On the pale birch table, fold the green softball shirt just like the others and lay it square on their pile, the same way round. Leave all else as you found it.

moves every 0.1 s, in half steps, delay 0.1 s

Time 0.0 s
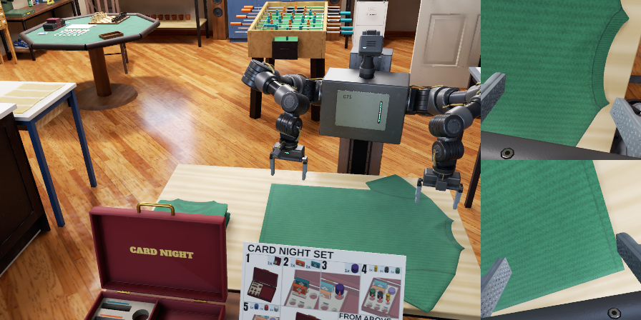C530 R539729608500600500406500534110e513646663 L663736565500600500594500466110e712650599

hold
R491492504
R476478509498504502500e495474524
R463464513496506501500e493462535
R454454517496506501500
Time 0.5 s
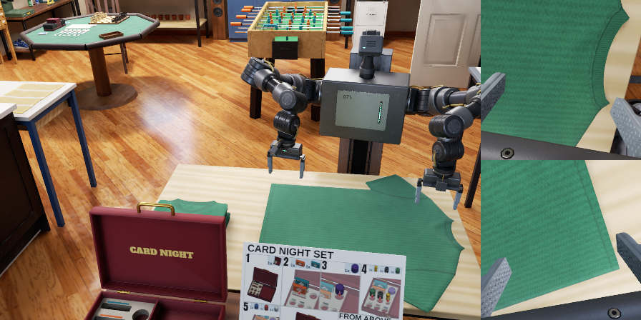C530 R535725610499600499407500536110e512642667 L663736565500600500594500466110e712650599

R445448520496508501500
R441444521495508503500
R436440522495508503500e490460551
R432434525495510503500e497452556
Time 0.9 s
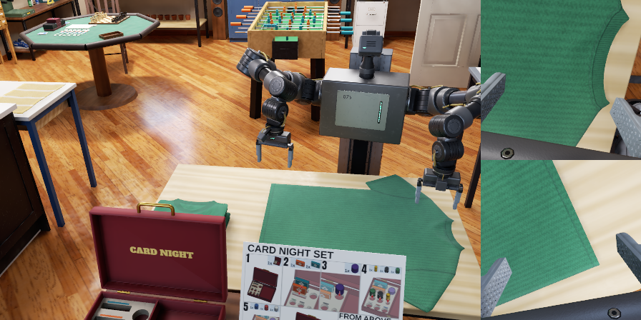C530 R522714614498600495409500541110e508636677 L663736565500600500594500466110e712650599

R429430527495510503500e497458555
R427430526493510505500
R426432524493510505500
R426432524495510503500e508466542
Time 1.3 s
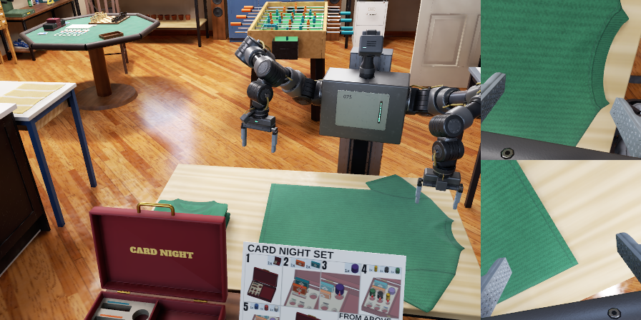C530 R507699619495599491412500547110e507629688 L663736565500600500594500466110e712650599

R432434525495510503500e517462536
R436436524495510505500e516468530
R441442521495508503500e512478521
R441448519495508503500
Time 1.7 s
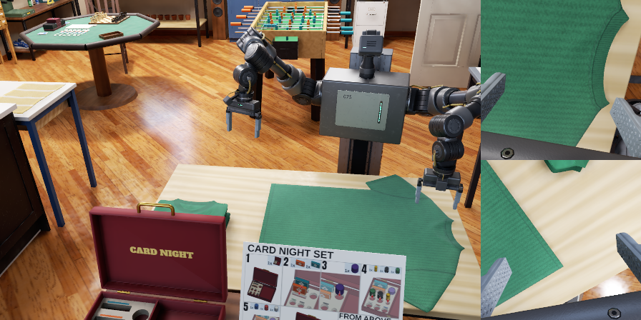C530 R494686624492599488415500553110e510623695 L663736565500600500594500466110e712650599

R450454516495508503500
R458462514497506504500
R473472511
R489488504500502502500
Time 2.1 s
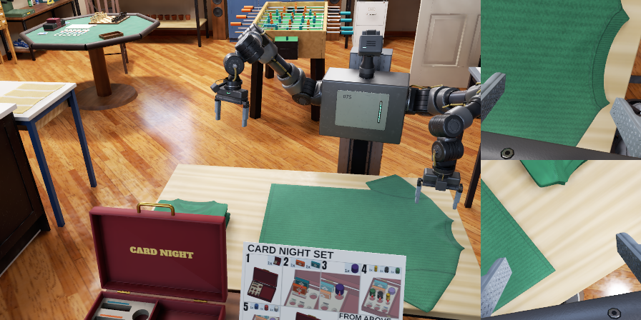C530 R485678628490598486417500556110e512620696 L663736565500600500594500466110e712650599

hold
hold
hold
L500498500
R500492500 L500492500
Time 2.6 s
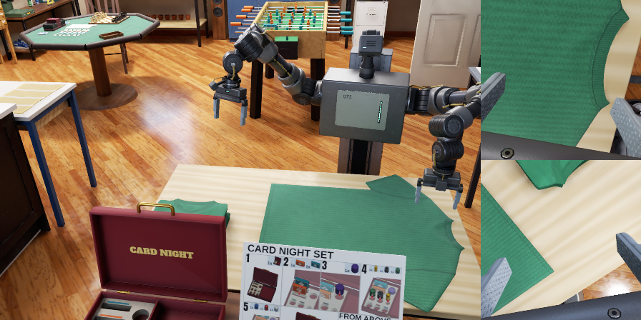C530 R485678628490598486418500557110e512620696 L663736565500600500594500466110e712650599

R500482500e500484498 L500482500e500484500
R500472500e498470500 L500472502e500470500
R502462500e498460502 L502462502e500460500
R500452502e504456499 L502454502e500456500
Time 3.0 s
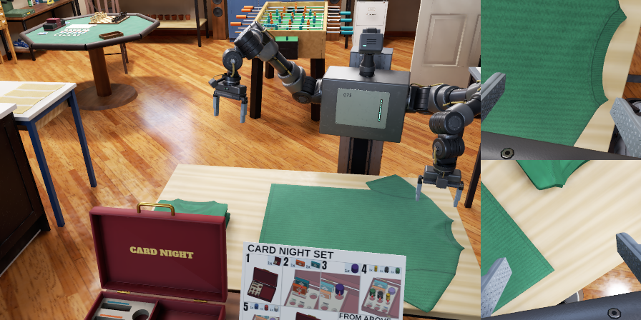C530 R485673627490598486418500557110e512615696 L663731565500600500594500466110e712644599

R500446502e507452495 L500446500e500452502
R500448500e507454495 L500448500e500452502
R500456500e502458498 L500456500e500458500
R500460500e500460500 L500460500e500460500
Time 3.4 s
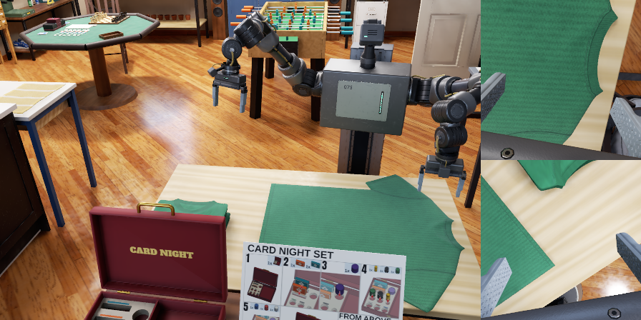C530 R485663628490598486418500557110e513606695 L663721565500600500594500466110e712635600

R500460500e498460500 L500460500e500460498
R500458500e500458500 L500458500e500458500
R500460500e500458500 L500460500e500460500
R502460500e498460500 L500462500e500460500
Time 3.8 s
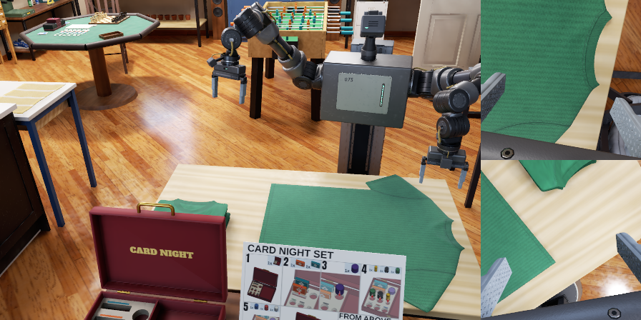C530 R485654628490598486418500557110e513597695 L663712565500600500594500466110e712626600

R502458500e498458500 L500460500e500458500
R500456500e500456500 L500456500e500456500
R500456500e500456500 L500454500e500456500
R500458500e500458500 L502458500e500458500
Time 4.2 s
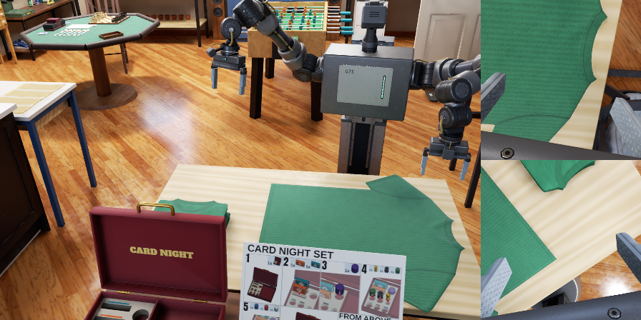C530 R485645628490598486418500557110e513588695 L663703565500600500594500466110e712618600

R500458500e500458500 L502460500e500458500
R500458500e500458500 L500460500e500460500
R500458500e498458500 L500458500e500458500
R500458502e500458500 L500456502e500458500
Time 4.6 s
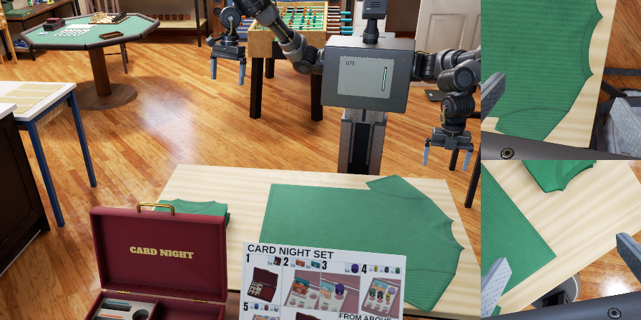C530 R485637628490598486418500557110e513579695 L663695565500600500594500466110e712609600

R500460502e500458500 L500458502e500460500
R500464500e498460502 L500464500e500462498
R500472500e491464504 L500474500e501466496
R500484500e491478504 L500486500e500480498
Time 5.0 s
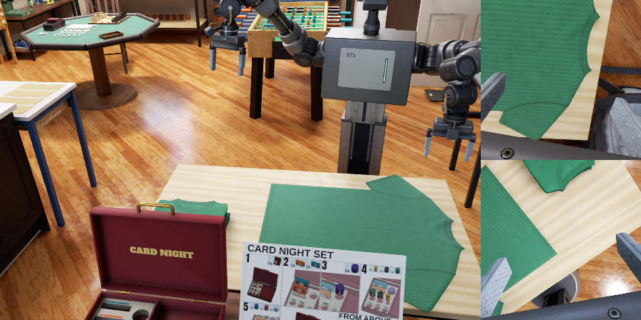C530 R485629628490598486418500557110e512571696 L663687565500600500594500466110e712601599

L500494500
hold
hold
hold
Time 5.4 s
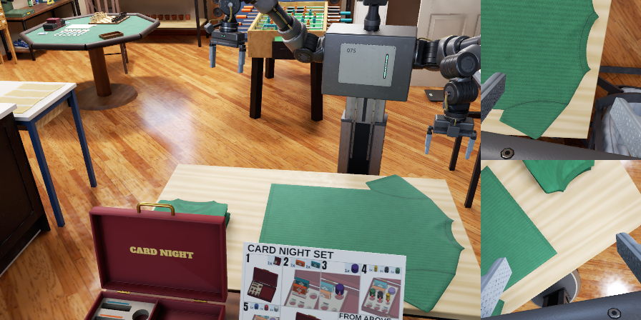C530 R485628628490598486418500557110e512570696 L663686565500600500594500466110e712600599

hold
R502518500 L498504510500506500500
R505538497498500502500 L496510518500514500500
R505554497496500501500 L496516522500518500500
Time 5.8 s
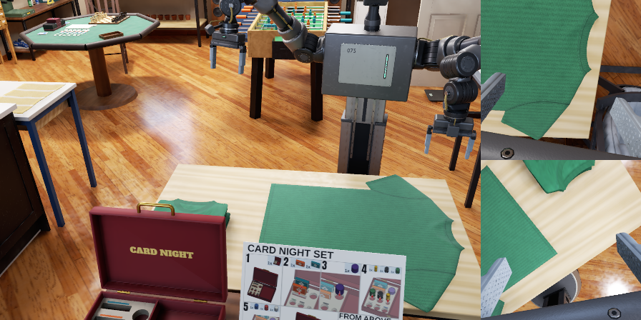C530 R485631627489598485418500557110e509572697 L663687567500600500593500462110e712600599

R507558497495500503500 L495516524500520500500
R507566497495500503500 L496518528500522500500
R509570494493500503500e462532515 L498520530500524500500
R511578494493500503500e465534513 L497524534500526500500
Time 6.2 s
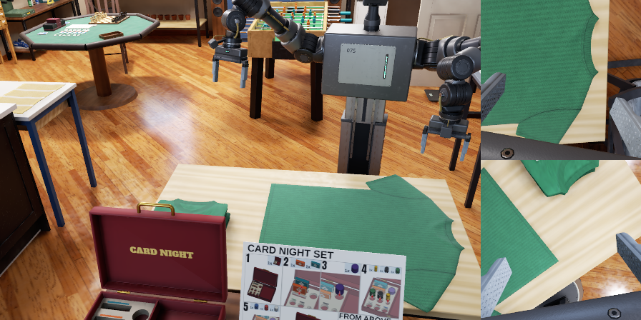C530 R487645626487597482418500557110e501579701 L662691572500600500585500448110e714602599

R511582494493500503500e460546506 L495524536500528500500
R511588494493500503500e455558499 L494526538500530500500
R509590494493500505500e458560496 L494526538500530500500
R509594494493500505500e459566492 L494528540500532500500
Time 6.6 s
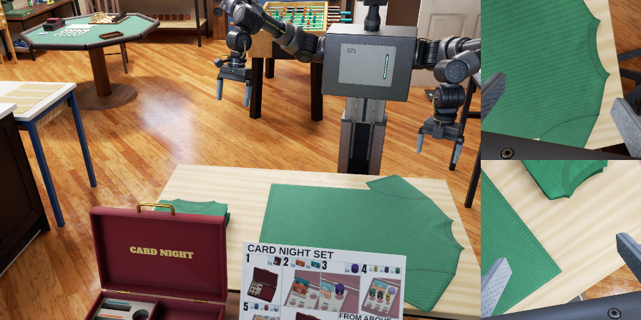C530 R489663625484596478418500557110e493589701 L661696580500600500573500431110e715604598

R511598494493500505500 L494530542500532500500
R511600494493500505500e468568487 L494530542502534500500
R513598495493500505500e470572486 L493530544502534500500
R513600495493500505500e471580484 L495530544500534500500
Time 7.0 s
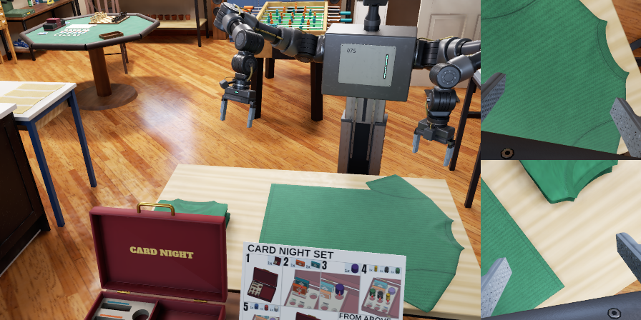C530 R491684624481594473418500557110e486604698 L660703589500600500554500416110e714606597

R511598494491500504500e477576483 L496528542500532500500
R509598494493500505500e481576482 L494528542500532500500
R511596494493500503500e487570481 L494528540500532500500
R511590494493500503500 L494526538500530500500
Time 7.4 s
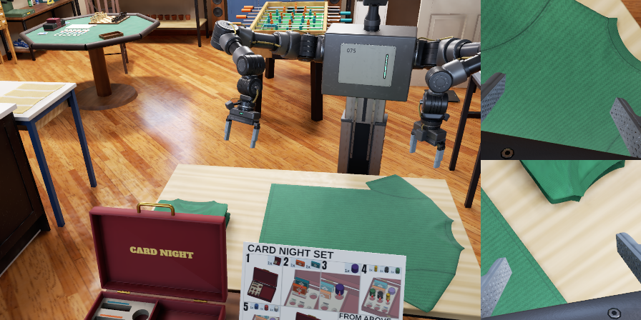C530 R494704622478592469418500558110e482619694 L658708597500600500533500405110e712609595

R511584494493500505500 L497526536502528500500
R511578494493500505500e494562489 L495524534502528500500
R509574496493500503500e496560489 L496522532500526500500
R507570497495500503500e498556489 L496520530500524500500
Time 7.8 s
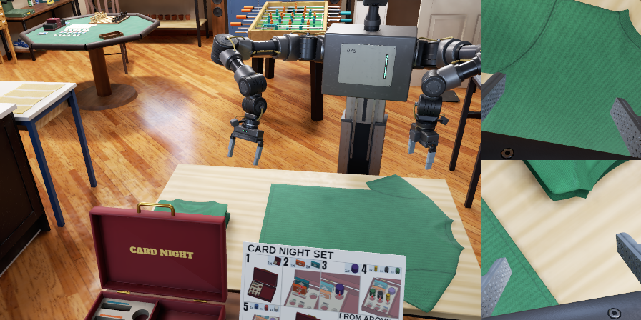C530 R496721621475590465418500558110e481631690 L658714604500600500513500401110e708612594

R507562497495498503500e500544488 L496518528500522500500
R507554497e502534490 L497516524500518500500
R507546497496500501500 L498514520500514500500
R505526497 L500506512500508502500
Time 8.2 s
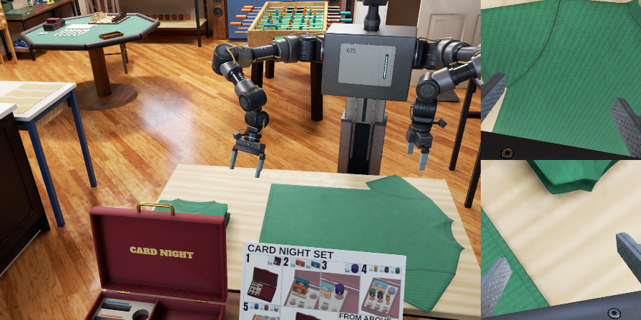C530 R497733620474589462418500557110e482639688 L657717609500600500500500400110e705615592

hold
hold
hold
hold
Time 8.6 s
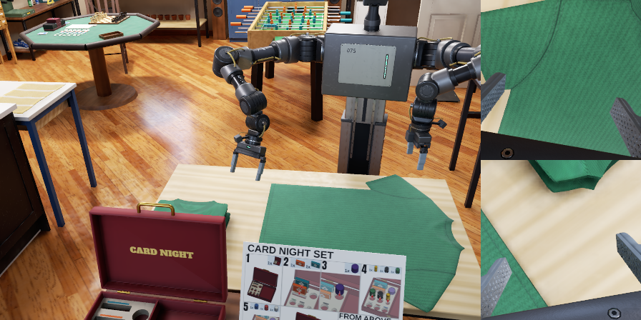C530 R497734620474588462418501558110e482640688 L657717610499600500498500400110e705615592

R509502506502498498496 L498508510500510500496
R518506514507494497492 L496516520500518500492
R525510519509492498500 L494520527500522500500e471512494
R529512520511490496491 L494522529500524500494
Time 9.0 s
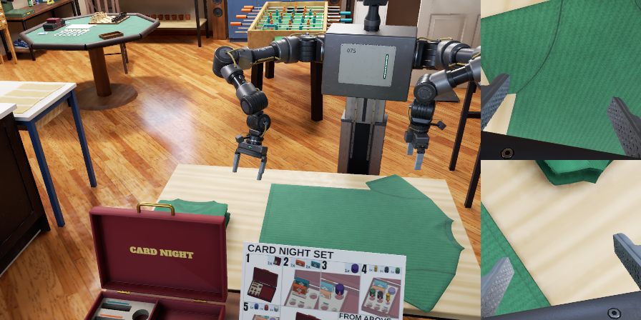C530 R500735622476590464416500555102e482640688 L656720613499600500488500401102e702617591

R533514521511490496500 L493524533500528500500
R532512523511490496494 L493526533500530500494
R534512525511490494500 L493528535500532500500
R536514526513490495494 L492530539500534500493
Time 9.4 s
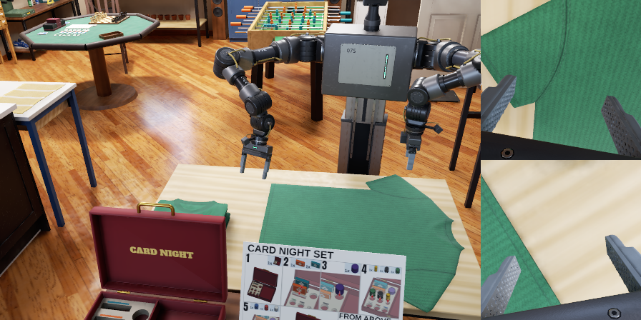C530 R507738627482593470412498548090e483641686 L655726620500600500467500405090e695622590

R538516526513488495500 L492530541500534500500
R539516528513488495493e508498481 L492532541500536500494
R539514528513488495500 L492532541500536500500
R539514528516486493493 L493532544500536500493
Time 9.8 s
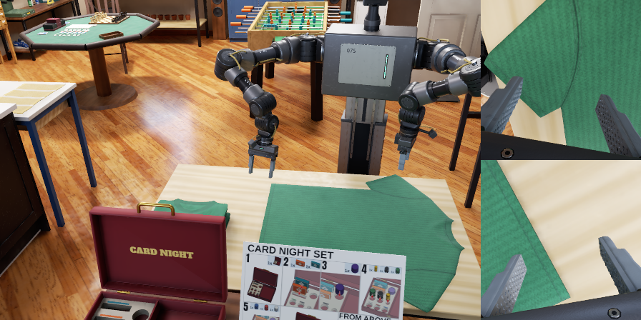C530 R515741633487597477409498541077e484641682 L653732629500600500444500417077e686630588

R539516528516486493500 L493532544500536500500
R539516530513488495494 L491534543500538500494
R537514530513488495500 L492532541500536500500
R535514527513488495495 L492530539500534500494e445540511
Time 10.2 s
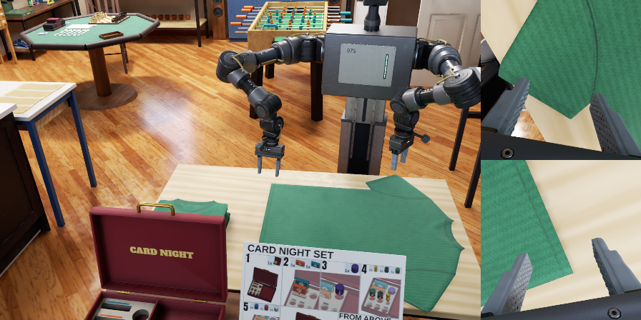C530 R523745639493599486405498532064e486643679 L652739638500600500425500434064e675640589

R536512526513490495500 L492530539500532500500
R534512525511490494495 L493528537500530500496
R530512522511490496500 L495526534500528500500
R528512522511490496496 L494524531500528500496
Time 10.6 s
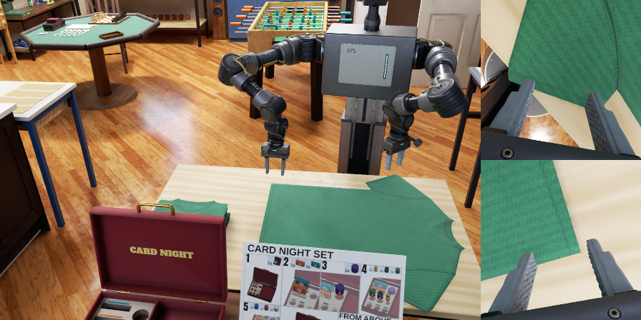C530 R530747644498600494403499524054e488645675 L650745645500600500412500453054e664649592

R527508520509492496500 L494520527500524500500
R522506515507494495500 L495518524500520500500
R513504509504496499500 L497510514500512500500
R505502505
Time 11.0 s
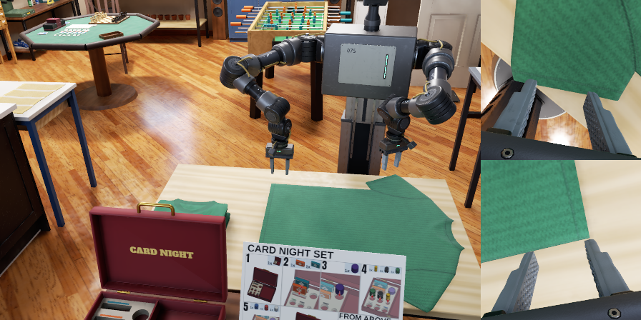C530 R534749647500600500402500520050e490646673 L649749650500600500406500466050e659655594

hold
hold
hold
R500512498 L500512500
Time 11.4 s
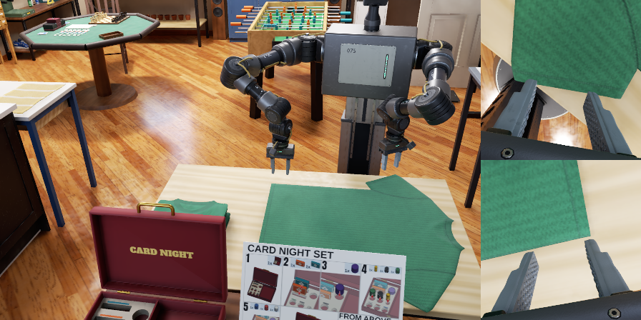C530 R534749647500600500402500519050e490646673 L650749650500600500406500466050e659655594

R500524498e505510493 L500524500
R502532498 L502532500
R501534496500500500500 L500536500
R500538500 L500538500
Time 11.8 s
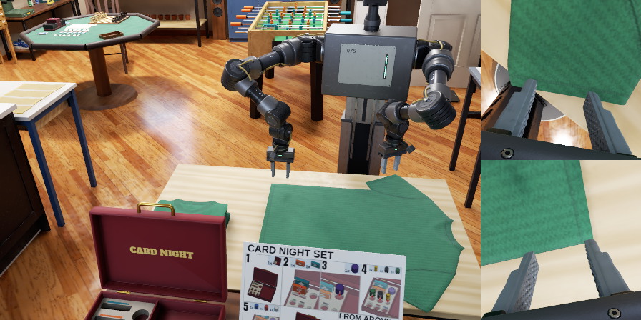C530 R535755646500600500402500519050e492650672 L650755650500600500406500466050e661661595

R500538500 L500538500
R502532498 L500532500
R502526498 L502526500e522532504
R500516500 L502516500
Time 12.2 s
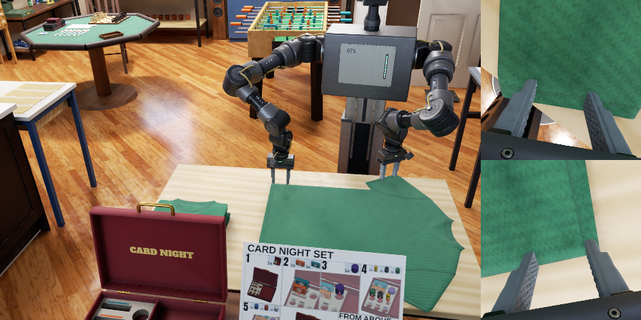C530 R535762646500600500402500519050e493655671 L650762650500600500406500466050e666668595

hold
R500500500
hold
hold
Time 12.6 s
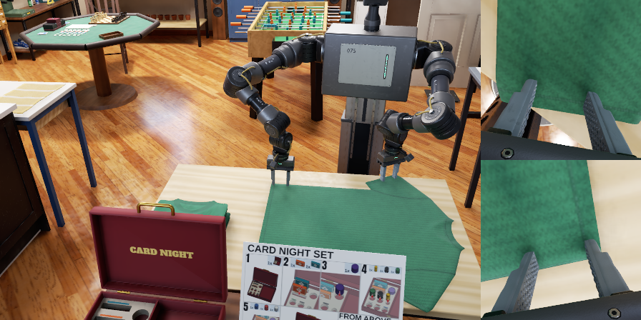C530 R535763646500600500402500519050e493656671 L650762650500600500406500466050e667669595

L500500500
hold
R500502500 L500502500
R500504500 L500504500
R500506500 L500504500
L500504500
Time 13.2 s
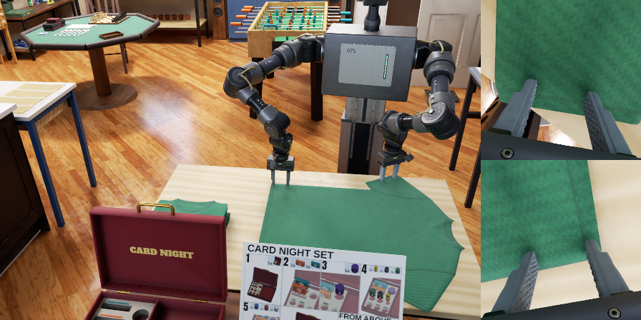C530 R535763646500600500402500519050e493656671 L650763650500600500406500466050e667670596

R500504500 L500504500
R500506502 L500504500
R500506502 L502506500
R500506500
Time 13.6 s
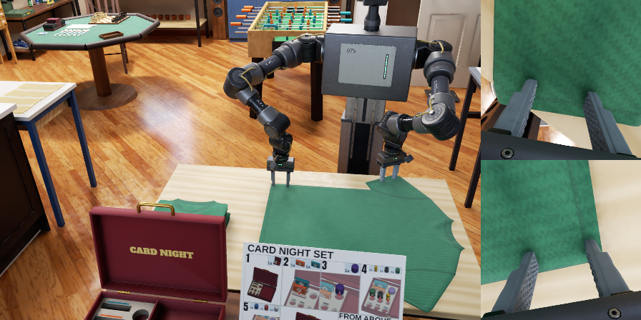C530 R535764646500600500402500519050e493657671 L650764650500600500406500466050e668671596

L500504500
R500504500 L500504500
R500506500 L500504500
hold
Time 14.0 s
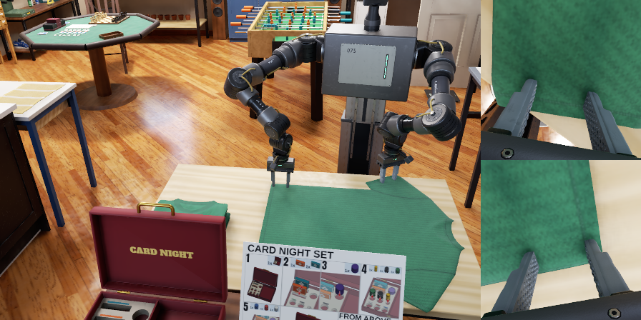C530 R535765646500600500402500519050e493657671 L650765650500600500406500466050e668671596

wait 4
R500504500 L500504500
hold
R502504500500500498491 L500504500500500500490
R504504501 L500504500500500500490
R506504499500500500490 L500504500500500500490
R508504500500500500490 L500504500500500500490
R508504500500500500490 L500504500500500500490
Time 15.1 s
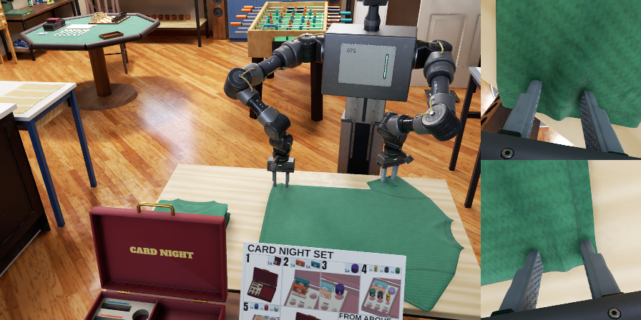C530 R535765646500600500402500519036e494657670 L650765650500600500406500466040e668671596

R508504500 L500504500500500500490
R508504500500500498490 L500504500500500500490
R509506498500500498490
R507504497500500500492 L500502500500500500490
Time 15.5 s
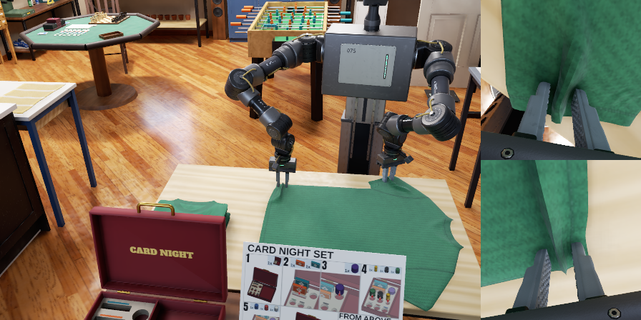C530 R537765646500600500402500519020e494658670 L650765650500600500406500466023e668671596

R509504498 L500504500500500500490
R508504500500500498495 L502504500500500500495
R508504500
R508504500500500500495 L502504500500500500495
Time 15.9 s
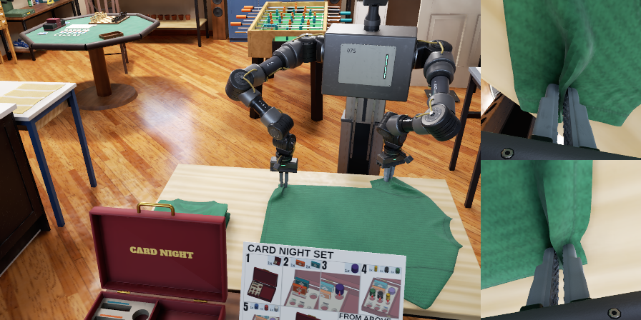C530 R538765646500600500402500519007e495658669 L650765650500600500406500466007e668671596

R509504498
hold
R504506499
hold
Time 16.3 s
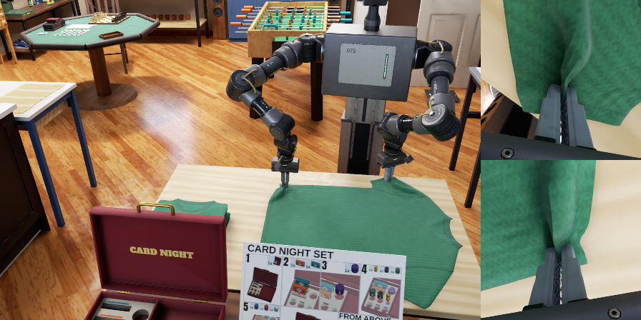C530 R539765645500600500402500519004e496658668 L650765650500600500406499466004e668671596

R502504498
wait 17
R500502500 L500502500
R500494498502500498500 L500480498502500498500
R501484496506500499500 L501456494505500497500
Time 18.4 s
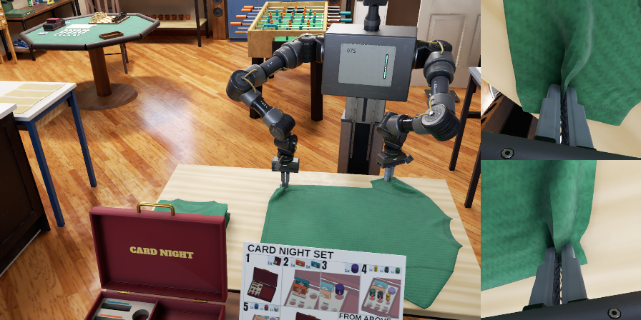C530 R540764645500600500402500519004e496658668 L650763650500600500406500466004e667670596

R499476494506500499500 L500442490506500499500
R499474494504500499500 L499440485504500499500
R500474492504500499500 L496442479504500499500
R498474487 L495444473504500499500
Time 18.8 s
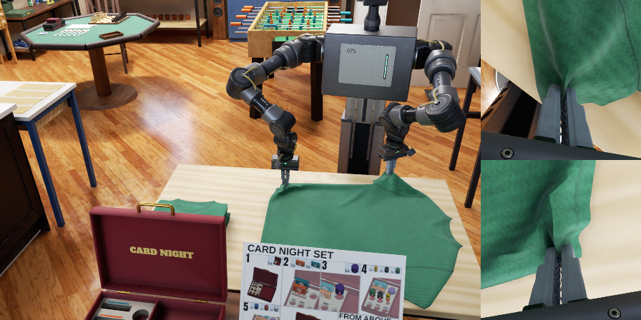C530 R539759644501600504402500519004e496654667 L649751647501600503406502466004e668657592

R497476485504500499500 L493446466504500499500
R497478483 L494448460504500499500
R496478479504500501500 L493452456504500499500
R498480479504498501500 L491456451504500499500e545440491
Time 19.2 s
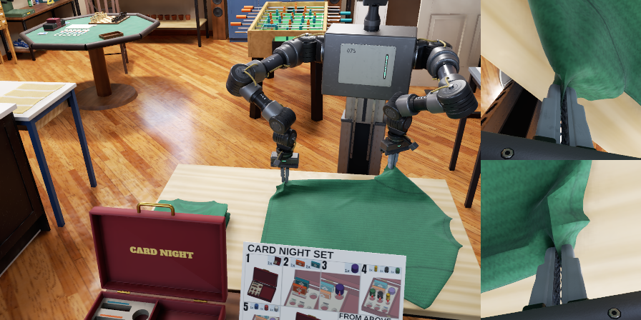C530 R539754640502600506402500520004e497651665 L648740639502600507406504466004e677644589

R496482477504498499500 L490460447504500499500e544442495
R495484475504500499500 L489462443
R493486472 L488466438504498499500
R495486473504500501500 L488470436
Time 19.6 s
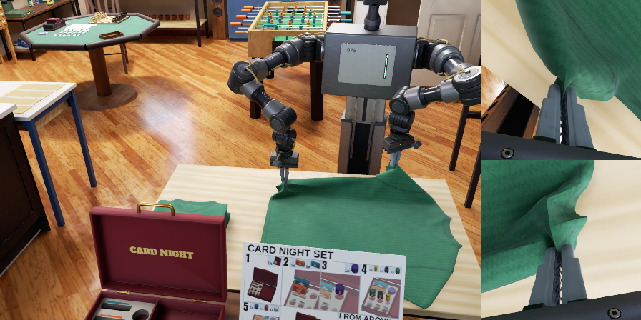C530 R538751635502600509402500519004e499648663 L645732627502600510406505466004e685633588

R495488473504500499500 L489476434504500501500
R494490470504500499500 L489482433
R494494470 L487486430504500499500
R494496468504500501500 L486490430
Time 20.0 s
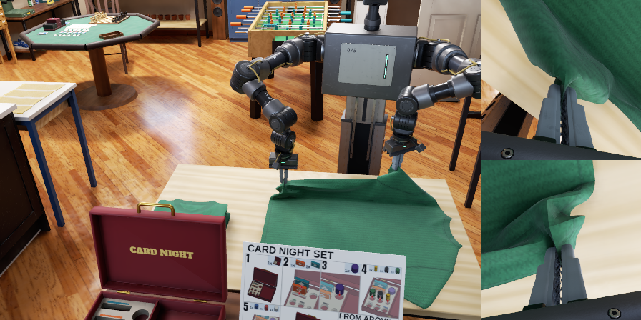C530 R537749629503599512402501519004e501647660 L643728613502599513406506466004e692629588

R494498470e523492478 L487496430502500498500e500490502
R494500468504500501500 L487502430502500498500e492496500
R494502470504500499500 L487506430504500499500e488500500
R495502473 L488510436e486502499
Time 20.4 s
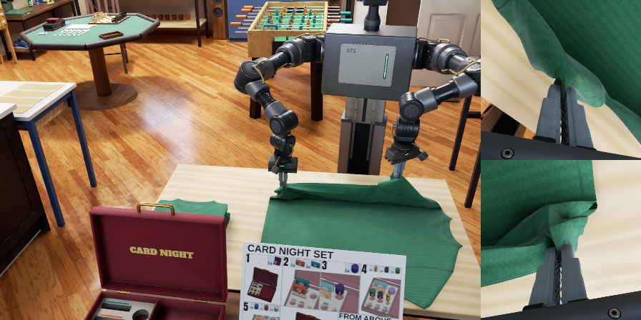C530 R535749623503599515402500520004e506646655 L640728598503599516406508467004e690628588

R497502483 L494510460
hold
hold
L500498502
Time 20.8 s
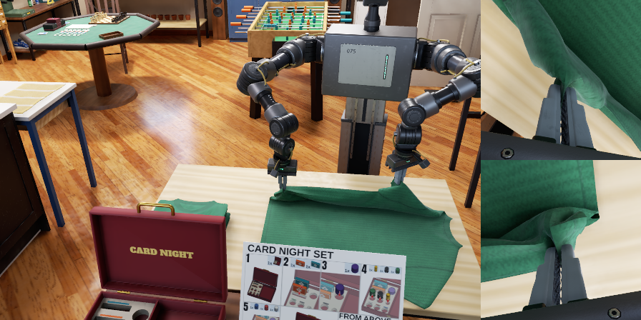C530 R535749620504599516402500520004e508646654 L639729593503599516406508467004e689629588

hold
hold
hold
hold
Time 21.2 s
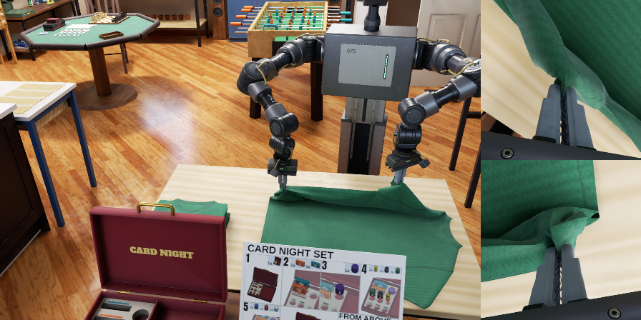C530 R535749620504599516402500520004e508646654 L638729593503599516406508467004e689629588

hold
hold
R500502500502500500500 L500502498502500500500
R499504496504500499500 L498508489
R500506492504500499500 L496516479504500499500
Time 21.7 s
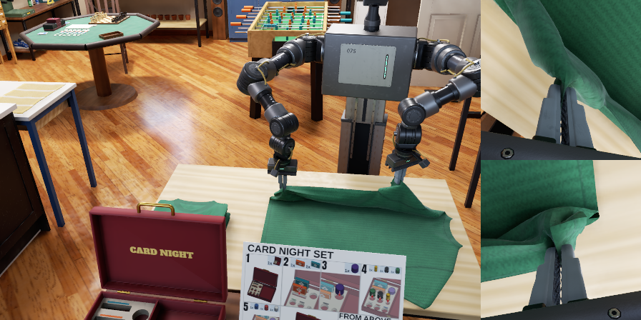C530 R535749620504599517402500520004e508646653 L638729593503599516406508467004e689629588

R498508489506500499500 L495524473
R498512489506498499500 L494528468504500499500
R496512489508498500500 L495532464504500499500
R496514489508500500500 L495534466506500499500
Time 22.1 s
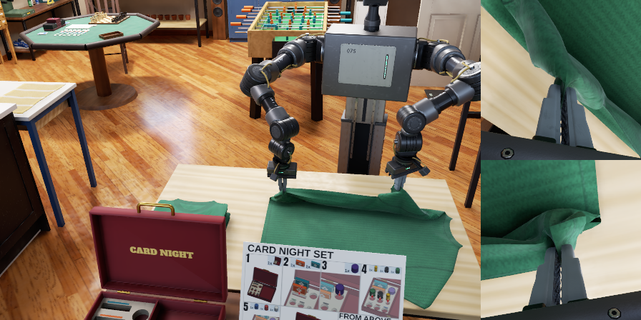C530 R534751618505598521402501519004e513649650 L637734587504598520406510467004e684634588

R498514489508500500500 L495538466506500499500
R498516489508500500500 L495540466506500499500
R498518489509500498500 L492542468505500497500
R498518489509500498500 L494546470505500497500
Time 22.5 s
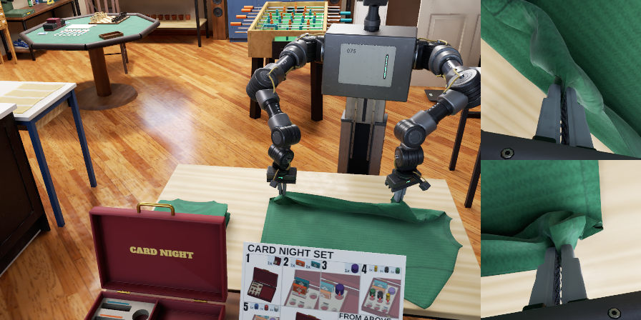C530 R534754616505596527402500519004e520652646 L636742580505597524406513468004e677641589

R498516491508500500500 L493544472504500499500
R497516493508500500500 L497544475504500499500e465552513
R499516494508500500500 L498544479504500499500
R499516494508500500500 L499544484504500499500
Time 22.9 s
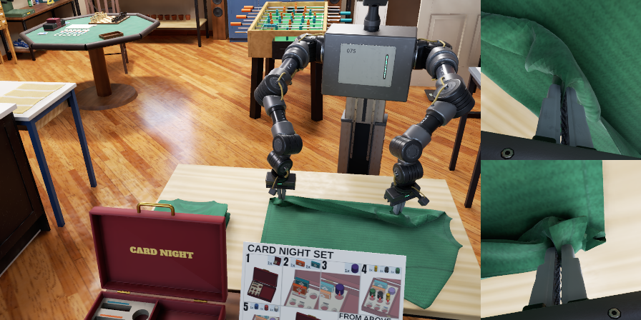C530 R533758614507594533402500520004e528657642 L635752574506596528406515468004e668651591

R499516496506500499500 L497538485502500498500e460550518
R499512496504500499500 L496532489502500498500
R500508498 L499520496
R500502498502498500500
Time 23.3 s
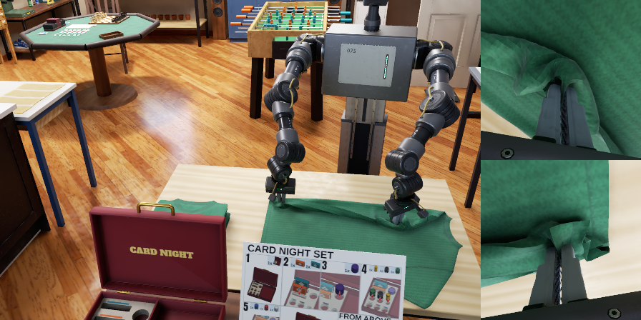C530 R533761613508593537402500520004e536662640 L634759572506595531406516469004e661660595

L502500500
hold
hold
hold
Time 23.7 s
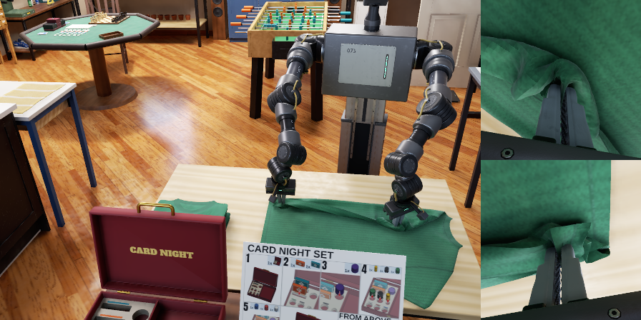C530 R533761613507592538402500519004e537662640 L634760571506595530406516469004e661660595

hold
hold
R500498500e490498500 L500498500e503502496
Re485498501 Le507502495
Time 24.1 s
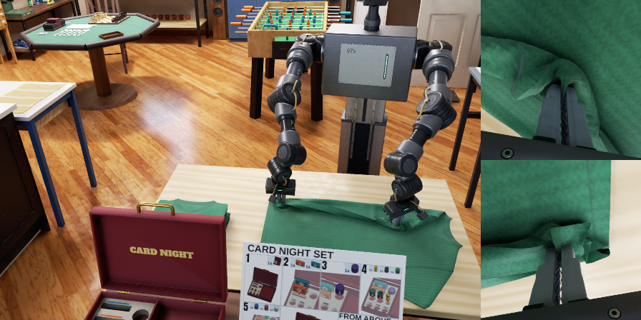C530 R533761613507592537402500519004e536662640 L634759571506595530406516469004e661660594

Re484500501 Le509504494
R500498500e485502501 Le509502494
Re483504503 Le512504492
Re481504502 Le514506493
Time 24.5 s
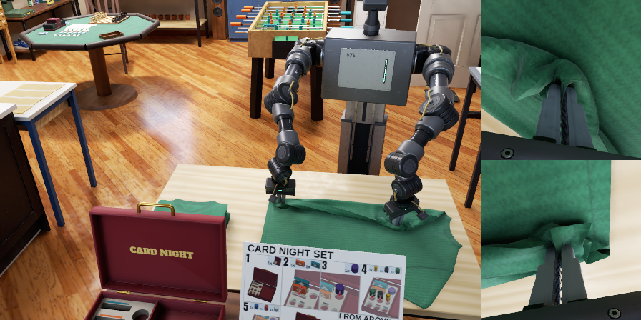C530 R533761613507592537402500519004e533663640 L634759571507595530406516469004e664661593

Re481506502 Le514508493
Re483506503 L500498500502500500500e511510494
Re483508503 Le511510494
Re485510503 Le511512494
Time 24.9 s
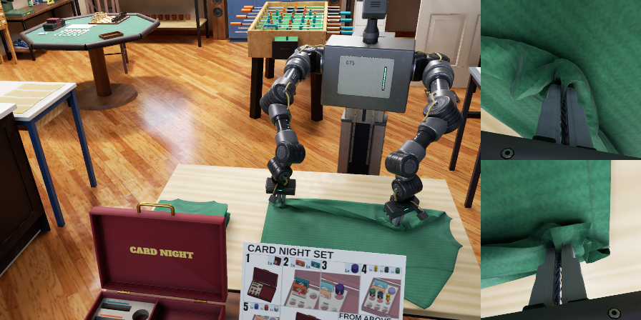C530 R533761613507593537402500519004e529664641 L634759571506595531406516469004e666663591

Re487512504 L502498500e511512496
Re487512504 Le511512496
Re489510504 Le511512496
Re489512504 Le511514498
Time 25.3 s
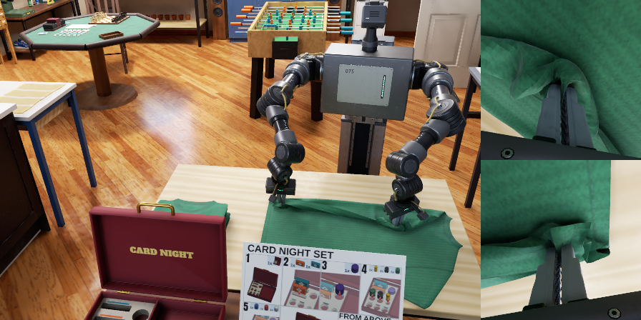C530 R533761613507592537402500519004e526666641 L634759571506595531406516469004e669665590

Re491512504 Le509512498
Re493512503 Le504512499
Re495512503 L500500502e504512501
Re495510503 Le504510501
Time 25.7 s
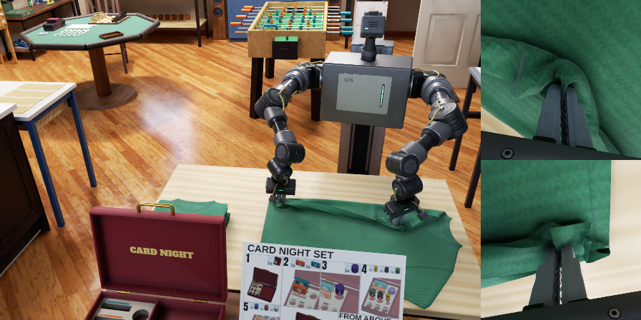C530 R533760613507593537402500519004e525669642 L634759571506595531406516469004e671668590

hold
Re497508504 Le502508500
R500502500
Re498510502 Le502512500
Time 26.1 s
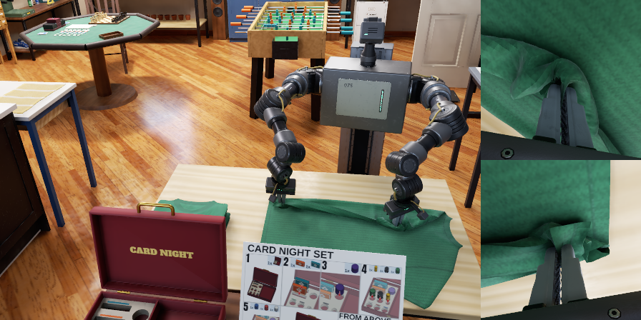C530 R533761613507592537402500519004e524671643 L634760572506595531406516469004e672670590

L500500498
hold
hold
hold
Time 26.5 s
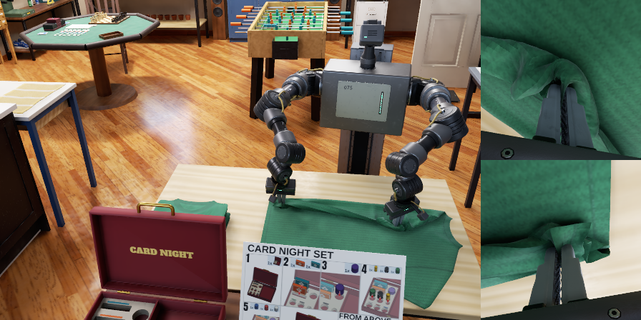C530 R533761613507592538402500519004e524671643 L634759571506595531406516469004e672670590

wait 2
R500500502 L500500502
R501500504 L501500504 B501500500
R501500506 L503500507 B503500500
R503502507 L502500509 B504500500
R504502509 L502502509 B505500500
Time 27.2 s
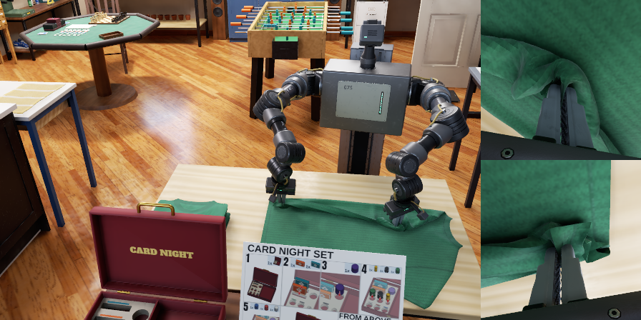C530 R533760613507592537402500519004e522671643 L634759572506595531406516469004e673670589

R505500513 L504500511 B506500500
R505498517 L507500516 B508500500
R505500517 L507500518 B509500500
R506502520 L506502520 B510500500
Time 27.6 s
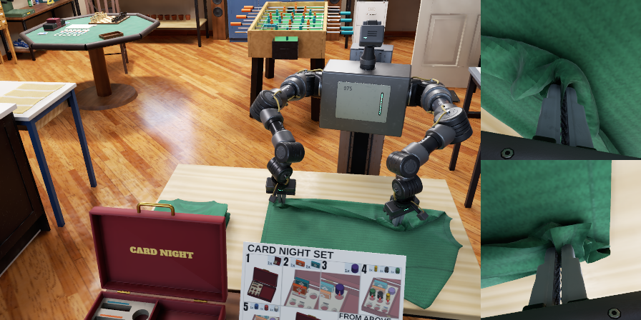C530 R533760613507592537402500519004e518670642 L634759571506595531406516469004e675670585

R508502522 L508500522 B511500500
R509500524 L509500524 B512500500
R509500526 L509500526 B512500500
R509500526 L509500528 B513500500
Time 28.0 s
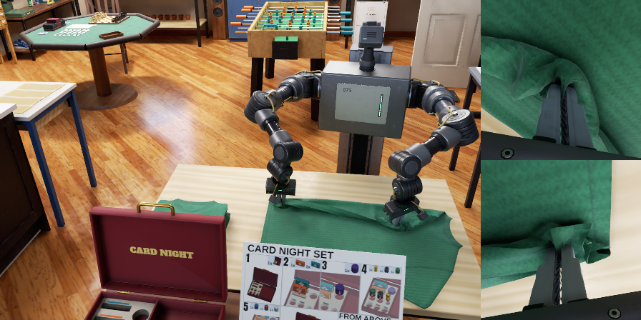C530 R533761613507592537402500519004e512670640 L634760571506595531406516469004e679670580

R509500528 L511500529 B514500500
R510500531 L513500529 B515500500
R510500531 L510500531 B516500500
R512500533 L512500533 B516500500
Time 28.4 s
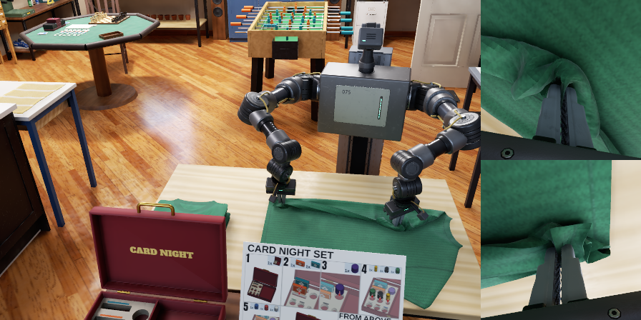C530 R533761613507592537402500519004e505670637 L634760572506595531406516469004e682670573

R512500533 L512500533 B516500500
R511500535 L511500535 B516500500
R512500533 L512500533 B517500500
R512500533 L512500533 B517500500
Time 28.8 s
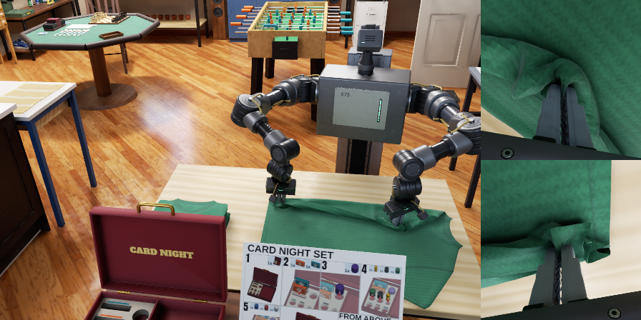C530 R533761613507593537402500519004e498671634 L634760572506595531406516469004e684671567

R512500533 L512500533 B517500500
R511500535e483498515 L511500535 B517500500
R511500535e485498513 L511500535e518498502 B517500500
R510500533e485500513 L512500533 B516500500
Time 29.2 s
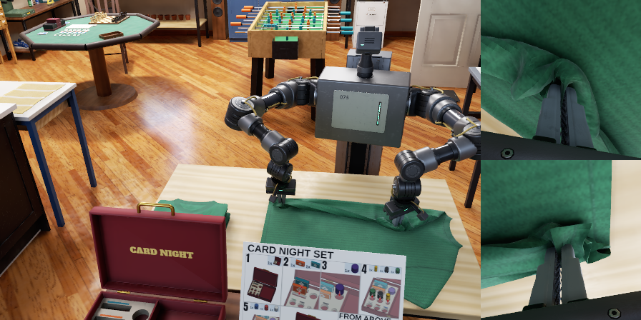C530 R533761613507593537402500519004e493671630 L634760572506595531406516469004e686671560

R512500531e485502511 L512500531 B516500500
R512498531 L512498531 B516500499
R510500531 L510500531 B515500499
R509502528 L509500528 B514500500
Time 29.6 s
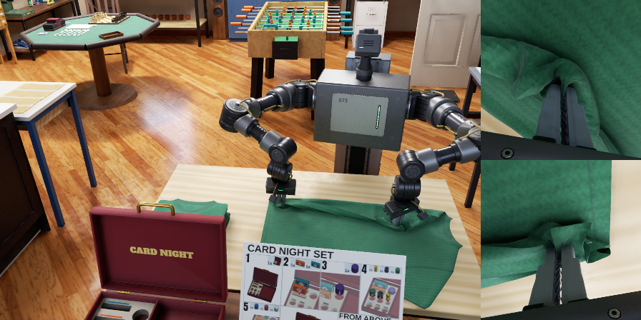C530 R533761613507593537402500519004e488672626 L634759572506595531406516469004e687672553

R509500528 L509500528 B513500500
R509500526 L509500526 B512500500
R509500524 L509500524 B512500500
R508500522 L508498522 B511500500
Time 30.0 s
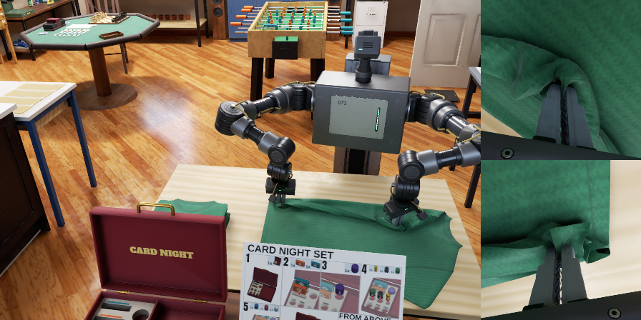C530 R533761613507592537402500519004e485673622 L634760572506595531406516469004e687672548

R506500520 L506500520 B510500500
R504500519 L507500518 B509500500
R505498515 L505500515 B507500500
R504500513 L504500513 B506500500
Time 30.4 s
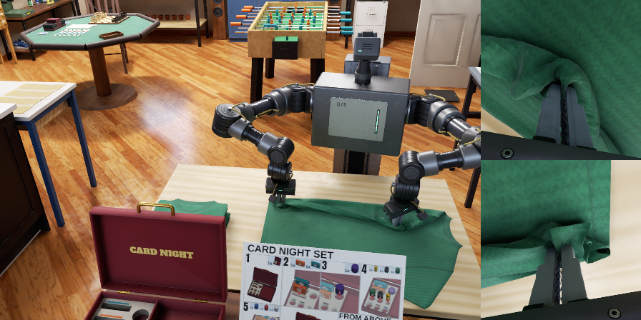C530 R533761613507592537402500519004e482673620 L634760572506595531406516469004e687673545

R504500511 L504498511 B505500500
R502500509 L503498507 B504500500
L501500504 B503500500
R502500502 L501500504
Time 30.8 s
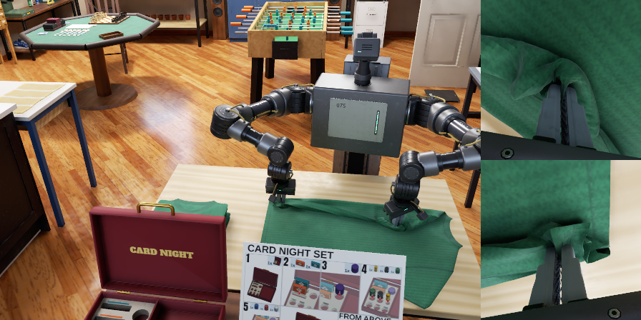C530 R533761613507592537402500519004e481674618 L634759572506595531406516469004e687673543

hold
hold
hold
hold
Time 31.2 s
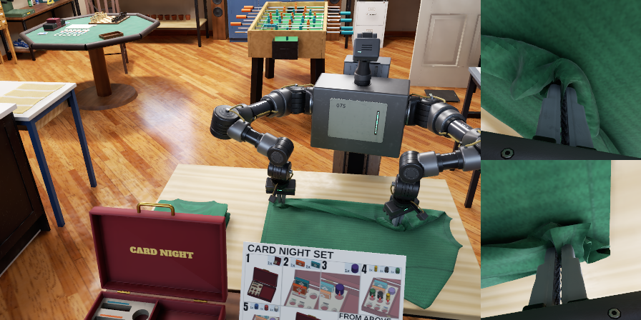C530 R533761613507592537402500519004e481674618 L634759572506595531406516469004e687673543

hold
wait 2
R501494504506500499500 L502488509506500499500e500482502
R500488508511500498500e507484493 L505476517513500496500e500468502
R500484510515500497500e512476490 L506466522517500495500e502470502
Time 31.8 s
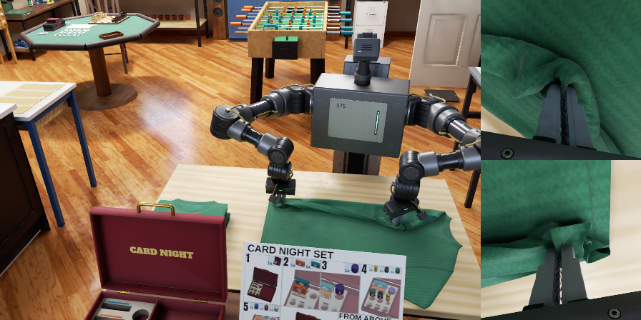C530 R534760614508591540402500519004e482673618 L634758573507594533406517469004e687670543

R500482510517500497500e515476489 L507464526519500496500e504480503
R500482512519500496500e519476487 L509464528521500496500
R500480512521500496500e519472485 L510462531523500496500
R501482515523500496500e522472482 L509462535524500495500
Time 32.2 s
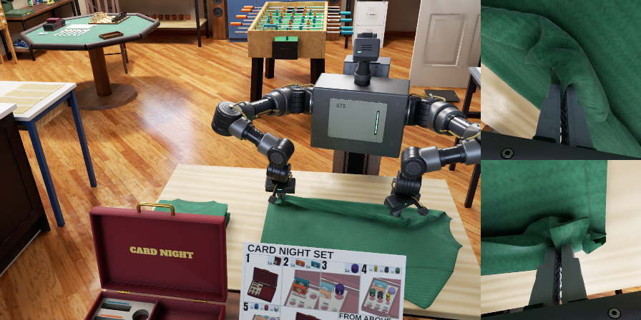C530 R533756616510585551402500519004e485667615 L636751578509588546407524472004e688667544

R501484516523500496500e526476481 L509464536525500495500
R501486516523500496500e522488482 L509470536527500495500
R501488516524500495500e522502482 L511474537527500495500
R501492516525498495500 L510478541528500493500
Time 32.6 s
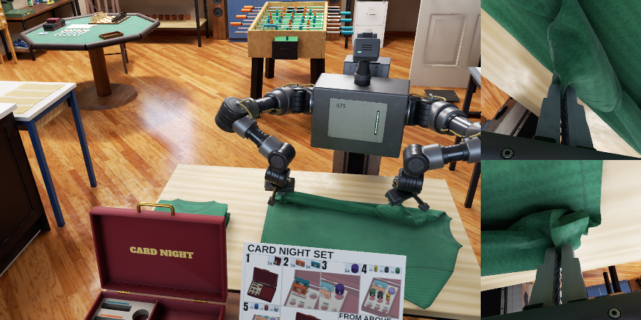C530 R534753619513576564402500520004e489664611 L638744585512578561408532477004e689667544

R500494518525500495500e525506478 L510480541528500493500
R502496519525500497500e529500475 L510482541527500495500
R502494519525500497500e529504475 L512484541527500495500
R502494519523498496500e527510477 L512486541525500495500
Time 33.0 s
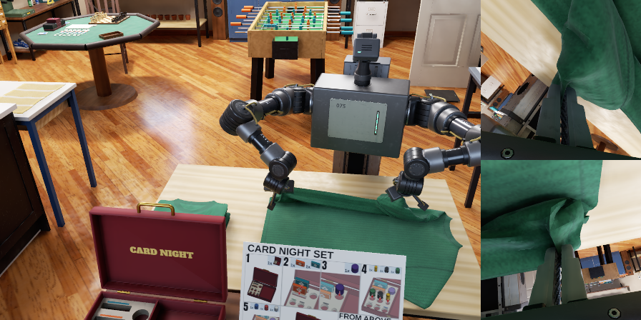C530 R534752623515562577402500519004e495665606 L640740594515564575409539484004e690671544

R500496518523500496500 L510486541525500495500
R501496516521500496500 L509488538524500495500
R501496516521500496500e529510479 L507488536524500495500
R503496517519498496500e535508478 L507490534521500496500
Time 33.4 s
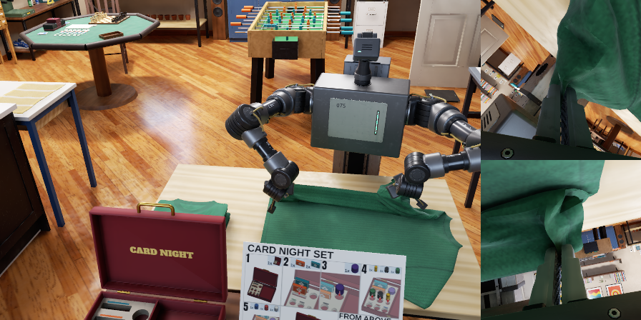C530 R534751626517549586402500519004e500668602 L642737602517550585411545491004e691677544

R503496517519500496500e533506480 L510492533521500496500
R501496515517500497500 L508494530519500496500
R500498510513500498500 L505494525515500497500
R501500506508500500500 L503496515509500498500
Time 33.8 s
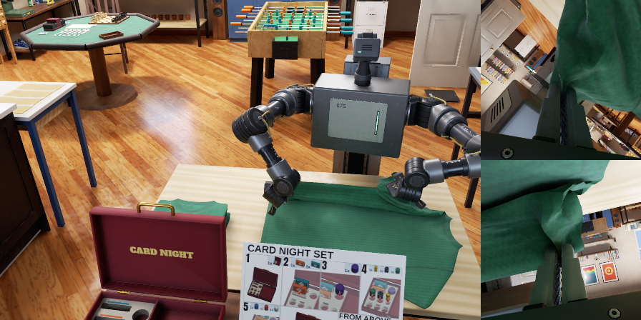C530 R535750629518537591402500519004e505670599 L644735609518537591412548498004e692682544

hold
hold
L500500500
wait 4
R500500502 L503502517
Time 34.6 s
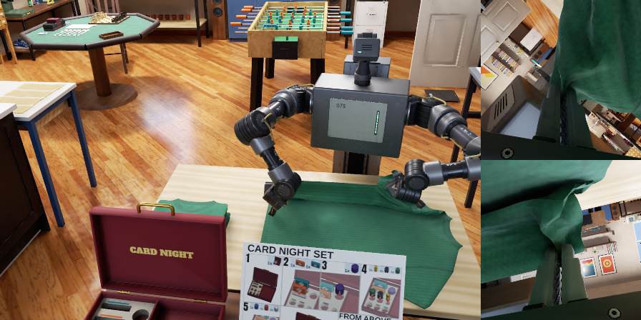C530 R535750630518534592402500519004e506671598 L644735610518534592413549499004e693683544

R499500504 L504506533496500501500
R501500506498500500500 L505508548494500501500
R501502506 L506510552494500501500
R501502504 L505514554494500501500
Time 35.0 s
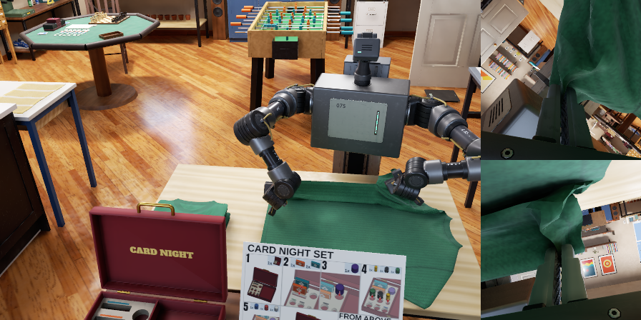C530 R535750631518535592402500520004e505671599 L645736617518537591412548498004e694687544

R501502504498500500500 L505520556493500503500
R501502504 L503524556491500502500e489524502
R499502504498500500500 L502526553489500502500e478524498
R501502504 L500530549489500502500e476528499
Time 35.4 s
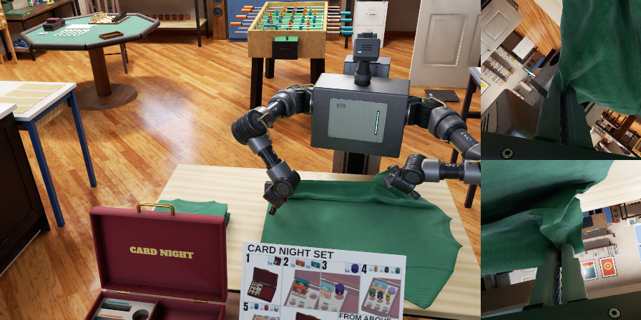C530 R535751631518536591402500520004e503671600 L646741628517543589412547495004e692692545

R501502504498500502500 L501532545491500502500
R501502504 L501532537492500500500
R499502504 L500528531492500500500e472508496
L498518518e476494495
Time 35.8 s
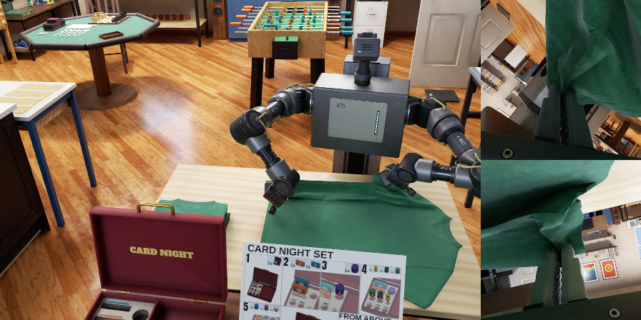C530 R535751632518537591402500520004e502671601 L646747637517549586411545492004e686698544

hold
L500500500
R502500500
hold
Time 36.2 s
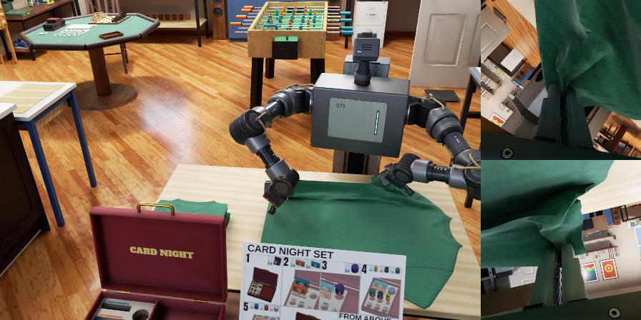C530 R535751632518537591402500520004e502671601 L646749639517550585411545491004e685697544

hold
hold
hold
hold
R498498498 L500492490502500500500
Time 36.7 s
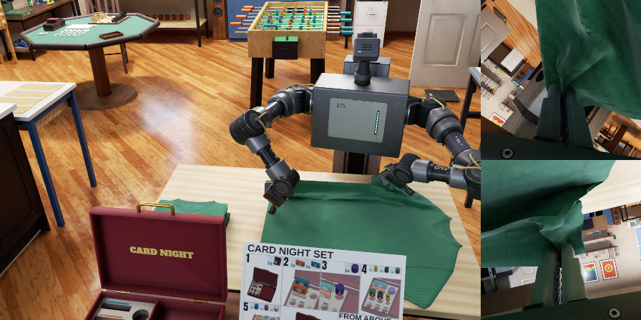C530 R535751633518537591402500520004e502671601 L646749639517550585411545491004e685697544

R499498496 L498484479506500499500
R500498492 L498480471509500498500
R500498492500498498500 L498478467509500498500
R500498492 L497478463509500498500
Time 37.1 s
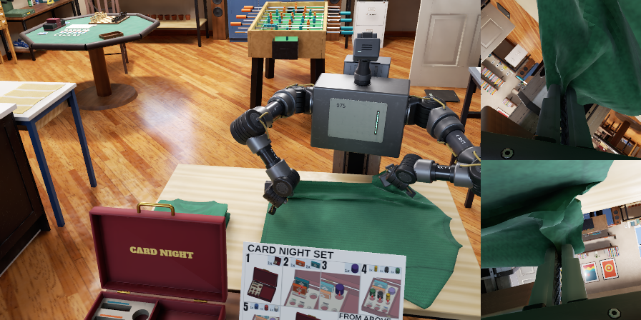C530 R535751631518537591402500519004e503671600 L646745633517546587411546493004e689693544

R500500492502500500500 L498478461509500498500
R500500492502500500500 L498482461511500498500
R500498492 L496484456511500498500
R498498489 L495490452509502498500
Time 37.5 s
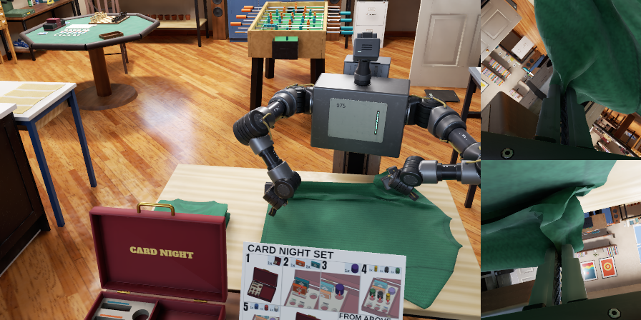C530 R535751629518536592402500519004e506671599 L645741625517539590412547496004e692689544

R498500489502500500500 L496494450507502497500
R498500489 L495496446504500499500
R500500490502500498500 L493496444e491470496
R500498490 L495496446502500498500e483468495
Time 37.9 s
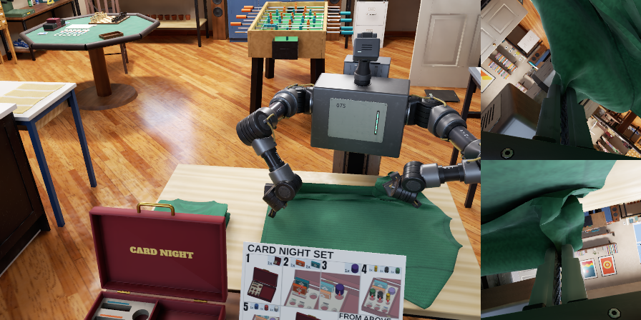C530 R535751627518535592402500519004e509671597 L644740613517536592412548498004e691685544

R498498491 L493498445502502498500
R496500491 L491500445
R498504489 L491506445
R500504490 L492512447
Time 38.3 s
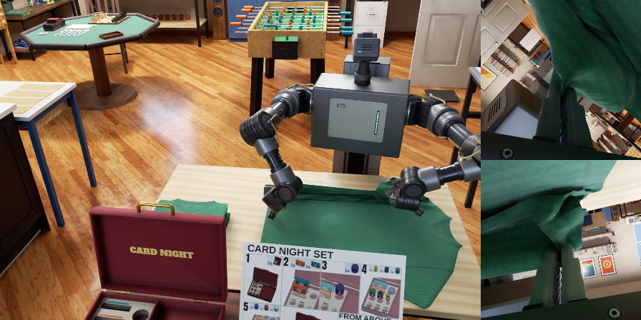C530 R534751625518535592402500519004e512671596 L642740602518535592413548499004e686679543

R500504492 L492518449
R498504491e509512496 L491522453
R498506491e511516496 L490522457
R498506491e509514496 L491524462
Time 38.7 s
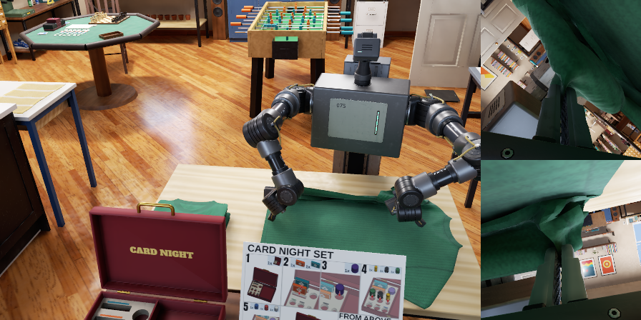C530 R534752623518535592402500519004e514673595 L640744592518535592413548499004e677677542

R499506494e507514497 L493524464
R499504494 L494524468
R499506496 L494526470
L493526474
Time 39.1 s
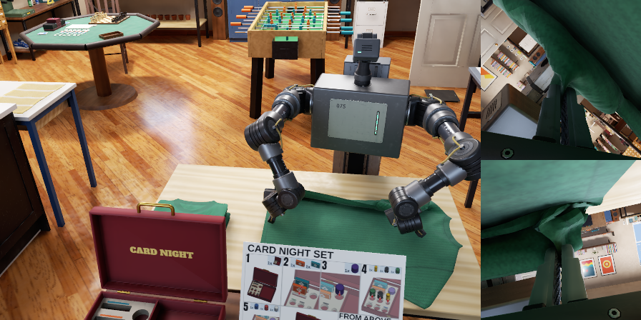C530 R534753622518535592402500519004e515675594 L638749585518535592412548499004e667677542

R500506498 L494524480
L496514489
hold
hold
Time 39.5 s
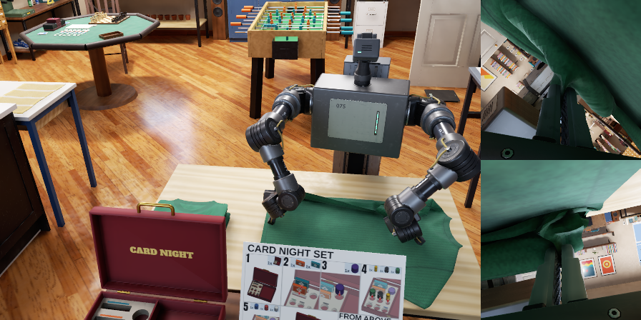C530 R534754621518535592402500519004e516675593 L637753582518535592413548499004e662678543

hold
hold
hold
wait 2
R499500496498500502500 L499500494
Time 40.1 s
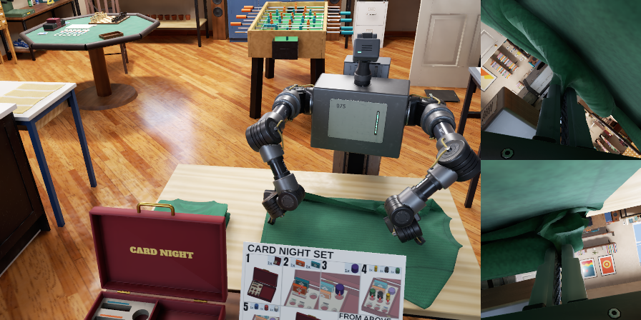C530 R534754621518535592402500519004e516675593 L637753582518535592412548499004e662678543

R496500489496500501500 L498502489
R493502482492500500500 L497504485498500500500
R494504480491500502500 L497504483496500501500
R493502482489500502500 L498504481496500501500
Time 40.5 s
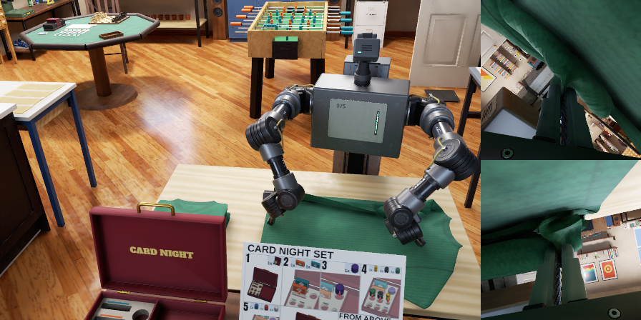C530 R533754618518539590402500520004e516674594 L637753579518536592412548498004e659677543

R495502483489498502500 L498504481496500501500
R497502485491500502500 L497504485496502499500
R496502487493500503500e502488500 L496502487496502499500
Re500488500
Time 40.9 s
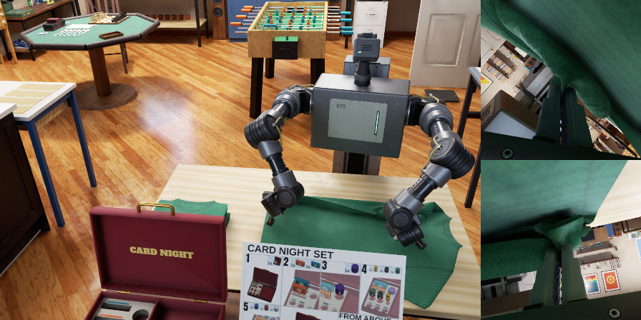C530 R532755615517545588402500519004e515672594 L636754576518539590412548497004e655675544

L500500498
hold
hold
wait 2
R500500500
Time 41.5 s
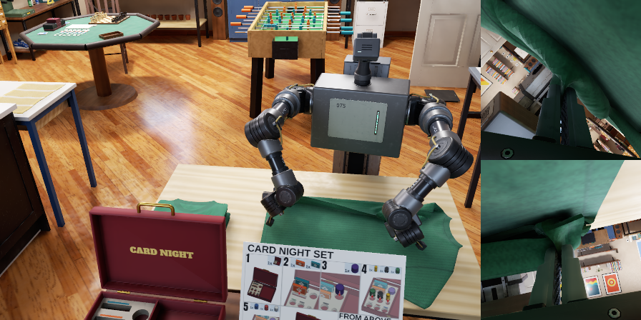C530 R532755615517545587402500519004e515671594 L636754575518539590412548497004e655675544

hold
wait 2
R496500499498500500500 L499500494496500501500
R495500497496500499536 L498500487493500503536
R493500496496500501500 L497500485492500500500
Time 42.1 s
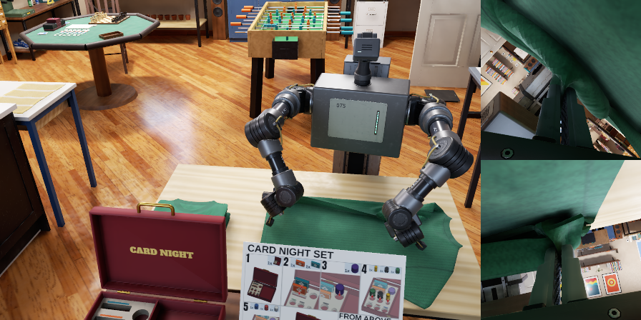C530 R531755614517546587402500519004e514671594 L636754574518541590412547496004e656675544

R493500495496500501500 L498500487494500501500
R493500495494500501500 L498500491496500501500
R493500493494500501500 L499500494496500501500
R495498493496500501500 L499500494496500501500
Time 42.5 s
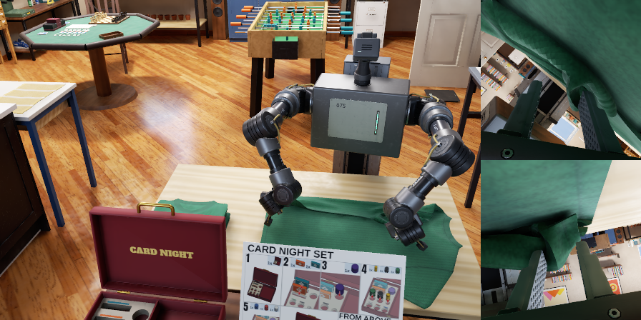C530 R530755613517549585402500519040e512670595 L636754572517544588411546494040e656673544

R496498491494500501500e502484502 L500500492494500501500
R495500483489500502500e495482505 L497500483489500502500
R493500474485500503500 L495498475485500503500
R491498465481500504500 L493496466479500504500
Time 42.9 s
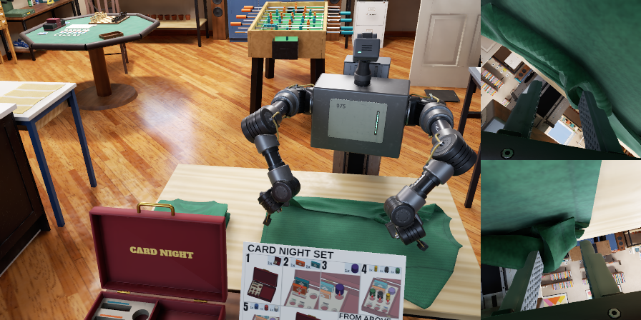C530 R529755610516554582402500519040e511667596 L635754569517550585411544491040e658671544

R491496462479500504500 L493496464477500504500
R492494460477500504500 L493494464475500505500
R492492458475500503500 L494490460473500505500
R491488455473500505500 L492488460471500504500
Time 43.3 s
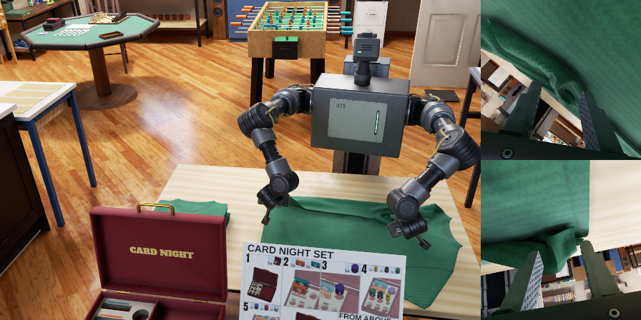C530 R527754602515567573402500519040e508662599 L634753562515564575409539484040e663666544

R490486457472500507500 L491486462470500506500
R492482458472500507500 L493482462470500506500
R494478460473500505500 L493478462470500506500
R493472462473500505500 L493474464470500506500
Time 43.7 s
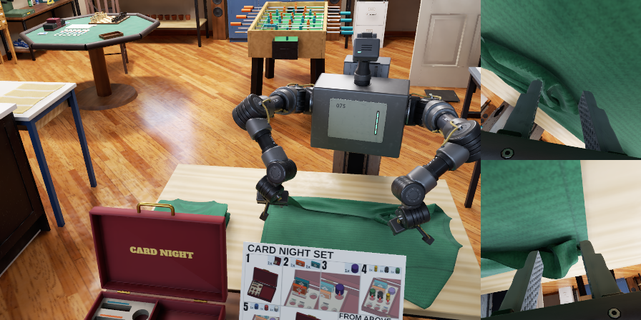C530 R525751593511580558402500519040e503655603 L632750554512579560408532477040e669659545

R493470464473500505500 L494472468470500506500
R494470468475500505500e485460525 L495470473473500505500
R493468472477500504500 L495470475477500504500
R495470475481500504500 L496472477479500504500
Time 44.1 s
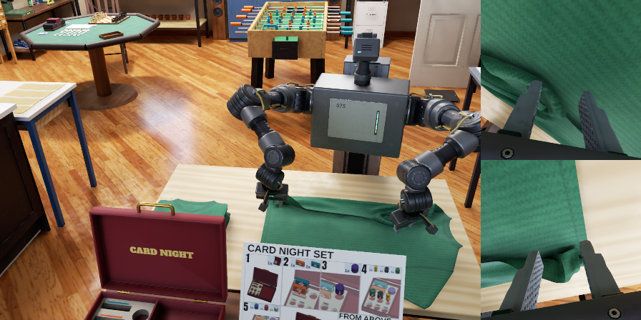C530 R524745586508590542402500519040e500647609 L631744547509590543407523471040e674652546

R496474479483500503500 L496476481481500504500
R498484489 L498486489
hold
R500500500500500500500 L500500500
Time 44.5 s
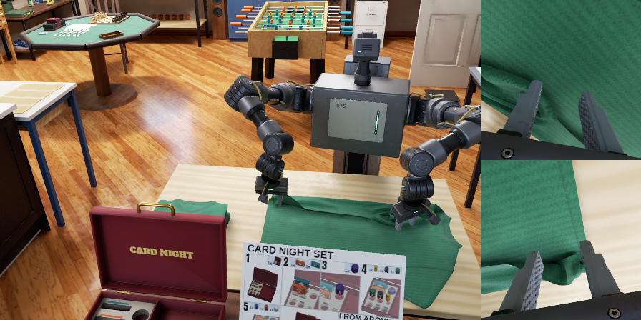C530 R523740583507594534402500519040e498644612 L630740544506594533406517469040e677649548

hold
hold
R499500506498492500503 L503496507498502500503e503488505
R497502514496484497506 L506494511496506501506
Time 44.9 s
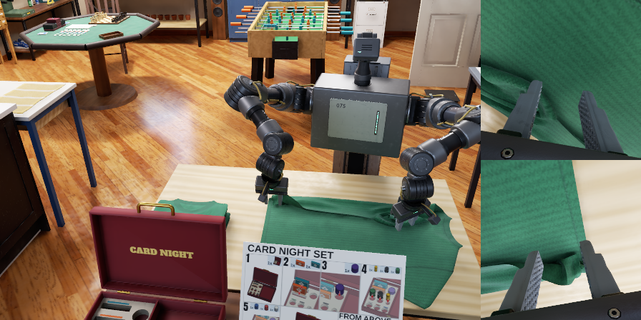C530 R523740583507594534402500519040e498644612 L630740544507594534406517469040e677648548

R498502518495478497500 L507492514495508503500
R498502520495476497503 L509492514495510503509
R498502520493474496500 L509492514493510503500
R498504522493472496504 L509492516493510503513
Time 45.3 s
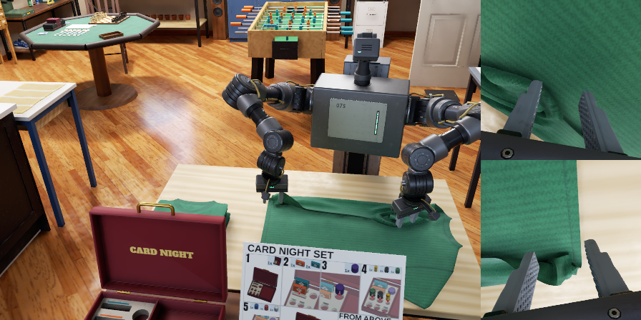C530 R523741586503595531400502503049e495643615 L632739547507595530404515475047e680645549

R497504524493470496500 L511490516493510503500
R497504526493470496504 L511490518493512505504
R497504526493468495500 L511490518493514505500
R496504528493468495505e473506521 L510490520493514505504
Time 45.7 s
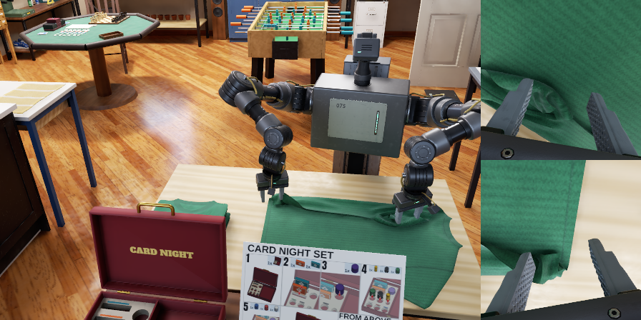C530 R522742591500597526402505481057e492641619 L634737550506597524402511482057e685643550

R496504528493466496500e473508521 L512488521493512503500
R496504528491466496504e477502522 L512488521491512502505
R496504528493464495500 L512488521491514504500
R498504528493464495505 L512488521491514504504
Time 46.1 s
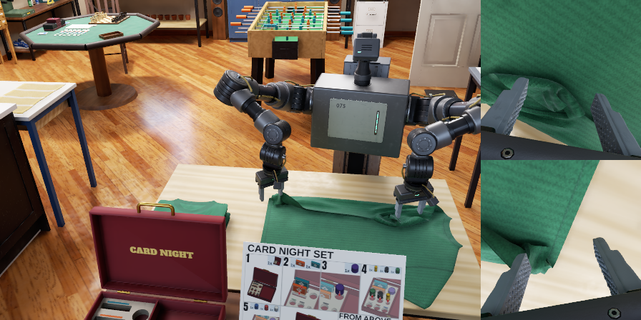C530 R521743597497598519410506458066e487642623 L636735554506598518401508490066e689640552

R498504528491464494500e474510525 L512490521493514505500
R496504528491464496504e468518528 L512488521493514503505
R496504528493466496500e471518525 L510488520493514503500
R497504526493468495504e476506526 L510488520493514503504
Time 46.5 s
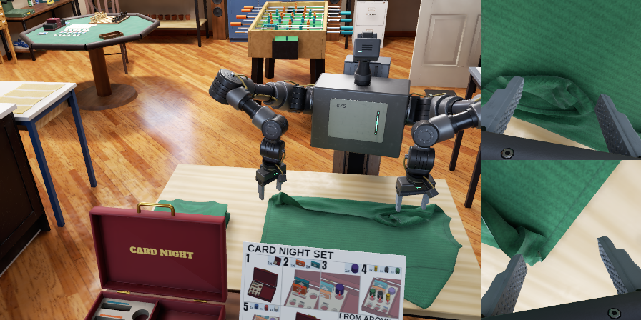C530 R521743603496599513424505435075e481645629 L639732558505599512400505500075e693638554

R499504526493468495500e481504525 L511490518493512505500
R499504524493468496504 L513490517493512505503
R499502524493470496500 L511490518493512503500
R498502522493472496500 L509490516493512503503
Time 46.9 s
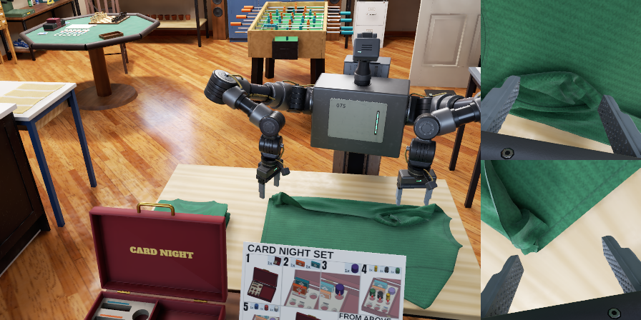C530 R521744608497600507441504419083e477645634 L641730562502600506400502509082e696635556

R498504522495474497500 L507492516493510503500
R498504518495476497505 L507492516495508503503
R501502516495478497500 L507492514495508503500
R501500515496480497500 L506494511496508501500
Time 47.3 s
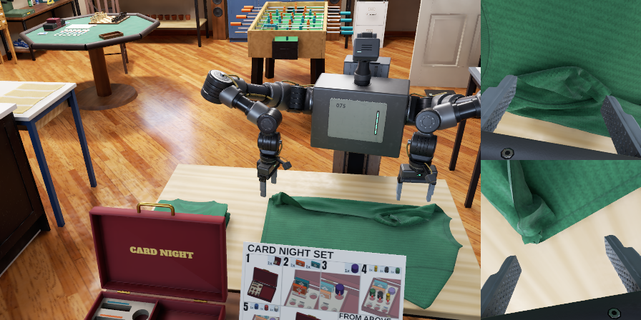C530 R520745612499600501457501410088e474647638 L643728566500600502401500516088e699634558

R500500510498488498500 L505496507
hold
hold
hold
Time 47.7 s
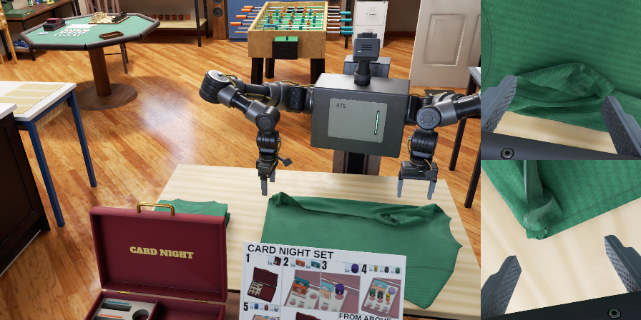C530 R520745614500600500464500407088e473648640 L643728567500600500402500519088e699633558

hold
R512500502500492500491
R524500503502482498480
R534502503505476497500
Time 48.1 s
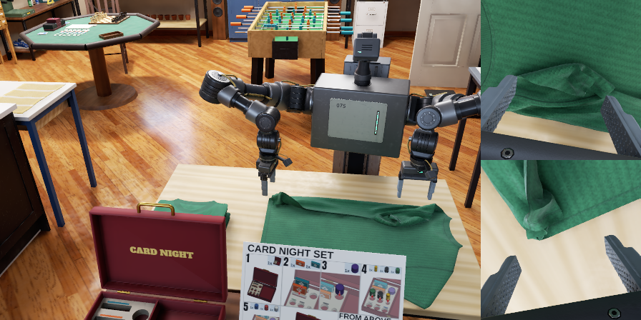C530 R522745614500600500468501405078e474647638 L643728567500600500402500519088e699633558

R538502502507476497484
R540504504507472497500
R542504504507468497485e531494457
R544506505507468495500e533496458
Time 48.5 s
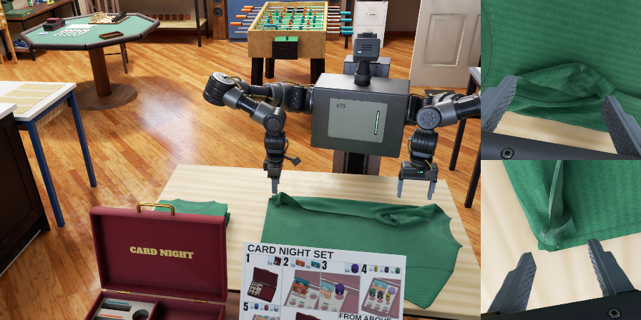C530 R530746614502600505486505401048e479647630 L643728567500600500402500519088e699633558

R544508505507468495484
R544510505507466495500
R542510504507466495490
R540512504505466495500
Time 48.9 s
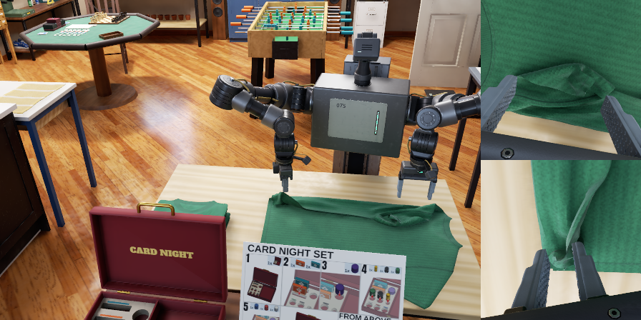C530 R539747615503599511511510401018e486648621 L643728567500600500402500519088e699633558

R538518504503468496500
R534530503503470496500
R530542502501474496500
R526548503499476496500
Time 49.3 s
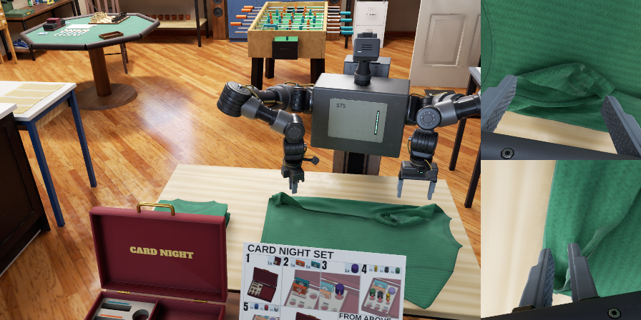C530 R546752616503599514533512406016e493654612 L644728567500600500402500519088e699633558

R522546504498480498500e525540466
R514528503498488498500e516522481
R506510501
R500500500500500500500
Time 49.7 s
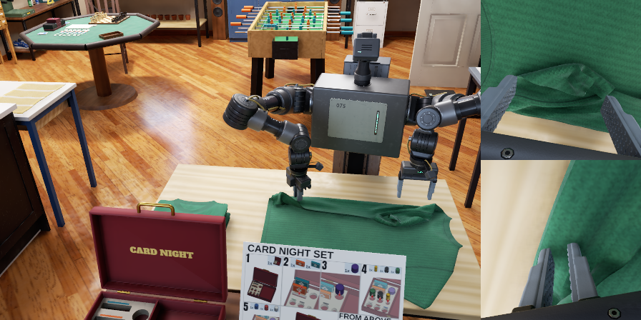C530 R550760616503599514544511411016e496659607 L643728567500600500402500519088e699633558

hold
hold
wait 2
R496508497
R491514496
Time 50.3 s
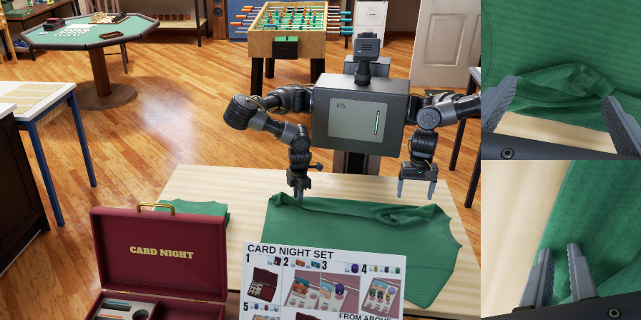C530 R550760616503599514544511411016e496660607 L644728567500600500402500519088e699633558

R485514493
R483508493
R481504492
R479502492
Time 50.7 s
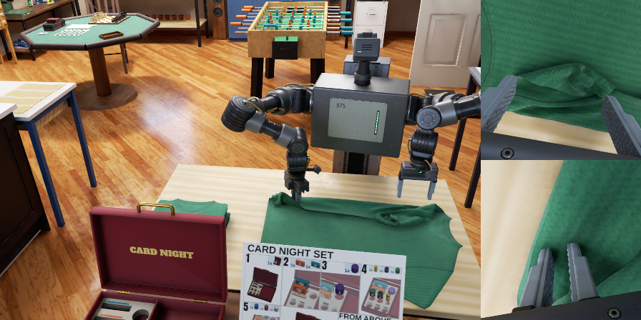C530 R547763615503599514544511411016e493662609 L643728567500600500402500519088e699633558

R476502489
R474500487
R472500486
R470500486
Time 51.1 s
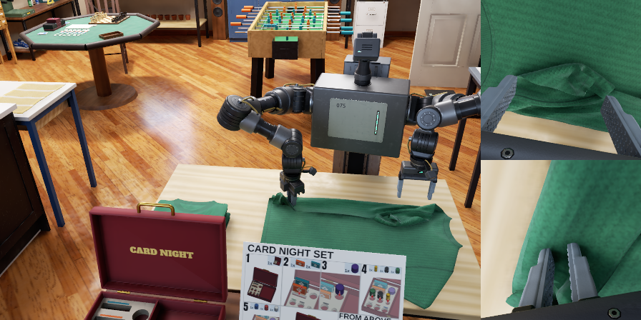C530 R542763612503599514544511411016e489662613 L643728567500600500402500519088e699633558

R467500483
R465500483
R464500485
R465500483
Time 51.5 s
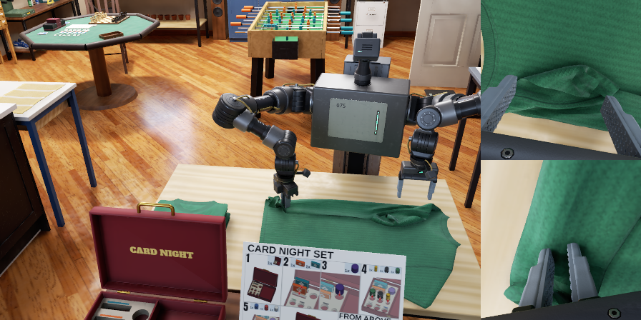C530 R535763609503599514544511411016e484662618 L643728567500600500402500519088e699633558

R465500481
R465500483
R463500482
R461500480
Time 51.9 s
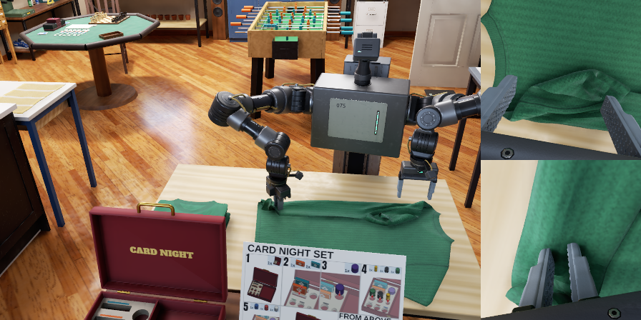C530 R528763606503599514544511411016e480662622 L644728567500600500402500519088e699633558

R461500480e489494516
R463500482e491492515
R465500483
R469500484
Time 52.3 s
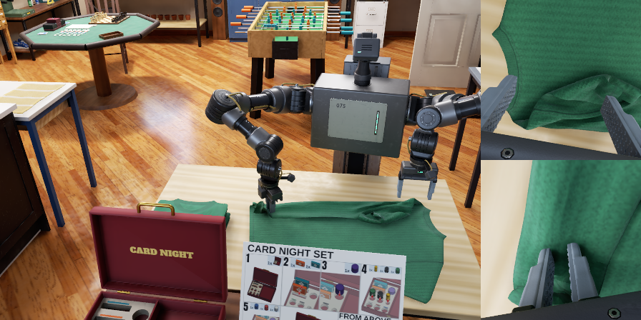C530 R520763602503599514544511411016e478661625 L643728567500600500402500519088e699633558

R474500487
R480500490
R483494493
R485488493
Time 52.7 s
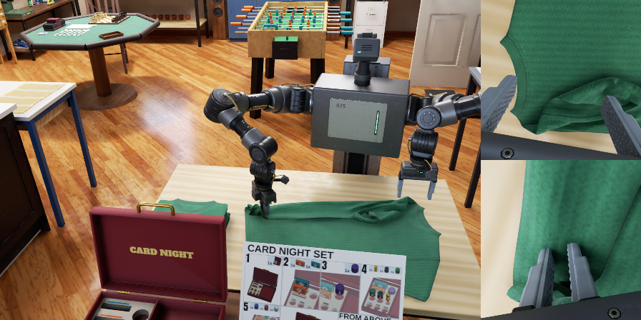C530 R515763599503599514544511411016e477660627 L643728567500600500402500519088e699633558

R489482496
R491476496
R493470496
R495470497
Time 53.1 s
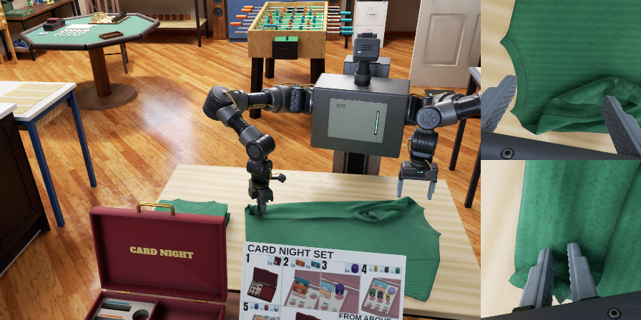C530 R512759598503599514544511411016e476657629 L643728567500600500402500519088e699633558

R496472499
R496474499
R498484500
hold
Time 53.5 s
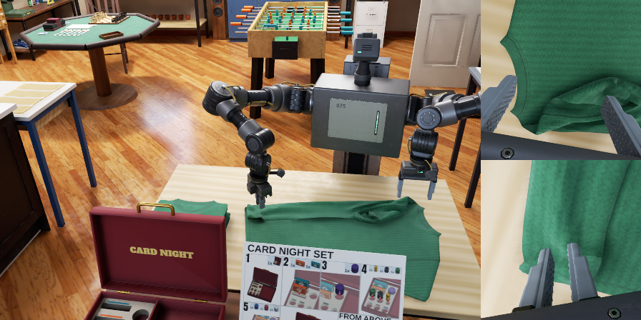C530 R511753598503599514544511411016e476654630 L643728567500600500402500519088e699633558

hold
hold
L481514513500496502494
L462528525500494502485e442504482
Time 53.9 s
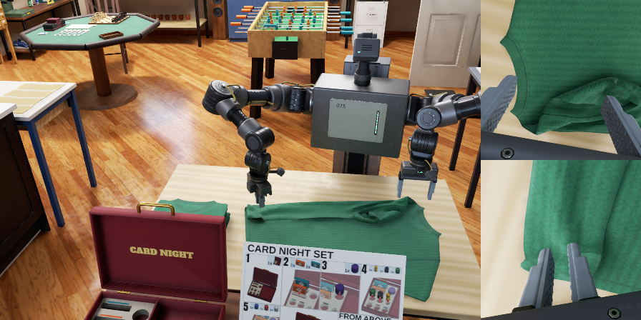C530 R512753598503599514544511411016e476654630 L642729568500600500402500518088e698634558

L447540532500492500500
L438546536500488500486
L433550540500488500500
L433550542500488500491
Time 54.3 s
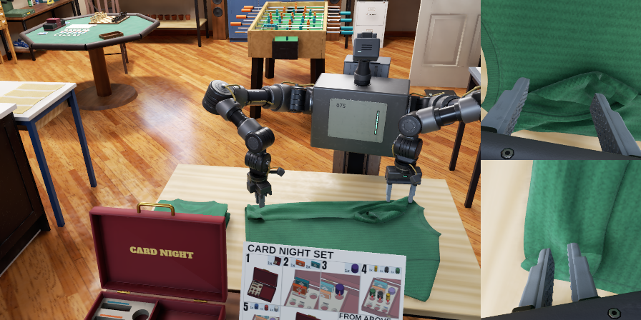C530 R511753598503599514544511411016e476654630 L630738575500600500401500511065e678637552

L432550544500488500500
L437548540500488502494e397532496
L444544536500490502500
L456534528500492502500
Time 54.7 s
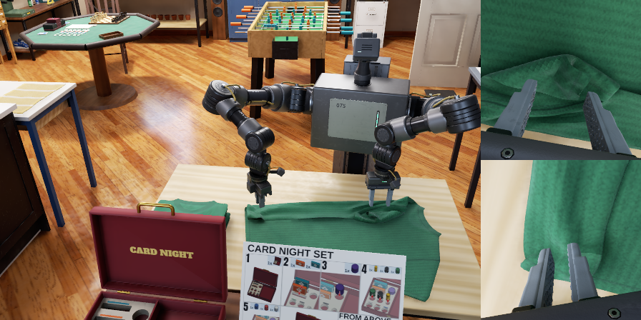C530 R511753598503599514544511411016e476654630 L617748583500600500400500502050e656644551

L474520517500494500500
L491508506
hold
hold
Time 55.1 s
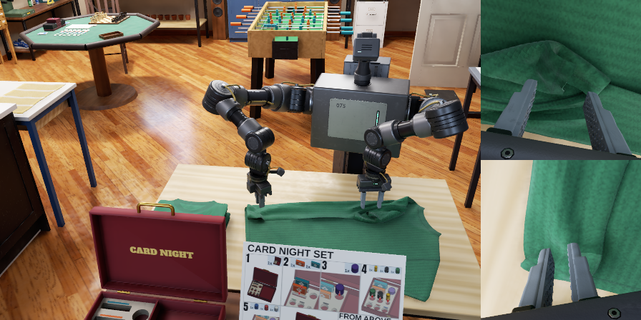C530 R511753598503599514544511411016e476654630 L614751586500600500400500500050e650647552

hold
hold
L500508500
L500520500
L500530498
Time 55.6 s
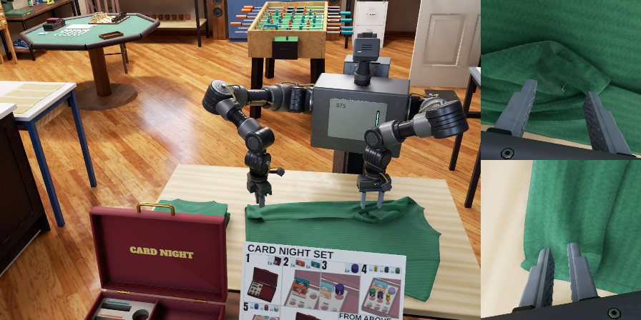C530 R511753598503599514544511411016e476654630 L614752586500600500400500500050e650648551

L500532498
L500530500
L502526500
L500516500
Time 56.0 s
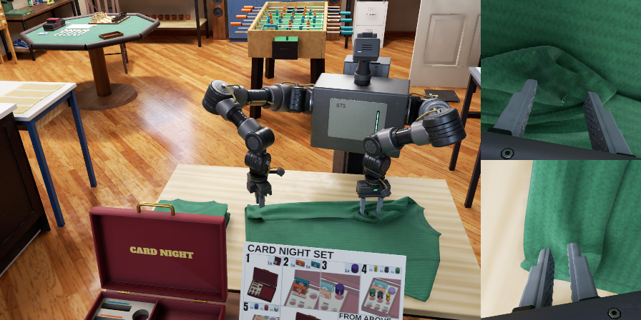C530 R511753598503599514544511411016e476654630 L614758585500600500400500500050e648654549

hold
hold
L502500500500500500488
hold
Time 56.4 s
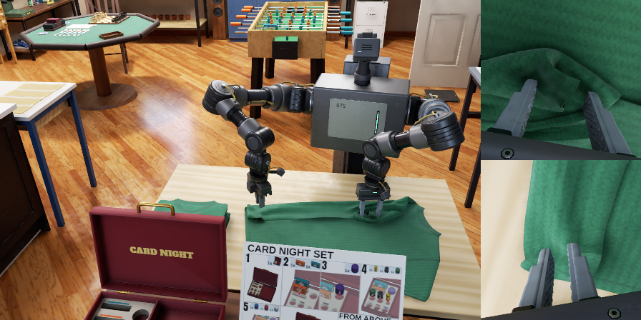C530 R511753598503599514544511411016e476654630 L614760585500600500400500500049e648655549

L500500500
hold
L500498500500500500488
hold
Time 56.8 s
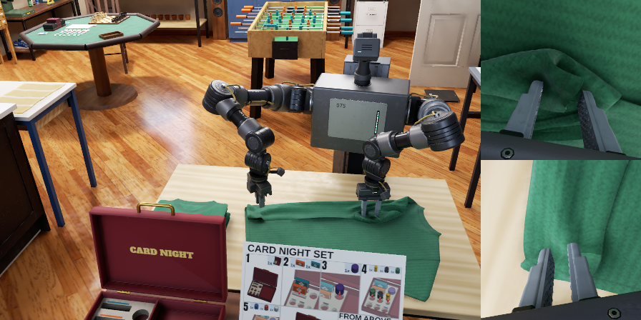C530 R511753598503599514544511411016e476654630 L614760585500600500400500500026e648655549

L500500500500500502490
L500500500500500502490
L500500500500500500497
hold
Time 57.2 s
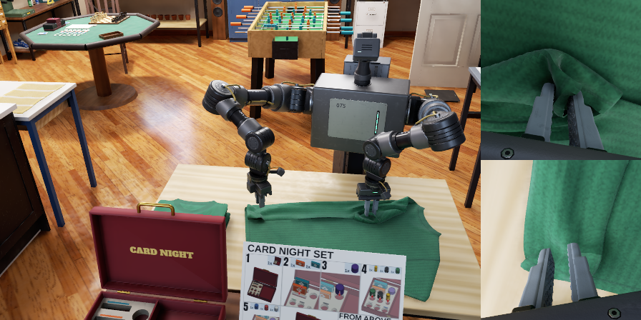C530 R511753598503599514544511411016e476654630 L614760585500600500400500500016e648655549

hold
hold
L500500500500500500494
L500500500500500500494
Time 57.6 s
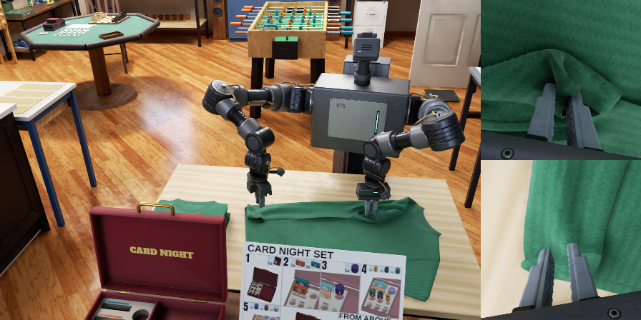C530 R511753598503599514544511411016e476654630 L614760585500600500400500500005e648655549

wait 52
L500498500500502500500
L501494496504508499500
L502490492509516498500
L504486489511522498500
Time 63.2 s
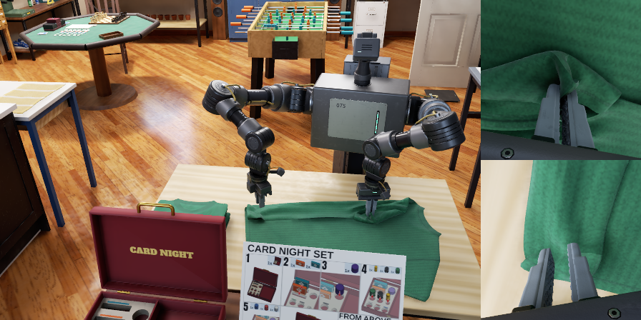C530 R511753598503599514544511411016e476654630 L614759585501600502400501504005e651655549

L505484487511524498500
L505482487513528496500e522484500
L503482486513528495500
L503482484513528495500
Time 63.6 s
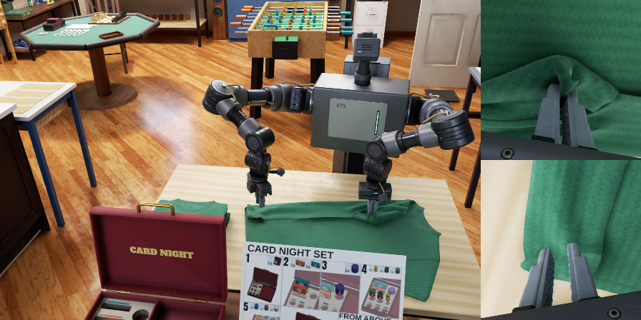C530 R511753598503599514544511411016e476654630 L615755582504599510403502522005e655652548

L503482486513526496500
L503484486511522498500
L504486489509520498500
hold
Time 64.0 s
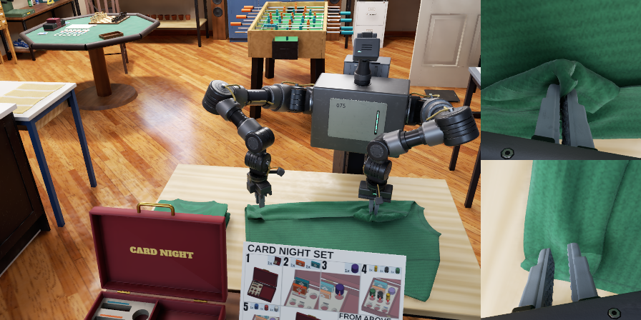C530 R511753598503599514544511411016e476654630 L615752579509598517408502539005e658650548

hold
L500500500
hold
hold
hold
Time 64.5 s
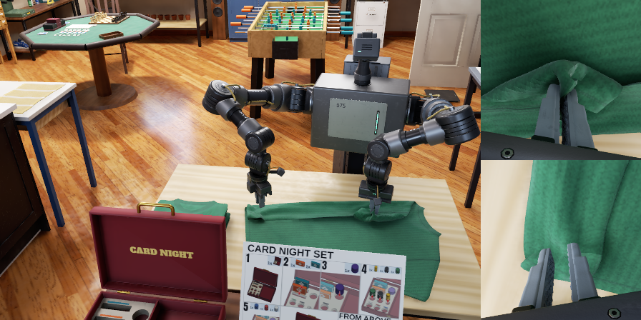C530 R511753598503599514544511411016e476654630 L615751579510598518409502542005e658650549

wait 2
L501498496504508501500
L502498492508516502500
L502498490510520502500
L502498490510522502500
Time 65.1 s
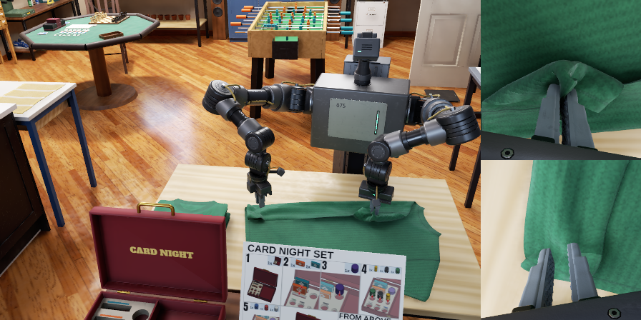C530 R511753598503599514544511411016e476654630 L615751577511597521414499550005e659650548

L504498491512522502500
L504498489511522504500
L504498489511524504500
L504496489514528503500
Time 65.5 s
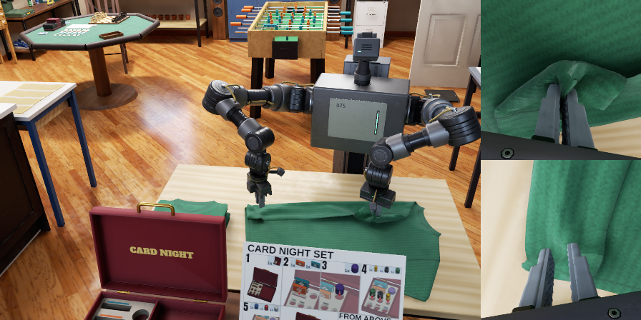C530 R511753598503599514544511411016e476654630 L616751575513595527423492563005e660651548

L503496486514530503500
L503498486514530503500
L505498485515530505500e487494505
L507498485515530505500e487494505
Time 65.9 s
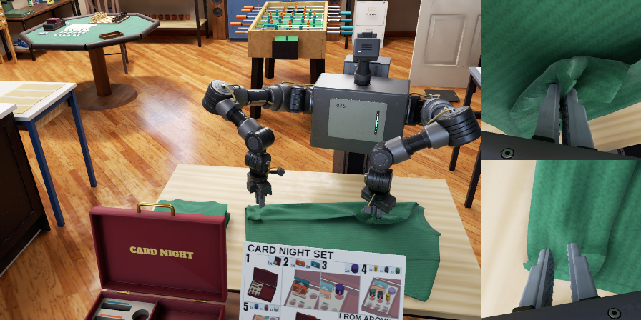C530 R511753598503599514544511411016e476654630 L617750572517592534439483577005e658650548

L507498485515532505500
L505498485516532503500
L505498485516534503500
L507498485517534505500
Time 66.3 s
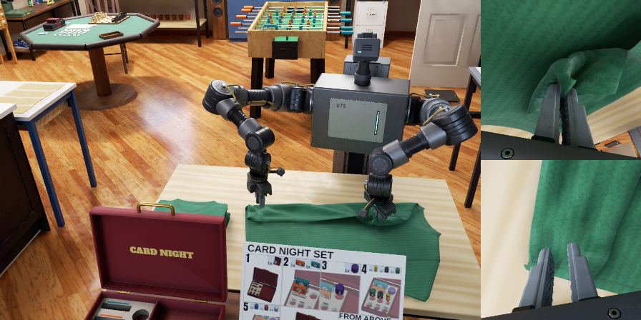C530 R511753598503599514544511411016e476654630 L618750569523589540458472587005e654650549

L507500485519532508500e481506502
L507500483518530510500e491518496
L505502485518530510500e491524494
L505504485520528512500e491526494
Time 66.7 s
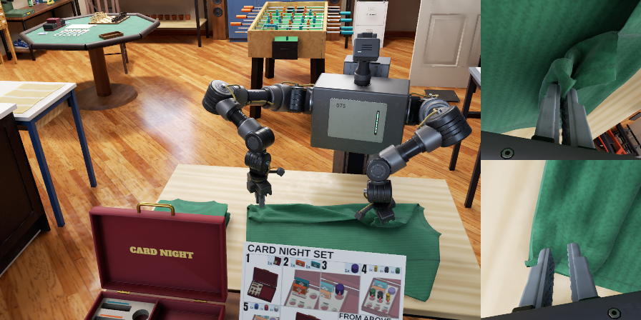C530 R511753598503599514544511411016e476654630 L619750566527585546481458589005e651653549

L505508487520528512500
L507510487520528512500
L507512487518528512500e477518502
L507512487518526512500e478526500
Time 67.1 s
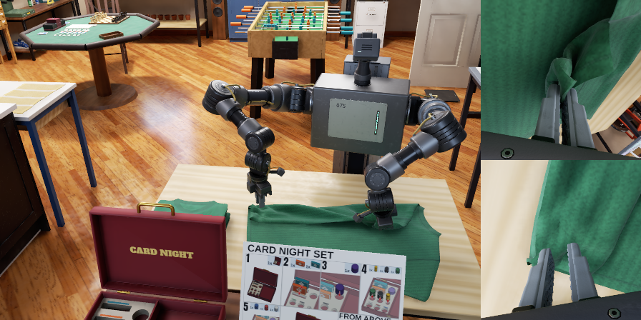C530 R511753598503599514544511411016e476654630 L620752563530580552502445583005e647656549

L507514487518524512500
L507514487516524509500
L504514489515522509500
L504514489515522509500
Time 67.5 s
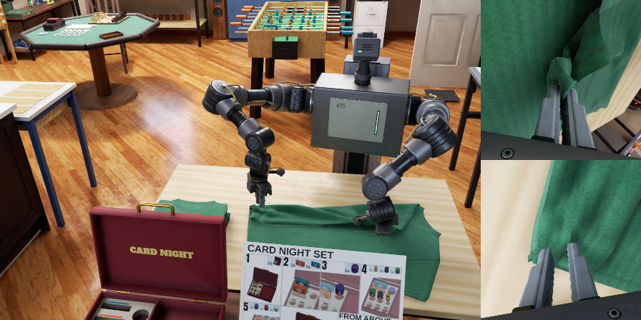C530 R511753598503599514544511411016e476654630 L621755560533576557520436574005e641660550

L506514489515520509500
L506512489515520509500e472524507
L506512491513518509500
L504512493511516506500
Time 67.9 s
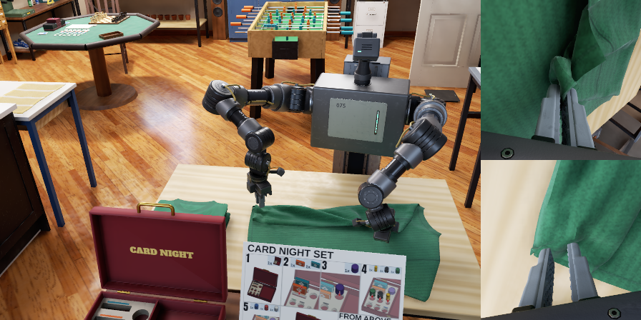C530 R511753598503599514544511411016e476654630 L622757558536572559534430563005e635664552

L503506496505510503500
L500502500
hold
hold
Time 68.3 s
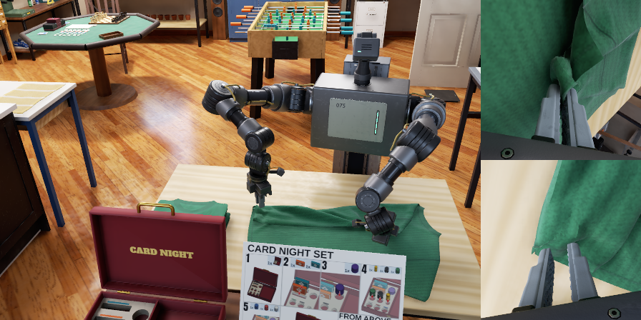C530 R511753598503599514544511411016e476654630 L622758557538571560538429560005e633665553

hold
L500500500500498500500
L500496502496492497500
L499494506493488496500
L496494507491484496500
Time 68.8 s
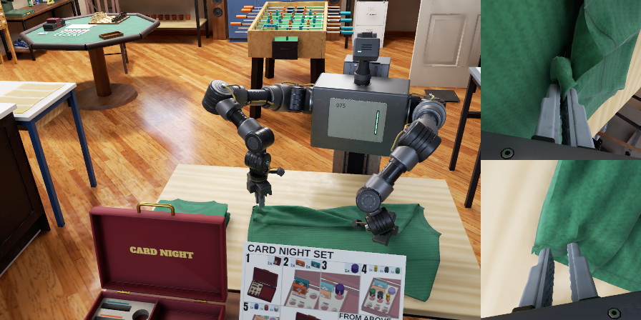C530 R511753598503599514544511411016e476654630 L622758558537571560534430563005e635665552

L496494509491482494500
L496492509489480492500
L496492509489480494500
L496492509489478494500
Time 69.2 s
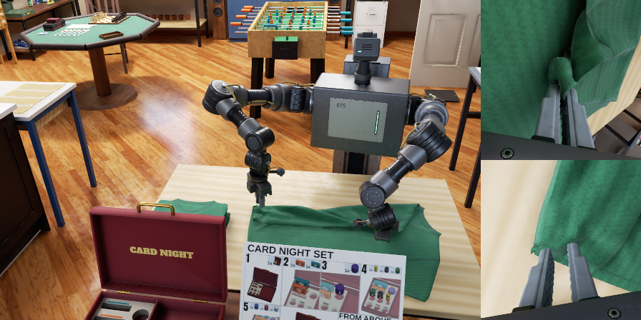C530 R511753598503599514544511411016e476654630 L622756559532574559523434571005e642664549

L496492509487478493500
L494492511487478491500
L494492511487476491500
L494492511485474491500
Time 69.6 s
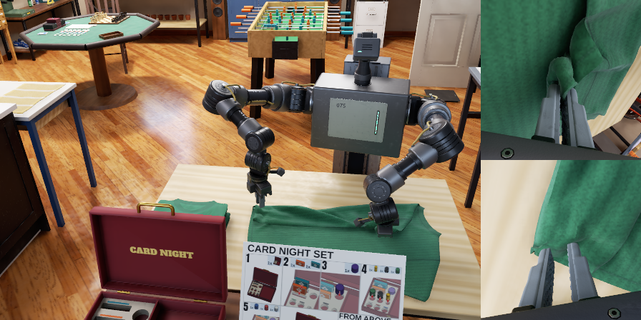C530 R511753598503599514544511411016e476654630 L620755562527578557507440579005e650663547

L495492513485474493500
L495492513485474493500
L493492513485472491500e527490497
L493492513485472491500e525486499
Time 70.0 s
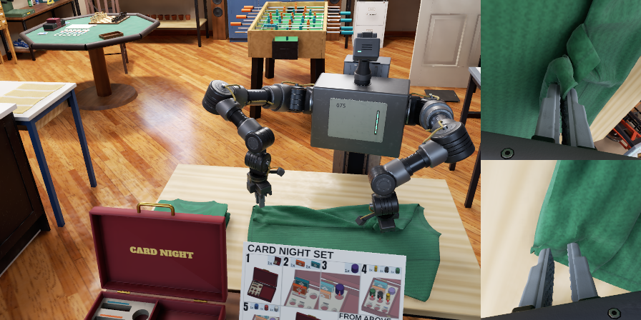C530 R511753598503599514544511411016e476654630 L619753564521582552488449585005e657662545

L493492515484472491500
L493490515484470491500
L495492513484470489500
L495492513484470489500
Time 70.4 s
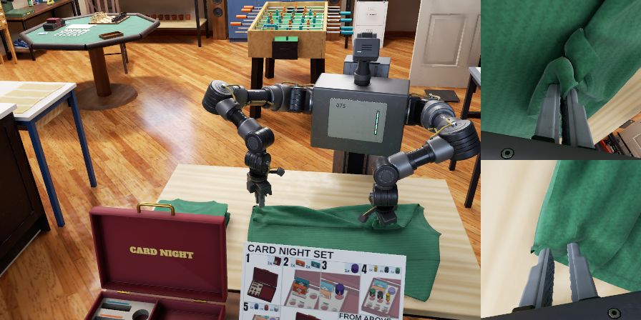C530 R511753598503599514544511411016e476654630 L618751567517587547467460586005e662661545

L493492515484470489500
L493492517488468489500
L495492517492466488500
L496492518496464487500
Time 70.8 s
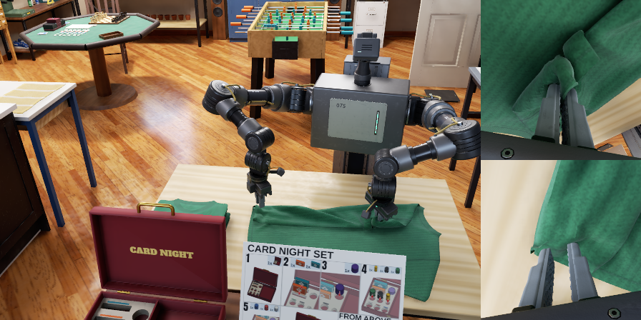C530 R511753598503599514544511411016e476654630 L617750570514590541446472579005e664661545

L495492517500464488500
L494492519503464486500
L492494519501466486500
L492494519501466486500
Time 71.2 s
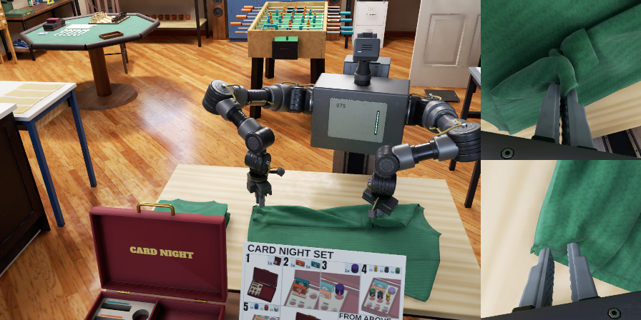C530 R511753598503599514544511411016e476654630 L616748574512589544425479563005e666663544

L492494519500464488500
L494494519500464488500
L494494519502466488500
L494494519502466488500
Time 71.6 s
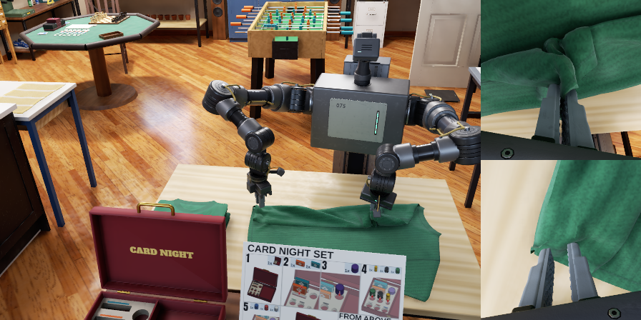C530 R511753598503599514544511411016e476654630 L614747578509588547410487542005e668666543

L492492521500466488500
L491492523500466488500
L491492525500466488500
L493494527502466488500e508504500
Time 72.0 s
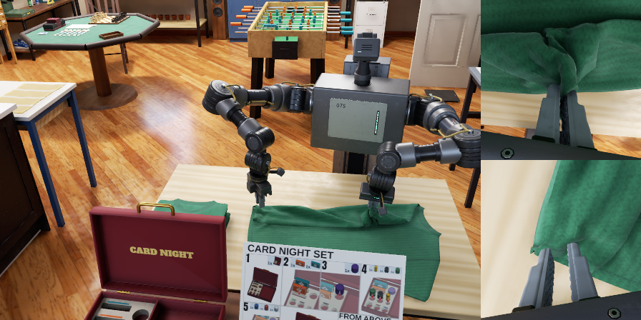C530 R511753598503599514544511411016e476654630 L612746582505587549402495518005e670668543

L493492527502468488500e506504499
L492490529502470488500
L493488533507472487500
L492486541513476486500
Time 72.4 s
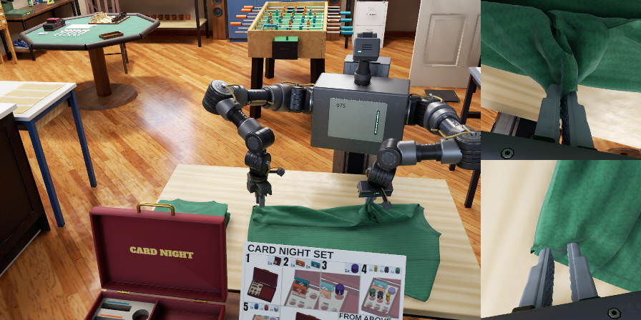C530 R511753598503599514544511411016e476654630 L611744588501586551400503496005e671669543

L492482551519480487500
L490478561521484488500
L491478565523484488500
L493482568521484488500
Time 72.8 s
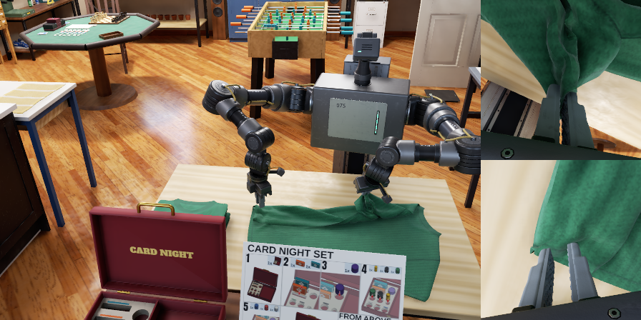C530 R511753598503599514544511411016e476654630 L609740599501579561403514483005e669674542

L495488566520484490500
L499494565518490491500
L500500561513494495500
L502508562511498498500e486532499
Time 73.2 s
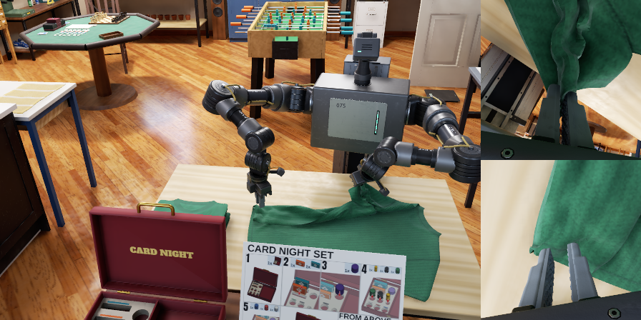C530 R511753598503599514544511411016e476654630 L608738613501570571406524477005e668682542

L504516562510500500500
L504520562510500502500
L505520556508500502500
L505514536
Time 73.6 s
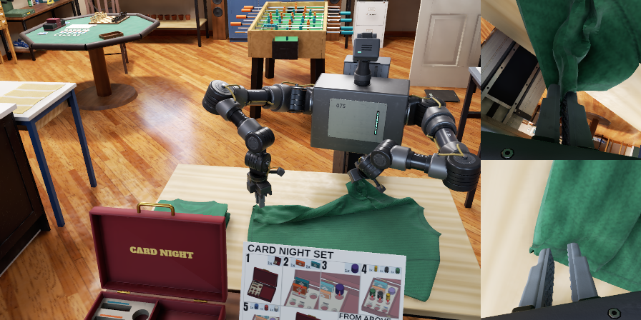C530 R511753598503599514544511411016e476654630 L609741626500565576406526478005e665691543

L502506513502500500500
L500500502
hold
hold
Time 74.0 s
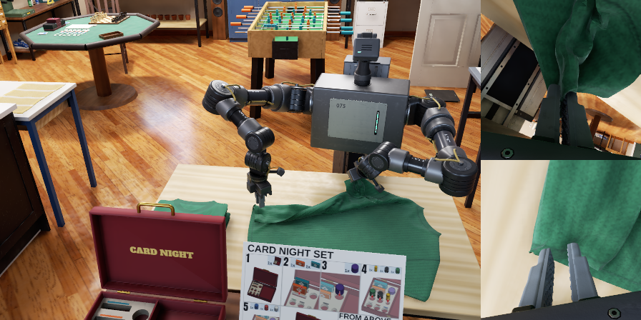C530 R511753598503599514544511411016e476654630 L610743629500564577406526478005e664692543

hold
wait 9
R500498492505506503503 L500500500
R497498483513512505506
R495500475519516508500
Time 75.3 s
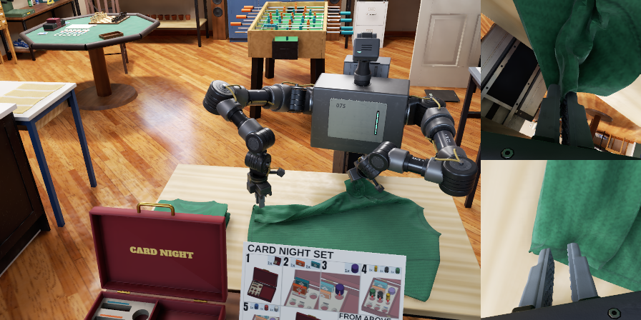C530 R511752596502598518540516410022e478654627 L609742629500564577406526478005e664692543

R494500470523518509503
R494498468524522511500
R494498468526522511504
R494498468526522511500e571508433
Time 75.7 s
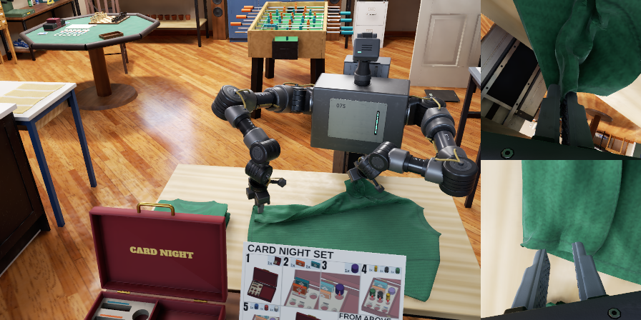C530 R510752590499594535525534409029e489656615 L609743629500564577406526478005e664692543

R495498466526522511504e581506433
R495496466524522511500e589508434
R496498471522520511500e592514439
R497498473518518510500e584524447
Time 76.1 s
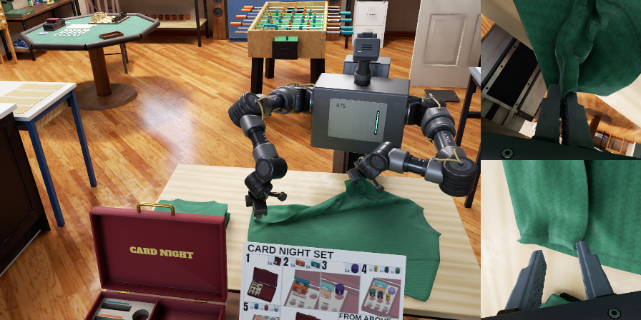C530 R509752583499586551508551414033e506658601 L610743629500564577406526478005e664692543

R498496477515514507500e570536457
R498498487509508504500e542532474
R499500496504504503503e514518491
hold
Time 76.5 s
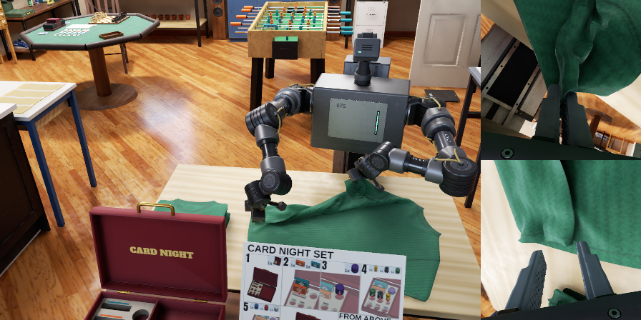C530 R508751580500582557500557418033e516663595 L610743628500564577406526478005e664692543

R500500502
hold
hold
hold
hold
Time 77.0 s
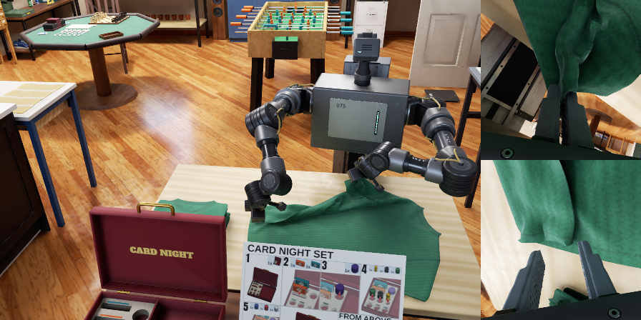C530 R508751580500582557500557418036e516663595 L610743629500564577406526478005e664692543

R501502504494500499500
R507502507488500500500
R509504508482500500500e442468535
R511506508478500500500e439468541
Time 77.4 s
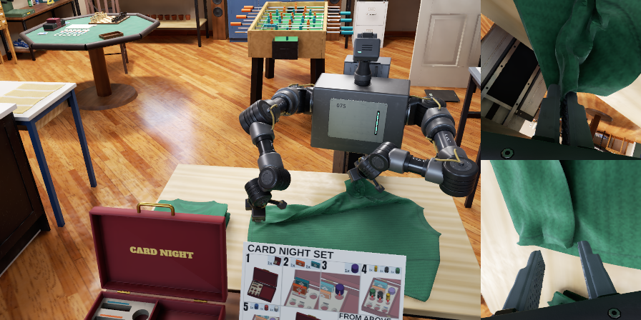C530 R509752581500586551500551414036e508660600 L609743629500564577406526478005e664692543

R511508508476500499500
R511512508474500499500
R509516508474500499500
R506516509474500499500
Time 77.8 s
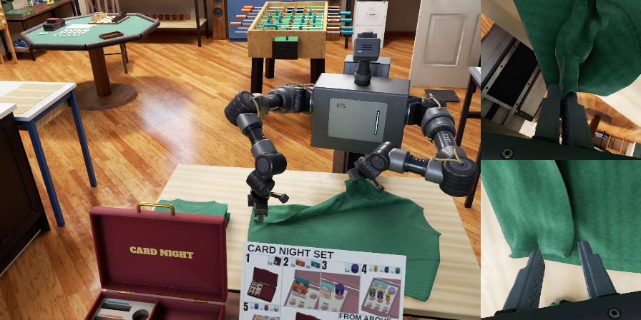C530 R511755583500594535500535406036e495656609 L610743629500564577406526478005e664692543

R506516509474500499500e444508546
R507518507474500499500
R505522505476500499500
R503524505478500500500
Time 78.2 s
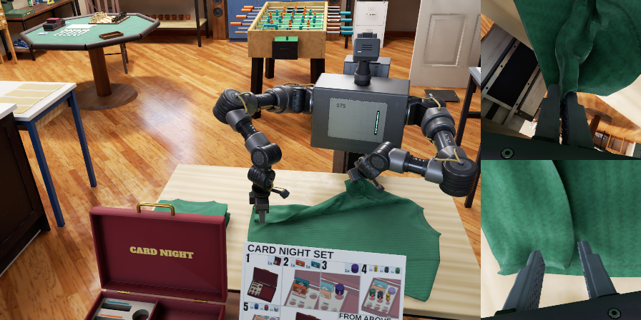C530 R512758584500599517500517401036e485658618 L609743629500564577406526478005e664692543

R501526504480500500500
R499524504484500499492
R499516506490500500500
R498506508496500499490
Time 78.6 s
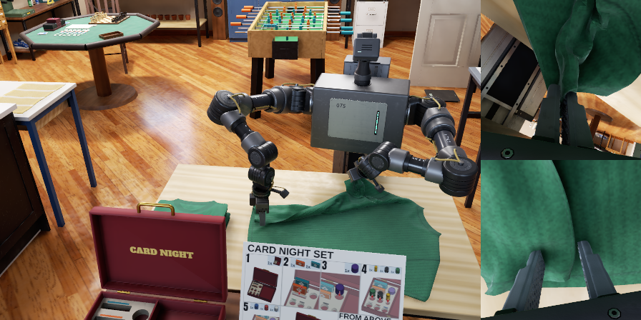C530 R512763585500600505500505400032e480661622 L609743629500564577406526478005e664692543

R501500506500500500490
R501500506500500500490
R500500508500500500490
R500500508500500500492
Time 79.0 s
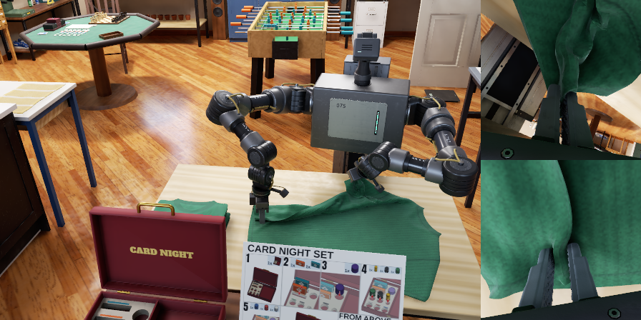C530 R513763587500600505500505400012e479662623 L610743629500564577406526478005e664692543

R500500508
R500500508500500500495
R498500508
R499500506
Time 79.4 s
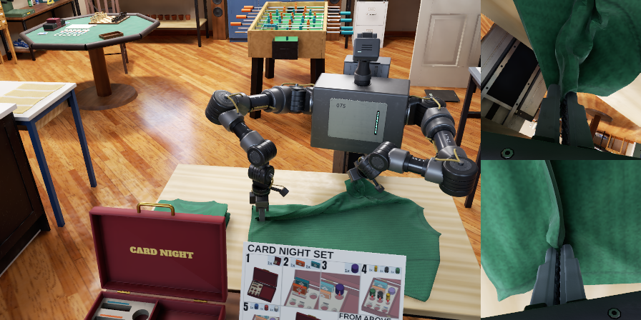C530 R512763588500600505500505400003e478662624 L610743629500564577406526478005e664692543

hold
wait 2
R502498502
R501492506
R500484508498500500500
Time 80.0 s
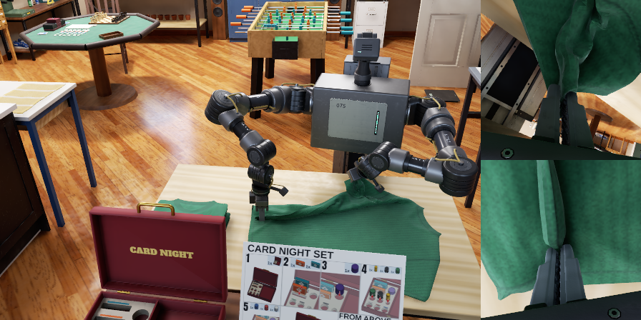C530 R512763589500600505500505400003e478661625 L610743629500564577406526478005e664692543

R500476512494500501500
R501474515494500501500
R501476515494500499500
R500480510496500499500
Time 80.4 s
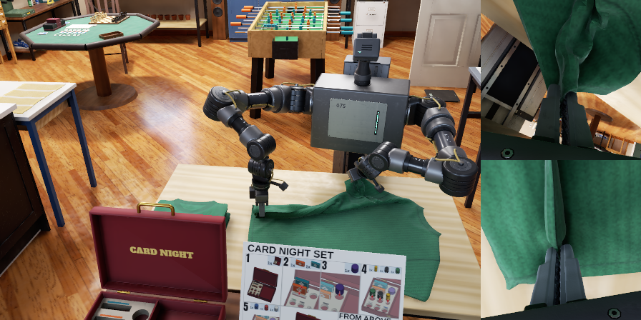C530 R513758591500600501500501400003e476658629 L610743629500564577406526478005e664692543

R499488506
hold
hold
hold
hold
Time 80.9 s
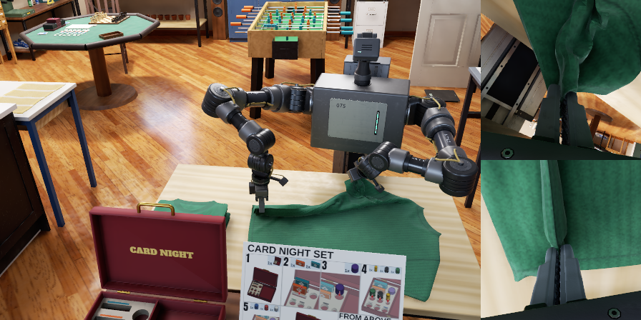C530 R513756593500600500500500400003e475657631 L610743629500564577406526478005e664692543

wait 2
R498500498 L499500496 B499500500
R497500493 L497500493 B497500500
R496498489 L498500491 B495500500
R496498487 L496500489 B493500500
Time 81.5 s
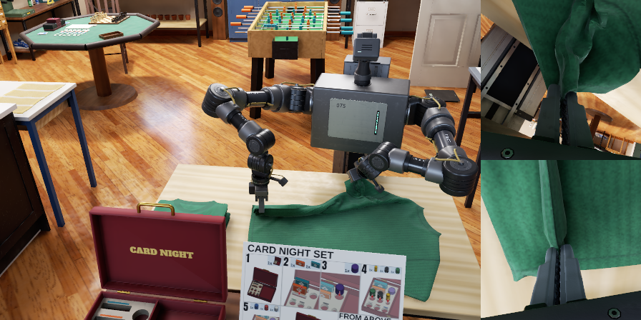C530 R512757592500600500500500400003e476657631 L609743628500564577406526478005e665692544

R495498485 L495500485 B492500500
R495500483 L493500482 B491500500
R494500480 L494500478 B489500500
R492500478 L493500476 B488500500
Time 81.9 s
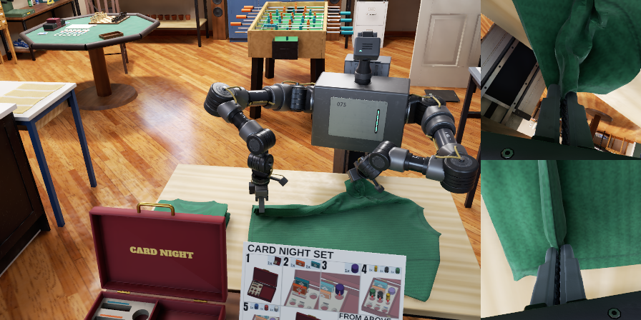C530 R512756592500600500500500400003e478658633 L609743628500564577406526478005e667691548

R491498476e511494488 L493500476 B487500500
R491500472 L491500474 B486500500
R490500469 L489500471 B485500500
R490500469 L490500469 B484500500
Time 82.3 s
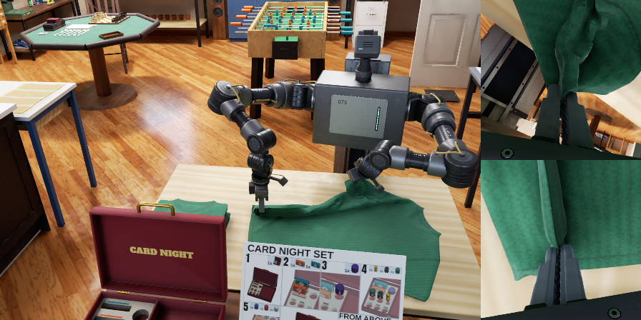C530 R513756592500600500500500400003e482657636 L610743629500564577406526478005e669689553

R488498469 L490500469 B484500500
R490498469 L488500469 B484500500
R488500467 L488500467 B484500500
R488500467 L488500467 B484500500
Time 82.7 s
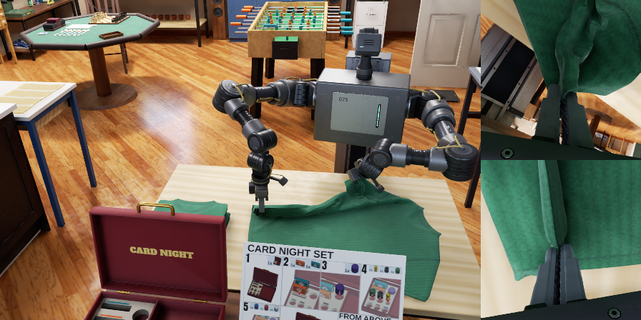C530 R512756593500600500500500400003e487658640 L609743629500564577406526478005e671687560

R490500467 L490500469 B484500500
R490500467 L490500469 B484500500
R489500471 L489498471 B484500500
R489500471 L489498471 B485500500
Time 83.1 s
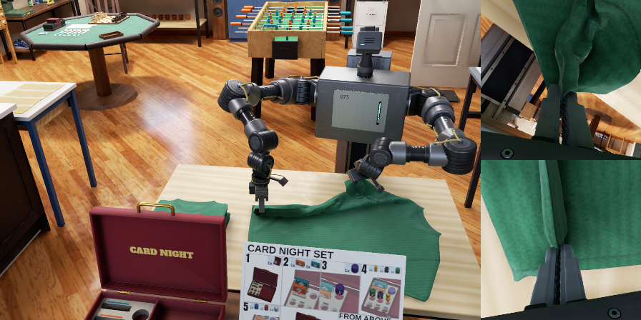C530 R513756592500600500500500400003e492659643 L610743629500564577406526478005e672684567

R489500473 L491500474 B486500500
R491500474 L491500476 B488500500
R493500476 L493502476e492482498 B489500500
R494500478 L494500478e494482501 B489500500
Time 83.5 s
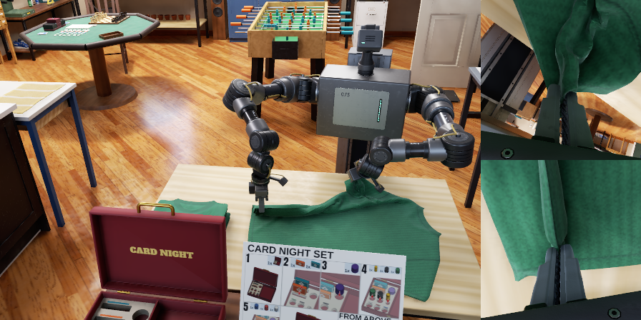C530 R512756592500600500500500400003e496660645 L609743629500564577406526478005e672682572

R495500483 L493500482 B491500500
R495498487 L495498487 B492500500
R494500489 L496500489 B494500500
R496500491 L496500491 B495500500
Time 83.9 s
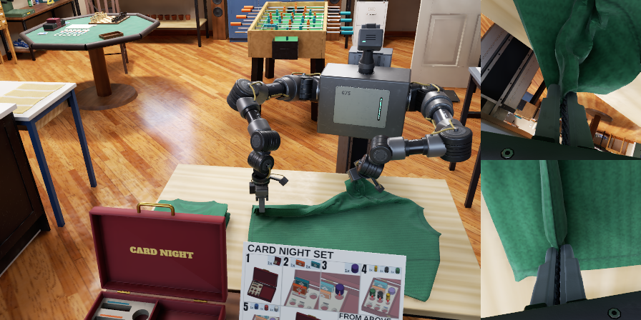C530 R513756593500600500500500400003e499660647 L610742629500564577406526478005e673680575

R499500494 L497500493
hold
hold
hold
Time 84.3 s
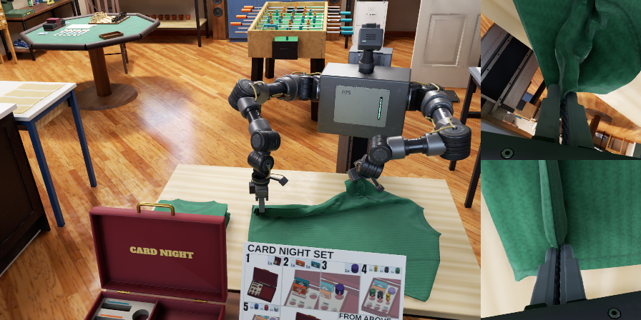C530 R513756593500600500500500400003e500660647 L609743629500564577406526478005e672680576

R500500500
hold
hold
hold
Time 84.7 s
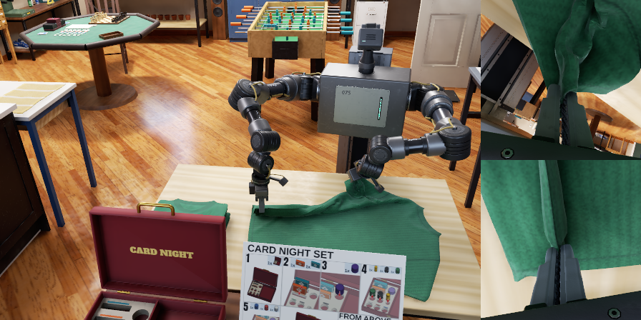C530 R513756592500600500500500400003e500660647 L609743628500564577406526478005e672680576

R496490509 L502500509498500500500
R494480521 L505500515
R492474531 L506502522496500499500
R491474533 L507502524496500501500
R489476535 L507504526496500501500
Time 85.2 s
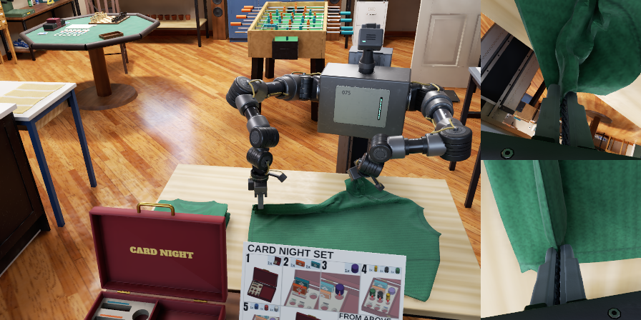C530 R511753597500600500500500400003e496657652 L610743632500566575406526478005e673681576

R489478535 L507506524496500499500
R490480539 L509506526494500499500
R489486543 L509506528494500499500
R489492547 L509506528494500501500
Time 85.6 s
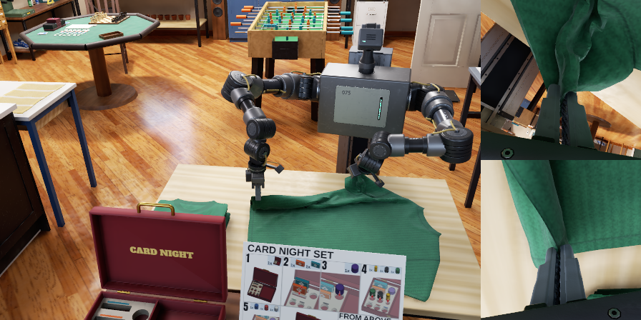C530 R509748605500600500500500400003e491654659 L612744637500569573406525477005e674682576

R488500549 L509508528494500501500
R488506551 L509512528494500499500
R487510553 L508516530494500499500
R487514556e475500542 L508518530494500501500
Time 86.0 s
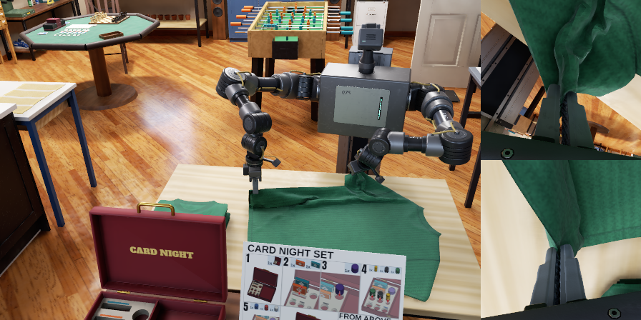C530 R507749615500600500500500400003e485655668 L614746643500572570406524476005e673685576

R489518557e475504542 L508520530492500500500
R497518556 L510520531492500500500
R501516555 L511518529492500500500
R505512554500504500500 L511516529492502498500
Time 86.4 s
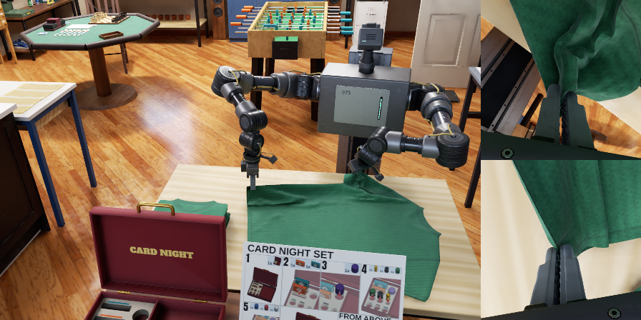C530 R505752627500600500500500400003e480657677 L616750649500576565406522474005e671687576

R510510553500506500500 L513514527492502498500
R512510553500506500500 L515512527492502498500
R512512553502506500500 L519510526492504498500
R512510551502506500500 L519510526492504498500
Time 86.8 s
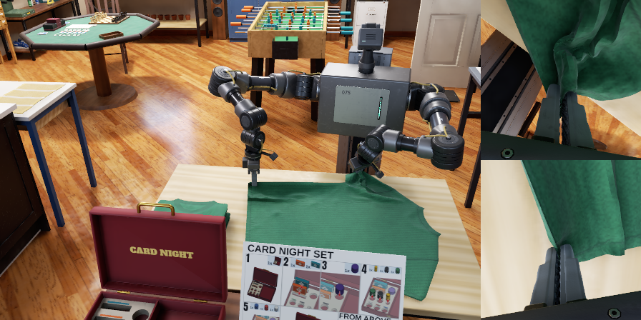C530 R507755638500600500496500400003e476659684 L619753655502579561406522474005e667689577

R513510549500506500500 L520508524492504498500
R513508549500506500500e490504529 L522508523492502498500
R513508549500506500500e493502525 L522506521492502498500e479492504
R515506546500506500500 L522506521493502496500
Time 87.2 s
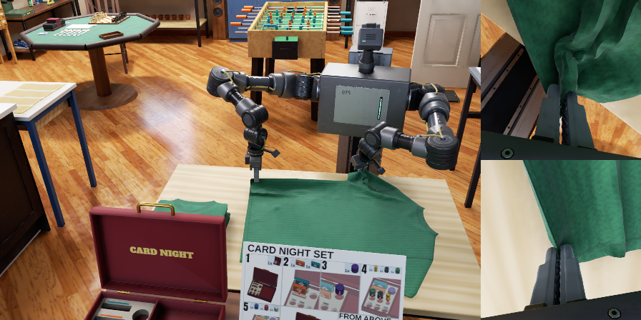C530 R510757648500600500492500400003e474660690 L623755660504583556405521475005e663689578

R514508544 L523506519493504496500
R512508541502504500500 L521504516494504499500
R513506539500506500500 L521502516494502499500
R511504535 L520502514494502499500
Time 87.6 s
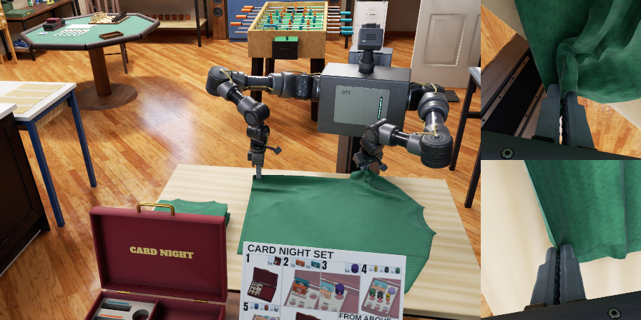C530 R513758657500600500488500401003e473662694 L627756663506585552405521476005e659688579

R510504531500504500500 L518502514
R506504520
L504500503
hold
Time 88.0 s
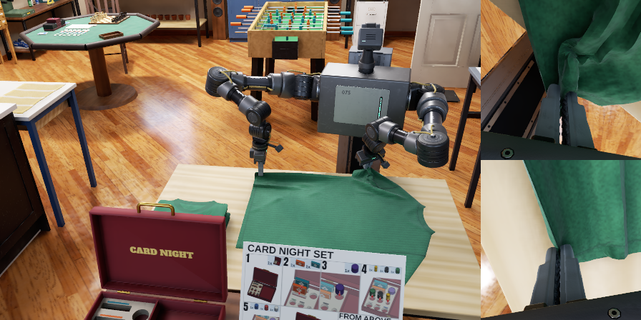C530 R514759662500600500486500401003e472663696 L630756666507586550405521477005e658688580

R500498500
hold
L502500500498500500500
hold
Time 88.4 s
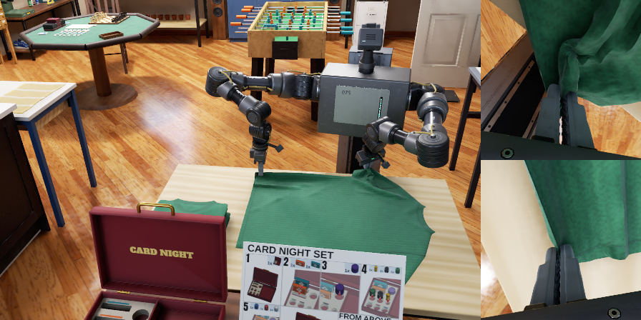C530 R514759662500600500486500401003e472663696 L630756666507586550405521477005e658688580

L500498498500500500500
R501492496502502498500 L500490492504500499500
R500484490506502499500 L501482486509500498500
R500482488508502500500 L502476480513500496500
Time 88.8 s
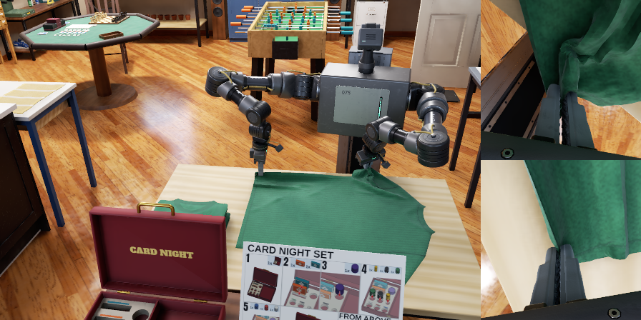C530 R514758661500600501485501401003e473662695 L630755664508586551405522477005e660687579

R499482485508502500500 L503474474515500497500
R499480485508504500500 L502472472515500497500
R499480484509504498500 L500472471515500495500
R497482483509504498500 L500472469515502495500
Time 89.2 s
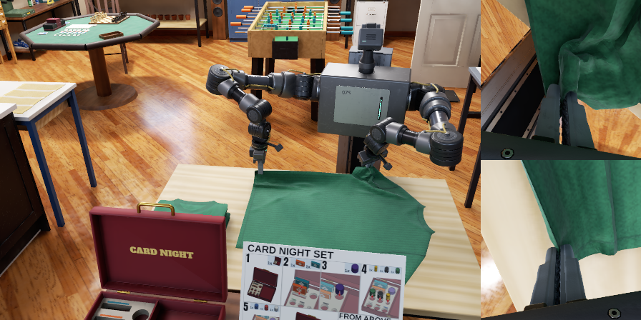C530 R514754658501600507483507402003e474658691 L630750659510580559406526480005e670684576

R498482481509504498500 L499474465517502495500
R496484479510502500500e514478472 L500476461517500495500
R496488477513502498500e517480465 L500478459517500495500
R497490475513502498500 L498480457519500496500
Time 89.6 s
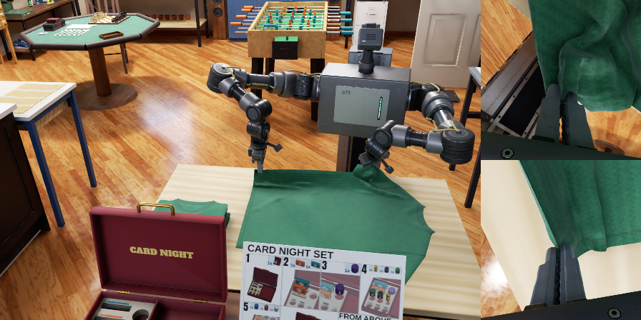C530 R513751654502599514482514403003e477655685 L630744652513572568407532484005e678682575

R497490475513502498500 L495482454519500496500
R495490473513500498500 L494486450513500495500
R495492473513500496500 L495488446509500496500
R493494472513500498500 L493492444507500495500
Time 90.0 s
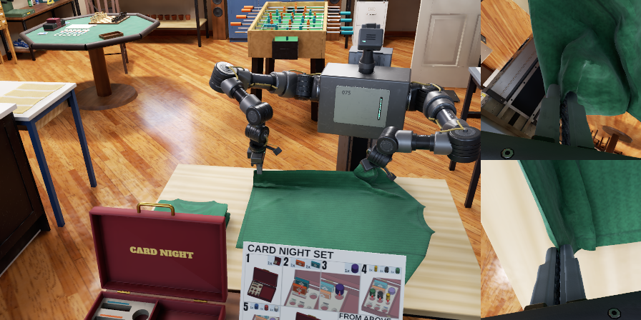C530 R513749649504597523481523405003e480653678 L629741642515563576408537488005e680680575

R494494470513500498500 L491492441507498495500
R494498470513500498500 L491494441505498495500e484470501
R495502473513500498500 L491496441505498495500e477468502
R495506473513500498500 L489500441505500497500e467462504
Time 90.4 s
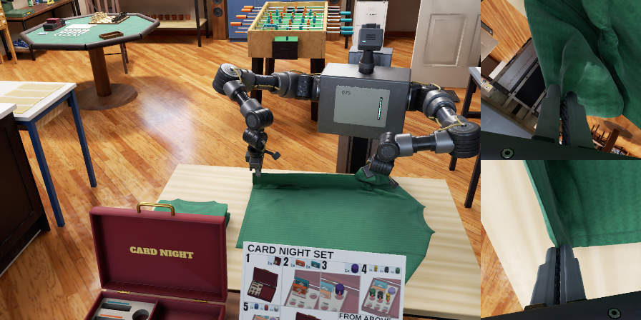C530 R511748643506595532482532407003e485653669 L627739629515559579409540488005e677674576

R495508473513500496500 L489504441e462456507
R493512472513500496500 L489510441e458460508
R495514475511500498500 L489514443
R495514475511500498500 L490518447
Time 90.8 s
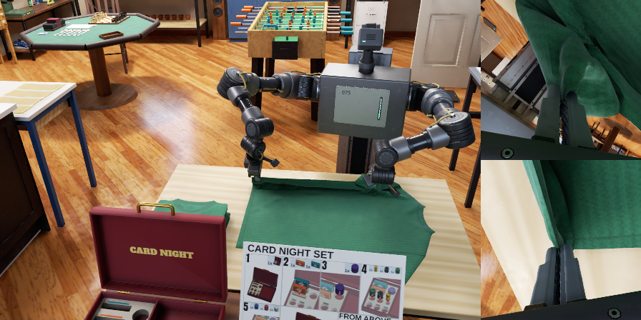C530 R510750637508591540482541411003e491655659 L625740617516557581409541489005e668667578

R495514476511500498500 L491522451
R496516479510500500500 L491522453498500500500
R498516479508500500500 L492524458496500501500
R498516481506500499500 L493526462494500501500
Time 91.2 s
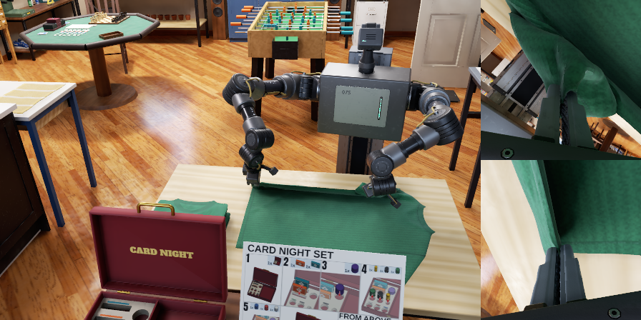C530 R509753632509588547483548414003e496659651 L623745607516557580409541489005e659666580

R495518483504500499500 L493528466
R497518485504500499500 L494530470496500499500
R497518485504500499500 L493532472496500501500
R499518485504500501500 L495530475496500501500
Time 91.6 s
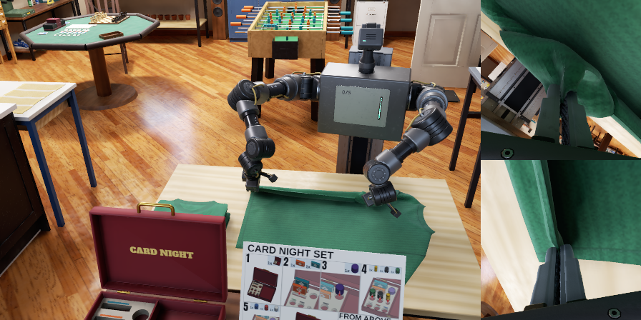C530 R509757629510586550483551416003e501663645 L621751600516560579409540487005e651669582

R498516487504498501500 L496526477
R499510494 L498516487498500500500
hold
hold
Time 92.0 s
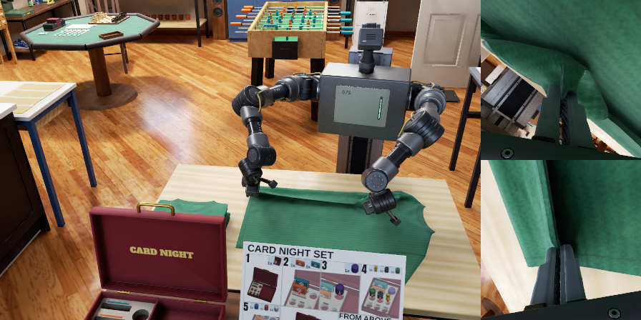C530 R508760626510585552484553417003e503665642 L620755596515561578409540487005e648671583

hold
hold
hold
R496504499507502497500e522504482
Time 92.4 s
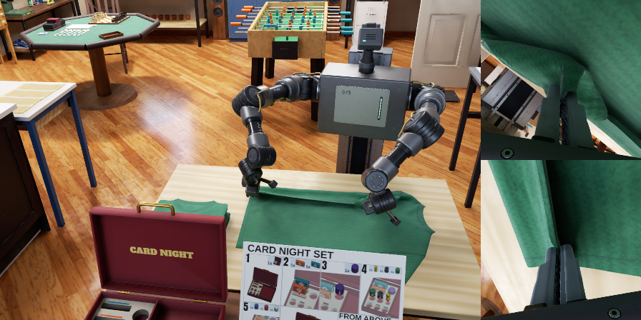C530 R508759626510585552484553416003e503665642 L620755596515561577409540487005e648671583

R495508497513502496512
R495506493511500498500
R500502492506498499500
R497498493
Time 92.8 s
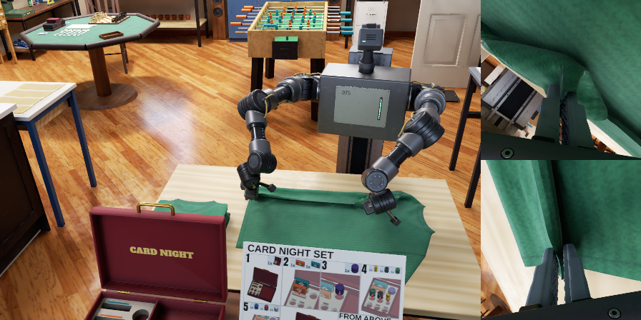C530 R507761625511581557485558420015e510668637 L620755596515561578409540487005e648671583

R498498491
R497500483496502501500
R495500473489500504500
R493500464483500505500
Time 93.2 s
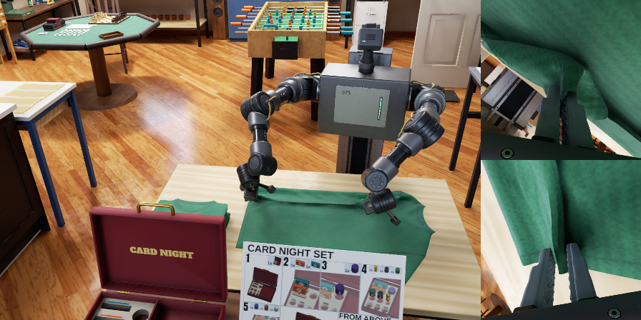C530 R507760622511583555484556419015e512668636 L620755596515561577409540487005e648671583

R493496464481500504500
R496482471481500502500
R501470476481500502500
R505466483479500504500
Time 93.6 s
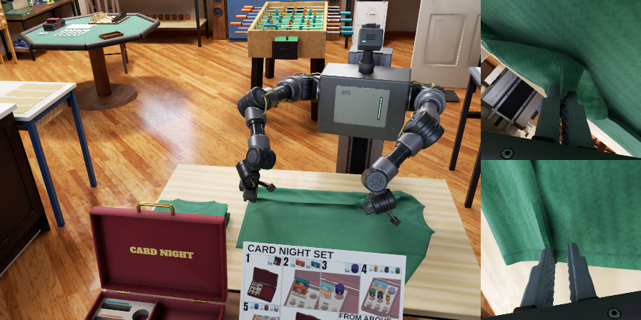C530 R506757615509590543483544412015e507663639 L620755596515561577409540487005e648671583

R513466486479500504510
R522468492479500504500
R535470497481500504522 L500500500
R556472505481500502500
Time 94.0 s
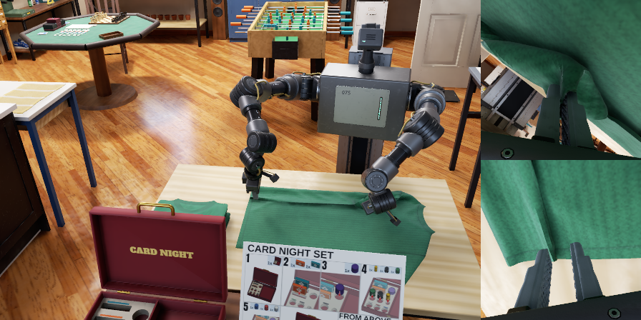C530 R510751613505595529482530406036e500656648 L620755596515561577409540487005e648671583

R573474515481500502514
R587478522481500502500e482476529
R597480524481500504510e495478515
R602486522481500502500e506484501
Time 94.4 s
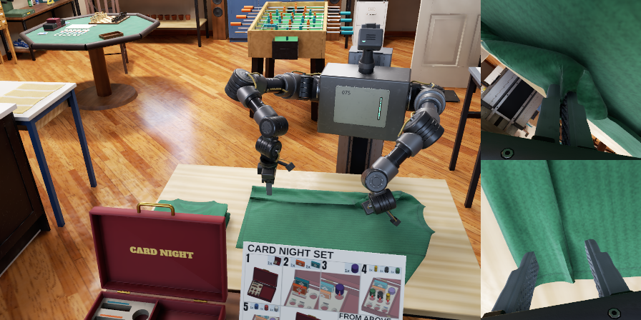C530 R527746617502599516481516403060e497651653 L620755596515561577409540487005e648671583

R601492516483500503500e517490485
R600498512487500502500e533494470
R596502509e545498458
R596504507496500499500e552500453
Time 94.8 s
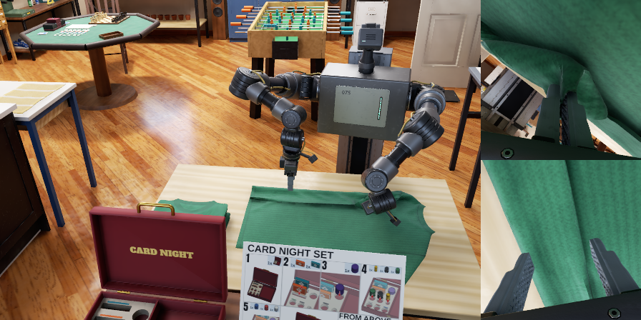C530 R548745619501600506481506402060e503649648 L620755596515561577409540487005e648671583

R597504505496500499500e558498453
R596506501494500501500
R592506500
R588506497496500499500
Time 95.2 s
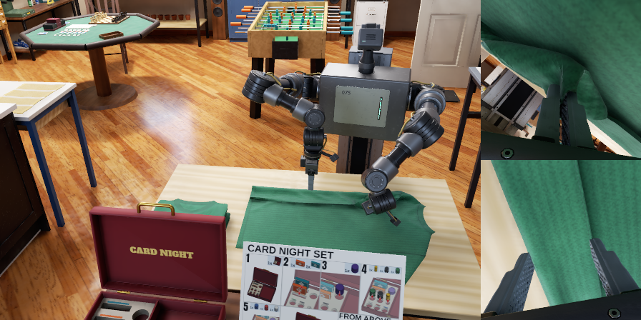C530 R568746620500600503481503402060e517649637 L620755596515561577409540487005e648671583

R583508494496500499500
R577510491496500499500
R573514490
R567518491498500500500e565510472
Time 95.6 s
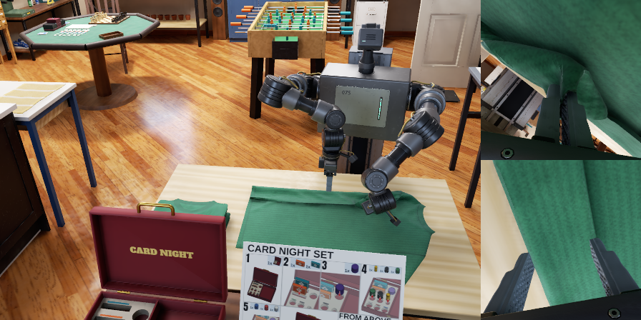C530 R584749618500600501481501402060e531652630 L620755596515561577409540487005e648671583

R561522490
R555524489
R547524489
R528514493
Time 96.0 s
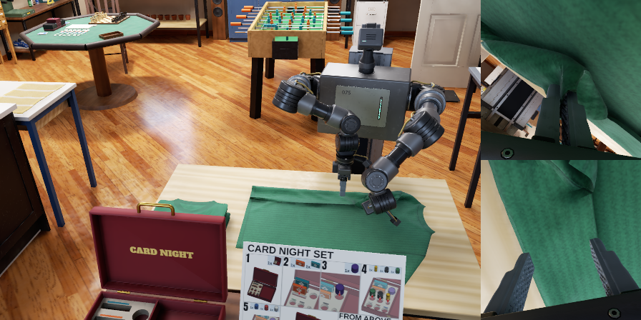C530 R596753616500600500481500402060e542655625 L620755596515561577409540487005e648671583

hold
hold
hold
hold
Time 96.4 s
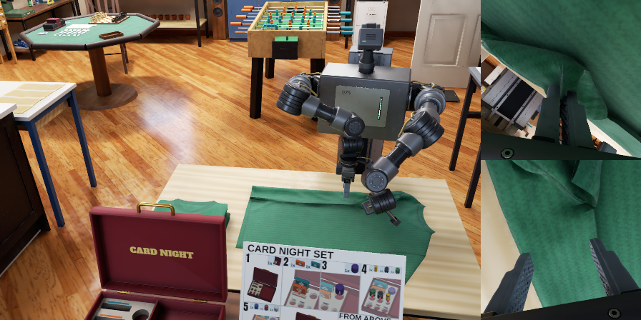C530 R597754615500600500481500402060e543656624 L620755596515561577409540487005e648671583

R502510498
R504520499
R507528497
R505530495
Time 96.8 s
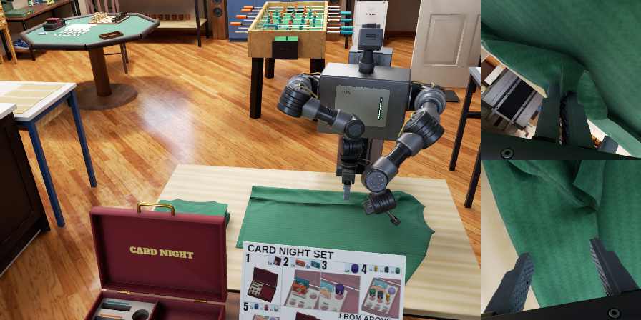C530 R598757615500600500481500402060e544659623 L620755596515561577409540487005e648671583

R505530497
R504526499
R504516501
R502506500
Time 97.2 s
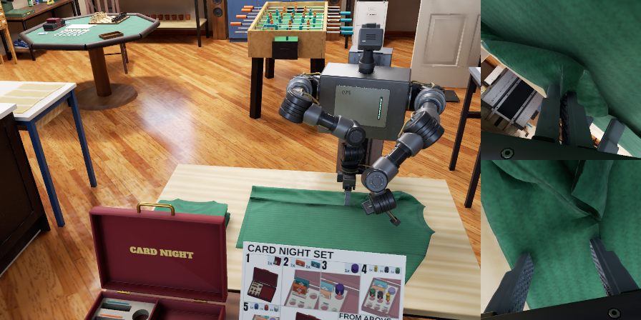C530 R599763614500600500481500402060e546663622 L620755596515561577409540487005e648671583

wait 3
R500500500
R500504500
R500506500
R500508500
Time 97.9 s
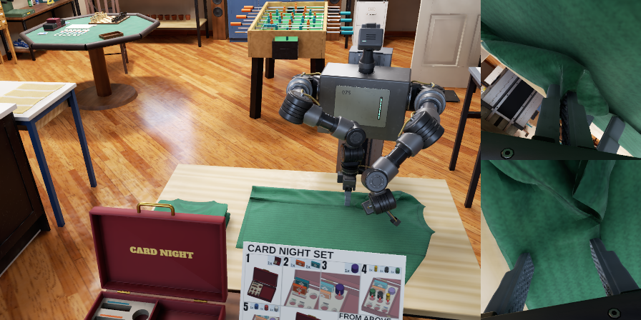C530 R599763614500600500481500402060e546664622 L620755596515561577409540487005e648671583

R500508500
R500508500
hold
hold
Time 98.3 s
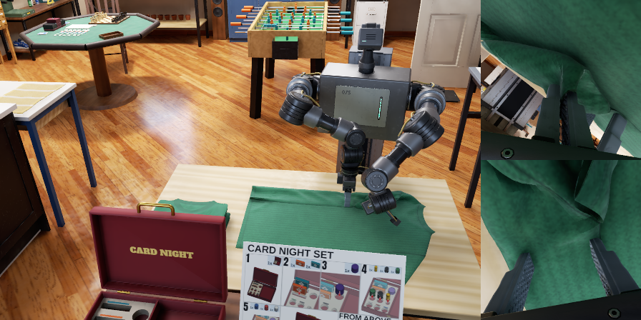C530 R598764614500600500481500402060e546665622 L620755596515561577409540487005e648671583

R500506500
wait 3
R500508500 L497500495498500502500
L494502489494500501500
R500506500 L493502484492500500500
L491502484492500500500
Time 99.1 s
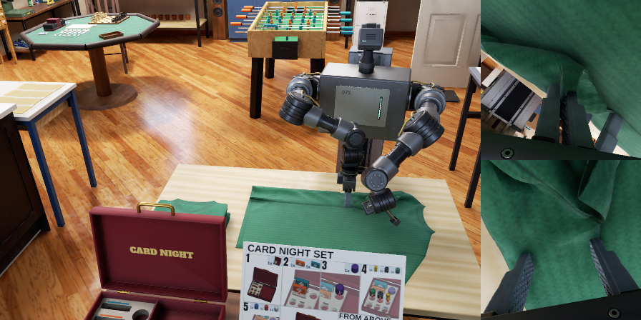C530 R598764614500600500481500402060e546665622 L619755594515564575409539485005e648671584

L489502482491500502500
L490502480491500502500
L490502480491500502500
L490502480491500502500
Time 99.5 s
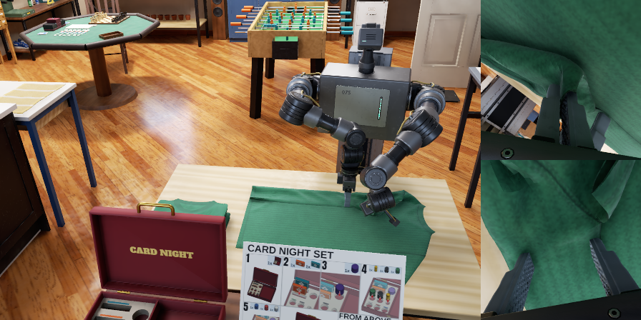C530 R598764614500600500481500402060e546665622 L617756591514569571408536483005e647670584

L490502480491500502500
L491502482492500500500
L491502484492500500500
L493502486494500501500
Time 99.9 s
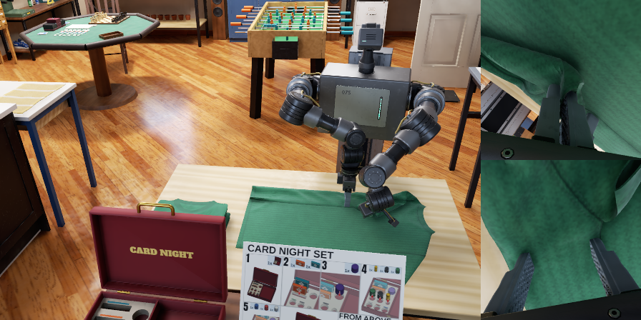C530 R598764614500600500481500402060e546665622 L615756587513573567408534481005e645669585

L496502491496500501500
R500508500
hold
hold
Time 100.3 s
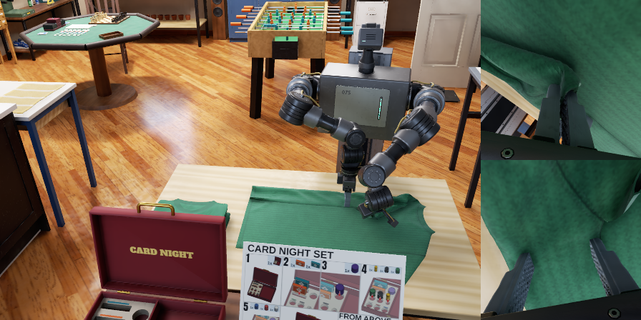C530 R598764614500600500481500402060e546665622 L615756586513574566408533480005e645669585

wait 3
L504500493498500500500
L507502487
L507502483496500501500
L507502483
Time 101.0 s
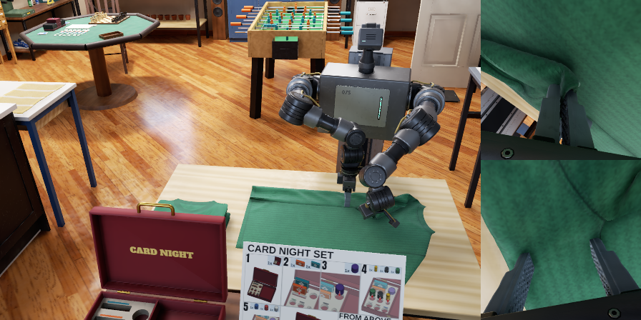C530 R598764614500600500481500402060e546665622 L616757584513575565408533480005e645669585

L510502480496500501500
L513504478496500501500
L513504478494500501500
L510502480
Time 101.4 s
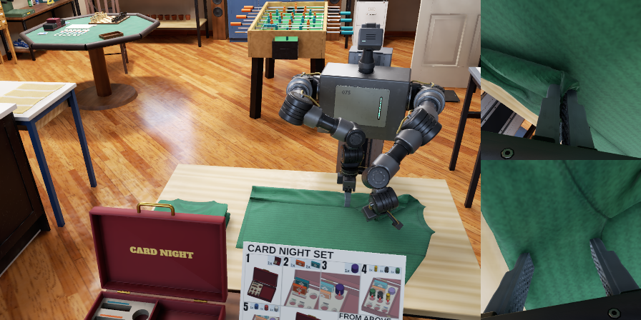C530 R599764614500600500481500402060e546665622 L618757580512577562408531479005e647669584

L510502482496500499500
L507502483496500499500
L506500489496502499495
hold
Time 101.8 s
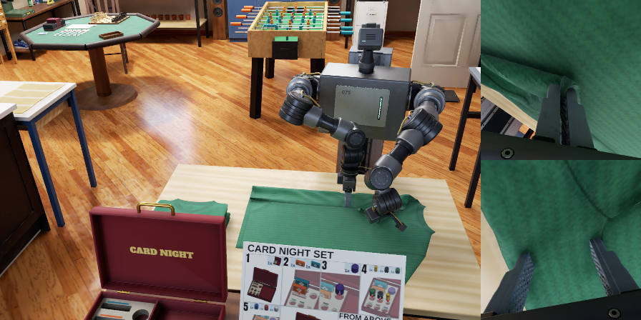C530 R599764614500600500481500402060e546665622 L619758578512579561407531478004e647669584

L500500498
L500500498500500500500
hold
hold
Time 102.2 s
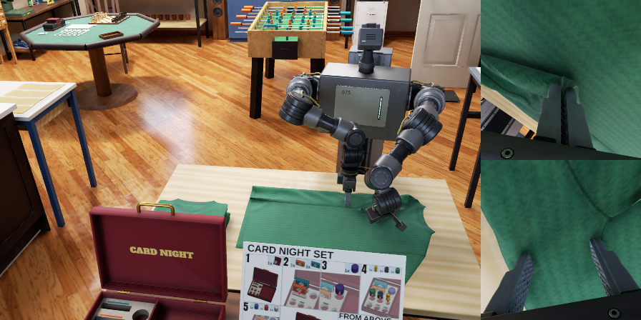C530 R599764614500600500481500402060e546665622 L619758578512579560407531478003e647669584

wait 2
L500500498500500500509
hold
L501502494498500500500
L504502493496500499509
L504502491496500501500
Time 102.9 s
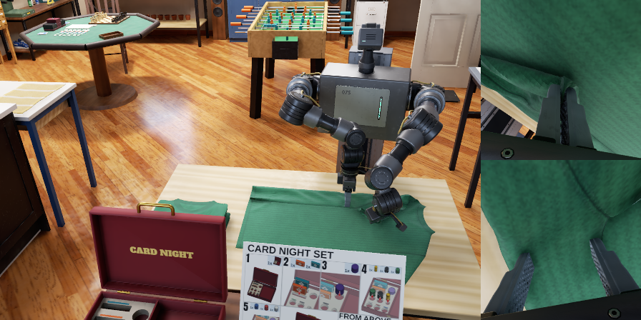C530 R599764614500600500481500402060e546665622 L619758577512579560407531478004e647669584

L504502489496500501509
L505502487496500501500
L505502487494500499500
L505502485494500499500
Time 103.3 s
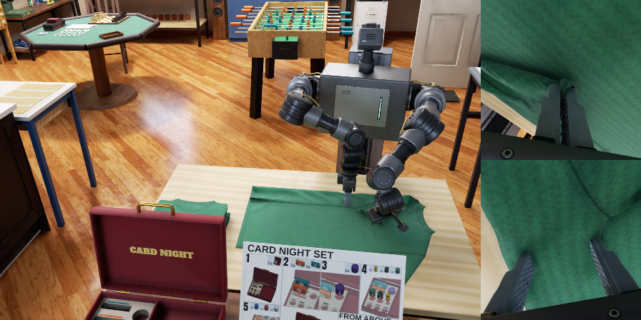C530 R599764614500600500481500402060e546665622 L620758575511581558407529477004e648668584

L505502485494500501500
L505502485494500501500
L505502487494500501500
L505504485
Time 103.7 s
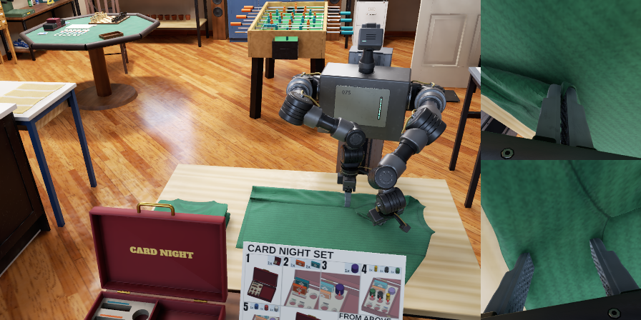C530 R599764614500600500481500402060e546665622 L621759572511583554407528476004e649668583

L505502487496500501500
L504502489494500501500
L505502487494500501500
L504502489
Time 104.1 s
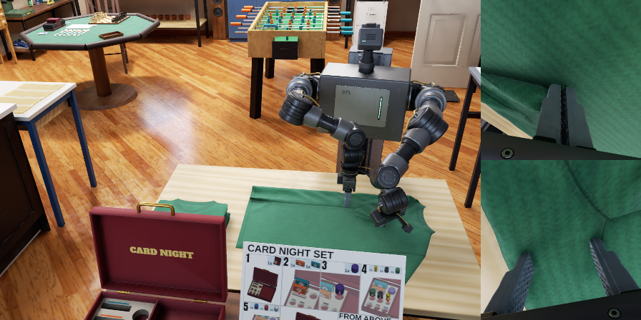C530 R599764614500600500481500402060e546665622 L622759570510585551407526475003e651668583

L502502490496500501500
L502502492
L502502492496500499500
L503502495e498506500
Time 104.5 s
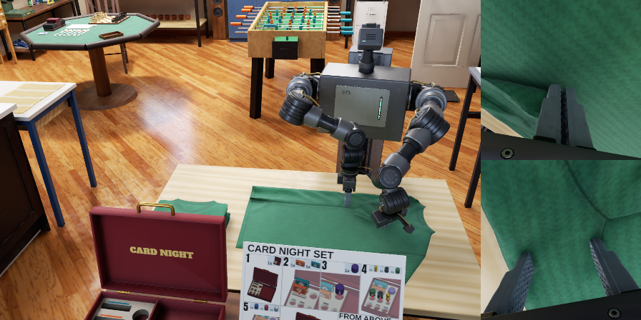C530 R599764614500600500481500402060e546665622 L622759568510587549407525474003e651667582

Le498508500
L500500498
hold
hold
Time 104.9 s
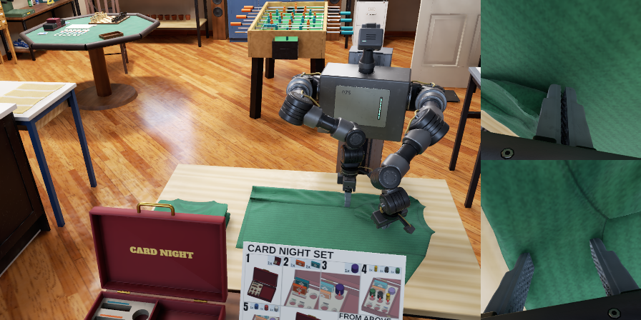C530 R599764614500600500481500402060e546665622 L622759568510587549407525474003e651668582

hold
L500500498500502500517
L501502494496500501500
L500502490493500503500
L501502486491500502500
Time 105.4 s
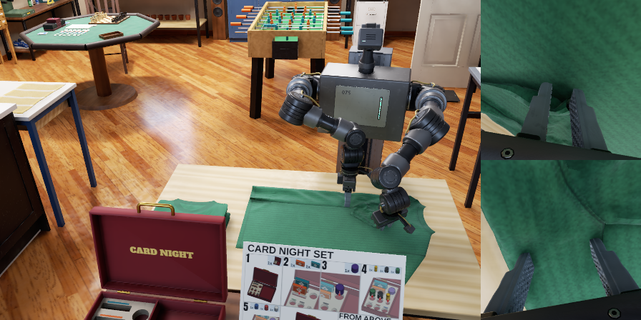C530 R599764614500600500481500402060e546665622 L623760567509588547407524473020e652668582

L502504482489500502500
L502504480489500502500
L500502478487500502503
L501502474485500503500e517498495
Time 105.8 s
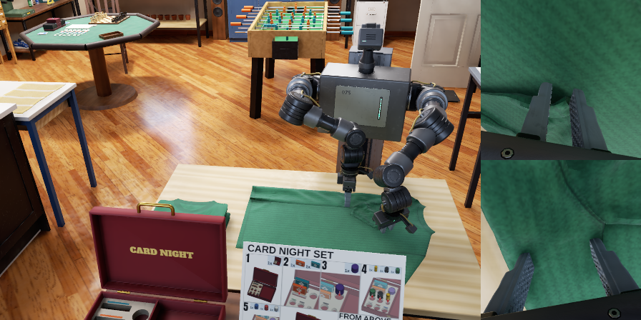C530 R599764614500600500481500402060e546665622 L623760563508591540406520472023e655667581

L500500471483500503504e522502492
L502498472481500504500
L501496474481500504507
L501488476479500504500
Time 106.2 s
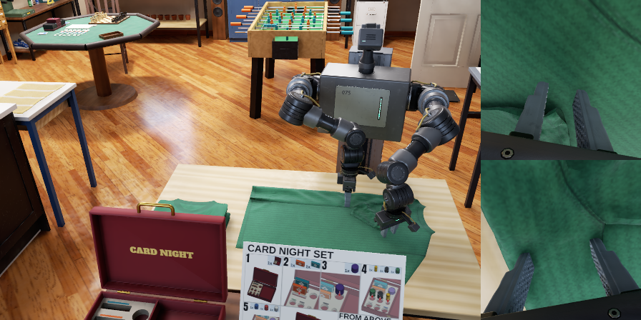C530 R599764614500600500481500402060e546665622 L623760557505596528406514470034e660666580

L500478478479500504506
L502464480479500504500
L503458484479500504506
R500506502 L501452486481500504500
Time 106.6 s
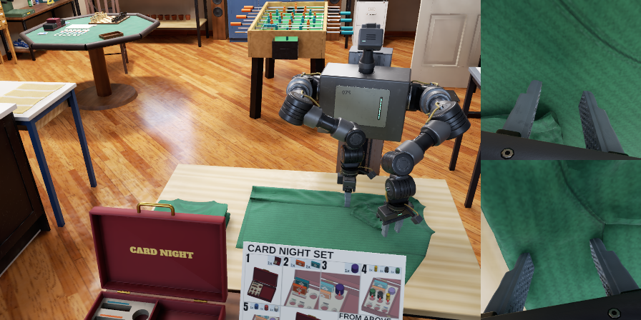C530 R599764614500600500481500402060e546665622 L624753553503599512405506468046e668659579

L500452488483500503504
L502454490485500503500
R500508502 L502458492487500502500
L501474496492500500500
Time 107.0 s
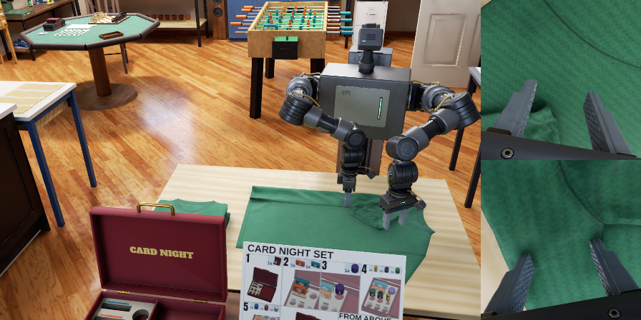C530 R599764614500600500481500402059e546665622 L624744551500600501405501468050e673652580

hold
hold
hold
hold
R496484501 L498502498500498500500
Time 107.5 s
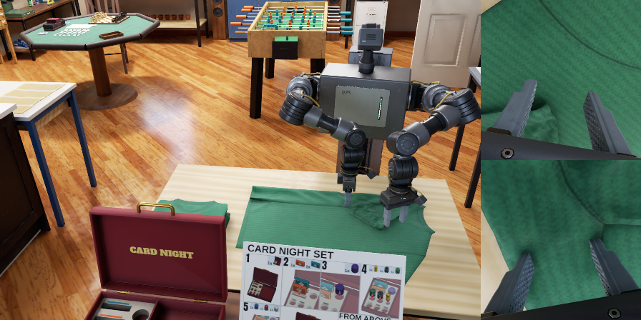C530 R599764614500600500481500402059e546665622 L624743551500600500405500468050e674651580

R494460501 L497502495500494500497
R490446500 L497502493500492500500
R488448500500500502496 L495502493500492500500
R480458498 L495504493500492500500
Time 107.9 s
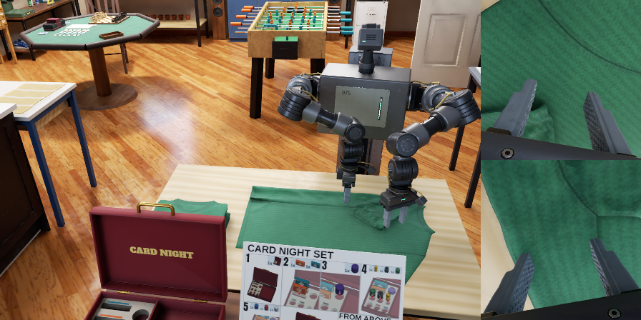C530 R597756614500600500481500402060e543658624 L623743550500600500407500464047e673652580

R470470496500500500490 L496504491500492500497
R455476493 L496504491500490500500
R439476490500500500494 L494504491500490500500
R423478487e437476528 L494504491500490500500
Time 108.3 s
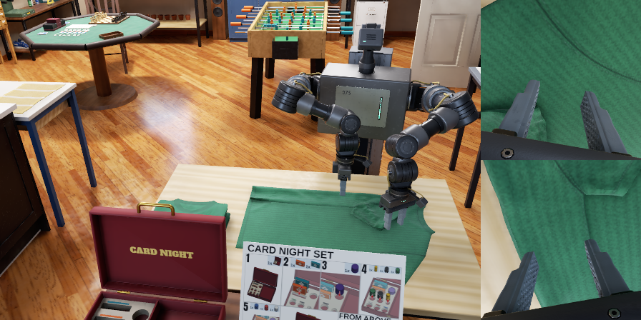C530 R590750613500600500481500402044e535653628 L622744548500600500409500458044e671653580

R413480485500500500494e432478533 L494502489500488500496
R404482481e427484538 L494504489500488500500
R396484477502500500494e424490542 L494504489500488500500
R391488476e426494544 L494504489500488500500
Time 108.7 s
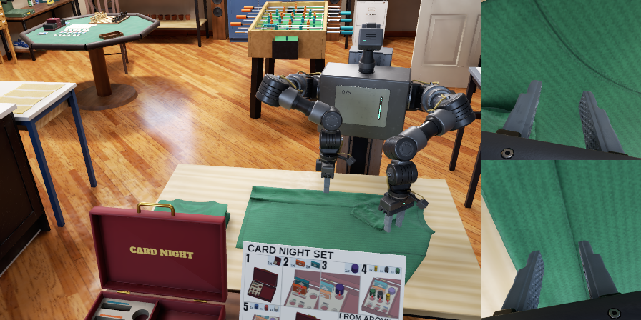C530 R571745610500600500481500402032e520649636 L621745546500600500413500450040e668655580

R393490474500500500496e434498542 L494504489500488500496
R399494474e445498538 L494506489500488500500
R404496471 L494504489500488502500
R410500470 L494504489500488500500
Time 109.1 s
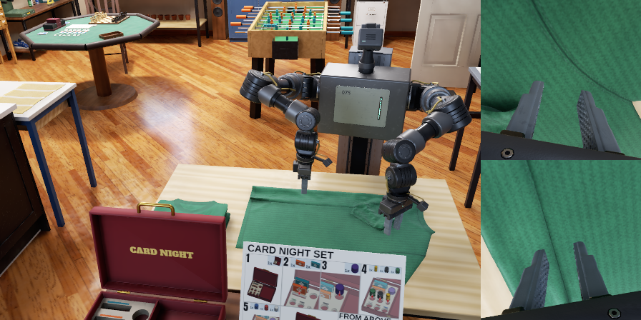C530 R549744605500600500481500402028e508649644 L620746543500600500418500443036e666657580

R415502469 L494504489500488500496
R416504469 L494504489500488500500
R418506469 L494504489500490500500
R425506467 L496504489500490500500
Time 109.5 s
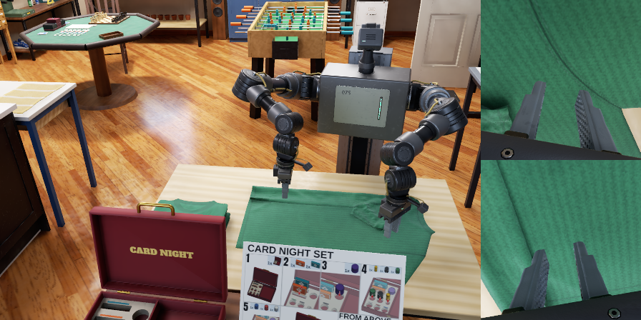C530 R531744598500600500481501402028e502651648 L618746541500600500423500436032e663659580

R427506467 L496504491498490500497
R431508468e501508496 L496504491498490500500
R435510469e505506493 L494502491500490500500
R439510467e506514489 L496502491500492500500
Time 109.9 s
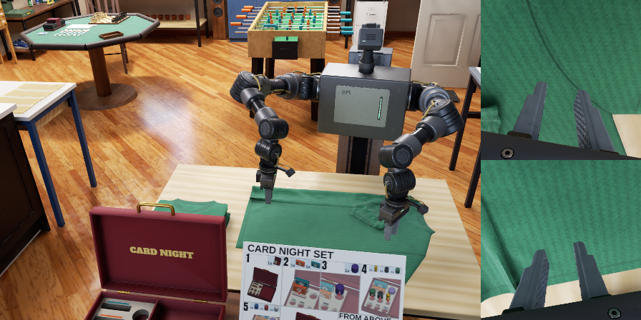C530 R516746592500600501481501402028e502653647 L617747539500600500428500431029e660661581

R443510468e502528488 L496502491500492500500
R449512471e505530487 L497504493500492500500
R456512477 L497502493500492500497
R473506484 L499500496
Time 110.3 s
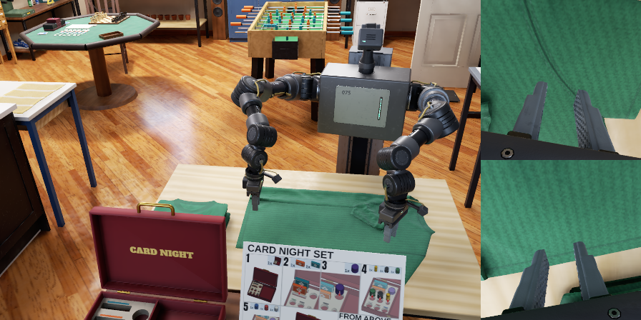C530 R505748586500600500481500402028e504658644 L616748537500600500432500427029e658662581

R491500494
hold
hold
hold
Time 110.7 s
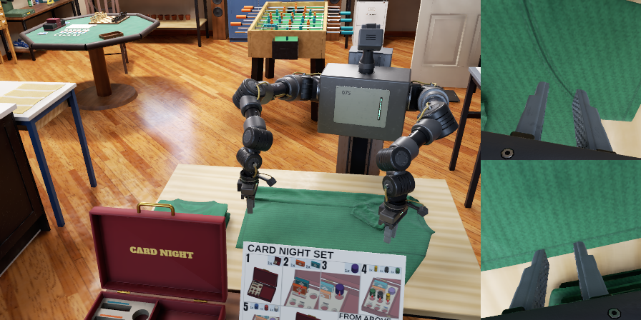C530 R502749585500600500481500402028e504659643 L616748537500600500433500426026e657662581

hold
hold
B504500500
B515500500
B530500500
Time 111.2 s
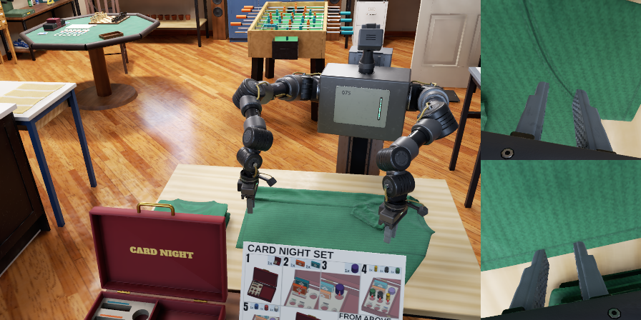C530 R502748584500600500481500402028e503659641 L616747536500600500433500426026e657662579

B543500500
B549500500
B549500500
B542500500
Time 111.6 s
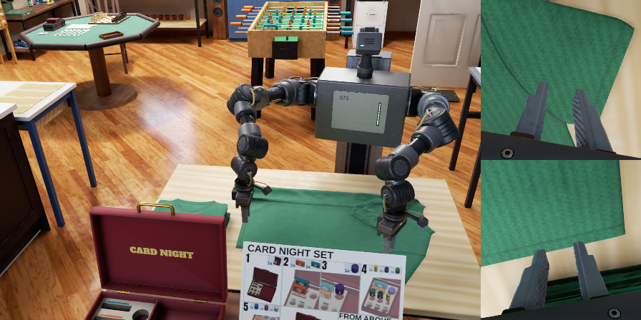C530 R495749565500600500481500402028e496659622 L610748517500600500433500426026e650662560

B528500500
B513500500
hold
hold
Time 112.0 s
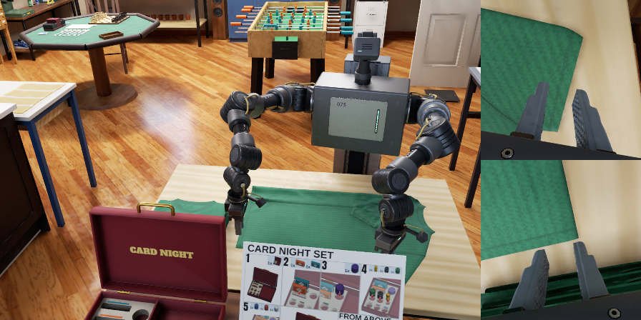C530 R492749555500600501481501402028e494659615 L606749507500600501433501426026e647662553

hold
hold
hold
hold
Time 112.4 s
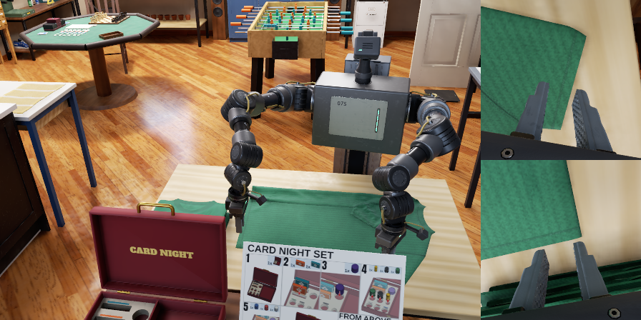C530 R492749556500600500481500402028e494659615 L606748508500600500433500426026e647662553

hold
R502510500 L502510502
R502524498 L500526498
R503536496 L501538496
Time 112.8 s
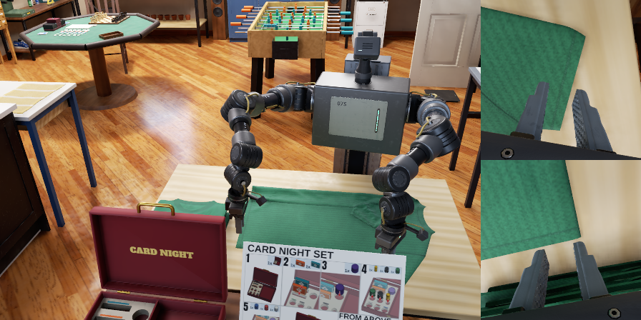C530 R492750556500600500481500402028e494660615 L606749509500600500433500426026e647664553

R503540496 L501542496
R505540497e497540493 L502542498
R505538497 L504542501500498500500
R502536498 L502536498
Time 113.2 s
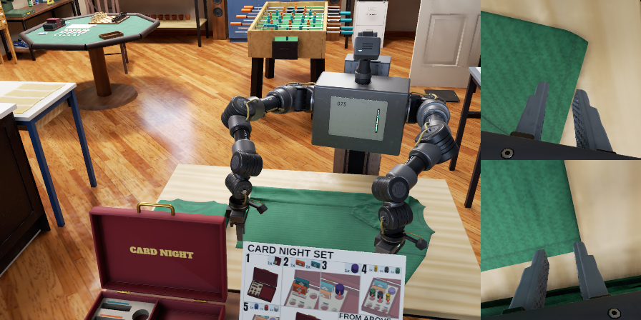C530 R493758555500600500481500402028e494667613 L607758508500600500433500426026e647670552

R503530496 L500532498
R502516498 L500518498
hold
hold
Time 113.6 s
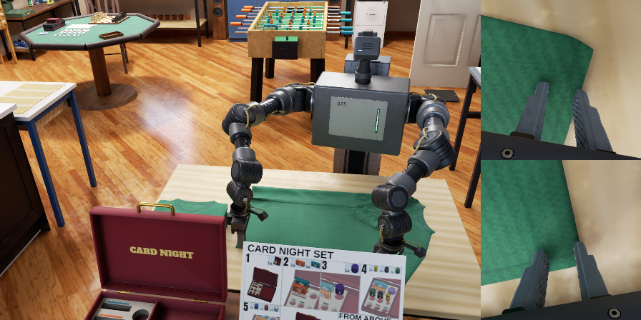C530 R493763555500600500481500402028e494670612 L607763507500600500434500425026e646673552

R500500502
hold
R500502500 L500502500
R500504500 L500504502
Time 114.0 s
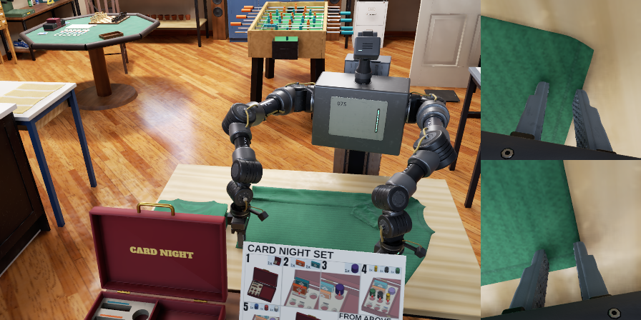C530 R493763555500600500481500402028e494670612 L607763507500600500434500425026e646673552

R502506500 L500506502
R500506500 L500506500
R500506500 L500506500
R500506500 L500506500
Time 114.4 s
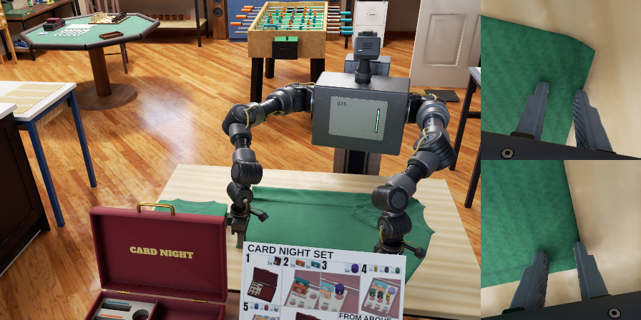C530 R493764555500600500481500402028e494671612 L607764508500600500434500425026e646674552

R500506500500500500497 L500506500
R500506500500500500490 L500506500
hold
R500506498500500500509 L500508500
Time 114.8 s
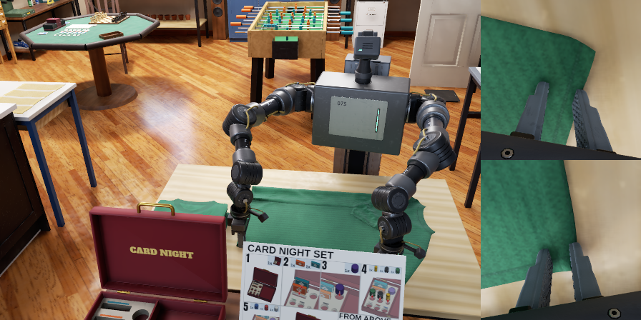C530 R493765555500600500481500402018e494671612 L607765508500600500434500425026e646674552

R500506500500500500504 L502508500500500500494
R500506502 L502506502
R501506504500500500495 L504506503502500500490
R501506504 L503508505
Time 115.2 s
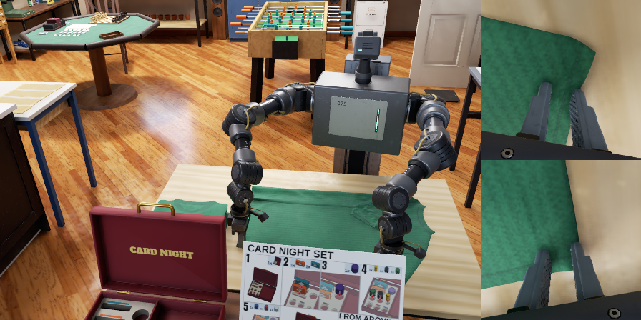C530 R494765556500600500481500402015e494671612 L607765508500600500434500425017e647674551

R499508504500500500495 L503508505500500500493
R501506506 L505506505
R501506506500500500496 L505506503500500498497
L505508505
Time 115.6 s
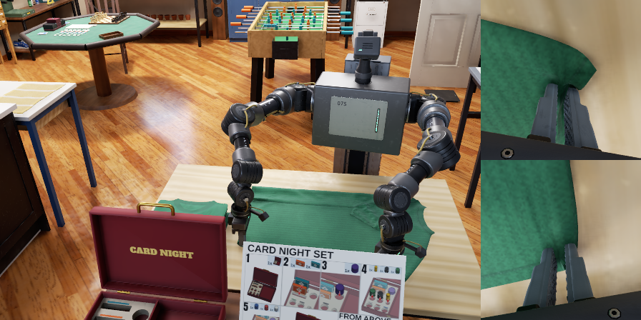C530 R494765557499600500481500402005e493671613 L608765509500600499434499425005e649673551

R499508504500500500495 L503508505
R501506506 L505506505502500500500
R501508506
hold
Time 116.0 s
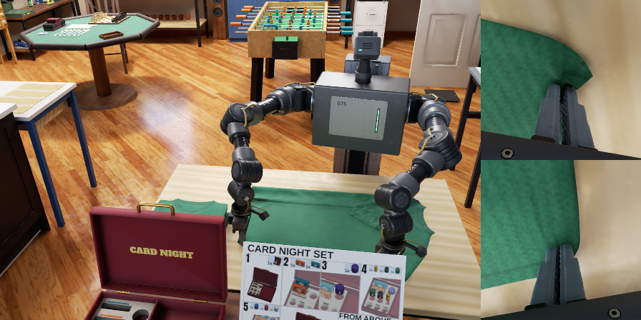C530 R494765557499600500481499402002e492671614 L609765509500600500434499425005e650673551

R500506502 L502508502
hold
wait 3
R499496504 L501490504500498498500
R500484508 L502472509502496498500
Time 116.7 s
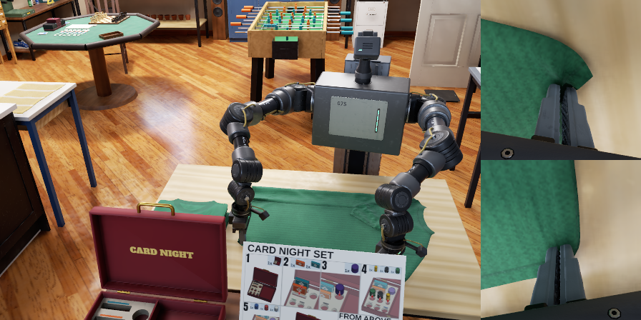C530 R494764558499600500481500402002e492670615 L609764510500600500434500425005e651672551

R502474513500500498500 L504456513502494500500
R503468515 L505450517500492500500
R503468517 L504448521500492500500
R504472519 L504450523500492500500
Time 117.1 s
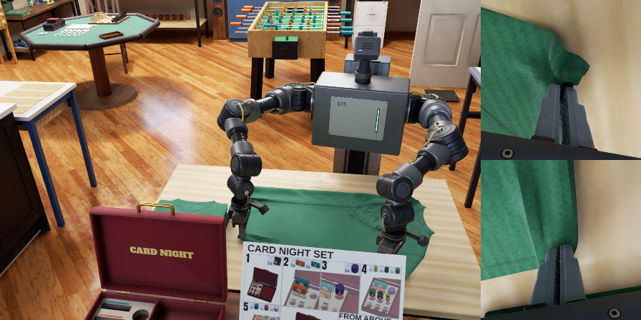C530 R495758561500600500481500402002e489666618 L609754513500600500438500422005e655666550

R504474521498502500500 L505452525500490500500
R505474525494502501500 L504452529500490500500
R506474532492500500500 L507452536502488498500e521452508
R507476536489500502500 L508454540502486498500e522448511
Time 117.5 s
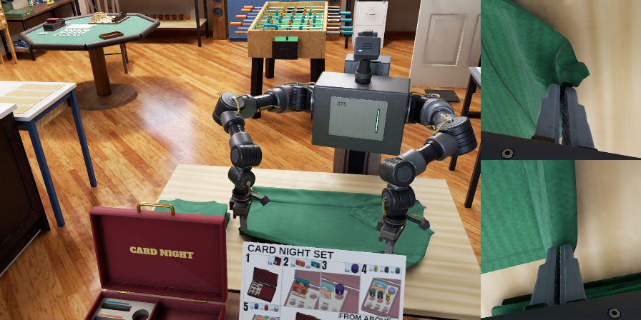C530 R496753566500600496480496402002e483662624 L610745519500600500444500417005e660658551

R507482538487500502500 L509454549502484500500e529450510
R505488534487500502500 L511456555500482500500e535452511
R506496530485500503500 L512460562500482500500e535458511
R505498525485500503500 L513466566500482500500e535468509
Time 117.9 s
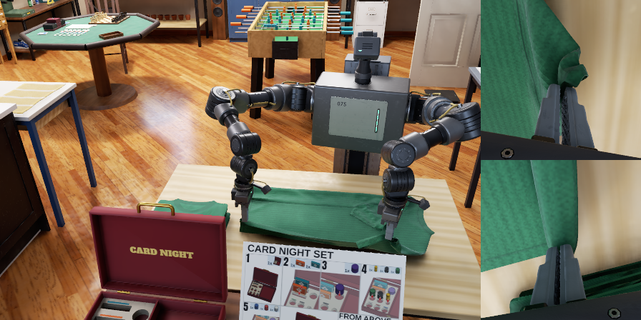C530 R497751573498599487480487403002e476661634 L613736530500600500455500411005e667648553

R504500523483500503500 L511476567498482500500e531466510
R504500521483500503500 L511486566496480501500e524468511
R504500521483500503500 L511494566494480501500e520474510
R503498517485500503500 L511496566490480500500e513486507
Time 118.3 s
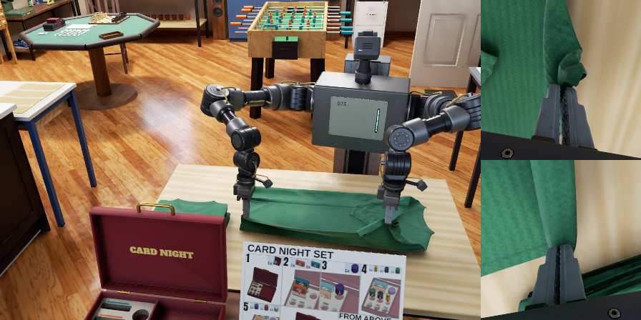C530 R498750577495597475481475405002e471662643 L615732544500600496467497406005e672641555

R503498517485500503500 L510498563488480500500e505490505
R503500515485500503500 L509498559488480500500e497488505
R503502515485500501500 L509500557488480500500e489486506
R501504515485500501500 L508502553488482500500e480484508
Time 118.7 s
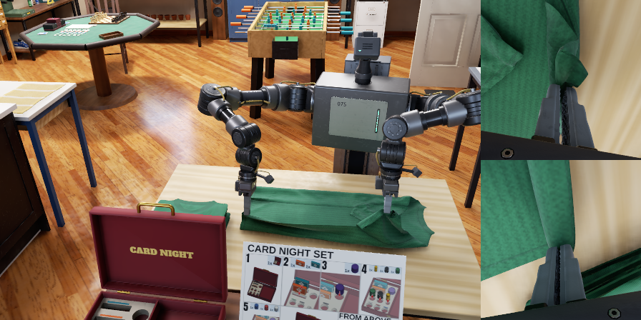C530 R498750580493594465481465408002e468664649 L617732556501599487481488403005e672639556

R502506513485500501500 L507506548488484500500e471476513
R502506513487500504500 L508510542490484500500e462470519
R502504511489500504500 L508512540490486500500e458476518
R502504511489500502500 L507514536490486500500
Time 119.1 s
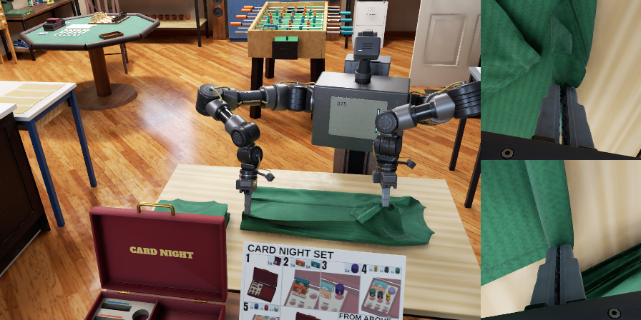C530 R499751583492590457482456412002e465667654 L619733565503598479492479403005e665634560

R502506509489500502500 L506514532490488500500
R501504506489500502500 L505514525492490498500
R501502504 L503508517
L501504506
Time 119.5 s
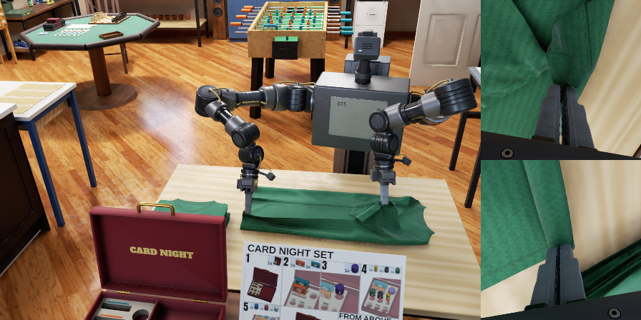C530 R499752584491587451483450415002e464669658 L620736571505596473498474404005e657634561

L502500500500498500500
hold
hold
hold
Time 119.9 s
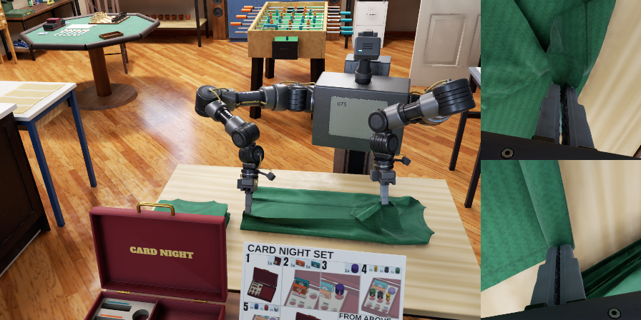C530 R499752584491587451483450415002e464669658 L620736571505596474499474404005e657634561

hold
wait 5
L500500500
R500500498
R499500496 L499500496 B498500500
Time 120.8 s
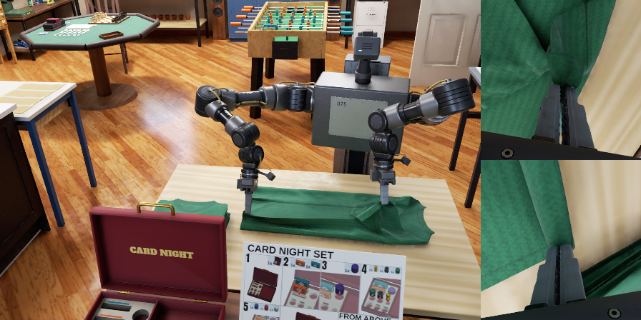C530 R499752584491587451483450415002e464669658 L620736571505596474499474404005e657634561

R497500493 L497500493 B497500500
R498500491 L498500491 B495500500
R496500489 L496500489 B494500500
R496500487 L496500487 B493500500
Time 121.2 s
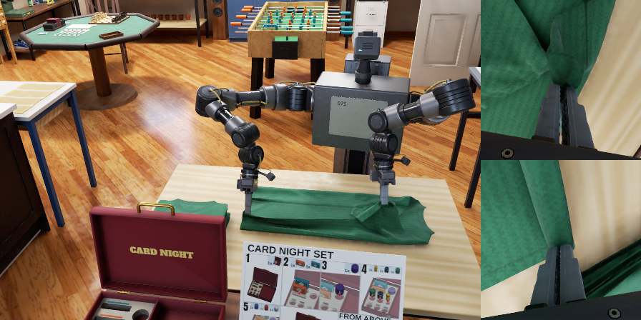C530 R499752584491587451483450415002e465669659 L620736571506596474499474404005e658634563

R495498485 L495500485 B492500500
R493498482 L493500482 B491500500
R494498480 L494498480 B490500500
R492500478 L492498478 B489500500
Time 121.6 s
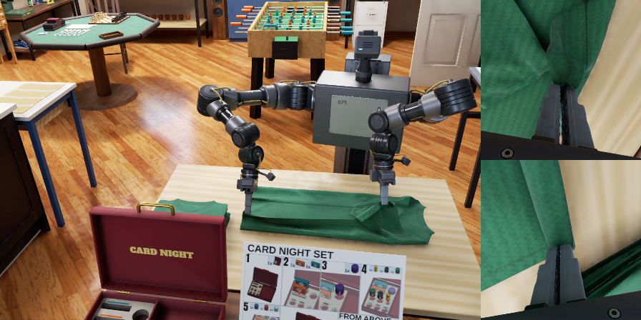C530 R499752584491587451483450415002e466669660 L620736571505596474499474404005e660635566

R491500476e504496489 L493500476 B487500500
R491498474e507492483 L493500476 B487500500
R491498472 L491500474 B486500500
R491500472 L489500471 B486500500
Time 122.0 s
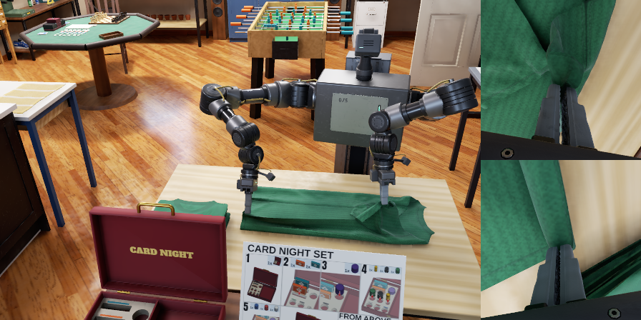C530 R499752584491587451483450415002e470668663 L620736571505596474499474404005e663636570

R489500471 L490500469 B485500500
R490498469 L490498469 B484500500
R490498467 L490498469e500500500 B483500500
R490498467 L490500467 B483500500
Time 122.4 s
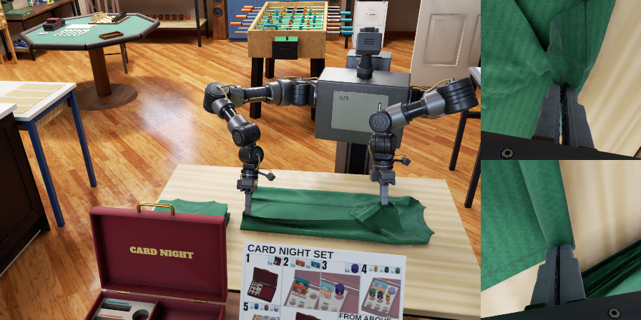C530 R499752584491587451483450415002e473669666 L620736571506596474499474403005e666637576

R488500467 L489500465 B483500500
R488500467 L488500467 B484500500
R488500467 L488500467 B484500500
R488500467 L488500467 B483500500
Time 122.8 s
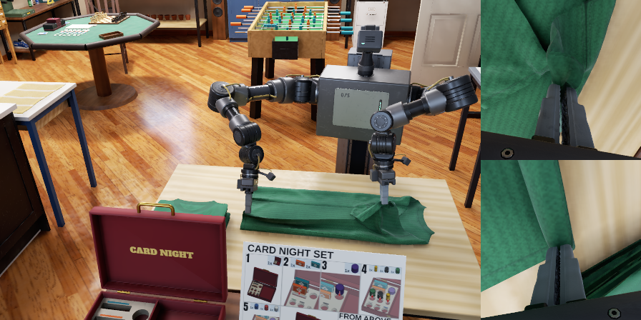C530 R499752584491587451483450415002e478669668 L620736571505596474499474403005e668639582

R488500467 L488498467 B483500500
R488498469 L490498469 B484500500
R488498469 L490500469 B484500500
R490500469 L490502469 B484500500
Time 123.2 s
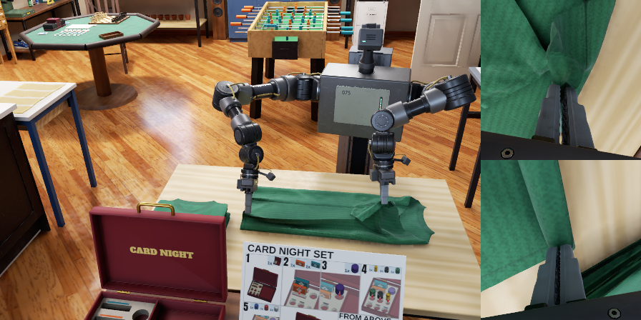C530 R499752584491587451483450415002e482670671 L620736571505596474499474404005e670640588

R490500469e512498480 L490500469 B485500500
R491498472e512496482 L489498471 B486500500
R491498474e512496482 L491498474 B486500500
R493500476 L491500476 B487500500
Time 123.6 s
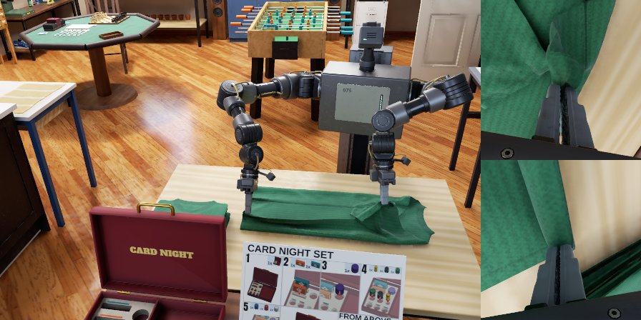C530 R499752584491587451483450415002e487670673 L620736571505596474499474403005e670642594

R492500478 L492500478 B488500500
R492500478 L492500478 B490500499
R494500480 L494500480 B491500500
R493500482 L493500482 B491500500
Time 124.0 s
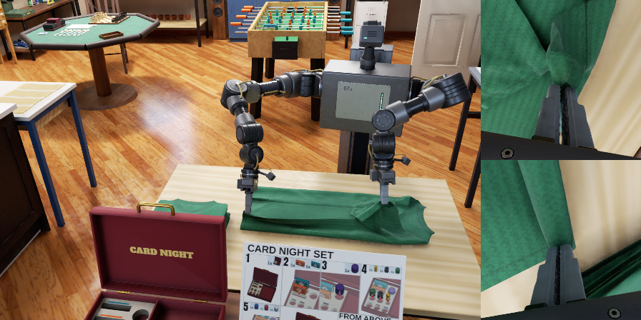C530 R499752585491587451483450415002e490670674 L620736571505596474499474404005e670643598

R495500485 L495500485 B492500500
R496498489 L496498489 B494500500
R498498491 L498500491 B495500500
R496500491 L498502491 B496500500
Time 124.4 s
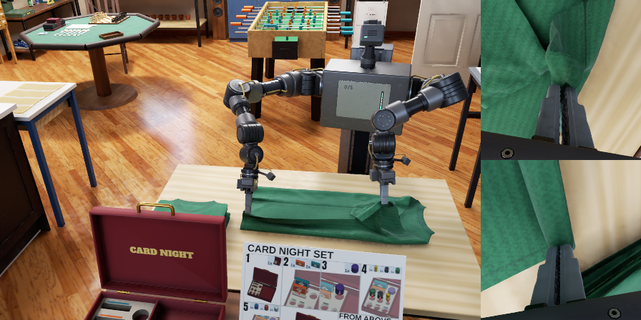C530 R499752585491587451483450415002e493671675 L620736571505596474499474404005e671644601

Le495494503
R498500498 L498498498 B499500500
hold
L500500500
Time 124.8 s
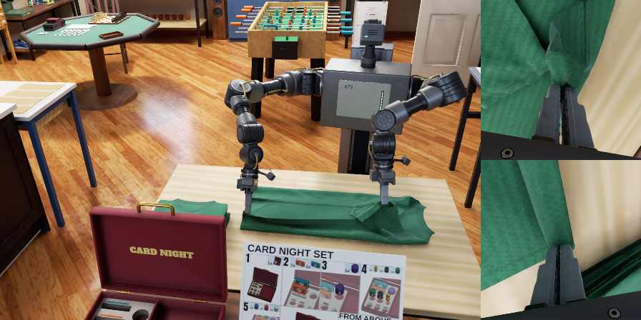C530 R499752584491587451483450415002e493671675 L620736571505596474499474404005e670643602

hold
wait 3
L500500502
R502500502498500502500 L502504511496496499500
R503500507494500501500 L504508521490494500500
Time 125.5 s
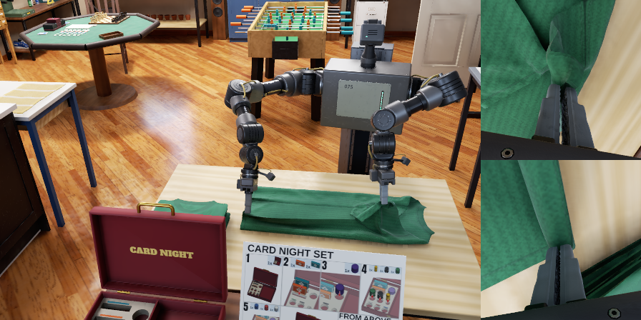C530 R499752585490586451483450415002e493671675 L620736572506596473500473404005e670643602

R502500509492500500500 L507510528486492499500
R500502510491500502500 L506512532486490499500
R502504511489500502500 L505516534486488499500
R502506511489500502500 L507520534484488499500
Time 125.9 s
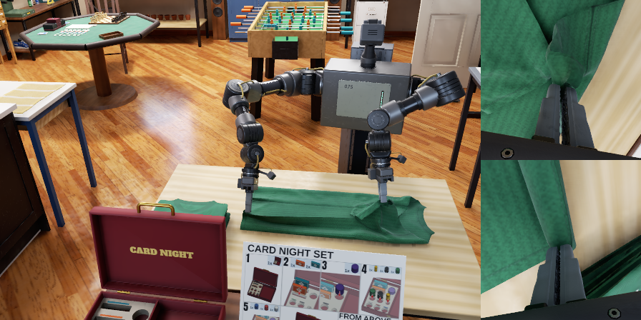C530 R499753587489583446484444418002e490672680 L621739578508593464506463407005e667643602

R502506511487500502500 L507524536482488498500
R502508513487500504500 L507524536480486498500e448508514
R502508513487498504500 L505526536480486498500e436506522
R502510513489498502500 L505528534480488498500e429502531
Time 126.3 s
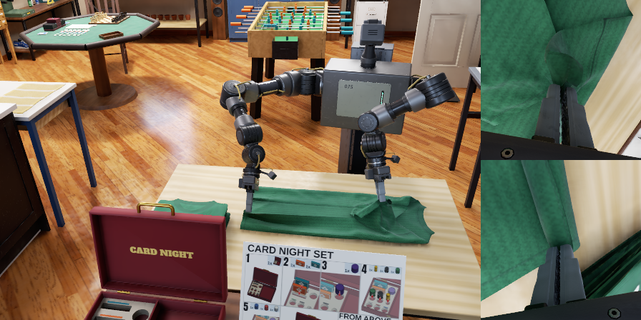C530 R500755589488578439485437423002e487675685 L623744585513587452514451414005e657645605

R502512513489500502500 L506530530482488498500e431510529
R502512513489500502500 L505530527482488498500
R502512511489500502500 L505530525484490499500
R502514511489500502500 L504530521484490499500e434528532
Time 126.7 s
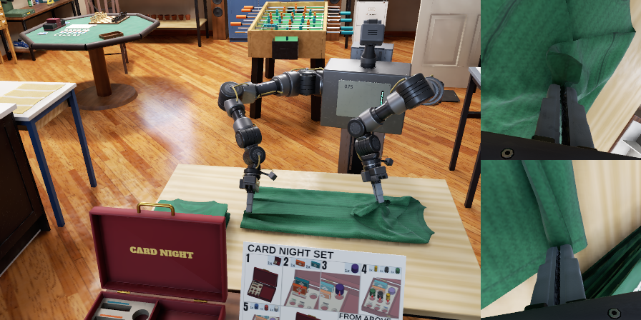C530 R500757591487573433486432428002e484679689 L624751591518580442520440423004e644649611

R500512510491500502500 L504528519486492499500e435520538
R500510510492500500500 L503524517488494498500e447520532
R501506504 L502514511492496498500e470518516
Le489508506
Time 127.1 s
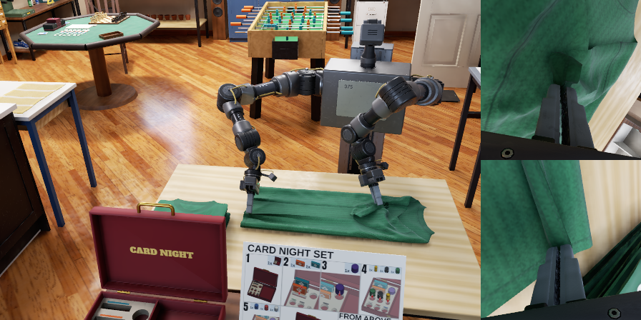C530 R500759593486569429487428432002e483682692 L624755594522574437523433430004e633653617

R502500498
hold
hold
hold
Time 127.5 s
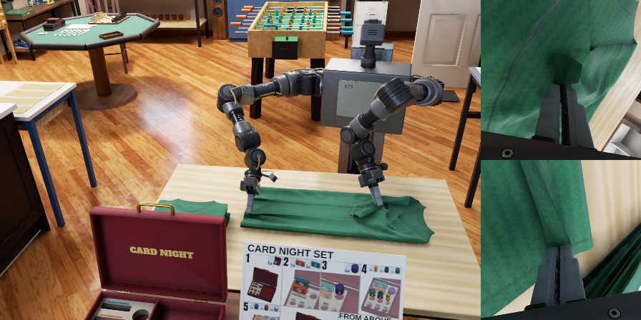C530 R500759593486569429487428432002e483682692 L624756594522574436524433430004e633653617

hold
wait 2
R501500504 L501500504502500500500
R500500508 L500502510506500501500
R502502511 L502502513508502502500
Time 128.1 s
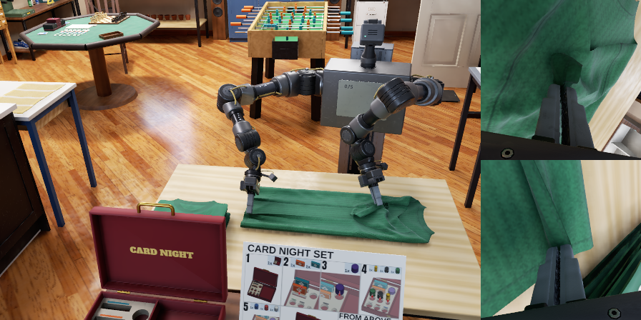C530 R500760593486569429487428432002e483682693 L625756595522575437524434429004e634653617

R502502511498500502500 L501502515508502502500
R504502513 L501502515508502502500
R502502513 L501502516508502502500
R502500511 L501500515508502502500
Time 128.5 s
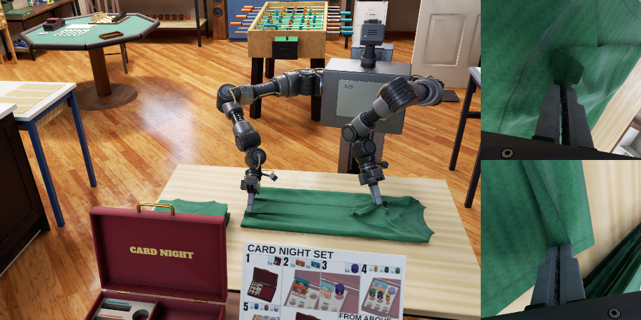C530 R501760596486569429487427433002e482682695 L625756597520579441523438425004e636652615

R502500509498500500500 L500500512506502501500
hold
L502500502502500498500
hold
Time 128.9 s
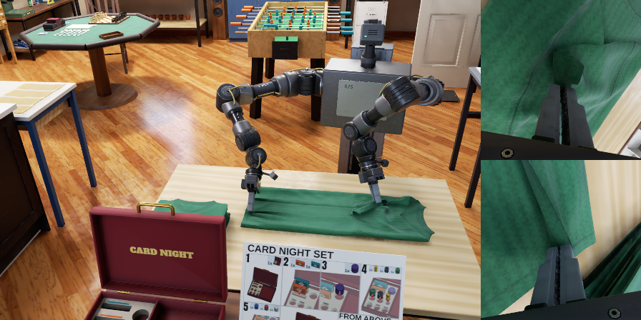C530 R501760597486568428487427433002e481683696 L625756600519581444523441423004e637651615

L500500500
hold
hold
hold
R499500504502500500512
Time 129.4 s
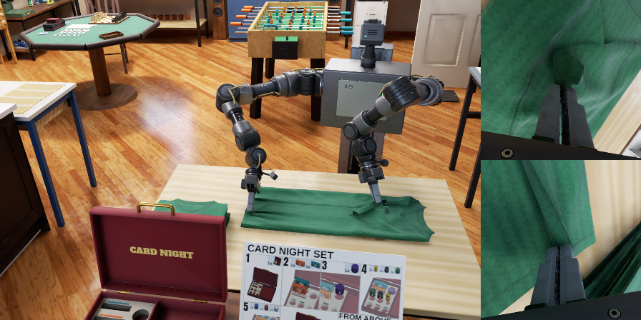C530 R501760597486568428487427433002e481683696 L625756600519581444523441422004e637651615

R499500506504500499500
R500500508504500499500
R502498511504500499500
R504498519506500499500
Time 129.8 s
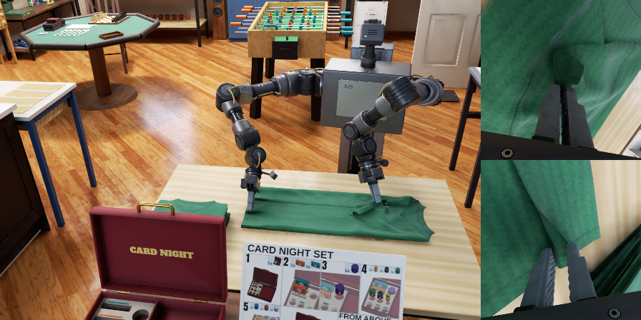C530 R501760599487570430487429431014e481682697 L625756600519581444523441422004e637651615

R505498525509500498500
R507500534513500498500
R509496536515500499500e500476502
R512478531513502496500
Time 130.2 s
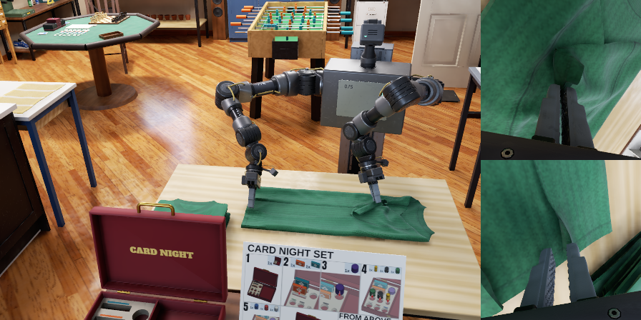C530 R502760605487576436486435426014e481679698 L625756600519581444523441422004e637651615

R513462525513504495500
R515460515514506493500
R517466507512506492500
R525474499508506489500
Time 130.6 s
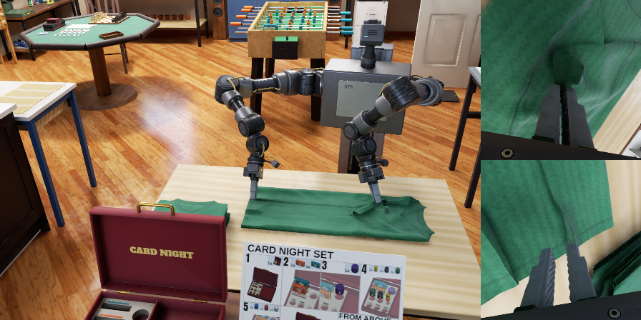C530 R506753609489581443480442421014e481672697 L625756600519581444523441422004e637651615

R532478492507506487500
R542480486505506487500
R551480482503506486500
R560482477503508486500e523480458
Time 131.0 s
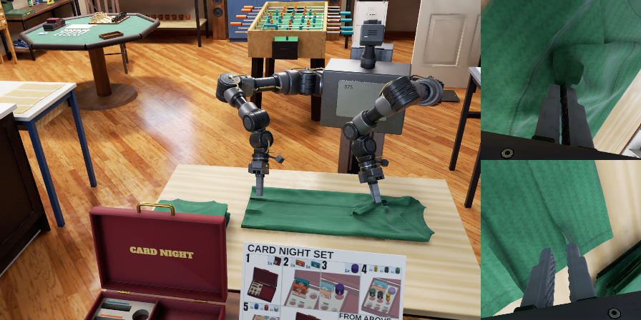C530 R514748606495584446471447420014e484669692 L625756600519581444523441422004e637651615

R570484475505508485500
R580484469505508485500
R588484467503508484500
R593486466503508484500
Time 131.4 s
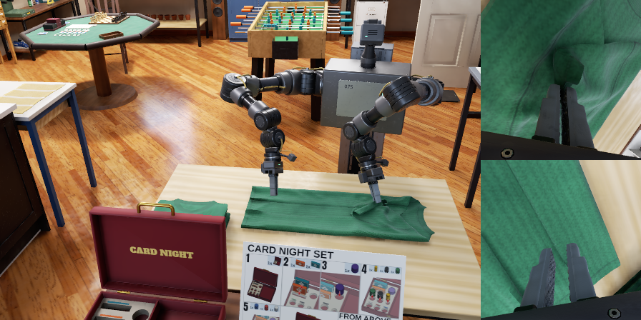C530 R529745600501586448461453421014e491666680 L625756600519581444523441422004e637651615

R595488466504508482500e547490438
R597492464505508483500e551492437
R597492462504510482500e553498439
R595496464505510483500e552500445
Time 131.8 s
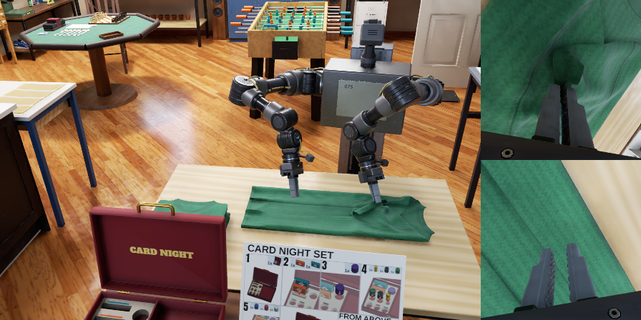C530 R549743592508587451450461423014e501665667 L625756600519581444523441422004e637651615

R588498467505510483500
R586498468505508485500
R586502468507510485503
R586504466509510485500
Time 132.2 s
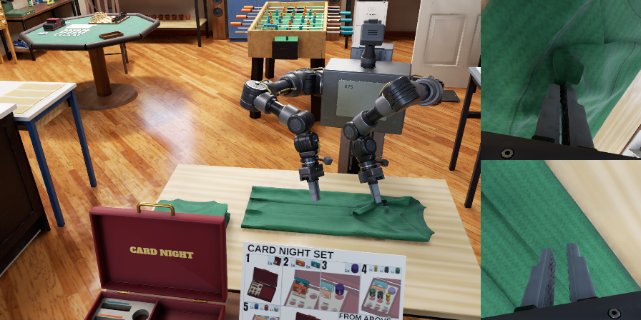C530 R568743585515587454441470425014e512666656 L625756600519581444523441422004e637651615

R586504466509510487500e566508454
R586506466507510487500e567506458
R584506470507510487500
R579508471507508487500
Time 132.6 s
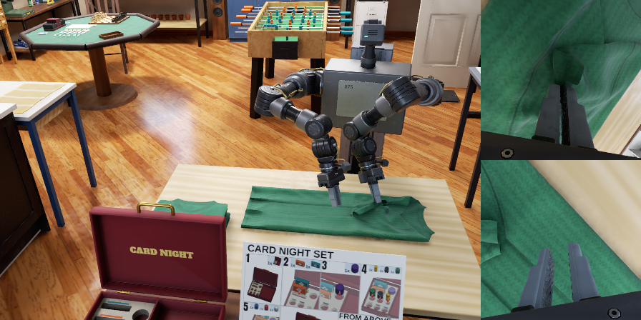C530 R585744578520588458433481428017e527668647 L625756600519581444523441422004e637651615

R575508470506508489500
R573510472506510489500
R569510473506510489503
R562510476506508489500
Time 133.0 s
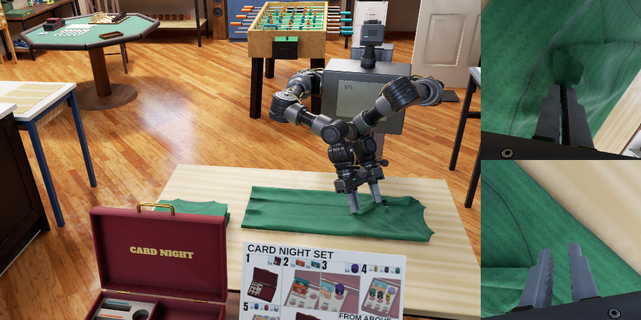C530 R600746572524589461427490432018e540672641 L625756599519581444523441422004e637651615

R555512478504508489500
R551520480504506493500
R547528481503504495500
R540536484503504496500e545522489
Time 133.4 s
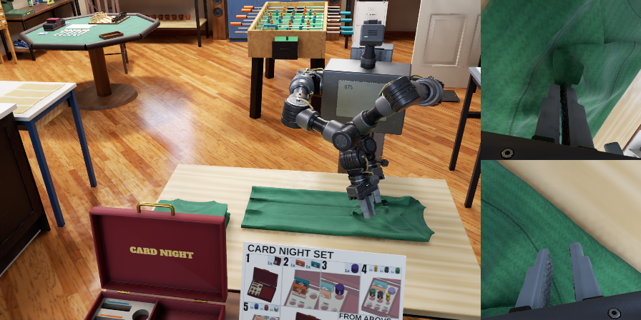C530 R611750568528588463424497435020e551677637 L625756600519581444523441422004e637651615

R535540487501504496500e541524490
R533542488501504496500
R529542489
R516526493500502498500
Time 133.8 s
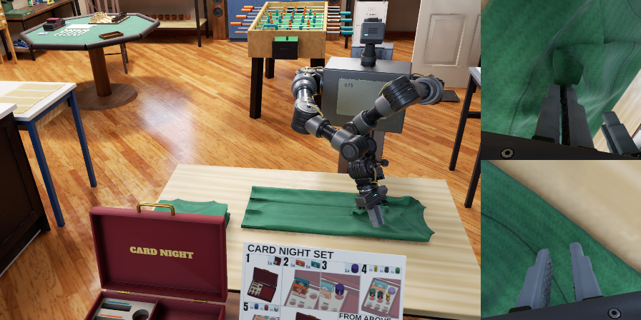C530 R618759565529588463422499437020e559683636 L625756600519581444523441422004e636651615

hold
R500498500500500500500
hold
hold
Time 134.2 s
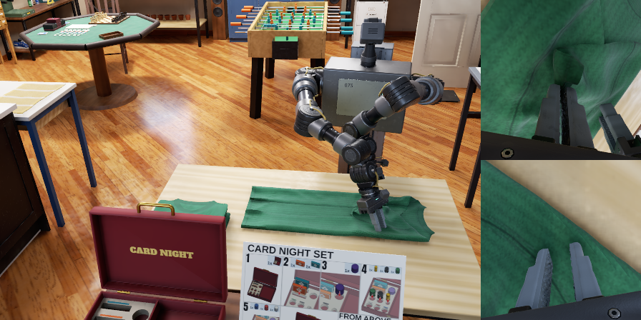C530 R619760565529588463422500437020e560684636 L625756600519581444523441422004e636651615

hold
R500504500
R500506502
R500508502
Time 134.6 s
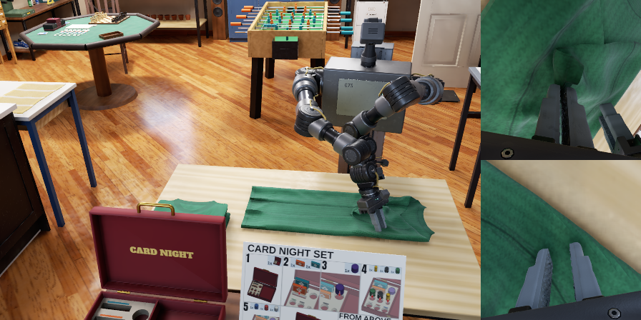C530 R619761565529588463422500437020e560684636 L625756600519581444523441422004e636651615

R500508500
hold
hold
hold
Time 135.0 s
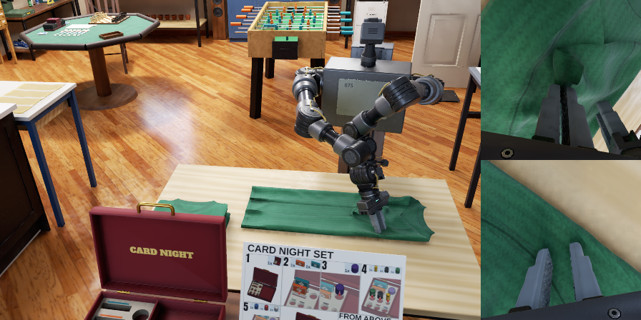C530 R619762565529588463422500437020e560685636 L625756600519581444523441422004e636651615

hold
R500502500
hold
R502504498
hold
R502504498
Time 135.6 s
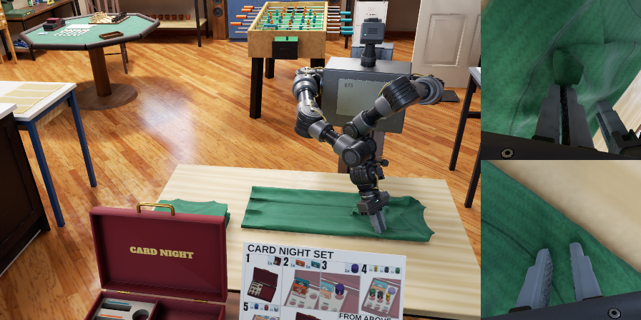C530 R619762564529588463422500437020e561685636 L625756600519581444523441422004e636651615

hold
R500504498
R500504498
hold
R502506500
hold
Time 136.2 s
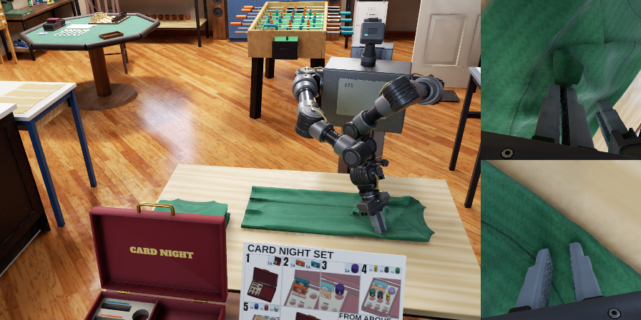C530 R619763564529588463422500437020e561686636 L625756600519581444523441422004e636651615

hold
R500506498
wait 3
L500500500500500500496
hold
R502508498 L502502502500500500497
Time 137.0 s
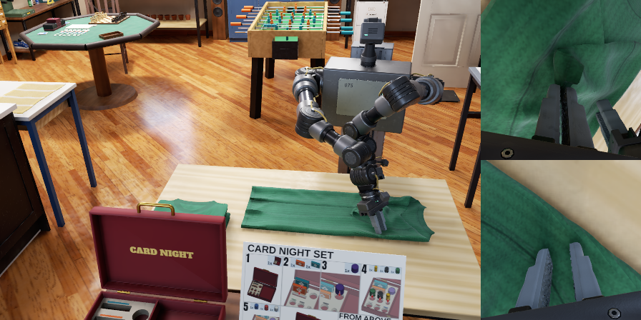C530 R619763564530588463422500437020e561686636 L625756600519581444523441422004e636651615

L501502504502500500500
L501502506
L500502508504502503500
R500506500 L500502510504502503509
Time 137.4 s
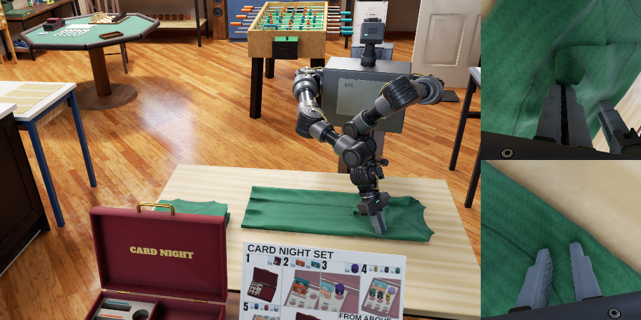C530 R619763564530588463422500437020e562686636 L625756601519581445523442422003e637651614

L502502511504500501500
R500508498 L500504510504500501509
L500504512504502501500
L500502512504502501509
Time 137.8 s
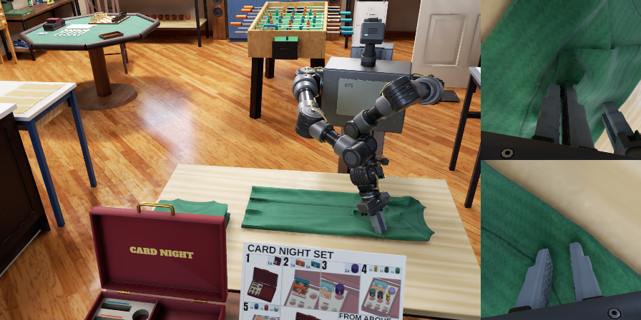C530 R619763564530588463422500437020e562686636 L625757603517583447522444420005e637651614

L502502513506502501500
L502502513
L502502513504500501497
L500502512504500503500
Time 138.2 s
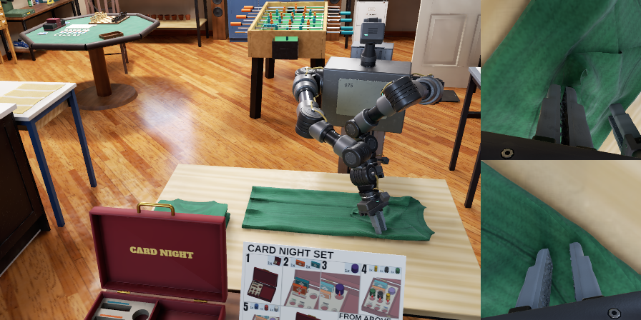C530 R619763564530588463422500437020e562686636 L625757606516584449522446418004e637651614

L500504510504502503500
hold
hold
hold
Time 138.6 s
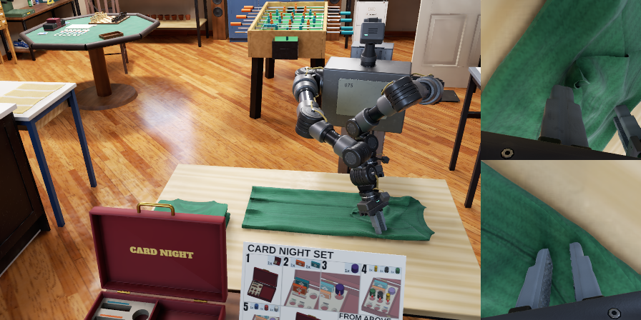C530 R619763564530588463422500437020e562686636 L625758608515585450522448417000e638651613

hold
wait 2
R500498500 L504488499506506499510
R498488502502502500500 L508474500513510498508
R498480502 L513466498516514499500
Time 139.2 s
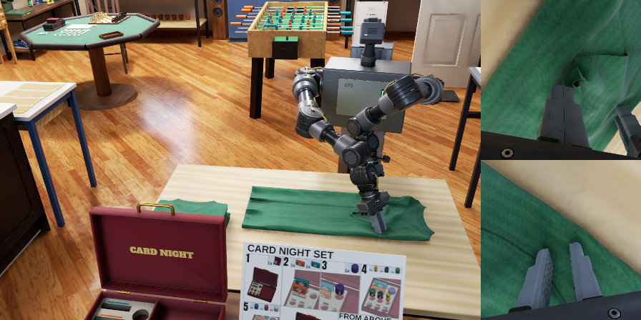C530 R619762564529588464422500437020e561685636 L626755607514587453518451415007e642648612

R495474503500502500500 L515466499519516498500
R493472505500504498500 L515466497521516498504
R489472504 L517470497521518498507
R489474506502502500500 L522478494518522500500
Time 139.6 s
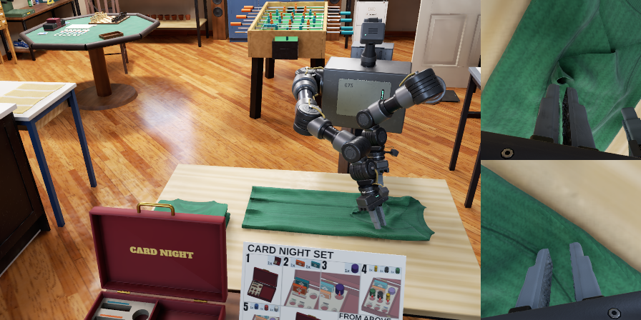C530 R618756565529588463421501439020e558682636 L629748607510593464507464407013e657641607

R488474508502504500506 L527486487516526503503
R484476509504506501500 L531488478515528505500
R477478514505508503512 L535488470515530507503
R472476517505508503500 L538490463515530507500e618500481
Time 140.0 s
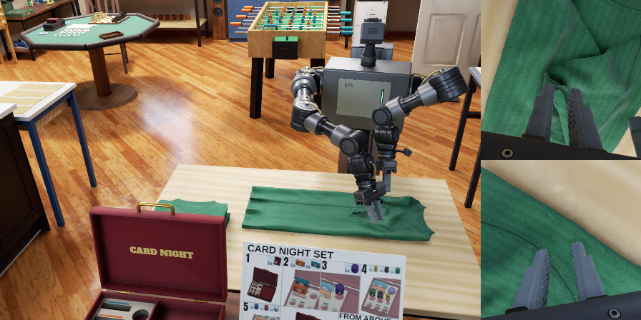C530 R614751567527589465418502442032e555678637 L635746603501597474489474404019e677640601

R467476522505508505505 L542492455515532507504e616504489
R462478525507508505500 L541492449513534507500e616512493
R460478527507510504506 L540490445515534507503e611520498
R464480525507510504500 L536492444515534507500e598534497
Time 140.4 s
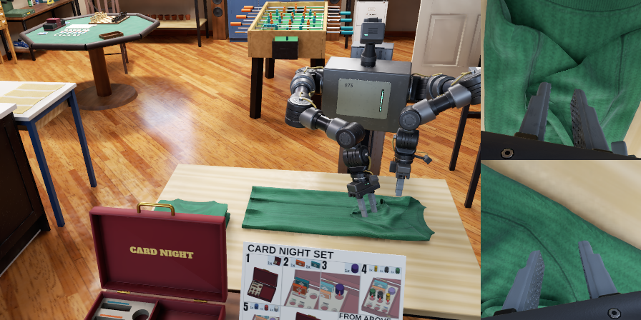C530 R607746572522592467415502448043e549674638 L643744593491599486468484407026e700642599

R468484526507508504506 L529494445515534507504e578538497
R476490526507508505500 L518498449515534507500
R483492525505510505500 L508498451515534507500
R494496521505508503500 L496500456511534506500
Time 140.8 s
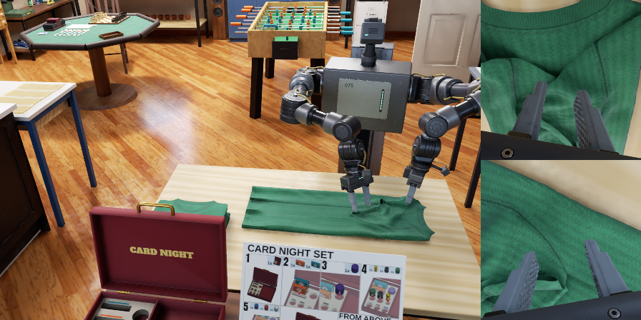C530 R602744577517594469411501454049e545671639 L647743581484599500447492416030e712648599

R500500518507508504500 L490502459505536505500
R511502516507508504500 L486506460503536505500
R517504516507508505500 L484510460501534504500
R524506515507506504500e534490495 L484514460501532506500e472526486
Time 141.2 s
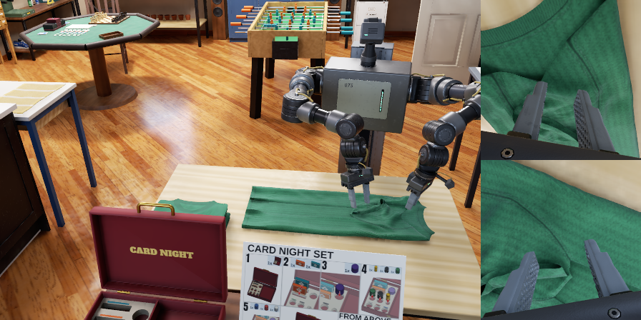C530 R603744581513595473409501459049e549671638 L645744573482598508428492431030e707650597

R525508515507506504500e538484495 L482518460501532506500e468526487
R528508514507506504500e540482496 L481520462501530504500e462526488
R530510512505506503500e542490496 L481520464499528504500e458528487
R533510511505506503500e544490496 L480520465499526504500e460532488
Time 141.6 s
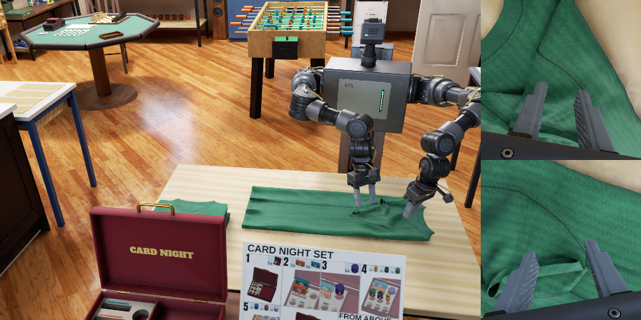C530 R609746583510597477407501463049e557668637 L641748565480597513415490448030e699656594

R533512511505504503500e544492496 L482522468499524504500
R533510509504504503500e539496498 L482520470499522504500
R529510508504504503500e539500498 L483518474500520502500
R519506506 L489510484500512502500
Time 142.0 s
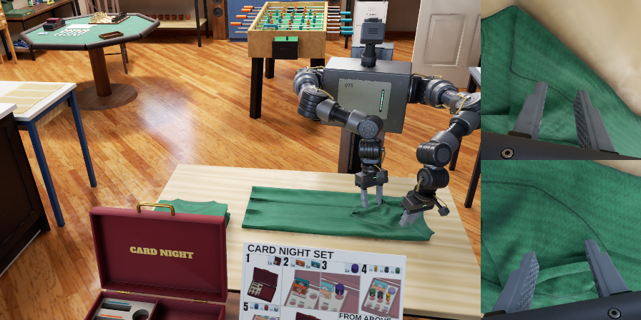C530 R616748585507598480406500466049e565667636 L637752559480597516408488463030e690661593

L497504495500504500500
hold
L500498500
hold
hold
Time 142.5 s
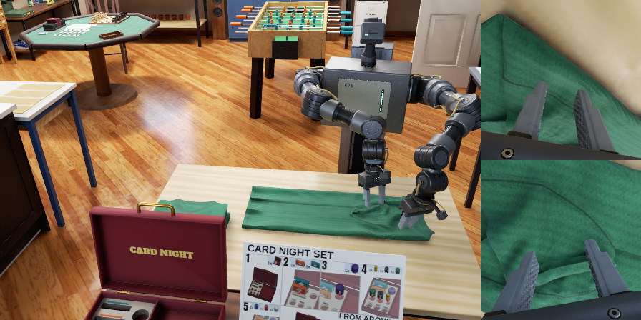C530 R617749585507598481406500466049e567667636 L637753558481597517407488465030e688661593

R504508499502496500505 L500508500
R509516496502492500510 L500516500
R513524495502490500500 L500522500
R513526495502488500505 L500524500
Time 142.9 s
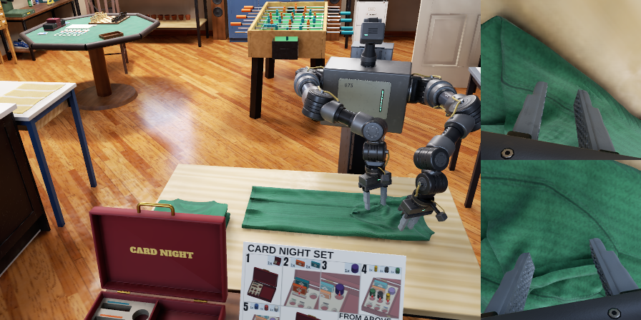C530 R618751585507598482408500462059e569669636 L637755558481597517407488465030e688663593

R515528495502488500500 L500526502
R515528495502488500504 L500526502
R515524495502488502500 L500522500
R511520496502490502500 L500518500
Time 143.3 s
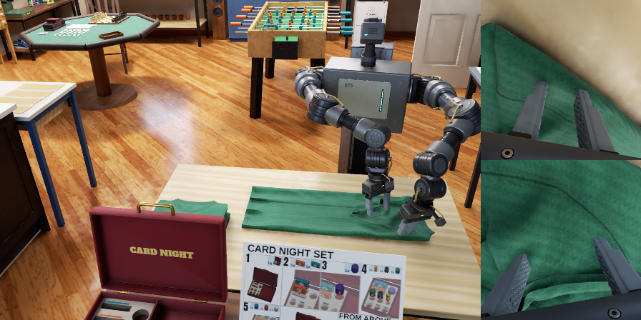C530 R621757583508598484411500454068e574672636 L637761558481597517407488465030e687667592

L500510500
R502504500
hold
hold
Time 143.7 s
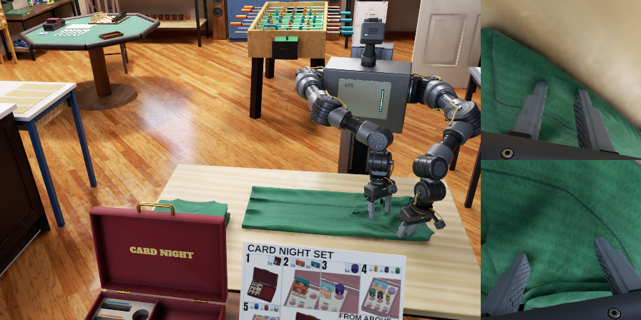C530 R622759583508599485412500452068e576674636 L637762558481597517407488465030e687668592

hold
L500502500
L498506502
L498508502
L498508502
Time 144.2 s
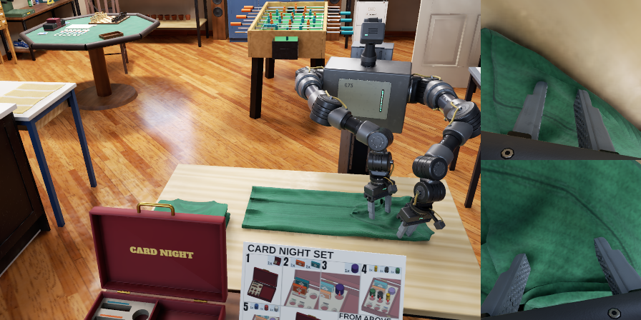C530 R622759583508599485412500452068e576674636 L636763558481597517407488465030e687668592

L498508502
L498508502
L500508502
L500510502
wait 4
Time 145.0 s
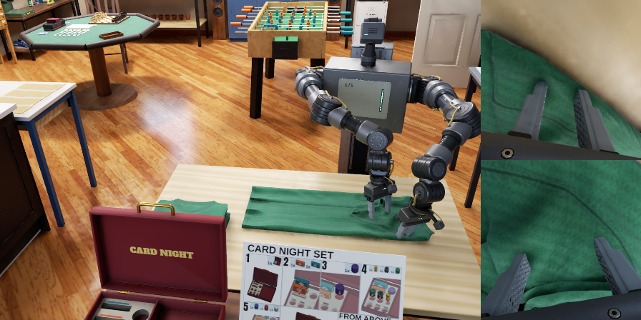C530 R622759583508599485412500452068e576674636 L636763558481597516407488465030e687669592

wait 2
R498510502
R495520505
R495522507
R494516509
R493510515
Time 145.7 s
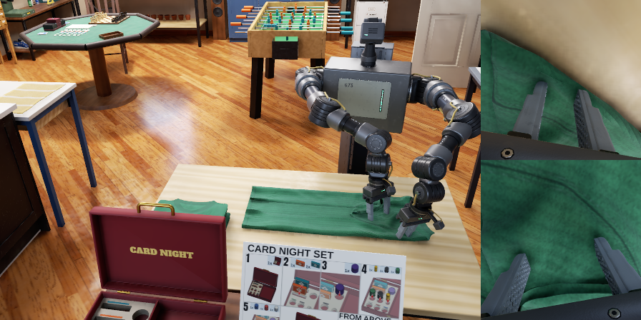C530 R621762585508599485412500452068e574676636 L636763558481597516407488465030e687669592

R490504518
R485502522
R483502525
R482502531
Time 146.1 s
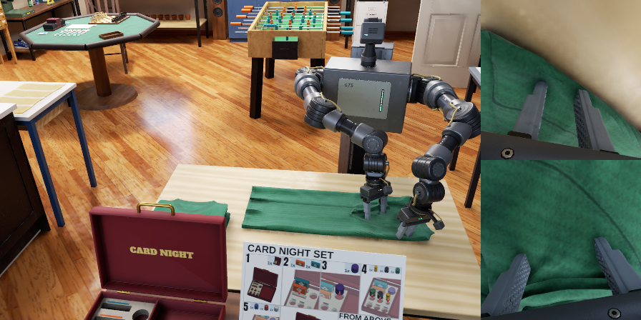C530 R619763589508599485412500452068e568676636 L636763558481597516407488465030e687669592

R481502535
R479502535e463492503
R479500535
R479500535 L500508502
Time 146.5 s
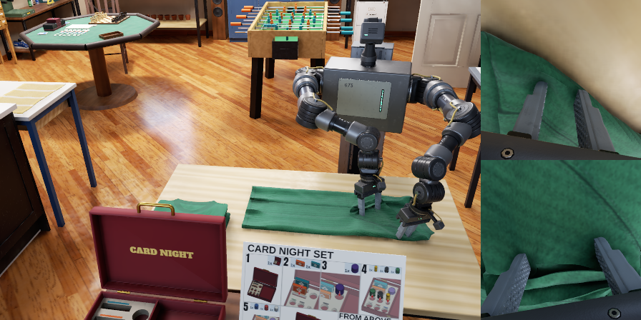C530 R615763596508598484412500452068e560675636 L636763558481597517407488465029e686669592

R479502535
R479502535
R481502535 L500510502
R482500527
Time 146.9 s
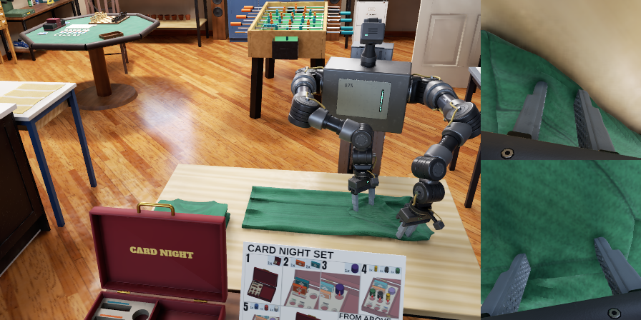C530 R611763603508598485412500452068e552675637 L636763558481597517407488465029e687669592

R486498520
R487492514
R489486512
R490478508
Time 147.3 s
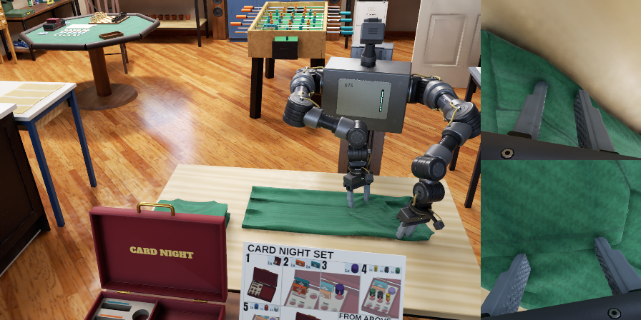C530 R608762607508598485412500452068e549674638 L636763558481597516407488465029e687669592

R493472507
R495470505
R495470503
R495470503
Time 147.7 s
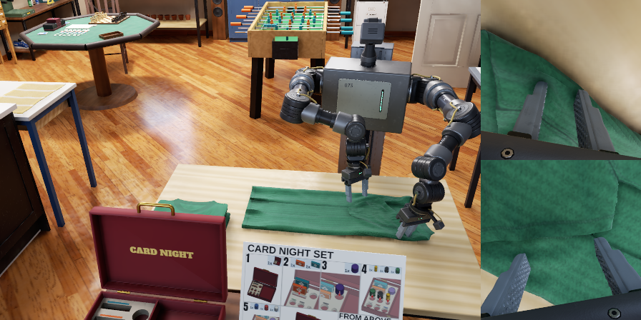C530 R607756609508599485412500452068e546670639 L636763558481597516407488465029e687669592

R496472501
R498482500
hold
hold
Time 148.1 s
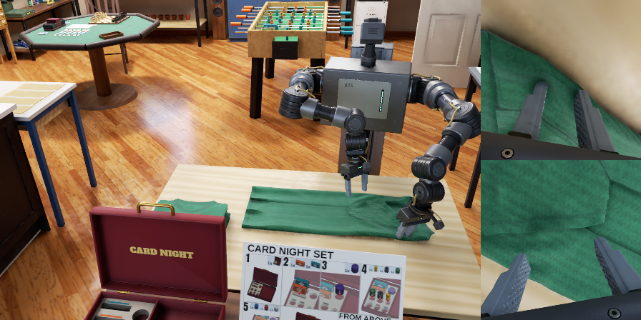C530 R606751610508599485412500452068e546667639 L636763558481597516407488465029e687669592

hold
hold
hold
R500502498
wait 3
R490498498502492500500 L500502502
R482496496502484502503e487484505 L500494502500502500500
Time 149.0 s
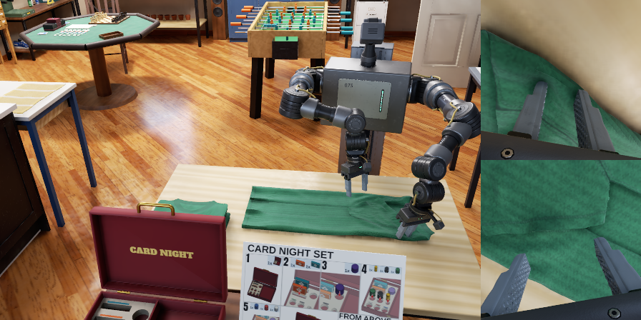C530 R606751609508599485413500451068e545667639 L636763558481597516407488465029e687668592

R476494497502480502500 L500488500500504500500
R473492501502478502504 L502480500
R471492500502476502500 L502476500498502500500
R472494498501474504500 L502474502498502500500
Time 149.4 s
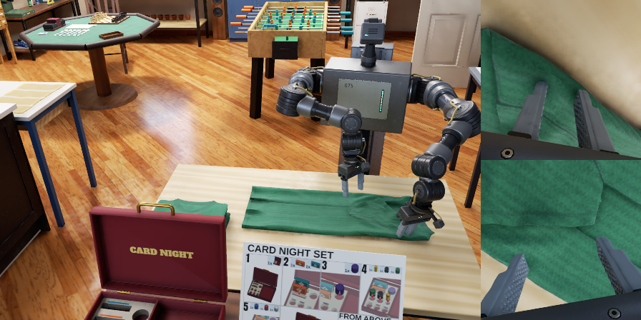C530 R601750609508599488421499439072e541664641 L637760558481597517407488467030e687666592

R472494498501474504500 L502478502498504500500
R470494498501474504504 L502478500
R467494500504472503500 L502482500498504500500
R467494500503472505500 L502484502498504500503
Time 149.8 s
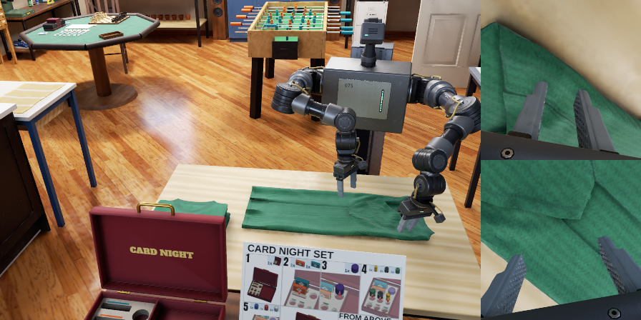C530 R595749609508599490434498425076e538662643 L637756558482597516406488469030e688662593

R465492499501470504500 L501488504498504498500
R466492497501468504504 L501492504498506498507
R464494497503468505500 L501494504496508497500
R464494499503468505503 L499494504496508497504
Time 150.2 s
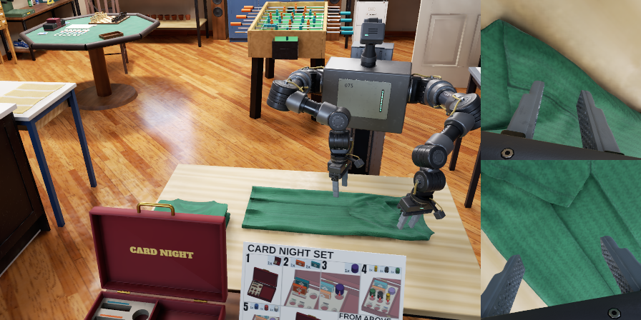C530 R588747608507600493452497412080e534659645 L637753559484598515404488473037e688660593

R465494499503466505500 L499494506496508497500e500500500
R464494499501464504500 L500494508496508497504
R464496497501466504500 L498496510498510498500
R464496499503466505504e492480509 L496496509498510498504
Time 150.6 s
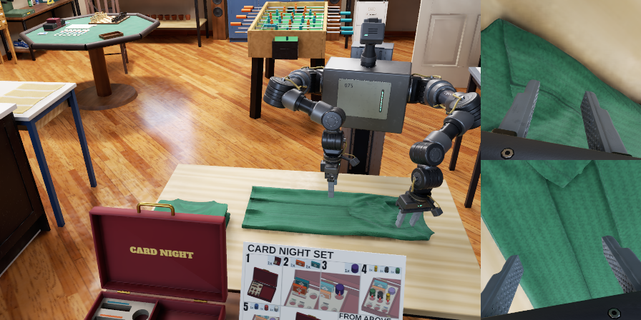C530 R580746608505600496476498403083e531657647 L637752560487598513403490479045e688659593

R462496498503464505500 L496494511496510497500
R462496496501462506503 L496494511496508499504
R464498499503462507500 L495494513496508499500
R464498497503462505500 L495496515496510497504
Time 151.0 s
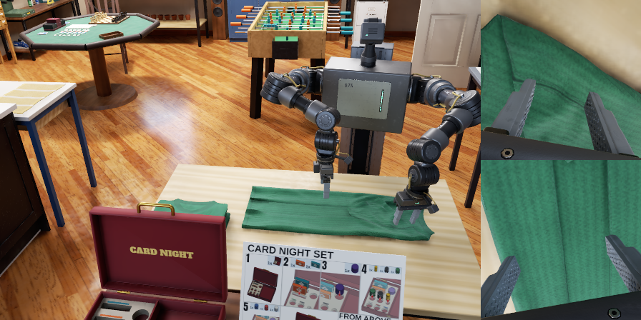C530 R572745608502600499502499400090e530653648 L636751563489599512402490485053e688657594

R466498497502464502500 L493496517496510497500
R464500497500464502500 L492496519496510497505
R466500497500462502500 L490494518496508497500
R468500498500462500500 L490496518496508497504
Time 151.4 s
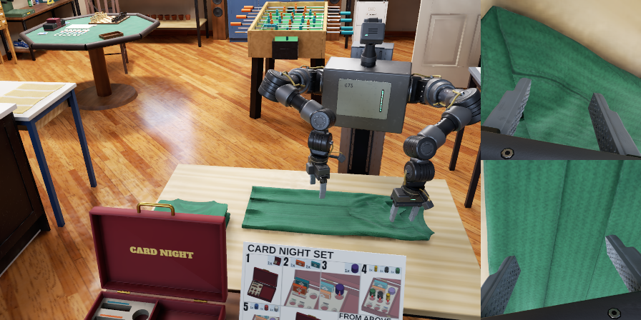C530 R565745607500600500528501404090e528652650 L635750566491599510401492493062e687655594

R468500496500464500500 L492498521496510497500
R468502498500464500500 L491498523496510497503
R470502498500464500500 L489496522496508497500
R470500498500464500500 L489496522496508497504
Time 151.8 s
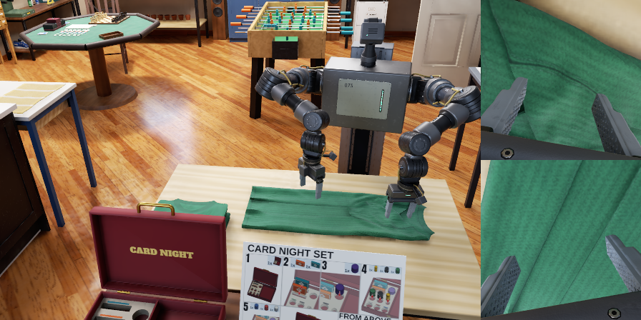C530 R558745606500600501553501415090e525651652 L633750570494600508400494500069e686654595

R470500496500466500500e492488509 L489498522496508497500
R472502496500466500500e492488509 L487498524498508498504
R474502497500466500500 L487498524498508498500
R474502497500468500500 L487498524496508499503
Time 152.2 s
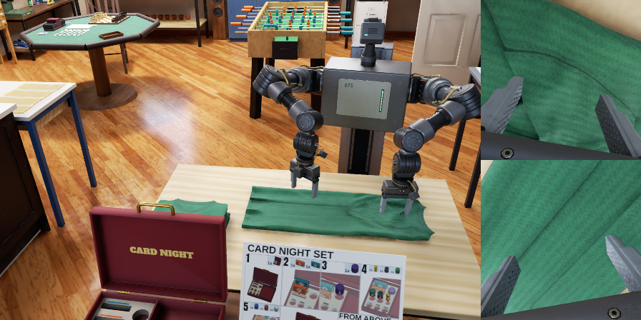C530 R552746606500600501572501431090e523649653 L630749575496600506400496505077e684652596

R474502497498470500500 L487498524496508499500
R476502499498470500500 L487498524498508498503
R478502500500470500500 L487500524498508498500
R478504498500472500500 L489500524496508497503
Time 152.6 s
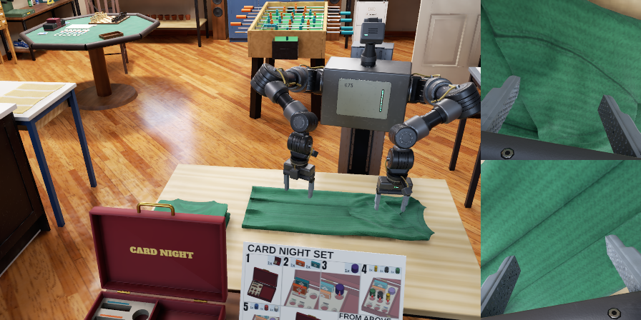C530 R547746605500600500586500449090e521648655 L628749580498600504401497511083e682651596

R480504496500474500500 L489500524
R482504498500474500500e489510504 L487498522498506500500
R482502498500476500500e489510504 L488500520498506500500
R482504498500478500500e491508502 L490500520498506498504
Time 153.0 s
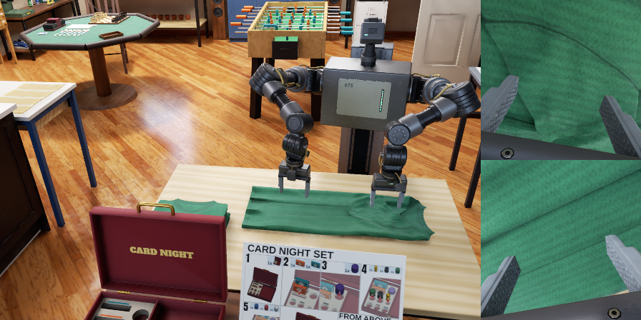C530 R543747605500600500594500466090e519650655 L625749585499600502401498516086e679650597

R484502497500478500500e491508502 L490500520498506498500
R488504500500480500500e487516502 L490498518
R492502500e491510502 L494500511498502500500
Re496506501
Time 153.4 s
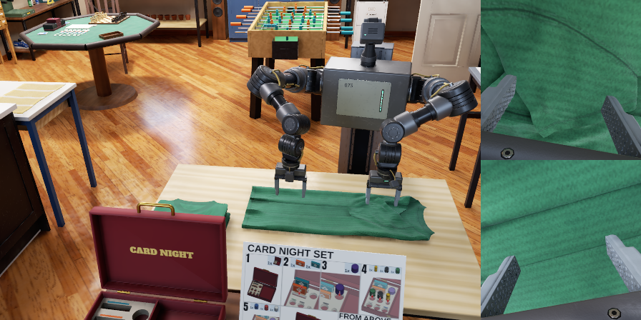C530 R540748604500600500598500480090e517652656 L623749589500600501402500519090e677649597

hold
hold
hold
hold
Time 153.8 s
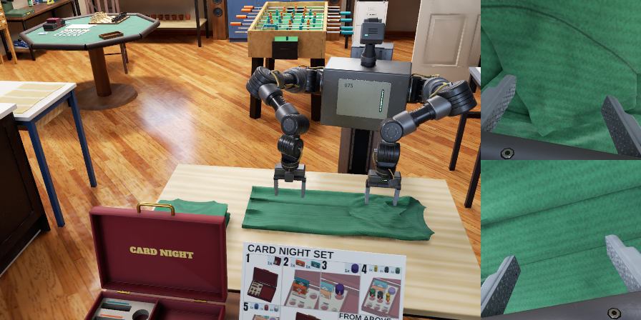C530 R540748604500600500598500480090e517652656 L623749589500600500402500519090e677650597

hold
hold
R502498502
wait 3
L502500502
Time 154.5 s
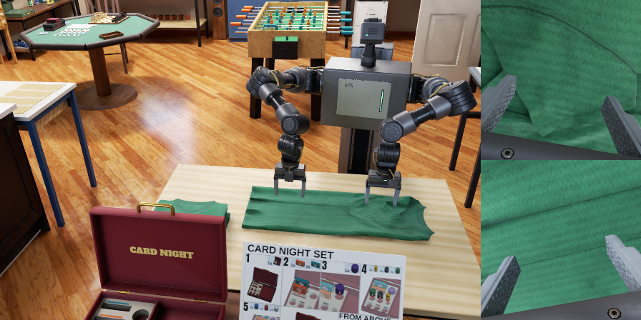C530 R540748605500600500598500480090e517652656 L623749589500600500402500519090e677650597

R504500503500498500500 L505498505 B502500499
R505500505 L507498507 B504500497
R506500509 L506500509 B506500495
R508502512 L507502514 B508500494
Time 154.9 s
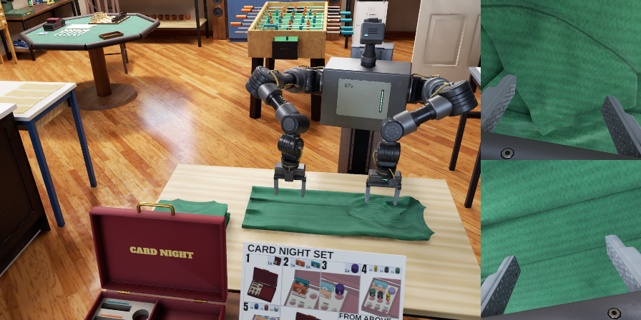C530 R540748605500600500598500481090e516651656 L623749589500600500402500520090e677649595

R513500515500498500500 L513500519500498500500 B510500493
R518500514 L518500522 B511500492
R522500515500498500500 L522500523500498500500 B512500491
R523500517500496500500 L524498525500496500500 B513500490
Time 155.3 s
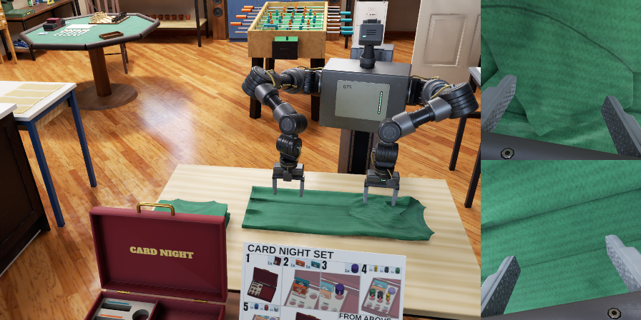C530 R539748606500600500598500479090e512651655 L622749589500600500402500521090e676649590

R525500517 L525500527 B514500489
R527500518500496500500 L529500528502496500500 B515500488
R529500518500496500500 L531500529502496500500 B516500488
R529498516500496500500 L533500529500496500500 B517500488
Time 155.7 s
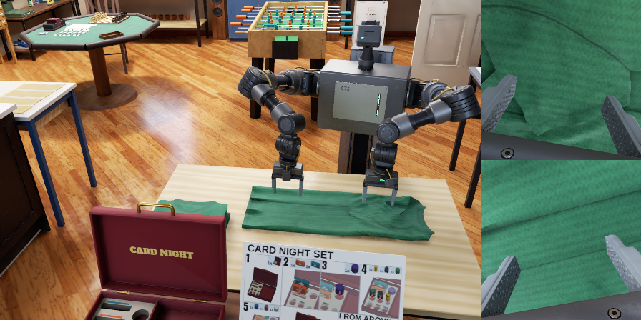C530 R538748607500600500598500479090e508651653 L621749589499600501402499522090e674649582

R532498515500496500500 L535500529500496498500e518490502 B516500488
R530500514500494500500 L533500529500494498500 B515500488
R529500516 L533500529 B515500489
R530500514500496500500 L533500527500496500500 B515500489
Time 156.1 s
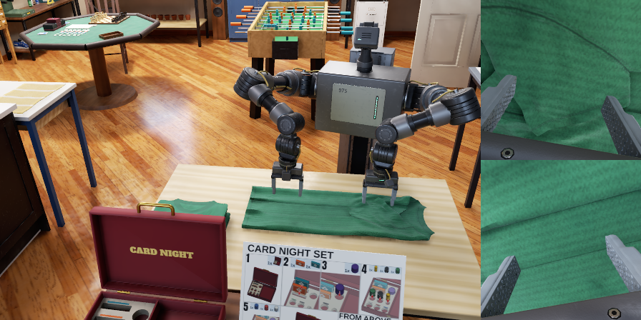C530 R538748607499600500598501479090e504650650 L621749589500600500402500522090e671647574

R529500510500496500500 L532500523500496500500 B513500490
R527500509500494500500 L528500522500496500500 B512500491
R525498509 L524498521500496500500 B511500492
R521498506500496500500 L523498517500496500500 B509500493
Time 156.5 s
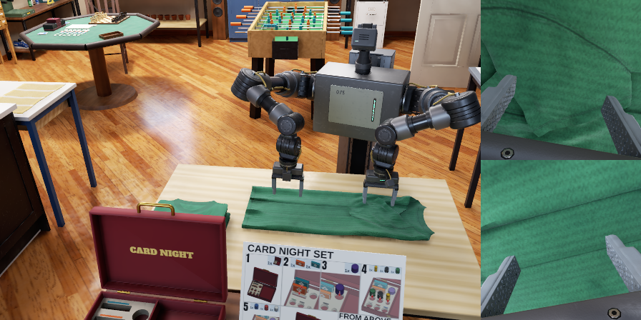C530 R538748606499600500598501479090e502650647 L621749589500600500402500522090e669647567

R518500504 L520500512502496500500 B507500495
R516500503 L518500510 B505500497
R512500500500498500500 L513500509500498500500 B504500498
R509500498 L509500504
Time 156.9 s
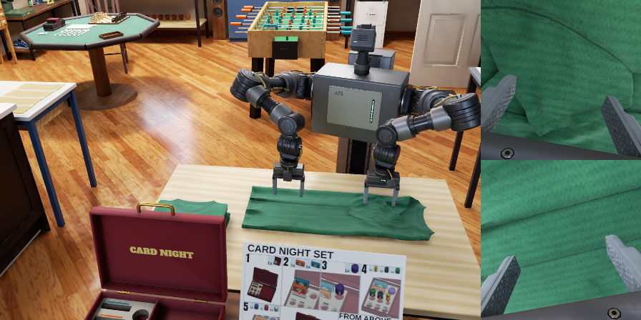C530 R539748605499600500598501479090e502650645 L622749588500600501402500521090e669647565

R505500497500498498500 L506500501
L504500501500498500500
R502498498500498500500
L502500500
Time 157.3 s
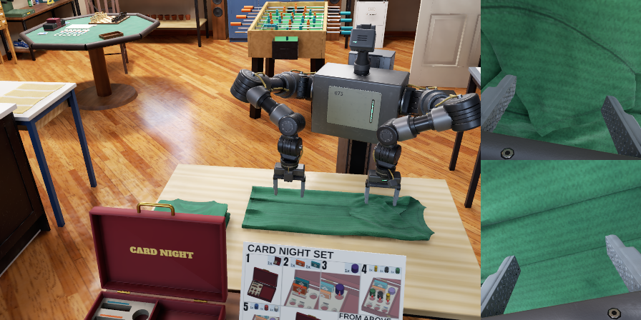C530 R540748605500600500598500481090e502650645 L623749589500600500402500520090e669647564

hold
hold
hold
R500512500 L500510500
R500526500 L500522500
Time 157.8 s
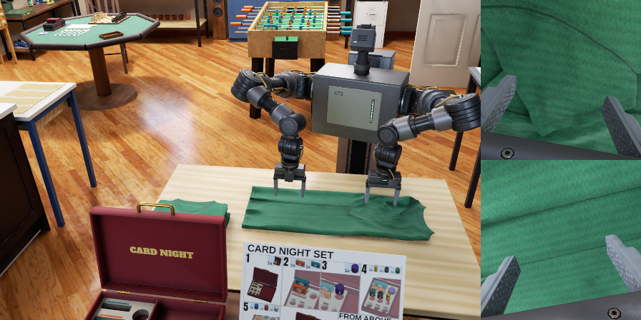C530 R540748605500600500598500481090e503650644 L623750589500600500402500520090e669648564

R502538500 L500530500
R500542500 L500534500
R500544502 L500536500
R500542500 L502534500
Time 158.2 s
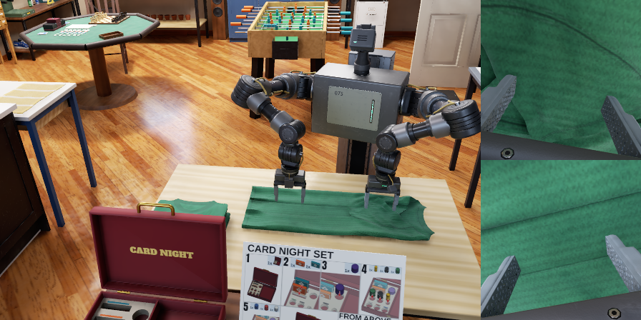C530 R540757605500600500598500481090e503656642 L623757588500600501402500520090e668654562

R502540500 L502530500498500500500
R502532500 L502526500
R502518500 L500516500
R500506500
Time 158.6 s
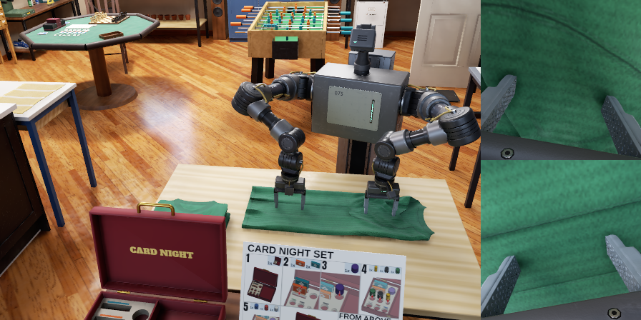C530 R540763605500600500598500481090e503661641 L624762588500600500402500520090e666659561

hold
hold
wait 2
R500502500 L500500500
L500502500
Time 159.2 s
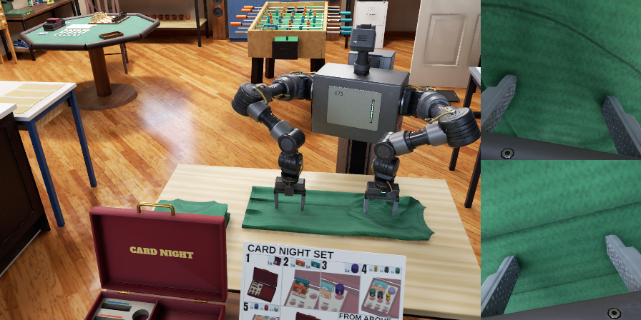C530 R540764605500600500598500481090e503662641 L623762588500600500402500520090e666659561

R500504500
L500504500
R500504500
L500502500
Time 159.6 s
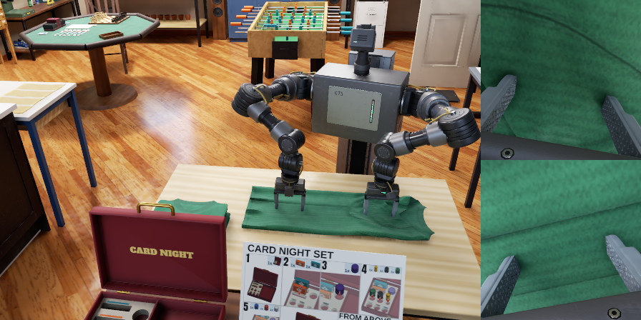C530 R540764605500600500598500481090e503662641 L623763588500600500402500520090e666659561

R500502502 L500502500
R500502502
hold
R500502500
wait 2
R502502502500504498500 L499500494500502500500
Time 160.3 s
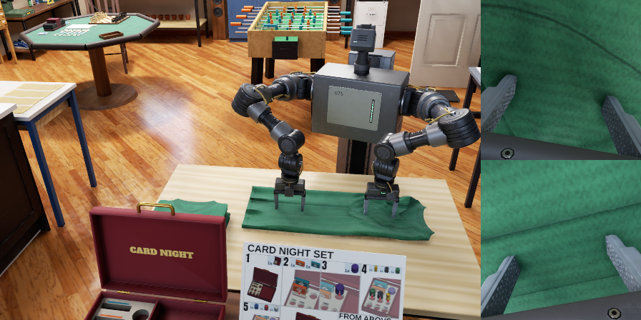C530 R540764605500600500598500481090e503662641 L624763588500600500402500520090e666659561

R505502507500508498500 L499502484500506500500
R508502512500512500500 L499502473500512500500
R509504514502514500500 L500502469500516500500
R513502515502516500500 L498500467500516500500
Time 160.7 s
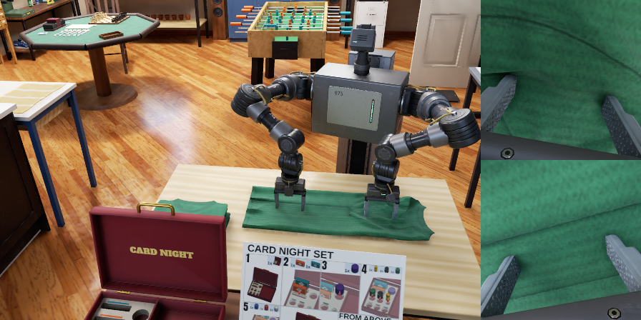C530 R541765606500600500597500475090e502663641 L623763585500600500403500525090e668660561

R515502515500518500500 L497502465500516500500
R515502515500520500500 L497502465500518500500
R515502515500520500500 L495502462500520500500
R517504516500520500500 L495500462500518500500
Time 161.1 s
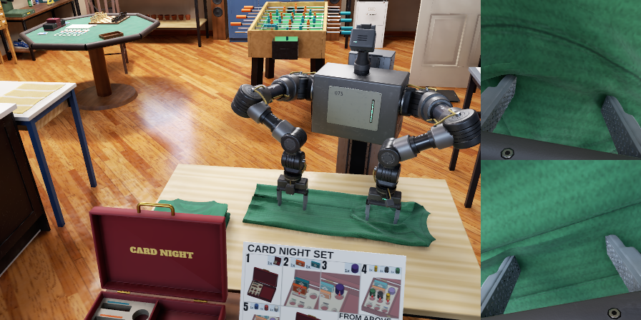C530 R544764609500600500593500462090e502664641 L623763578500600500407500537090e671660561

R519502516500520500500 L493502462500518502500
R521502516500520498500 L493502462498520502500
R521504516502518498500 L493502464498520500500
R522502515502518500500 L491502465500518500500
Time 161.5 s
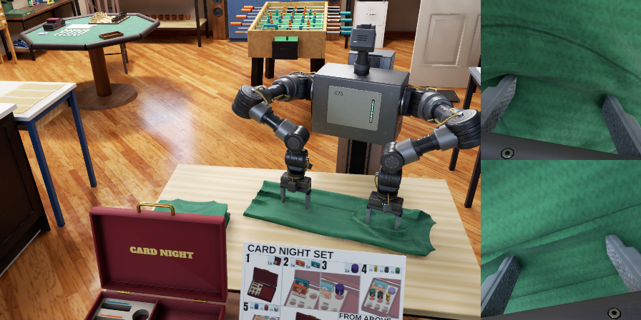C530 R547764612500600500587500450090e503665640 L621763570500600500413500550090e672660561

R522502515500518500500 L490502467500518500500
R522504513500518500500 L490502469500518500500
R522502513500518500500 L489502471498516500500
R520502512500516498500 L491502474500514500500
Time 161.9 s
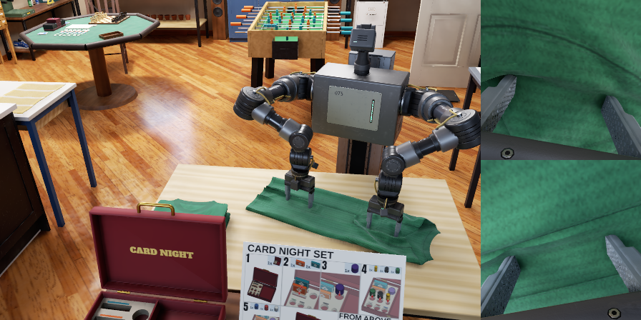C530 R552765615500600500579500439090e505665639 L619763563500600500421500561090e670660561

R518504510500514498500 L491502476500514500500
R515502507500510500500 L493502482500510500500
L496502491
R504502501500502500500
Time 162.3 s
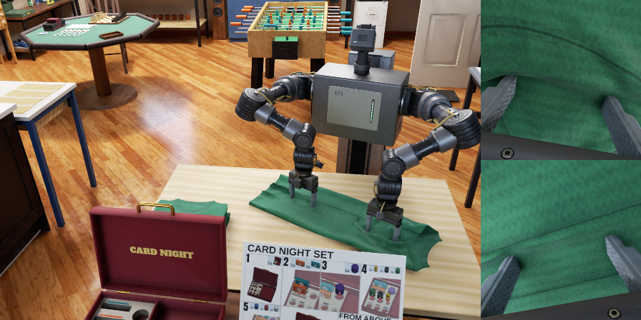C530 R555764617500600500574500433090e506666638 L618763559500600500426500567090e669660561

L500502500
hold
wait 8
R504504501500502498500 L499502496500504500500
R511504504500508498500 L494504489500508500500
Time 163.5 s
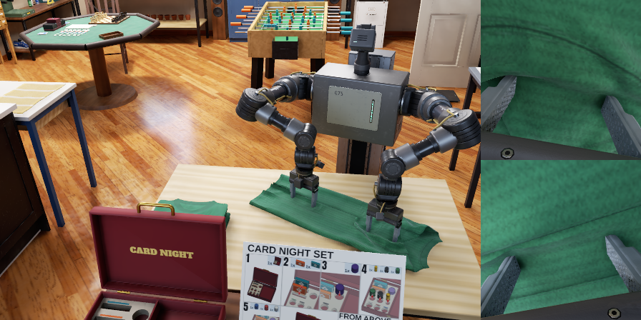C530 R555765617500600500574500432090e506666637 L618763559500600500426500568090e669660561

R517502507500512500500 L491504482500512500500
R521504508500514500500 L490504478500514500500
R523504509500516500500 L490502478500514500500
R525504509500516500500 L488504477498516500500
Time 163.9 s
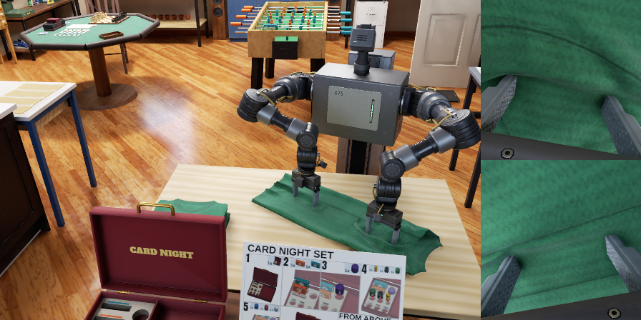C530 R558765618500600500567500426090e508667636 L616764555500600500433500574090e667660561

R525504509500516498500 L486504477498516500500
R527504509500516498500 L486504477500516500500
R529504510500518498500 L484504476500518500500
R531504508500518500500 L484504476500518500500
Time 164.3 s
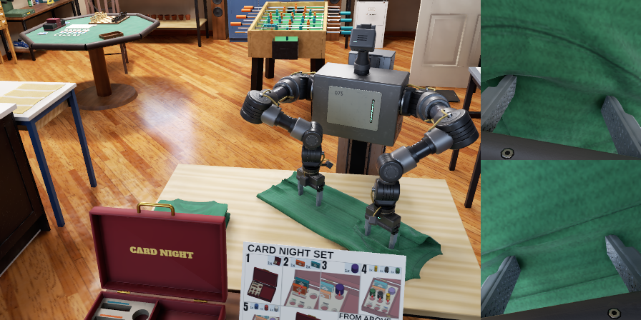C530 R563765620500600500558500419090e512668634 L613764551500600500442500581090e663661561

R533504509500520500500 L484504478500518500500
R533504509500520500500 L482504480500518502500
R533504509500520498500 L480504480500520502500
R535504507500520498500 L480504480498520500500
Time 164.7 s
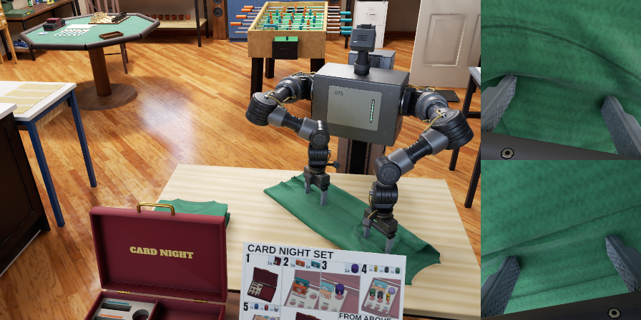C530 R569765622499600500547500412090e517669631 L610764547500600500453500588090e659661562

R537504507500520498500 L479504482498520500500
R539504508500520500500 L479504484500520500500
R540504506500520500500 L479504484500520500500
R540504506500522500500 L478504485500520500500
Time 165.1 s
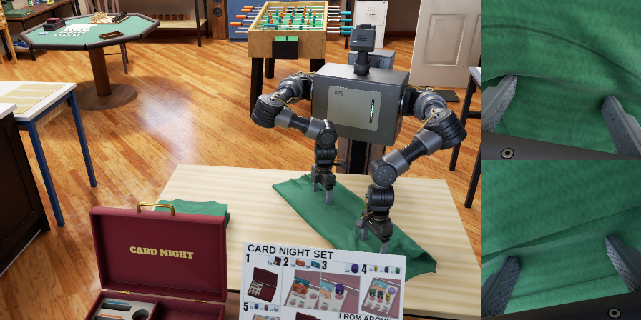C530 R577765623500600500534500406090e523670627 L605764543500600500466500594090e654661563

R538504506500522498500 L478504487500522500500
R540504504500522498500 L478504489500522500500
R540504504500520498500 L477504491500520500500
R540502502500520500500 L477504493500520500500
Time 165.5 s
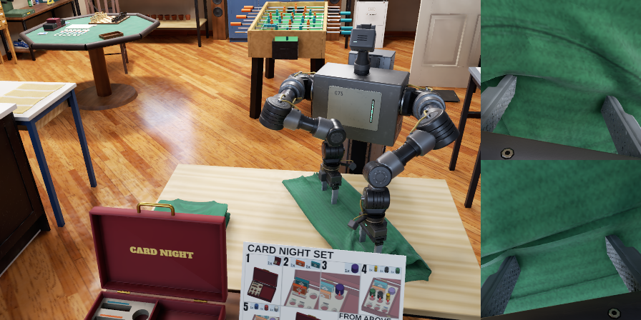C530 R584765624500600500519500402090e530671625 L601764541500600500481500598090e648661564

R540502502500520500500 L477504493500520502500
R540504502500520500500 L476504495500520502500
R538504502500520498500 L478504498500520500500
R537504499500520498500 L478504500500520500500
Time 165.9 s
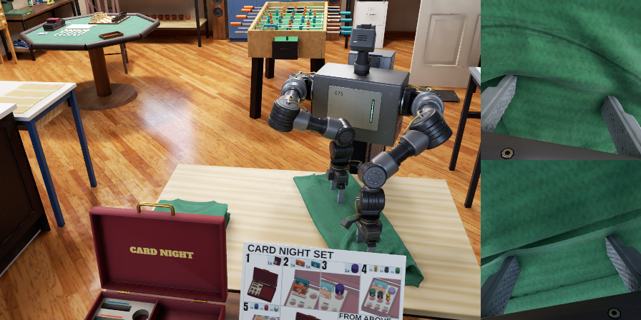C530 R592765624499600500505500400090e538672623 L597764539500600500495500600090e644662566

R537504499500518500500 L478504500500518500500
R537504497500518500500 L480504500500518500500
R535502497500518500500 L481504502500516500500
R533502496500516498500 L481504502500516500500
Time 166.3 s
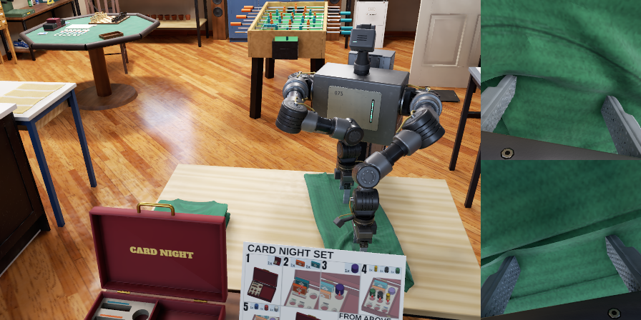C530 R599765624499600500492500400090e545673621 L593764539500600500508500600090e639662567

R531504496500516498500 L481504502500516500500
R529504496500516500500 L483504505500516500500
R529502496500516500500 L483506505500514502500
R529504496500514500500 L485504503500514502500
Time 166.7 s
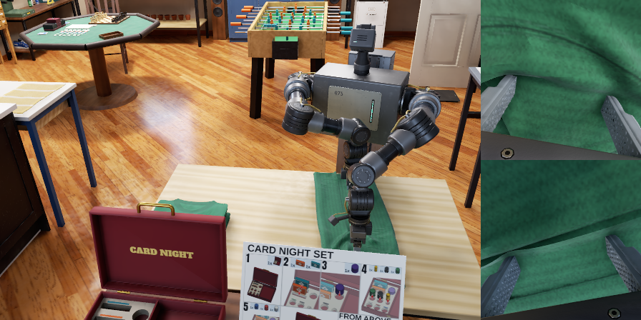C530 R605765623499600500480500402090e550674620 L589764540500600500520500598090e636662569

R522504494500510498500 L489504504500510500500
hold
hold
hold
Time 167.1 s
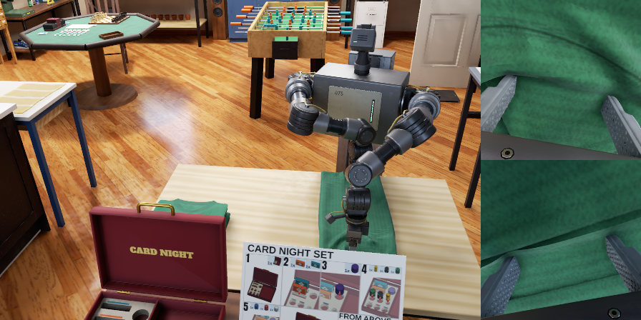C530 R608765623500600500475500403090e552674620 L587764540500600500525500597090e635662569

hold
R502504500500500500500
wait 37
R502502502 L499504504
R503502507 L502504509
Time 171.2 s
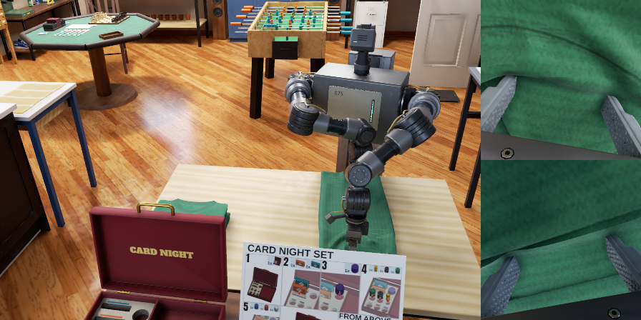C530 R609765623500600500475500403090e552674620 L587764540500600500525500597090e635662569

R502504513 L505504515
R502504519 L506504520
R502504523500500500500 L508504522
R501504525 L509504524
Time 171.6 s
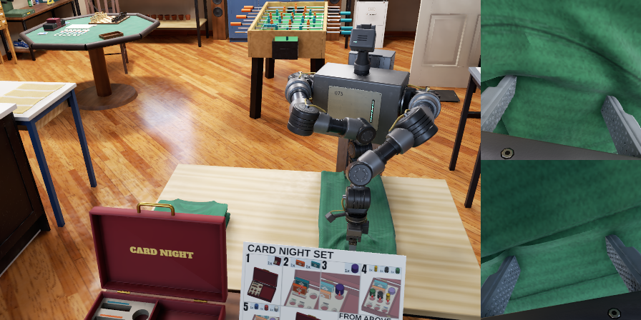C530 R609765625500600500475500403090e553675620 L588764543500600500525500597089e637661569

R501502527 L511504525
R503504527 L511504527
R503504525 L511504527
R501502525 L509504524
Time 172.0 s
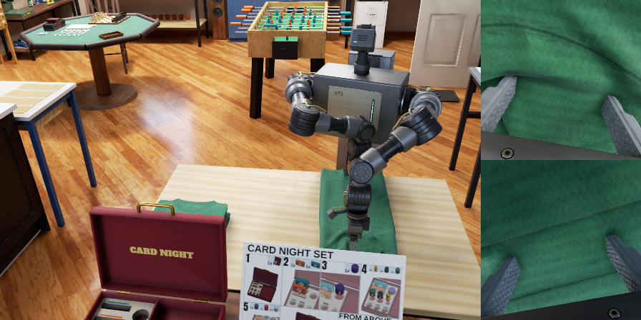C530 R609765630500600500475500403090e554675620 L590764548500600500525500597089e639659568

R502504523 L510504522
R502504521 L508504520
R501504516 L505504515
L504504509
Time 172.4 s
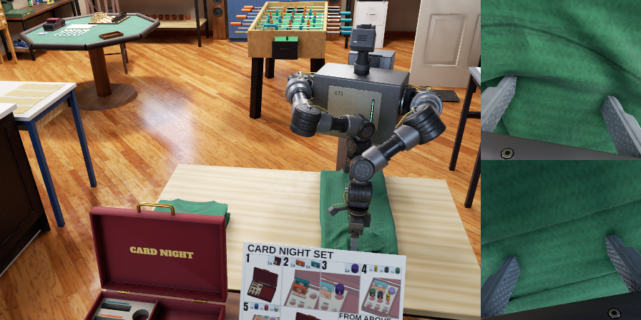C530 R610765634500600500475500403090e555676620 L592764551500600500525500597089e641658567

hold
hold
hold
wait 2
R498482502e504470503 L502496502
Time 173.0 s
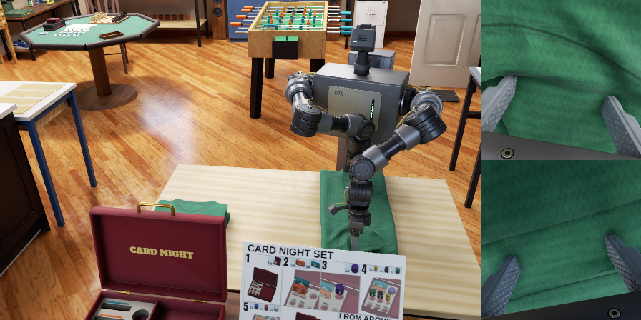C530 R610765635500600500475500403090e555676620 L592764552500600500525500597089e641658567

R498462502500500500497e503436505 L502486502e509498498
R496452501e502422509 L502478502e511496496
R494458501500500500494e496430509 L502476502e513492496
R489466494500498498500e484450509 L502474500e513492498
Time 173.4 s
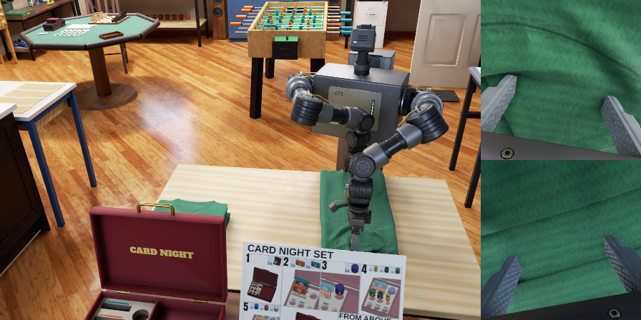C530 R609756635500600500475500403084e555662621 L592760552500600500525500597090e643657567

R482472486501498496494 L502474500500500500497e511492498
R473472474501498496500 L502478498500500500497
R466472465498498498494 L504482499
R458474453498498498500 L505484497502500502495
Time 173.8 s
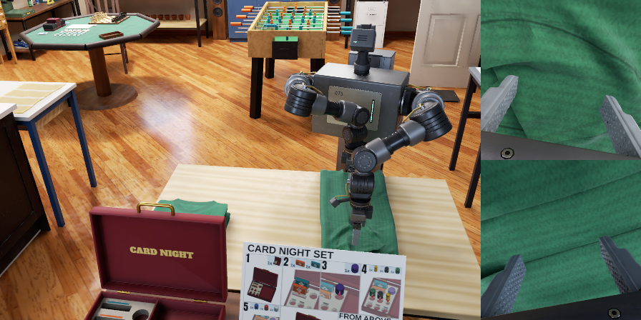C530 R604750630502600499476500403072e547656623 L593755552500600500525500597087e646655567

R453476442499498496494 L507484497501500504488
R445480430499498496500 L509484494501498504500
R440482423500496498494 L512484492501498504493
R439484416500496498500 L514486491501498504500
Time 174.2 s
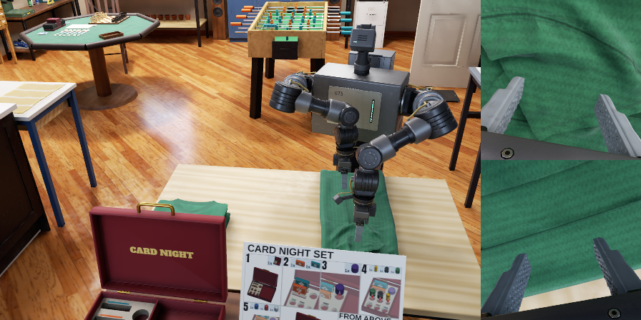C530 R592746617505600499478500402060e533654627 L595752551497600501524500597068e650653566

R444484413499498496493e460490516 L518486489501498504493
R448488412497498495500e469490514 L521486486501498504500
R452492413496498497495 L524486484501498504493
R460496416496498497500 L526490485502498502500
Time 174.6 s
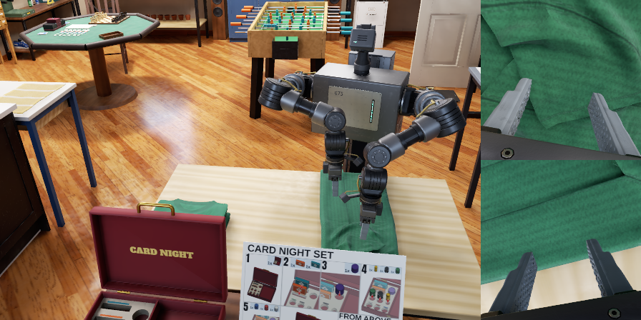C530 R581743599508600499480500402048e527653630 L599749548494600501523500597054e656651565

R467498420496498497494 L528490483502498502493
R473500423494498499500 L528490481501498504500e538504493
R478500426492500498496 L529492479501498504494e543512490
R480502427492500498500 L531494478501498504500e540512492
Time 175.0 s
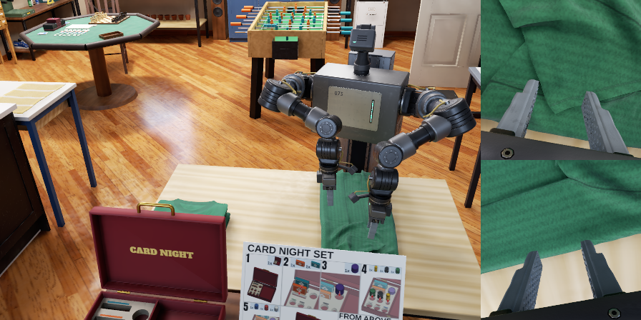C530 R575743583509599496481497402038e528654628 L604747544491600502521500598041e664652563

R482504429492500498496 L531494478501498504495
R481506433494500499500 L531496480
R484504438494500499496 L531496480502500502495
R486504440492500498500 L528496481502500502500
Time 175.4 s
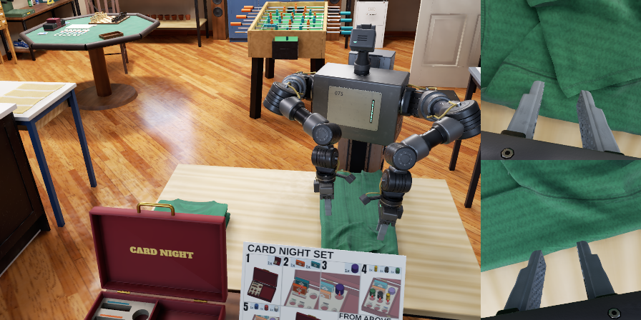C530 R571744568511599492481494402030e534657626 L611746540488599503521499598031e671653563

R489506443492500498497 L528498481500498502496
R490508447 L526498483500498502500
R493506452496500499500 L524498484
R496504471 L515500489
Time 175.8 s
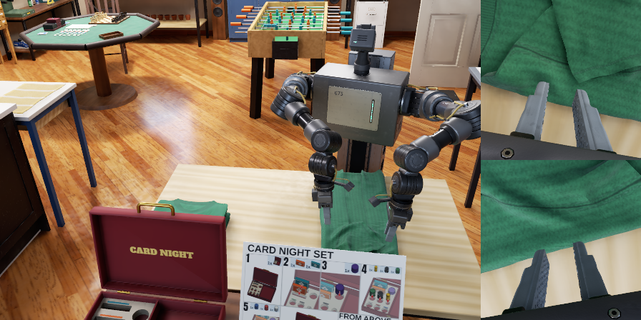C530 R569745557512599488481491402027e541661623 L616746536487599503520500598027e676653562

L505500497500500502500
R498500500
L500498502500500500500
hold
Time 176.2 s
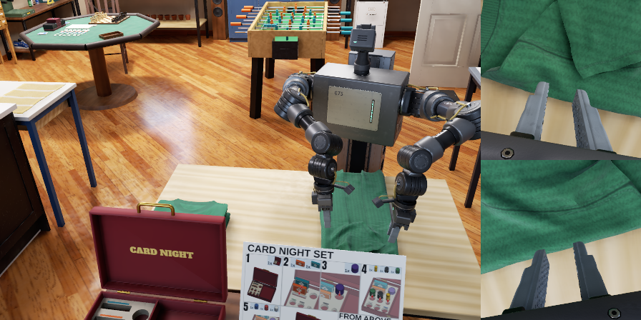C530 R569746556512599488481490402027e542662623 L617746535486599503520500598027e677653562

R500500502 L498500500
R497500505500502500500 L495500503 B501500502
R496500507 L495500505 B502500505
R496500509 L496500507500502500500 B504500508
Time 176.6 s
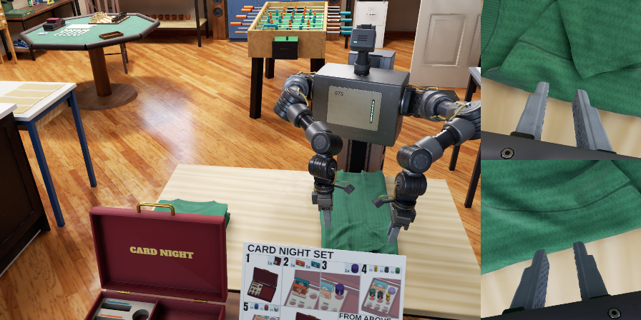C530 R569746556512599488481490402027e541661622 L617746535486599503519500598027e677653562

R496500511500502500500 L494500509 B505500510
R493500517 L489500512500504500500 B506500513
R487500522500504500500 L485500515500504500500 B507500515
R481500525500506500500e463484513 L478500516500504500500 B508500516
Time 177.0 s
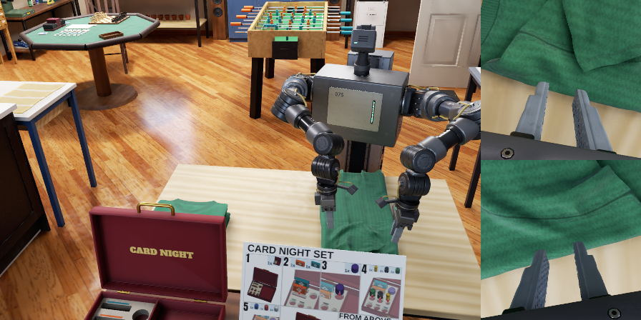C530 R571746555512599488483490402027e537660618 L620746535486599503518500598027e680653562

R478500526500506500500e458486514 L474500517500506500500 B509500517
R474500529500506500500 L470500518500508500500 B509500519
R473500533500508500500 L467500520500508500500 B510500521
R472500537500508500500 L465500524500508500500 B511500523
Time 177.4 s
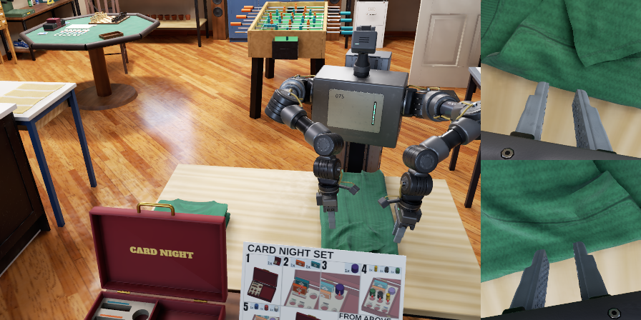C530 R573746554512598487484489402027e531658612 L621746535486599503517500599027e681653561

R468498536500508500500 L465500524500508500500 B511500524
R466500536502508500500 L461500523500508500500 B511500523
R464500540502510500500 L456498524500508500500 B511500523
R461500541500510498500 L454498524500510500500 B511500523
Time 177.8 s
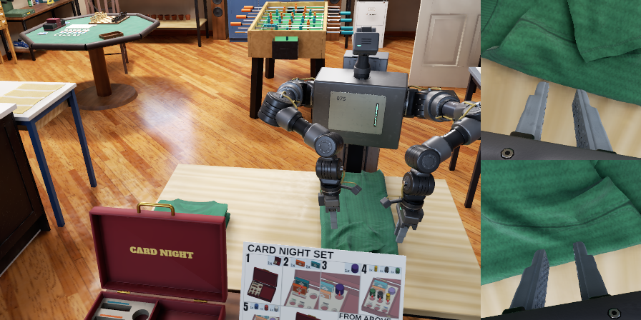C530 R574746554512599488484490402027e525657605 L623746535486599502516500599027e683652561

R460500539500508498500 L454500524500510500500 B511500524
R462500537500508500500 L455500522500510500500 B511500522
R464500538500510500500e457490520 L457500520500510500500 B511500522
R464500536500510500500 L457500520500508500500 B510500520
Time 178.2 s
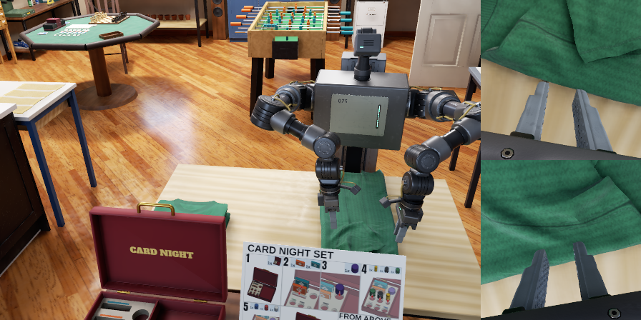C530 R573746554512598487484489402027e518657597 L622746535487599502516500599027e683652560

R463500533502508500500 L459500520500508500500 B509500519
R465498532502508500500 L460498518500508500500 B508500517
R467498530500508500500 L462498515500508502500 B507500516
R473500525500508500500 L467500512500508502500 B507500513
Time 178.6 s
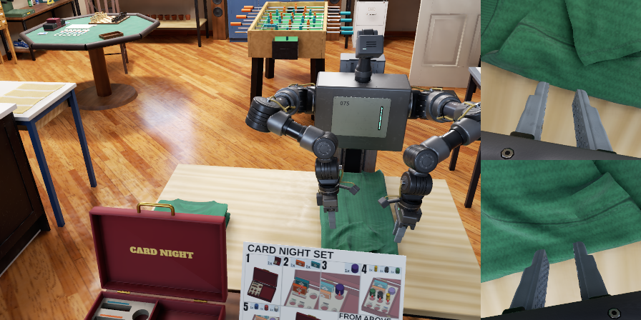C530 R572746555512598487484490402027e514656592 L621746535487599502516500599027e682653560

R475500524500506500500 L469500512500508500500 B506500511
R476500518500506500500 L472500509502506500500 B504500509
R479500514 L476500507500504500500 B503500507
R485500511500504500500 L483498505500504500500
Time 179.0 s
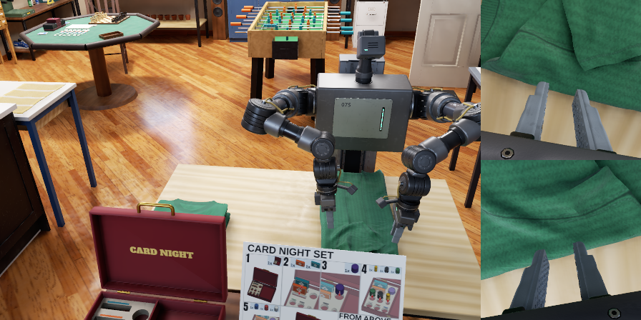C530 R571746555512598487482489402027e511656589 L619746535486599503518500598027e680653559

R488500508 L485500501
R489500506 L488500500500502500500
R491500504500502500500 L491500502
L494498501
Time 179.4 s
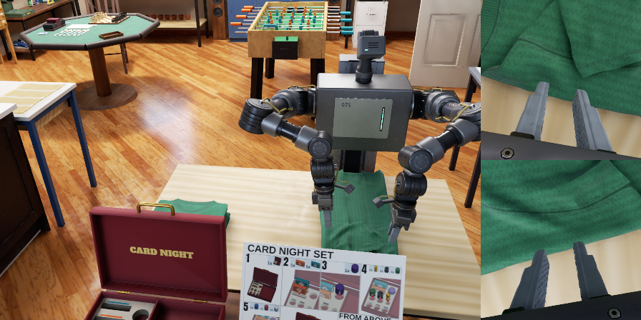C530 R568746556512598487481489402027e509656590 L617746535487599503520500598027e678653559

L498500500
hold
hold
hold
R504500468502500500500 L494502480
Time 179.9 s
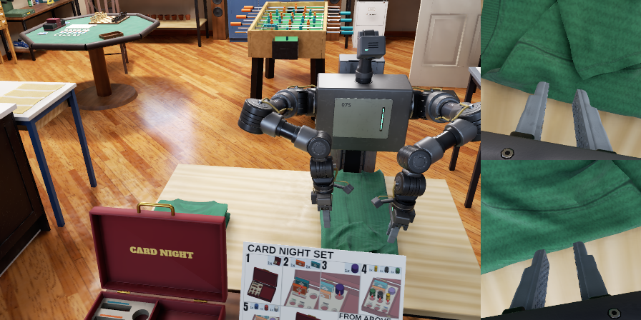C530 R568746556512598487480489403027e509656590 L616746535486599503520500598027e677653559

R509502436504498499500 L488504459500498500500
R511508413508498500500 L485510444
R509512404508498500500 L484516438500496500500
R507516402509496498500 L482522437
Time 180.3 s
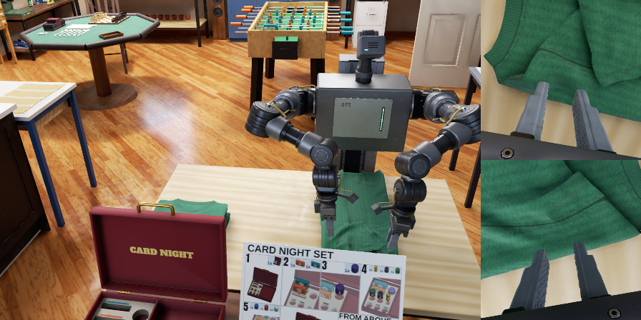C530 R570747540512599492482495402027e518659585 L613748525486599503518499598027e670656559

R504522407509496498500 L484526440498496500500
R499528412506498499500 L487532442
R495536422504498501500 L490538447
R493544433 L495540456
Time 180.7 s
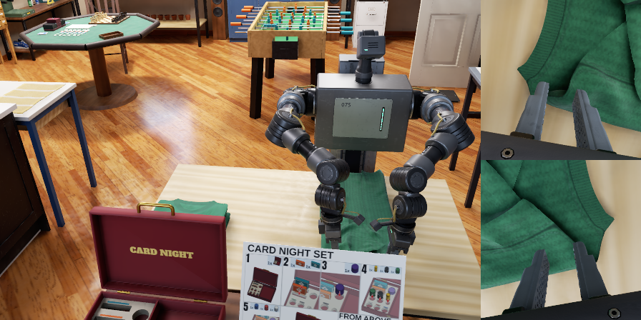C530 R570753522514599498484500401027e536666579 L610754513487599503516499599027e658665559

R492548447 L495538466
R494534470 L498524481
hold
hold
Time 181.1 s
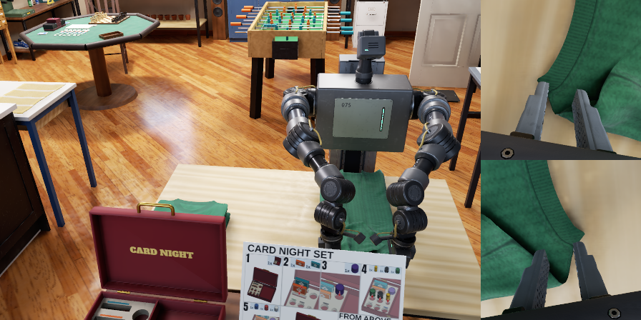C530 R569760515514599498484500401027e547674577 L610760508487599503516500599027e652671560

L500498502
hold
hold
R504504499 L496504501
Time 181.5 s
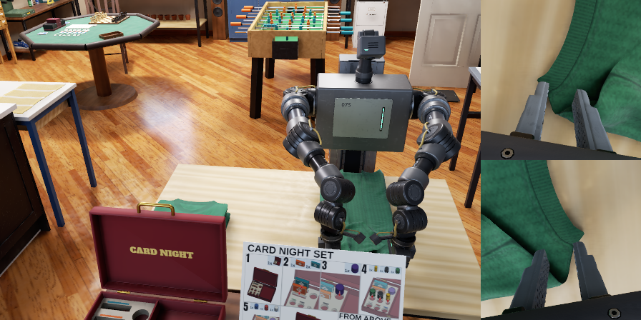C530 R569760515513599498484500401027e547674577 L610760508486599502516500599027e652671560

R508510500 L494508501
R511514498 L492514500
R509516496 L490516500
R509514496 L490516500
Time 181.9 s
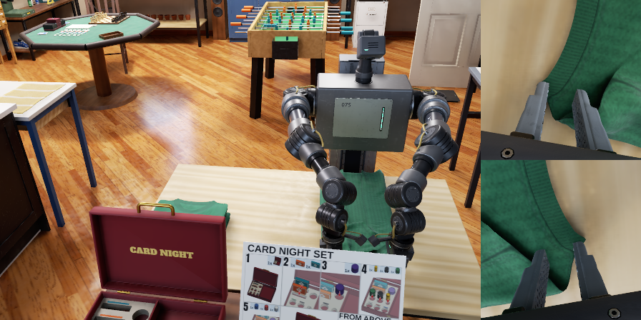C530 R570762515513599498484500401027e549676577 L608762509486599502516500599027e650674561

R509512498 L492512500
R506506499 L496508501
hold
R500500500
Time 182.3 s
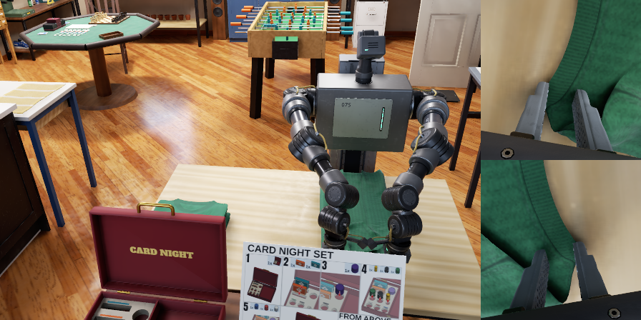C530 R572764514513599498484500401027e551678577 L607764509487599502516500599027e648676561

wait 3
R500502500 L500500500
R500504500 L500502500
R500506500 L498506500
R500506500 L498506500
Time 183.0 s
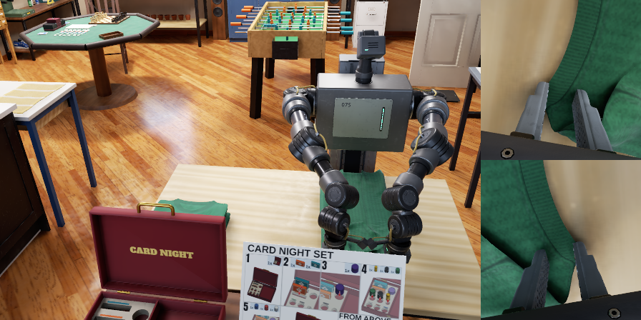C530 R572764514513599498484500401027e552679577 L607764508486599502516500599027e648676561

L498508502
hold
R502506498
L500506500
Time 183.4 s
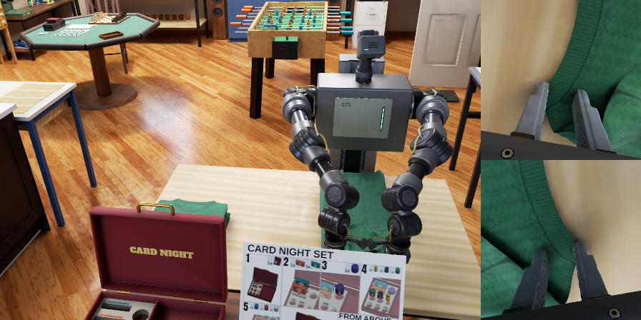C530 R572764514513599498484500401027e552679577 L607764508487599502516500599027e648676561

hold
R500508500500500498493 L500508500502500500494
L500508502
R501506504500500500490 L499506504500500500490
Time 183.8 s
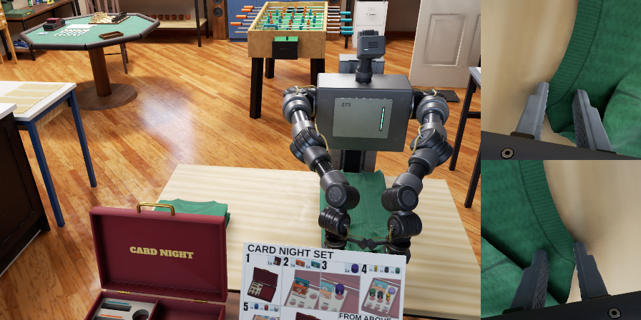C530 R572764514514599498484500401027e552679577 L607764509486599502516500599021e647677561

R501506504500500500490 L501506506
R501508504500500500491 L501508506500500500495
R501506506 L500508508
R500506508500500500493 L501508506502500500495
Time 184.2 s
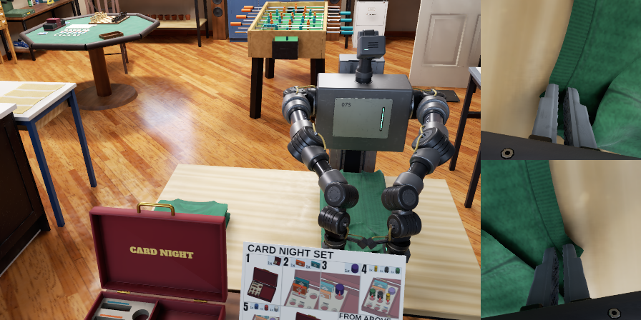C530 R572764515514599498484500401007e549678577 L607764510487599502516501599007e649675561

R500506508 L502506509
R503508507 L502508509
hold
R501506504 L501508504
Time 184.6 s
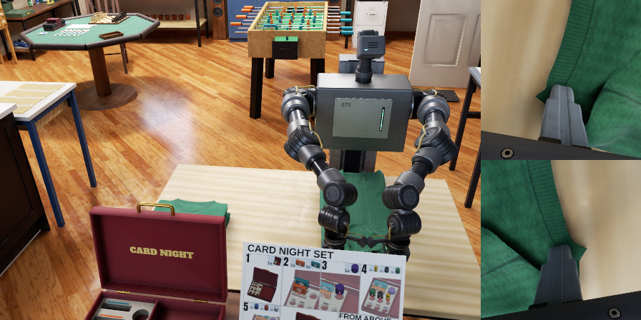C530 R572764516513599497484499401000e547677577 L607764511486599502516500599000e651674560

hold
hold
hold
hold
R500502502502500498510 L502502502502500500507
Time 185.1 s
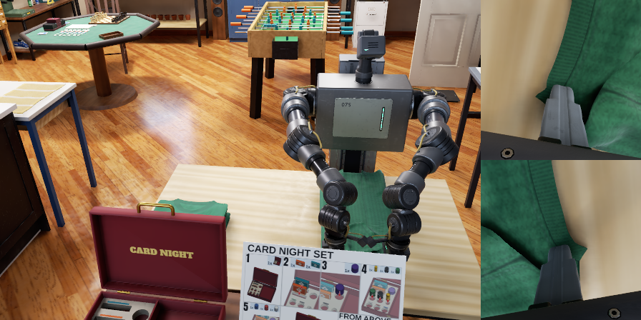C530 R572764517513599497484499401000e547677577 L607764511486599502516500599000e651674560

R500496502504500499512 L504498503502500498512
R500492502 L504492503502500498500
R500488502504500499516 L504486501502500500516
R497486504504500499500 L504484501504500501500
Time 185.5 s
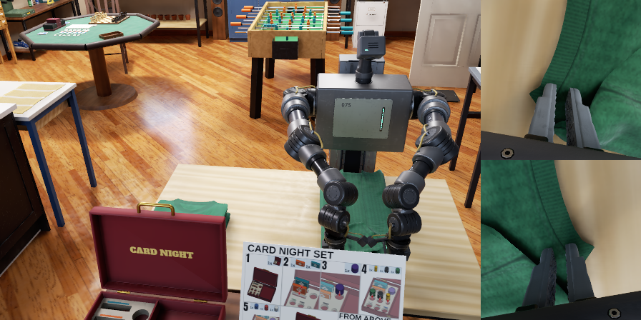C530 R572763517514599500484502401026e548676577 L608763511487599504516499599026e651673560

R498486502506500499513 L504486501506500499513
R498488502 L502490500
R498492502504500499500 L500492502504500499500
hold
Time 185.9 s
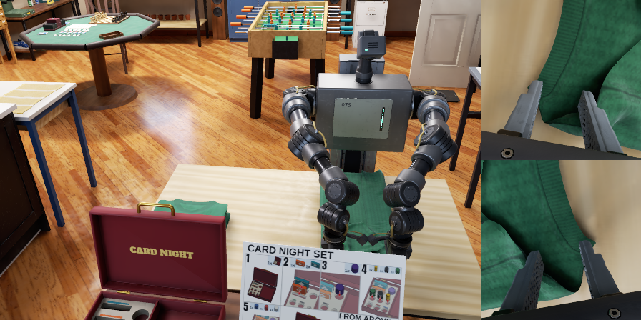C530 R571761517515599503484506401039e551676577 L608761511487599507516495599039e649673561

R500498500
L502500500
hold
hold
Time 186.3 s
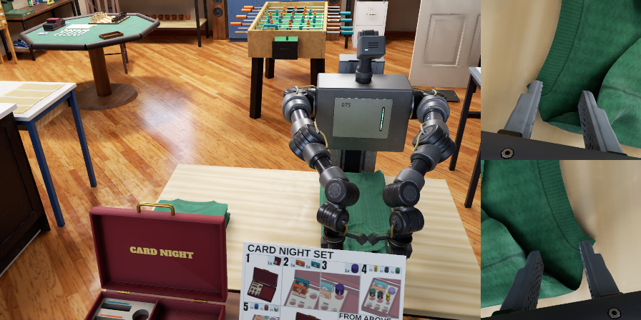C530 R571760517515599504484506401039e552676577 L608760512487599507516495599039e649673561

hold
R502504500498500502500 L500504500
R502510500 L500510500498500502500
R500514502496500501500 L500514502496500501500
R500516502 L500514500494500501500
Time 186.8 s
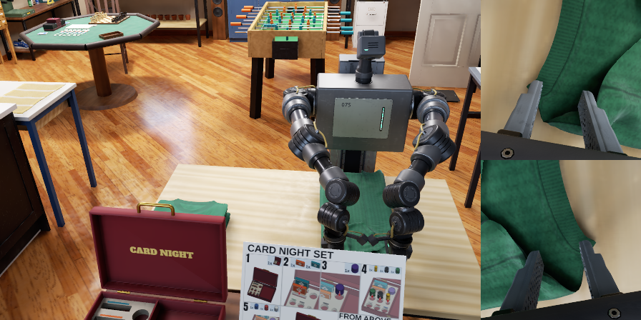C530 R571762517514599502484505401039e550677577 L608762512487599506516496599039e650673560

R500514500496500499500 L498514502
R502512500496500499500 L498512502496500501500
R502508500 L500508500
hold
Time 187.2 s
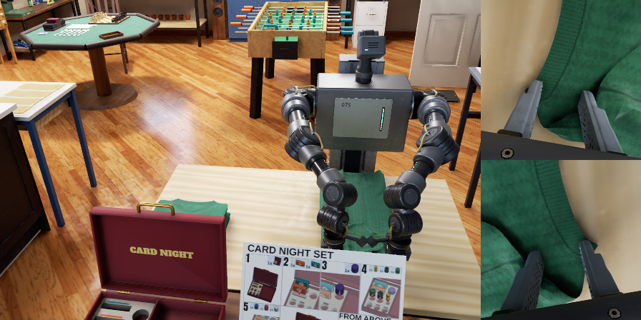C530 R572764517514599500484502401039e547677577 L608764512486599503516499599039e653674560

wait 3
R500504500 L500504500
L500506500
R500506500
hold
hold
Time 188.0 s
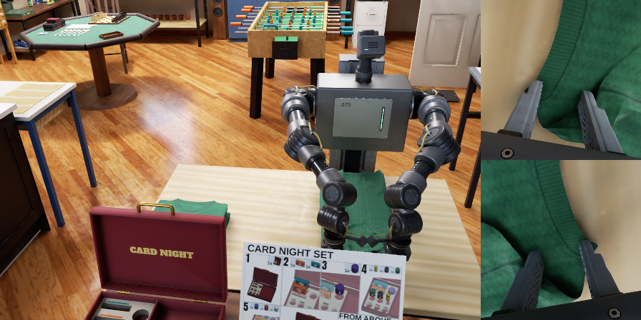C530 R572764517514599499484501401039e547678577 L608764512486599503516500599039e652674560

L500508500
hold
R500506500500500500494 L500508502502500500494
R502506502
R501506504502500500490 L501506504500500498490
R501506506 L501508506
R501506506500500500494 L501508506502500500494
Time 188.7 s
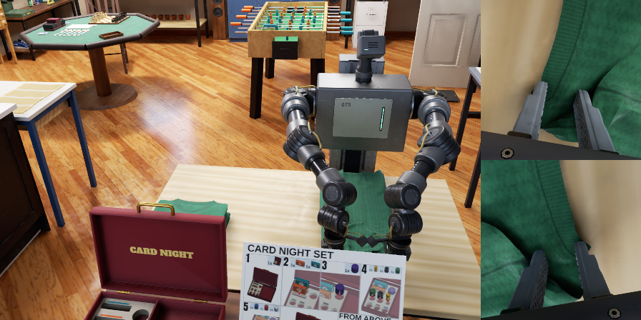C530 R572764518514599499484501401029e547677577 L608764512487599503516499599029e653673560

L501506506
R499508504500500500495 L501506504500500500495
R501508506502500500500 L501508506
R501506506502500500494 L501508506500500500494
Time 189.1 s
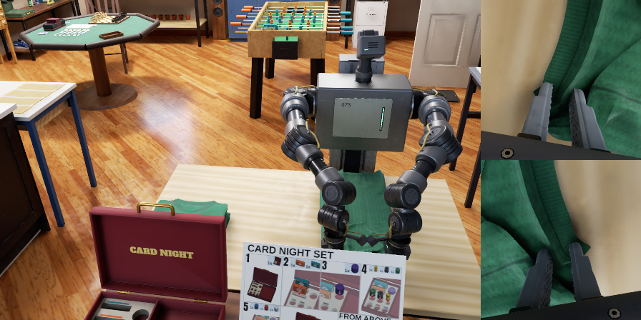C530 R572764519514599498484501401019e545677577 L608764513486599503516500599019e654673559

L501506504
R499506504500500500496 L501506504502502500496
R499508506 L501506504
R499508506502500500497 L501508506502500500496
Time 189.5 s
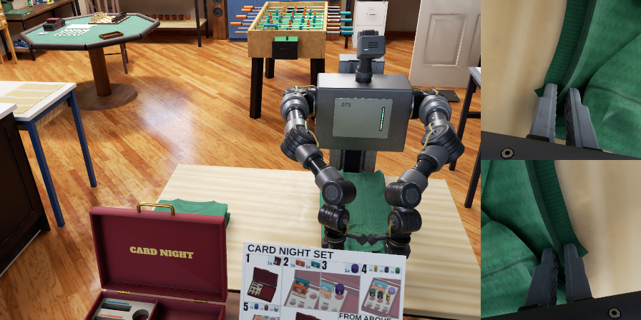C530 R572764520514599499484501401009e543676577 L608764514486599503516499599011e655672559

R501506506 L501506506
L501506506
R501506504500500498500 L501508504500500498495
R501508506 L501508504
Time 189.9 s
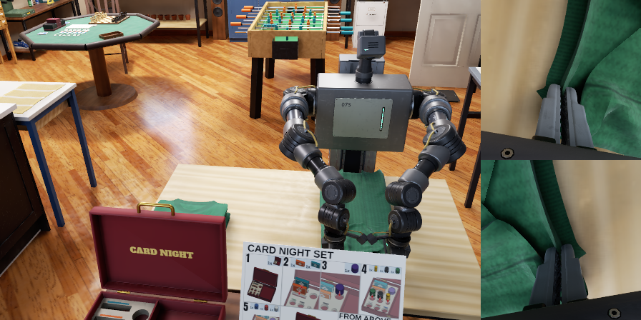C530 R572764520514599499484501401004e542676577 L608764515486599503516499599002e656672559

L499506504
R500506502
hold
hold
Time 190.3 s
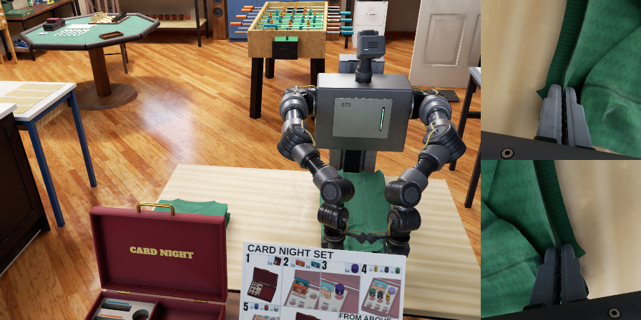C530 R573764521514599499484501401004e541676577 L608764515487599503516499599002e656672559

hold
R499494506496500501500 L501494504496500501500
R498480510491500502500 L502478509491500502500
R500468512485500503495 L504466511485500503500
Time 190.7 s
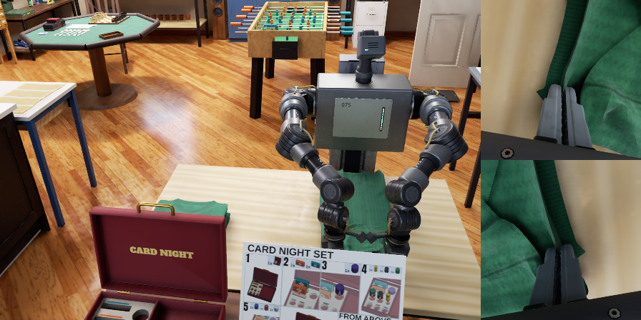C530 R572763522513599496484498401003e537674578 L609763516486599500516502599002e660669558

R501462515483500503500 L504460513483500503500
R500462518481500502500 L503460517481500504500
R500464518481500504500 L503462517481500504500
R502466521479500504500 L504466521479500502500
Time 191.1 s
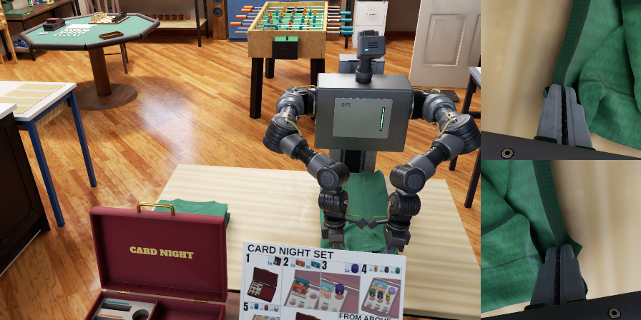C530 R573755525511598483484485402002e527668581 L609755519483598487516516597002e669661558

R505464524477500504500 L505466524479500504500
R505466527477500504500 L505468527477500504500
R504468529477500504500 L504470529477500504500
R504472531479500504500 L504472531477500504500
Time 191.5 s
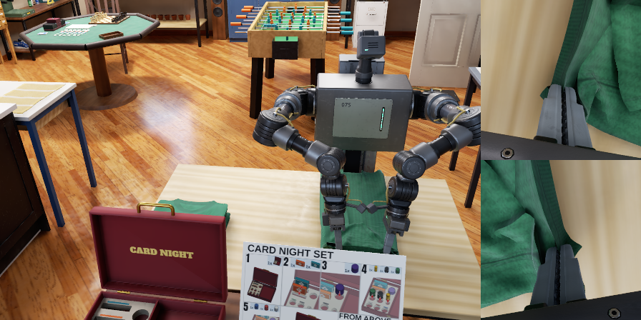C530 R574748530508594467485468406002e519663584 L610748524481594471515532594002e676655559

R505474534479500504500 L505474534479500504500
R505476536479500502500e488476510 L505476534479500502500
R505478536479500502500 L507478536479500502500
R505482536481500504500 L505482536481500502500
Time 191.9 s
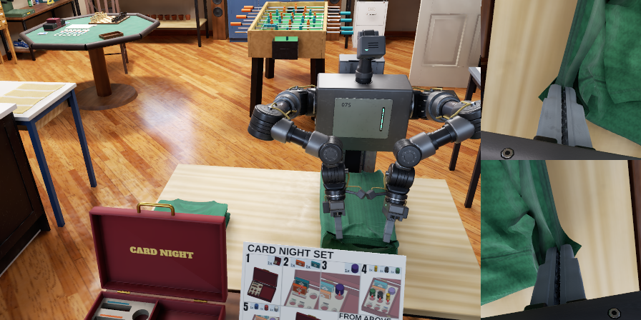C530 R575743538506588453485454412002e516659586 L611743532479588457514546588002e679650560

R505484534483500505500 L505484534483500503500
R506486532485500503500 L506488532485500503500
R504490529487500502500 L505490527487500502500
R502494519 L503494517492500500500
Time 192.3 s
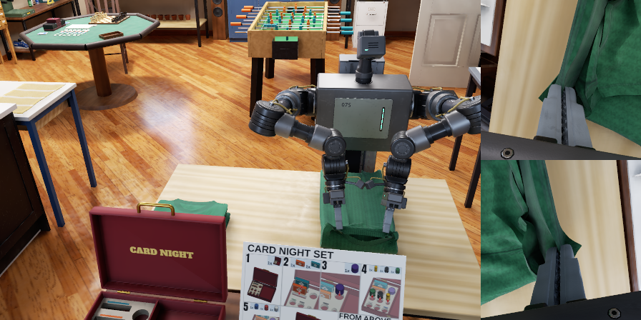C530 R576740544505582443486444418002e518656586 L613740538477582448513556582002e677647561

R501498506496500501500
hold
hold
hold
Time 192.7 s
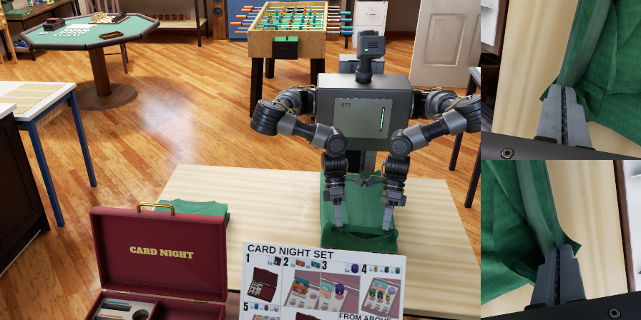C530 R576740545504581442487443419002e519656586 L613740539477581447513557581002e676647561

hold
hold
B499500500
B492500500
B480500500
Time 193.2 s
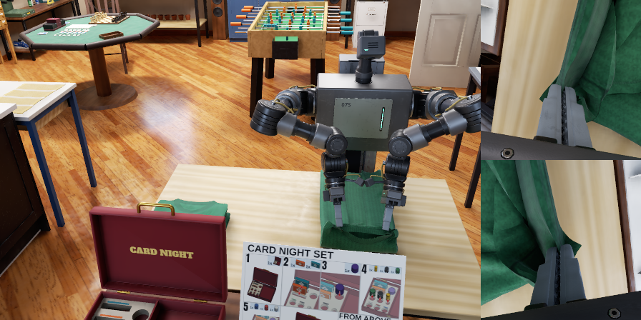C530 R576740545504581442487443419002e519656587 L613740539477582447513557581002e677647563

B466500500
B454500500
B446500500
L501496504498500500500 B440500500
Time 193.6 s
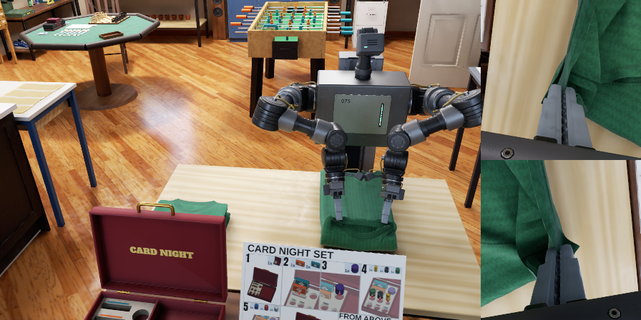C530 R579740561505581442487443419002e522656605 L615740555477582447513557581002e680647581

B440500500
B446500500
B453500500
B462500500
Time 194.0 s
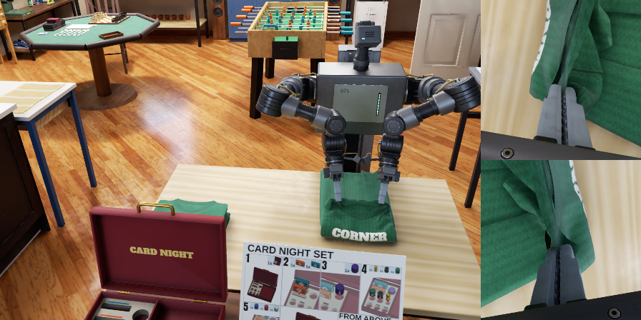C530 R583739586504581442487442419002e526656629 L620739580477581446513557581002e683647605

R498502498 B476500500
L499504496 B490500500
hold
hold
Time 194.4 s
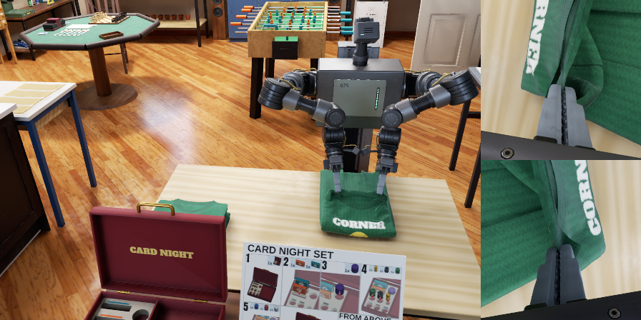C530 R584739595504581441487442419002e527656635 L621739589477581446513557581002e684647611

hold
hold
hold
hold
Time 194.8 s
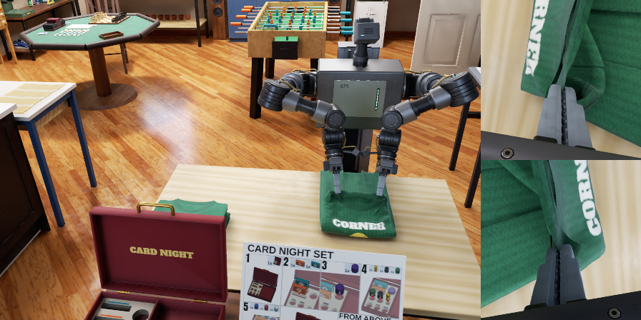C530 R584740594504581442487443419002e527656635 L621740588477581447513557581002e684647611

hold
hold
hold
hold
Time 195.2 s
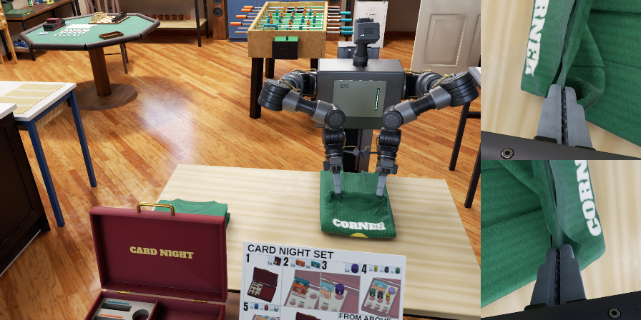C530 R584740594504581442487443419002e527656635 L621740588477581447513557581002e684647611

hold
hold
B495500500
B483500500
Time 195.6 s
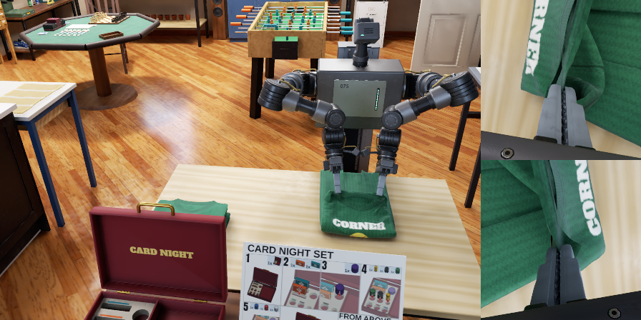C530 R584740594504581442487443419002e527656636 L621740588477581447513557581002e684647611

B469500500
B458500500
B448500500
B442500500
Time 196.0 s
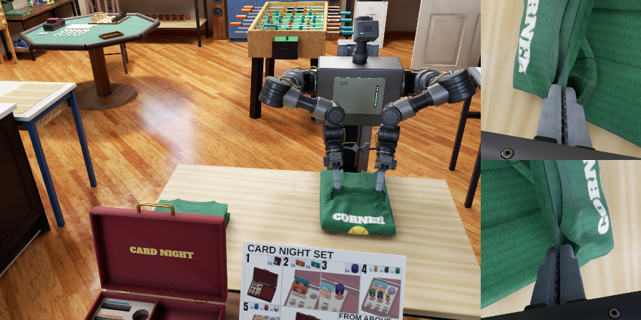C530 R587740609505581442487443419002e530656653 L623740603477581447513557581002e687647629

B440500500
B439500500
B442500500
B450500500
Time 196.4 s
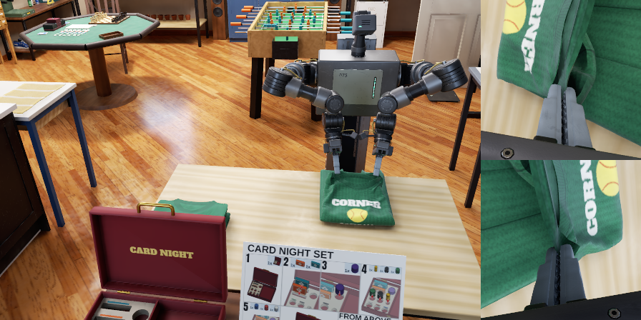C530 R591740635505581442487443419002e534656678 L628740629477581447513557581002e691647654

B460500500
B472500500
B485500500
hold
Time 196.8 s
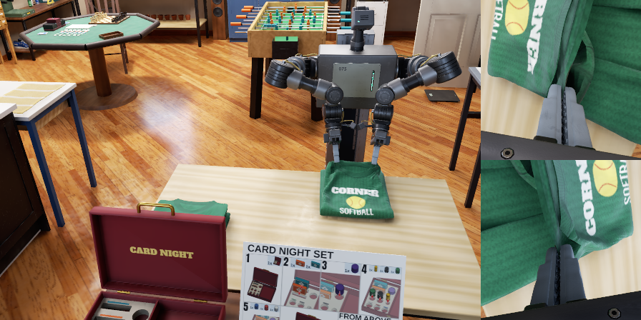C530 R594739651504581442487442419002e536656691 L630740645477581446513557581002e693647667

hold
hold
hold
hold
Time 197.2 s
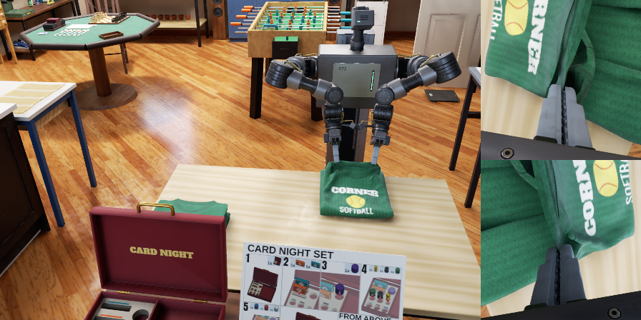C530 R594740650505581442487443419002e536656691 L630740644477581447513557581002e694647667

hold
hold
hold
hold
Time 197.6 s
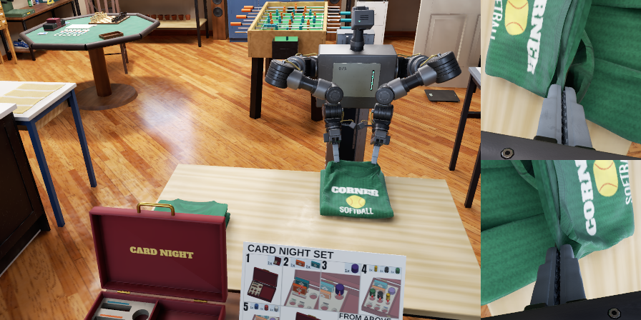C530 R594740650505581442487443419002e536656691 L630740644477581447513557581002e694647667

hold
hold
hold
B499500500
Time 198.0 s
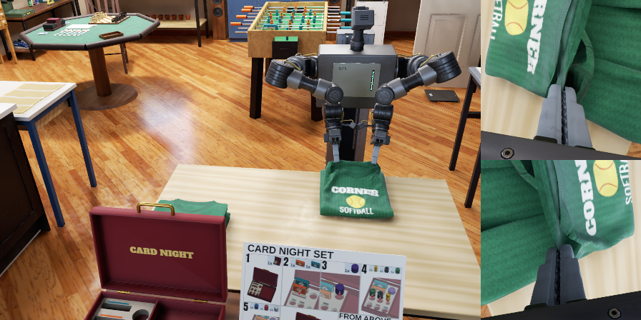C530 R594740650505581442487443419002e536656691 L630740644477581447513557581002e694647667

B491500500
B477500500
B465500500
B462500500
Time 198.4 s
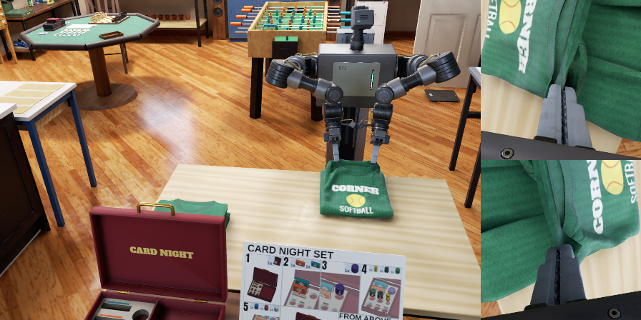C530 R595740658505582442487443419002e538656699 L631741652477582447513557581002e695647675

B470500500
B486500500
hold
hold
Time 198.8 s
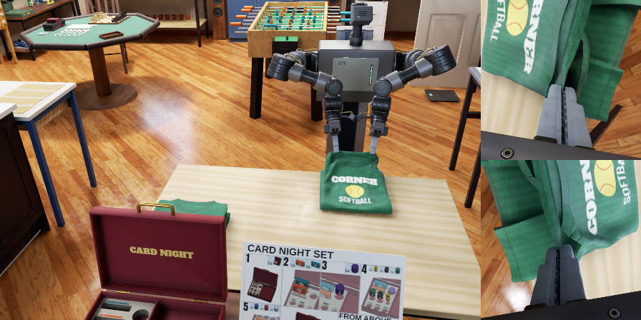C530 R596740667504581442487442419002e539656707 L633740661477581446513557581002e696647683

hold
hold
hold
hold
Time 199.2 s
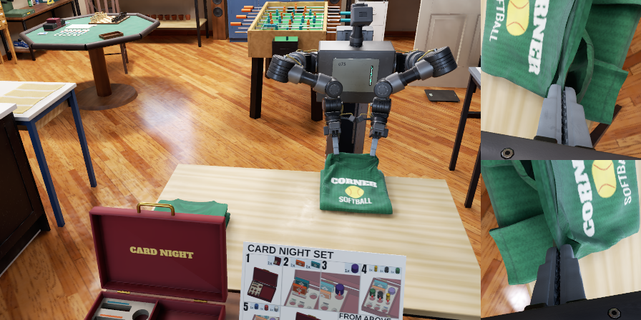C530 R596739667505581442487443419002e539656707 L633740661477581446513557581002e696647683

hold
hold
hold
hold
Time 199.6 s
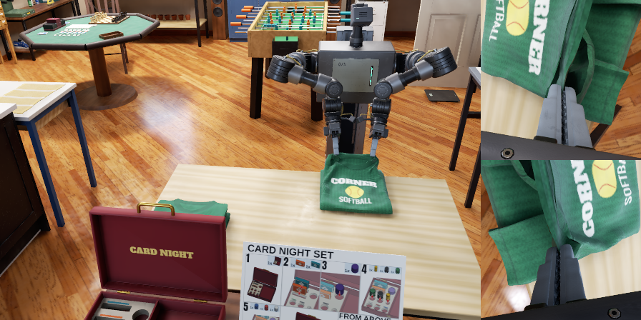C530 R596740667505581442487443419002e539656707 L633740661477581447513557581002e696647683

hold
hold
hold
hold
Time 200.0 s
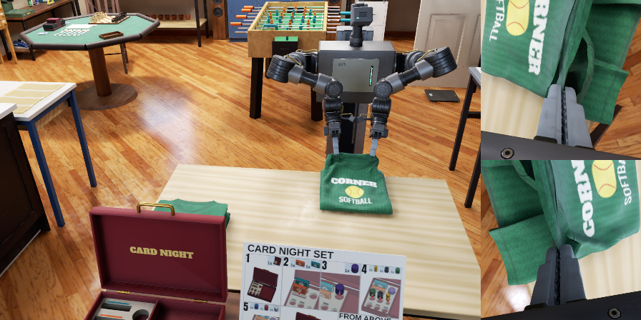C530 R596740666505581442487443419002e539656707 L633740660477581447513557581002e696647683

hold
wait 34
R500500500 L500500500
R500500498 L500500498 B499500500
R499500494 L499500494 B497500500
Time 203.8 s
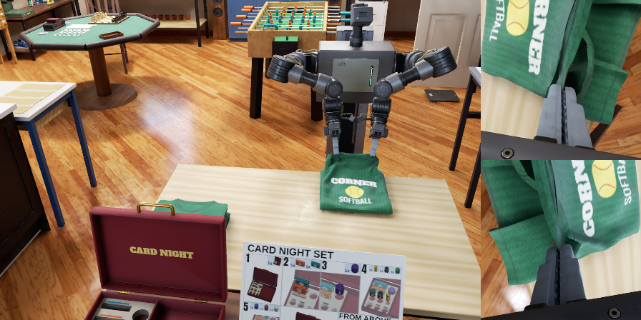C530 R596740666505581442487443419002e539656707 L633740660477581447513557581002e696647683

R498498489 L498500489 B495500500
R496498487 L498498487 B493500500
R497498485 L497498483 B491500500
R498500481 L498498481 B490500500
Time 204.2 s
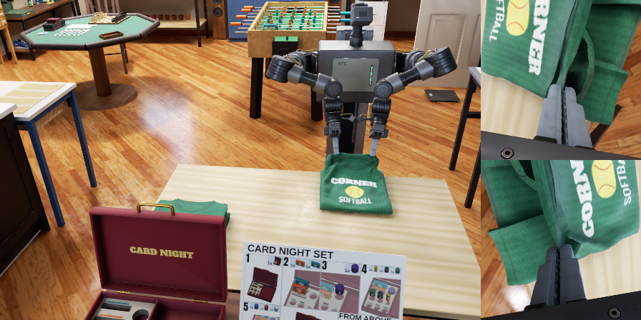C530 R596740666504581442487443419002e538657710 L633740660477581447513557581002e698648686

R498500477 L496500477 B489500500
R497500473 L497500475 B488500500
R495498473 L496498471 B486500500
R493498472 L496498471 B485500500
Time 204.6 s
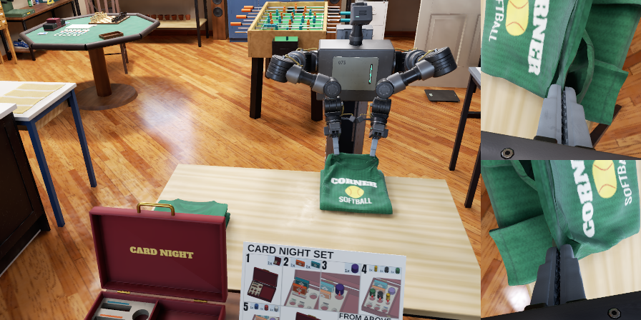C530 R596740666504581442487443419002e538658715 L633740660477581447513557581002e700649690

R494498470 L496498471 B485500500
R496500469 L496498469 B485500500
R495500466 L497500465 B484500500
R495500464 L497502465 B483500500
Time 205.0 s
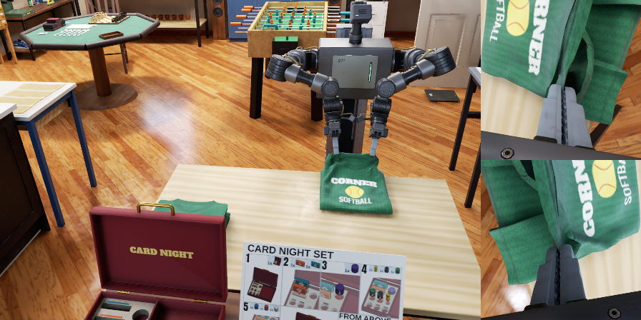C530 R596740666504581442487443419002e539660722 L633740660477581447513557581002e701651697

R494498468 L494498468 B484500500
R494498468e504498499 L494498468 B484500500
R496498469 L496500471 B485500500
R496500471 L496500471 B486500500
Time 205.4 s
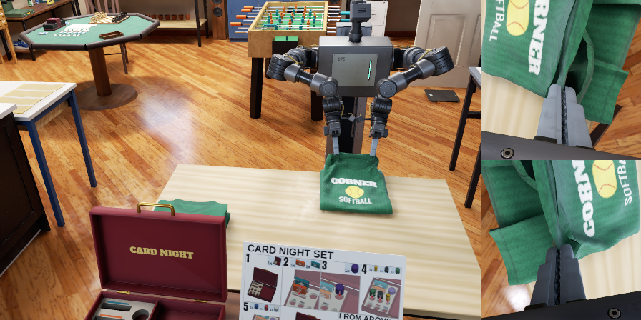C530 R596740666504581442487443419002e541660729 L633740661477581447513557581002e702653703

R495500473 L496500471 B486500500
R495500475 L497500473 B487500499
R496498477 L496498477 B489500499
R498500479 L498498481 B490500500
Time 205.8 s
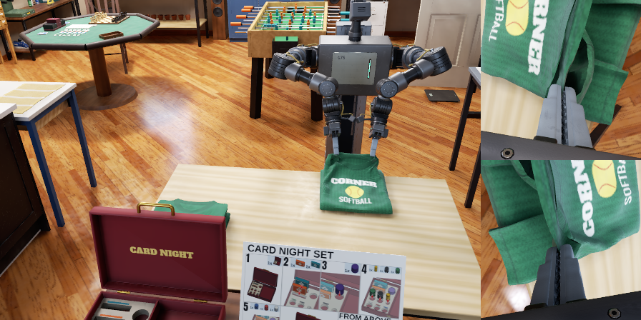C530 R596740667504581442487443419002e542661734 L633740661477581447513557581002e702654708

R498500481 L498500481 B491500500
R497500485 L499500485 B493500500
R498498489 L498498489 B495500500
L499500494
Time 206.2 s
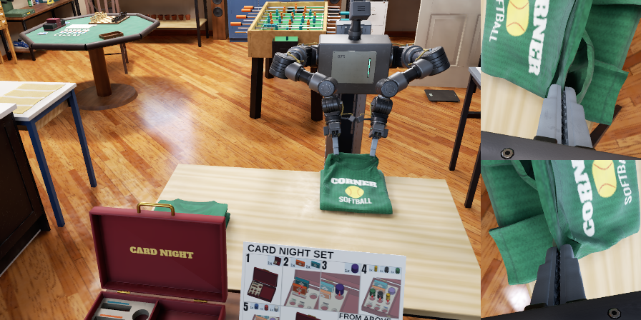C530 R596740666504581442487443419002e543662736 L633740661477581447513557581002e702655711

R498500498 B499500500
hold
L500500500
hold
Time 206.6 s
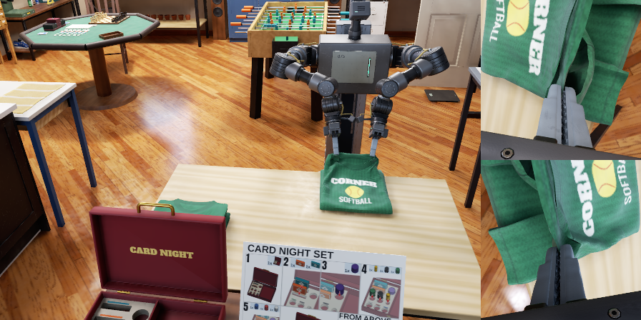C530 R596740666504581442487443419002e543662737 L633740660477581447513557581002e702655711

hold
R500500500
hold
hold
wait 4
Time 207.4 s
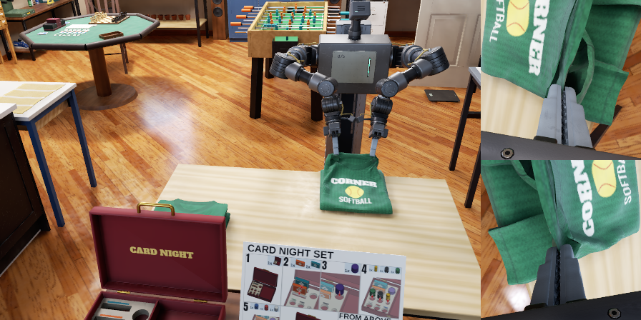C530 R596740666504581442487443419002e543662737 L632740660477581447513557581002e702655711

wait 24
R501504506494500501500 L501504506494500501500
R501510515487500502500 L501508515487500502500
R502514521483500503500 L502512519481500502500
R504514521481500502500 L504514521479500504500
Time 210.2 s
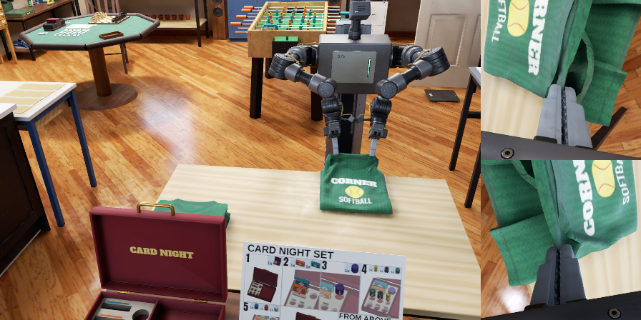C530 R596741669504577436488437423002e542664737 L633741663476577441513563576002e702656711

R504518521477500504500 L504518521479498504500
R502520519475500503500 L504520519477498504500
R502522519475500503500 L502520519475500503500
R503522517475500503500 L500522518475500503500
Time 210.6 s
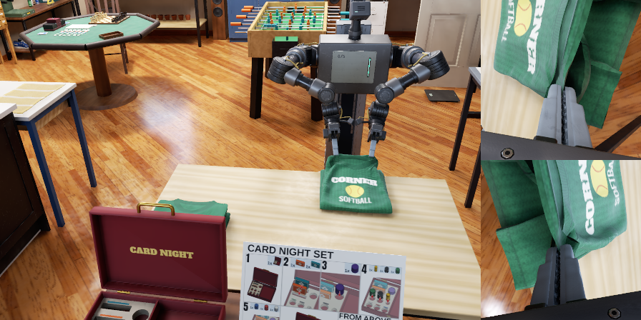C530 R597746673502565424489425435002e541669737 L634745667474565429510575565002e702661710

R503520515475500505500e507530495 L503522515475500503500
R501522515476500505500e509528496 L503522515475500503500
R502520513479500504500 L504520513477500504500
R502520511479500502500 L502520513479500504500
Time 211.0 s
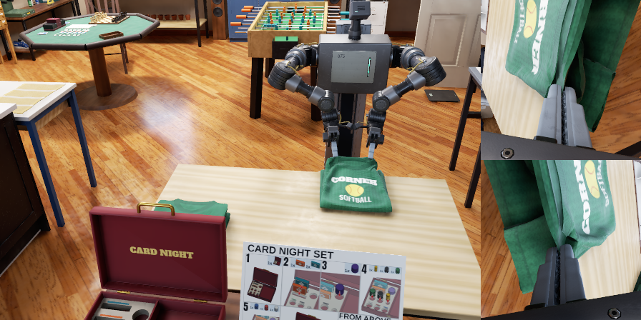C530 R598750676500552414492415448002e542676736 L634750670473552419508585551002e698668709

R502518509481500502500 L501516506481500502500
R500516508483500503500 L501516506483500503500
R501508504
hold
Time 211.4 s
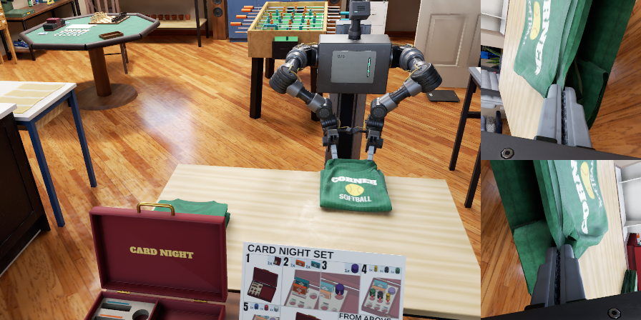C530 R598753677499542409493409458002e544678735 L634753671472542414507591542002e695673709

hold
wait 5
L500500500
hold
hold
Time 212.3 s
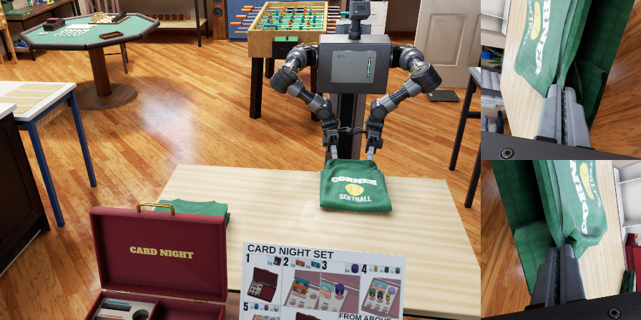C530 R598753677499542409493410458002e544678735 L634753671472542414507591542002e695673709

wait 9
R501504504491500502500 L502504502492500500500
R501510506483500503500 L501510506483500503500
R500516508477500504500 L502516509475500503500
R500516508473500505500 L502518509473500505500
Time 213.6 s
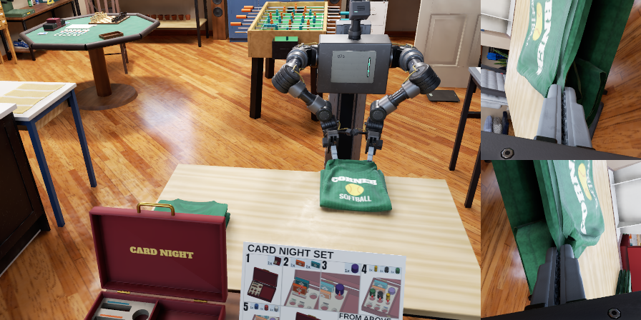C530 R598755678499535406494407465002e553676732 L634754672471535411506594535002e692677709

R500518510473502505500 L502518511473500505500
R500516510473502505500 L502516511473500505500
R500514510475500503500 L502514511475498505500
R502512509479500504500 L500510508479500504500
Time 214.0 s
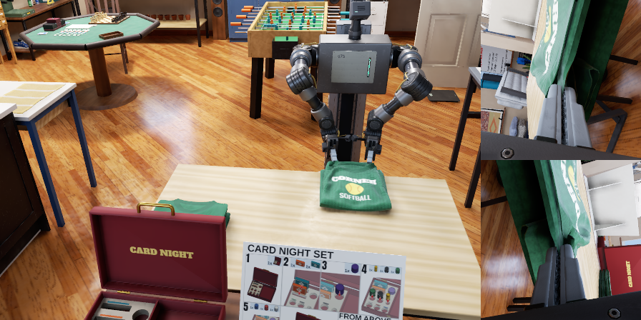C530 R598758680498516401497401484002e566682730 L635758674470516406502599516002e685686710

R501508504487500502500 L501508506487500502500
L500502502
hold
hold
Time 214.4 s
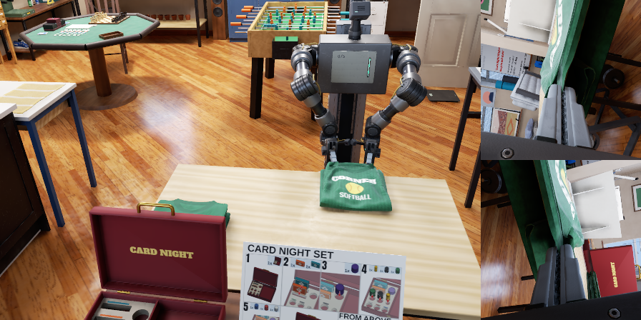C530 R598759680498509400498400491002e568686730 L635759674470509405501600509002e683689711

hold
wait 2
R500498502498500500510 L500498500498500500510
R500496502498500500513e491512504 L502496500498500500513
R502496502498500502500e491514502 L502496502498500502500
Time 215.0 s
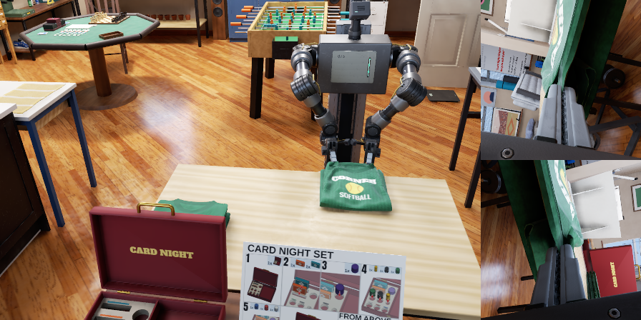C530 R598759680498508400498400492015e567687730 L635759674470508405501600508002e683689711

R500494500498500502509 L500494502498500502521
R500494500
R500494502496500499506 L500494500496500499525
R502496502e493514503
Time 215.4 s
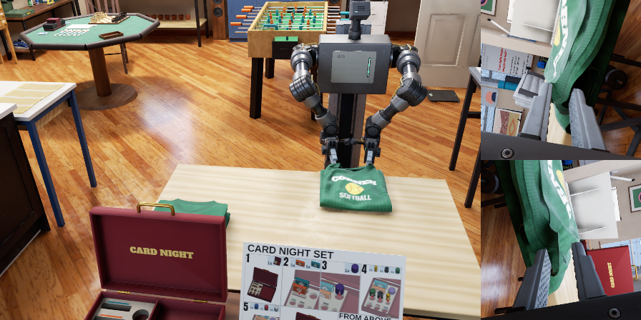C530 R598758681498506400499400494030e566688730 L635758675470506405501600506030e684689711

L500496500
R500498500 L500498502498500502500
hold
L502500500500500500500
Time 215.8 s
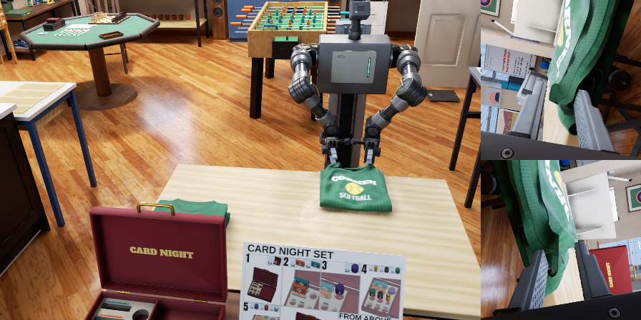C530 R598758681498506400499400494030e565689730 L635758675470505405500600505030e683690711

hold
L500500500
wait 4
R501502504498500502511 L502502502498500500511
R500506510496500501525 L503506505498500500526
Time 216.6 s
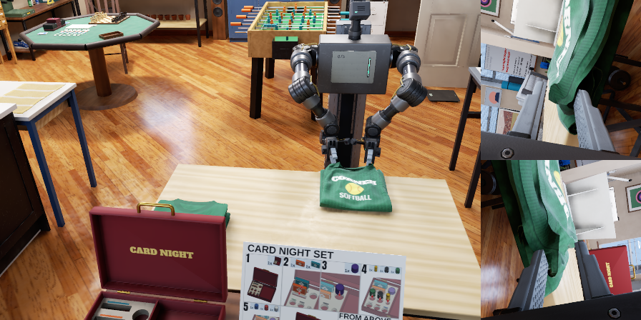C530 R598758681498506400499400494030e565690730 L635758675470505405501600505030e684690711

R500510512 L503510507496500501500
R498510512496500499521 L503510507496500501537e501526504
R496510509496500501500e495524505 L505510507496500501500e503526505
R492508509496500501511e495522505 L507508504498500502519e506520501
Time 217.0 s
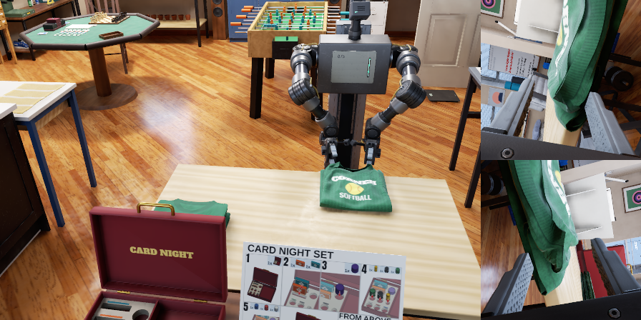C530 R598760683498503400499400497069e565694731 L635760676470503405500600503068e684694712

R489508506e493516503 L510508502498500500500e504512501
R487508505498500500509 L512508500498500500508
R485506505 L514506501
R485506505498500502507e491512504 L515506499498500502507
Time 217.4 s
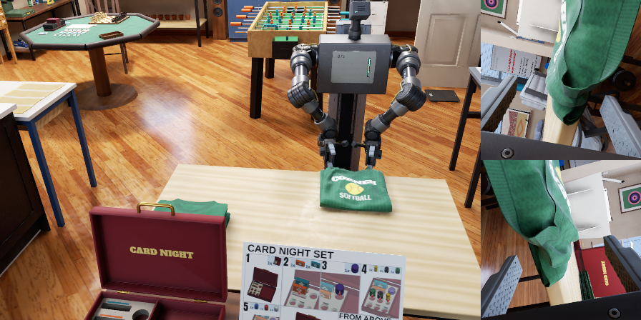C530 R596761684498501400499400499089e564696731 L638761676470501405500600501089e684696712

R485504503e487514504 L513504498e506510501
R487504504 L511504498e510510502
R491500502 L509500498
hold
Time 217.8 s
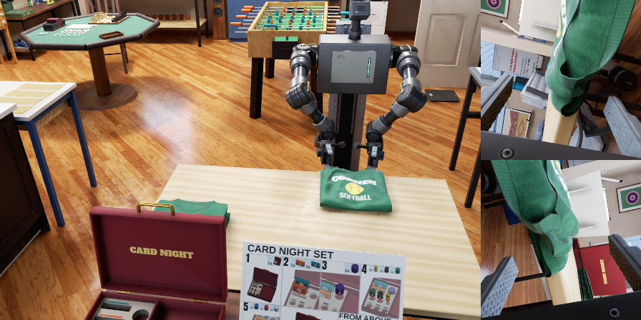C530 R593762685498500400500400500096e562698732 L640762676470500405500600500096e685697712

hold
R500500500
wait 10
R500500492500500500497 L498500491500500500497
R498500481 L495500483500500500493
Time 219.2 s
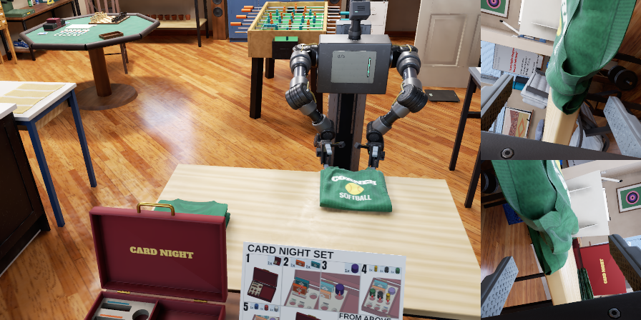C530 R593762685498500400500400500096e563698732 L640762676470500405500600500096e685697712

R497500473 L495502475
R496502471500502500491 L495502473500500500496
R496502471 L494502470
R498502471 L494500470e478506508
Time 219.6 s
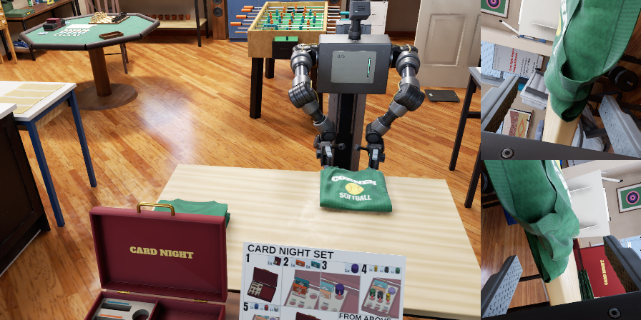C530 R592762679498500400500400500084e567695731 L639762670470500405499600500085e680695713

R497500473e522514500 L495502473e476518509
R498500477e522520502 L496502479e475522511
R498500487e514514503 L496500487e484514507
R499500496500500500497 L499500496500498500497
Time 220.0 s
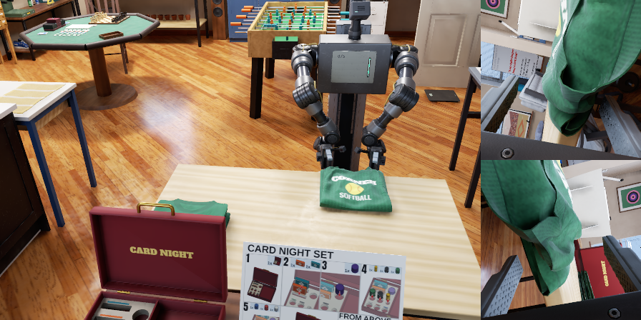C530 R592763674498500400500400500084e571698731 L638763665470500405500600500085e675698715

hold
hold
hold
hold
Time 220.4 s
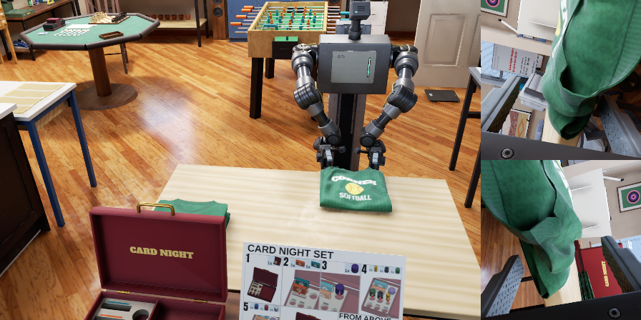C530 R591763674498500400500400500081e571698731 L638763665471500404500600500082e676698715

hold
R504500499 L498498502
R509500498500500500496 L494498501500500500495
R511498498 L492498500
R511498498500500500497 L491498502500500500491
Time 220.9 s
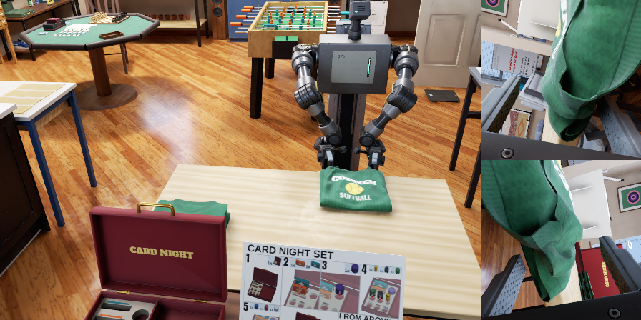C530 R593763674498500400500400500077e572698731 L637762665471500404500600500077e675698715

R511498498 L491496502
R508498500500500500494 L493496503500500500492
R506496501 L497496504
R504496503500500500489 L499496506500502500490
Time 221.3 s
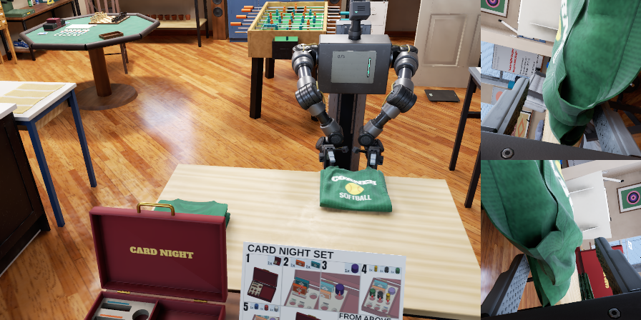C530 R595762673498500400500400500069e573698731 L636762665471500404500600500065e675698715

R503494507 L500494508
R502494511500500500490 L502492511500500500491
R502492511 L502494509
R502494509500500500495 L501496506500500500496
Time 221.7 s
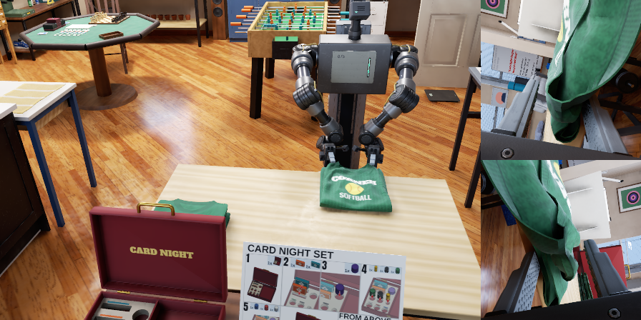C530 R595761675498500400500400500048e570698731 L636761667470500404500600500046e678699714

hold
R500498500500500500496 L500500498500500500497
R499500496 L499500494
R500500492500500500497 L500500492
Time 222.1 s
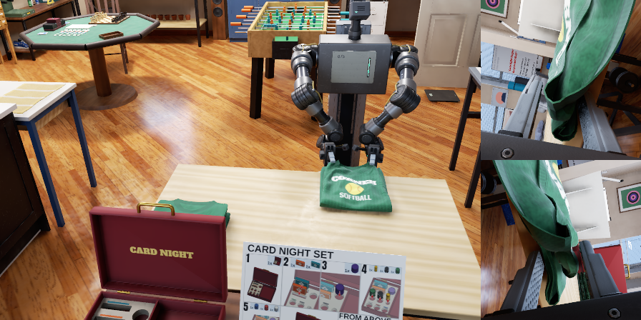C530 R595761675498500400500400500039e569698731 L636760667470500404500600500039e678698714

R500502490 L498502491
R498502489 L500502492
L499500494
L500500498498500500497
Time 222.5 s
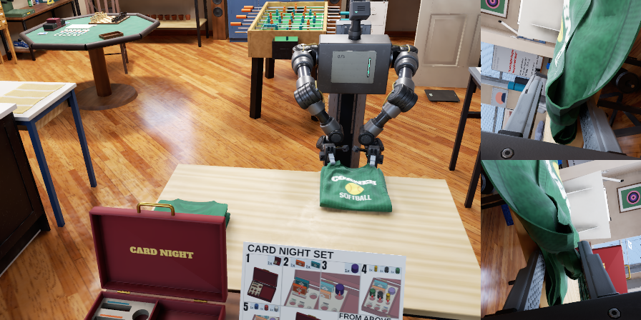C530 R595761673498500400500400500036e572697731 L636761665470500405499600500039e675697715

hold
L500500502500500500500
L500498500
hold
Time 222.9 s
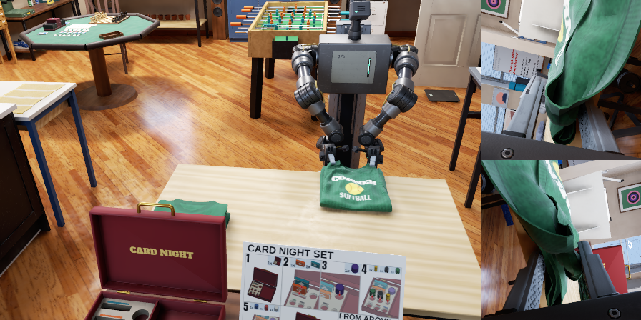C530 R595761673498500400500400500036e572697731 L636761665470500405500600500036e675698715

hold
L500500500
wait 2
R500502500500500500495 L500504500500500500495
R500506500 L500508500
R500510500 L500510500500500500495
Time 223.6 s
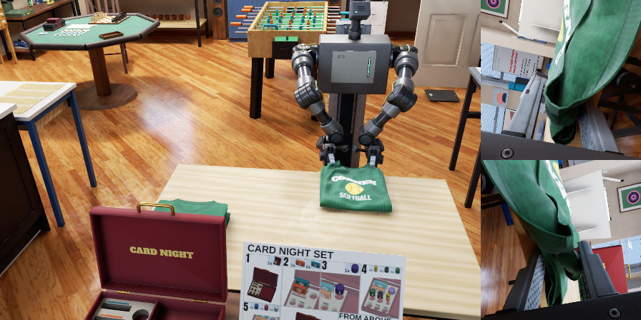C530 R595761673498500400500400500032e573697731 L636761665470500405500600500031e675698715

R500510500500500500495 L500508500
R500508500 L500508500500500500495
R500506500500500500495 L500508500
R500504500 L500506502500500500495
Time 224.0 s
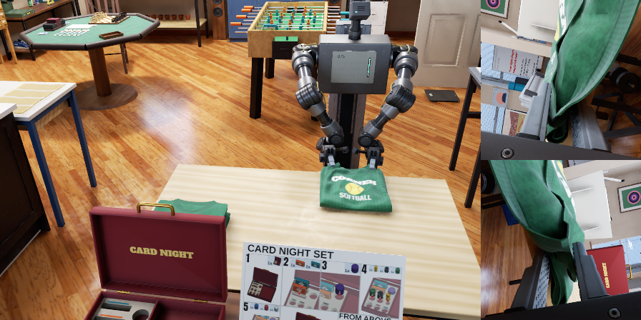C530 R595763673498500400500400500021e574698731 L636763665470500405500600500021e673699716

R500502500500500500495
L500500500500500500495
R500500500500500500495
L500498500500500500497
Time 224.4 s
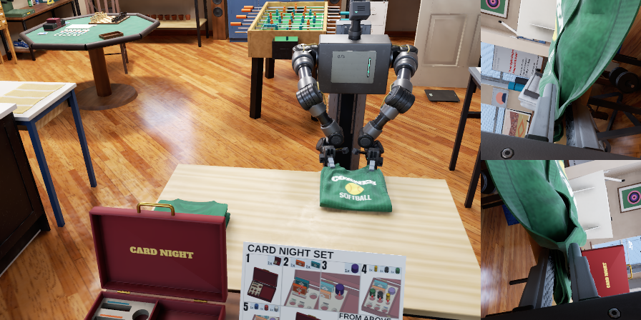C530 R595764673498500400500400500012e574699731 L636764665470500405500600500012e673699716

R500498500500500500497
L500500500500500500497
R500500500500500500497 L500500500
hold
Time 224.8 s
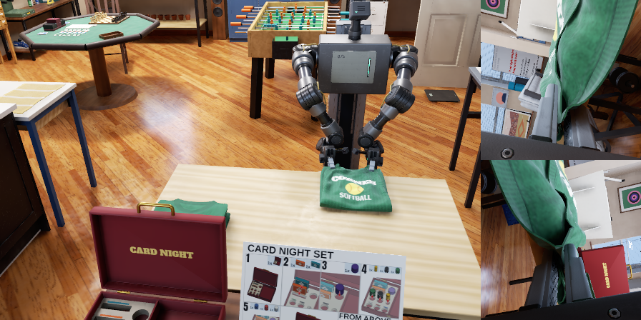C530 R595764673498500400500400500007e574698731 L636764665470500405500600500008e673699716

hold
hold
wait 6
R500484498502500498500 L500484498502500498500
R501468496504500499500 L499468496504500499500
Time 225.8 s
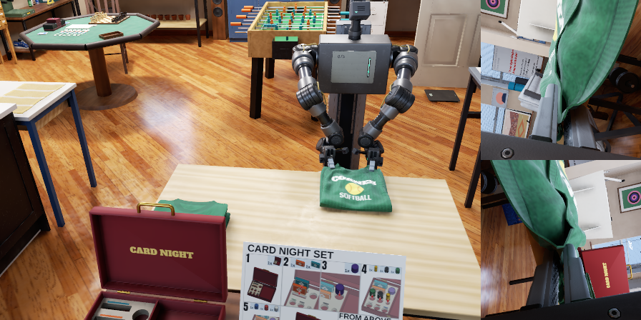C530 R595763673498501400500400499007e574698731 L636763665470500405500600500008e674698715

R499456496504500499500 L499456494506500499500
R499454494506500499500 L499456494508500500500
R498450491507500497500 L500452492509500498500
R498448489507500497500 L498448489509498498500e507430493
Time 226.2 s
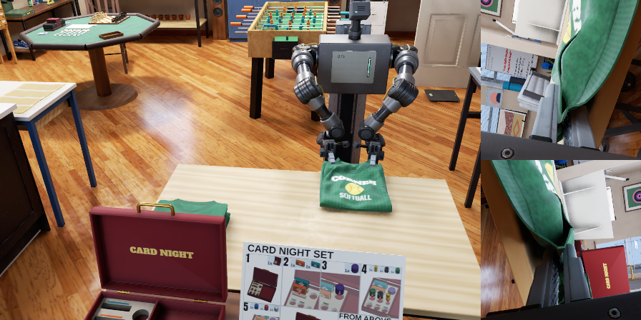C530 R595753672498505400499400495007e571687730 L636754664470506405501600506008e675687713

R498446487509500498500 L498444487509498498500e500416498
R497446485511500498500e520406500 L499446485511500498500e493406505
R498450487511500498500e493402507 L499452485511500498500e501408506
R496460489511502498500e457416512 L498460487511500498500e522426502
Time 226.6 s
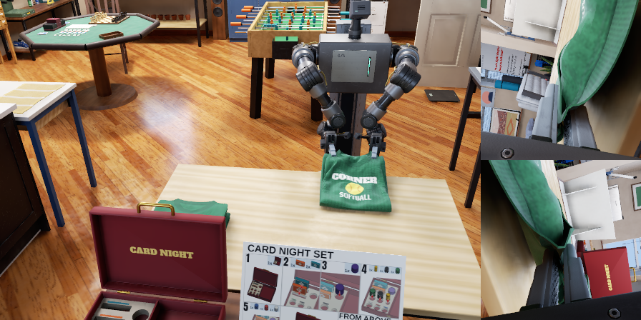C530 R594743669498512401497401488007e572670730 L635743661471513405502599513008e675670713

R496462487511500498500e440430514 L496462487508500500500e528432502
R499458484511498498500e452436517 L497460485511500498500e525434505
R498444479513498498500e464432519 L496446479513500498500e524420513
R497436475515498499500e459438522 L496438477515500499500e532418515
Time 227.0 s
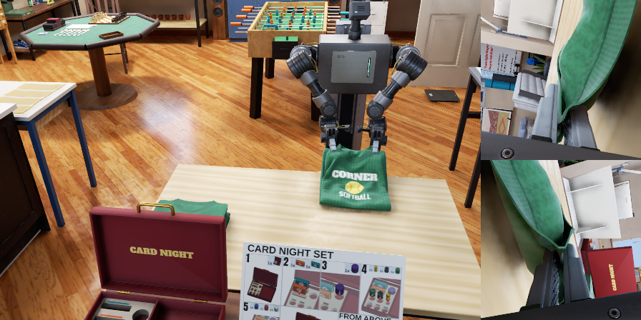C530 R593734665498520402496402480007e561656733 L634734657472520406503598520008e681655714

R497436475515500499500e442454525 L497434475515502499500e547430511
R495436473515500497500e432472525 L495436473515500497500e564446507
R495438473515500497500e432482525 L495438473515500497500e569462504
R495436473515498497500e440488523 L495438473517500497500e569476502
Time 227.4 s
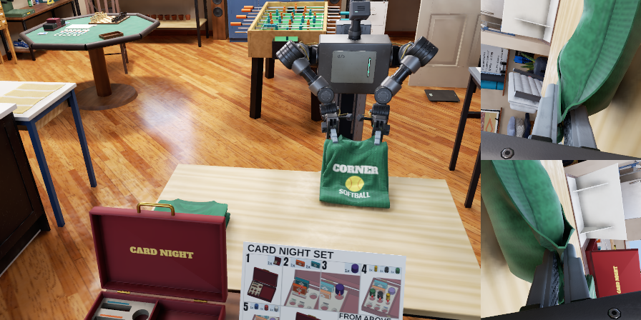C530 R593721660498530405495405470007e549649738 L633721652472531409505595530008e692644716

R497436473515498497500e461480521 L497436473516500499500e567484501
R497438473515500497500 L497440473515502499500e557494499
R497440473515500497500 L497442473515502499500e547498499
R495444473515500497500 L497442473515500497500e530496502
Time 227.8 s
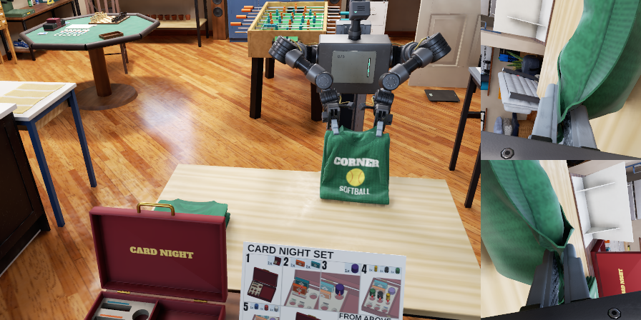C530 R592708654500540408493409460007e544643742 L633708646472541413507591541008e704642715

R493446474515500499500 L497444473515500497500e513484507
R495448476513500498500 L495448476513500498500
R496450477513500498500 L496450477513500498500
R498454477513500498500 L496456479511500498500
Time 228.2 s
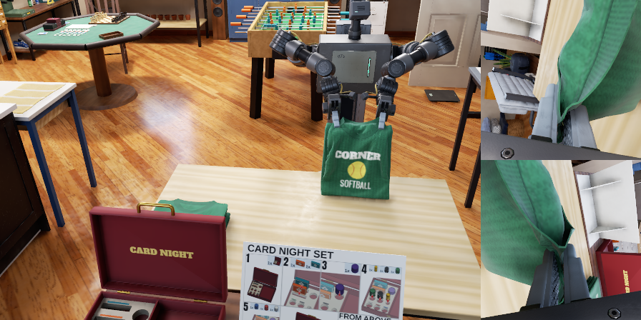C530 R591697649500549413492413451007e545637745 L632698641473550418508586550008e705638717

R496456477511500498500 L496456477511500498500
R498460479511500498500 L496460479511500498500
R495464483509500498500 L498464481508500500500
R498474487506500499500 L498474487506500499500
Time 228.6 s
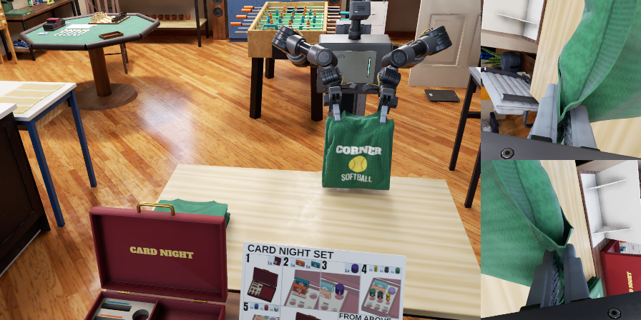C530 R590689644501556417491417445007e548634745 L631689636473556422510583556008e703635719

hold
hold
hold
hold
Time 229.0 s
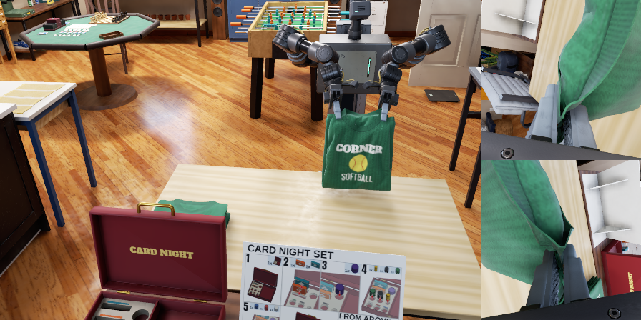C530 R590688643501557418491418444007e549634745 L631688635473557422510582557008e702634719

L500498502
R500498502
hold
hold
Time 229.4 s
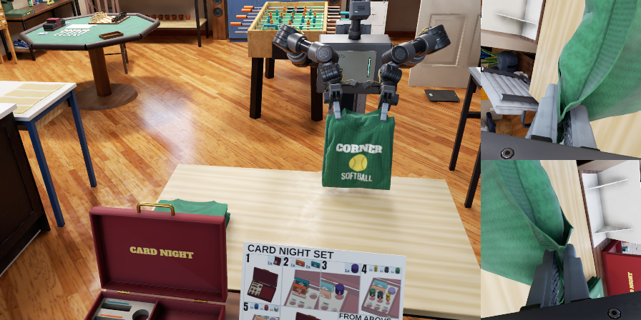C530 R590688643501556417491418444007e548634745 L631688635473557422510582557008e702634719

hold
hold
hold
hold
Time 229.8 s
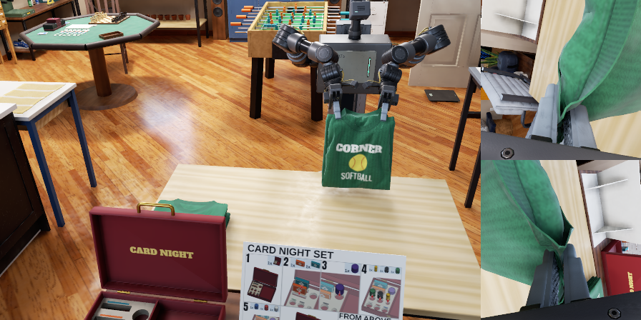C530 R590688643501556417491418444007e548634745 L631688635473557422510582557008e702634719

hold
hold
hold
hold
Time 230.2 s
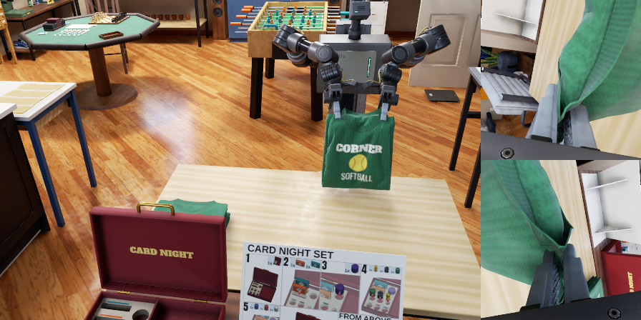C530 R590688643501556417491418444007e548634745 L631688635473557422510582557008e702634719

hold
hold
hold
hold
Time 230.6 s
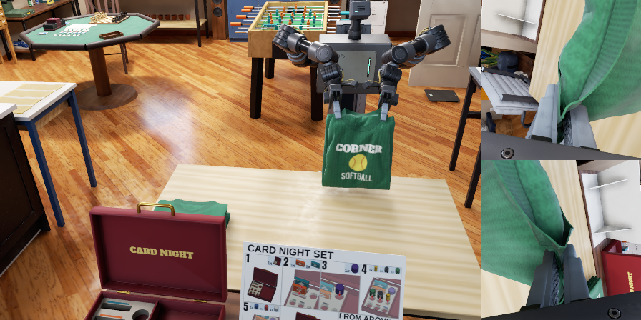C530 R590688643501556417491418444007e548634745 L631688635473557422510582557008e702634719

hold
hold
hold
hold
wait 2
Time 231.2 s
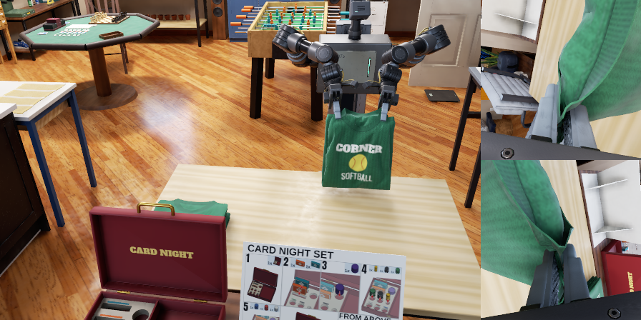C530 R590688643501556417491418444007e548634745 L631688635473557422510582557008e702634719

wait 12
R500496500 L500496500
R500484500e504482501 L500484500e498484502
R500468500e504464501 L500468502e498468502
R502452502e504454501 L502452502e500454502
R501446504e502452502 L502446502e500454502
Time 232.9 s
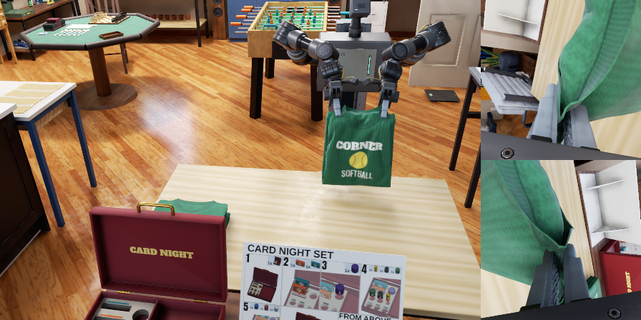C530 R590682643501556417491418444007e549628746 L631682635473557422510582557008e702629720

R502448502e502454502 L500448500e500456502
R500458500e500458500 L500458500e500460500
R500460500e500460498 L500460500e500458500
R500458500e500458500 L500458500e500458500
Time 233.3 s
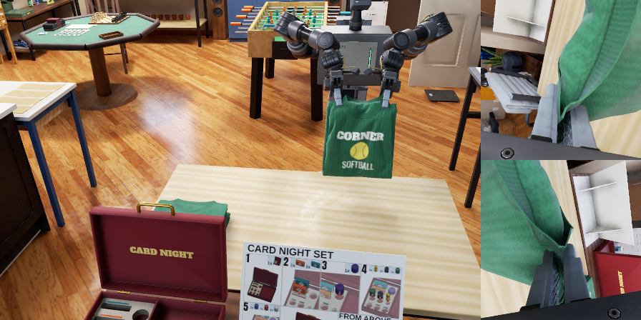C530 R590672643501556417491418444007e549619746 L631672635473557422510582557008e702619720

R500460502e500460498 L500460502e500460500
R500472502e499464496 L500472502e501466496
R500488502
L500500500
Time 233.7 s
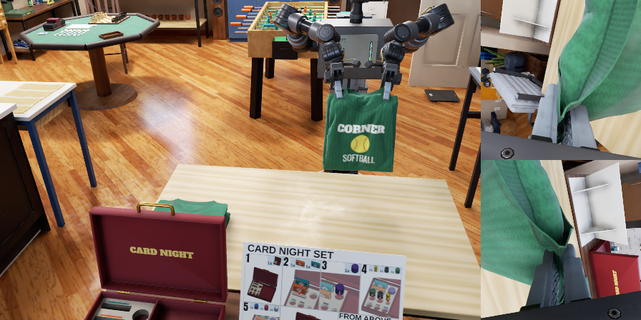C530 R590666644501556417491418444007e549612745 L631666635473557422510582557008e702613719

hold
hold
hold
hold
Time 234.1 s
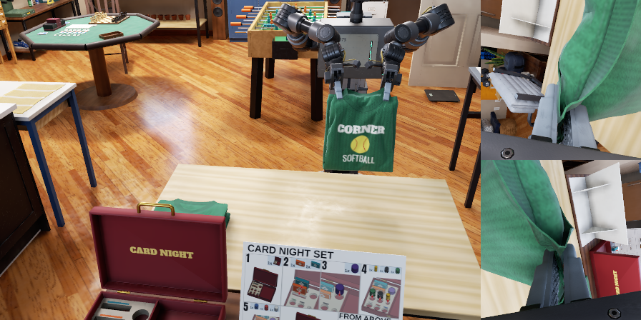C530 R590667643501556417491418444007e549612746 L631667635473557422510582557008e702613719

hold
hold
hold
hold
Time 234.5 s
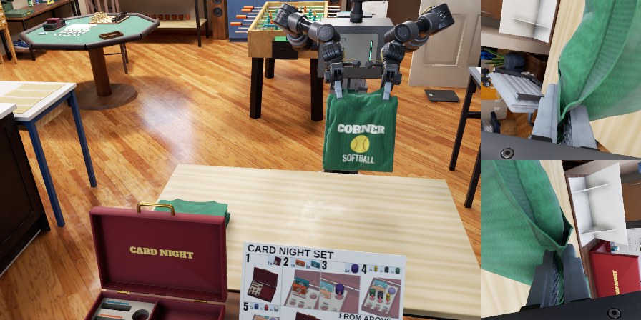C530 R590666643501556417491418444007e549612746 L631667635473557422510582557008e702613719

hold
hold
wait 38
B501500497
B502500490
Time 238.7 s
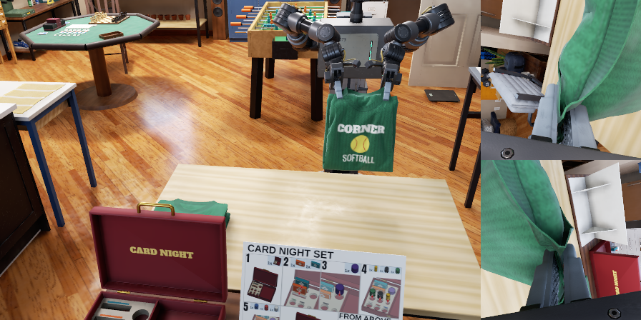C530 R590666644501556417491418444007e549612746 L630667635473557422510582557008e702613719

B505500479
B507500469
L494500501 B509500461
R494500501 L494500501 B511500453
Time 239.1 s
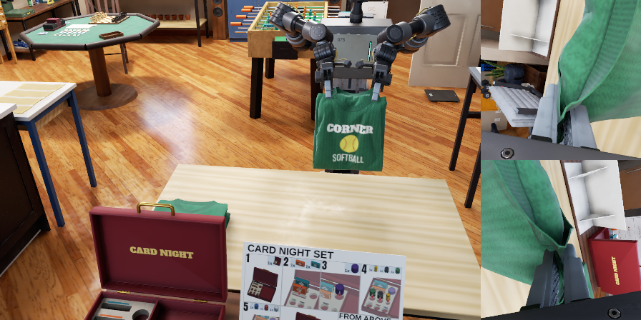C530 R573666646494556418486418445007e541612751 L613667634467557425515582556008e691613712

B514499445
R498500502 B515499438
R496500501500502498500 L496500501 B516499432
B517499429
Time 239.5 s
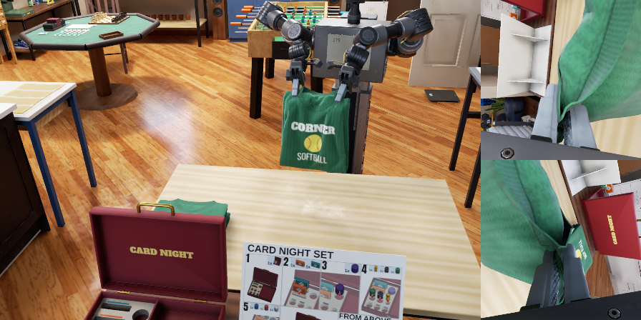C530 R539667656479557420475418448007e527612765 L576667637453557432525582552008e667613699

B518499424
B519499421
B519499421
B520498419
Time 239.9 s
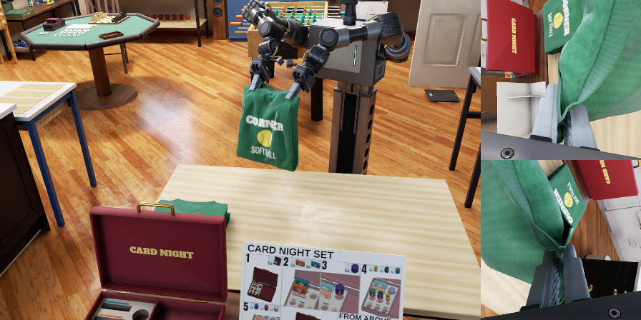C530 R498666677461557428464418456007e512612787 L530667650439557445536582545008e633613689

B520498419
B519499423
B518499426
B517499428
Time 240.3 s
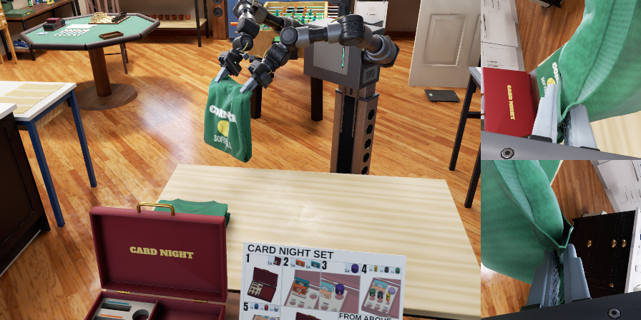C530 R464667708445557439454418465007e503612811 L488667674428557461546582535008e597613688

B515499435
B514499441
B512499449
R502498498 L502498498 B510499457
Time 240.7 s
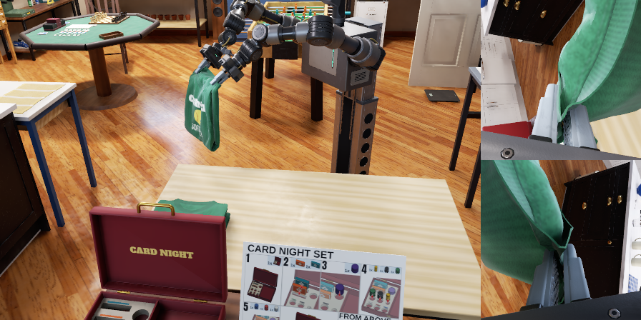C530 R443667737435557450449418474007e500612831 L461667699422557475551582526008e571613693

L505498497 B508499466
R505498497 B507499475
L505498497 B504499485
R503498495 L503498495 B501499494
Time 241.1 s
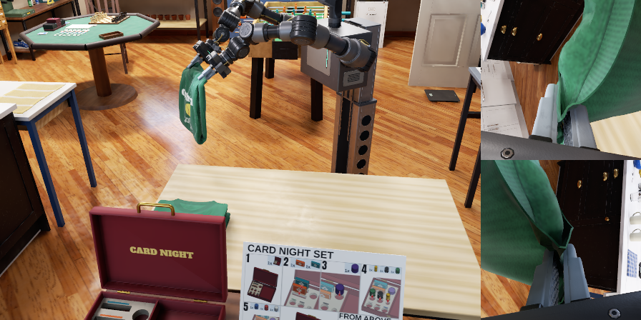C530 R435667750431557455447418479007e500612839 L450667711420557481553582522008e559613696

hold
hold
hold
L499500504
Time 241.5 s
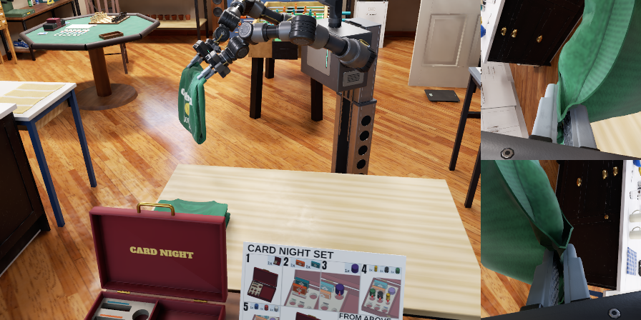C530 R436666750431557456447418479007e501612839 L451666711420557481553582522008e560613696

hold
hold
hold
B500500500
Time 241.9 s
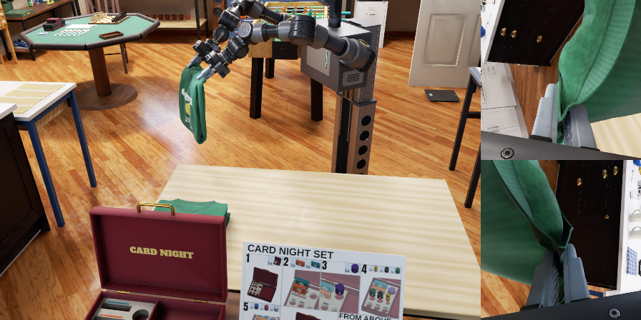C530 R436666750431557456447418479007e501612839 L451667711420557481553582522008e560613696

hold
hold
hold
hold
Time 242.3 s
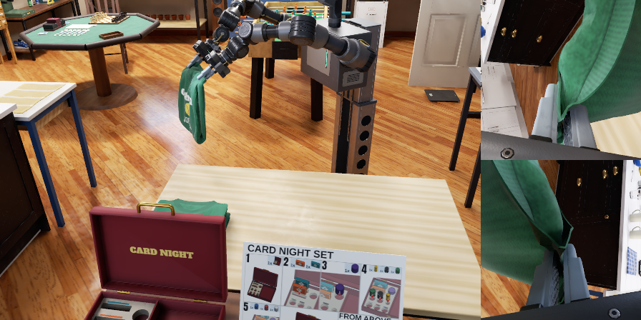C530 R436666750431557456447418479007e501612839 L451667711420557481553582522008e560613696

hold
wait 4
B504500500
B512500500
B521500501
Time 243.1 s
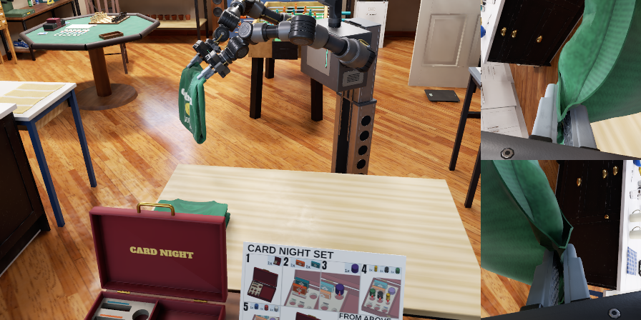C530 R435666750430556456447418479007e499612839 L450666712420557481553582522008e557613695

B529500502
B537500503
B544500503
B550501503
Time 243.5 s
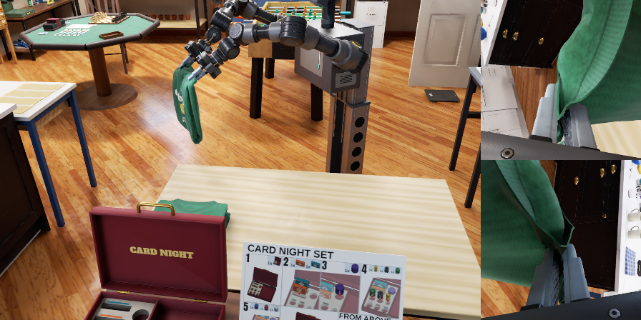C530 R422666746430557456447418479007e485612833 L437666707420557482553582522008e543613689

B556501502
B560501500
B562500499
B565500499
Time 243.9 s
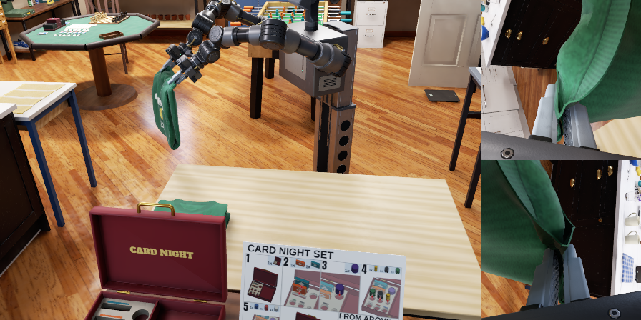C530 R399666735430557456447418479007e461612822 L414666696420557481553582522008e519613679

B566500500
B566500500
B563500500
B561500500
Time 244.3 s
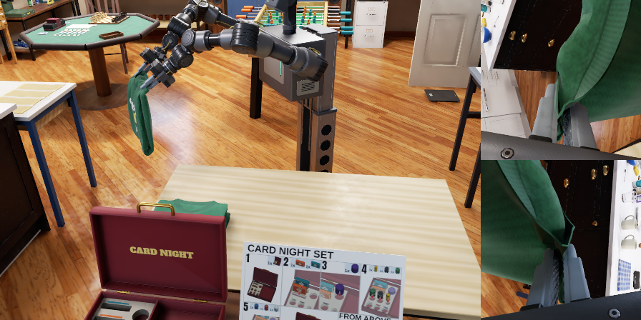C530 R372667724430557456447418479007e435612812 L387667685420557482553582522008e493613668

B559500499
B554500499
B549500499
B542500500
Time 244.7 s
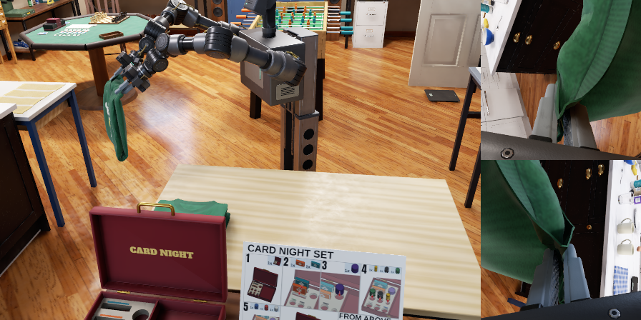C530 R349667715430557456447418479007e412612803 L364667676420557482553582522008e471613659

B534500500
B527500500
B518500500
B510500500
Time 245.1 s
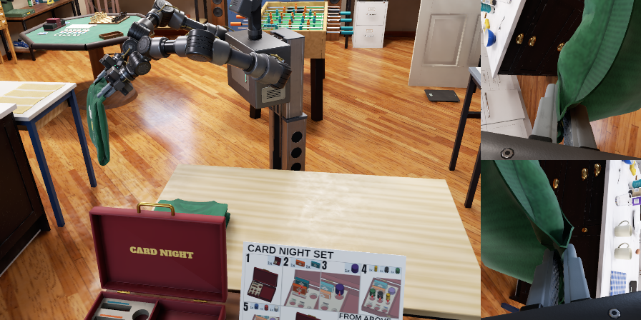C530 R336667710430557456446418479007e401612798 L351667671420557482554582522008e459613655

B503500502
B502500508
B505500518
B508501530
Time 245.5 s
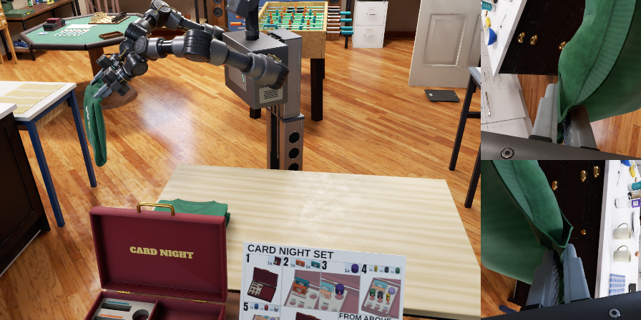C530 R336666706431557455447418478007e399612794 L351666667420557480553582523008e461613652

R498504491 L498504491 B510501541
B513501550
B515501557
R504498499 L504498499 B516501565
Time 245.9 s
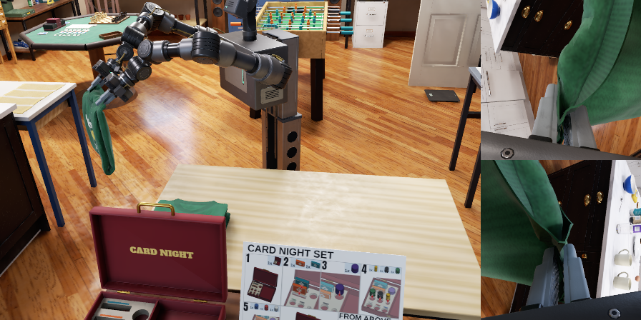C530 R340667679438557446450418471007e391612773 L361667643424557470550582530008e473613642

R502498498 B517502570
B519502574
L503500496 B520502576
B520502578
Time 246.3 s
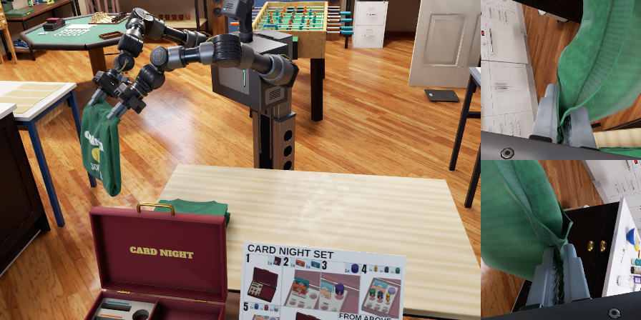C530 R357666637451557434458418461007e385612738 L384667606432557454542582540008e495613630

B520502578
B520502576
B519502574
B518502569
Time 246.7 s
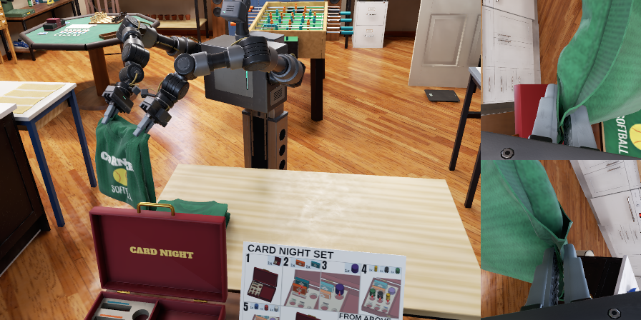C530 R383666597468557424468418452007e387612703 L418667573445557439531582548008e519613622

B516501563
L499498504 B514501557
B512501549
R499496506 B510501541
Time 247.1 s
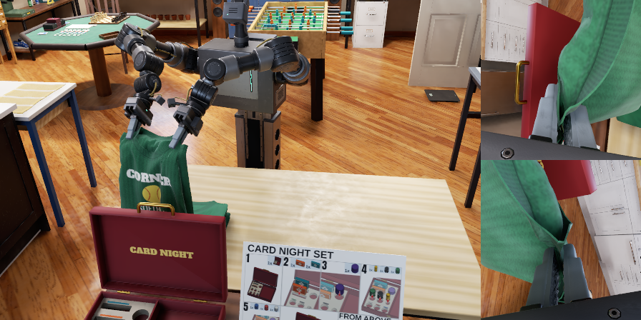C530 R411667570483557420478418447007e394612676 L449667554457557430522582553008e538613621

R497498504 L497498504 B508501530
B505501521
R495500503 L495498503 B502501510
R495498505
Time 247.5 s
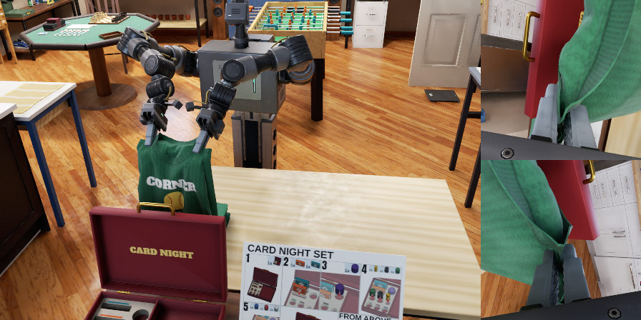C530 R424667560489557418482418445007e397612667 L463667547463557427517582555008e545613621

L497496505
hold
hold
hold
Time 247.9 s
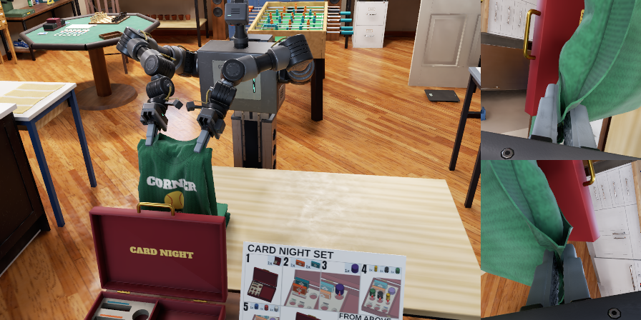C530 R423666561490557418482418446007e397612668 L463666548463557427517582555008e545613621

hold
hold
hold
B500500500
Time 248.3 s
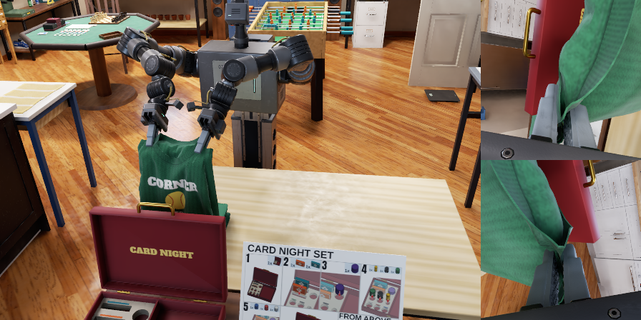C530 R424666561490557418482418445007e397612668 L463667548463557427517582555008e545613622

hold
hold
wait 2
R492500488500498500500 L492500490500498500500
R483500474500496500500 L484500480500494500500
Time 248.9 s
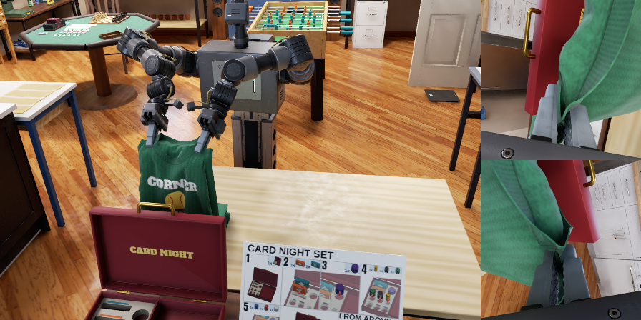C530 R424666561490557418482418445007e397613667 L463667548463557426517582555008e544613621

R477502463500494500500 L479502471500492500500
R473504460500492500500 L476502469500492500500
R476502458500490502500 L478504465500492502500
R478504457500490502500 L480504465500490502500
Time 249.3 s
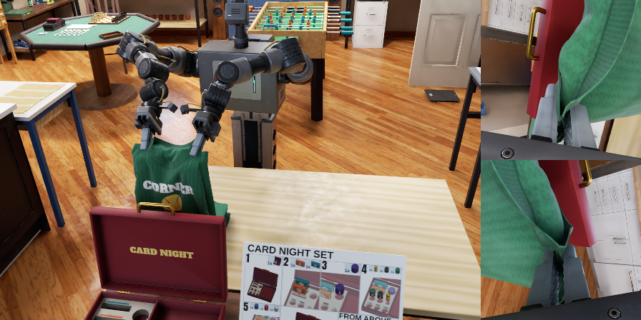C530 R419667553494557418485418444007e397617665 L459667542467557425515582556008e535617622

R482504456500490502500 L485506464500490502500
R482508456500492500500 L485508464498490500500
R484510458500494500500 L489512465
R487514463500494500500 L490516469500496500500
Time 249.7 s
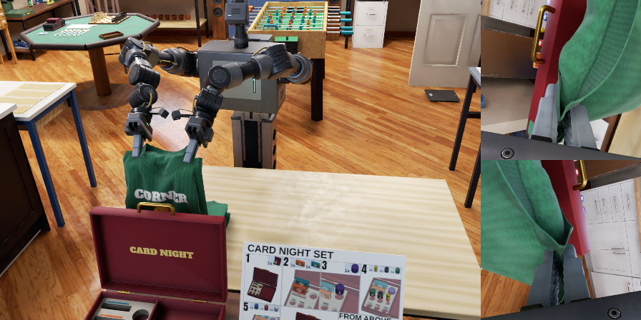C530 R415668544499557418489418443007e400623660 L455669534472557423510582557008e524623623

R491520465 L496522471
R496526469 L497526475
R497532473 L498526479
R498528477 L500522482
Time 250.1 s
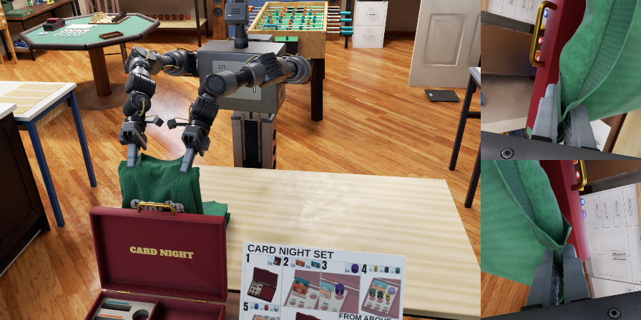C530 R413673537500557418490418443007e405631656 L454674528473557423510582557008e519630623

R498516489 L500514490
R500504498
L500498502
hold
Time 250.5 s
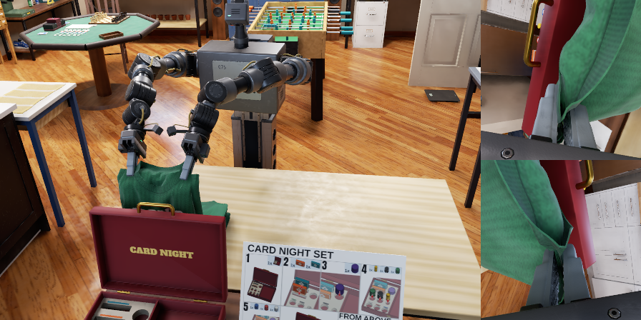C530 R413677534500557418490418443007e407634654 L454676526473557423510582557008e518632622

hold
hold
hold
R501512504 L501512504
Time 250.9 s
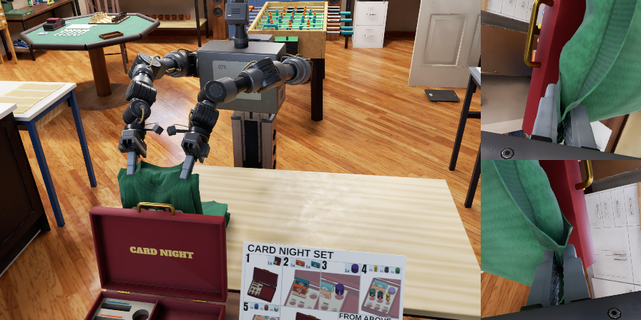C530 R413676534500557418490418443007e407633654 L454676526473557423510582557008e518632622

R502526509 L502526509
R502536513e478506506 L502536513
R503538515e478502508 L503536515
R504538521498500502500e471500511 L504536521498500502500
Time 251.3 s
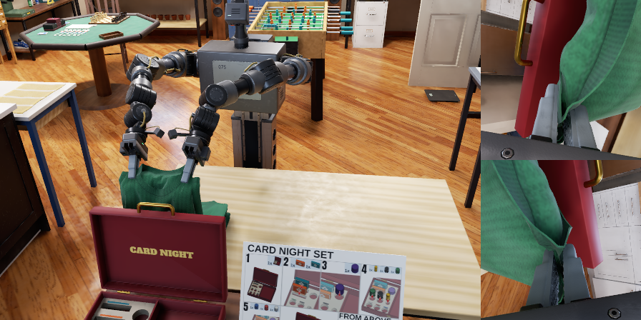C530 R413682536500557418490418443007e403635655 L454682528473557422510582557008e521633621

R503534527 L505534527
R505534534498500500500 L507534534498500502500
R506536540498498500500 L506536540498500500500
R507538544498498502500 L507538544496500499500
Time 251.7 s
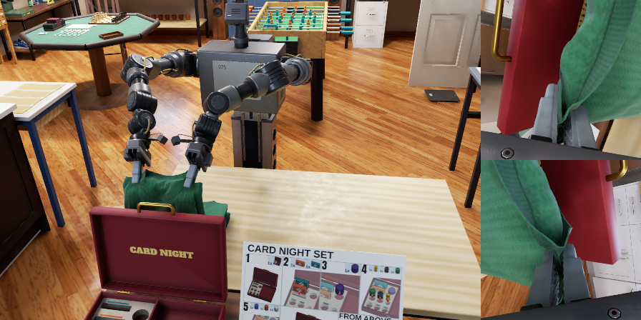C530 R414690542500556417490417445007e395635658 L455690534472555421509583555008e526633618

R507538546498500502500 L507538546
R507540546496500499500 L509540545498500502500
R507542544496500499500 L508540542496500501500
R508542542496500501500 L506542542496500501500
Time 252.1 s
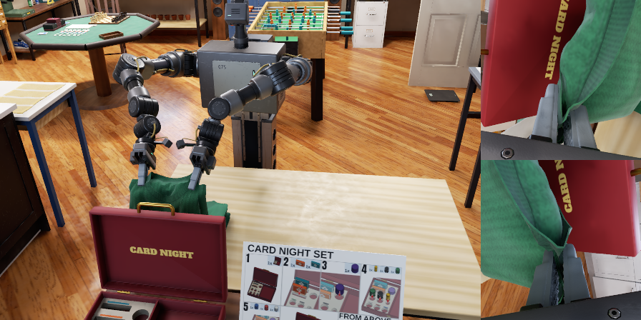C530 R416698551500553415491416447007e388637662 L457698543472553420509584553008e530634617

R508542540496500501500 L506542542496500501500
R507540538496498501500e469530512 L507540538496500501500
R505538538496500501500 L507538536496500501500
R505536536496500501500 L505538536496500501500
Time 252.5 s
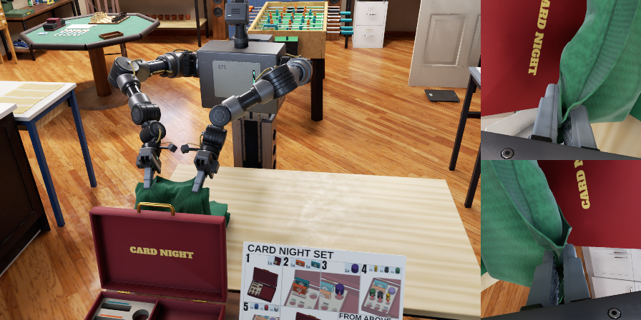C530 R417706560500551414491414449007e382642665 L458706551472550418509586550008e531637616

R505534534496500501500 L505536536
R506532532496498501500 L505532534496498499500
R506532532 L506530530496498499500
R505528527496500499500e484526507 L503526527496500501500
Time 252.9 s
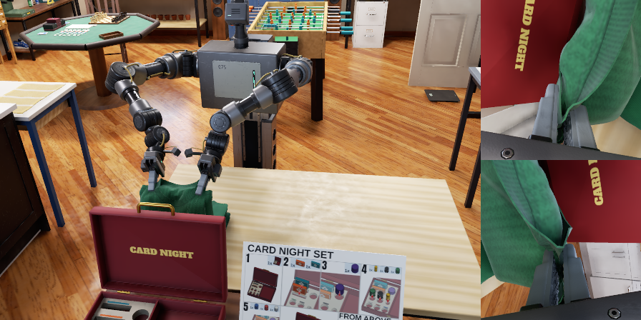C530 R418714566499548412492413452007e378646666 L459713558472548417508588548008e530641615

R504522521e482534509 L504522521
R502514513498500502500e486526507 L502514513
hold
hold
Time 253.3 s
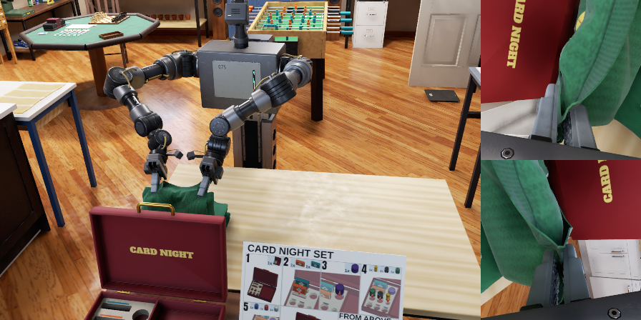C530 R419718570499547411492412454007e375651668 L460718562472547416508588546008e529644615

hold
hold
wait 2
R502506511498500500500 L504506511498500502500
R504514523496500501500 L506514522496500501500
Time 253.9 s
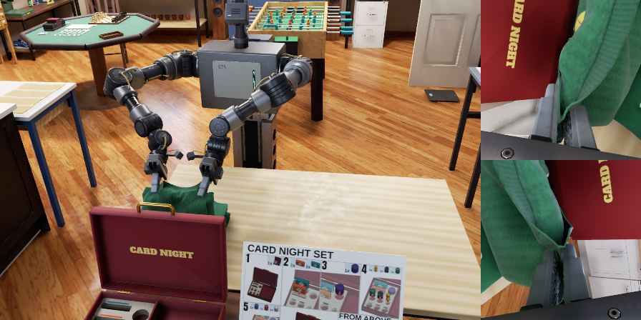C530 R419718571499546411492411454007e375651668 L460718563472546416508588546008e529644615

R504522531496500501500 L506522532494500501500
R505524534496500501500 L504524533494500501500
R507528536494500501500e484534511 L503528535494500501500
R507530538494500501500e480548518 L505530538494500501500
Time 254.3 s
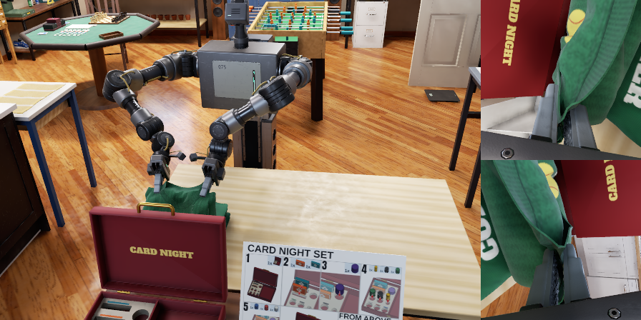C530 R420723578499543410493410457007e372656670 L461723569471542414507590542008e528649615

R507534538492500500500e480554520 L507534538494500501500
R507534538491500502500e484558519 L506536540494498501500
R507538538491500502500e488562518 L506538540493498503500
R507536538491500502500e493564517 L506538540491500502500
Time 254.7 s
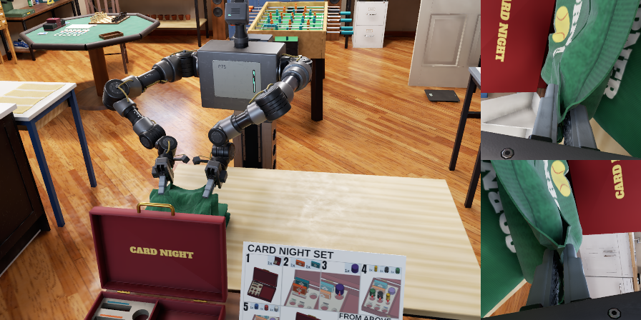C530 R422730585498538408494408462007e369668674 L462730577471538412506592538008e525659615

R507540538490498500500e496568518 L507538538489500502500
R505538536489498502500e503572517 L505538536489500502500e509594508
R504538533489500502500e509576518 L505540534489500502500e521600508
R506536532489500502500e512578521 L508538530489500502500e526592511
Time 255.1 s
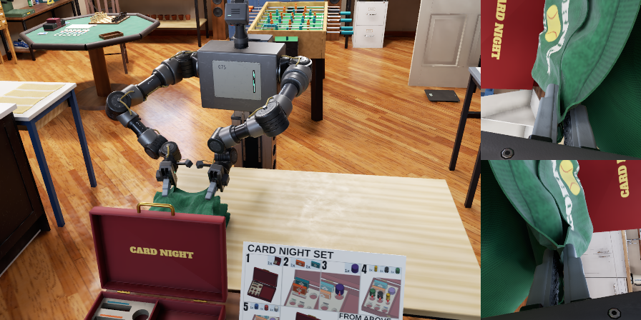C530 R423739593498532405495406468007e369682678 L464739585471532410505595532008e526677617

R506534530489500502500e512576523 L506534530489500502500e522576513
R505530527489500502500e513574527 L507530528491500502500e518558512
R503524525489500502500e511568529 L505526525492500500500e510538510
R504522523492500500500e510560531 L504522523492500500500e504526509
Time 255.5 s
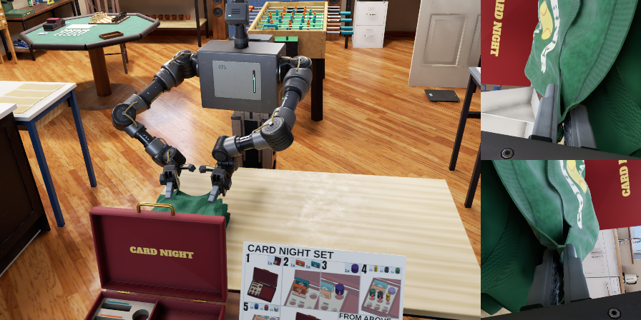C530 R424745599498526403496404474007e371697683 L465745591470526408505596526008e530690620

R501512515e506536520 L501512515
L501504506
R500500500498500502500
hold
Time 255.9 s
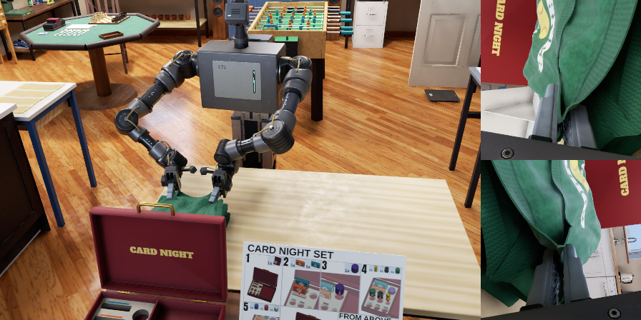C530 R424747601498524403496403476007e372702686 L465747593470524408504597524008e530692620

hold
hold
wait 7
R500498500500500498507 L500498500500500500506
R502496500500500498517 L500498500500500500516
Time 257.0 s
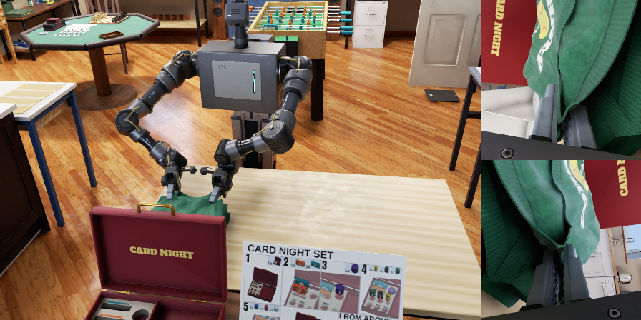C530 R424747601498524403496403476007e372702686 L465747592470524408504597524008e530692620

R500494500 L500496500
R500494500500500500518 L502496502500500500514
R500496500 L500492498
R500498500 L500496498
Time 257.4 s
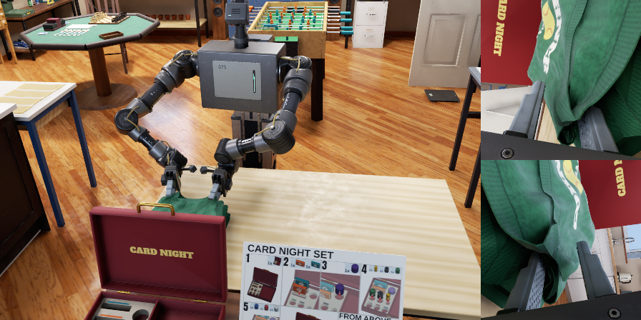C530 R424745601498523403496403477034e371701686 L465746593470524408505597524034e531693620

R500498500 L500496498
R500500502 L500498502
R502502509 L500500508
R503502517502500500503 L503500517500500500503e514512503
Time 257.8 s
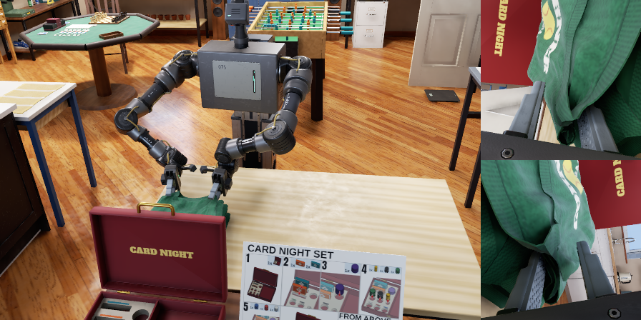C530 R424745601498523403496403477034e371701686 L465745593470524407504597524034e532693620

R504502529504500501500 L505500527502500500500e524520503
R507500538504500501500 L505500536504500501500
R508504542506500499500e495522524 L508502540506500499500
R506504540506500499500e493528533 L508502542506500499500
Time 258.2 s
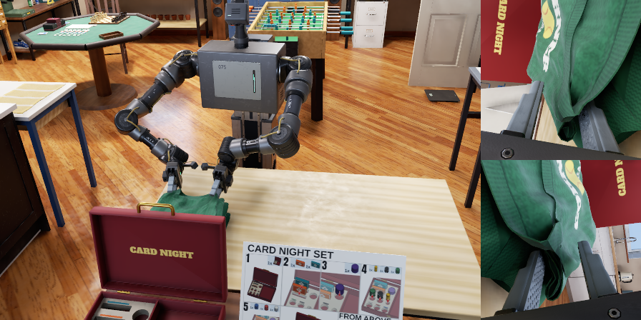C530 R425745608498526403496403474036e370704689 L466745600471526408505597526036e537700622

R507506544509500498500e492532541 L507504544506500499500
R507506546509500498500e493534544 L507504546508500500500
R507504546509500498500e495534544 L507504546511500498500
R507504544511500498500e497532544 L507502544511502498500
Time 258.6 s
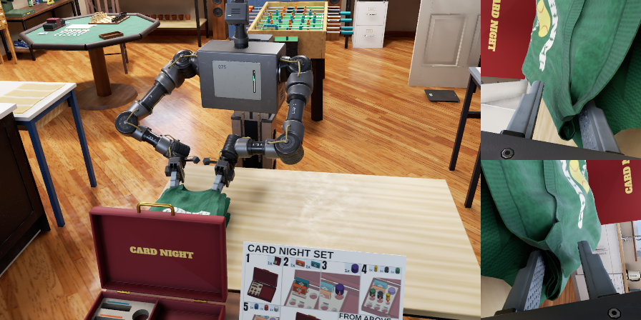C530 R427745617498531405494405469036e369710697 L468745609471531409505595531036e543710626

R507502538511500498500e497526536 L505500538511502498500
R506502530510500500500e497518526 L504500529508500500500
R502502519 L503500517506500499500
L501500506502500500500
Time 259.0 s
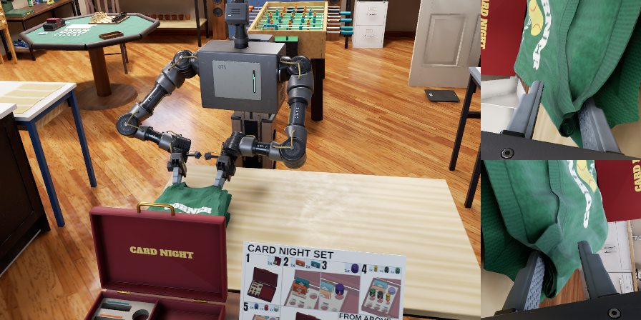C530 R428745623498537407494407464036e369714703 L469745615471537412506593537037e546717631

L500500500
hold
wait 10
R499502496 L499500496
R498502491 L498500489
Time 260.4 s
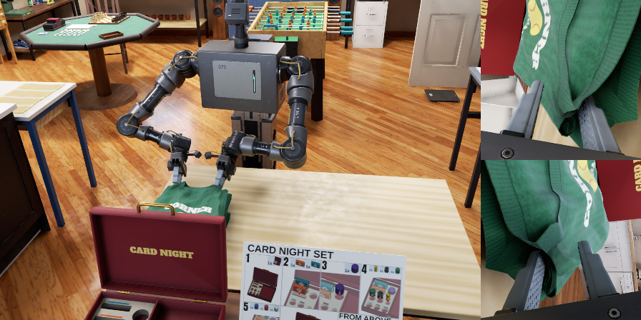C530 R428745623498536407494407464036e369714703 L469745615471537412506593537037e546716630

R496502487 L499500485
R497502483 L499502485
R497502483 L497502485
R497502483 L497500483
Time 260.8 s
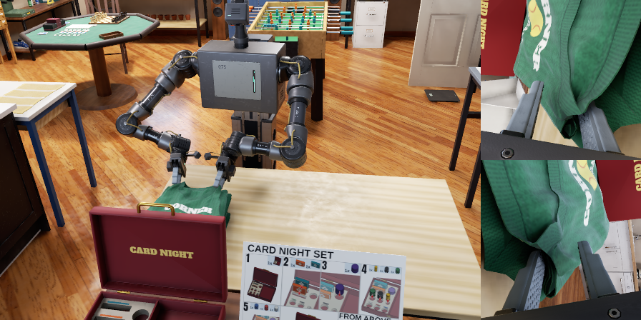C530 R428745621498537407494407463036e368712702 L469745612471537412506593537036e546714629

R497500483 L497500483
R498502481 L497500483
R500502482 L497502483
R499502484 L497502483
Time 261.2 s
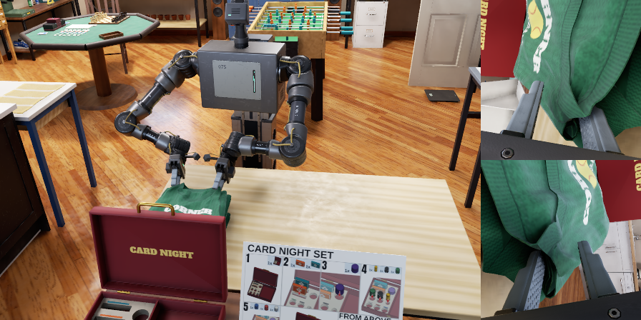C530 R427745617498537407494407463036e368710700 L468745609471537412506593537036e545711627

R499502485 L498500487
R498500489 L498500489
R499500494
hold
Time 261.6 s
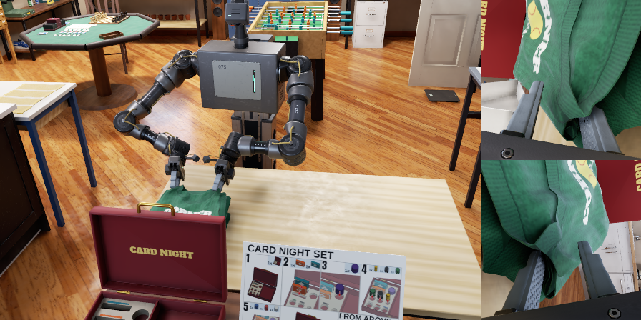C530 R427745615498537407494407463036e367709699 L468745607471537412506593537037e544709625

hold
hold
R499502494 L499502496
R500502490 L500504492
R498500487 L498504489
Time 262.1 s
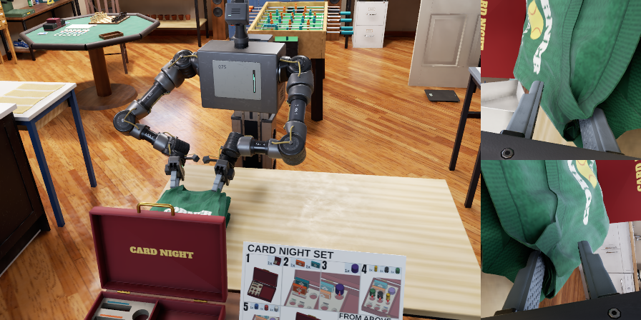C530 R427745615498537407494407463036e367709699 L468745606471537412506593537036e544708625

R499502485 L498504487
R499500485 L497502485
R498500487 L498502481
R498500487 L497502483
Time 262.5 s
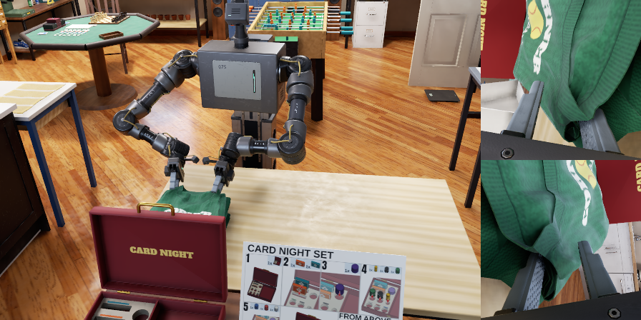C530 R426745612498537407494407463037e367708697 L467745604471537412506593537036e543706624

R496500487e496486489 L498502481
R497500485 L498502481
R498500487 L497502483
R500502490 L499502484
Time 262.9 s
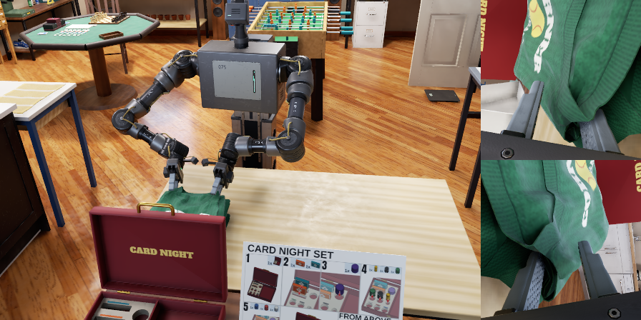C530 R426745610498537407494407463037e367706696 L467745601471537412506593537036e542702622

R498500489 L497502483
R498500489 L497502485
R498500491 L496502487
R499502494 L498502491
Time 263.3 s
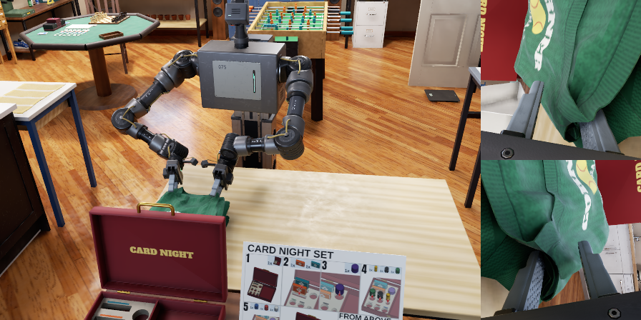C530 R426745608498537407494407463037e367705695 L466745598471537412506593537036e540698620

hold
hold
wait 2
R499502496 L499502494
R499504494 L498502491
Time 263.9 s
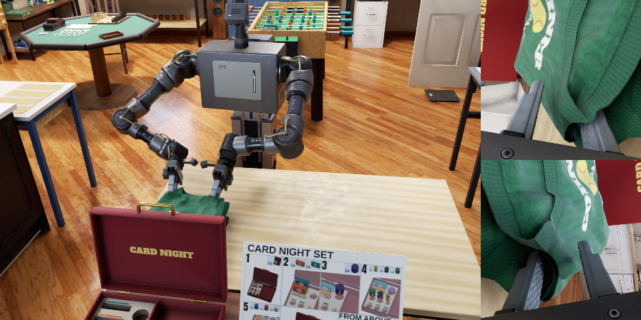C530 R426745607498537407494407463037e367705695 L466745597471537412506593537036e540698620

R498504491 L498502489
R498504489 L496502487
R498504487 L496502487
R499502485 L498502487
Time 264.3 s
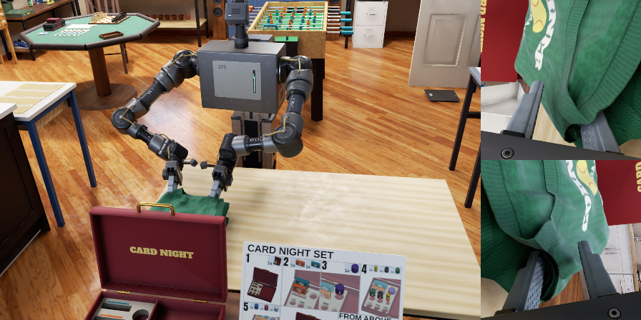C530 R425745606498537407494407463036e367704694 L466746595471537412506593537036e538694619

R497502485 L498502487
R497504483 L496502487
R498502481 L497502485
R498502481 L496502487
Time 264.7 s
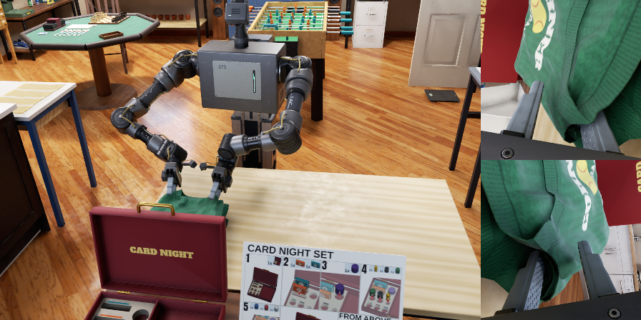C530 R425745603498537407494407463036e367703693 L465746593471537412506593537036e536690618

R496502479 L496500487
R496502481 L498502489
R498502481 L498502491
R499504485 L498502491
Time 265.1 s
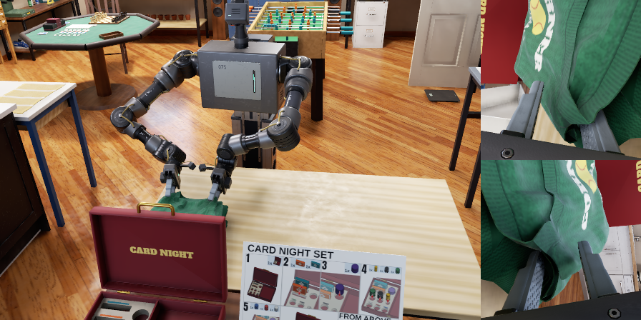C530 R424745600498537407494407463036e367702692 L465746591471537412506593537036e535687617

R500502490
hold
hold
hold
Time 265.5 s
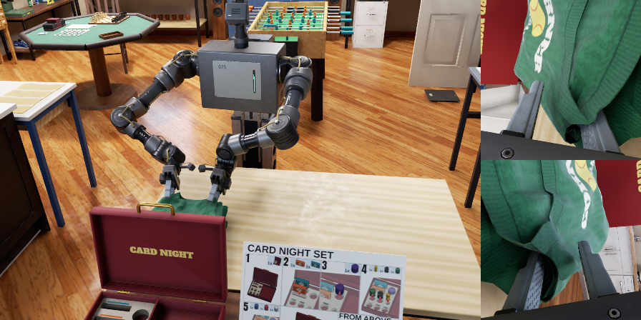C530 R424745598498537407494407463036e367702692 L465746590471537412506593537036e534686617

R500506498 L500504500
R500508500 L500508502
R502508502 L501508504
R501508504 L501506504
R502508509 L502506509
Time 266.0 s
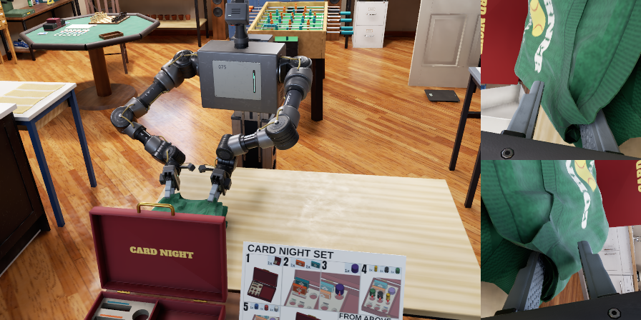C530 R424746598498536407494407464036e367703692 L465746590471536411506593536036e534686617

R504508513e498498502 L502506511
R503508515 L504506513
R503506515 L502506513
R503508515 L502506513
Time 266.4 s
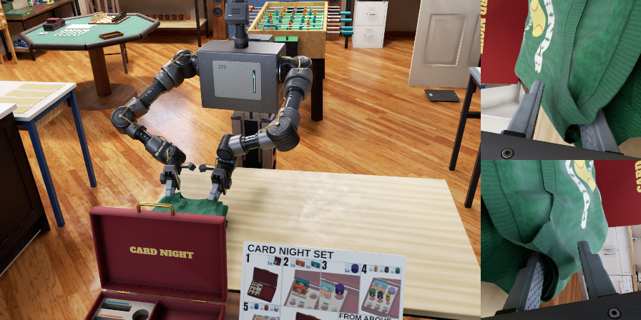C530 R424746600498536407494407464036e367703692 L465746592471536411506593536035e535689618

R503508515 L502506513
R504508513 L502504513
R504506513 L502504511
L502506509
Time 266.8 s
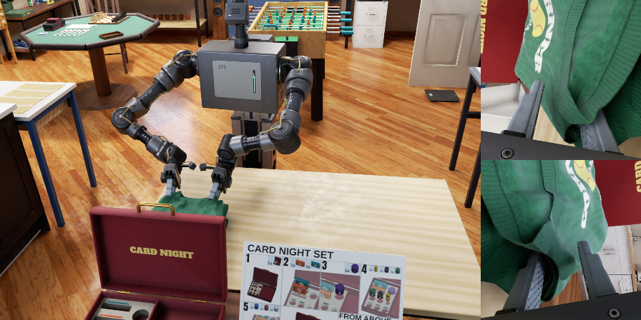C530 R424746602498536407494407465036e367703693 L465746594471536411506593536035e537692618

hold
hold
hold
R502508509 L501504506
R502508511 L502504511
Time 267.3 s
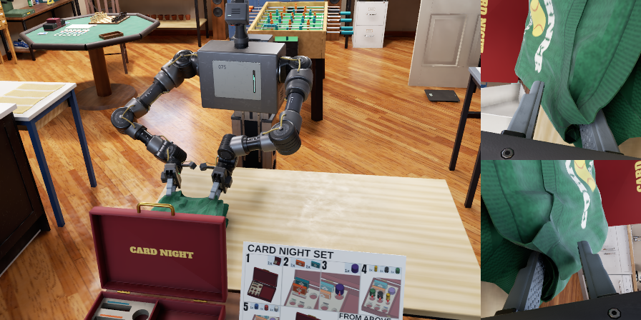C530 R424746603498536407494407465036e367704693 L465746594471536411506593536036e537693619

R503508515 L501506515
R503506517 L503506515
R504506519 L503504515
R502508519 L503506515
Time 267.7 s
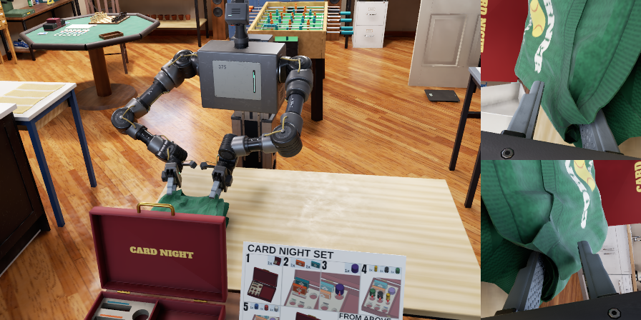C530 R425746605498536407494407464036e367705694 L466746597471536411506593536036e539697620

R502508519 L503506517
R502508519 L503506517
R503506517 L501504515
R503506517 L502504513
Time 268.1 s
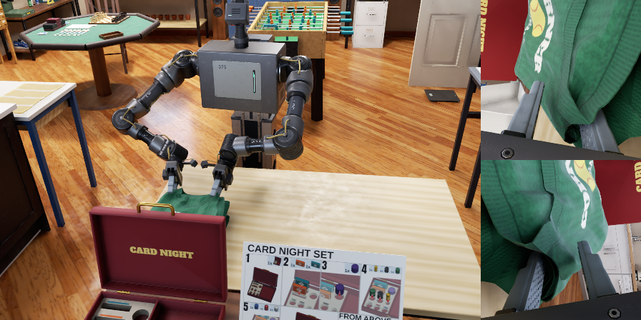C530 R425746608498536407494407464036e367706695 L466746599471536411506593536036e540700621

R503506515 L502506513
R504508513 L502506513
R502508511
hold
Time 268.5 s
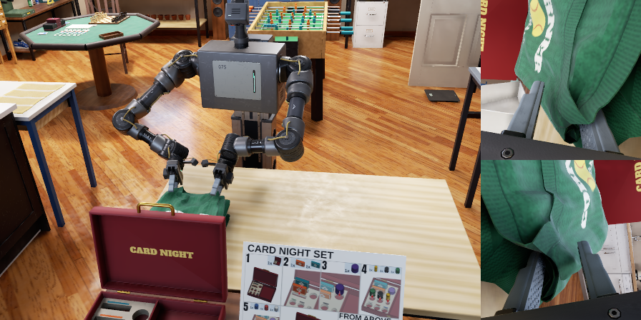C530 R426746609498536407494407465036e367707696 L467746601471536411506593536035e541703622

hold
R501500504 L500498502
R502492502504500499500 L500490502
R502486502 L500486502504500499500
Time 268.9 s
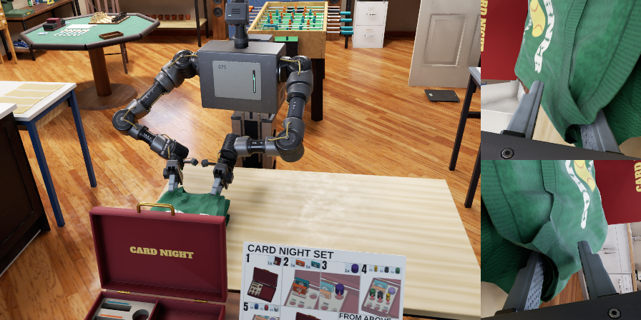C530 R426745609498536407494407464037e367706696 L467745601471537412506593536037e542704623

R501486506504500499500 L501484504504500499500
R502490511506500499500 L502490509504500499500
R503494517506500499500e492486500 L505496517506500499500
R505498525507500497500e491490504 L505498527506500499500
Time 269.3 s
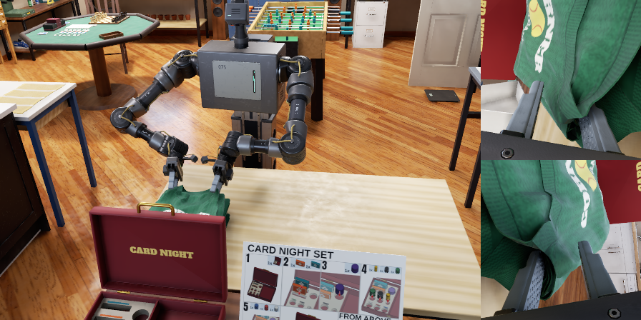C530 R426743611498540408493408460037e365704696 L467743603471540413507591540037e545709625

R507500536509500498500 L507498536508500500500
R507502544511500498500 L508500542508500500500
R507502546510500500500 L507502546508500500500
R507502546508500500500 L507502548508500500500
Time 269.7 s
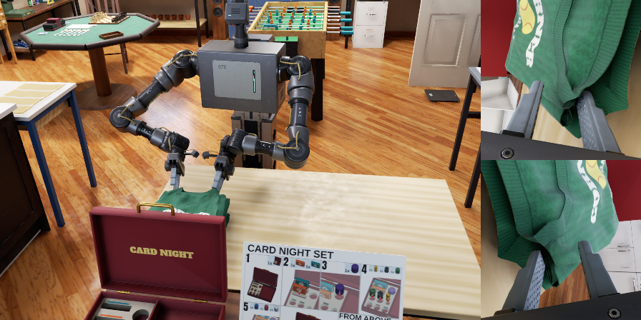C530 R427743620499546411492411454037e364705699 L468743611472546416508589546037e549720633

R509500547509500498500 L507500548509500498500
R509500547509500498500 L509500547509500498500
R507500546509500498500 L509500547509500498500
R508502542510500500500 L508500542510500500500
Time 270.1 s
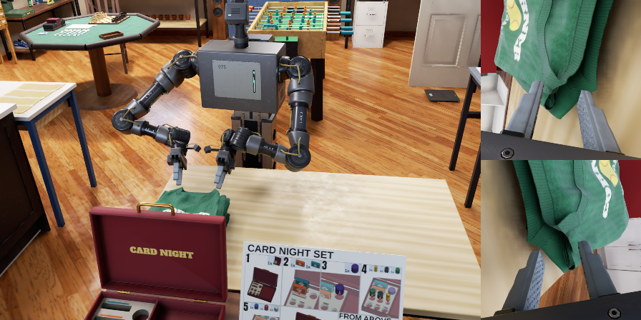C530 R429743629500552414491415449037e366711704 L470743621472552419509585551037e551730643

R507500536508500500500e534564535 L507500538508500500500
R507500528506500499500e539568540 L505500527506500499500
R502502521506502499500e535560538 L504500521504500499500
Re524534523
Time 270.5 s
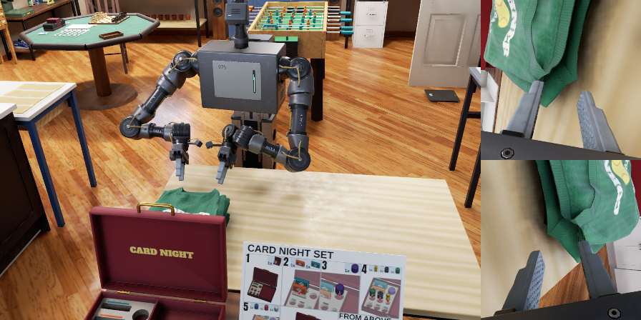C530 R431743636501557418490418444037e373723711 L471743627473556422510582556037e551735650

R498502502 L501500504502500500500
hold
hold
R500500500
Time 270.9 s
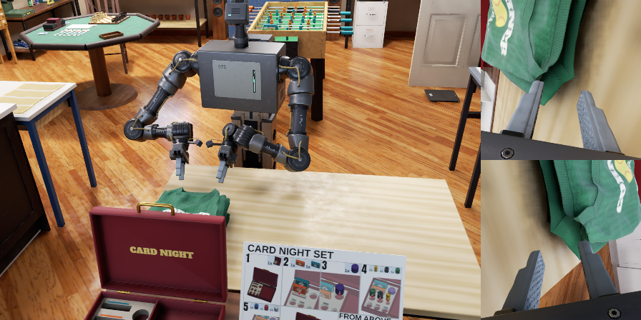C530 R430743636500557418490418443037e374725712 L471743628473557422510582557037e551736651

hold
hold
Re498504510
Re504518531
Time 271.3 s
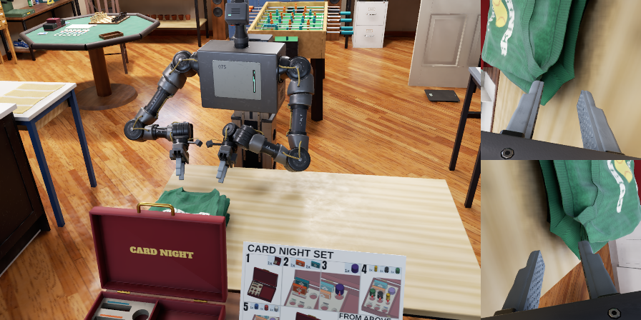C530 R430743636500557418490418443037e375725713 L471743628473557422510582557037e551736651

Re511528547
Re516532554
R502498500e518534555
Re522532551
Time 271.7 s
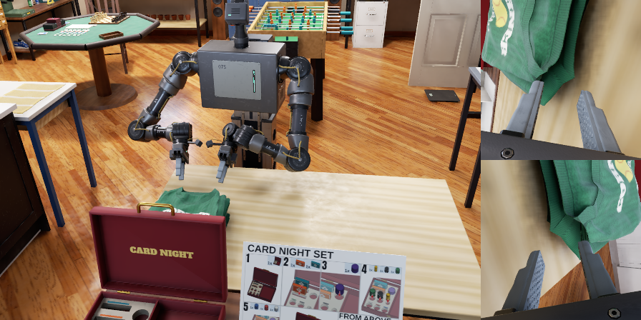C530 R430743636500557418490418443037e378732723 L471743628473557422510582557037e551736651

Re525530550
Re527528548
Re536534556
Re551544573
R502498498498498500508e556548578 L500500500500500500508
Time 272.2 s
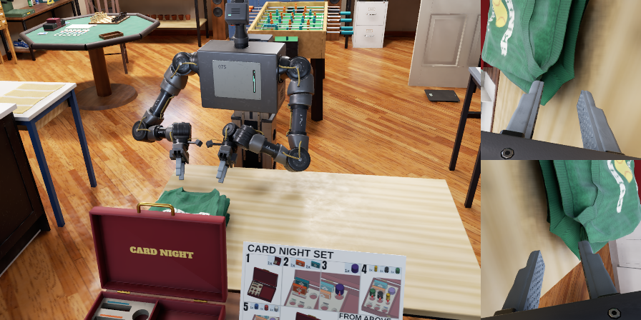C530 R430743636500557418490418443037e380734727 L471743628473557422510582557037e551736651

R510492490500494498500e501508547 L505502497502498498500
R491504494506498499519e408426480 L510504492504498499519
R481506494506498499500e356358414 L511504488506498499500
R475516495508500500500e377346402 L509508484508498500500
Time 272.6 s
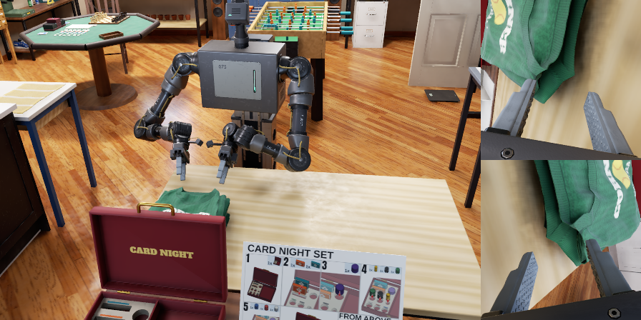C530 R430742634502558419491419442056e368724725 L473744627474558423510581558056e553737652

R481512494509500498500e418362410 L511506486508498500500
R481510492511500498513e450380413 L511504486508498500513
R482512486513498498500e472396415 L510504482509498498500
R478514477515498499510e488418426 L507508475511498498510
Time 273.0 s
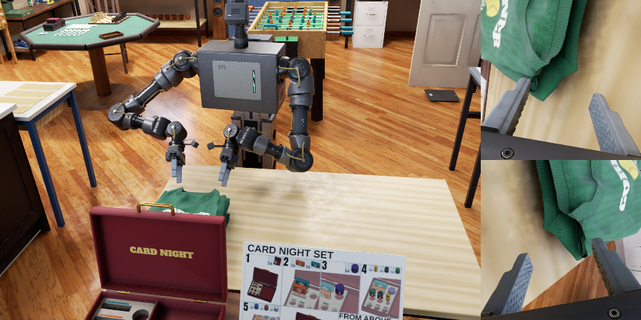C530 R427744632503562422490422438069e357700708 L475745624475563427509577563069e554739655

R481514472515498499500e500444441 L502508470511498498500
R487510473513500498506e507464455 L498506471508500500507
R495506475508500500500e509476463 L495502475506500499500
R498502481506500499500e509484473 L496502481504500499500
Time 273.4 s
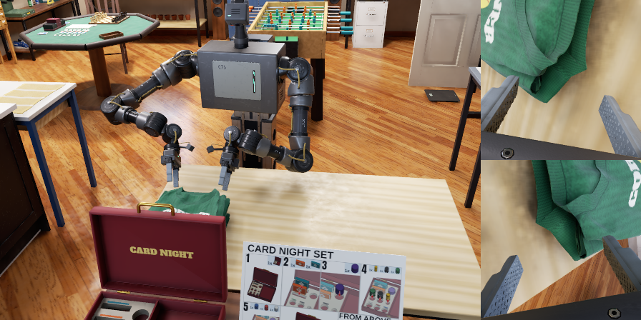C530 R424746627504569427490428431085e357692698 L475746618476569431510572569085e553740657

R500502490e505492485
Re503496495 L500500498
hold
hold
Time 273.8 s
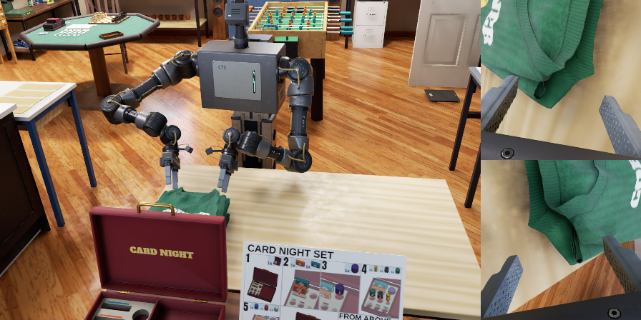C530 R423747625504570429490429430085e358691696 L474747616477570432510571570085e553740657

R499500496 L499500496
R498500491 L498500489
R498500487 L498500487
R499500485 L498498487
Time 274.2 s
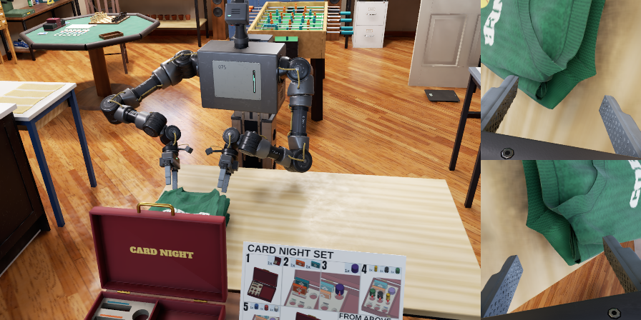C530 R423747624504570429490429430085e358691696 L474747615477570432510571570085e553740656

R499500485 L499498485
R497498485 L497500483
R497498483 L497502483502500500500
R497500483 L497500485
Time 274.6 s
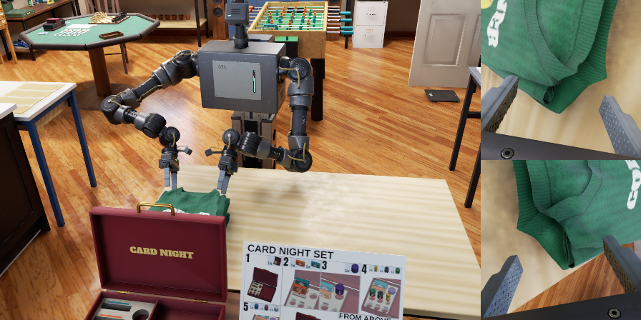C530 R423746620504570429490429430085e358691695 L473747611477570432510571570085e552739655

R499500485 L497498485
R498500487 L499498485e495496495
R498500487 L498500487e493496496
R498500489 L498500489e493496496
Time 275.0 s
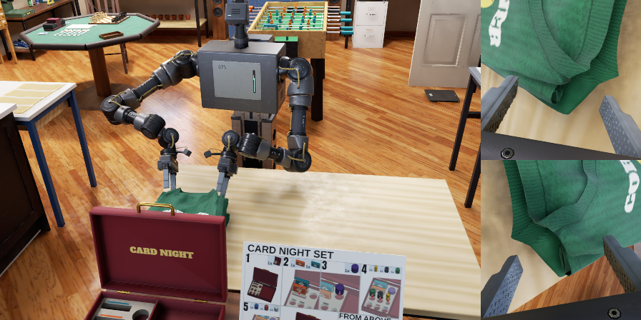C530 R422747617504570429490429430085e359691694 L473747609477570433510570570086e551739655

R499500494 L497500493e495498497
Le498498498
hold
hold
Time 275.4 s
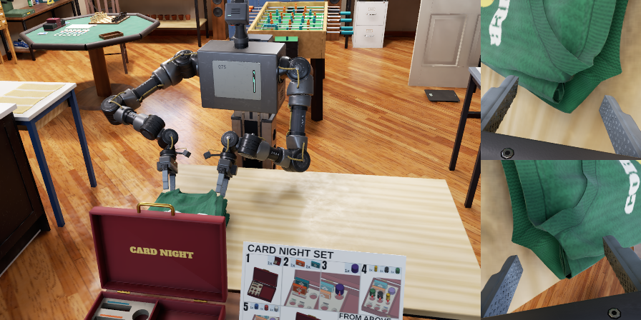C530 R422747616504570429490429430085e359690694 L473747607477570433510570570086e550738655

L500500498
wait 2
R499500496 L499500496e498500498
R499500494 L500500492e496500497
R500500490 L500498490e495498497
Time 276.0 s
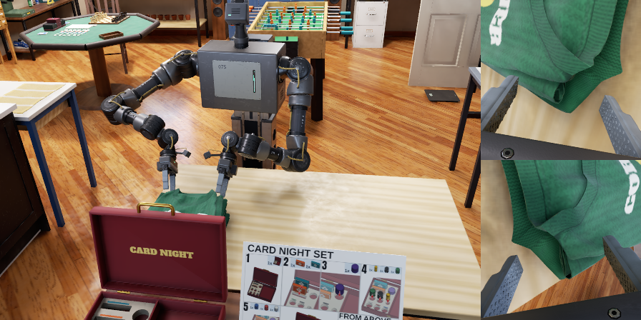C530 R422747616504570429490429430085e359691694 L473747607477570433510570570086e550738655

R500500488 L500498488e495496497
R500498488 L501500486e493496495
R502498488 L501500486e493496493
R501500486 L500500488e495496493
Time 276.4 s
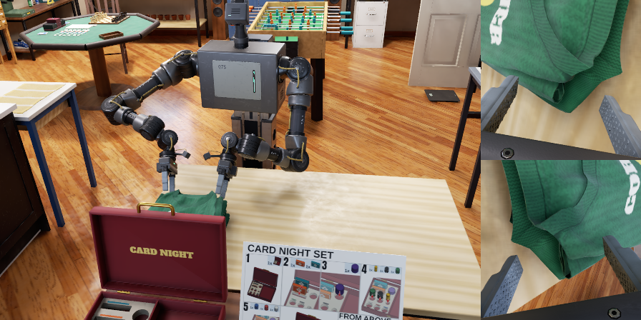C530 R422747614504570429490429430085e360690693 L473747604477570433510570570086e549738654

R501500486 L498500487e495494493
R500500490 L500500490e498496491
R502498492 L500500492e500496492
L501500494e501496494
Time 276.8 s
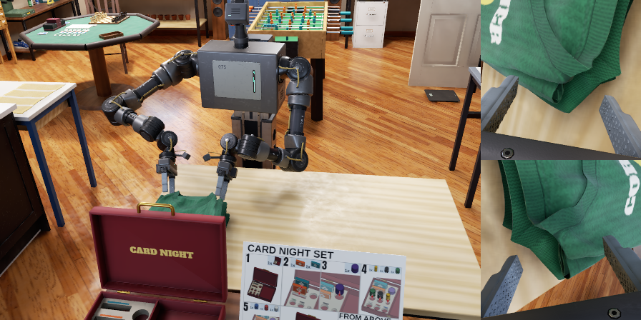C530 R422747611504570429490429430085e361690691 L473747602477570433510570570086e548737653

Le501498496
hold
hold
hold
R500500498 L500500498e498498498
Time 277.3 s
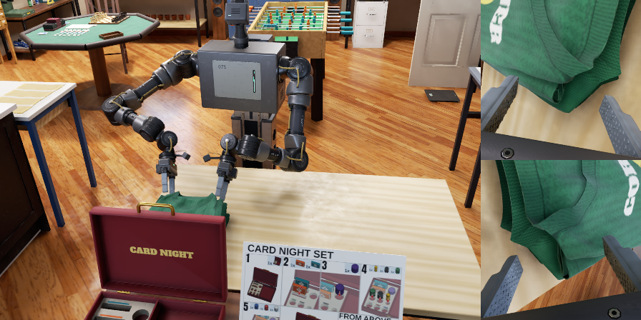C530 R422746611504570429490429430085e361690691 L473747601477570433510570570086e548737652

R501500494 L501500494e495498497
R502500492 L500498492e495498495
R502500490 L500498492e495498495
R502500490 L502500492e497496493
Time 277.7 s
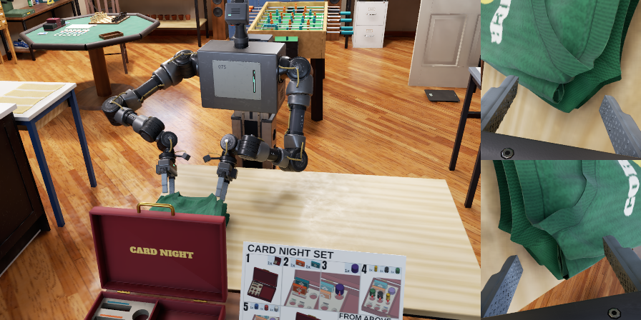C530 R422747610504570429490429430085e361690691 L473746600477570433510570570086e547736652

R502500492 L502500492e502494490
R502500492 L502500492e504496491
R501500494 L501500494e504498493
L501500496e501500494
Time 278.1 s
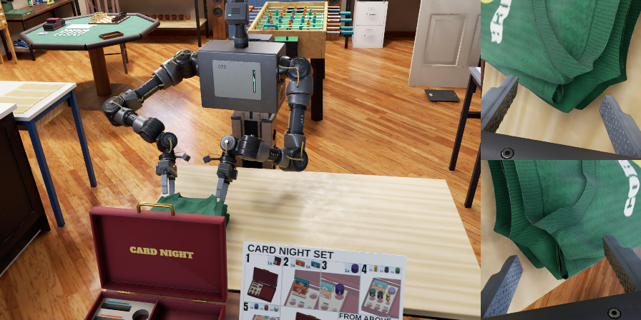C530 R422747608504570429490429430085e362690690 L473747599477570433510570570086e547735651

R500500498 Le501500496
hold
L500500500
hold
R503490507 L501498504498500502500
R505474517 L503494515494500501500
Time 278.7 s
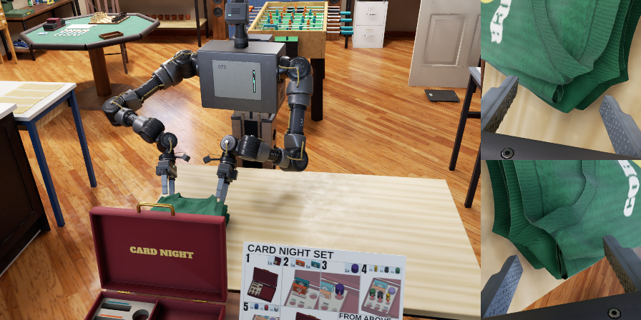C530 R422747608504570429490429430085e362690690 L473747599477570433510571570085e548735650

R504460521502500500503 L504488521491500502500
R501450516504502501500 L505486524491500502500
R496446509508504502508 L505484517489500502500
R491442502510504500500 L506482511489500502500e508496491
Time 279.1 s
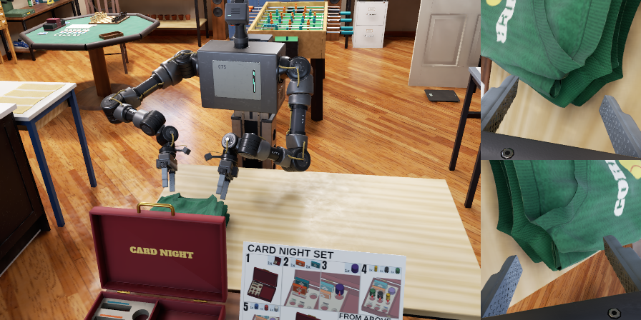C530 R423738612504571430489430429093e362683686 L474744603476566429509575566085e551735649

R486436499512504500505 L507478504487500502500e508494489
R484428501514506501500e507402465 L509476504487500502500e511494488
R484422501516506501506e508380469 L512470502487500502500
R482418498516506501500e508374479 L514470501487500504500
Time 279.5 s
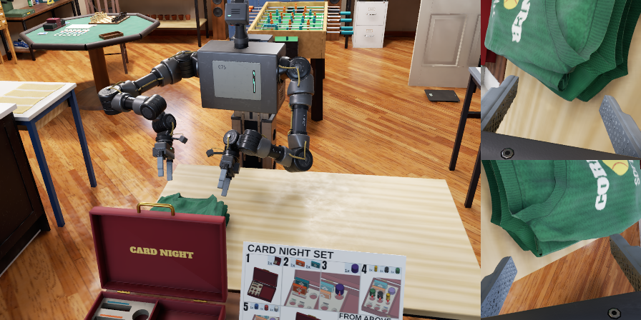C530 R420724612502577436487437424103e363664679 L475740604475559423508580559085e553733647

R480418500516506501506e510378492 L515468499485500503500
R478418500516506501500e512378502 L515466497485500503500
R478416500516504501500e515382509 L513466495487500502500
R478416500516504501500e517390516 L513466495489500502500
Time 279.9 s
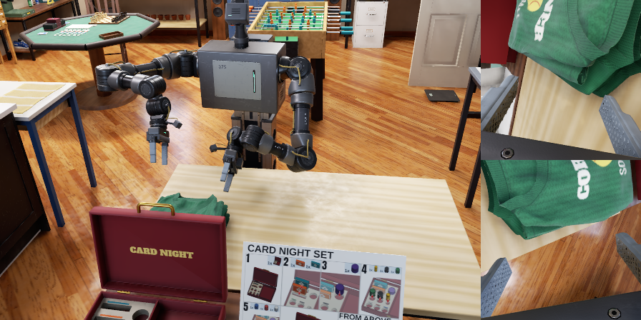C530 R416708612499583445484445418110e365639680 L478733603473550418506586550085e556731644

R480416498516502501500e520396520 L512464492491500502500
R478416500518502502500e524400523 L513464488494500501500
R478418500516502501500e530406522 L511464484494500501500
R478420498516502499500e534410525 L509466484494500501500
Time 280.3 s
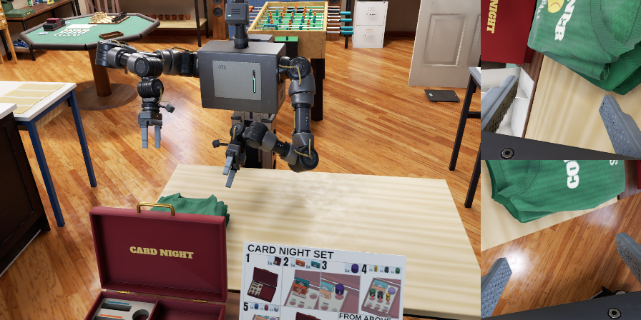C530 R411690612497589455483456412110e370618684 L481725601473545415505589546085e557730643

R478424498516502501500e536422522 L508466479494500501500
R476424497514500501500e539432518 L506466479494500501500
R476428497514500501500e540440514 L507466477
R478432500514502501500e541448508 L507468477496500501500
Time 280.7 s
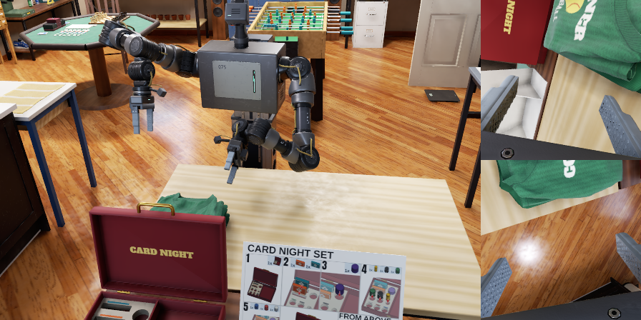C530 R406674611497594465482465408110e378604688 L482718597473541413505591542085e557729641

R480436500512502502500e546450505 L507468477496500501500
R480442498512502502500e546458505 L507470477494500501500
R480448498510502502500e545466499 L504474478
R482452498510502500500e546472495 L504476478496500501500
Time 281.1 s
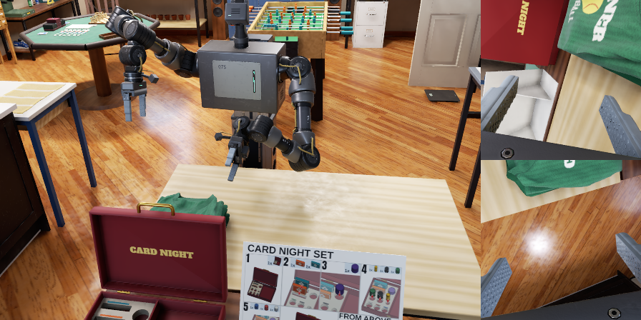C530 R402661611496596474481474405110e387595689 L484712592472538412504592539085e558726638

R488464500508500500500e537478497 L501482484
R494482499 L502490492
hold
hold
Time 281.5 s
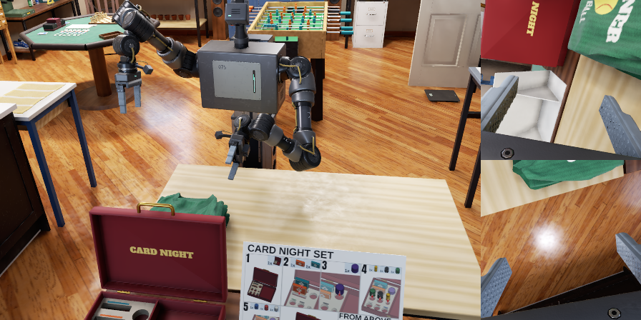C530 R400655611496598478481478404110e392592688 L484709589472537411503593537085e558725637

hold
R500500500 L500492500496500499512
L500486500494500501525
L500482500493500503500
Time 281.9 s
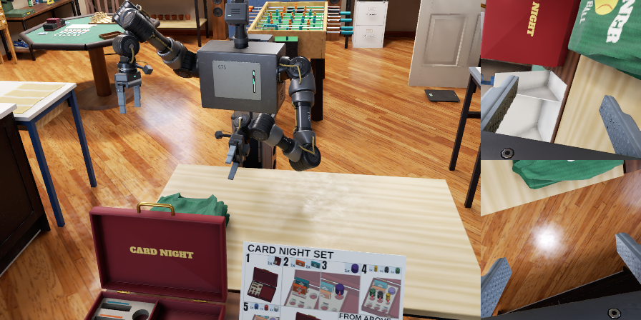C530 R400655611496598478481478404110e392592688 L484708589472535411504593536098e558724636

L500484500494500501500
hold
hold
hold
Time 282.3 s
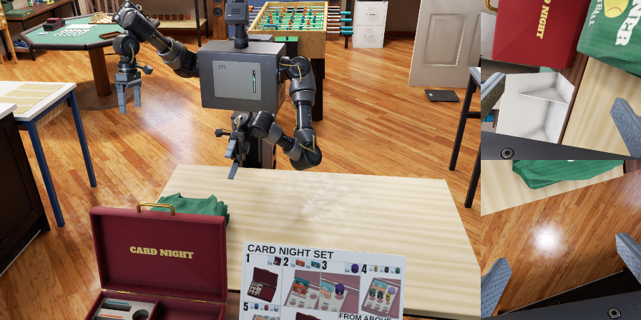C530 R400655611496598478481478404110e392592688 L484706589472532410503594533110e558722635

B496500500
B484500500
B468500500
L502492509498500502500 B455500500
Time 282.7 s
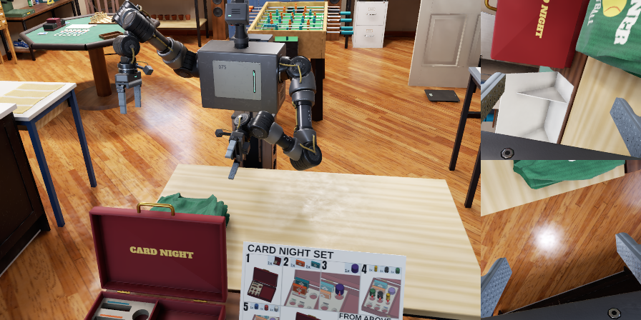C530 R400656613496598479481479404110e394592695 L485707592472533410503594533110e560722641

B449500500
L504492511 B449500500
B455500500
B468500500
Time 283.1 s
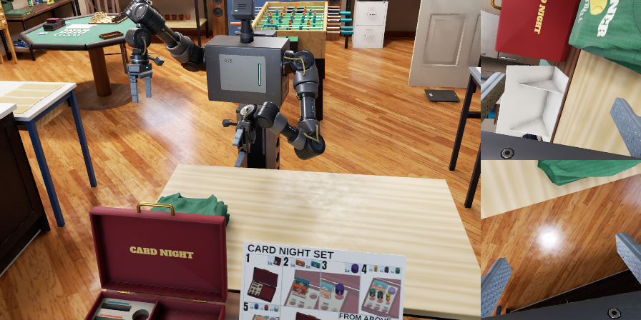C530 R408654637496597478481477404110e400592715 L492705616472531409502595532110e567722661

B485500500
hold
hold
hold
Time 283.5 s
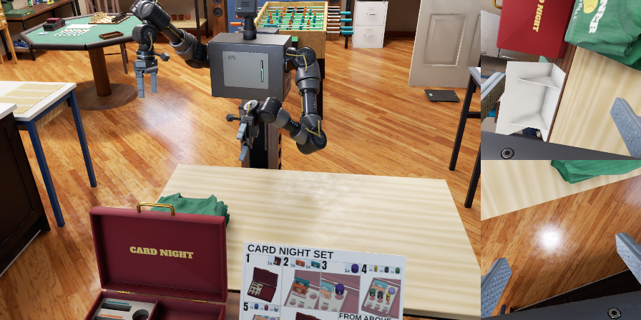C530 R409655642496597478481478404110e401592719 L493706620472532409502595532110e568722665

hold
hold
hold
hold
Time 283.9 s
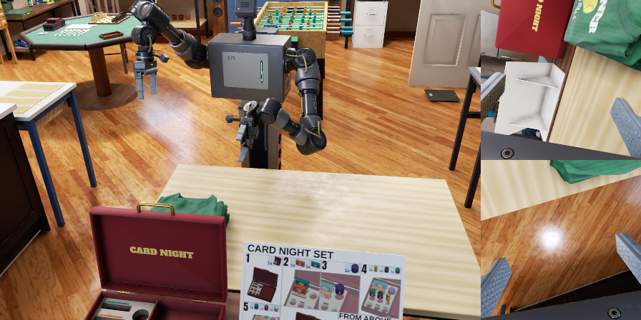C530 R409655642496597478481478404110e401592719 L493705620472532409502595532110e568722665

hold
hold
hold
hold
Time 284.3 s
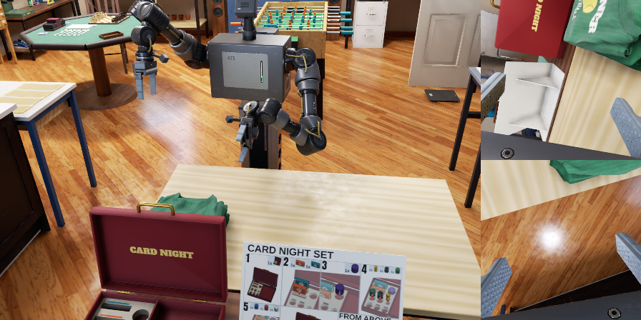C530 R409655641496598478481478404110e401592719 L493706620472532409503595532110e568722665

hold
hold
hold
hold
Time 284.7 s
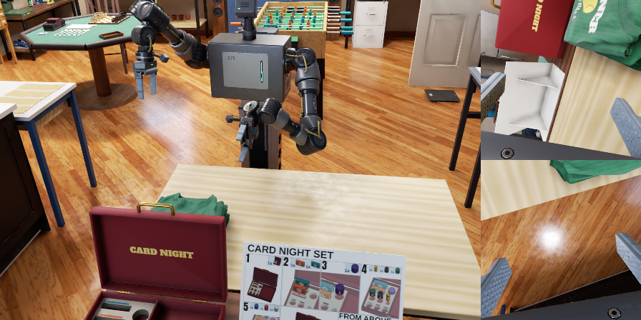C530 R409655641496598478481478404110e401592719 L493706620472532409503595532110e568722665

hold
hold
hold
hold
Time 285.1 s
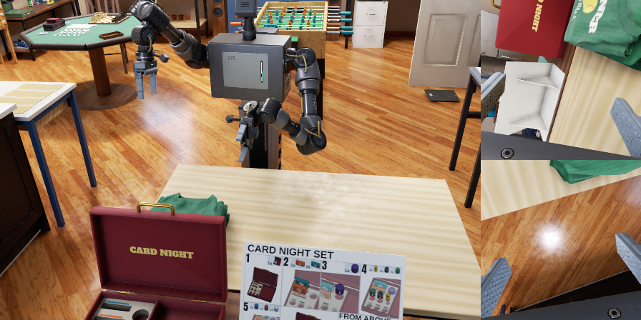C530 R409655641496597478481478404110e401592719 L493706620472532409503595532110e568722665

hold
hold
hold
hold
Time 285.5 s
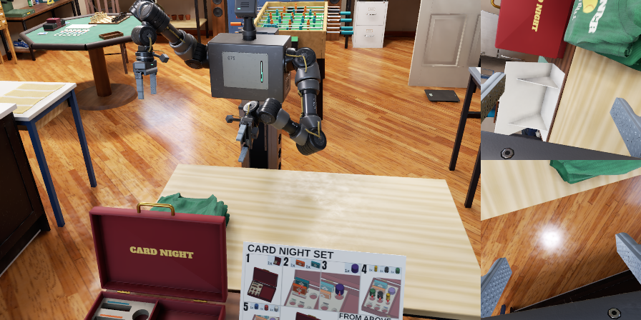C530 R409655641496597478481478404110e401592719 L493706620472532409503595532110e568722665

done
